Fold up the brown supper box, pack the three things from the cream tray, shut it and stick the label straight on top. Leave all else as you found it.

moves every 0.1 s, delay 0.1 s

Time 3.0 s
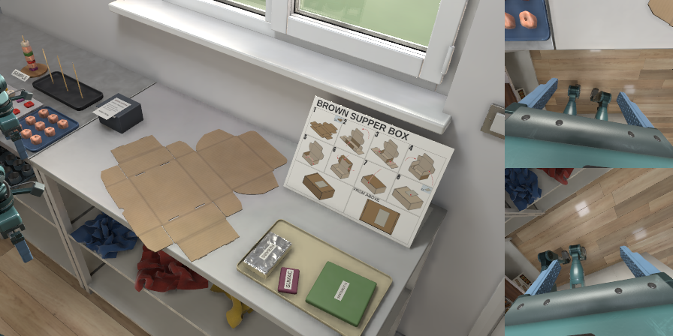C542 R367722420500600501566501424110e346661349 L329730518501600500565499424110e256687538

hold
R500497500 L500497500
R500490500e500491500 L500490500e500491500
R500482500e500482500 L500482500e500482500
R500477500e500478500 L500477500e500478500
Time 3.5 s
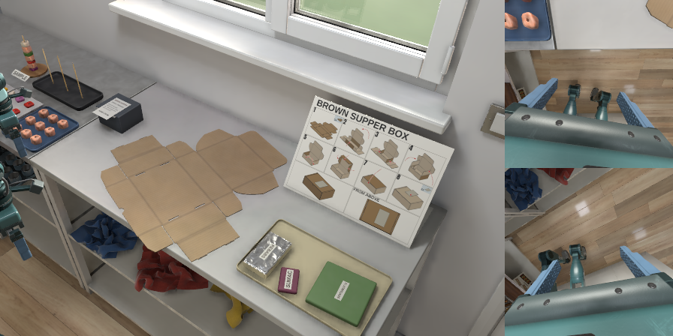C542 R367719420500600501566501424110e346660349 L329727518501600500565499424110e256686538

R500477500e499478500 L500477500e500478500
R500479500e500479500 L500479500e500479500
R500485500e501481500 L500485500e500481501
R500494500e501490500 L500494500
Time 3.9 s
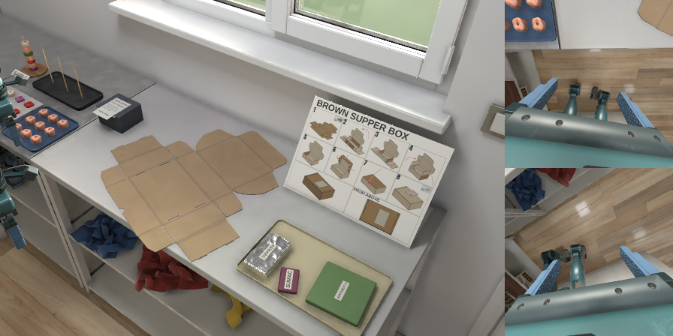C542 R367709420500600501566501424110e346650349 L329717518501600500565499424110e257676537

hold
R500500500
hold
hold
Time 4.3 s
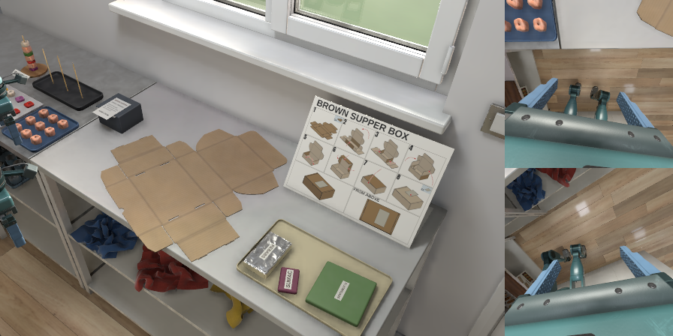C542 R367709420500600501566501424110e346648349 L329717518501600500565499424110e256673538

hold
B501498501
B504495502
B507491503
B509488504
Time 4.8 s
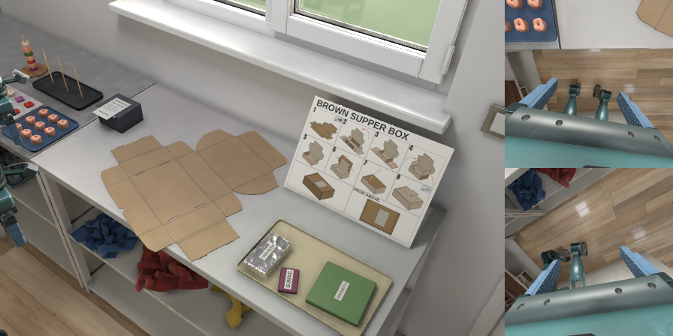C542 R368709420500600501566501425110e347648349 L329716518501600500566499425110e257673537

B511484506
B513481507
B516478508
B519475510
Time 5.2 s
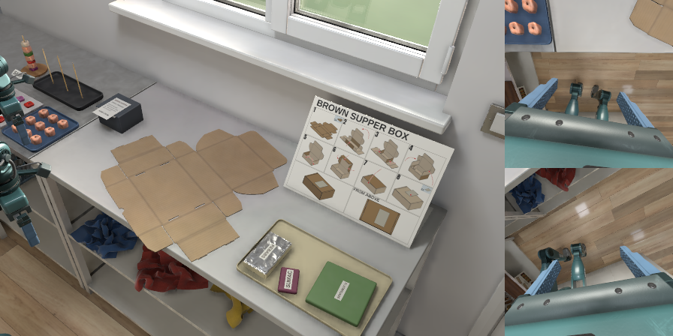C542 R376709420500600501567501426110e356648349 L336716517501600500567499426110e263673536

B520473511
L500500500 B522471511
B523469512
B525466513
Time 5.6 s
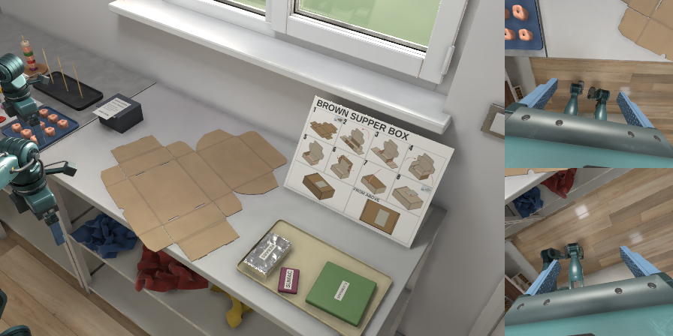C542 R389709421500600500569501428110e373648349 L345717517501600500569499427110e274673533

B526465513
B527463514
B527463514
B528462514
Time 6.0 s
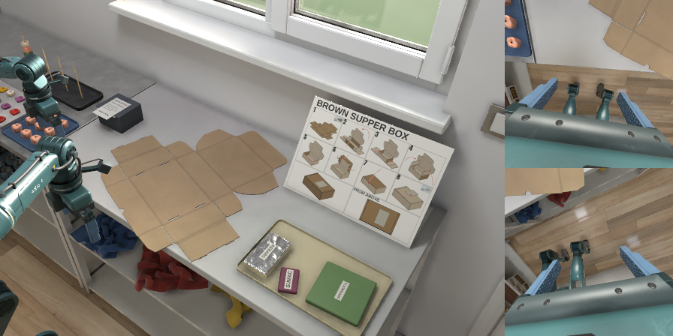C542 R409709423499600500572501431110e394648351 L362716517501600500572499431110e288673530

B528462514
B528462515
B528463515
B528463514
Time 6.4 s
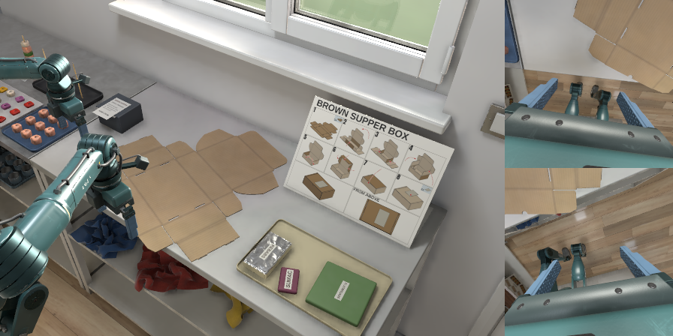C542 R429709426499600500575501434110e417648353 L378716517501600500575499434110e303673527

B527464513
B525466513
B524468513
B522470512
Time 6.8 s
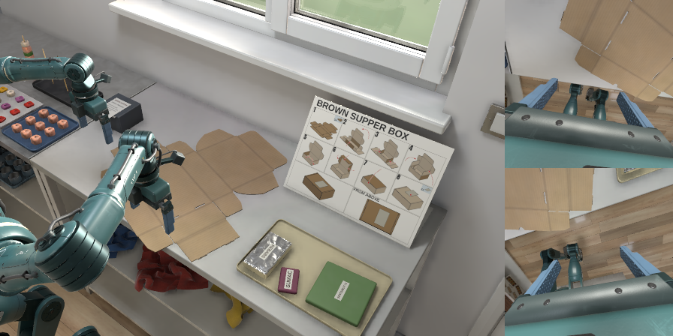C542 R448709430499600500578501437110e440648356 L393716519501600500578499437110e318673525

B521472510
B519474509
B517476509
B515479508
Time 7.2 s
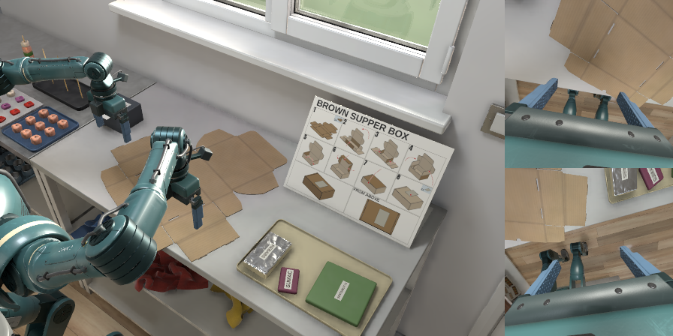C542 R462709433499600500580501440110e457648359 L404716520501600500580499439110e330673524

B512483507
B510487505
B507490504
B505493502
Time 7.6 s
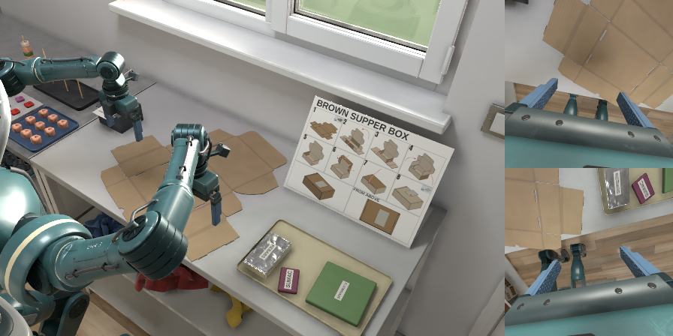C542 R472709435499600500581501442110e468648361 L412716521501600500581499441110e337673524

hold
hold
hold
hold
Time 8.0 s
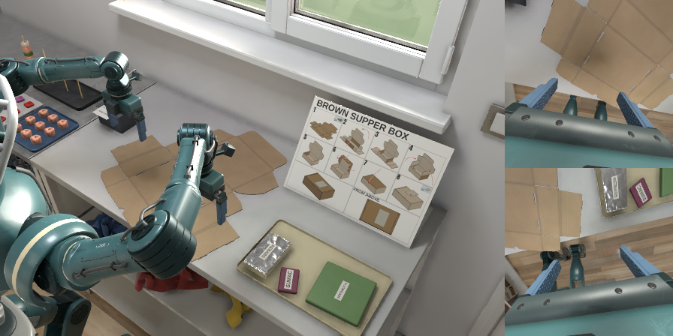C542 R474709436499600500581501442110e470648361 L414716521501600500581499442110e339673524

hold
R500510501507501502460 L497508493501508500460
R500521503515503504460 L493516485503516500460
R500528503520504505460 L491521479505521500460
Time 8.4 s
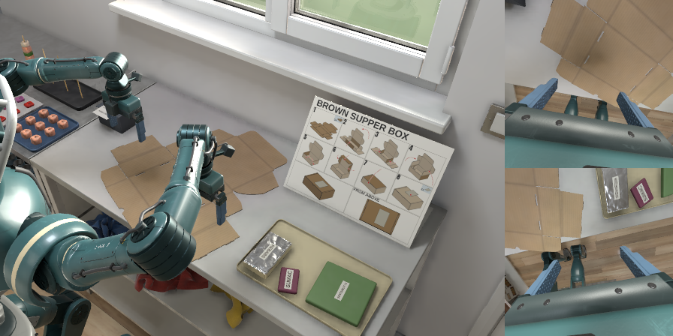C542 R474710436498600504581504442110e471650359 L413718520501600500578499438109e338674524

R500530504523505506460 L489524476505525500460
R499527506520504505460e508565469 L490522480504522500460
R499521506514503504460e501542481 L493516485503516500500
R498517506511502503466e496521487 L494513489502513500500
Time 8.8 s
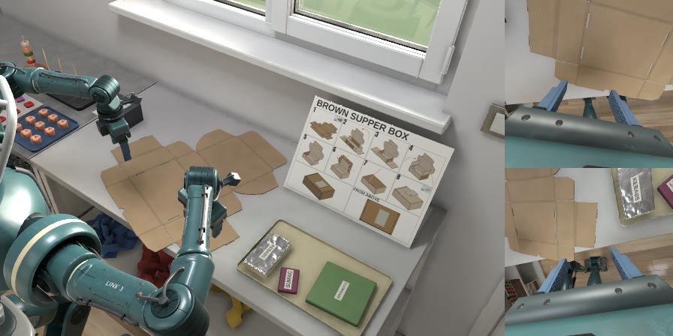C542 R474723438491593535576529442074e476676344 L409727511502600508554505416073e335678526

R498517506510502503500e492500489 L495512489502512501500
R499517506509502503500e491486492 L495511488502512501500
R498514509505502502500e501502501 L495510489502512500500
R499511511499502502500e514539509 L495510491502511500500
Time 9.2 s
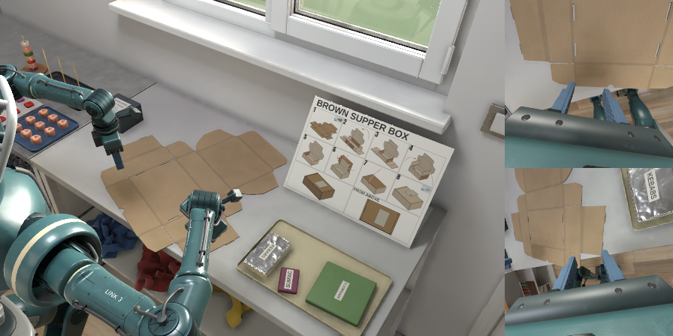C542 R473729441489587548573540445046e473678340 L407732507503599510539508408051e334680526

R499510514495502502500e521571522 L496510491502511500500e500502500
R499509517494502502500e519570532 L497509490502511500500e498501501
R497508518494502501500 L495509490502511500500
R496509520492502501500e512540544 L494510490502513500500
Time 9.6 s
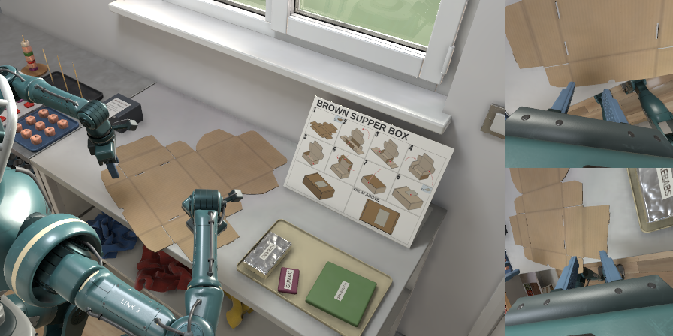C542 R472734448487588546570541442040e480701348 L405737502506599513520512403051e334681527

R495509527486501502500e514535564 L494511487503518500500
R495508533481501501500 L493513485504522500500
R493508538478501501500e507510584 L492514483504525500500
R491509543476501502500e502491585 L491515481505528500500
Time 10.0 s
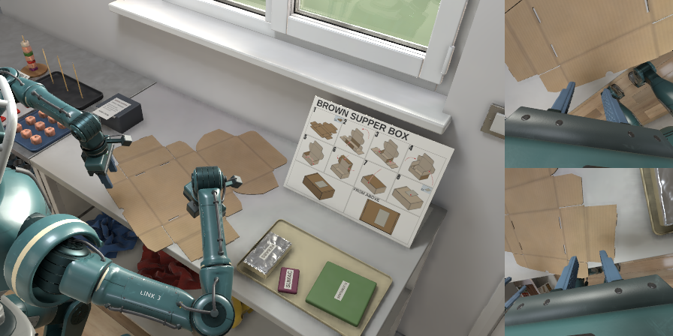C542 R471738459486595528569530434040e486717375 L402742496510598516494517402051e333683527

R490511545476501502500e496479578 L490515480506529500500
R488513545479503502500e489476572 L491514480506530500500
R486517543484505504500e485476559 L492512482505530500500
R483521542489507505500e481483549 L492512482505530501500
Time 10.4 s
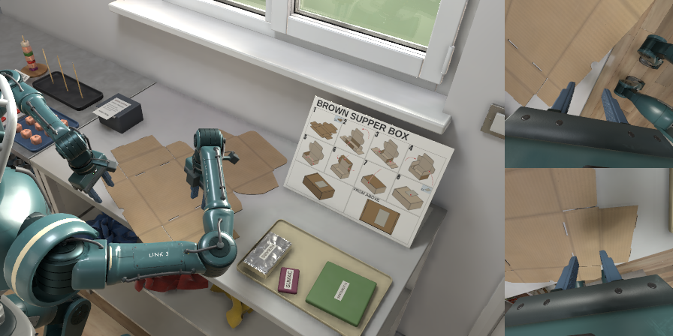C542 R466742478484598493566506425040e484710409 L398748488518597519453526415051e334684527

R484522538493508505500e478496541 L492511483505527501500
R485519531496507504500e479504532 L493510485504522500500
R490513518499504503500 L495506490502513500500
R496506507501502502500
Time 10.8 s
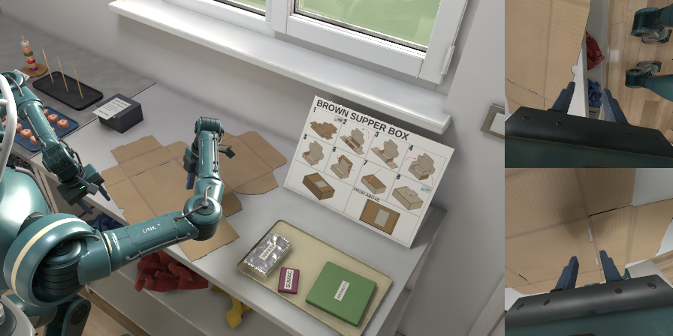C542 R460750494476595482558499419040e475706429 L395753480525595518424531443051e334686527

hold
hold
R500520502
R501536504500499500500
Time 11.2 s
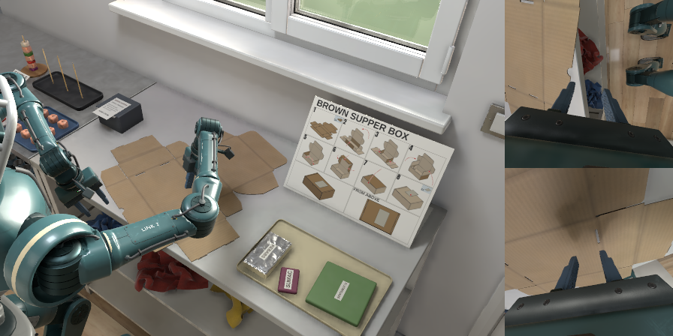C542 R459752496475595483557500418040e474707430 L395754479525595518421531446051e335686527

R500532503
R500517501
R500510500
R499510499
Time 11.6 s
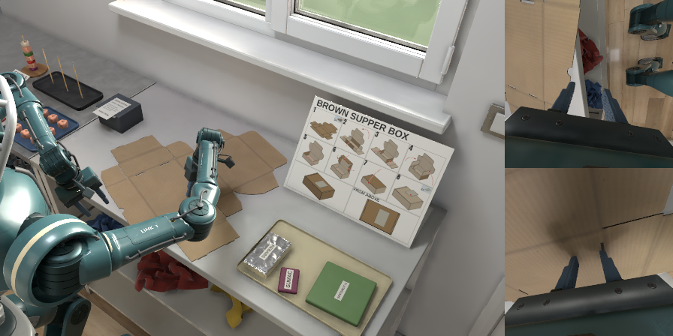C542 R459762498474595483557500418040e472711431 L395754479525595518422531446051e335686527

R497510496
R493510492
R489510486
R487510483
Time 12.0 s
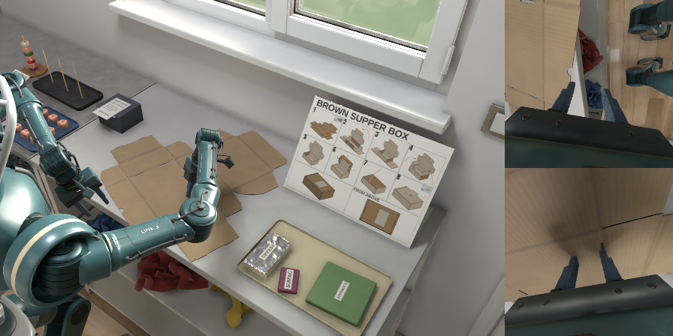C542 R458762497475595483557500418040e473712430 L395754479525595518422531446051e335686527

R487510481
R486509481e508507484
R486509480e508504485
R487509482
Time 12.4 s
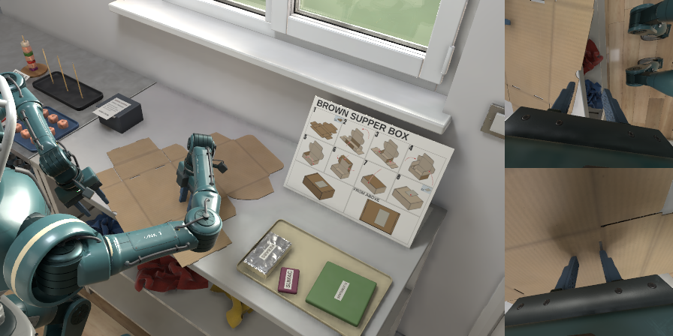C542 R454762491476596484557500418040e476713424 L395754479525595518422531446051e335686527

R488509484
R490509485
R493509490
R496509493
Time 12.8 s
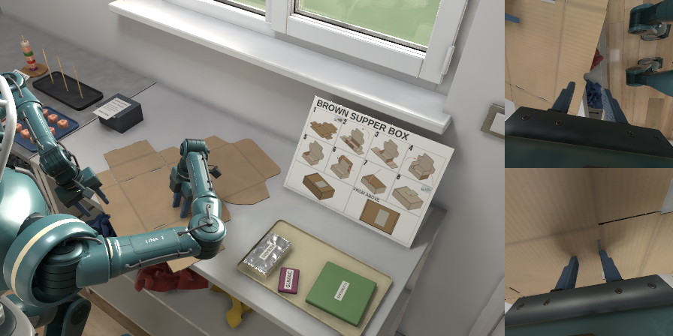C542 R450762485476596484557501418040e478714420 L395754479525595518422531446051e335686527

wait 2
R499510496
R498511495
R497511491
R496511485
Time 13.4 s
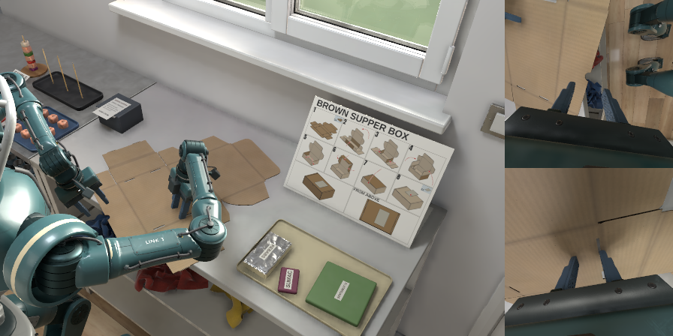C542 R449762485475596484557501418040e479714419 L394754479525595518422531446051e335686527

R495511481
R497511482
R498511487
hold
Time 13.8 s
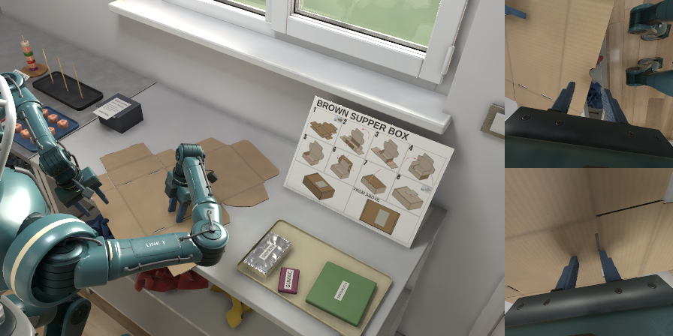C542 R447762480475596484557501418039e480715416 L394754479525595518422531446051e335686527

hold
hold
R501511494 L505498502500502500500
L508499503500503499500
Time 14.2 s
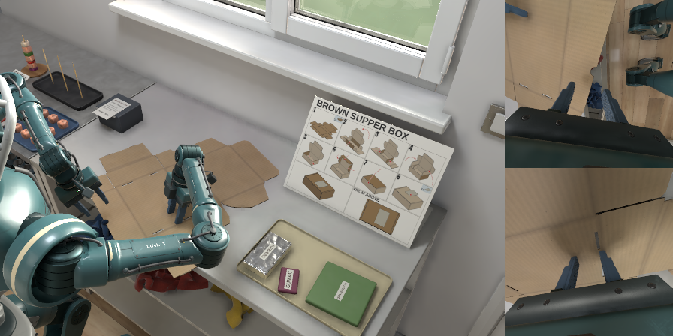C542 R447762480475595484557501418039e480715415 L395754479525595517421531446051e335686527

L508511504502501497500
L506524504504500494500
L506526504506500492500
L507523504506500491500
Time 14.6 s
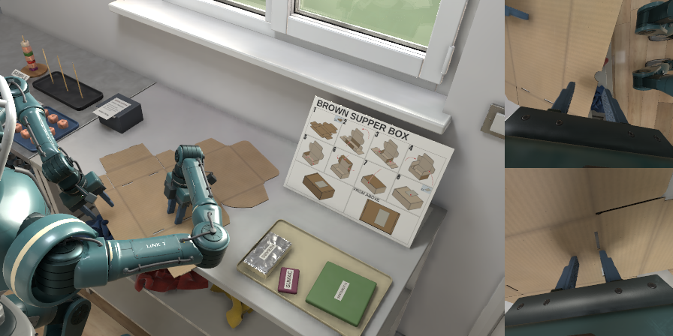C542 R447762479475595484557501418039e480715415 L398760481532593521423538449051e335690527

L509517504505500492500
L511511506504500494500
L510504506
L508498505501500499497
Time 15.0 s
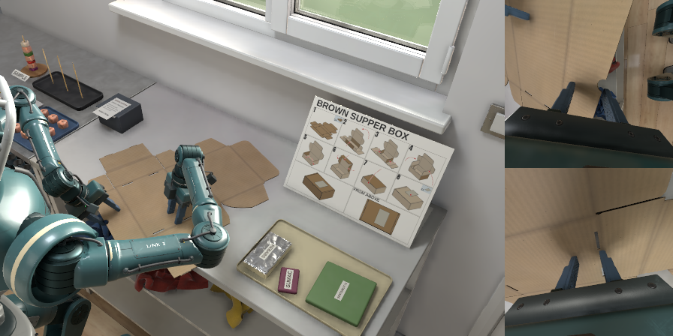C542 R447762479475595484557501418039e480715415 L401766483541587528427549452051e337697527

L505490503501500498500e501489500
L504481502501500497500e498486501
L506473503502500497500e497482501
L510468506503500496500
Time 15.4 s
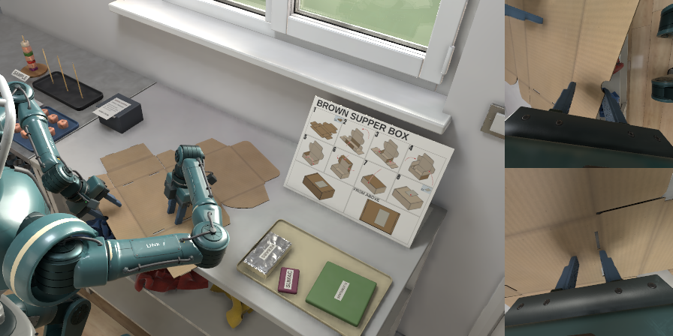C542 R447762479475595484557501418039e480715415 L403761484543585529429552453048e337694527

L515467510503500495500
L521469514503500495500
L526476517504500495500
L529485519504500494500
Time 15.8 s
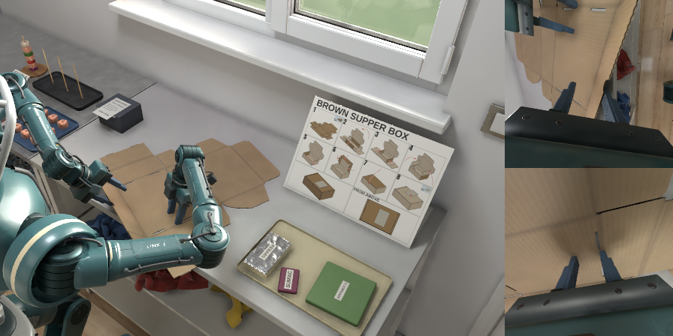C542 R447762479475595484557501418039e480715415 L410748489549581532432559456048e336686527

L531496520504500493497
L531504520504500493497
L526512516504500494500
L519516513503500495500
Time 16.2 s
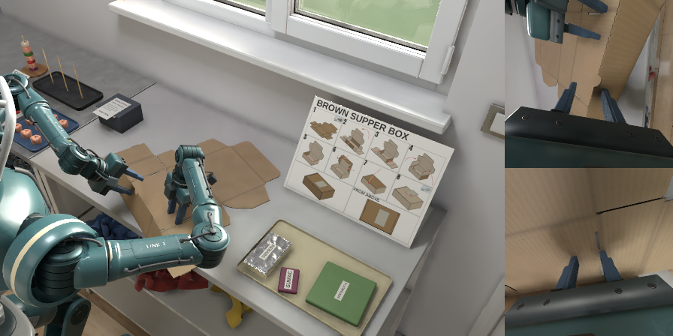C542 R447762479475595484557501418039e480715415 L422747497556574537438567459045e337687527

L513516508502500497500
L508514505502500498500e505508499
L506514504501500498500e504506499
L506515504e503510499
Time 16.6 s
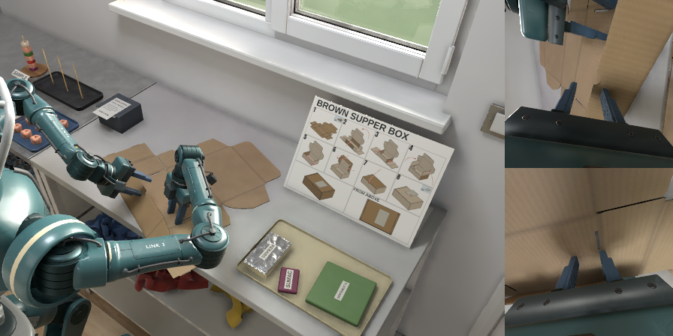C542 R447762479475596484557501418039e480715415 L426750499560570539441572462044e340691526

L506516504500499499503e503512500
L505517504500499499503e504511499
L505517503
L504517503500500500500
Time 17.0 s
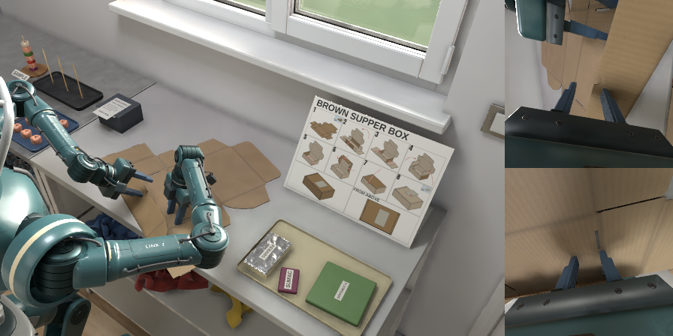C542 R447762479475596484557501418039e480715415 L426751500561568540443573463046e340692526

hold
hold
hold
L503514502
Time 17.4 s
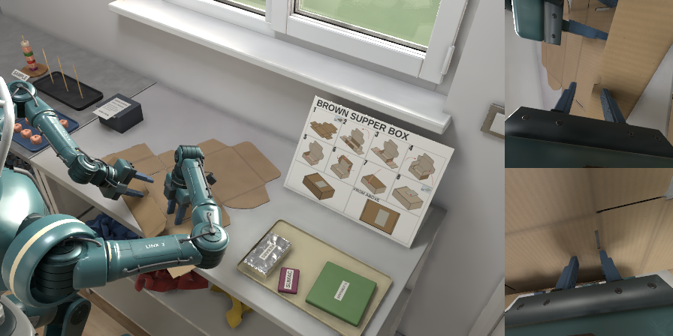C542 R447762479475595484557501418039e480715415 L427752500561568540443573463046e340692526

hold
hold
hold
hold
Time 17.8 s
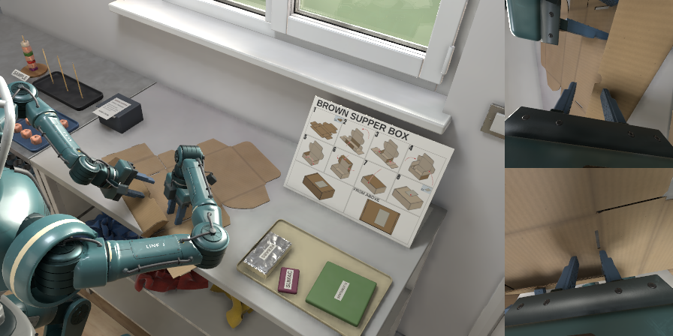C542 R447762479475595483557501418039e480715415 L427753500561568540443573463046e341693526

hold
hold
hold
L501510501
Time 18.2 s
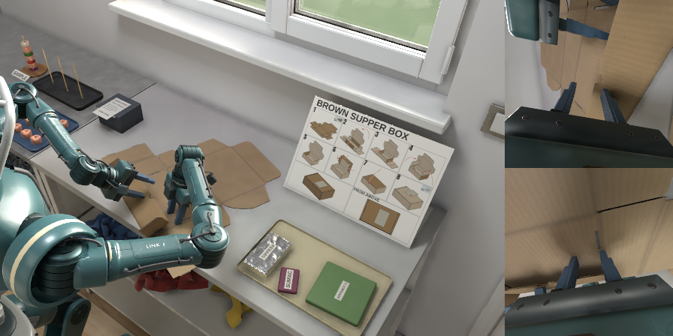C542 R447762479475595483557501418039e480715415 L427754500561568541443574463046e341693526

L500509500498500502500
L495500498493499510500
L489490495487499520500
L485486491484500525500
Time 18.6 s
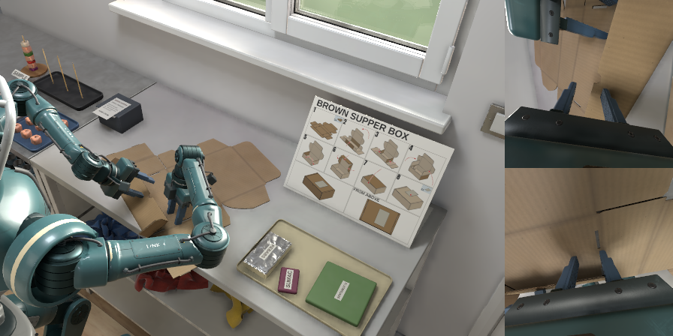C542 R447762479475595483557501418039e480715415 L426752500554576536436565458047e341691526

L485486490484500525500
L487494491485500523500
L489504491486500521503
L489514492488500517500
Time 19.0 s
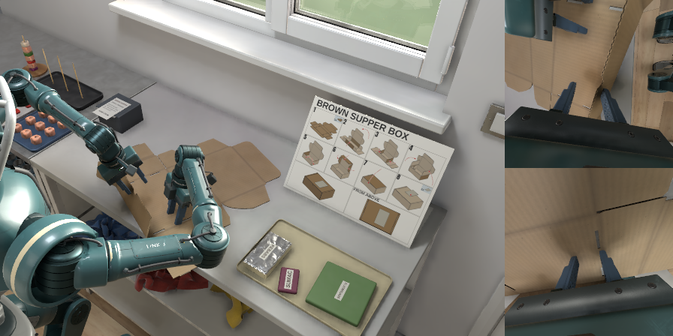C542 R447762479475595483557501418039e480715415 L420748496523596516420528447047e343682524

L490521492492500512496
L488523492494500509500
L487520492496500507481
L489513493
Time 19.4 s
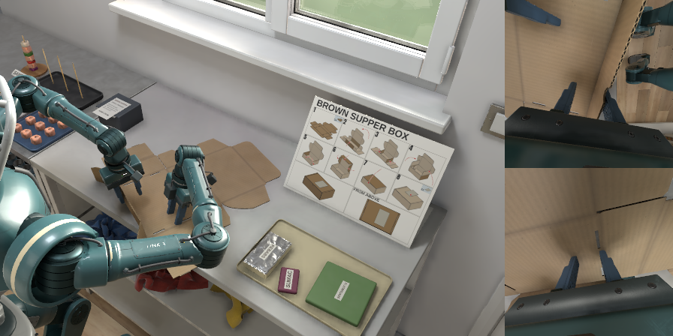C542 R447762479475595483557501418039e480715415 L415757492506600504417507445041e346686524

L492506494499500501463
L495502497
hold
hold
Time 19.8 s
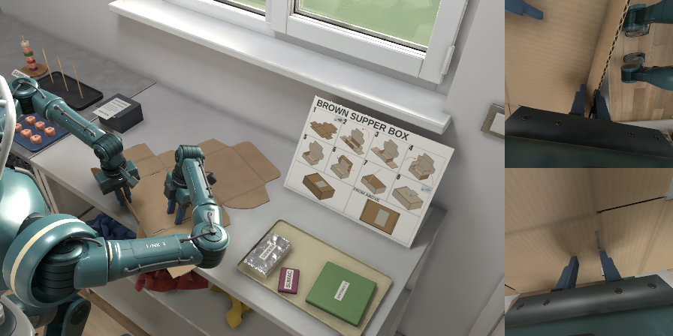C542 R447762479475595483557501418039e480715415 L411759490504600503417505445008e345688524

hold
hold
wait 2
R508501501 L500500500
R516490506499502500480
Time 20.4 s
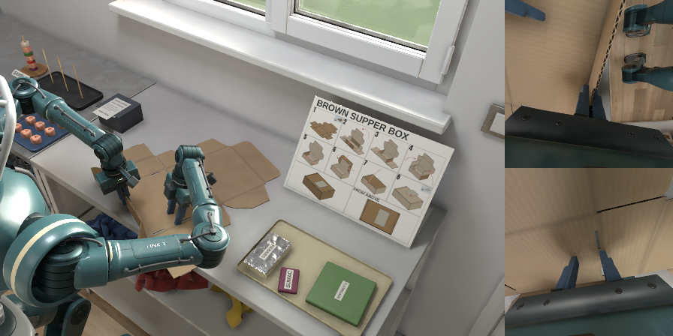C542 R447762479475595483558501418039e480715415 L412759490505600503416506445003e345688524

R525476511499511503500 L500499497500497501500
R528466513499520505500 L499499493500495500500e504494498
R530468510498529507500 L499499490500493500500e505496498
R530473509498535509500 L498498489500492501500e505497498
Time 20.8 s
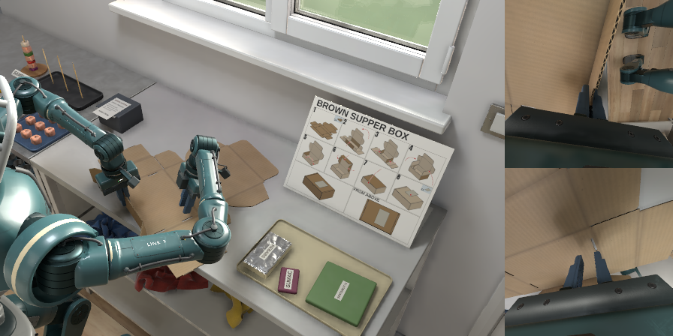C542 R456753483468594486544501410019e481711416 L412758489504600503419505442003e346687524

R530476509498537509500 L499496488496491503500
R529477509498537509500 L499494489491490506500
R529477508497537510500 L499491489486490508500
R529480507495536510500e505492488 L499491489483490509500
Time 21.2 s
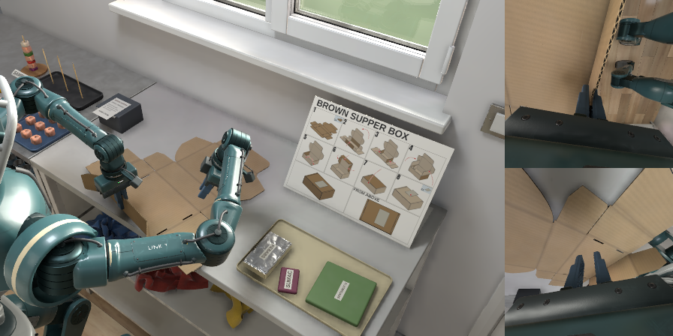C542 R469741487452588505491500400019e484708411 L411757484499600497427498431003e348687523

R527485505492535511500 L500490490481490509500
R523492502489534513500 L499490491480491508500
R520498499486532515500 L499491495480495506500
R519501497483530516500 L499491499482498506500
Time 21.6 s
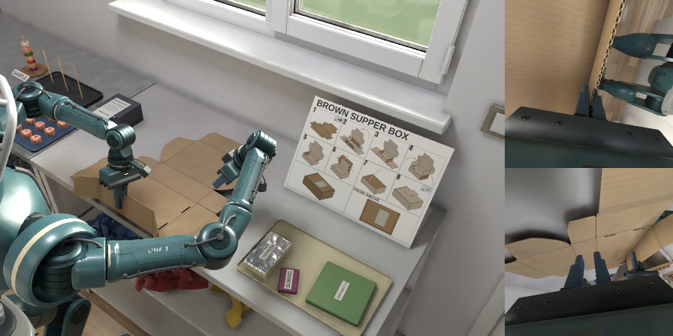C542 R480734489445580522443483420019e486706407 L411752479489595470440469427003e347692524

R516503496482529517500 L499492502483501506500
R515505495482529517500 L499493503484502505500
R515506495481528517500 L499494503486502504500
R514507495481528518500 L500495502489502503500
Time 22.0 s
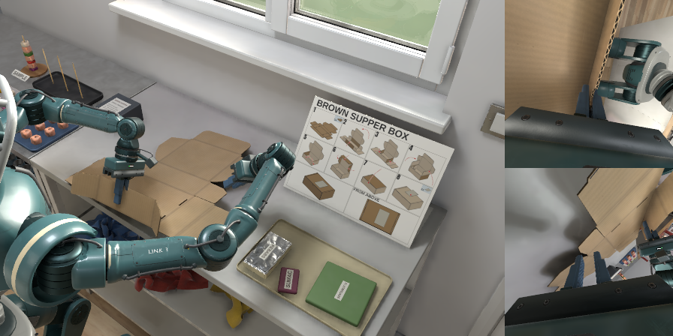C542 R487735488438573528425453454019e486707406 L410749480481584449443448436003e347698524

R512511496482527517500 L500498501494501501500
R510516497483525515500
R501521501489516510500e500507496 L500500500499500500500
R494524504495507505500
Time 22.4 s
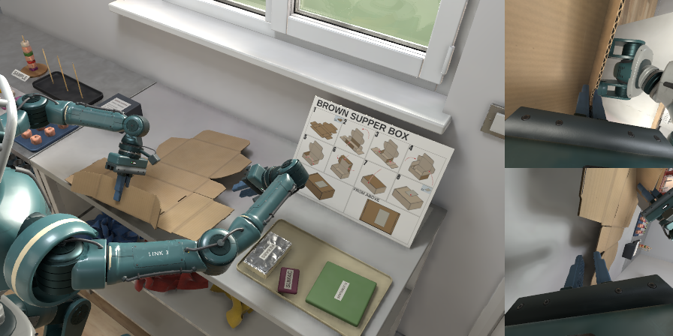C542 R493740486432564536434426508019e485709405 L410747480477576439444439444003e348700523

R495516503
hold
hold
R491509506500500501503
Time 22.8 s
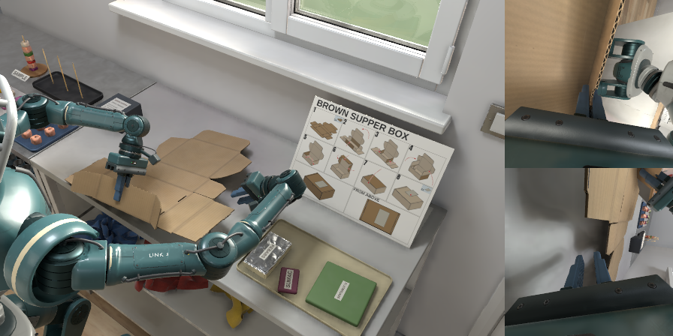C542 R492746487432563538438423515019e485712405 L410747481477576439444438445003e348701523

R483517511500500503506
R482515511
R487507509501500501512
R491499508503500503500
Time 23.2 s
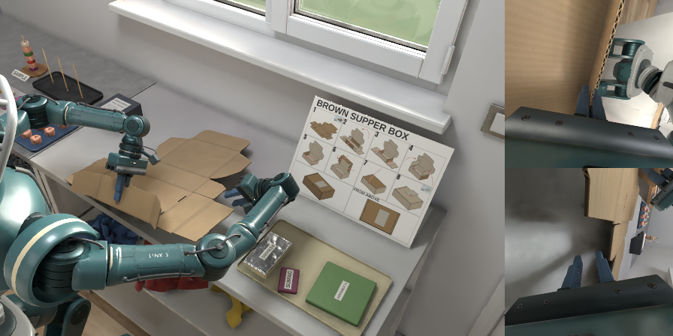C542 R487751490430561538440421515025e484715406 L410747481477576439444438444003e348701523

R495492507504499506520
R496486508506497508500
R494483510507497510523
R489484513507497511500
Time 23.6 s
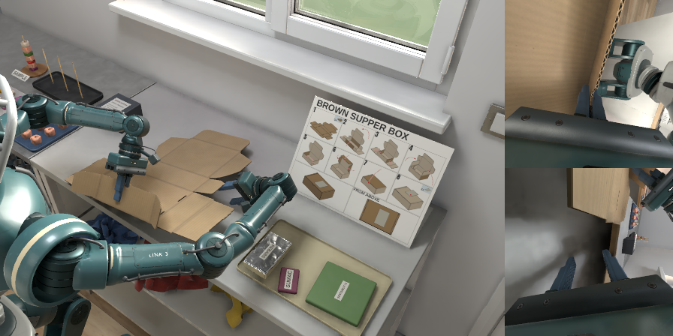C542 R484750493426555539445417511051e482716410 L410747481477576439444439444003e348701523

R484487516507497511512
R478494519507497511500
R475500521508497511500
R473504520506497509500
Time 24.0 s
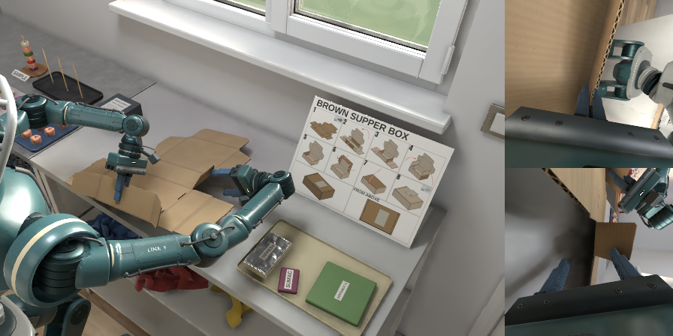C542 R477743500415535540461408497075e478718418 L410747481478576439444438444003e348701523

R473505518503499505489
R476505514501500502500
R481505510500500500478
R488503504
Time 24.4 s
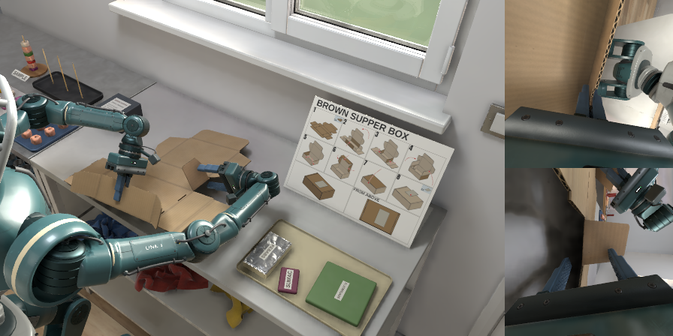C542 R466745508411524540470405490064e473722423 L410747481477576439445438444003e348701523

R493500499500500500480 L500500500501501499500
R497499497e505500492 L499500499506499495500e493491504
R497498497500500500473 L499499498511497490500
R497496497 L498498498516495487500
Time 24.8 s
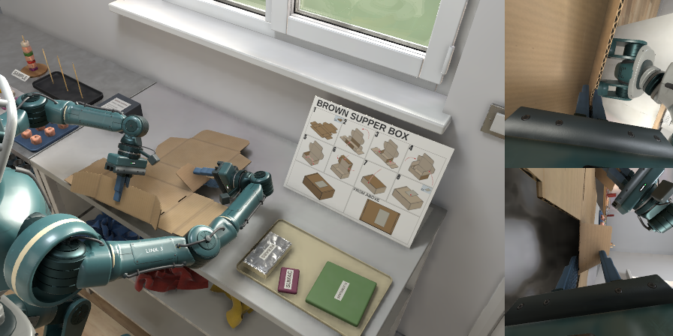C542 R462745508411524540470405491036e474724421 L410747480479579442443442441003e347699524

R497497497500500500490 L497498498519494485500
R499498498500500500491 L497498498521494485500
R500499500500500500491 L497498497521494486500e488477502
R500500500500500500493 L497499497518495487500
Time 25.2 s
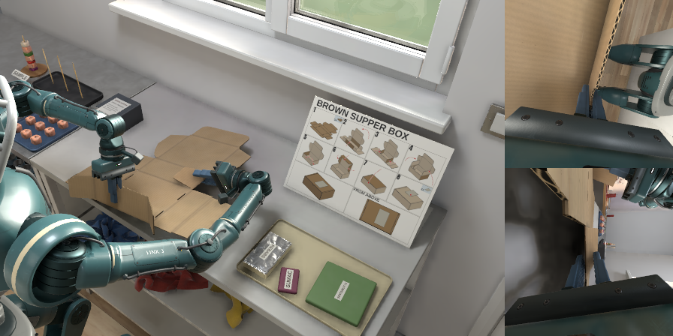C542 R461744507411524540470405491015e475724418 L409746479502594466439474425003e338691527

R500500500501500498495 L497499497514496490500
R500499500505499495495 L498500499508498495500
R500496500510498492500 L500500499
R499495499513497489500 L500501500500500501500
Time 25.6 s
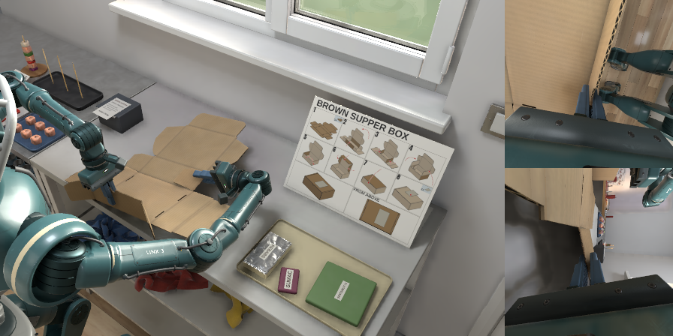C542 R460744507411524539470405490007e475724418 L408746478519597487442500419003e336685527

R498495498516497487500 L500501499
R497496496518497487500 L500502499501500502500
R497497496520497486500 L500504499502499502500
R496499495522496485500 L500505499502499503500
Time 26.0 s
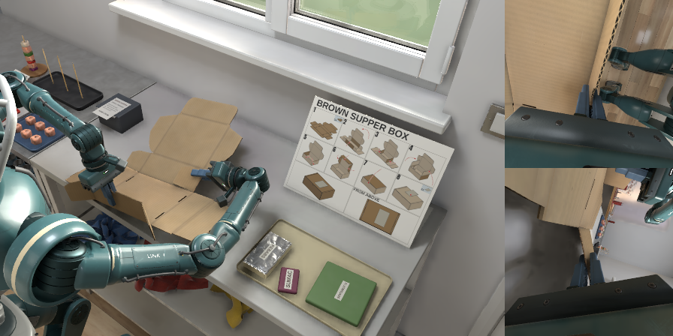C542 R459741506413528540457416466006e477725414 L408747478518598489442501419003e337685527

R496501493523497485500 L501506499502499503500
R496503492524497485500 L501508499503499504500
R496505491524498486500 L502509499504499504500e516496494
R496508490524498486500 L501510499505499505500
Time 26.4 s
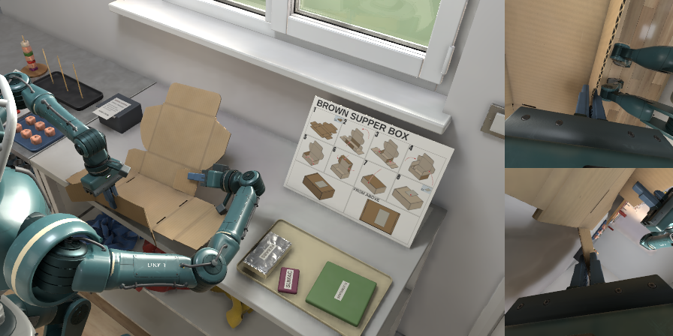C542 R457741503416529545447442438006e478729406 L409750477514599492442502419003e341685526

R496510490523499487500 L502510499505499505500
R496512490522500488500e498511477 L501511499505499505500
R497513491520500489500 L501512499506499505500
R498513492517501490500 L502510499505499505500
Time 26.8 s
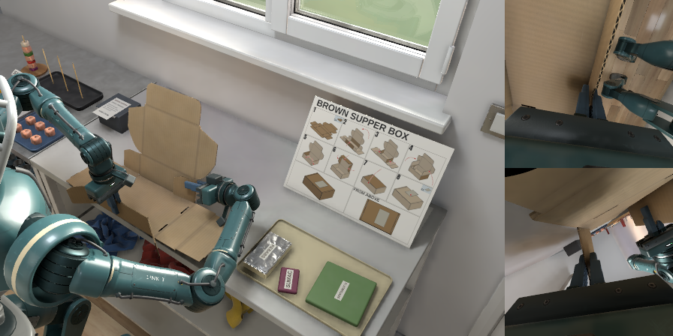C542 R455745498418524552443477421006e477735397 L409755477508600498442504419003e347685523

R498513494514501492500 L501509499504499505500
R499513497508502494500 L501505499503499503500
R499513500502502496500
R500513501
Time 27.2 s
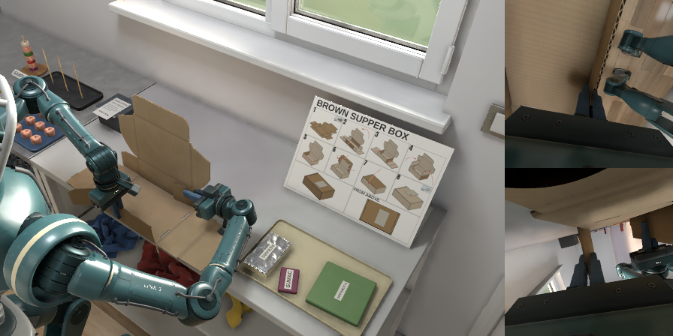C542 R455748495419518556443500418006e475739392 L410759476504600504442505419003e352685521

hold
hold
L501501501500500500500
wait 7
L501501501500500500520
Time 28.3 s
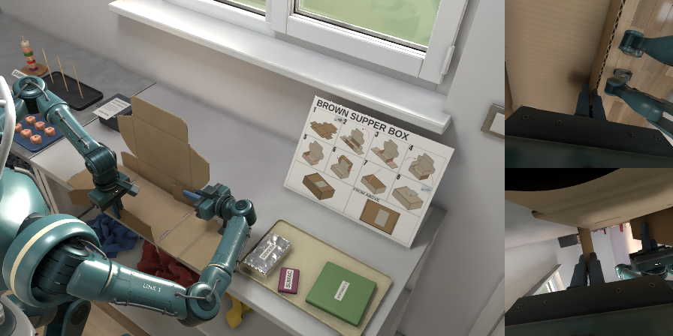C542 R454748495419518556443501418006e475739392 L410759476504600505441506419003e352685521

hold
hold
hold
L499495501500499501500
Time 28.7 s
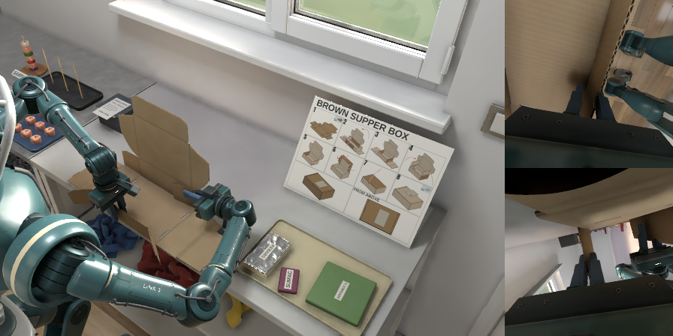C542 R455748495420518557442501418006e475739392 L410759476504600505441506419023e352685521

L493476505
L487457510500498501500
L483454512500493501500
L480461510500484502500
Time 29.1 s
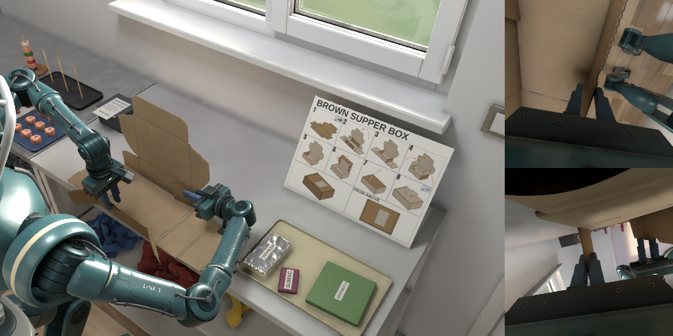C542 R455748495420518557442501418006e475739392 L406746479503600505444506417023e348680522

L477478507502471502500e481480501
L476492505503461502500e485483500
L475498504503457503500e488488500
L474499504503456503500e487490500
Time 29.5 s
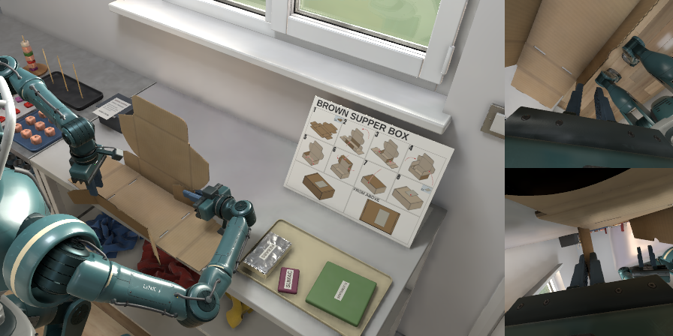C542 R455748495420518557442501418006e475739392 L395737482498600508487508401023e339672523

L474499504503456503500e485490500
L475500503503456502478
L475504503504457502500
L476512503504460502500
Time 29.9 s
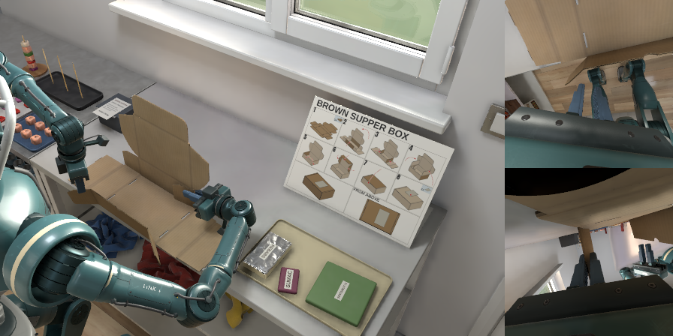C542 R455748495420518557442501418006e475739392 L384737483489599508551512415013e332668523

L482525504504471501500
L489538505505483500500
L494545505505492500500e512518504
L497543505504498499500e512517503
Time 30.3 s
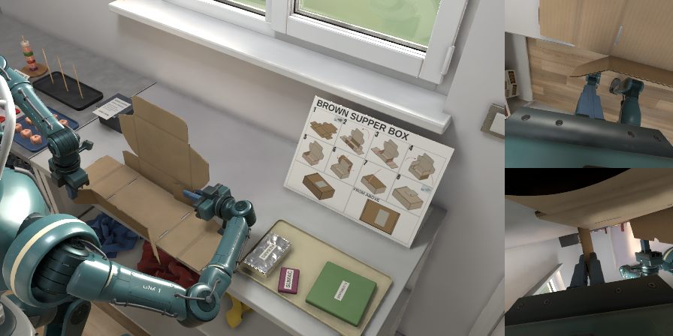C542 R455748495420518557442501418006e475739391 L376750484485598510579518441000e330671525

L498529510503501499500
L498511517502501497500
L501503526500501491500
L507501533498501486500
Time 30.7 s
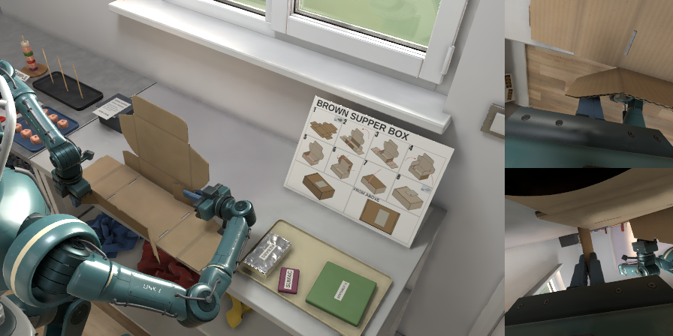C542 R455749495420518557442501418006e475739391 L375760490489598514579517442000e330676526

L519501535494501485500
L531501532490501487500
L541500521487500492500
L546499508485500496500e523507502
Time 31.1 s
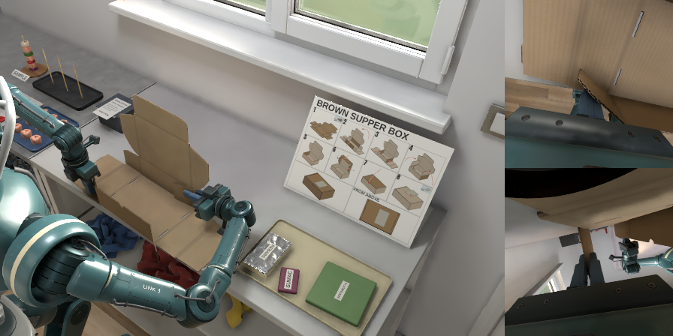C542 R455749495420518558442501419006e474740391 L385760504509600503580494440000e313680528

L545499492484502500500
L538500480485502502500
L527501470488502501500
L516501468492501499500
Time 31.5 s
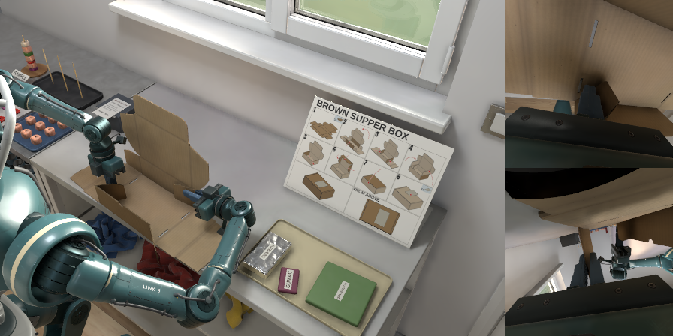C542 R455748495420518558441501419006e474739391 L402760499509598480579481441000e326684528

L507501472495500499500
L501502478496500499500e505500499
L499502488
L499501495
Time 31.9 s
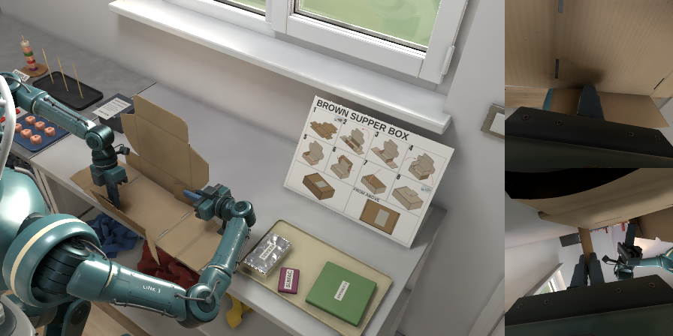C542 R455749495420518558441501419006e474739391 L405760488510596473578476442000e332686528

hold
L500501502
L500501517501500499500
L498500532504499498500
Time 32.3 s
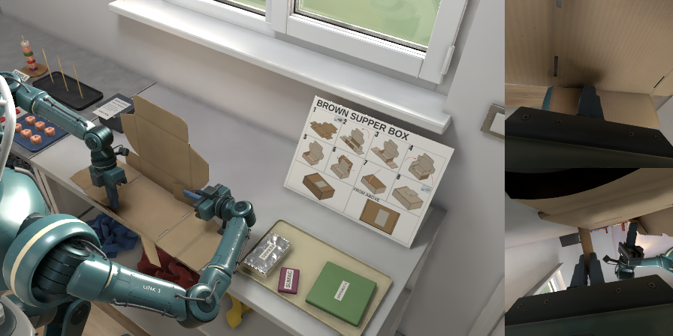C542 R455749495420518558441501419006e474740391 L404760488510596473578476442000e332686528

L486497540507498498500
L476491537509498499500
L472480521509499500500
L475470503509499502500e477476496
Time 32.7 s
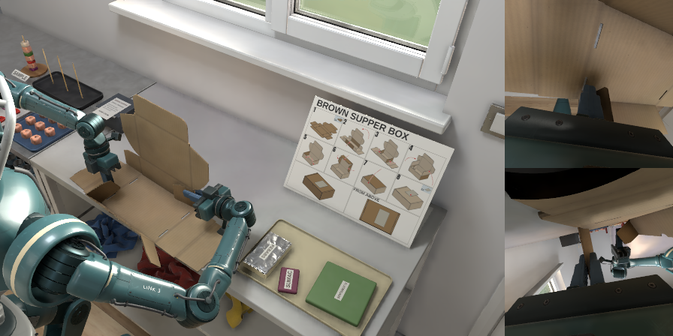C542 R455749495420518558441501419006e474740391 L397757503513598484579480442000e321684529

L481463489509499505500e493469494
L487463481507500508500e507469493
L497473479506500509500
L505485482505500508500
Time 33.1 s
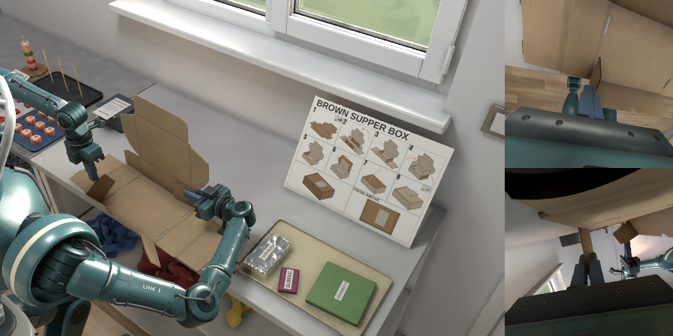C542 R455749495420518558441501419006e474739391 L389743499508600495580491441000e316673526

L506494490503500505500
hold
hold
hold
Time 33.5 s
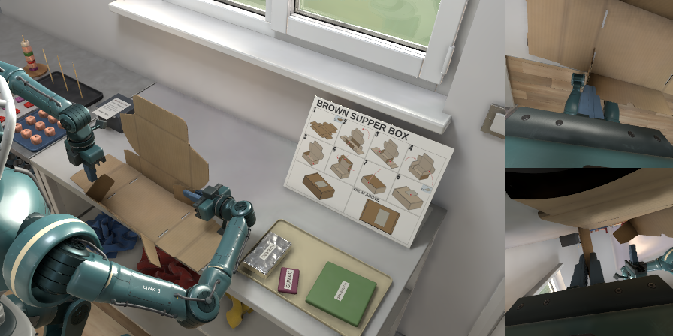C542 R455749495420518558441501419006e474739391 L391739493500600500580500441000e324668524

hold
hold
L501501501
L502501502
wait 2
L502502502
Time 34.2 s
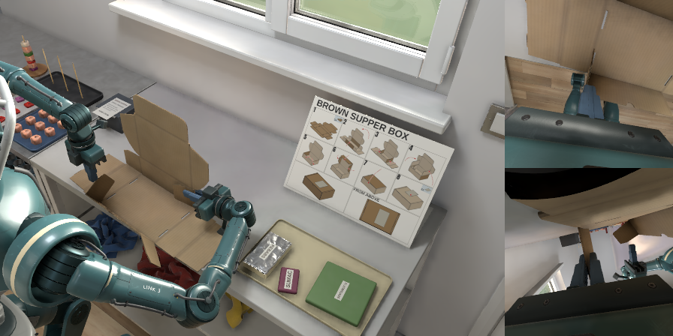C542 R455749495420518558441501419006e474739391 L391739494500600500580500441000e324668525

L506508510500503500500
L510514519500505500500
L512515520
L512513516
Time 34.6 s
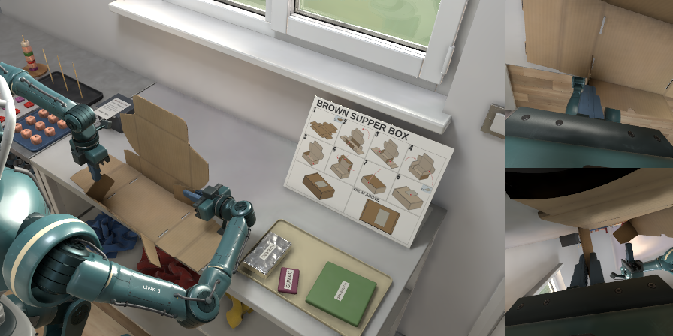C542 R455749495420518558441501419006e474739391 L393742498500600500578500438000e325670525

L507511509
L503508503499500501500
L500506500
L499504501498500500500
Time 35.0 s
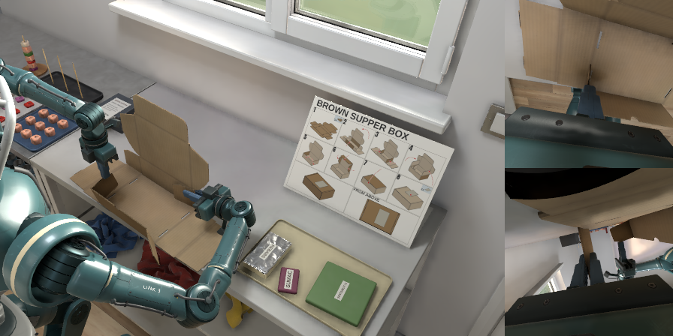C542 R455749495420518558441501419006e474739391 L397744503501600501578500437000e327672526

L497494508495500495500
L496485517492500490500
L492487532492499483500
L488498544494498478500e435522498
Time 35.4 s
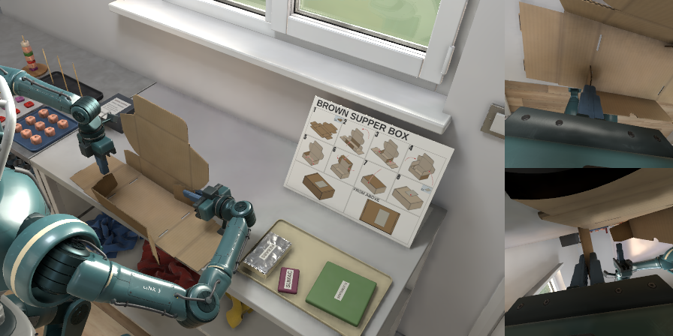C542 R455749495420518558441501419006e474740391 L396741506508600494577490437000e319674527

L490509549494497478500e446526495
L497516551494497481500e465525495
L503523550494498485500
L508526548494499487500
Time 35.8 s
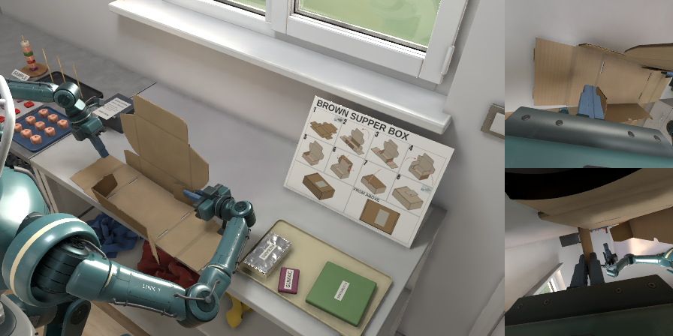C542 R455749495420518558441501419006e474739391 L392742524536593487573464442000e297684525

L519522543495499490500
L530517537494499491500
L537513521491500489500
L538511505489500486500
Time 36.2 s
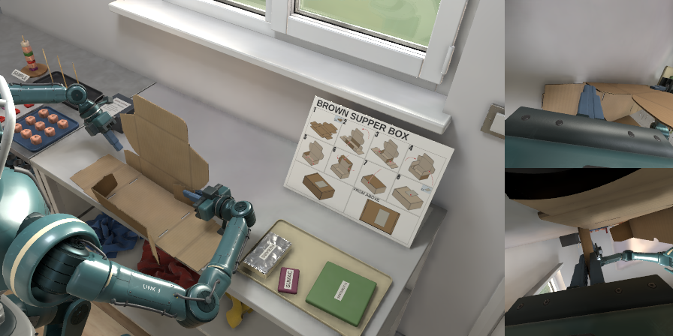C542 R455749495420518558441501419006e474739391 L399752546553582479565444448000e302695527

L532507490489500485500e513521500
L521503480490500486500
L502501478495498491500
L486501479501496497500
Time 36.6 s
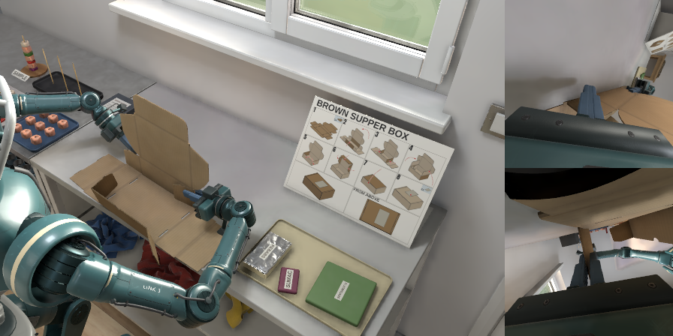C542 R455749495420518558441501419006e474739391 L411755543569564467551425458000e308704528

L481500477505496501500
L483500474507496504500
L488502470511496509500
Re500500499 L495502466516497514500e504464503
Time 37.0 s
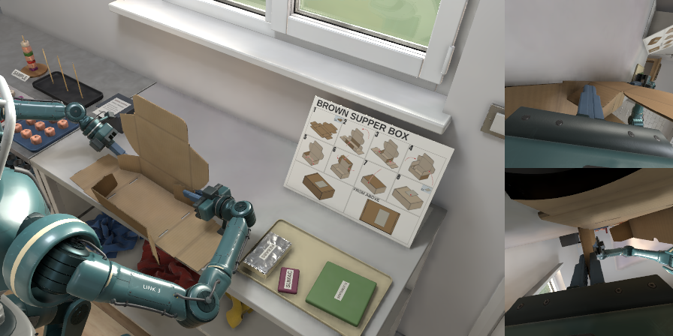C542 R455749495420518558442501419006e474740391 L404755533571566475553427457000e296701525

L504501466518499519500
L512501470518500524500
L519501477517500523500
L525500482516500519500
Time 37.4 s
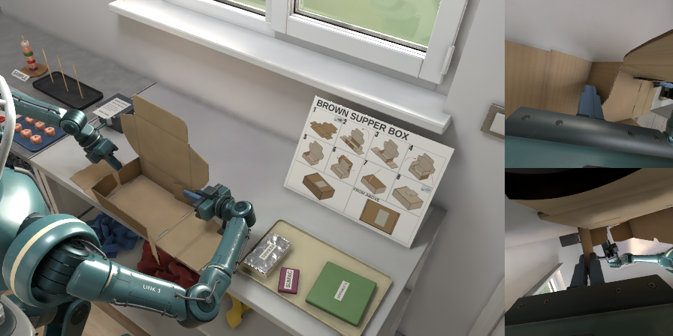C542 R455749495420518558442501419006e474739391 L405755520555584494568452444000e307686528

L528500489513500515500e565480494
L528501495511499511500
L525501501510499506500
L522501504509500503500
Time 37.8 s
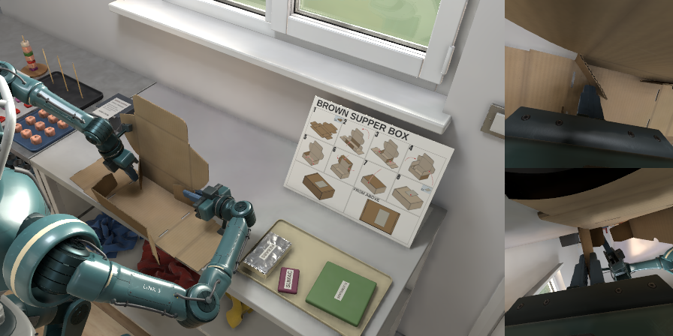C542 R455749495420518558442501419006e474739391 L415755513531594514577485438000e334677526

L513501504506500501500
L504500501
L494491497497500500500
L486481493493500500500
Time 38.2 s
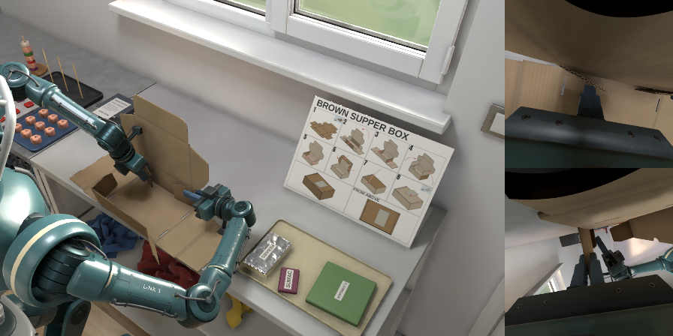C542 R455749495420518558442501419006e474739391 L422755513526593525578495437000e342676523

L477472492489501500500
L470467494486502501500
L465469503486502500500e449494504
L462474513486502499500e444500502
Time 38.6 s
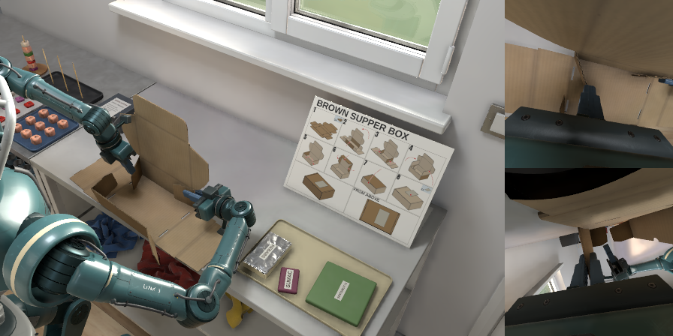C542 R455749495420518558442501419006e474739391 L413744510526596511577486437000e329673526

L460480521487502499500
L460485526488502498500
R500508500 L460491529490501497500
R501502500 L461497531493501497500
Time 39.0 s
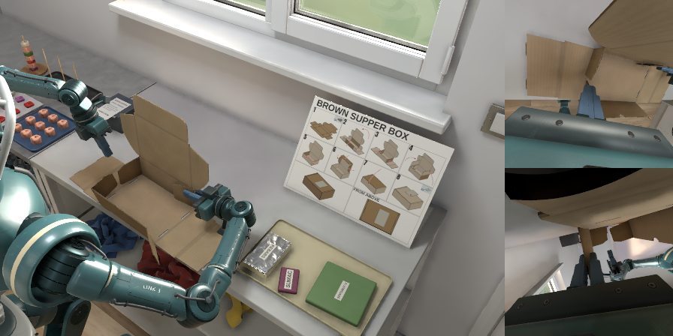C542 R455749495420518558442501419006e474739391 L395734518529595492574472439000e304675526

R502498499498500499500 L462501533494501497500e460512489
R503495498500500501500 L462501533494500496500
R503491498502501502500 L462503532495500496500
R503490498504500503500 L464508530496501496500
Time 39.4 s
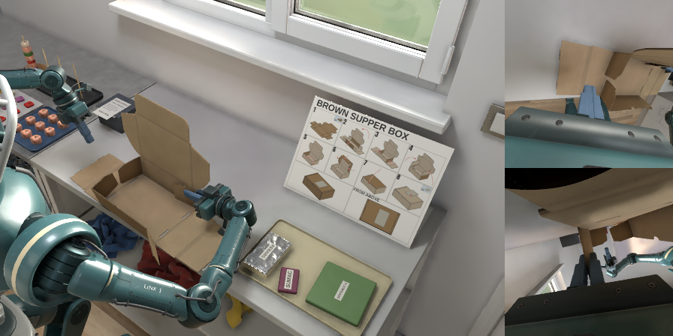C542 R455748495420518558441500419006e475739391 L378733532535592483572462442000e287682521

R503490498504500504500 L475521521497500497500
R503490498504500505500 L488533510498500499500
R503491498504500505500 L497534503
R502493499504500504500 L501528500
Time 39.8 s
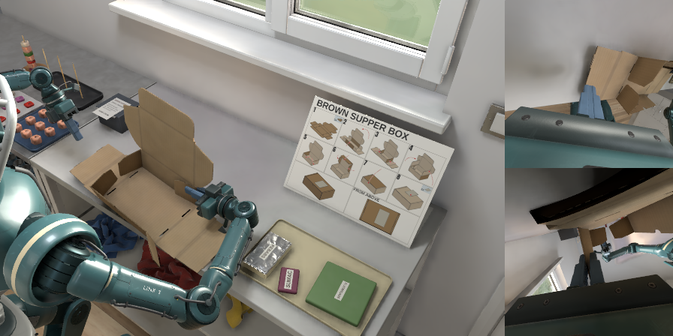C542 R457743494420510559441500419006e475740390 L367741542538590478570456443000e280688518

R500496499 L501516499
R500498500
hold
hold
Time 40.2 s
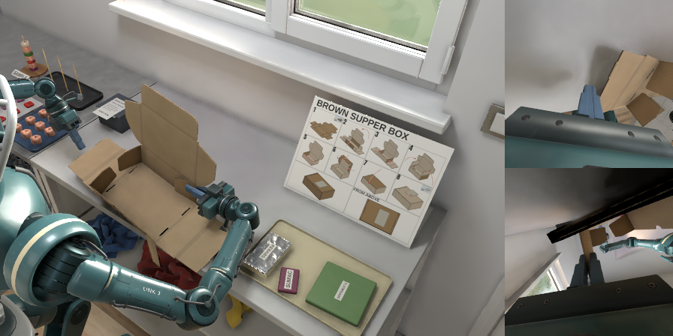C542 R457741493419506559441501419006e474740390 L367749542538590478570456443000e280690519

hold
hold
L500500499
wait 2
L506511497e506497503
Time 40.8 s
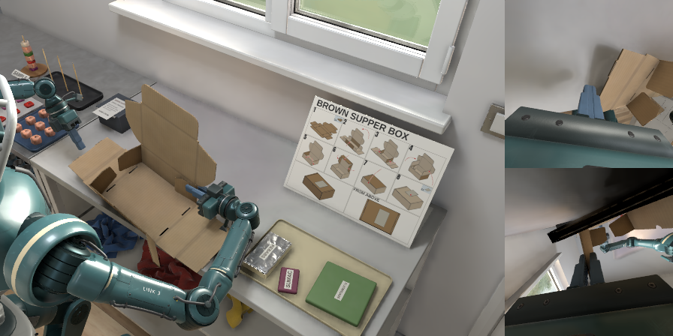C542 R457741493419506559441501419006e474740390 L367749541538590478570456443000e280690519

L514520493500501500500e511499506
L519513488
R500501500 L519500485
R499505501500500499500 L517484486499500498500
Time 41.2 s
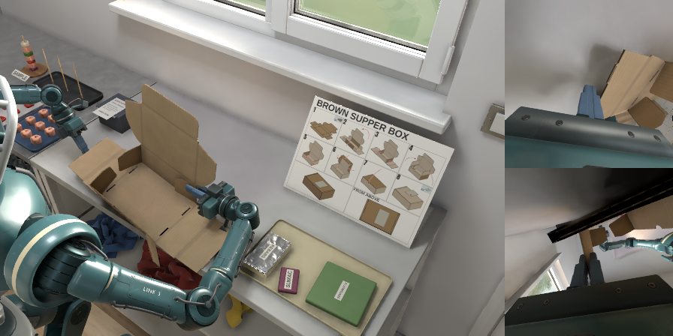C542 R457741493419506559441500419006e474741390 L371754539538590477569456443000e284689521

R496510502498500497500 L515473488497500496510
R494512503498500496500 L514469489494500494508
R494513502498499496500 L516470487492500491523
R495514502497499496500 L520479484490500487500
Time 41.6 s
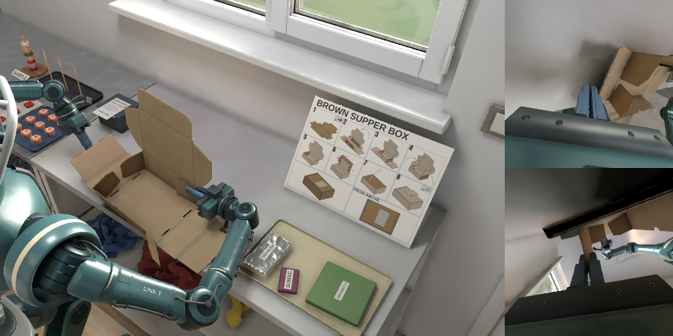C542 R457744494420510559441501420006e474740390 L378746534541588475568452444003e285688521

R497513502496500496500 L525488480488500485540
R497513502497500496500 L528496477488500486533e505507503
R496513502497499495500 L531501474490500488540
R497513502 L531505474493500492500
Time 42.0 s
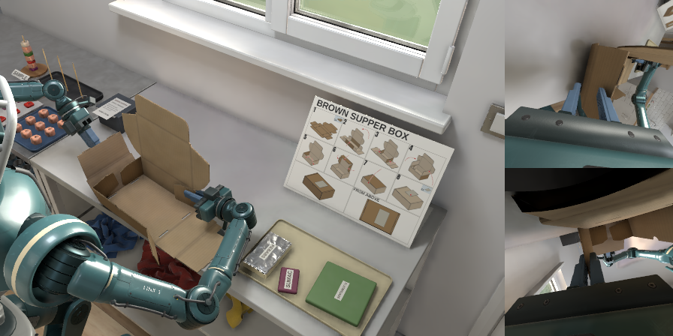C542 R455749495420516558441500419006e474740391 L389738525558571460555430454036e286690522

R497513502497500497500 L530506476496499495500
L528506480500498497500
R497513501 L525506484503497499500
L519506490507496504494e516484505
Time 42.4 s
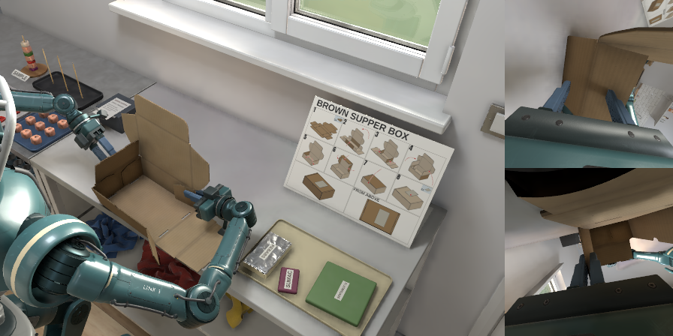C542 R455749495420518558441501419006e474740391 L402740514565563457549423459066e293693525

L512507495512495508489
L508509500518495514500
L504512502522496519494
L503513504525496520500
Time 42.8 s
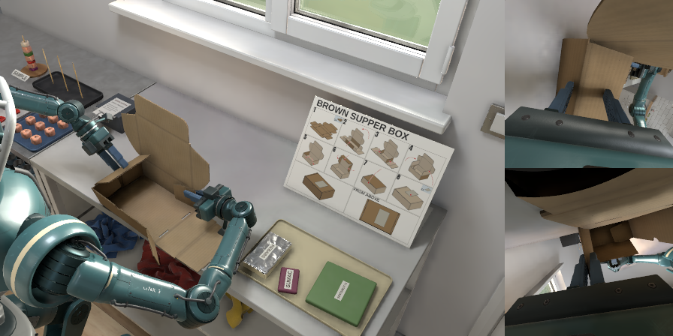C542 R455749495420518558441501419006e474740391 L408743510559576474559437451056e302683527

L503515505525497520497
L503518506523497518500
L502522507521498514500e550479490
L501525506516499511500e542491492
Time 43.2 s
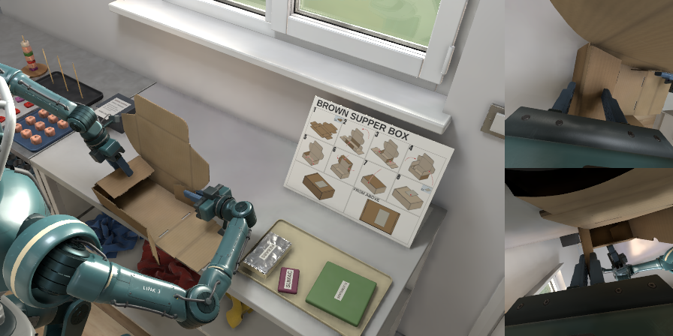C542 R455749495421518558441501419006e474740391 L409747511539592503573471438049e322667524

L499531506511499510500e534508497
L496536506507498510500e525521503
L494539507505498510497
R502503503499500500500 L502503503499500500510e500500500
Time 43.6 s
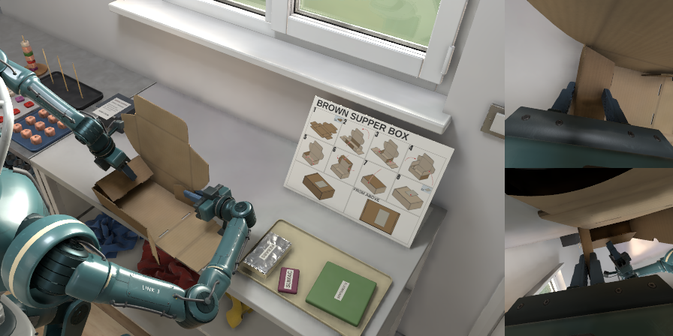C542 R455749495421518558441501419006e474739391 L411750511529593524576492436050e333665522

L501501503499500501500
L501500503500500501495
hold
hold
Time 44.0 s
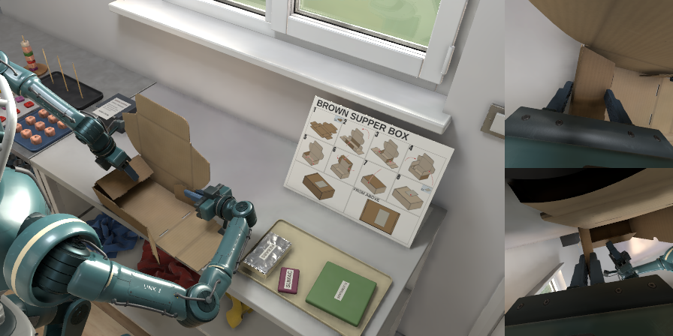C542 R455749495420517558441500419006e474740392 L412750512531592523576490436056e331666523

hold
L499503499500500502504
R501505500 L493502495497498504500
R501507500 L487502491494496507506e500496499
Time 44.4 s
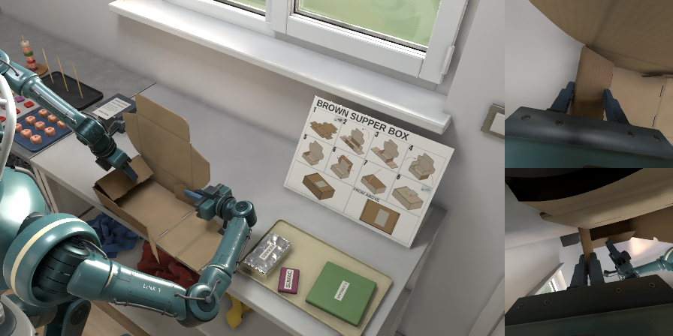C542 R455749495420517558441500419006e474740392 L411750512529593524576493436056e333665523

R501510500 L483501489493495509500
R501512500 L482501487493493509505
L481502484493491509500
L480502482492488510505
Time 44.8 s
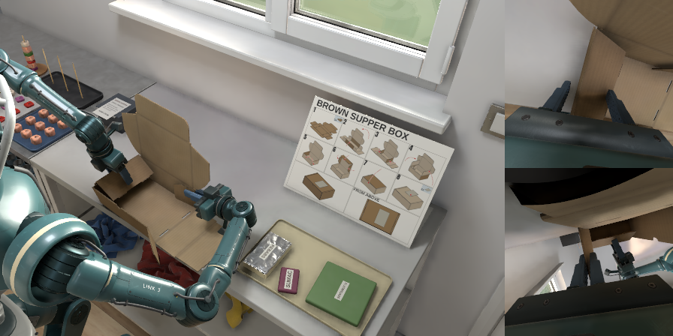C542 R455749495420517558441501419006e474740392 L406750508519596518581495441067e333664522

L481500481492485509500
L483500481492483508503
L487500483493481506500e502496498
L491500485494479503500
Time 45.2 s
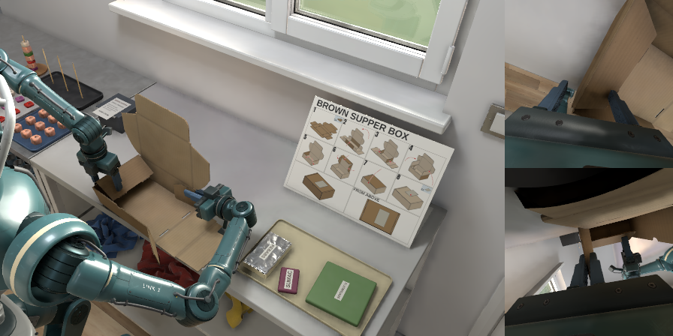C542 R455749495420517558441501419006e474740392 L397750499503600508592500462076e333664522

L494500488495478502500
L496500490496478502500
L499501491498479501500
L501501493499480500500
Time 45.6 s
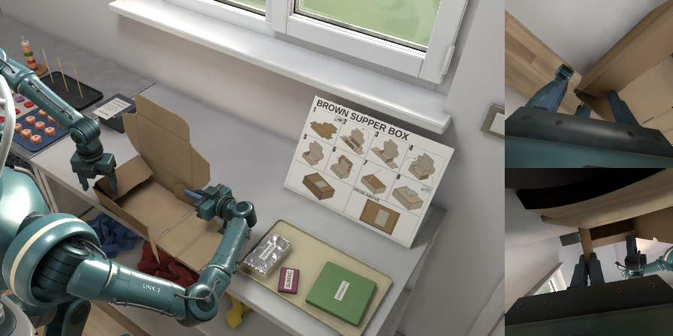C542 R455749495420516558441501419006e474740392 L394749493499600500600501494076e333662521

L503501495500481500500e506494496
L504501497500482501500e508494495
L507501501500483501500
L510501505500486500500
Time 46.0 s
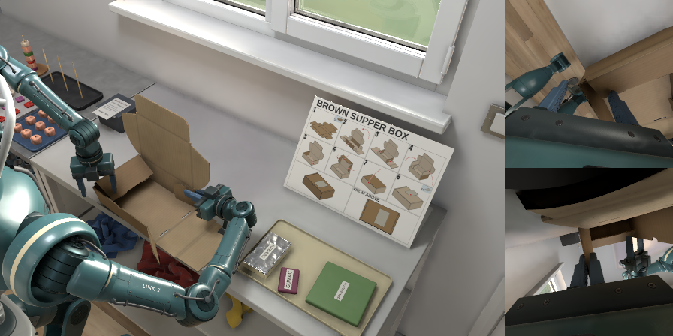C542 R455749495420516558441501419006e474740392 L395749490499600500597501523076e335660520

L511502509500491500500
L510502511
L509501511500499500500
L508501509
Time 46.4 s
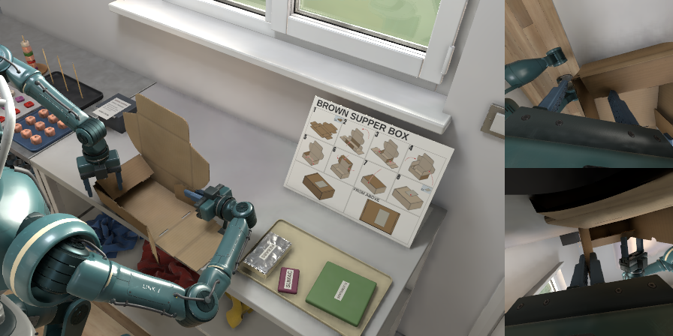C542 R455749496420516558441501419006e474740392 L399749493499600499593501537076e338661520

L506503506
L504504504
L502505503
L501507502
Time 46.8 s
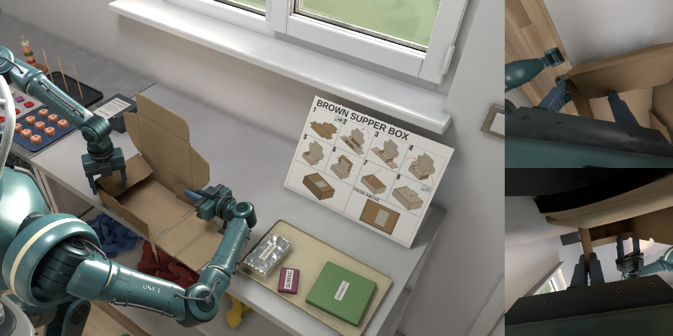C542 R455749496420516558441501419006e474740392 L401750495499600499593501537076e338662520

L501508501
L501509501
hold
L500503501
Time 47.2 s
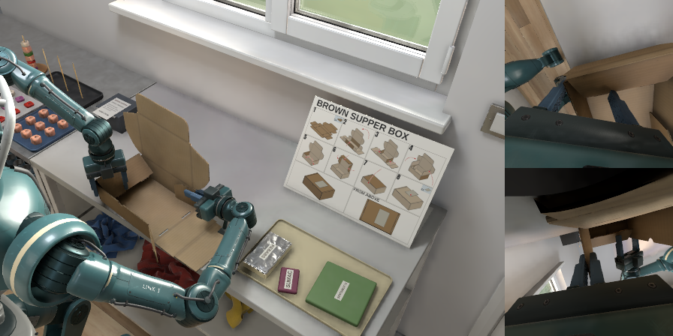C542 R455749496420516558441501419006e474740392 L401752495499600500593501537076e339663520

hold
hold
L500506502
L499510503
L499510504499501501500
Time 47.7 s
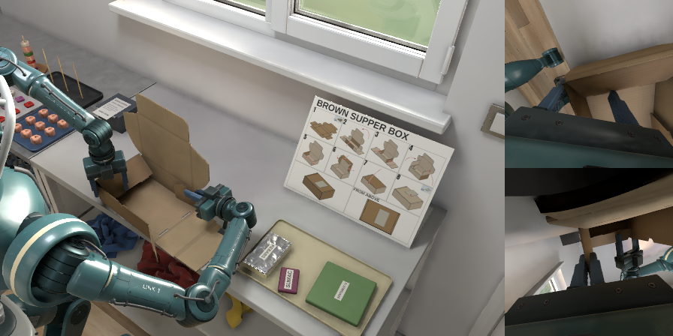C542 R455749496420516558441501419006e474740392 L401753495500600500593501537076e339664520

L499506503
L495503499500503500500
L491502495500505500504
L489501496500512500500e494496500
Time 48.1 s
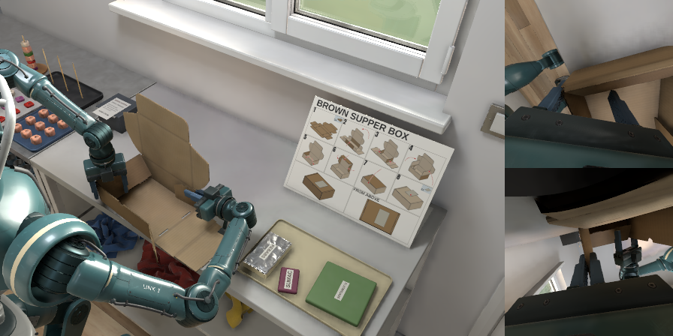C542 R455749496420516558441501419006e474740392 L400756496499600499593501536076e339665521

L489501499500520500500
L493501505500525501500
L497501511500528501500
L501501514501529500500
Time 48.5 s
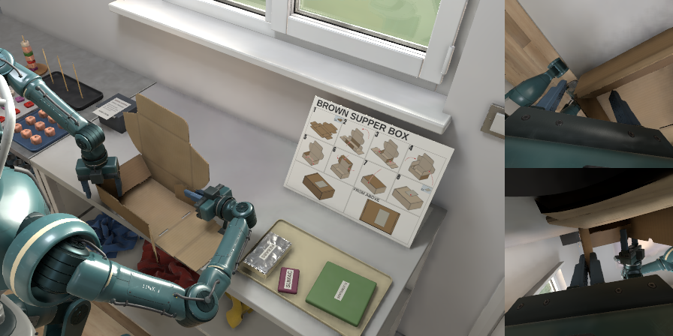C542 R455749496420516558441501419006e474740392 L395756495499600500600501508080e336665522

L504501516503529500500e498502501
L510502518506528498500e503499499
L516503520508526496493
L519501521510522495500
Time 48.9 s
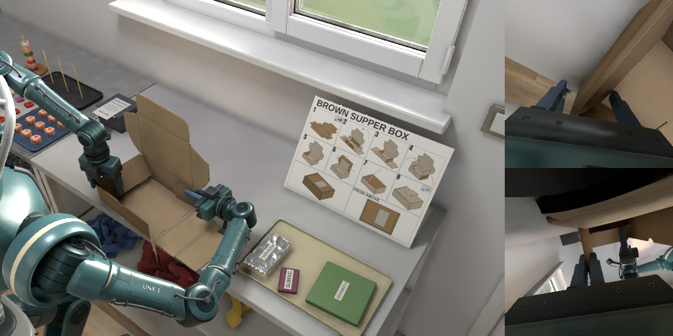C542 R455749496420516558441501419006e474740392 L397756502502600505594500465080e334666523

L520500521510518494484
L520500518509513493500
R500512499498500498500 L518502513508509493491
L515502510507506494500
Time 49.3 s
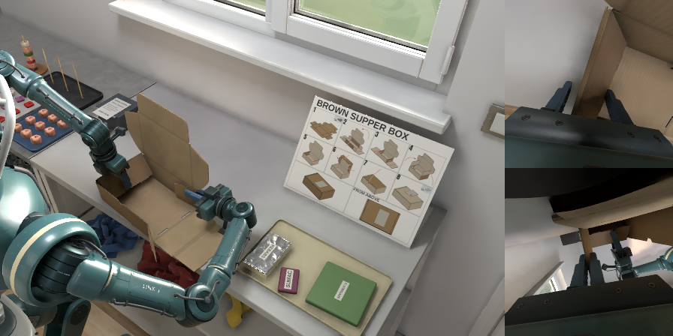C542 R456749496420516559441501419006e474740392 L405756510514597518580500440062e336667523

L513503508506504495493
L508502505504502497500e505498498
hold
hold
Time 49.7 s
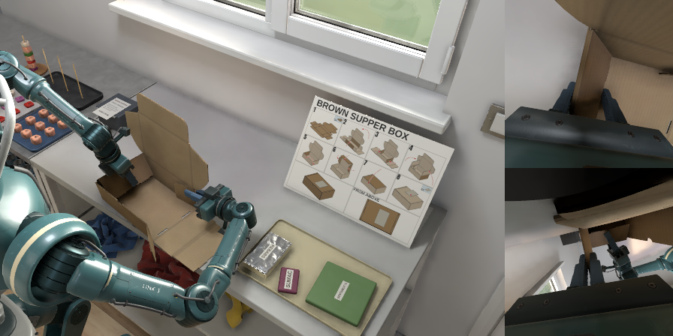C542 R456749496420515559441501419006e474740392 L410757513522594525575500434048e337667522

L501501501
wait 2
L502504504501501500500
L503508506501502501500
L502510505501502502500
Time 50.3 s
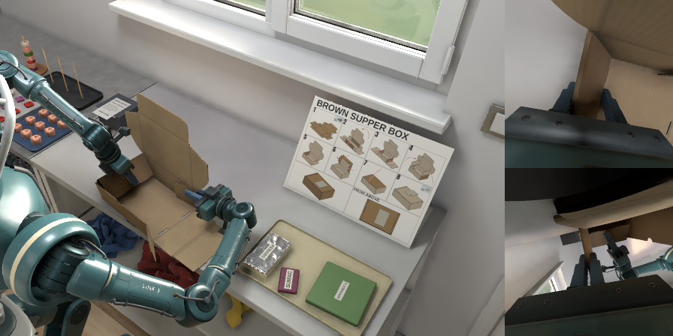C542 R455749496421515559441501419006e474740392 L411757514523594525575500434048e338667522

L501509503
L497506504
L494503506500500500460e491505504
L493501507500500500460e489505504
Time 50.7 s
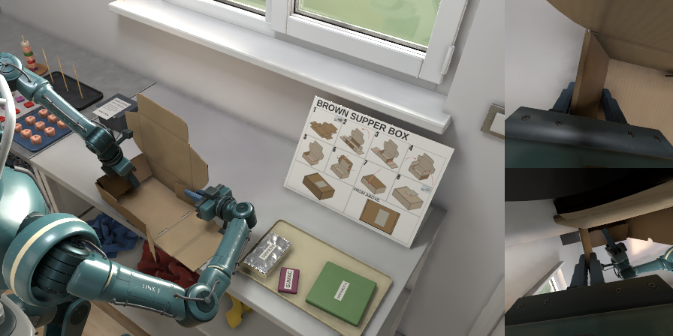C542 R455749496420515559441501419006e474740392 L411760515522594526574501433048e339669523

L492499508500500500460
L493499507500499501462
hold
hold
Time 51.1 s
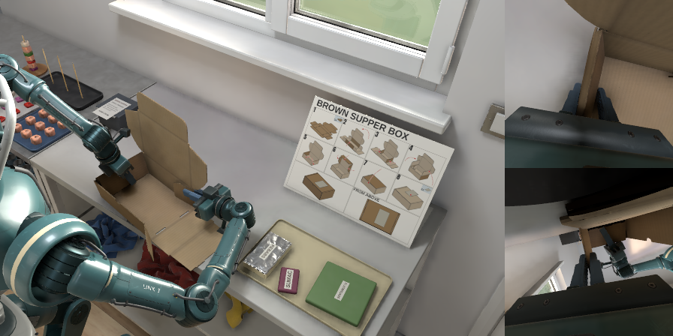C542 R455748496420514558441501419006e473741392 L409760517523594525574500432029e335671524

hold
hold
hold
hold
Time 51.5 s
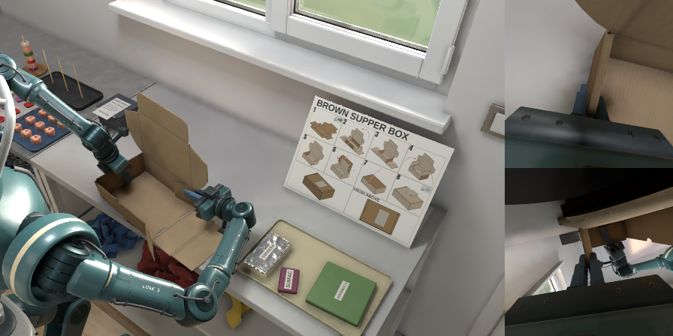C542 R455748496420515558441501419006e473740392 L407761518522594525574501433009e334670524

hold
hold
L502503499500500500508
L502507499
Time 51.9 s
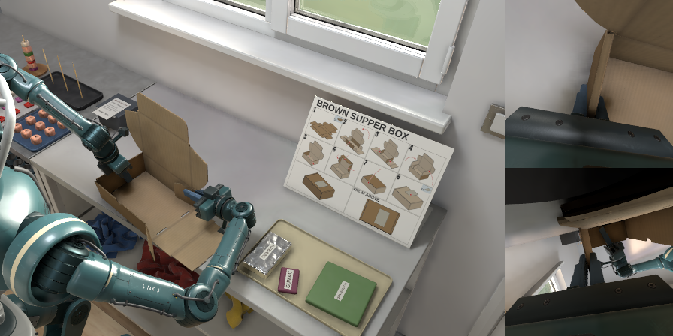C542 R455748496420515558441501419006e473740392 L407761518522594526574501433009e334670524

L501510500
L501512500e502511503
L501516500e502516504
L500518500e502517504
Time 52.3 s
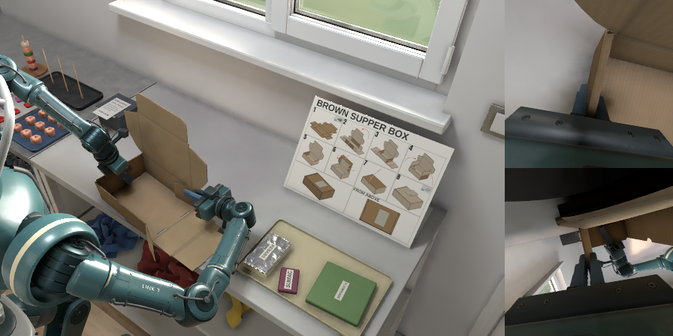C542 R455749496420515559441501419006e473740392 L408762518523594526574500433010e334672525

L500518500500501501508
hold
L500517500
hold
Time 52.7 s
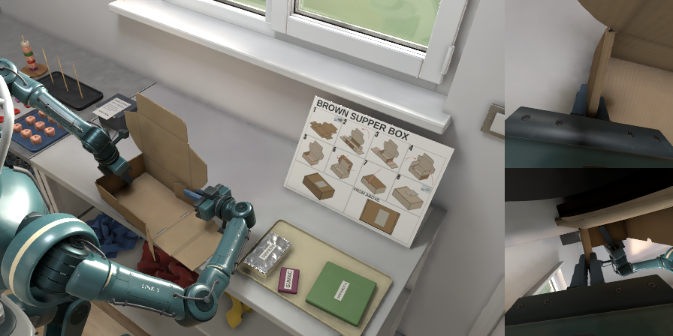C542 R455749496421515559441501419006e473740392 L407762518522594525574500433010e333675526

hold
hold
hold
L501512500501500500490
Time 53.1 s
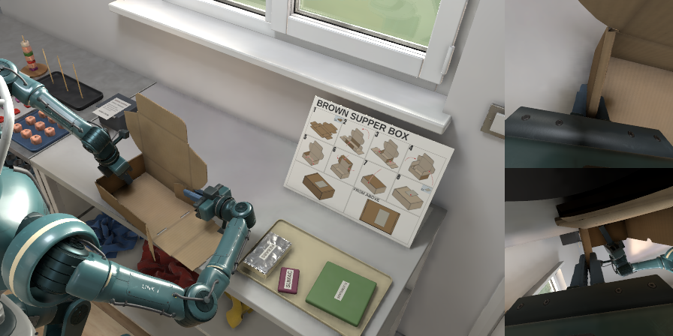C542 R455749496421515559441501419006e473740392 L407763518522594525574501433010e333675526

L501509500
L501505500
L501502500
R503512498 L501501500
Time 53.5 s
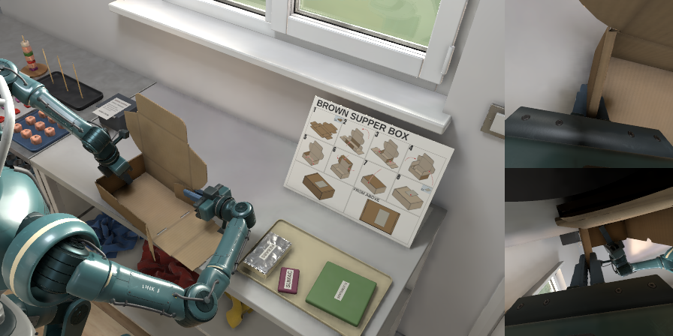C542 R455749496420515559441501419006e473740392 L407763518522594525574500433009e333675526

hold
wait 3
L501505500502501500508
L501509500
L500513500
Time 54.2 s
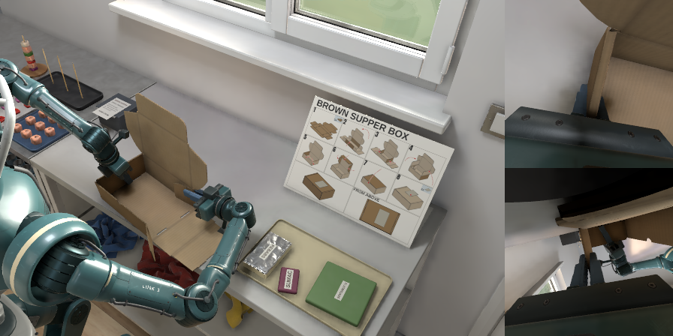C542 R455749496420515558441501419006e473740392 L407763518522594525574500433009e333675526

L500517500
L500521500
L500524500
L500525500501501500500
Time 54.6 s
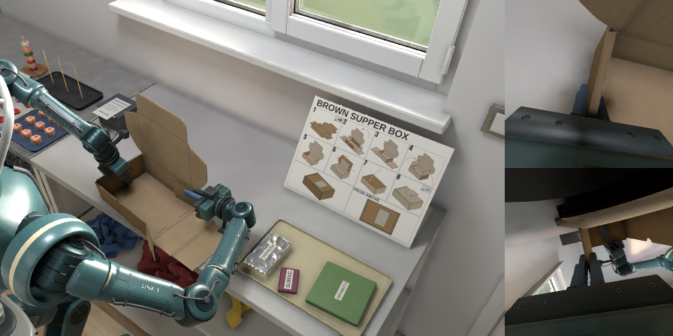C542 R455749496420515559441501419006e473740392 L407763518522594525574501433010e333676526

hold
hold
hold
hold
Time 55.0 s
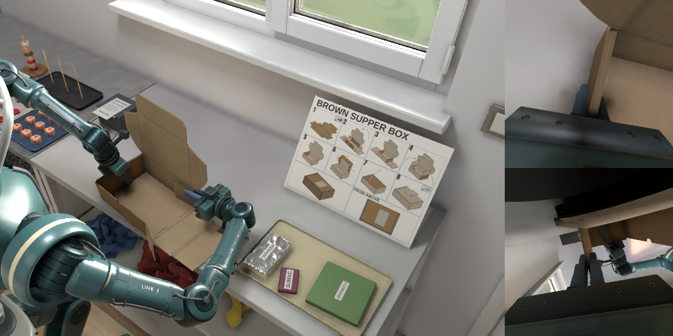C542 R455749496421515559441502419006e473740392 L407763518522594525574500433010e333676526

hold
hold
hold
hold
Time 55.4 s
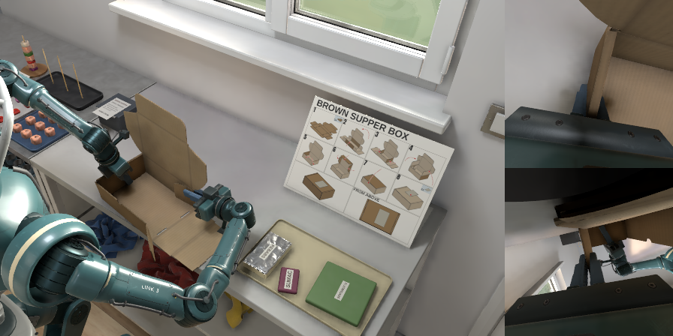C542 R455749496421515559441502419006e473740392 L407763518522594525574501433010e333676526

hold
hold
hold
R502508499497500498534 L500522500501501500504
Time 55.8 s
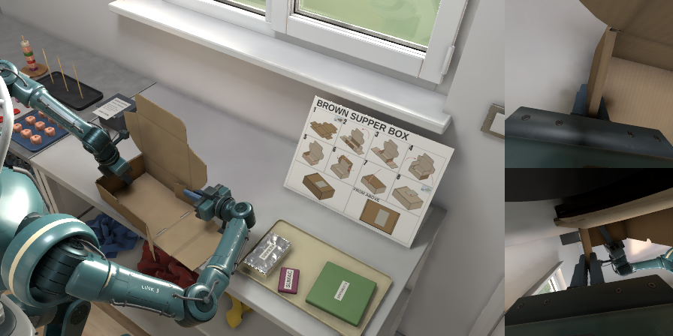C542 R455749496421515559441502419006e473740392 L407763518522594525574501433010e333676526

R501504499 L500520500
R500498496 L500518500
R501498490 L500516500
R511498482
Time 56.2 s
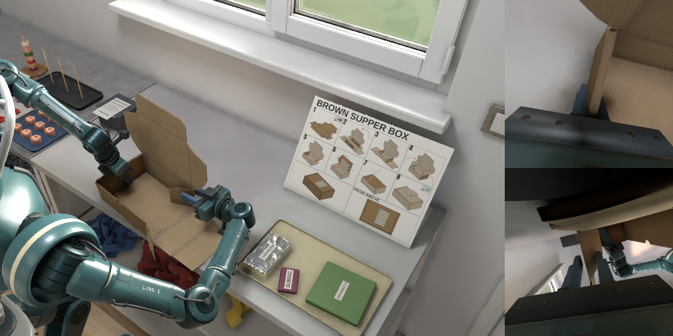C542 R455749495421518558441501419025e474740390 L407763518522594525574500433009e333676526

R522496475
R526494470500499499500
R523493468501496496494
R511490464503489487500
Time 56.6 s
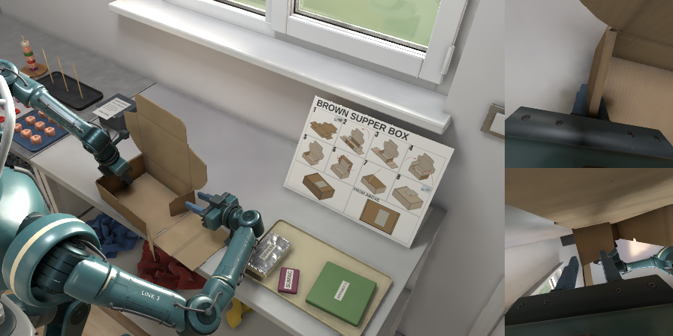C542 R461748485421519559441501420040e476737382 L407763518522594525574500433009e333676526

R497488461505482477494
R489486461506478471494
R484486464507476468494
R478488471507476468494
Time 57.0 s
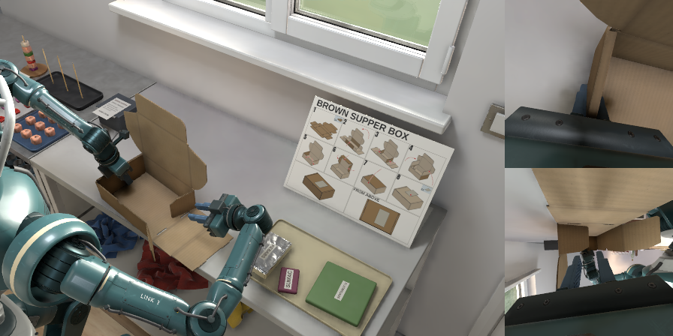C542 R462742466419541542464523409028e480728373 L407763518522594525574500433009e333676526

R472491478507477468494
R465495489507478468494
R459497498507479469494
R455498504507480470494
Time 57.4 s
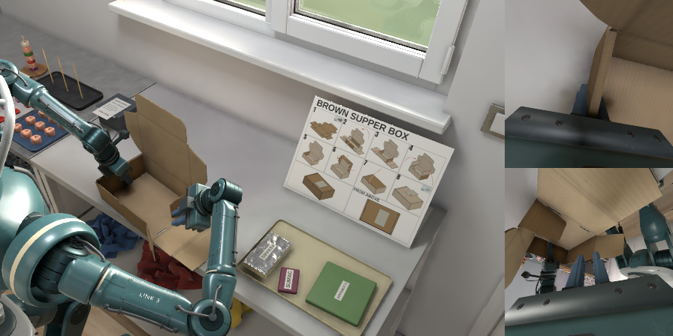C542 R450738456437574523513539409016e484720371 L407763518522594525574500433009e333676526

R455498506508481470496
R455498507508481471497
R456500509508482472497e497490564
R462508514507488479500e494487557
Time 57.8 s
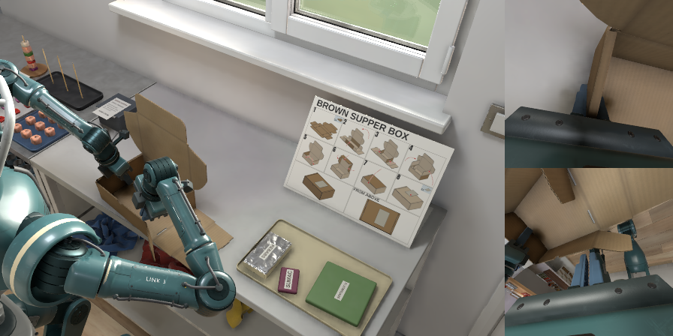C542 R430737457472594520556533424004e484720391 L407763518522594525574500433009e333676526

R469517518507493486500e488498546
R475525522506497493500e485511532
R481526522505500497500
R490518514
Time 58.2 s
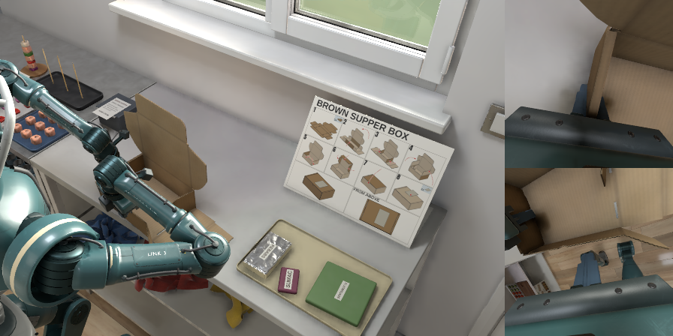C542 R416743465493596528572525435000e480719412 L407763518522594525574500433009e333676526

R498507505501500501500
hold
hold
hold
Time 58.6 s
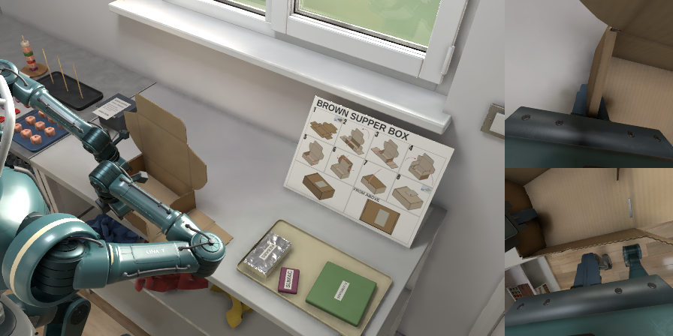C542 R413747468493595531572526435000e478722414 L407763518522594525574500433009e333676526

hold
R501502502
R502502503
hold
hold
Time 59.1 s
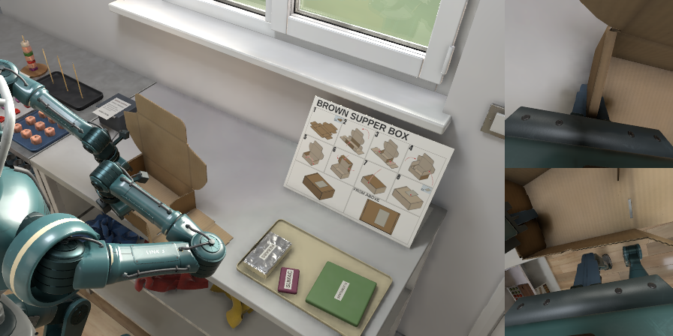C542 R413748468493595531572526435000e478722414 L407763518522594525574500433009e333676526

hold
R505501504 L500516500502501500507
R508501507 L500517500
R508501508
R506501507 L500518500
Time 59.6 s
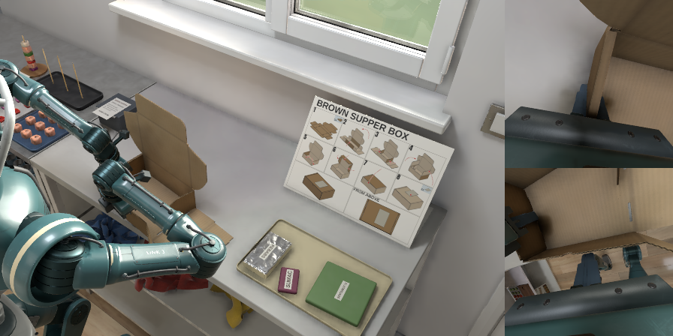C542 R415748469493595531572526435000e478722413 L407763518522594525574500433009e333676526

R505501506
R506501506 L500519500
R505501505
hold
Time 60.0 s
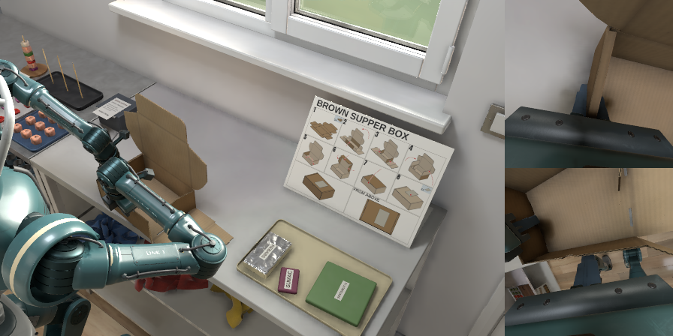C542 R416748471493595531572526436000e479722413 L407763518522594525574501433010e333676526

hold
R502502503 L500515500501501500490
R502504500500500499500 L500512500
R500504488497499500500 L500508500e504500499
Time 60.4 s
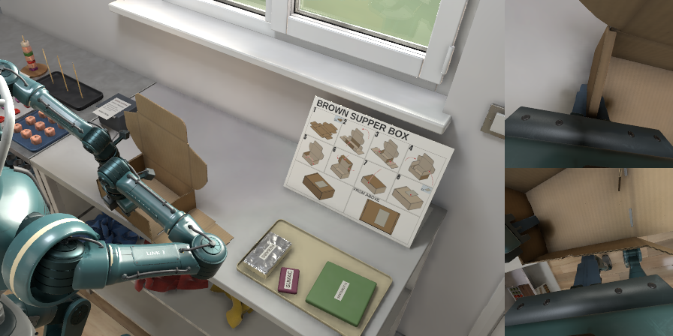C542 R416748471492595530572526436000e479722413 L407763518522594525574501433009e333676526

R499504476493499502500 L500505500
R506507469491498502500 L501504500
R514510466489498502500 L500503500
R520510466487498502500 L500503500501500499500
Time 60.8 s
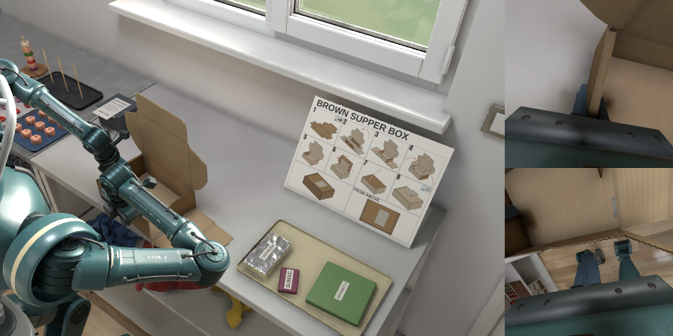C542 R418751461490597520573521435000e480722408 L408763518522594524574500433009e333675526

R523508468487498501500 L500503501500500499500
R525505472487499499500 L500503501499500498500
R526502478488499499500 L499503501499500497500
R531497490492499498500 L499503501498500497500
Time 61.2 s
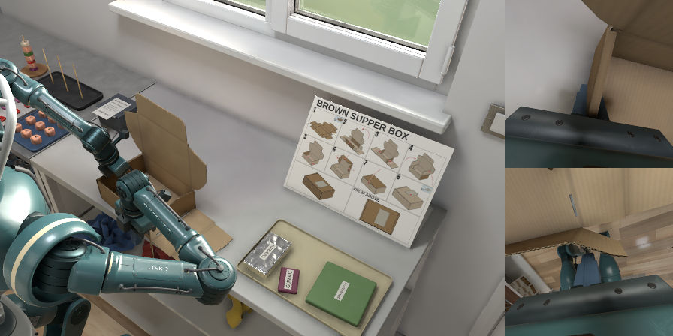C542 R429753447489599501574509433000e484720395 L408763518523594523574498432009e332675526

R536494503497500498500 L499503501498500497500
R536494517 L499503501499500497500
R532496529501500499500 L500503501499500497500
R520501542502500500500 L500503500
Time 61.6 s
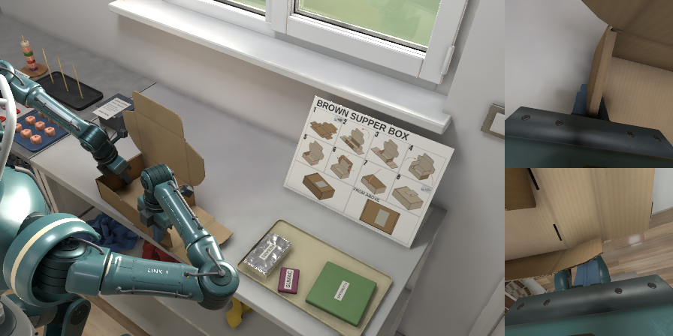C542 R443751451491599496574504433000e486715389 L407763518526594521574494433009e330676526

R506505550502500502500
R488507547502500504500
R473507539503500504500
R464507525502500505500e489507528
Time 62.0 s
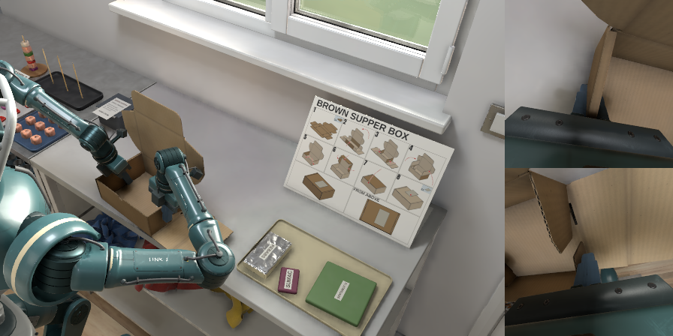C542 R443752470486599499574509434000e483718403 L407763518527594520574493433009e329676527

R463505511501500505500
R470503502501500505500
R477502497500500504500
R486501496
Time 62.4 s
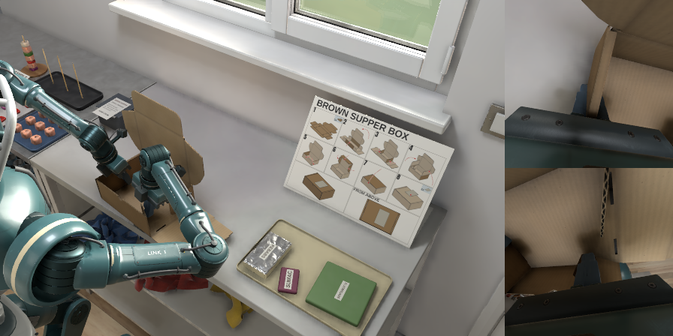C542 R429754475480598500574515434000e479721412 L407763518527594520574493433009e329677527

R494501498500500501500
R498501499
R502500500
R515500503501500499500
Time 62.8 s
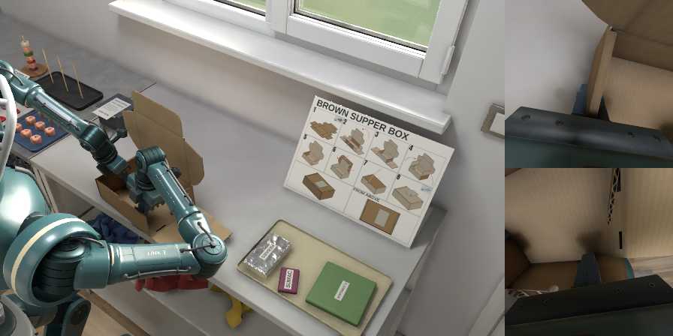C542 R426754474478598500573516434000e479722413 L407763518527594520574493433009e329677527

R531498504503500497500
R541494495504501494500
R542489484504501493500
R535486483506501496500
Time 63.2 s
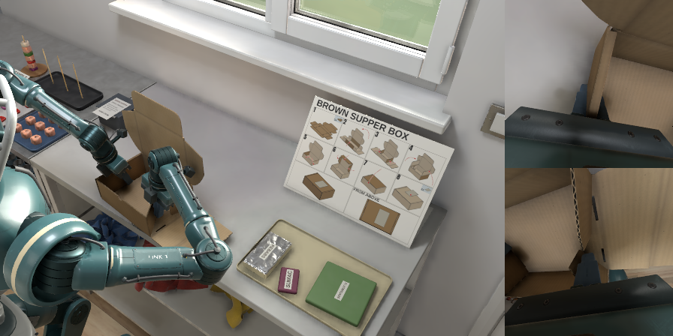C542 R440752473484599504574515434000e482719407 L407763518527594520574493433009e329677527

R527485487509501501500
R528483485511502505500
R533482481512502506500
R537485476510501505500
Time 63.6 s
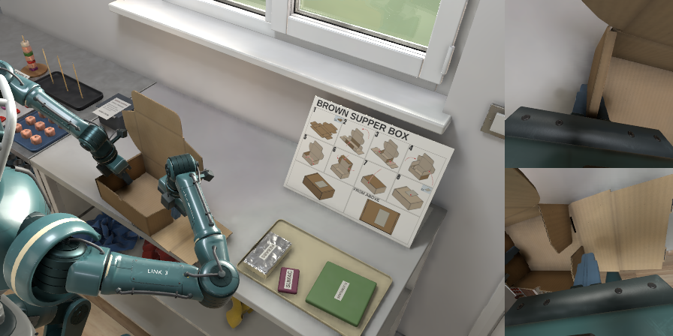C542 R451746467483597516572524435000e486715390 L407763518527594520574493433009e329677527

R537489474507500504500
R538492473505501503500
R538493473504501502500
R538493472504500502500 L500503501499500498500
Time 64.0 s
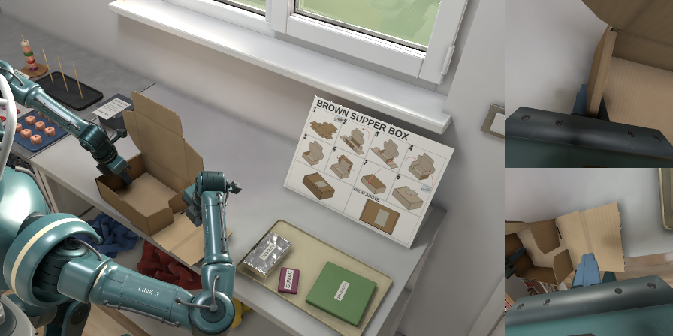C542 R470740454476593529569538438000e486708366 L407763518527594520574493433009e329677527

R536496473504500503500 L500503501498500496500
R529508479503501502500 L500503501497500495500
R519521487502501501500 L500503501497500495500
R508526495 L500503501497499496500
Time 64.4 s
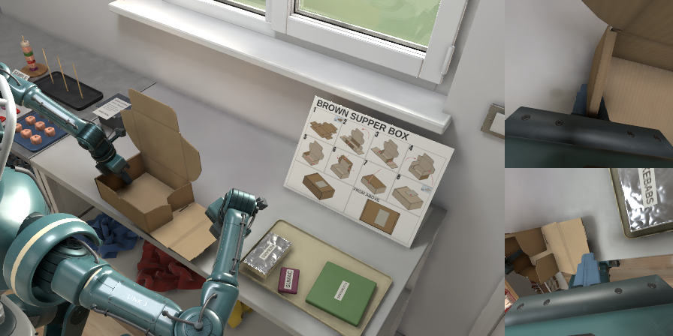C542 R483742444473590535567544440000e482701352 L407763518531594516573487433009e326678527

R501523499 L500503500498499496500
R499514501
hold
hold
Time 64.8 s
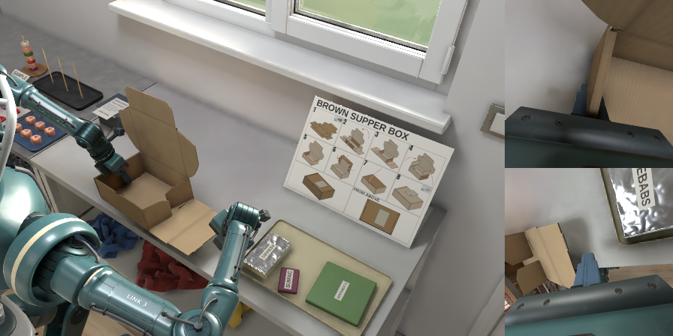C542 R484749444473589535567544440000e481701351 L407763518534593513573483433009e323679528

hold
hold
hold
R499499499
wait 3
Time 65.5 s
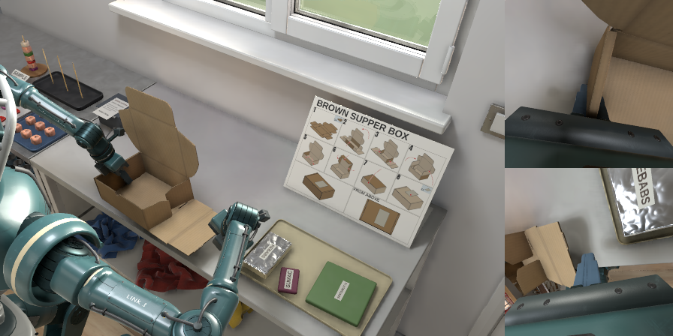C542 R484749443473589535567544440000e481701350 L407763518534593514573483433009e323679528

R492508504
R483514508500501500500
R480510514
R481499517
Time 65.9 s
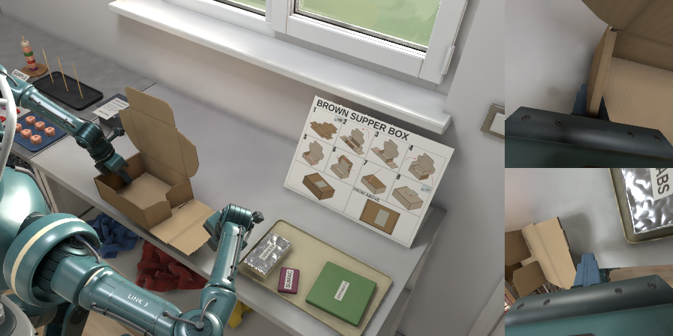C542 R479753445473590535566544439000e481702351 L407763518534593514573483433009e323679528

R484487516502500502500 L500503500502500500500
R485477515504500504508e503499507 L500503500504500502500
R482474517506500507500 L502504499504500503500
R481475517508500509523 L503504499504500502500
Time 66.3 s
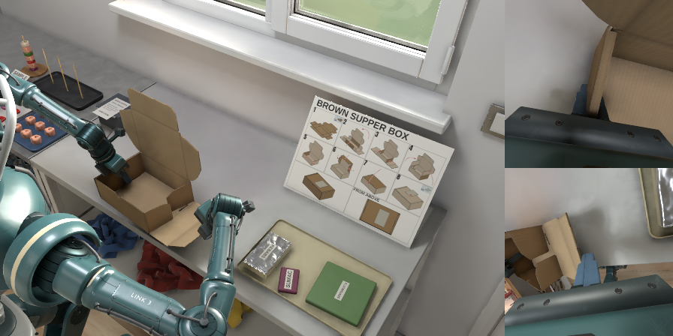C542 R473746452470587538565548441000e483704355 L407763518529594518574489433009e325678527

R479481520512500512500 L502504499504500502500
R476489523514500515540 L502504499504500503500
R473497526513500514540 L502505499505500503500
R471502528510500511540 L502505499504500503500
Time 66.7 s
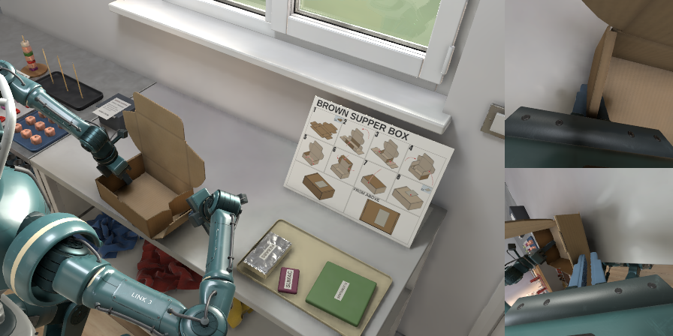C542 R463739460455573552554568451014e483705356 L407763518523594523574498433009e330676526

R470505529507500508540
R472505527504500504539 L502505500502500500500
R476505525503502500500
R480505523502503497515
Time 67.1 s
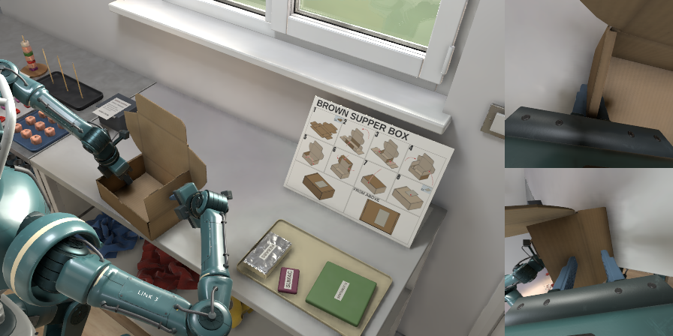C542 R451740472449563558547577457049e484713364 L407763518522595524574500432009e332676526

R486505517498504493500
R492507512494505487496
R497509508489504481500e506496531
R500510505485504476496
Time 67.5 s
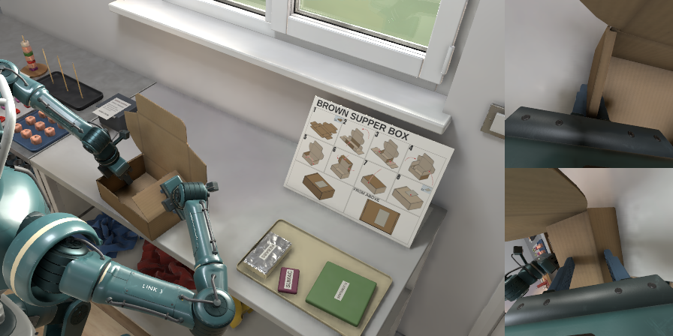C542 R446742478459570559553570453056e485717373 L407763518522595524574500432009e333676526

R501513506483504473500
R501516506483503473496
R503520505486503475500
R502523505490502479500 L501505500
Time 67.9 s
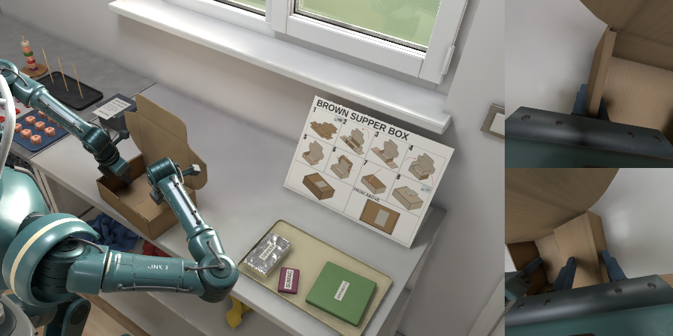C542 R446747480499592539571528436049e486715393 L407763518522595525574501433009e333676526

R502525503492501484500
R502528502492501488497
R502524501494500492500
R502521500496500496500
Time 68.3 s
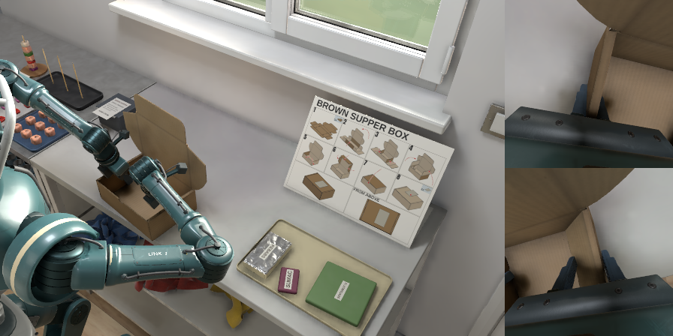C542 R447755481521593528574504432047e483716406 L407763518522595524574501433009e333676526

R504514497
R506507493499500500490
R509503492499500500460
R509501493499500500463
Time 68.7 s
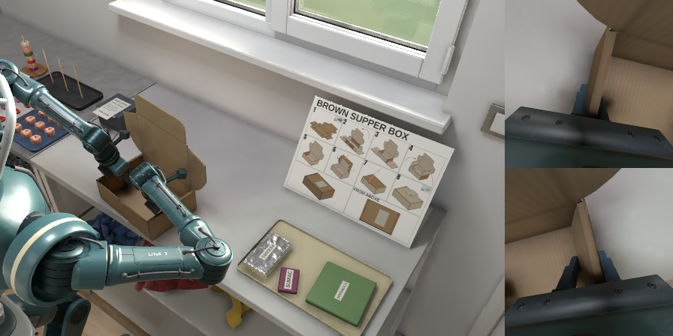C542 R448760479523594526574501432033e482718407 L407763517522595524574500432009e333676526

R507500495
Re502496499
Le504498499
hold
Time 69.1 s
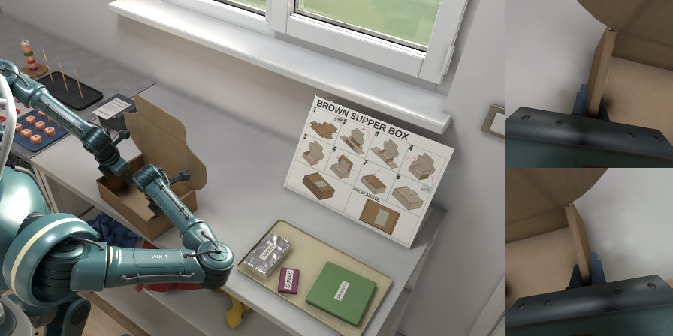C542 R451759477523594526574500433009e484717403 L408763517522595524574500432009e333676526

hold
hold
R500506501500501500508
R500510501
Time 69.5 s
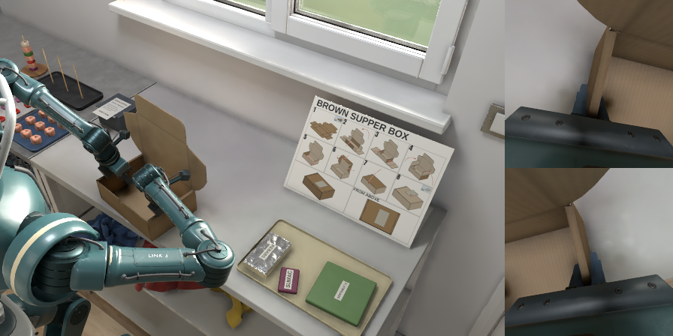C542 R451759477524594526574500433009e484716404 L408763517522595524574501432009e333675526

R500514501
R500517500
R500518500500500501508
R500519499
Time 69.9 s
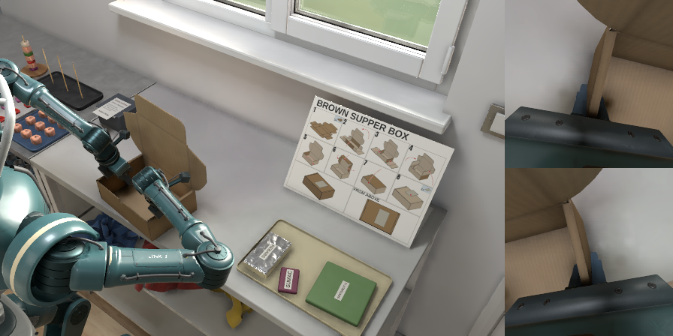C542 R451761478524594526574500433010e483717403 L408763517522595524574501432009e333675526

R501518500
hold
R501517500
hold
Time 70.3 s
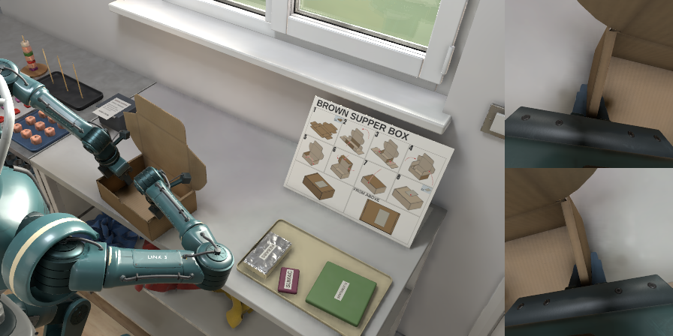C542 R451762477522594526574501433010e483718403 L408763517522595524574501432009e333675526

hold
hold
L500503501502500500508
L500501500
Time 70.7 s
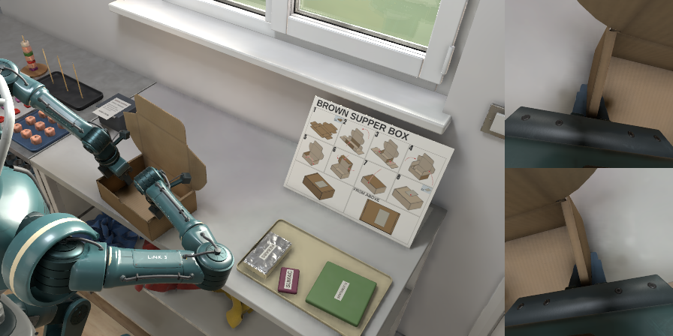C542 R451762477522594526574501433009e483718403 L408763517522595524574501433009e333675526

hold
L501501501502500500508
L501503501
L501506501
L501508501
L501510501
L501513501
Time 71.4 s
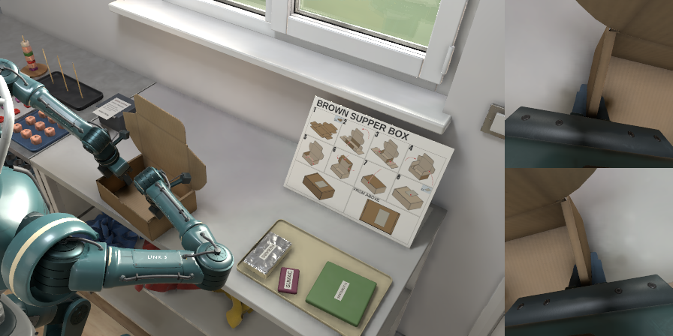C542 R450762477522594526574501433009e483718403 L407763517521595524574501433010e333675526

L501515501
L501517501
L500519501
hold
hold
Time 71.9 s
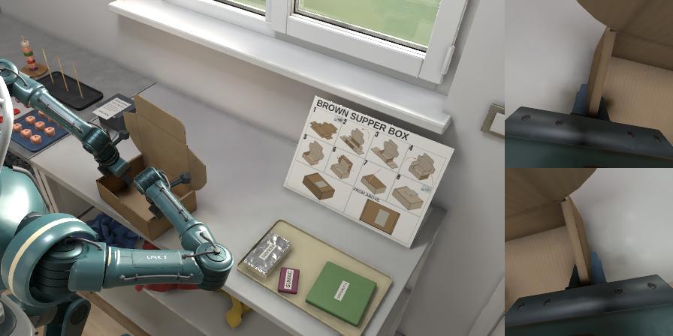C542 R450762477522594526574501433009e483718403 L407763517522594525574501433010e333676526

hold
L500520501501500500509
L500522502
L500523502
L500524502
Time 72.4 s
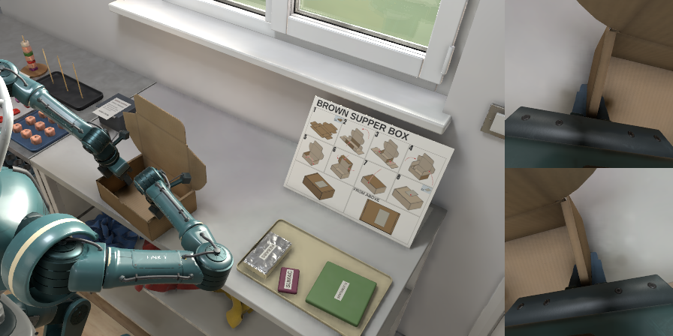C542 R450762477522594526574501433009e483718403 L407763517522594525574501433010e333676526

hold
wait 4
L500523503503500499500
L501522503504500498500
L502521504505500497500
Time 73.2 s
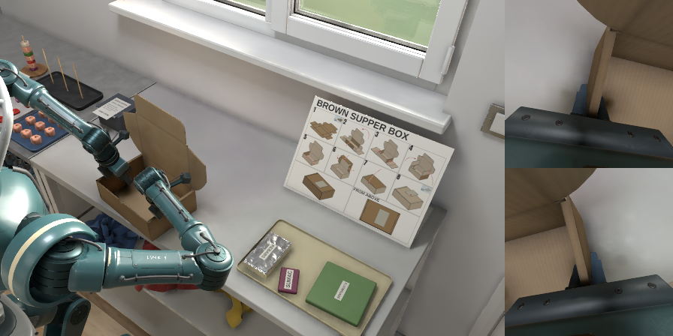C542 R450762477522594526574501433009e483718403 L407763517522594525574501433010e333676526

L503520505506500495500
L503519505507500495500
L503519505507500495500
hold
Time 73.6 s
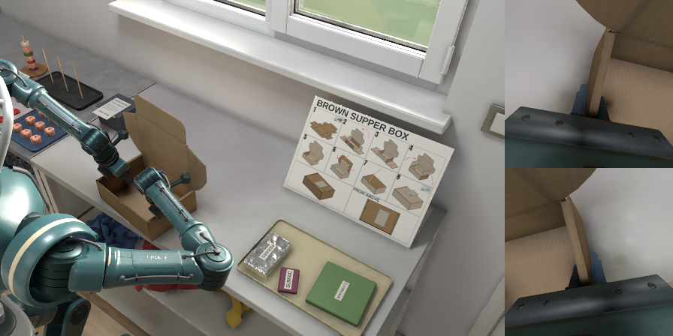C542 R450762477522594526574501433009e483718403 L408763518524593527574500433010e333676526

L502520504505500497500
hold
hold
hold
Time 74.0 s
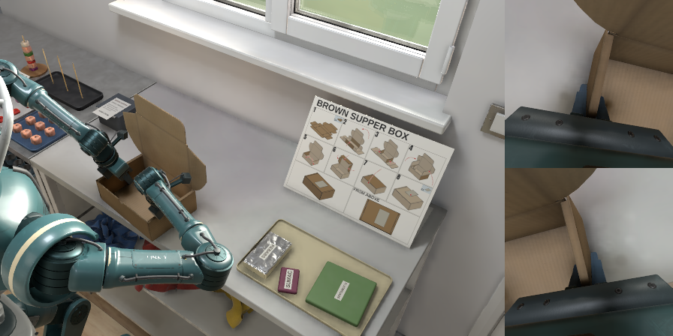C542 R450762477522594526574501433009e483718403 L408763518525592528574500433010e333676526

R501512500501500499490 L501515502503500499490
R501508500 L501510501502500500500
R501504501 L501505501502500500500e504499499
R502500501501499500500 L501501499501500501500
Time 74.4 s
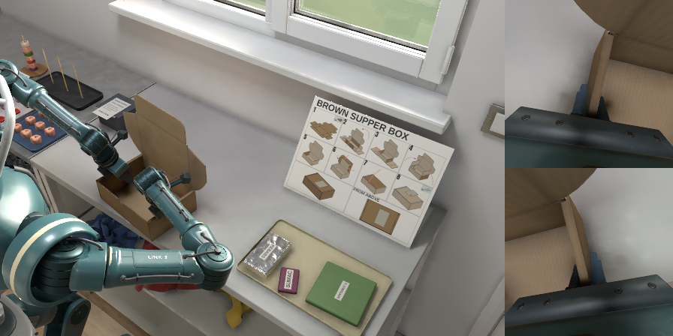C542 R450762477522594525574501433009e483718403 L408763518525593528574501433009e333676526

R509500499501498500500 L507500496501499501500
R517500497501497500500 L514500493501497501500
R523500496501497500500 L519501490500496501500
R526500495501496500500 L521502489500496501500
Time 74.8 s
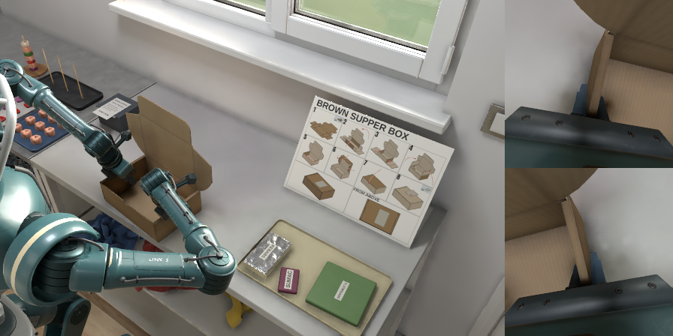C542 R456762476521594526576501436009e485717399 L412762516524593529576501435009e337675525

R528500495501496500500 L522502488501496501500
R528500495501496500500 L522502488501496501500e528501490
R525501495501497500500 L519502490501496501500e523501491
R520501497501497500500 L515503492501497500500e519502492
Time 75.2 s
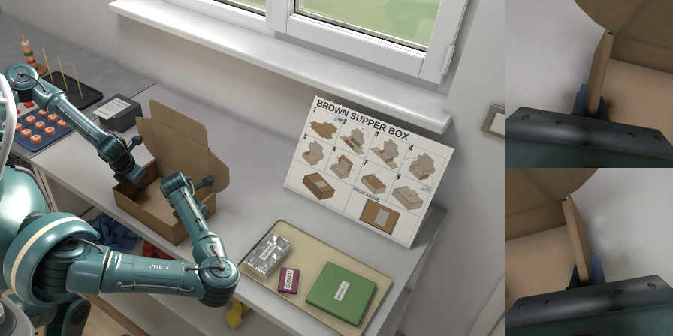C542 R467762474519594528580501441009e487714390 L422762510522593530580501440009e348676522

R511502498 L508504496
R504503499501500500521 L502504500501500501521
hold
L500504501
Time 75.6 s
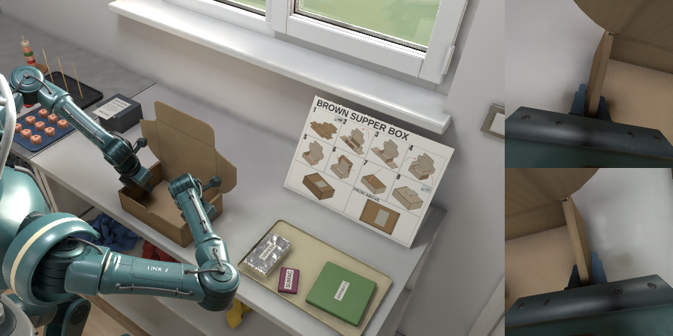C542 R471762474519594528582501442016e487713387 L425762509521593530581501442018e352677520

hold
hold
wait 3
R501492500 L500492501
R501477500 L500478501
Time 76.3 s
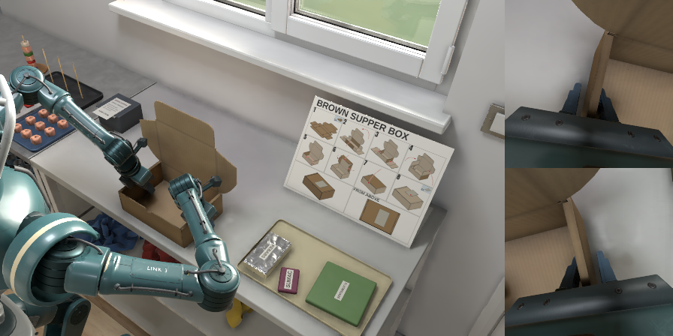C542 R471762474519594529582501442030e487713387 L425762508520593530581501441030e353677519

R500461501e504483503 L501462501
R499453501 L500453500
R500450500 L500450500500499500500e489473495
R503453497499500502500 L502454496499498501500e494475493
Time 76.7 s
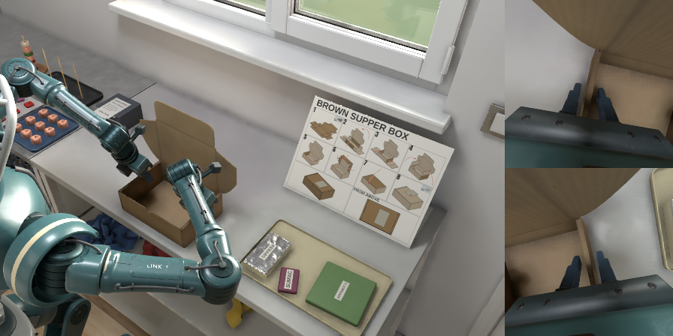C542 R471746474519594529582501442030e489707388 L425747509521593531581502441030e349669519

R512468484497498506500 L510468483495493502500e511486489
R522485470495496510470 L519484468490488504536e528497485
R528499461494496512500 L524496458488485505500e537503481
R528505460494495513500 L525503456487484505500
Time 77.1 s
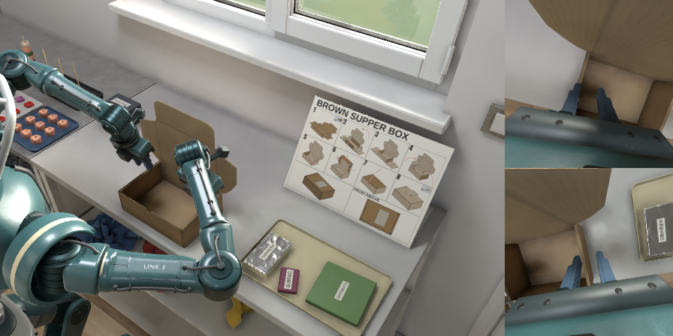C542 R476732467511596525583505445023e489700382 L429733501515596525587500450034e353663514

R528507459493495513500 L524506456487483506500
R528507460493495512500 L524506456487484506500
R524507466494496510500 L521505462489487504500
R518505474496497508500 L516504472492489503500
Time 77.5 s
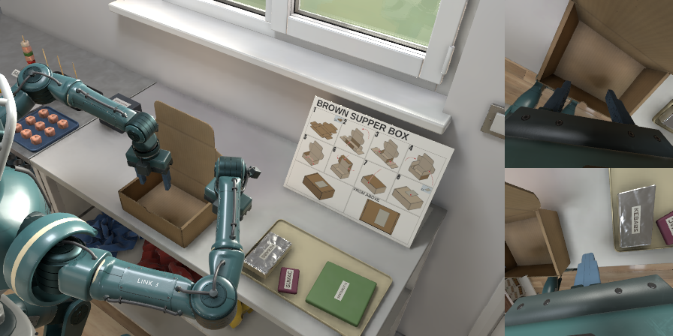C542 R489734449490598516585517450000e487699367 L439734481502600508596501473066e369668505

R510503486 L509502485496494501500
R503501495499500501500 L503501495
R500500500499500500500
L500500500499500500500
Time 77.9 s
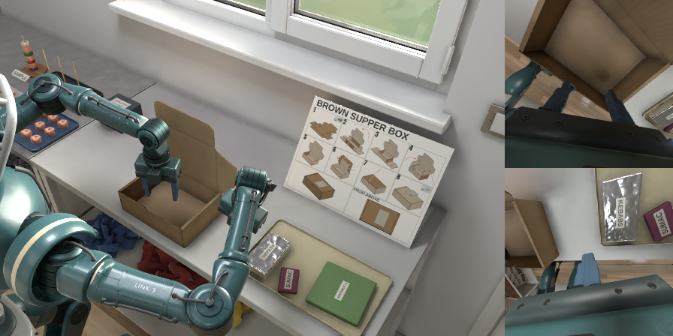C542 R494736442482598512585522452000e486699363 L444735474498600500598502483066e375671501

L500500500
L500500500500500500500
hold
B500498500
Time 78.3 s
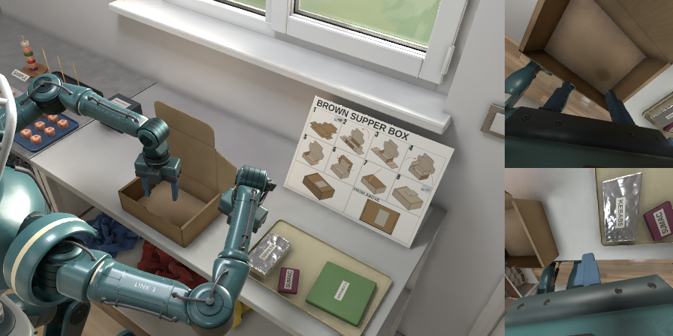C542 R494736442482598511585521452000e487699364 L444735474498600499598501483066e375671501

B500495500
B500492500
B501489500
R500500500 B501486500
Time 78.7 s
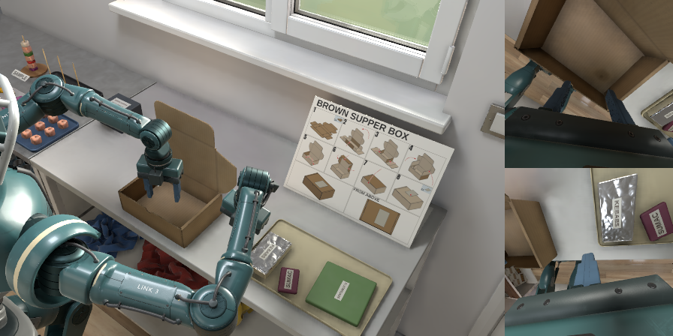C542 R496736441482598511585521452000e488699363 L446735472499600500598501483066e376671500

B501482500
B501479500
B501477499
B501474499
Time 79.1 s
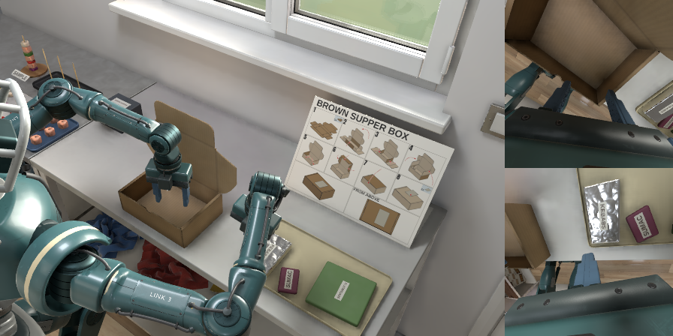C542 R503736436482598511585521452000e495699359 L453735468499600500598501483066e383671496

B502472500
B502469500
B502467500
B501466499
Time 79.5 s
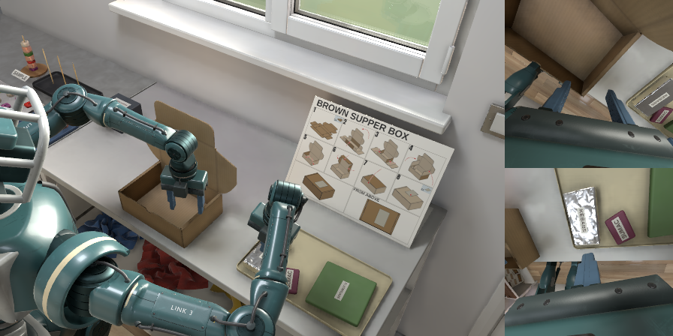C542 R514736429482598511585521452000e505699352 L464735461499600499598501483066e393671489

B502465499
B502463500
B502462500
B502462499
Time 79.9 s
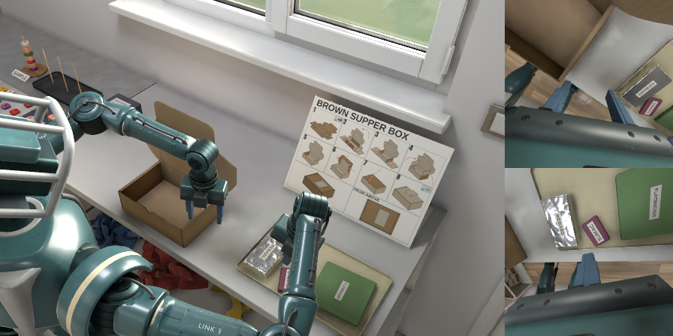C542 R527736421482598511585521452000e518699343 L477735452498600499598501482066e407671481

B502461499
B502461500
B502462500
B502463499
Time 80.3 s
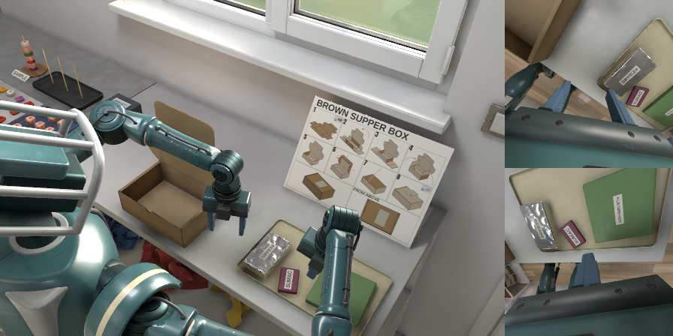C542 R540736412482598511585521452000e532699334 L490735444498600500598501482066e421671471

B502463499
B502463500
B502465500
B502467500
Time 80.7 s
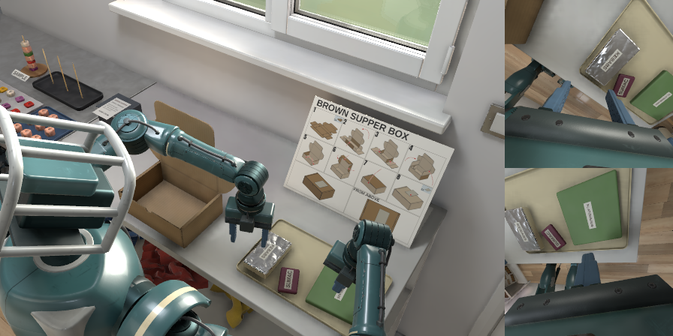C542 R555736402482598511585521451000e546699325 L506735434498600500598502482066e435671462

B501469499
B501471499
B501474500
B501476500
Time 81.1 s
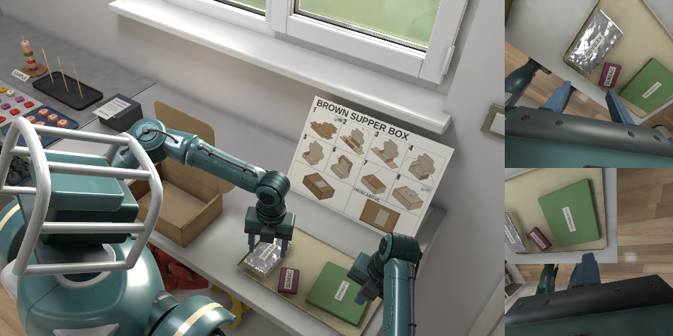C542 R565736395482598511585521451000e557699317 L516735427498600500598501482066e447671455

B501479500
L500500500 B501482500
B501484500
B501487500
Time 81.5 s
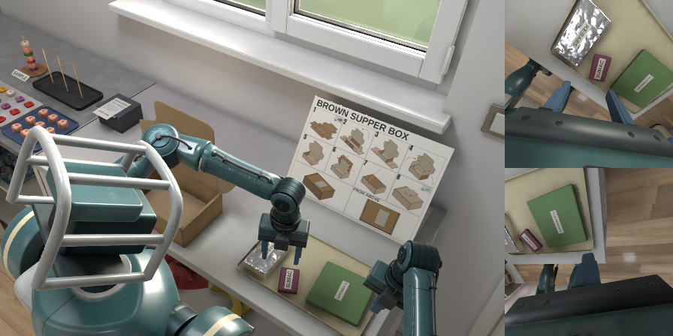C542 R573736390482598511585521451000e565699312 L523735422498600500598502482066e455671449

B501491499
B500495499
hold
hold
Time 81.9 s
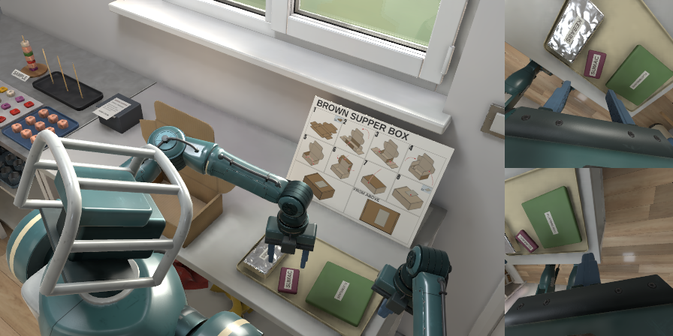C542 R577736387482598511585521451000e569699309 L527735419498600500598502482066e458671447

hold
hold
hold
L503518505
L506535510500499499500
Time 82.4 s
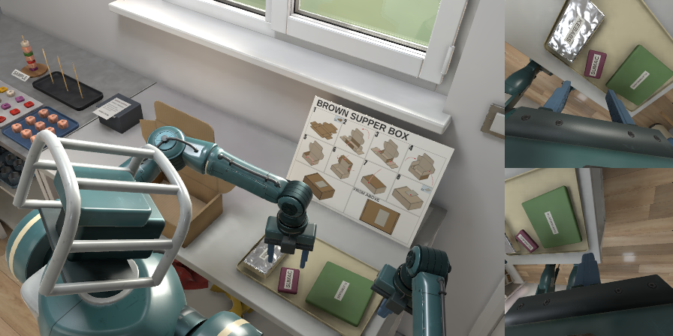C542 R577736387482598511585521451000e569699309 L527735419498600500598501482066e458671447

L508542511
L508538510500499499500
L504524506
L501508503
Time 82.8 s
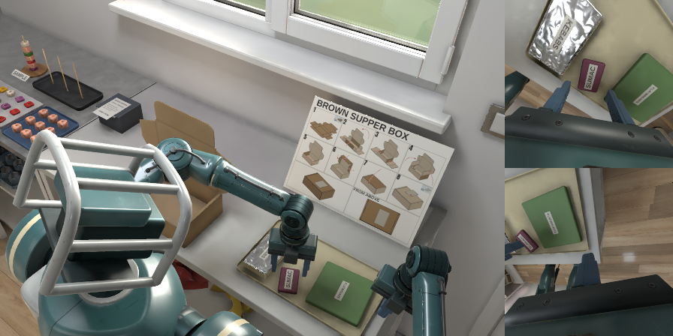C542 R577736387482598511585521451000e569699309 L530752424499600499599501483066e461681448

hold
hold
L500509500e500500499
L500518501
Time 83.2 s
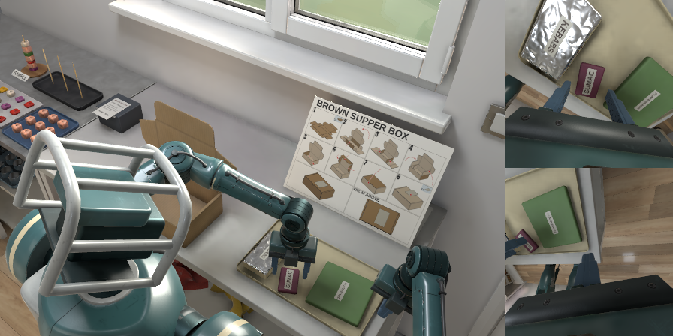C542 R577736387482598511585521451000e569699309 L530754424500600499599500483066e461683448

L501520501
L500517500
L500510500
L500503500
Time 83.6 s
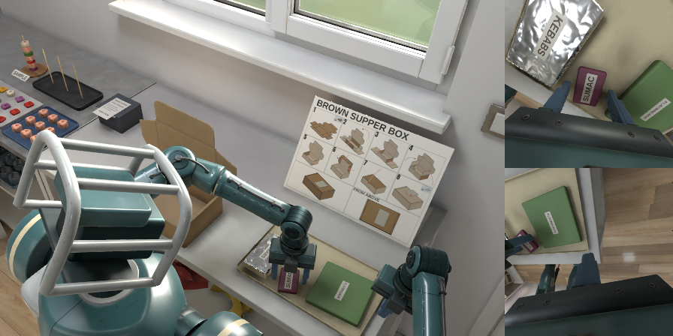C542 R577736387482598511585521451000e569699309 L531762425500600499599500483066e462686447

hold
L500500500500499500497
hold
hold
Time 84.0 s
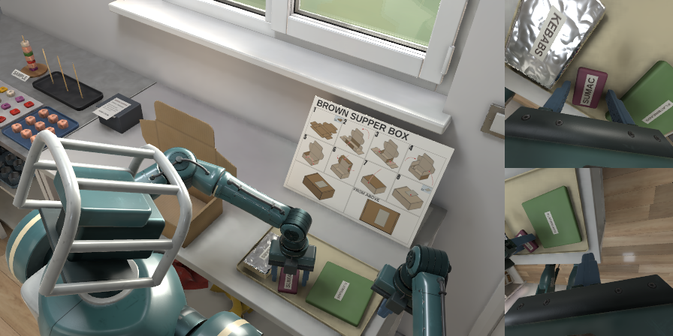C542 R577736387482598511585521451000e569699309 L531762425500600500599500483066e462687447

L500500500500500500497
hold
L500500500500500500497
hold
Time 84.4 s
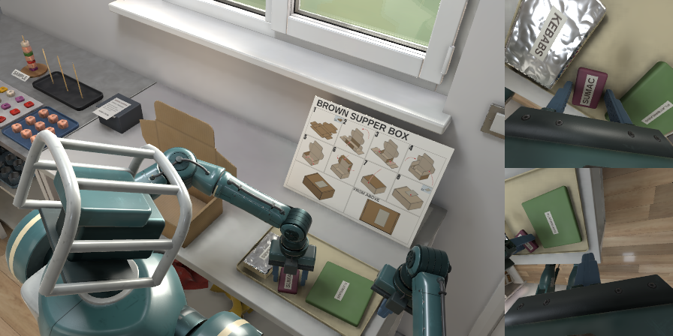C542 R577736387482598511585521451000e569699309 L531762425500600500599500484060e462687447

L500500500500500500497
hold
L500500500500500500497
hold
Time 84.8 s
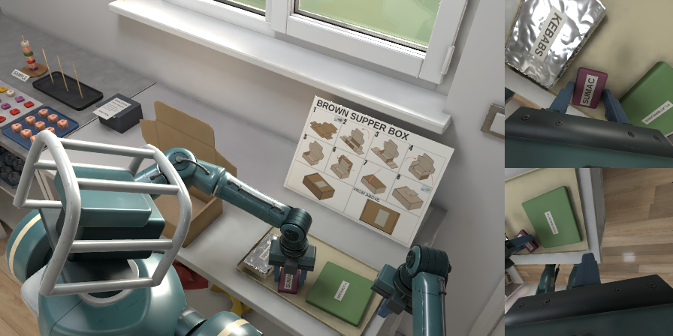C542 R577736387482598511585521451000e569699309 L531762425500600500599500484054e462687447

L500500500500500500497
hold
hold
L500500500500500500497
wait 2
L500490500
L500478500
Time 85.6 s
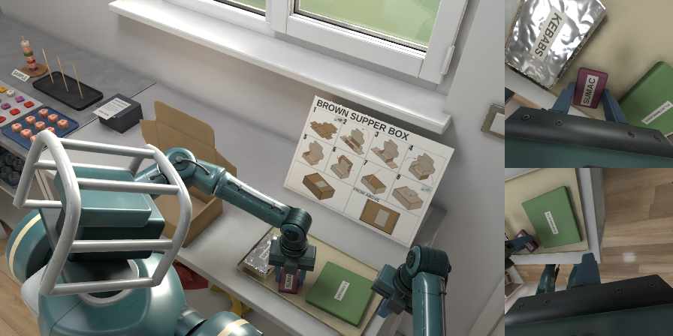C542 R577736387482598511585521451000e569699309 L531762425500600500599500484049e462687447

L499468500
L495463502500498500500
L485463508501490500500e484472510
L473468513500482500500e474469517
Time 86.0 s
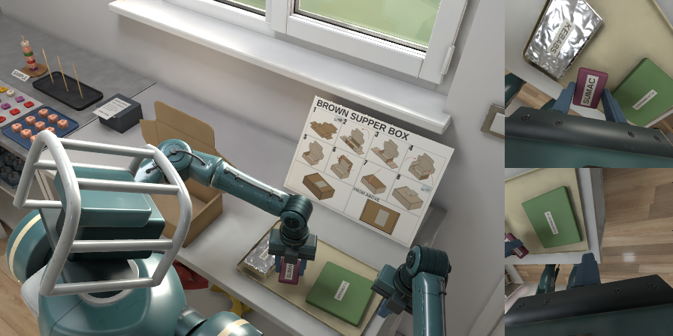C542 R577736387482598511585521451000e569699309 L530750425500600500599500485049e460680449

L460478519500474500500e463475525
L452487523500469500500e456480528
L449491526500468501500e452483526
L447492528500469501500e449485523
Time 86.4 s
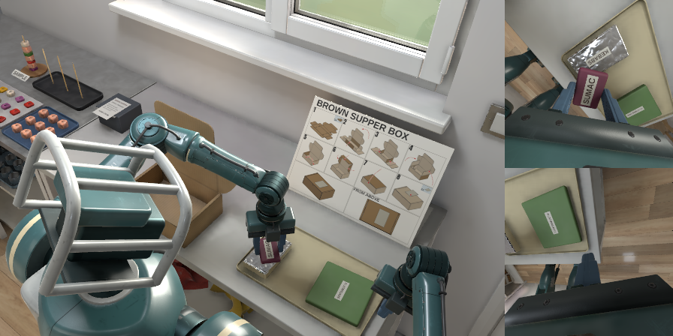C542 R577736387482598511585521451000e569699309 L514739433501600500598499521049e445669459

L448495530500472501500e447489520
L451497533500477501500e447493516
L452499536500482501500e447497513
L453501538500486500500e447503511
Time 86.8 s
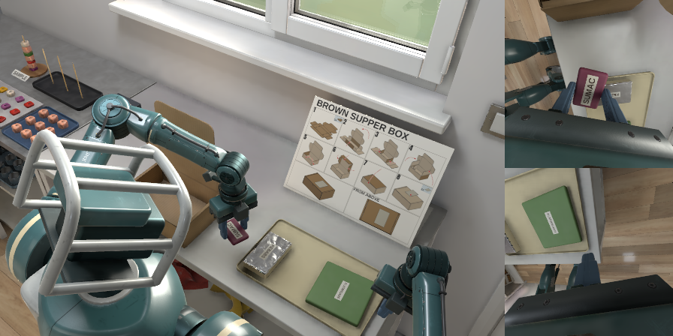C542 R577736387482598511585521451000e569699309 L492736446500600500581499558049e422663467

L455502539500488500500e448504507
L456502540499489501500
L456501539500489501500
L458502537500489501500
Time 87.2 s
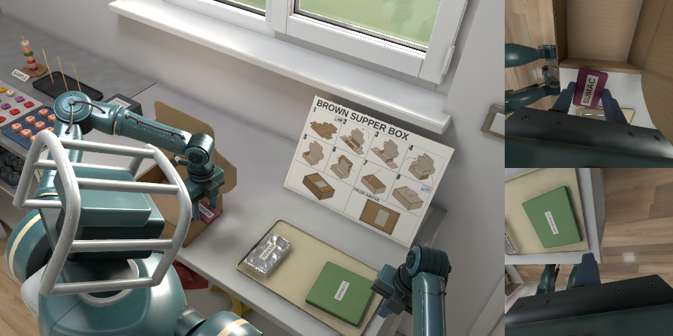C542 R577736387482598512585521451000e569699309 L472737463501600500568500573049e398665471

L472505527500493501500
L489507515500497500500
L498506506
L499502502501499501500
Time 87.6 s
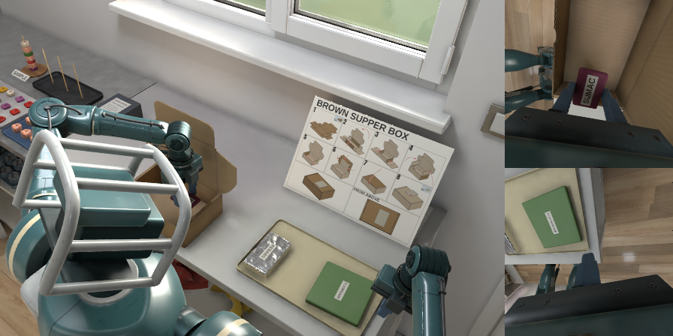C542 R577736387482598511585521451000e569699309 L460739475501600499560500580049e385670470

hold
hold
L498511499
L496523499e499506502
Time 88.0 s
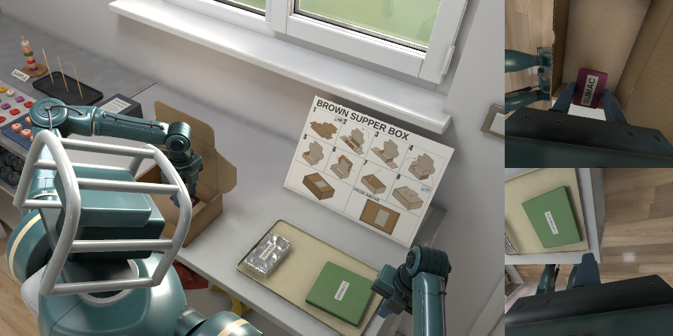C542 R577736387482598511585521451000e569699309 L459739476500600500559500581049e386670471

L497532499e502509503
L499535500e505511504
L500535500
L500531500
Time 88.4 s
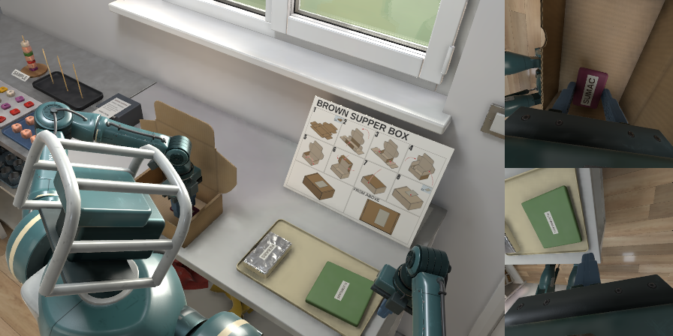C542 R577736387482598511585521451000e569699309 L458752475499600500559500581049e387674472

L500523499
L500514500
L500506500
L500502500500499499513
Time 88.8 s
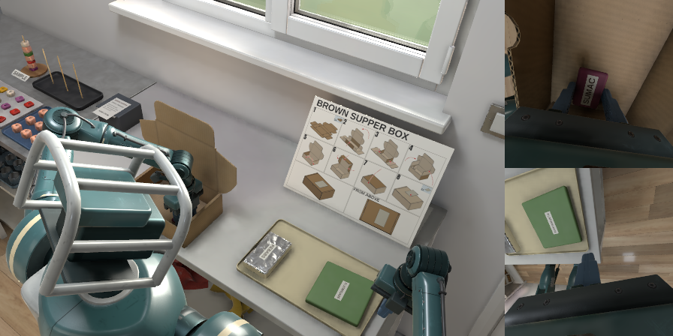C542 R577736387482598511585521451000e569699309 L458762475499600500559500581049e389678473

hold
L500500500500500500500
hold
hold
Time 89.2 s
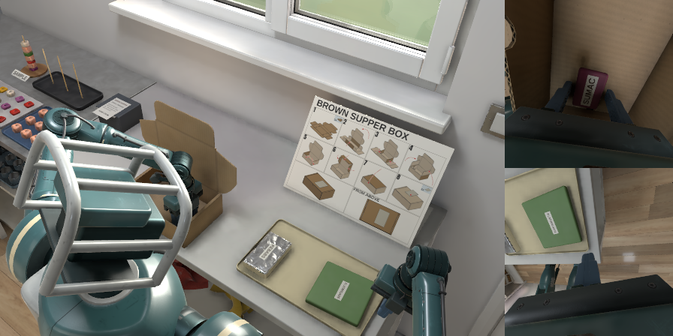C542 R577736387482598511585521451000e569699309 L458763475500600500559500581062e389678473

hold
L500487499
L499472498
L497459496e489483494
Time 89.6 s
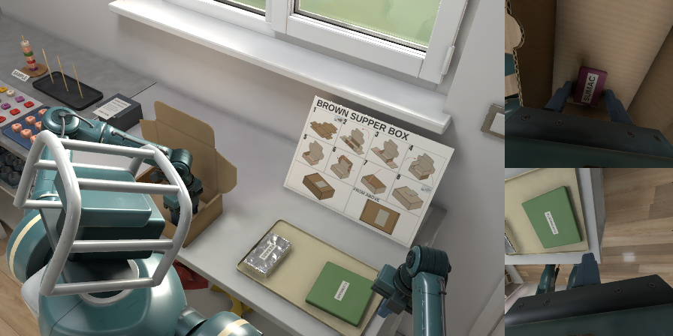C542 R577736387482598511585521451000e569699309 L458759475500600500559500581062e388678473

L498454494500501500529e490481493
L506455489499504500500e499480494
L516462483499508501500
L531477474500514501500
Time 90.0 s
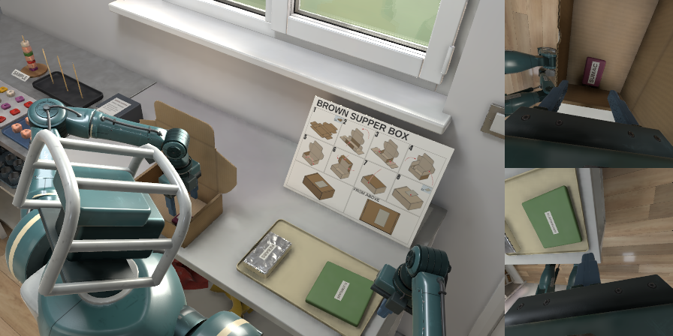C542 R576736387482598511585521451000e569699309 L459739471501600500562500578079e385670470

L542493467500519500500
L547500463500521500500e553492500
L548501463500521500500e555493496
L548501464500522500500e555497493
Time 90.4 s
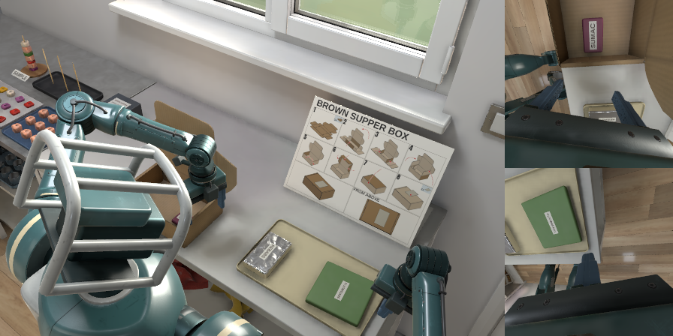C542 R577736387482598511585521451000e569699309 L478736457500600500582500558091e402665471

L548501467499524500500e553502491
L544502476499528499500e545507491
L538504485500532499500e536510492
L533506494500534499500e530513493
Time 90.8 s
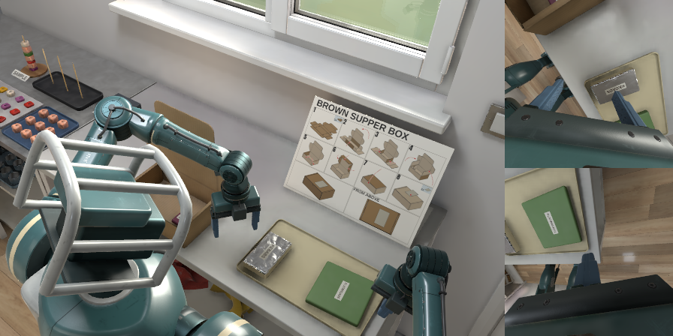C542 R577736387482598511585521451000e569699309 L497737444499600500598501522091e426665467

L529506500499534499500e525513494
L527506504499533499500
L525507505500533500500
L523513505500532500500
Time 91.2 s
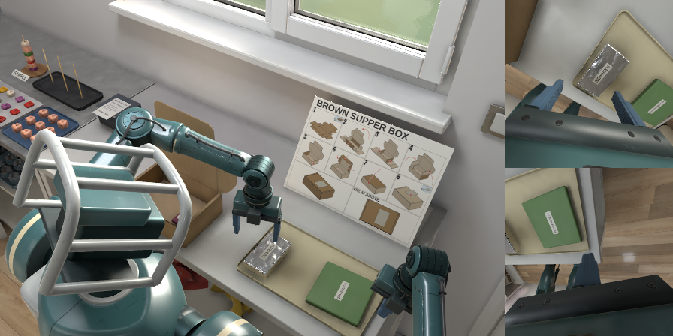C542 R577736387482598511585521451000e569699309 L509739443500600499597500477091e437671464

L521519504500528499500
L512524503500517499500
L504523501
L500514500500501500500
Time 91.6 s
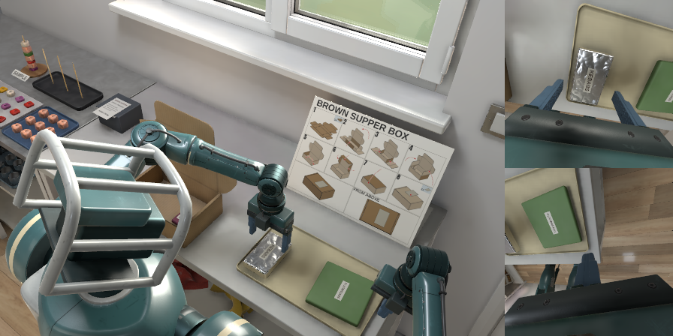C542 R577736387482598511585521451000e569699309 L517748445500600500581500441091e445679462

hold
hold
hold
hold
L499510500e500502500
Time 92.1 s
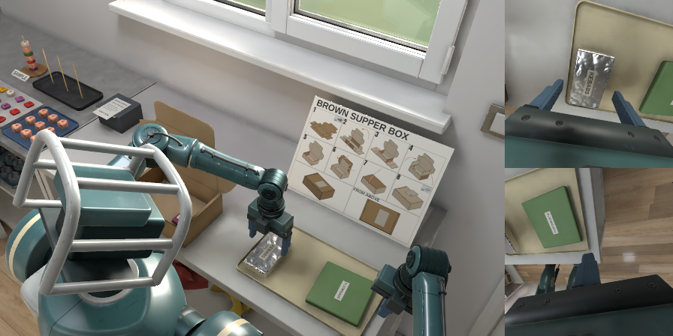C542 R577736387482598511585521451000e569699309 L517750445500600500581500441091e445681462

L497521500500499500500e502506500
L498524499
L499520500
L500512500
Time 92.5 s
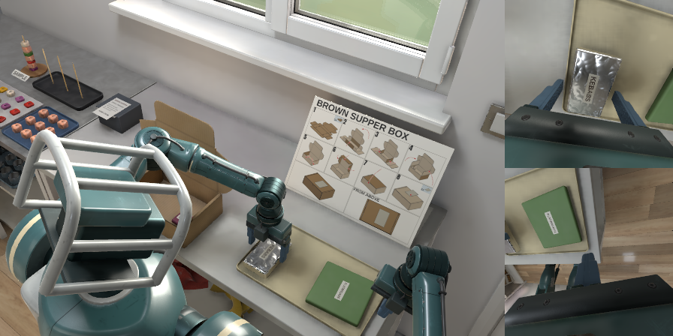C542 R577736387482598511585521451000e569699309 L516758445500600500581500442091e446683462

hold
hold
L500500500500500500497
L500500500500500500496
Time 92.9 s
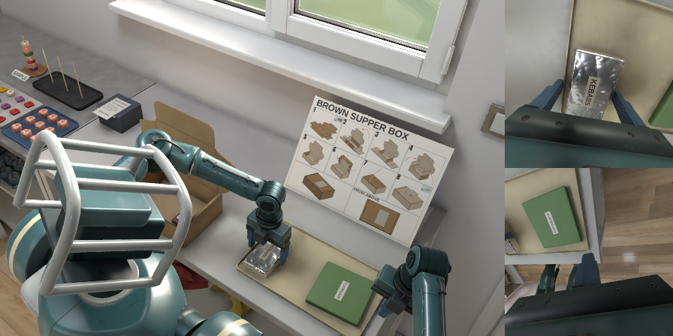C542 R577736387482598511585521451000e569699309 L516760445500600500581500442091e446685462

hold
L500500500500500500497
hold
L500500500500500500497
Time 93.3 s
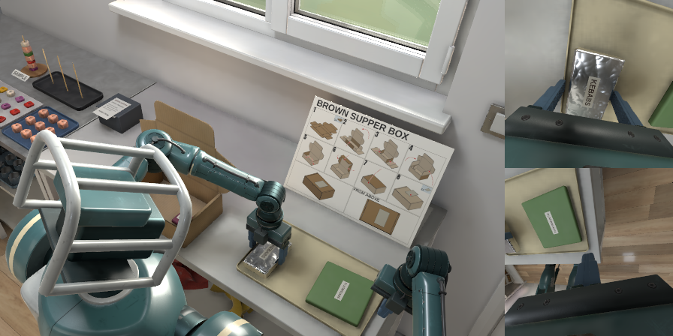C542 R577736387482598511585521451000e569699309 L516760445500600500581500442084e446685462

hold
L500500500500500500497
hold
L500500500500500500497
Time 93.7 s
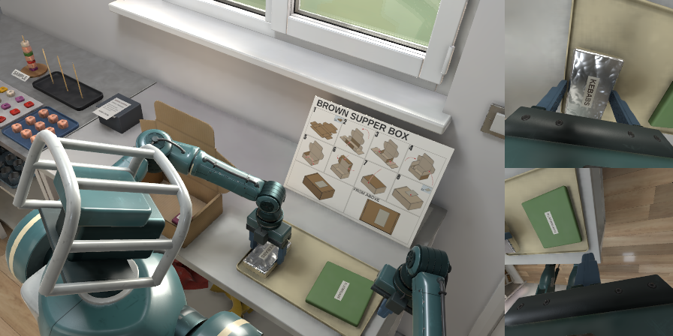C542 R577736387482598511585521451000e569699309 L516760445500600500581500442078e446685462

hold
L500500500500500500497
hold
hold
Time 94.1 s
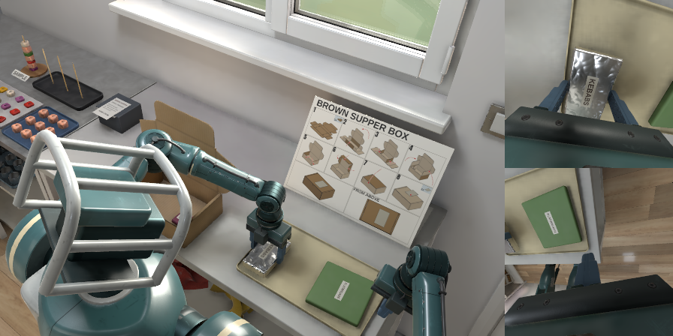C542 R577736387482598511585521451000e569699309 L516760445500600500581500442073e446685462

L500500500500500500497
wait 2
L500489500
L500477500
L498467500
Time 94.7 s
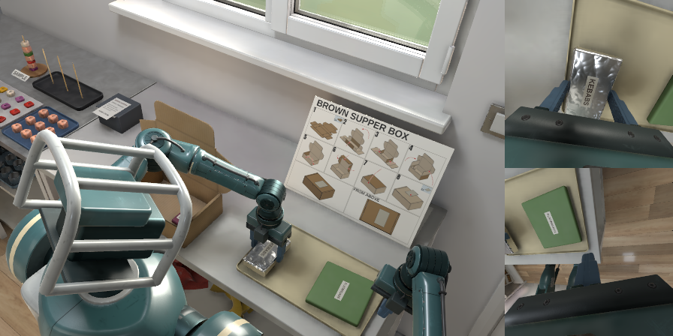C542 R577736387482598511585521451000e569699309 L516757445500600500581500442073e446684462

L493461499
L479461496e478474507
L464465495e467473511
L452473499e456479515
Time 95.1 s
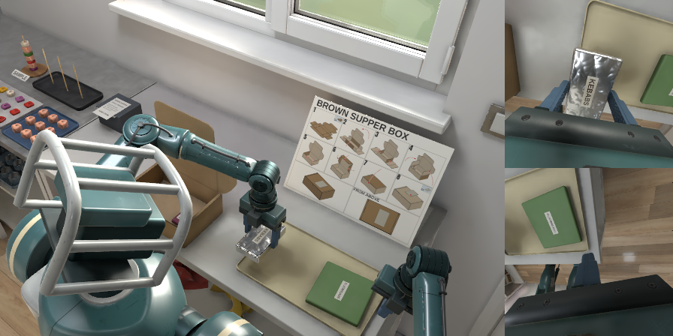C542 R577736387482598511585521451000e569699309 L510741444500600500581500442073e440676464

L446481506500500500500e449486516
L447490519e446494515
L450496531e444501513
L452500538e445505509
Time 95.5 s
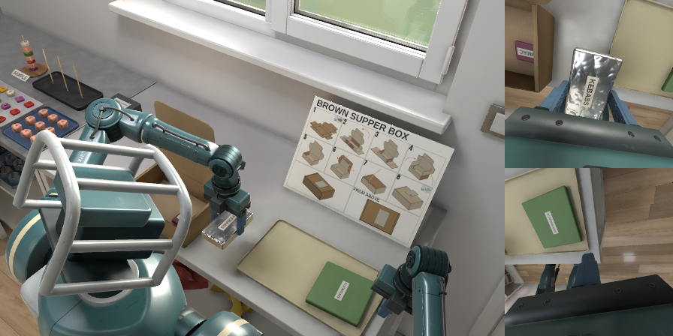C542 R577736387482598512585521451000e569699309 L488734449501600500581500442073e419669470

L453501540e446507505
L454501540e449508501
L455501540
L456501540
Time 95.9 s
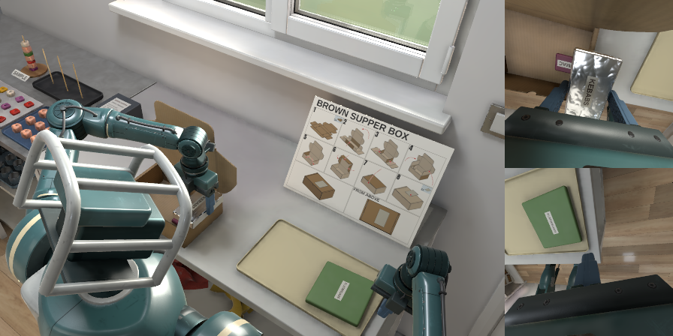C542 R577736387482598512585521451000e569699309 L467734467501600500581500442073e395672473

L456501541
L456501541
L458501538e468508490
L472504528
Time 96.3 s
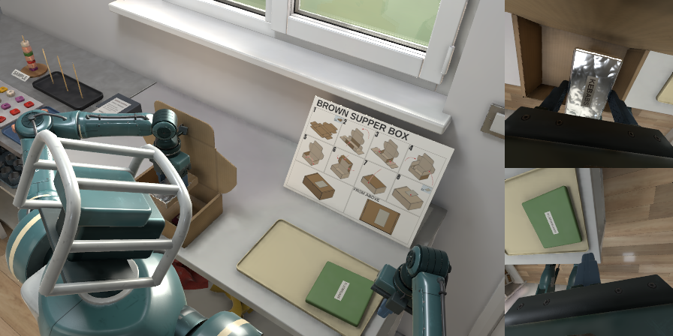C542 R577736387482598512585521451000e569699309 L448735485500600500581500442073e376678470

L488506516500500500500
L497505507
hold
hold
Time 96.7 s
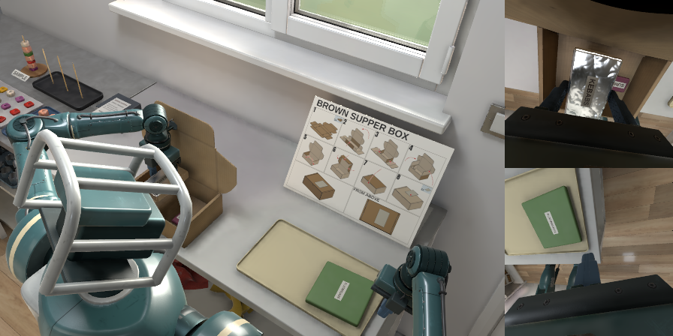C542 R577736387482598511585521451000e569699309 L442737491500600500581500442073e370680468

hold
L500511500
L500524500
L499532500
L500534500
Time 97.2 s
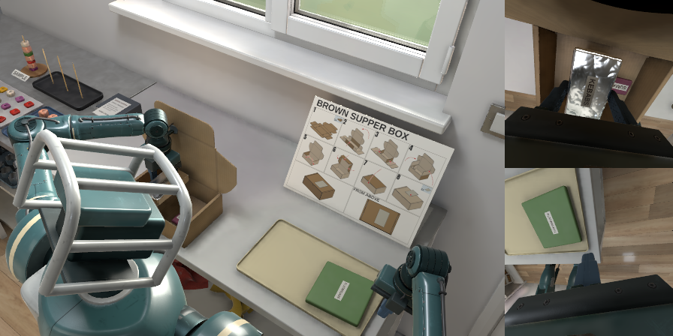C542 R577736387482598511585521451000e569699309 L442742491500600500581500442073e371681468

L500534499
L500530499e503505502
L500522500
L500512500
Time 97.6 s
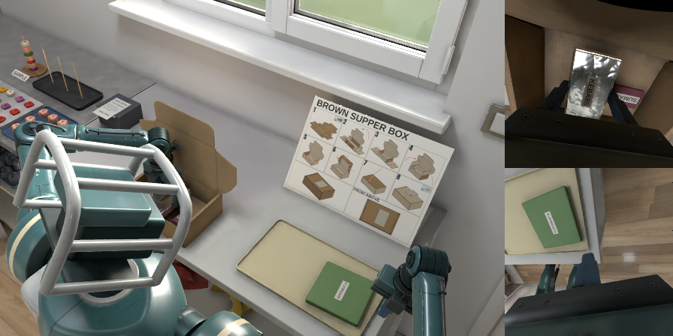C542 R577736387482598511585521451000e569699309 L442757491500600500581500442073e372685470

L500506500
L500502500500501500513
hold
hold
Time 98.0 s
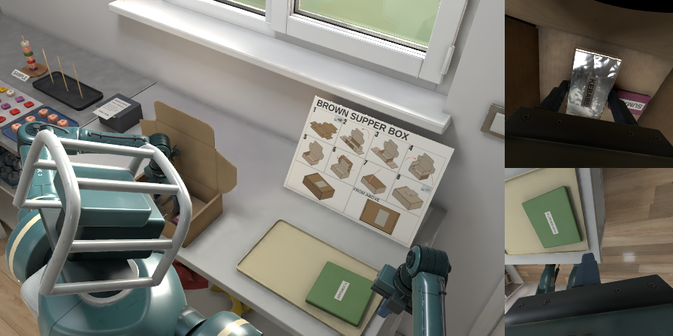C542 R577736387482598511585521451000e569699309 L442760491500600500581500441078e373686470

hold
hold
hold
L499486498
L498470497
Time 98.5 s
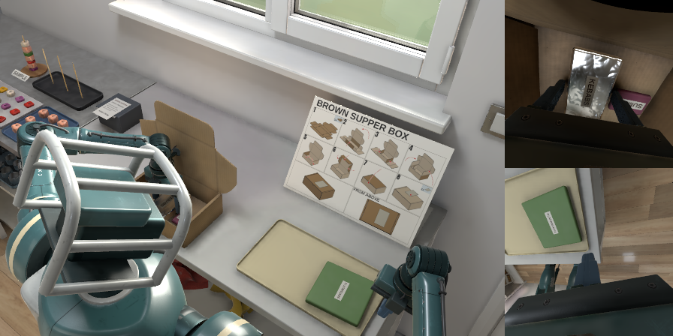C542 R577736387482598511585521451000e569699309 L442760491500600500581500441086e373686470

L497457496
L499452493500499500460
L513460483499499500460
L529472472499500499460e519483505
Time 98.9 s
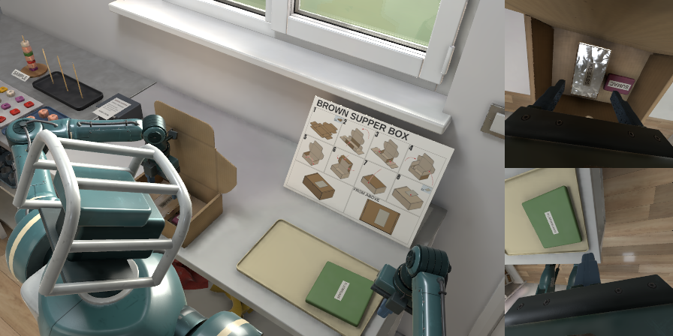C542 R577736387482598511585521451000e569699309 L441744489500600500581500441085e369682468

L541486464499500499460e531483509
L546495461499499499460e538486510
L549500459499499498460
R500501501 L550501459498499498460
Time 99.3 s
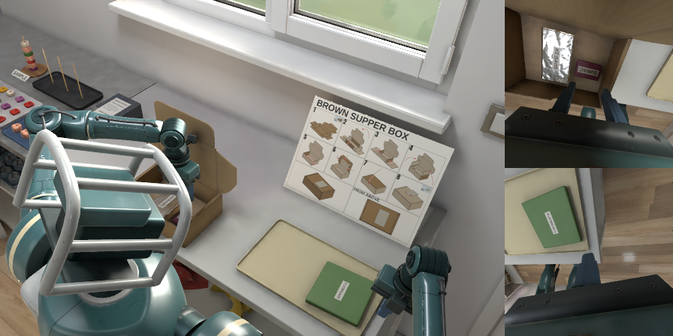C542 R577736387482598511585521451000e569699309 L460736472502600499582498442044e382675471

R501504505 L549501459498499498460
R502509509 L549500460499499498500e552491500
R502511511 L550500460499499498500e554491496
R502510512 L552501461499499497500e555495492
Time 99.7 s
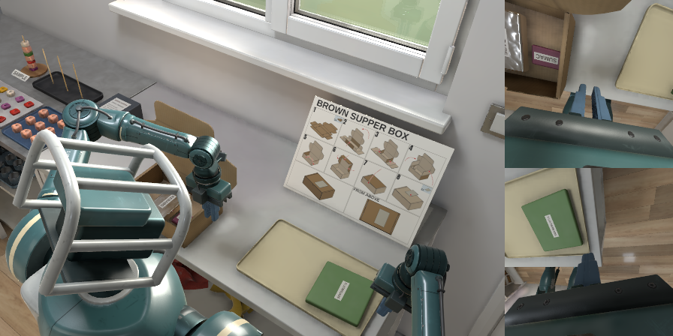C542 R577738390482598511585521451000e569700311 L482736454504600497582495443008e404672473

R502510512 L555503465498498497500e554500489
R502511512 L557504470498498496500e554504485
R502511512 L560505475498498495500e552508482
R502510511499500500500 L562506480497498495500e551512479
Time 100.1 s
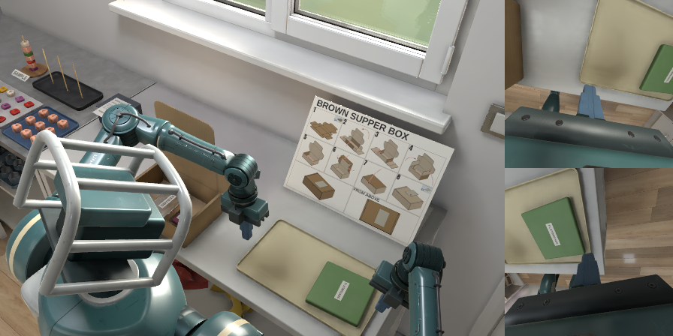C542 R578743395482598511585521451000e570702316 L506737439509599494583490446000e429671468

R502510511 L563507483497498495500e548514476
R502510512 L562509485497498495500e545517473
R502510512 L553517488498498495500e538520474
R502510511 L540525491499498496500
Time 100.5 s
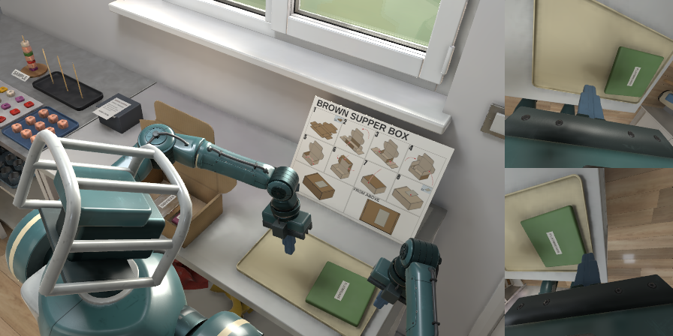C542 R579747401482598510585521451000e571704321 L533741431515598490584482449000e450678457

R502511512 L522528496
R502510511500501500500 L508526501500500498500
R501506507 L501516503
hold
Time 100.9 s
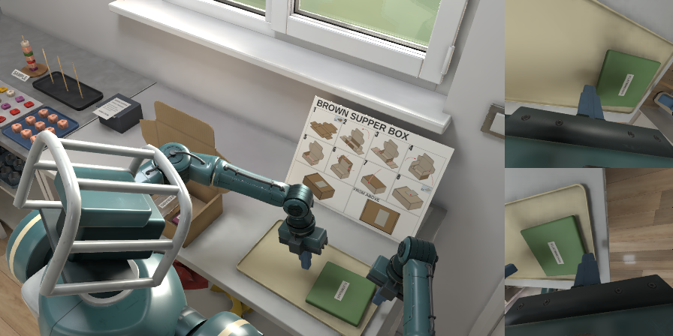C542 R580751405482598510584521450000e571706326 L541752429518598489584479451000e459686451

hold
hold
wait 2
R500511501500499500500 L500511500
R499521503500498500500 L500522501500499500500
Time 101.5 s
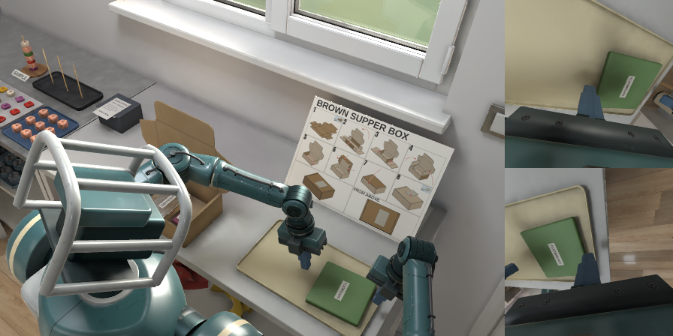C542 R580751406482598511584521450000e571706327 L541752429518598489584479451000e459687451

R497520504 L500524501
R495513504 L500518500
R491506505 L500510500
R489503506
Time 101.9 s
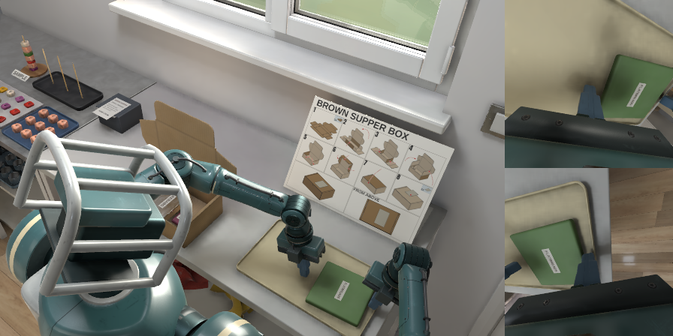C542 R579758407482598510585521452000e570709328 L541761429518598489585479451000e459692451

R492504504
R497505501 L500500500
R498504501 L503500498
R497502502 L505500497
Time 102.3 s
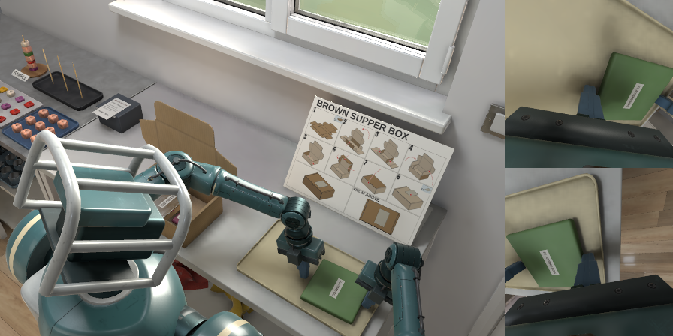C542 R576761409482598510585521452000e570710329 L541762429518598490585479451000e459693451

R495500503 L505500497e505497494
R495500503 L505500497
R495500503 L506499496
R493500504 L507499495
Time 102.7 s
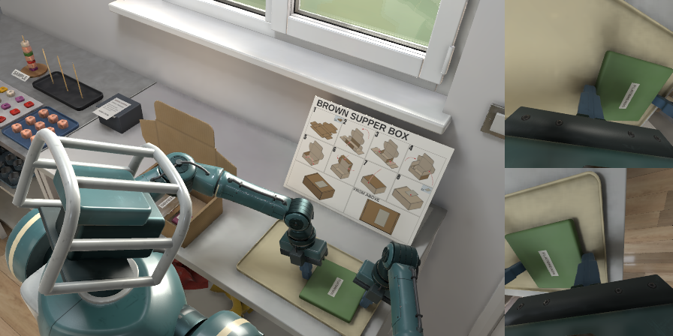C542 R574761409482598510585520451000e570710329 L543762428518598490585480451000e461692449

hold
hold
L505499495499500498500
hold
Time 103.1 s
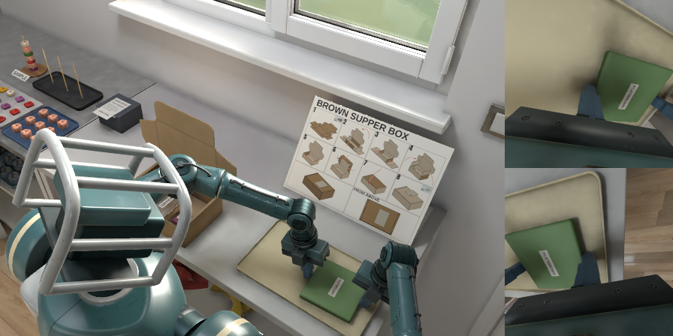C542 R574761409483598510585519451000e570710329 L543762428516598491585481452000e462692448

R494498504 L505498495
R494491504 L505491495
R493483505 L505482495
R493474505 L505474495
R493469504 L505469494
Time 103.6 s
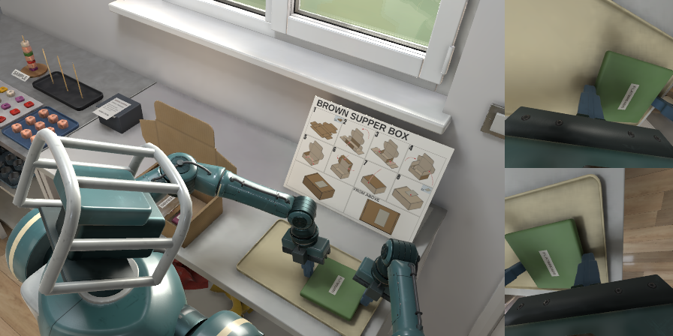C542 R574758410484598509585519451000e570709330 L543759429516598491586482452000e462690448

R492467505 L504466495
R489467506 L500466496
R478469509502500502500 L490468499498501498500e487479510
R466473511502502503500e501493508 L479472503498503498500
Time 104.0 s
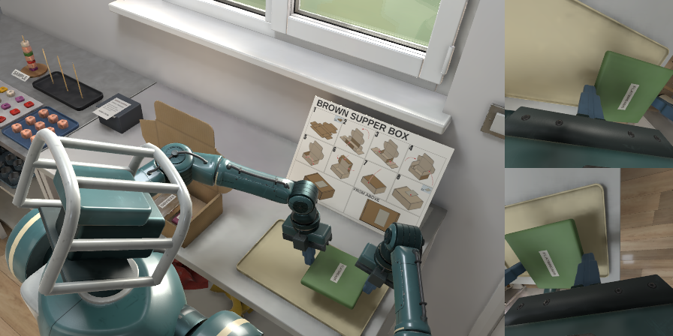C542 R574746410484598509585518451000e571705331 L543747429516598491586482451000e460684449

R453481514502502503500e501493509 L467481507498504498500
R444489517502503502500e500498514 L458489510498505498500
R440494518502503502500 L455494511498505498500
R439494519502503503500 L454494512498504498500
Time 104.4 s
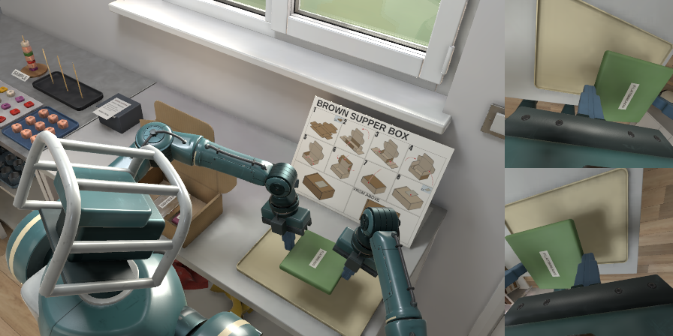C542 R558737413485598510582518446000e572703335 L527738434516598491583482447000e447676459

R440495521502503503500 L455495514497504498500
R441496525502502503500 L456496517497504498500e452499520
R443497530 L457496520e451499516
R446498533 L460497522e451501512
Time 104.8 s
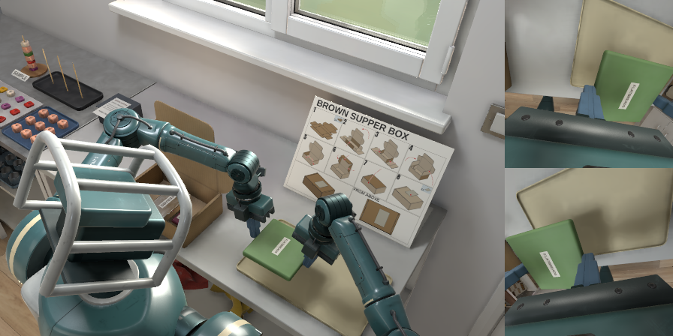C542 R535735420485598510579518442000e570703347 L506736443515598490580482443000e426675470

R448498535 L461498524
R448498536 L462497525
R447498536 L461497526
R447498537 L461498526
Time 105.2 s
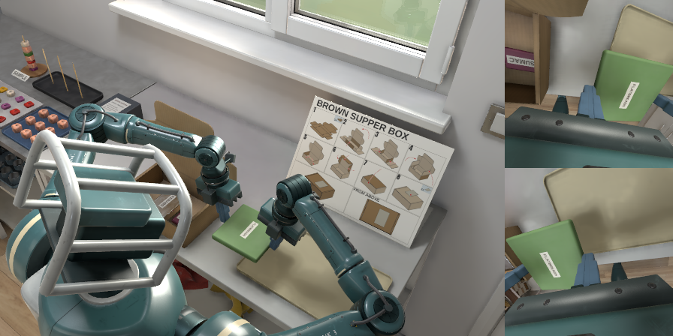C542 R516735433485598510579517442000e563703367 L486736455515598490580482443000e404676474

R448498536 L462499525e455507496
R447498536 L462498526e456507493
R447497536 L463498526e459508491
R447497536 L463498525e461509489
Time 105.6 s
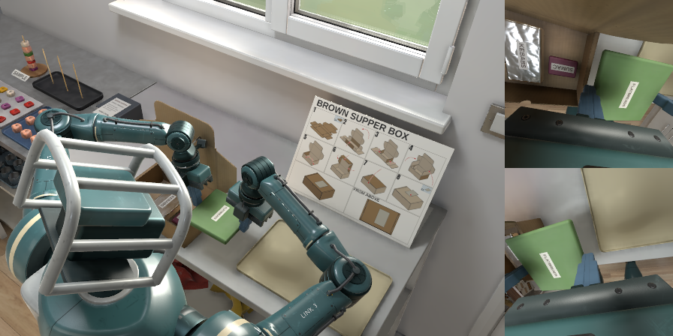C542 R496735447486599509579517442000e550702385 L467735469515598490580482443000e383679472

R447497537 L462498525e466509488
R448498535 L464498525e468508487
R454498530 L470499521497501497500
R462498524 L479499515
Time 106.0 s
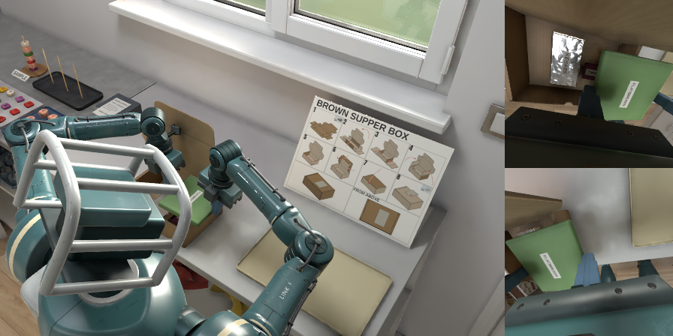C542 R478734461486599509579517442000e532699398 L448735483515598490580482443000e367683467

R475498516 L491499505
hold
hold
hold
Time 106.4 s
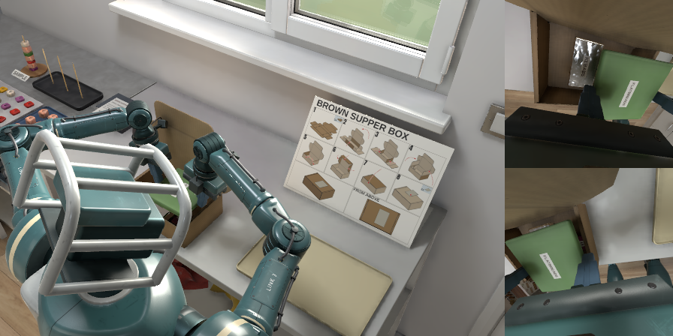C542 R470734466486599509579517442000e523698403 L440735488515598489580481443000e362685464

hold
B500501500
B500505500
B500513500
B501521500
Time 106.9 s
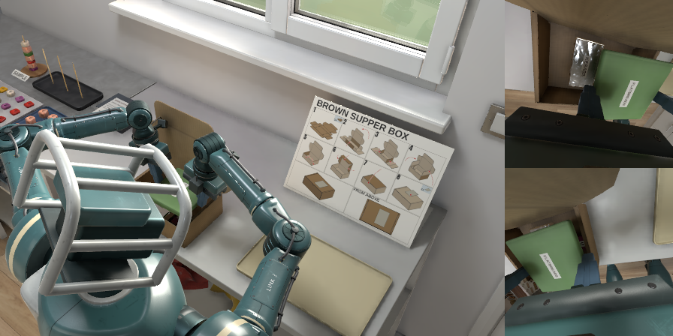C542 R469734467486598510579517442000e523698403 L439735488515598489580482443000e362685465

R489498504 B501525499
B501524499
L508499494 B500519500
B500511500
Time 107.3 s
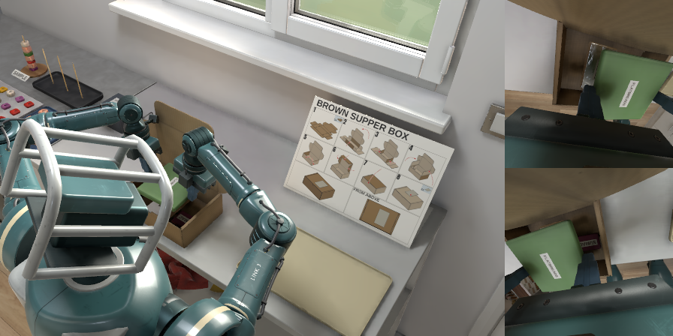C542 R462734473486598510579517442000e515698409 L431735495515598489580482443000e354685471

L508499494
hold
hold
hold
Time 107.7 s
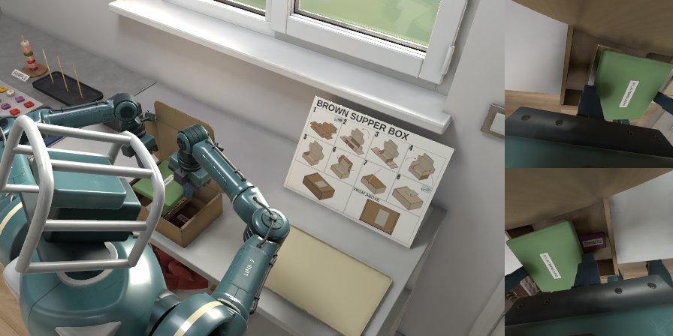C542 R459734474486598510579517442000e513698411 L429735497514598489580482443000e352685473

hold
hold
R491505505502502504500 L510506499498504498500
R491512507502505504500 L512513503498506498500
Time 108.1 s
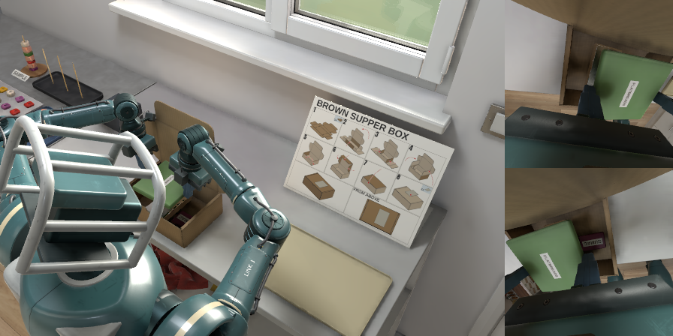C542 R459734474486598510579517442000e513698411 L429735496514598489580482443000e352685473

R492519507 L511519501
R491522505 L509523497498502497500
R491524503 L508525494
R491524503 L507525494
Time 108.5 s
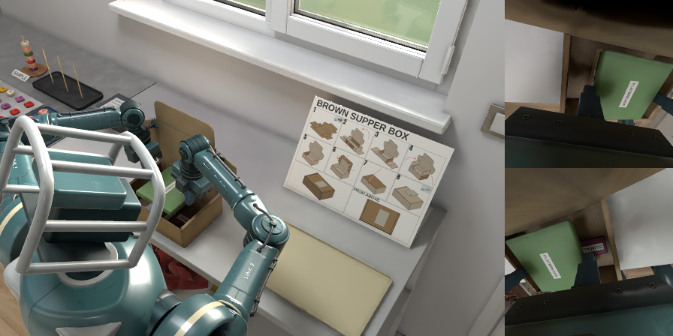C542 R460744476486598510576518438000e513702410 L431744499513598488578482440000e355686475

R491521503 L507522494
R491516504 L507518494
R491511504 L508512494
R492506503 L507507494
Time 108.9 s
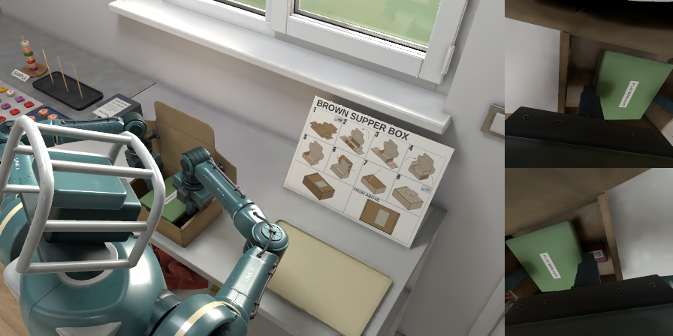C542 R460752476485598511576518438000e513708409 L431753499513598488578482440000e355689475

R494502502 L505503495
R496499500 L503501497
R498498499 L501500499
R500498499 L499499500498501498500
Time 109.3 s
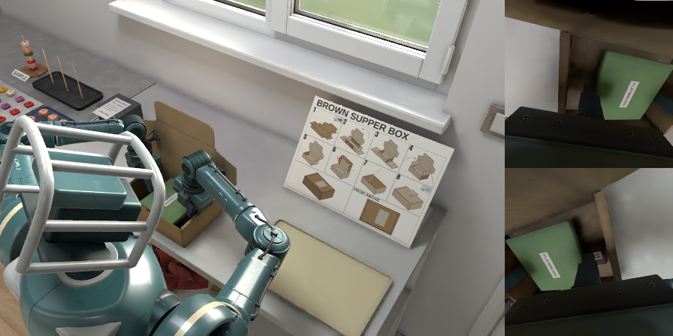C542 R460754475484598511576519438000e514709409 L430755499514598487577481439000e355690475

R500499500
hold
hold
R502499499 L499500501
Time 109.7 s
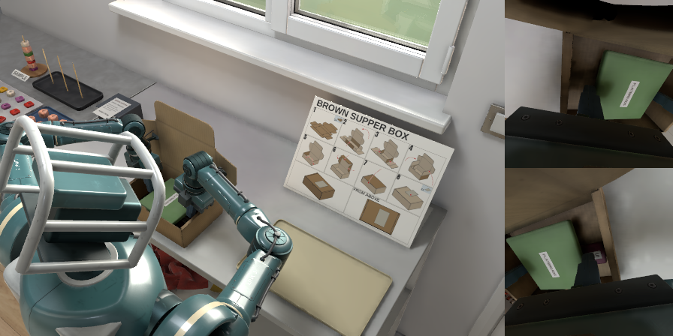C542 R460754475483598512576521439000e515710408 L430755500515598486577480439000e355690475

R504498497500500500500 L497498502
R505489497 L496490503
R505478497e506487500 L496480504
R506467496e508480500 L495470504
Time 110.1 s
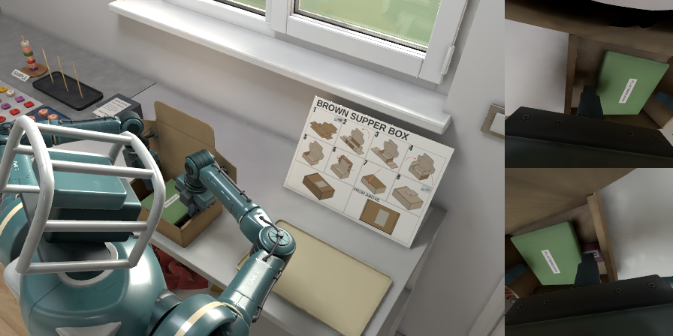C542 R461750474483598512576521439000e516709408 L429752501515598486576479439000e354690474

R508462495500500500540 L495464504501501499540e497488497
R514463490502496500540 L499462501502506496540
R521466484505490500540 L505464495503512493540
R531476477508483499540 L511473483504520488540
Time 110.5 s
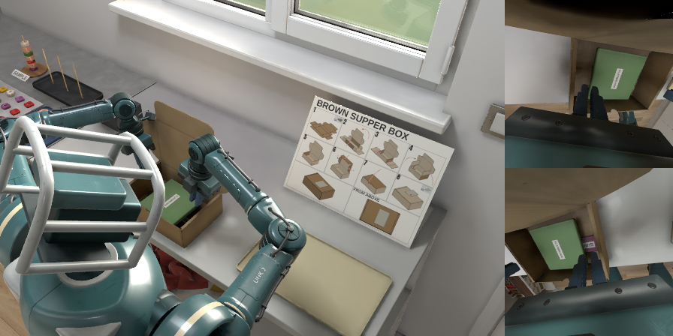C542 R465737471483598513578522441010e521701406 L427738502518598487573478436007e352686473

R537484471510478498536 L516481473506526484539
R538488467511476497500 L520486471507529482500
R537488464511476497500 L522486473506529482500
R537489464511476498500 L524486475506529482500
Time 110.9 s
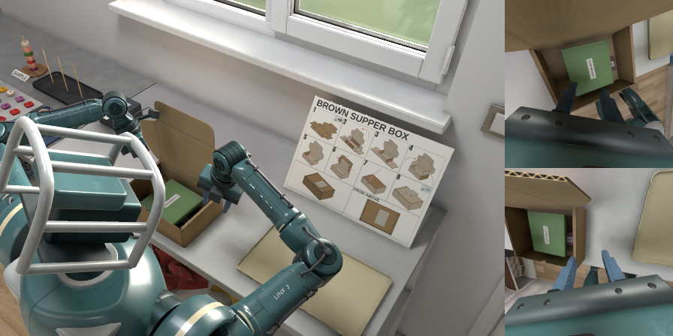C542 R482727457480595523593526475051e539701393 L435728490536592485534472410047e347687470

R537489464511476498500 L525486476507529482500
R538489465511475497500 L526485478507529482500
R538489466511475497500e524502447 L526485480506529482500e507498505
R539489467511475498500 L527485482506530482500e512497508
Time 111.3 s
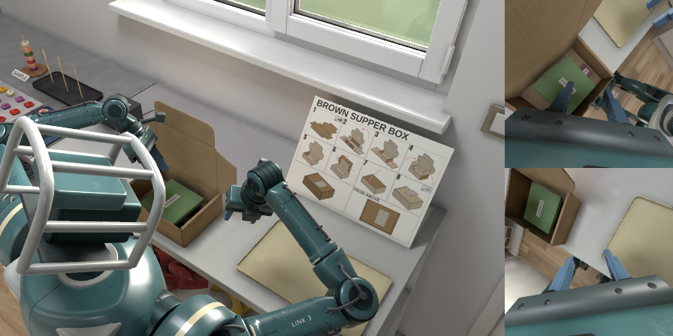C542 R498722441473591531596523515055e553704372 L446721480551582475485480403055e347688470

R541488468511476498500 L527486483507529482500
R542488470511476498500 L522488484506524484500
R542488471511476497500 L515491486504518488500
R542489472511476497500 L508495492502510494500
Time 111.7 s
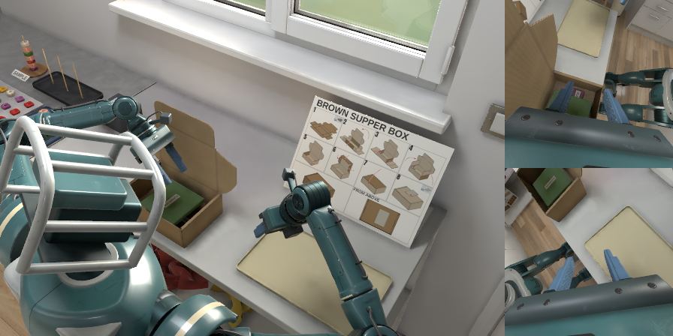C542 R516717428464587535584515552055e560705348 L456716473557572461446497416055e353687474

R542489473511476498500 L503498498501504498500
R535491476510480498500
R525493480507485498500 L499500500
R513496489504491499500
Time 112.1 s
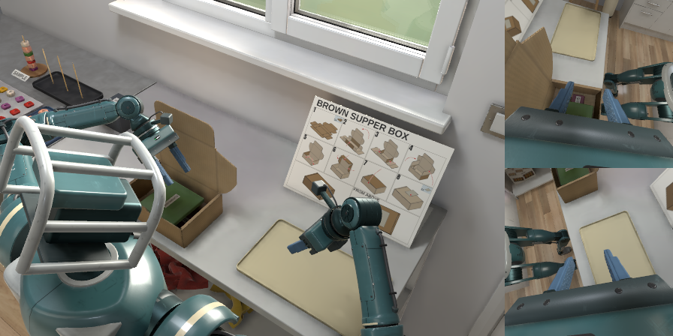C542 R531713417455582535565503576055e560705332 L458715472557571458440500420055e355687475

R504499497
hold
R500500500
hold
B499502500
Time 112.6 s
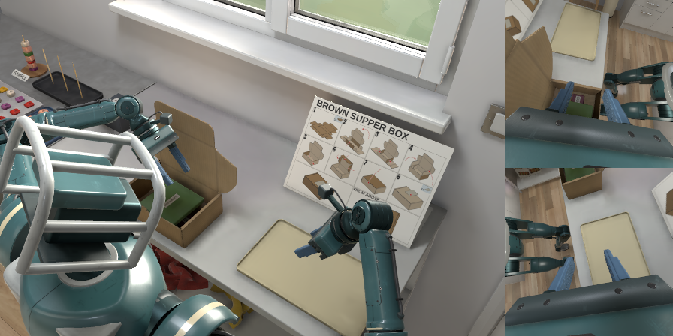C542 R534712415453582534559500581055e560705330 L458715472557571458441500420055e355688475

B498506500
B496511500
B494516501
B492520501
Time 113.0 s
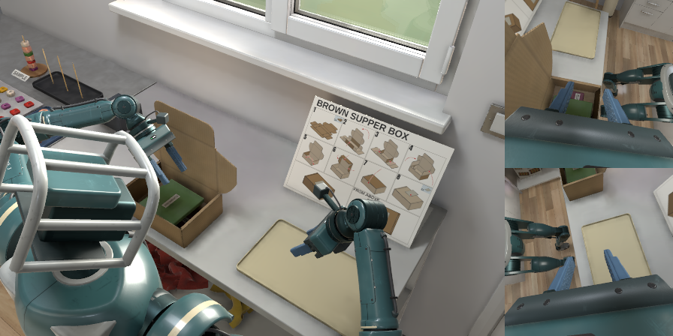C542 R532712415453582534559500581055e558705331 L455715472557571458441500420055e352688475

B491524500
B491527500
B490530501
B488533501
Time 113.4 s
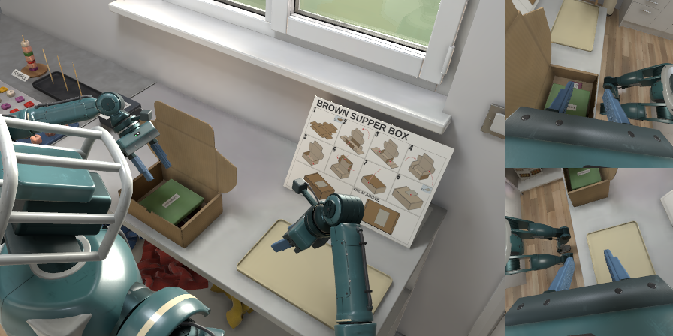C542 R520712419453582534559500581055e547705334 L443715476557571458441500419055e342688478

B487535501
B487536501
B487537501
B486537501
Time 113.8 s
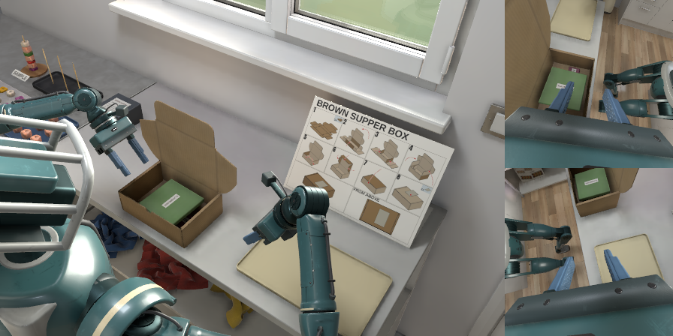C542 R504712424453582534559500581055e532705339 L427715481557571458441500419055e326688483

B486536501
B487535501
B488535501
B489533501
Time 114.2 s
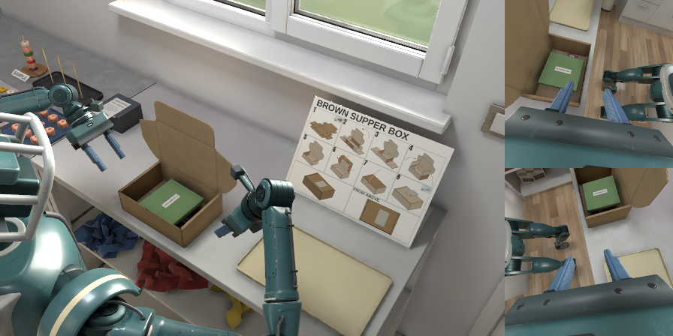C542 R487712429453582534558500581055e516705344 L410715485557571459441500419055e309688487

B489530500
B490526500
B492523500
B493519501
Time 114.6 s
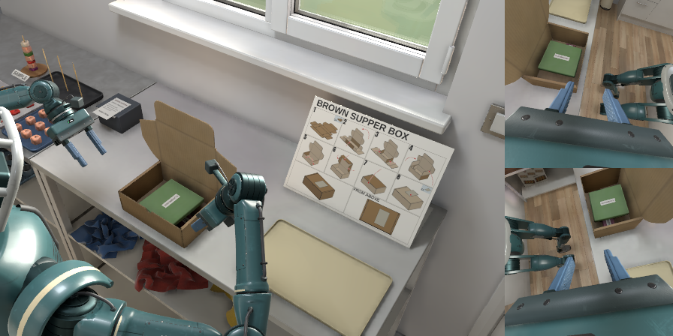C542 R474712433453582534558500581055e502705348 L397715489557571459441500419055e295688491

B494515501
B496510500
B498506500
hold
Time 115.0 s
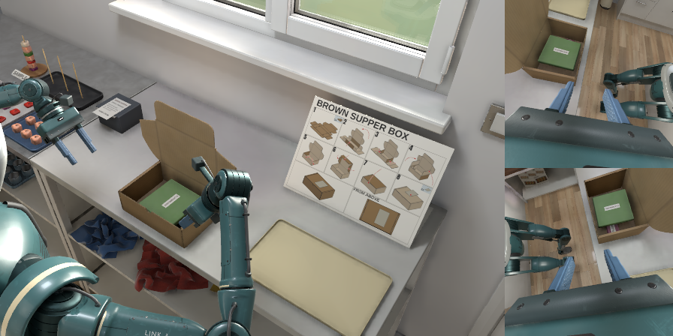C542 R468712434453582534558500581055e495705350 L391715491557571459442500419055e288688493

hold
hold
hold
hold
R507500511 L507500512
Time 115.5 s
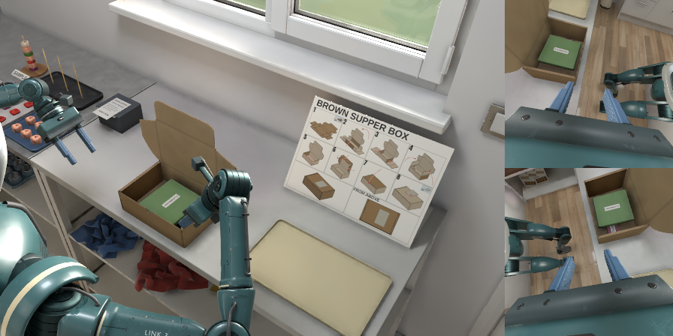C542 R468712435453582534558500581055e494705350 L390715491557571459442500419055e287688493

R516499524500501500495 L516499525500500500495
R524500536500502500500 L524500536
R528500541 L528499543
R529499544500502499500 L530498546e544494514
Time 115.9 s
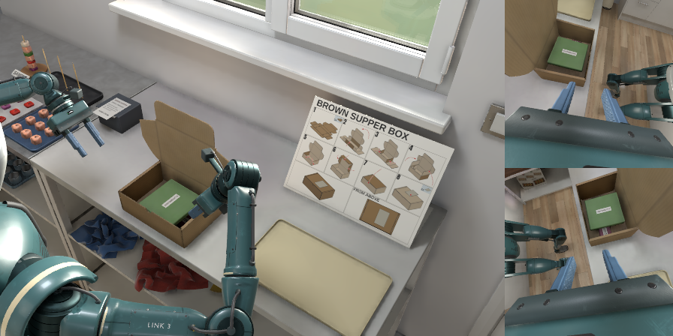C542 R474711444453582534559500581050e495705360 L396714500557571458441500419050e295687497

R529499544 L530499546
R529499542500502499500 L529498545501500500500
R528501540 L529499543
R523504536 L528501539
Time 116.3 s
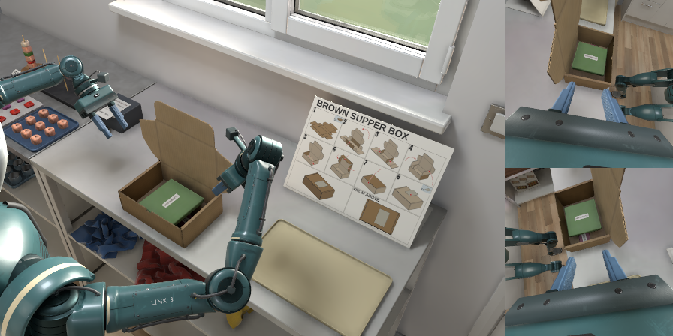C542 R485710461454582535560500580050e492702380 L408714518557571458441499419050e316686502

R517508531500501499480 L527503532501500500480
R505515523 L524510515e540500496
R493522516 L522518498e518504497
R489522510 L517519492
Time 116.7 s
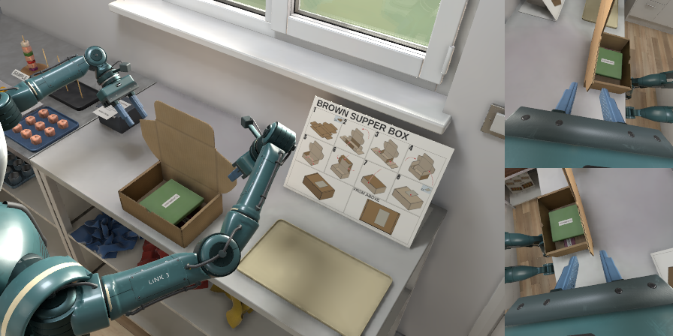C542 R493714477455582535561500579036e487697394 L421716532556571458440500420038e339686501

R490517507e500510498 L513516492
R495510504e501502497 L506508495500499499500
Re500501499 L502503498
hold
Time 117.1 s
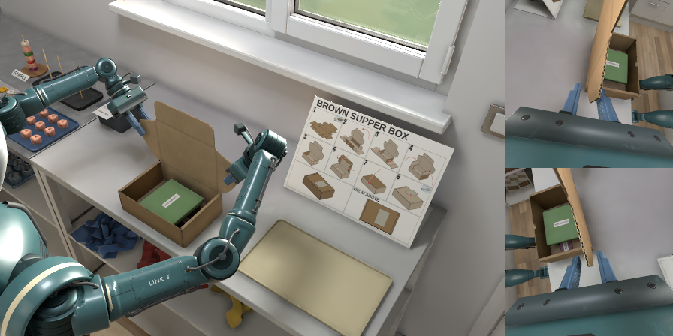C542 R489721480455582535562500579030e487701394 L426722529557571458441500419030e340689501

hold
hold
R499500500500500500470 L500499500500500500470
hold
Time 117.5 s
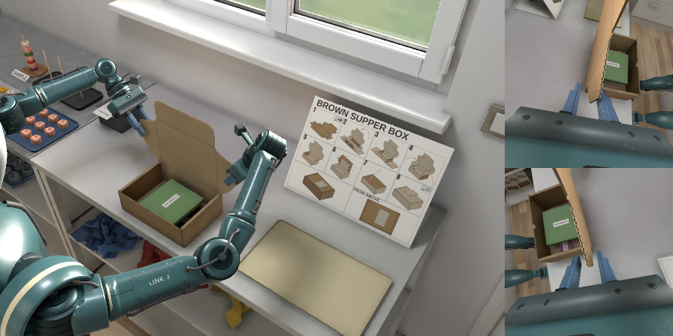C542 R489721480455582535562500579030e486701394 L426723529558570459441500419030e340689501

R500500500
hold
hold
hold
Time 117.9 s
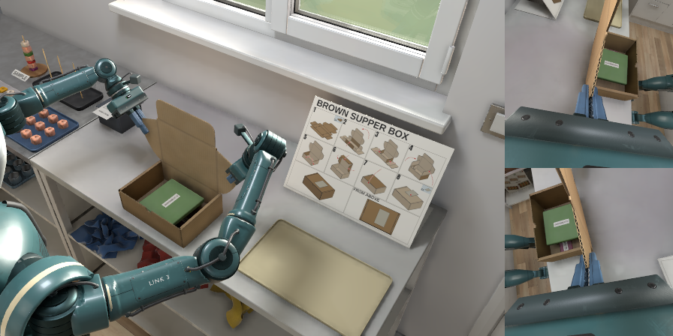C542 R489721480455582535562500579004e486702394 L426722529557570458441500419004e340689501

hold
hold
R498500498500507500500 L497501497500491501500
R496499495500515500500 L495501493500482501500
R492499493501522500500 L494501489501476500500
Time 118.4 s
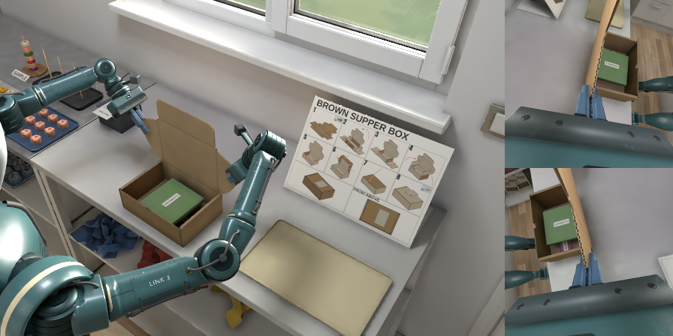C542 R489721480457582537565500576002e487702393 L426722529559571461445500416002e336689502

R490499492501527500500 L494502487500472500500
R488499492501528500500 L495503485500471500500e461483496
R487499493502528500500e507503473 L496503485501472500500e472474493
R487499495502527500500 L497504485501473500500e483472493
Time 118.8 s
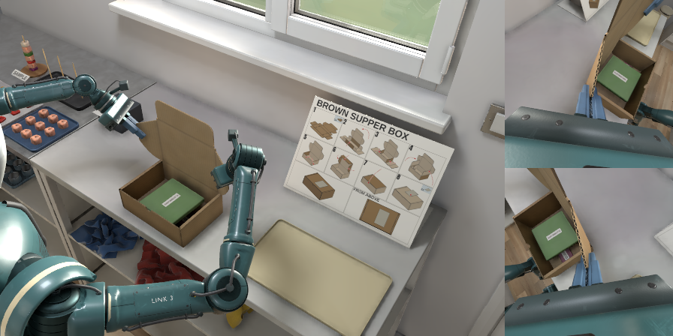C542 R485722476474582552588498547002e492708379 L424722524571570490483502401002e315685502

R488499496502525500500 L498504486500476500500e492472493
R489500498503522500500 L500505487500479500500e501477495
R489501498503521500500 L501505488501480500500e505488498
R488500499503523501500 L502506487500478500500e510504503
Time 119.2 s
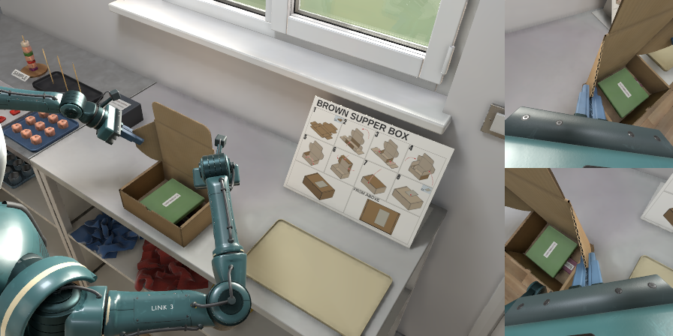C542 R479722474497579561599496510002e493708372 L424722519572567518521504402002e310674499

R486500500503526501500 L504506486500474499500e518516507
R485501501504528501500 L505506486500472498500e528520508
R484502503505531501500 L507506486501470497500e540517507
R483503505506533501500 L509507486501467495500e554510503
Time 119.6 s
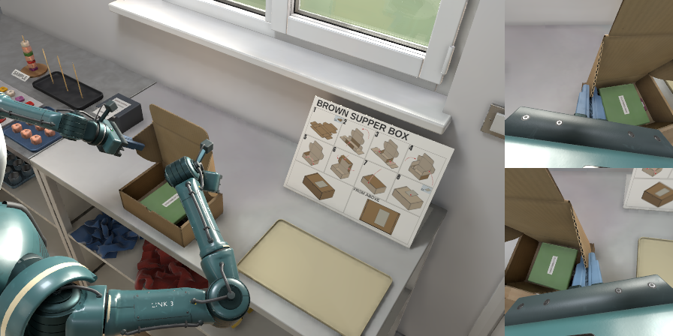C542 R474723474522576562595496471002e492709376 L425723513563562546557503418002e317678501

R483504503509529500500 L508508486503471492500e551509500
R486506500511519498500 L504510488506480491500e538511498
R489508496512511495500 L500512489509489491500e526515498
R490510494513504493500 L497514490512495491500e517516499
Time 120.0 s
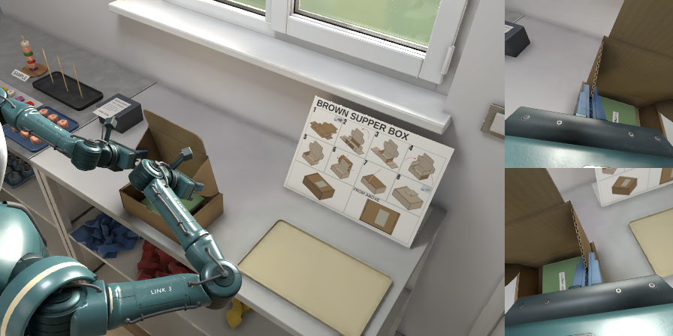C542 R468725474549566557575502434002e487713388 L427725507545552572586497449002e336682501

R492512493513501491500 L496516491513498491500e512516500
R492512493512499491500 L496516493513500491500
R493512494511498492500 L496516494512500492500
R494511495510498493500 L497515495511499493500
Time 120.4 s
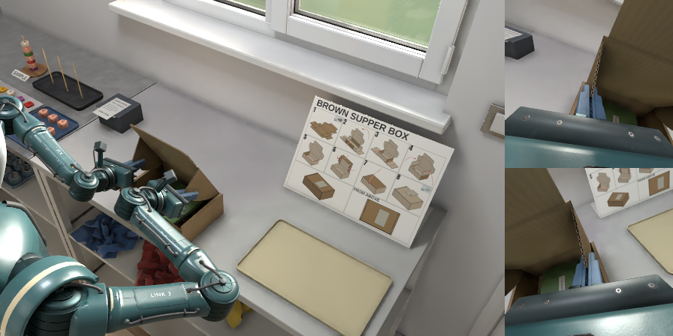C542 R465729472559548565572506430002e486719384 L426729504548532582587493452002e342689501

R495508497507498495500 L498512496507499496500
R496503499502499499520
hold
L500504500500500502500
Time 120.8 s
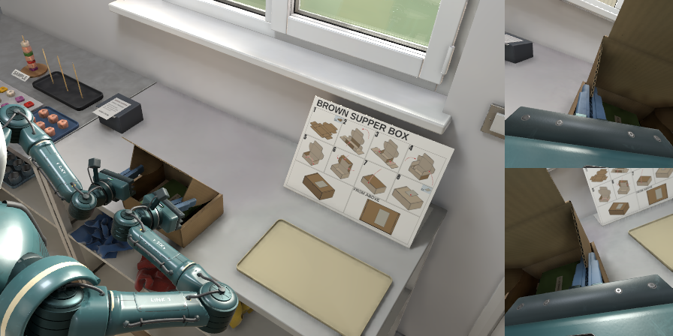C542 R464733470563532571572508431004e486724381 L424733502551515585586490450002e344695500

hold
hold
R494497494
R485493484
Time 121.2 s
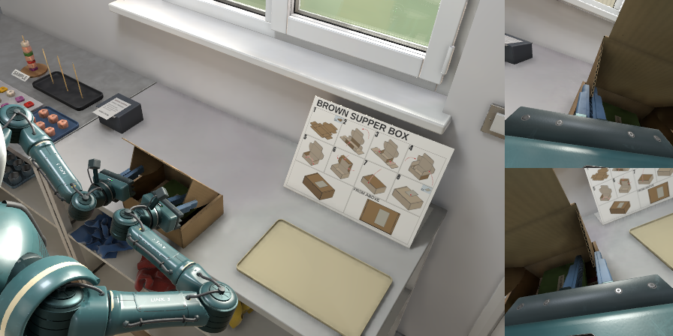C542 R463733470562533571573508432022e486724381 L424733501551514585586491450002e345695500

R479490478
R479489477500499500508e498500506
R489489484497497499500
R503489493492493497500
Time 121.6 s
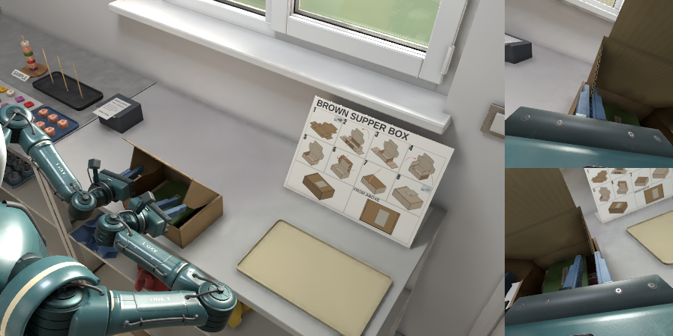C542 R457730463562533571573508432022e485724382 L424733501551514585586491450002e344695500

R519487494486488496500 L500503501
R531482489482483495530
R531478487480479493500
R526476489478477493500
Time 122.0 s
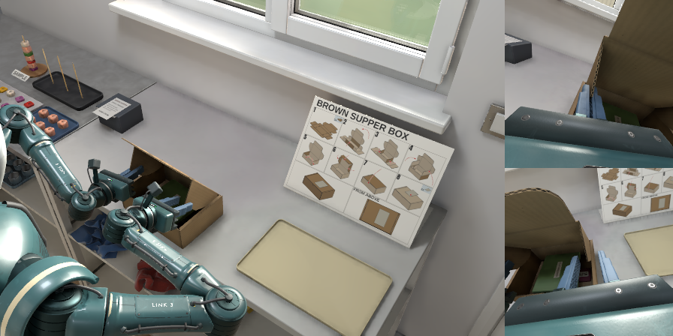C542 R462723457551543574584492447039e492714370 L424733501551514585586491449002e344695500

R522473499475476492500
R520470511473473492500
R519469520472471491500
R520469524471471491500
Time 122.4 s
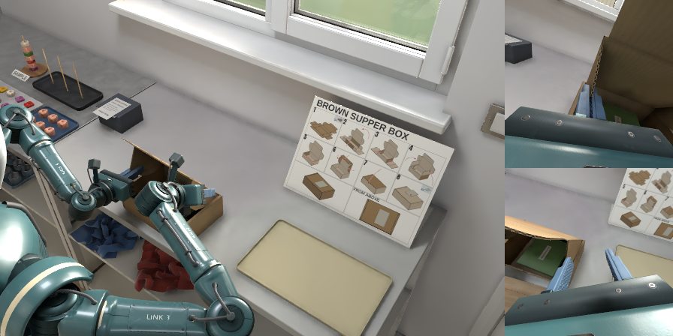C542 R472711457531565569594468488060e496698358 L424733501551514585586491450002e344695500

R518470526471471491500
R515471527472470491500
R500477529475474491500
R479487530480480493500
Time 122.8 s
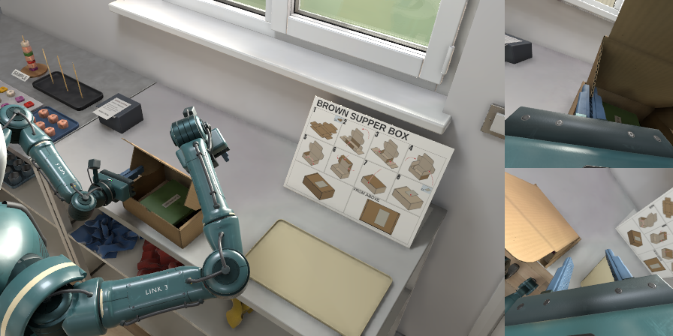C542 R480697468515587546581462545060e492684379 L424733501551514585586491450002e344695500

R465494531486486494500e471477550
R459499530490490496500e470483543
R457501528492491497500e468487541
R456502527492492497500
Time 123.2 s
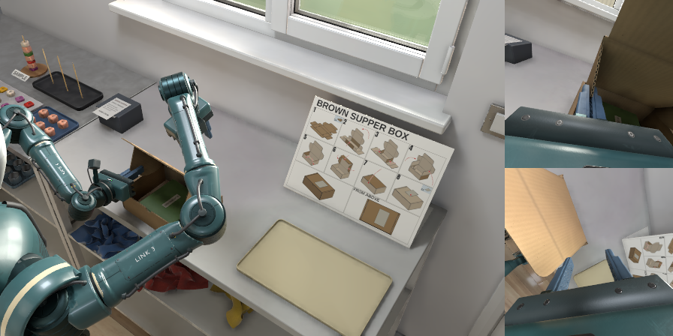C542 R467693481514595527564470571060e480674401 L424733501551514585586491450002e344695500

R470501519495495497500
R488500508
R499500501500499500500
hold
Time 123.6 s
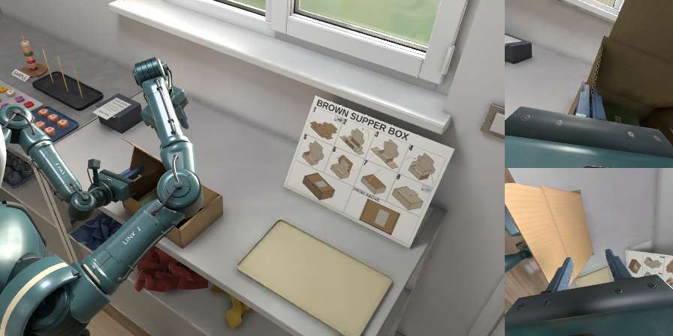C542 R454693489516597520557474578060e469671412 L424733501551514585586491449002e344695500

hold
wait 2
R501501501
R502501501
hold
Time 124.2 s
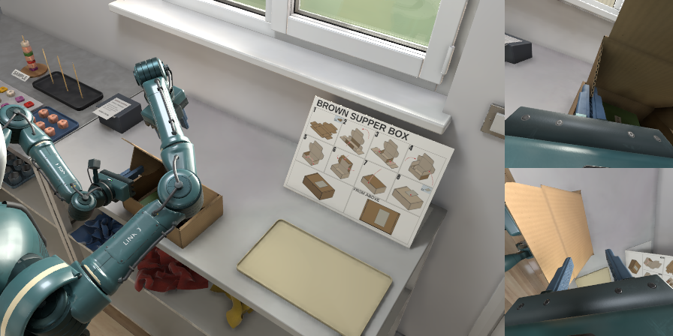C542 R454693488515597521557474578060e469671412 L424733501551514585586491449002e344695500

hold
R493509487500502500500e510498489
R486518475500504500500e518500481
R487517478499503501500
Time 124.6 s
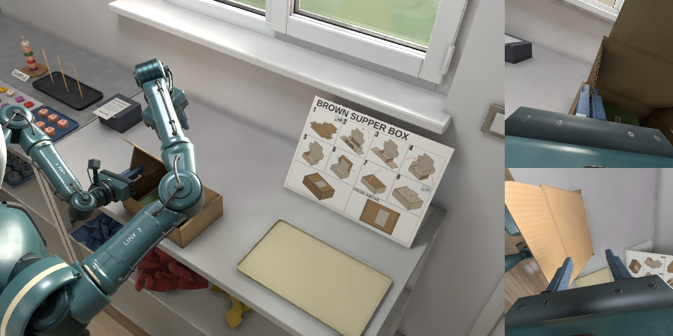C542 R453695487516597521558474577060e471671411 L424733501551514585586491449002e344695500

R491513488497501503500
R493515492495500505500
R493519493494499505500e502505500
R494523494494499505500e502501498
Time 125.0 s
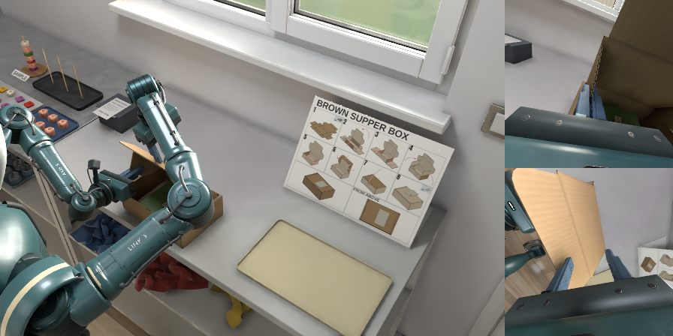C542 R449701479513598517561479577060e475674407 L424734501551513585586491449002e345695500

R495525495494500504500
R497526497495500504500
R498526498495500504500
R501524501495500504500
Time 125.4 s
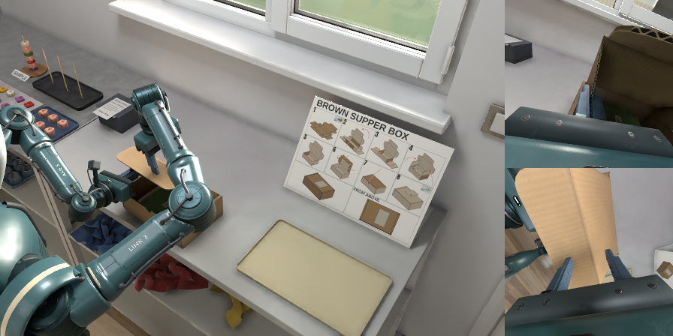C542 R447710477506599508561490578060e476676407 L424734501551514585586491450002e345696500

R504523505495500504500
R508521510495500504500
R510519513495500504500
R510516513495500503500
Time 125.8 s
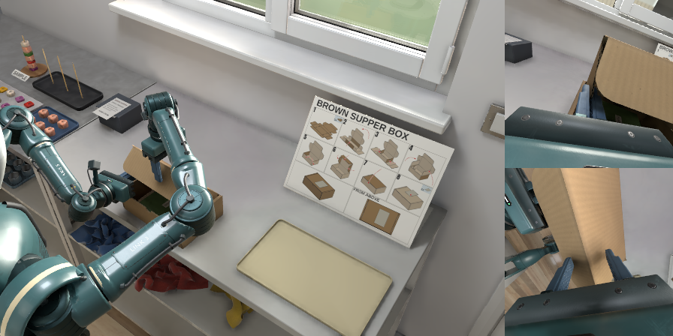C542 R448718479499600500562500579060e475681410 L424734501551514585586491450002e345696500

R509512510496500502500
R506508506498500501500
L500501499498500500520
R500505500500501499500
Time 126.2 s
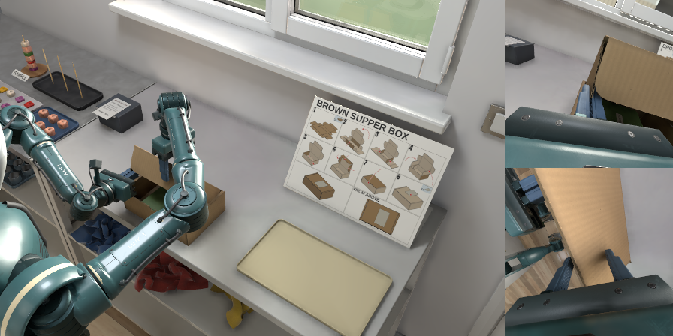C542 R451721482494600493561509579061e471683414 L424734502549514586587493451002e345695500

R498504498500501500497 L499500497
R498503498500500500509 L492499488e501498500
L483499478e503500499
L479499473e504502499
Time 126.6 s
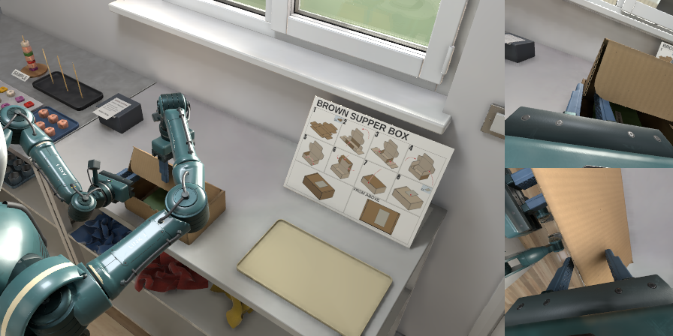C542 R450722482495600493561508579060e471683414 L423734500550516585587492451022e345695500

L479499476499500501504
L476499492495500504500
L473500511490501509500
R499504499501501499500 L471499528490504514500e437474508
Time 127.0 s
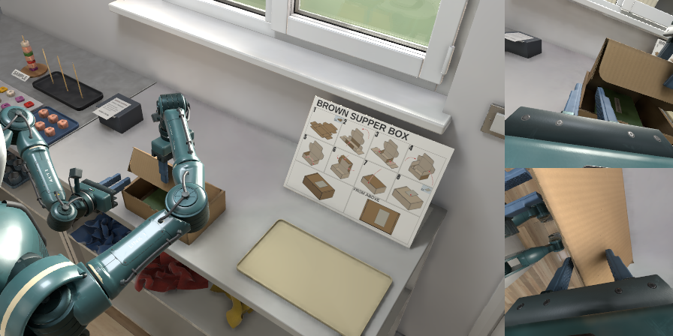C542 R450722482495600493561509579060e472683414 L415734490550518585586492450026e343696501

R498507497503501497500 L470498538492509517500e419469501
R497509496506500496500 L471496540498515517500e412474490
R496511496507500495500 L472495540504521517500
R496512496508500493500e511501488 L475496539506524518500e417501471
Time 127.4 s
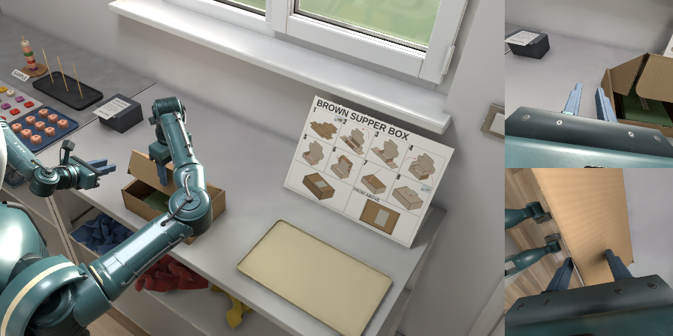C542 R450724481499600498561502579060e474684411 L400732506553540575580507440026e310684501

R496513496510500492500e511500487 L475496540507524518500e430511468
R496514496510500492500e510502488 L477497539508523516500
R496514496510500493500 L480497537508522514500
R497514496510500493500 L482499538511520512500
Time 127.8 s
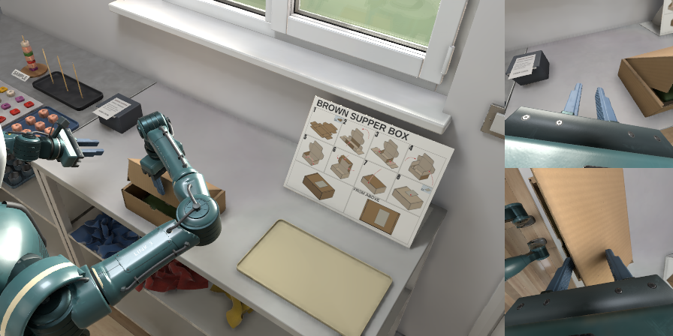C542 R448729478510599512561484578060e479684406 L389731523564549559549532419026e280686488

R497514496510500492500 L482502540514519509500e487505490
R497512497509500493500 L484504536514516507500
R498508499506500496500 L489503525511510504500
R499505500503500498500 L495502514508506502500
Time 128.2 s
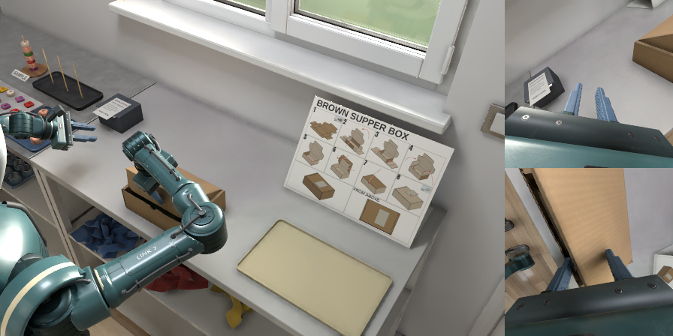C542 R446734477521594527558465574060e482686402 L381731540572549549521553417026e274687483

R500505500502500499500 L496503510506504502500
R500505500502500499500 L496503510505504501500
R500504500502500498500 L496503510505504501500
R500504500502500498500 L496502510505504501500
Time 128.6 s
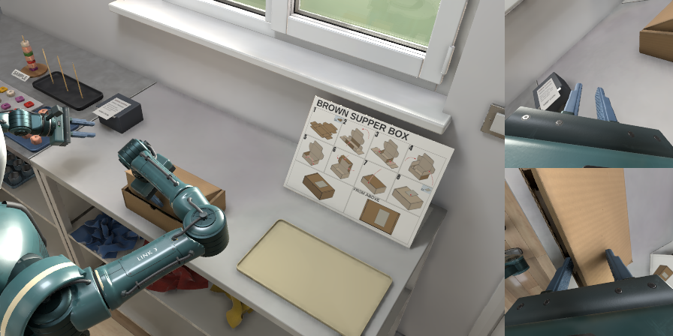C542 R446736476524592531556461573060e482687402 L379732545575546548513561422026e274686484

R500504500502500498500 L496502510505504501500
R500504500502501499500 L497503509505504501500e503496502
R500504500502501499500 L496503510505504501500e503501501
R500503500 L498503511505504501500e501510502
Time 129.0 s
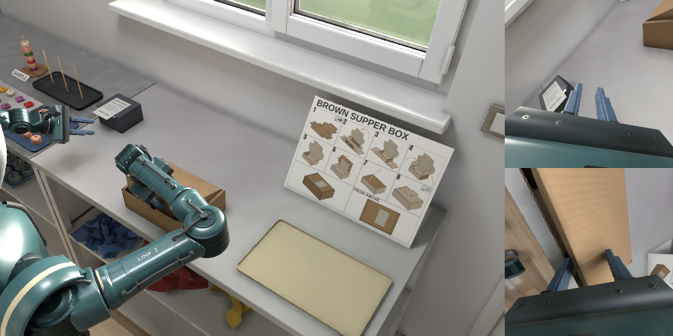C542 R446737476527590534555457571060e482687401 L377733549577543547508567426026e276684484

R499502499 L497501511505504501500
R499501499500500500500 L494502511505504501500
R499500499 L494501511506504501500
R498501498 L495502510506504501500
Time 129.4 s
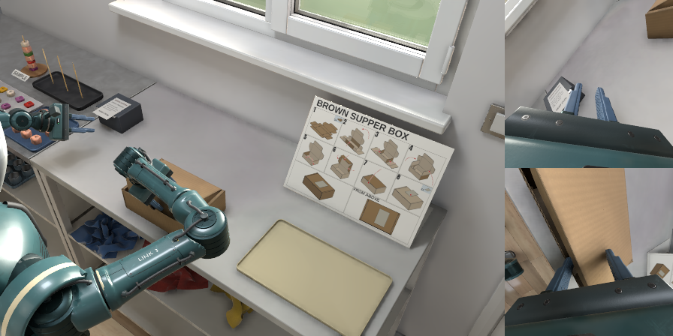C542 R446738476528589535555455570061e482688401 L375734554579541546503573431026e275690484

R498501498 L496502509506504501500
R499501498 L496502509505504501500
R499500498 L497501510505504501500
R499501498 L497502510506504500500
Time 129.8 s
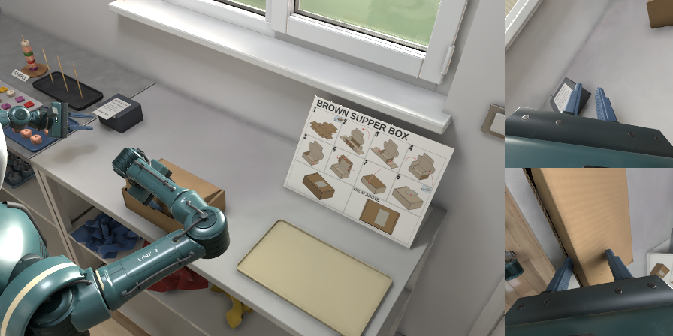C542 R445738475528589535555455570061e483688401 L373735559581538544498578437026e275695485

R498501498500500500527 L495504512508506501500
R497503497 L493507518512510502500
R496504495 L492509523517513503500
R497503496 L493513519518513502500e513524505
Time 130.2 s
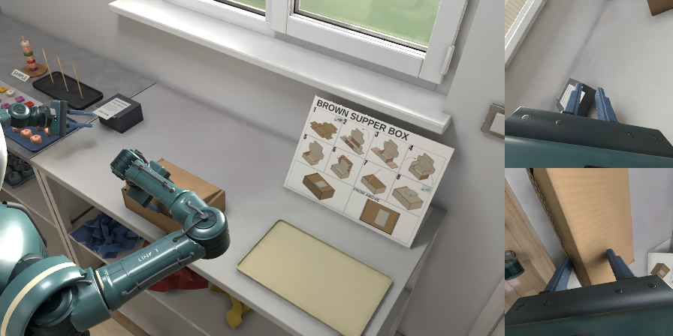C542 R444739474528589536555455570069e483688401 L371736565585535541490585448026e277700486

L497515508516512502500e511524503
L499514501512508502500e506517500
L500506500
hold
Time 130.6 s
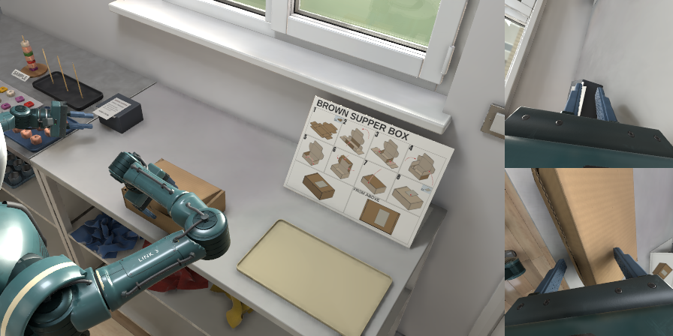C542 R443739473528589535555455571088e483688401 L369743569590529533480594471026e282709488

hold
L500500499500500500500
R500501501
R502506503501497499500 L500500500
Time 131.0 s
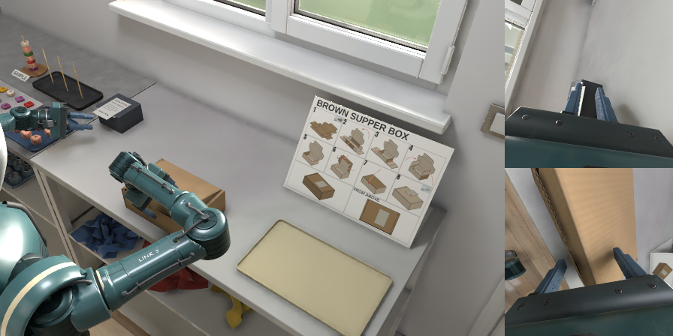C542 R444739473528589535555455570088e483688401 L369743569590529533480594472026e282709488

R503512505502494498500
R502515503503495498500
R499516500502498499500
R499515499501500500500
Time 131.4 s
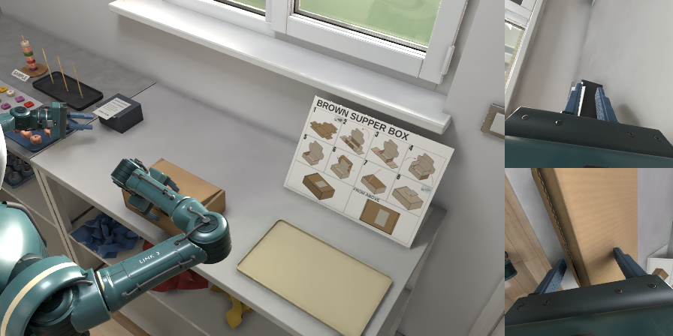C542 R444744474528587540549451572088e483690400 L369743569590529533480594472026e282709488

R499513499501500500500e500502500
R499513499e500504501
R499512499e500506501
R500509499
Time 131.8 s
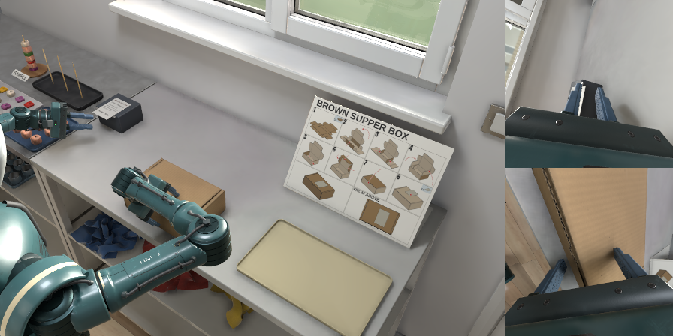C542 R444749474529586542549449571088e483692400 L369743569590529533480594472026e282709488

R500503499
R499496498
R497488496
R496478495
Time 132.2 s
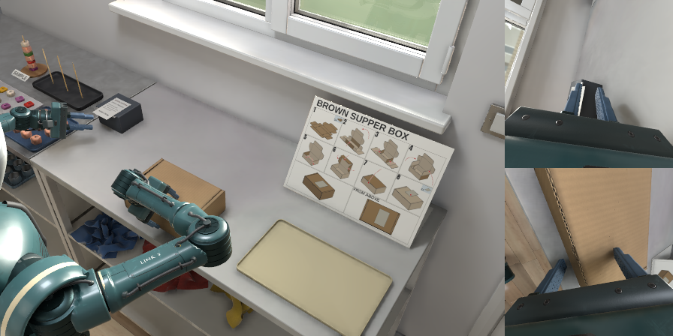C542 R444749474528586541549450571088e484693400 L369743569590529533480594472026e282709488

R495472494
R495469493
R495467493
R496471495
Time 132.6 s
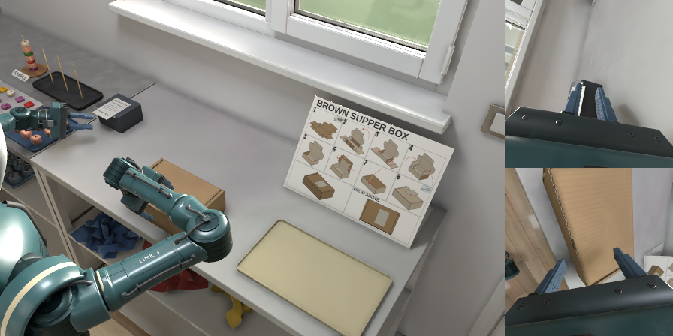C542 R441736470528587541549450571088e484687399 L369743569590529533480594472026e282709488

R497478496
R499488498
hold
R500500500
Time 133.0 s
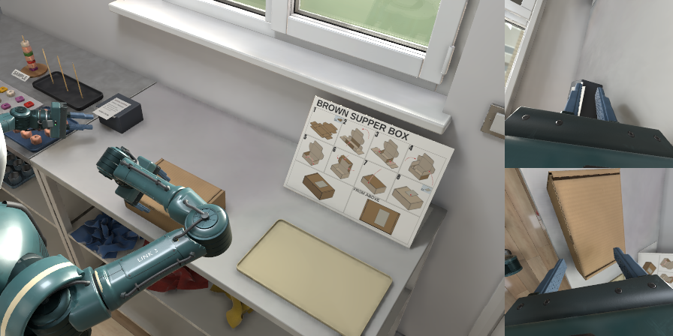C542 R440728469528587541549450571088e484683398 L369743569590529533480594472026e282709488

hold
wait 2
B502502500
B507508500
B512515500
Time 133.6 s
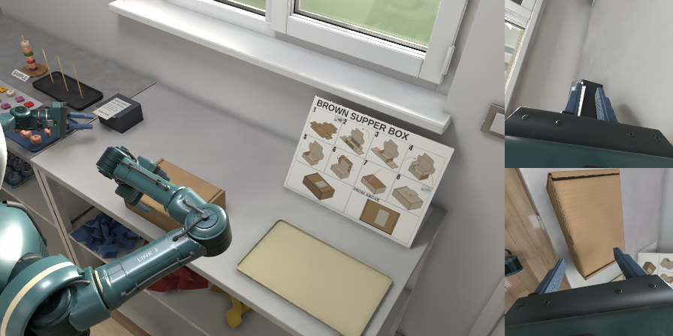C542 R440728469528586541549450571088e484683399 L369743570590529533480594472026e282709488

B513517500
B509512500
hold
hold
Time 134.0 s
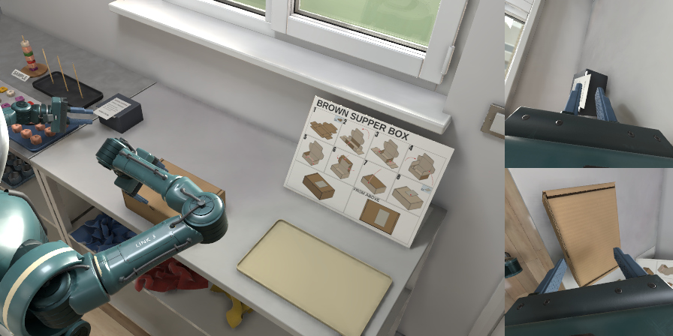C542 R438729477528587541549450571088e481683406 L366743577590529533480594472026e280709496

hold
hold
hold
hold
L507503507
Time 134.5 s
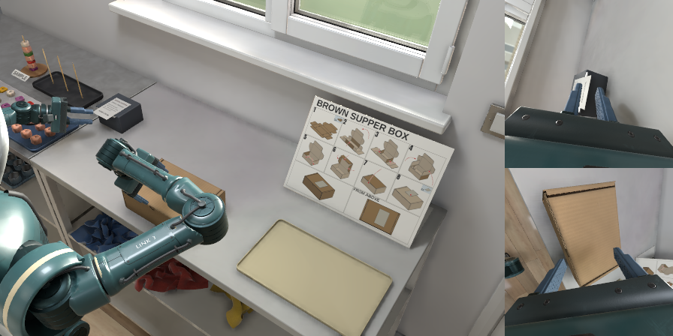C542 R438728477528587541549450571088e481683406 L367743577590529533480594472026e280709496

L514506515
L515506517e524514511
L512505515e521515507
L509504512e518510506
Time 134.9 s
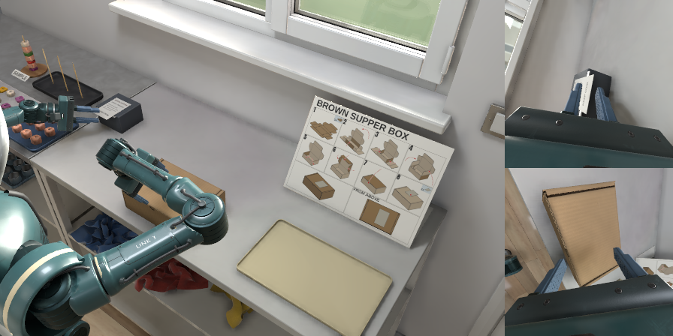C542 R438728477528587541549450571088e481683406 L371744581590529533480594472026e287713499

L508501511e516507505
L505498507501500500500e510504503
L502497502501500500474e502502500
L500494500500500500500e499500499
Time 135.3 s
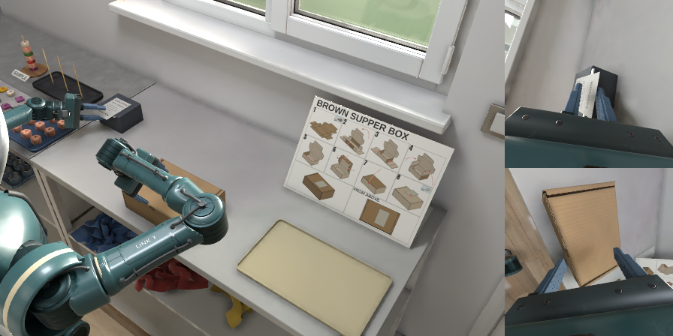C542 R438728477528587541549450571088e481683406 L375746586590529533480594472026e294716501

L500493500e499500499
L500493500
hold
hold
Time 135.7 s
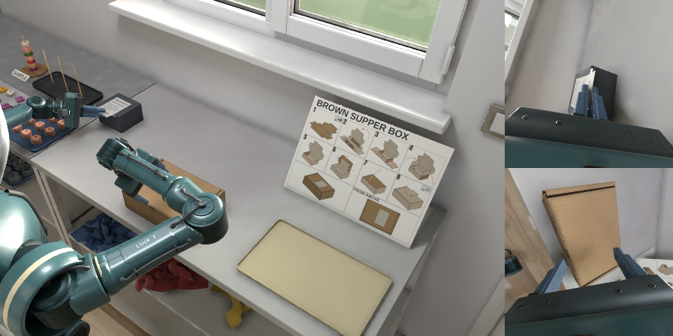C542 R438729477528587541549450571088e481683406 L375745586590530532479594472005e294717501

hold
L499494499
hold
L499495499
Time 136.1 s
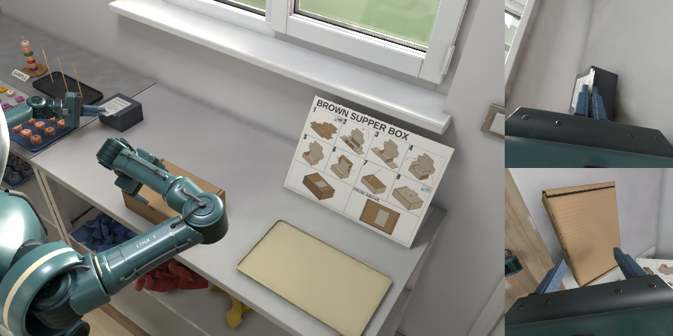C542 R438729477528587541549450571088e481683406 L375745586590529533480594472005e294717501

L498497498
L498500497
L498503497
L498504498500500501512e499506497
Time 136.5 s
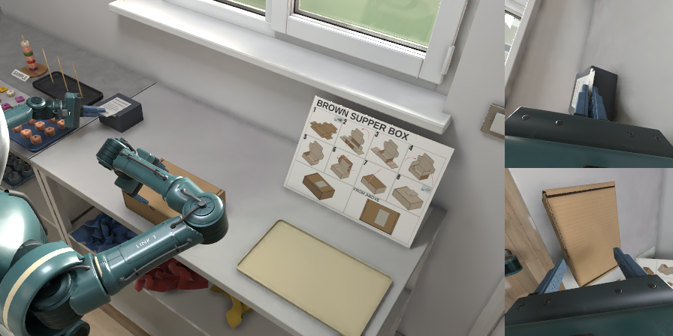C542 R438728477528587541549450571088e481683406 L375745586590529533480594472005e293717500

hold
L499506499
hold
hold
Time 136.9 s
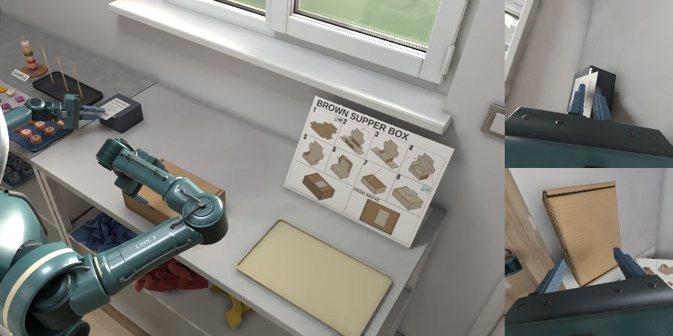C542 R438728477528587541549450571088e481683406 L374746585590529533479594472017e293719500

hold
hold
L496500500
L493500500
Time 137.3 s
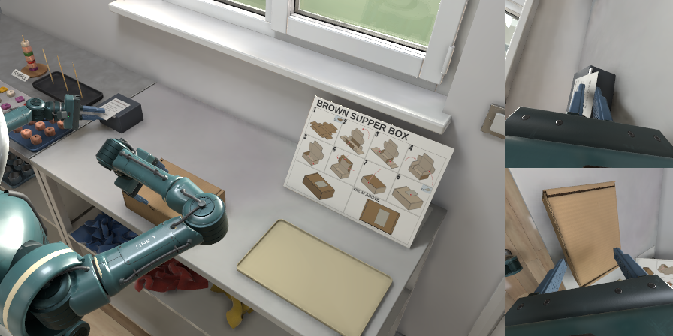C542 R438728477528587541549450571088e481683406 L374746585590529533479594472016e293719500

L491500500
L492500499e496505495
L495499499
L499497500500500500484
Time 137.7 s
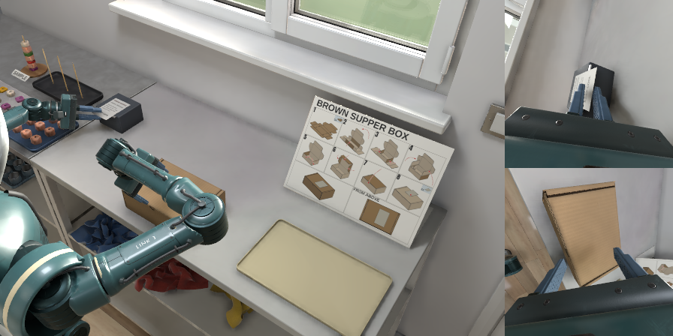C542 R438728477528587541549450571088e481683406 L371746585590529533479594472017e292720499

L500494500
L500493500e499502498
Le500503498
L499500499500500500500
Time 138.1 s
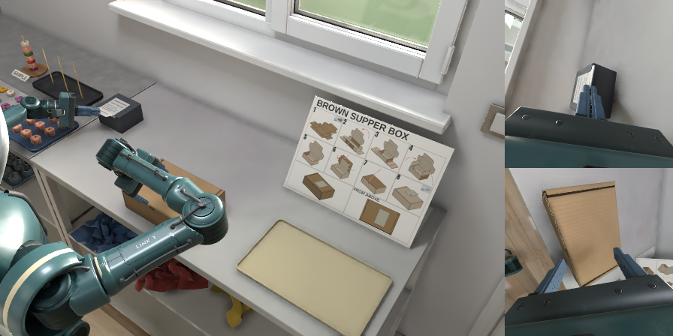C542 R438728477528587541549450571088e481683406 L371744585590529533480594472000e291720498

hold
L500500500
hold
hold
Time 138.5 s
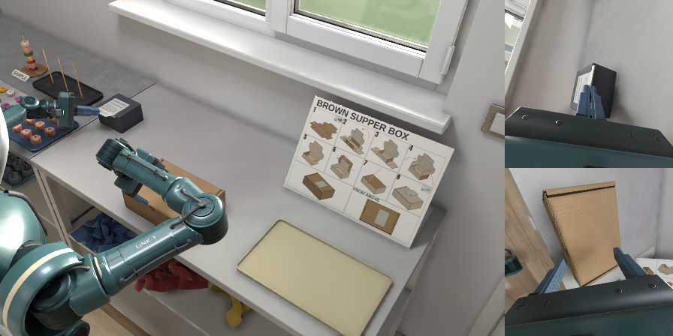C542 R438728477528587541549450571088e481683406 L370744585590529533480594472000e291721498

R507500500499507505460 L501495501
R514501500498514510460 L502490502
R520502499497520514460 L503484504e504498503
R523502499497524517460 L504478506
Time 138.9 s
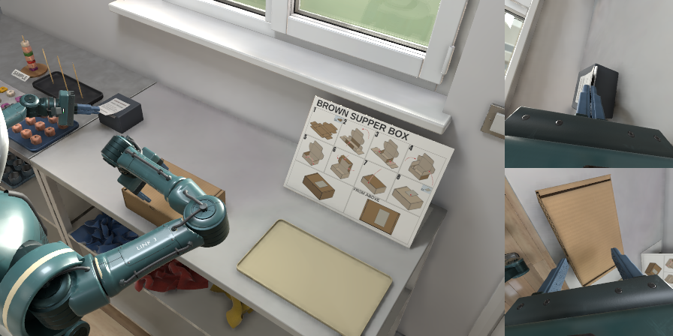C542 R441728477526589537560455566075e482684405 L371742586590529533480594472000e291720499

R525502500497526519460 L505473507
R525502500496527519460 L506471507
R524501501496526519460 L510474501
R524500501497526519461 L515478492
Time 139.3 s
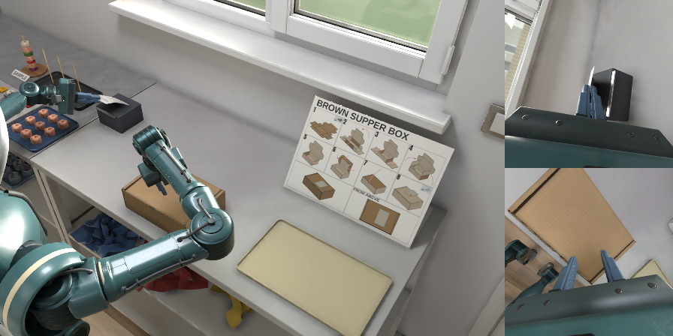C542 R451729477512596525590479539039e486688400 L373731588590529533480594472000e294717501

R524501501497526518500 L521486478
R524501501497526518500e504505491 L526495465499500500500e481493493
R524500502497526519500 L527500459
R524500502497526519500 L527499459499500501500
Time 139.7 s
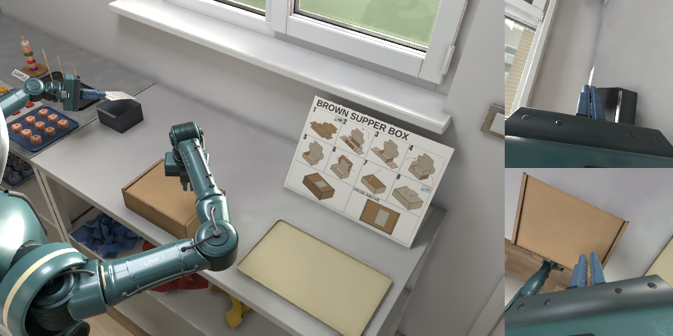C542 R462729477492598519600508501003e488691396 L382725579590529533479594472000e289714500

R524500502496526519500 L528501459499500501500
R524500502496525518500 L528500460
R520500502497522515500 L527499460499500500500
R515499502498517511500 L527499460
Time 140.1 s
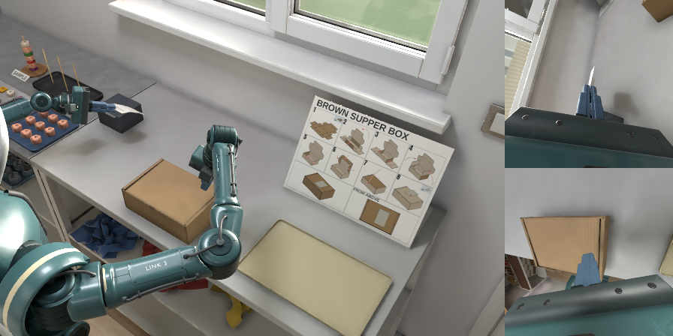C542 R472729478472594521586534462000e489695393 L394724562589530533479593471000e285710498

R508499502499509506500 L527500459499499501500
L528500459
L528499460499500500500
L528499460
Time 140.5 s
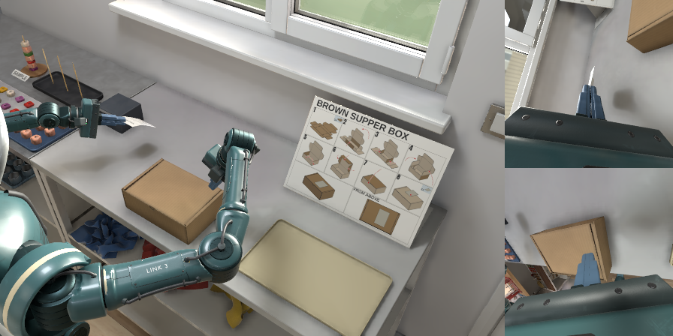C542 R476729479465591524574542448000e489696392 L406724544589532533478593470000e287709500

L528499461
L528499461499499501500
L528499460
L527499460
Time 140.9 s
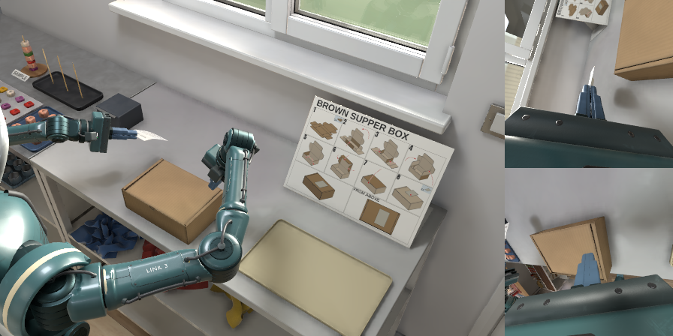C542 R476729479465591524575542449000e489696392 L417724528589532533478593469000e296717501

L527499460
L528499460
L528499460499500500500e541514500
L528499459e543512498
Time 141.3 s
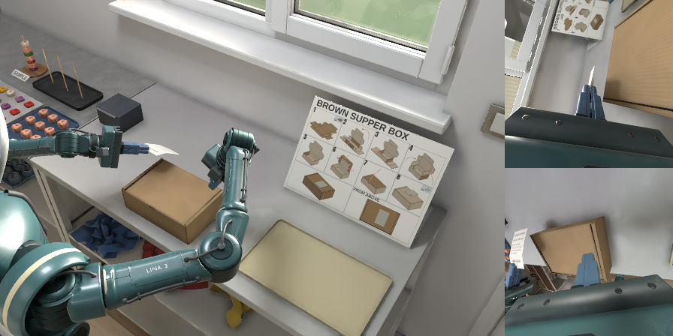C542 R476729479465591524575542449000e489696392 L431723509588533533478592468000e311726502

L528499460499500501500
L527499461
L523499467
L517499475500499500500
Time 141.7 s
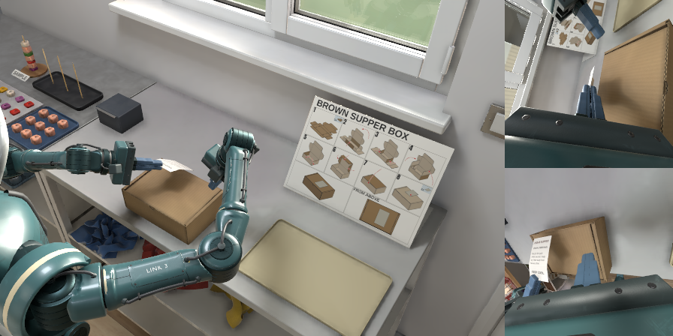C542 R476729479465591524575542449000e489696392 L443723491588534533477591467000e330731500

L509500486
hold
R500500500 L500501500
hold
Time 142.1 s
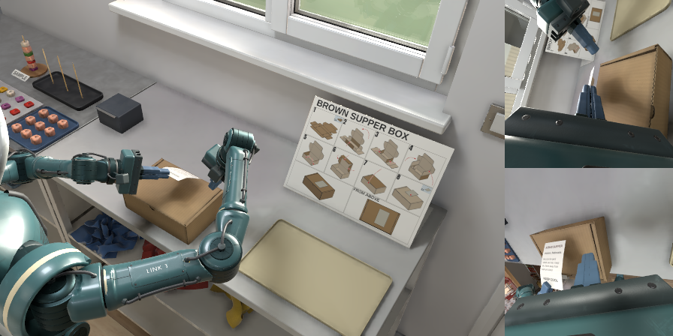C542 R476729479465591524575542449000e489696392 L448723484588534534477591467000e338733498

hold
hold
hold
R499500499
hold
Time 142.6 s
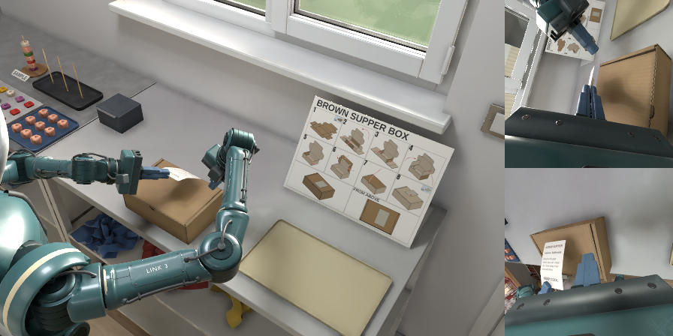C542 R476729479465591524575542449000e489696392 L448723484588534534477591467000e338733498

hold
hold
L500506501500502500500
L500512502499503499500
L499513501
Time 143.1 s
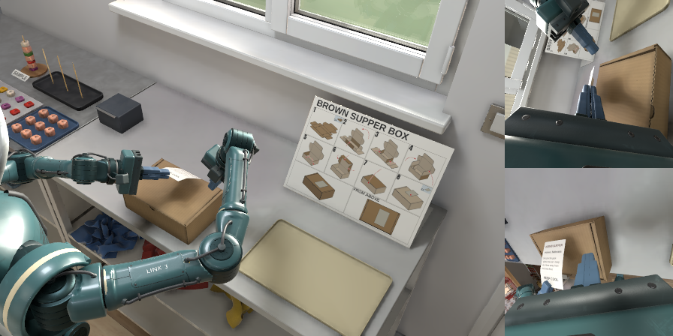C542 R476729479465591524575542449000e489696392 L448724484588534533477591467000e337733498

L498512498
L497512496
L496512495
L496512494
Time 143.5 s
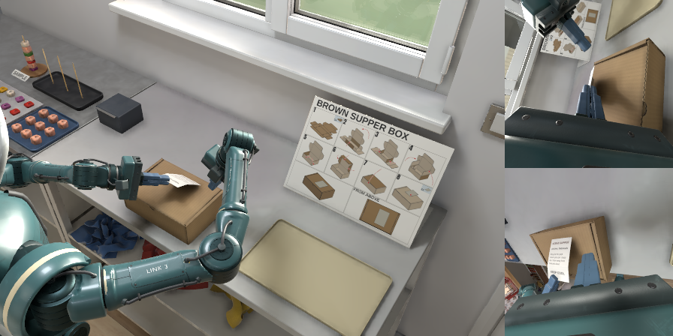C542 R476729479465591524575542449000e489696392 L447729484589534531477591466000e334736497

R497501502 L496512494
R482505514e496498510 L496512495
R465510527 L497512496
R457512534500501500500 L498512497
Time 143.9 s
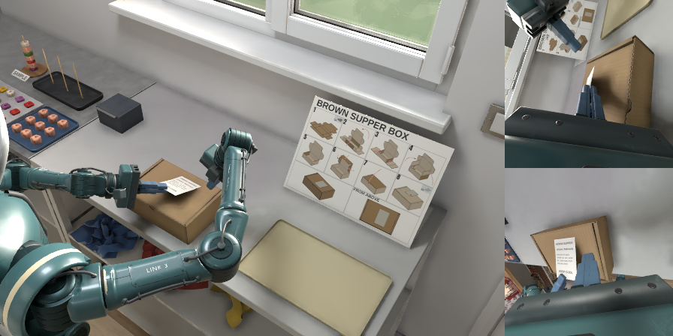C542 R473730481465591524575542449000e488696394 L445735481589534531477591467000e332740495

R459514532 L498510497
R472522522 L499509498
R485527511 L499509498
R495522504
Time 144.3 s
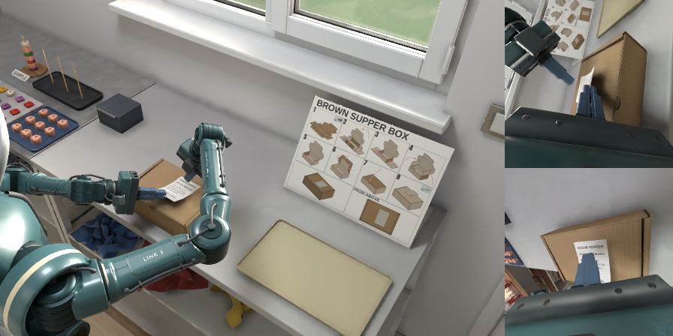C542 R456737494466591524574542448000e482699406 L444739480589534531477591466000e330742493

R499514501 L500501500500500500512
R500507500 L500498500
L499497498
L492497489
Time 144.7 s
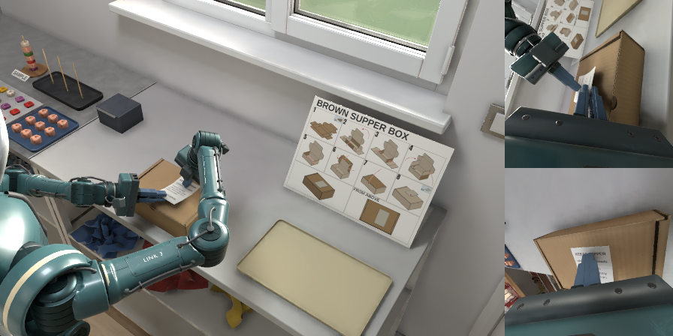C542 R455742495465591525574542448000e482702407 L444740479589534531477591467009e330743493

L485498479500500500488
L484506478
R499505499 L488514484
R497505496 L494520491500499501500e493507491
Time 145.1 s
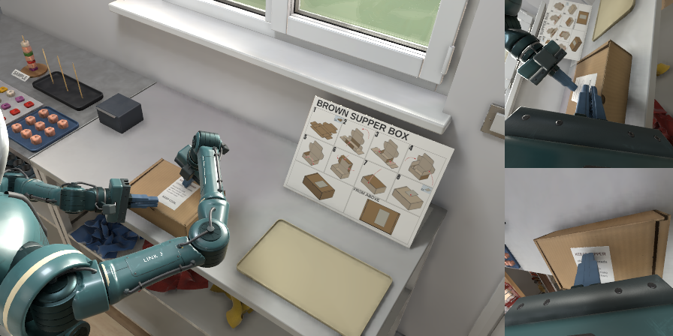C542 R455742495465591525574543448000e482702406 L439740472589534531477591467000e328746491

R494505491 L499520495500498501500
R490506486 L501512498
R488505483 L501508501
R487506482
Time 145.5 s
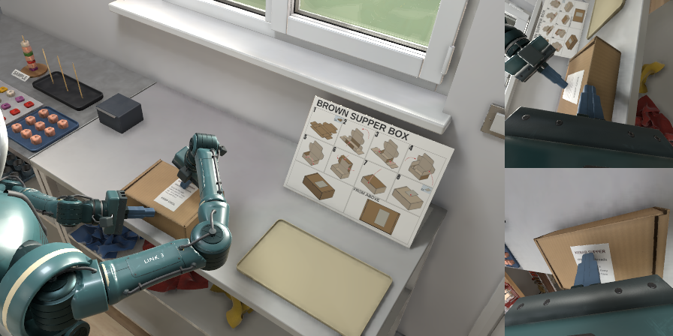C542 R453742492466590526574543448000e483702404 L437747469588533533478592467000e326749487

R487505482
R486504481e506499488
R486504481
R487503482
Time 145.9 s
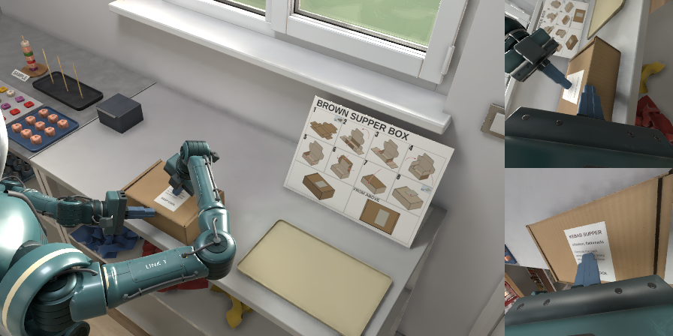C542 R448743485466591526574542448000e486702398 L437747469589533533478592467000e326749487

R488503483
R490503485
R492502488
R495502493
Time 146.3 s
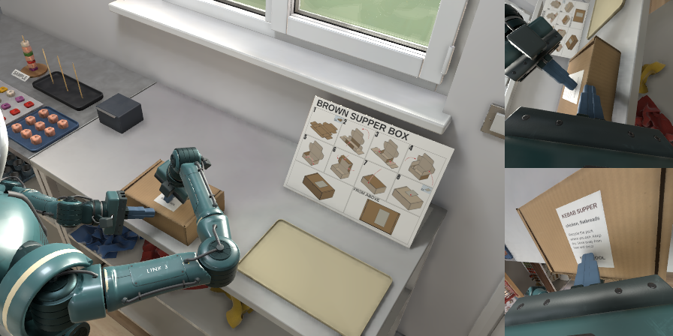C542 R444743479466591525574542448000e488702394 L437747469589533533478592467000e326749487

hold
hold
hold
R500503500 L501504501
R500504500 L501503501
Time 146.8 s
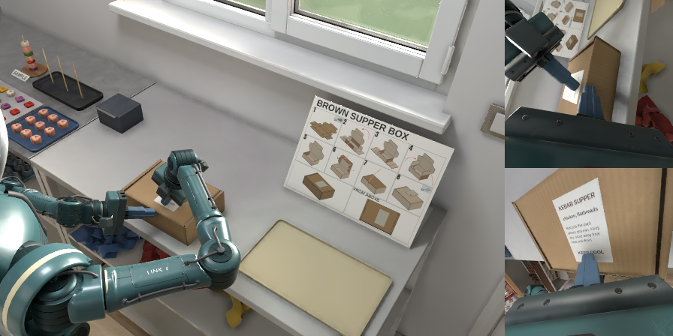C542 R442743477466591525574542448000e488703393 L437747469589533533478592467000e326749487

L501502500
L500501499
L500500499500500501500
hold
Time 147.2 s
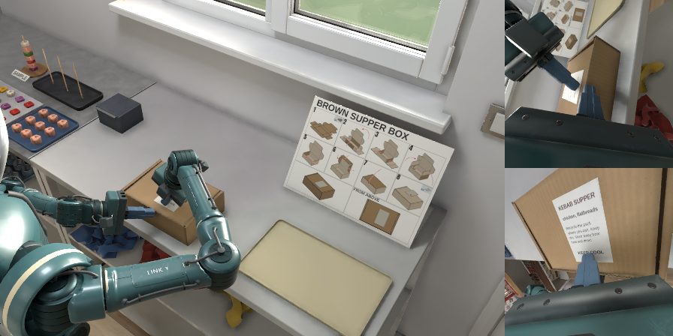C542 R442743477466591525574542448000e488703393 L437747469588534533477591467000e326749487

hold
hold
R500497500 L493500497
R501488500500500500540 L484499495499500501540
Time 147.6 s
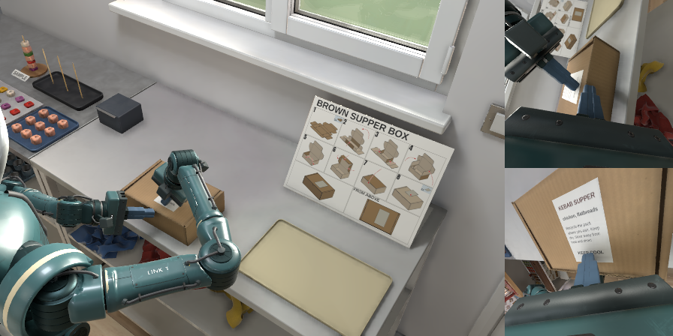C542 R442743477466591525574542448000e488703393 L437747469588534533477591467000e326749487

R503478497500500500540 L474494502493500505540
R505473491500500500540 L466487513487500509540
R512477478500500500540 L462483520484500512540
R519483466500500500540e511490464 L461481523482500513540
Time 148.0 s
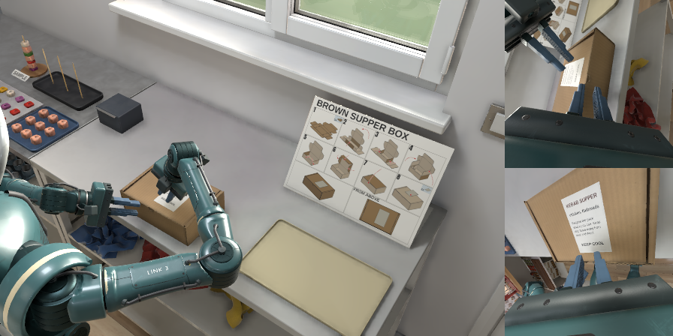C542 R444734474466591524574542448024e489699392 L424743471584546528469584455021e319745491

R522486460 L460480522481500514534
R522487459 L458479520481500514500
R522488459 L461481513484500512500
R522489460 L468485507487500509500
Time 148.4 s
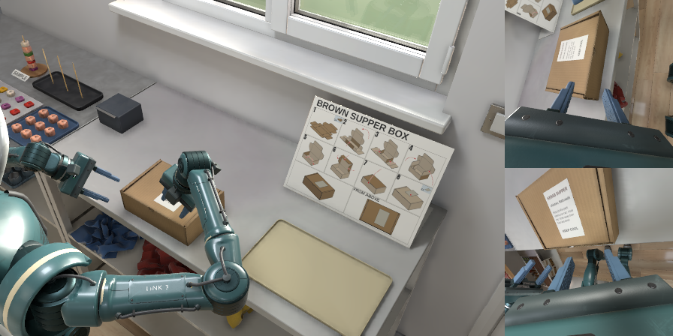C542 R454728456466591525574542448060e493696374 L407734480573567512455561435057e304728500

R519490465 L482492502492500505500
R514492474 L494497501
R508496486
hold
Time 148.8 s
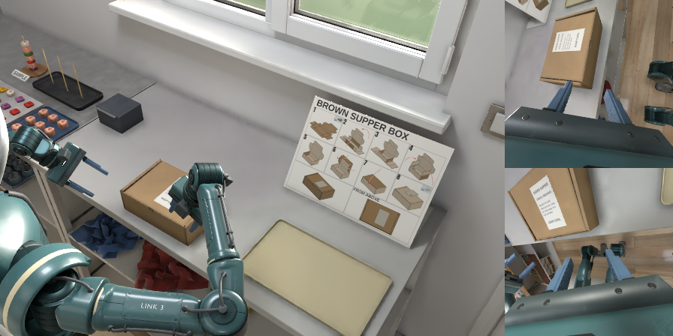C542 R461724443466591525574542448060e493695358 L400731481569572505451552430060e297721501

R500501500
hold
hold
hold
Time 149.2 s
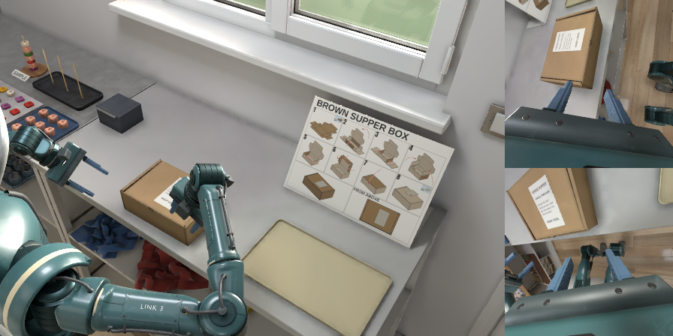C542 R461724442466591524574542448060e493695357 L400731481569572505451552430060e297721501

R500500500
hold
hold
hold
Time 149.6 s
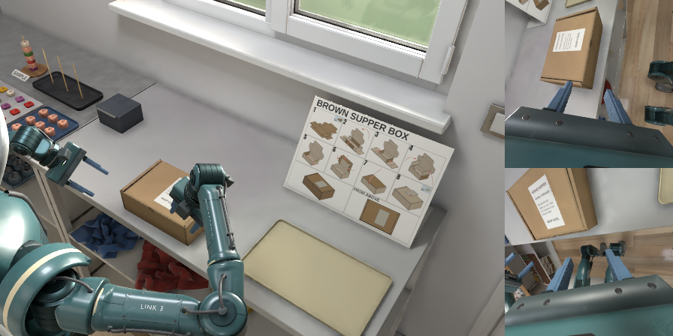C542 R461724442466591524574542448060e493695357 L400731481569572505451552430060e297721501

hold
hold
hold
hold
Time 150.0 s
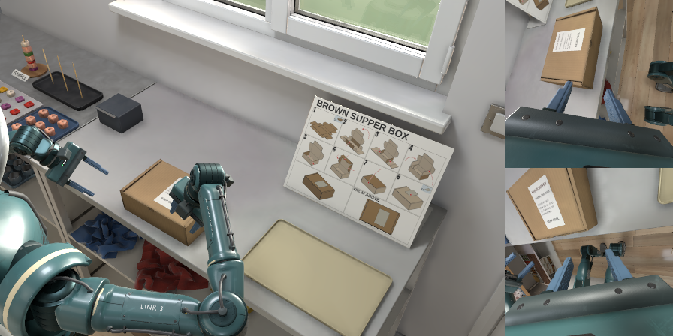C542 R461724442466591524574542448060e493695357 L400731481569572505451552430060e297721501

done
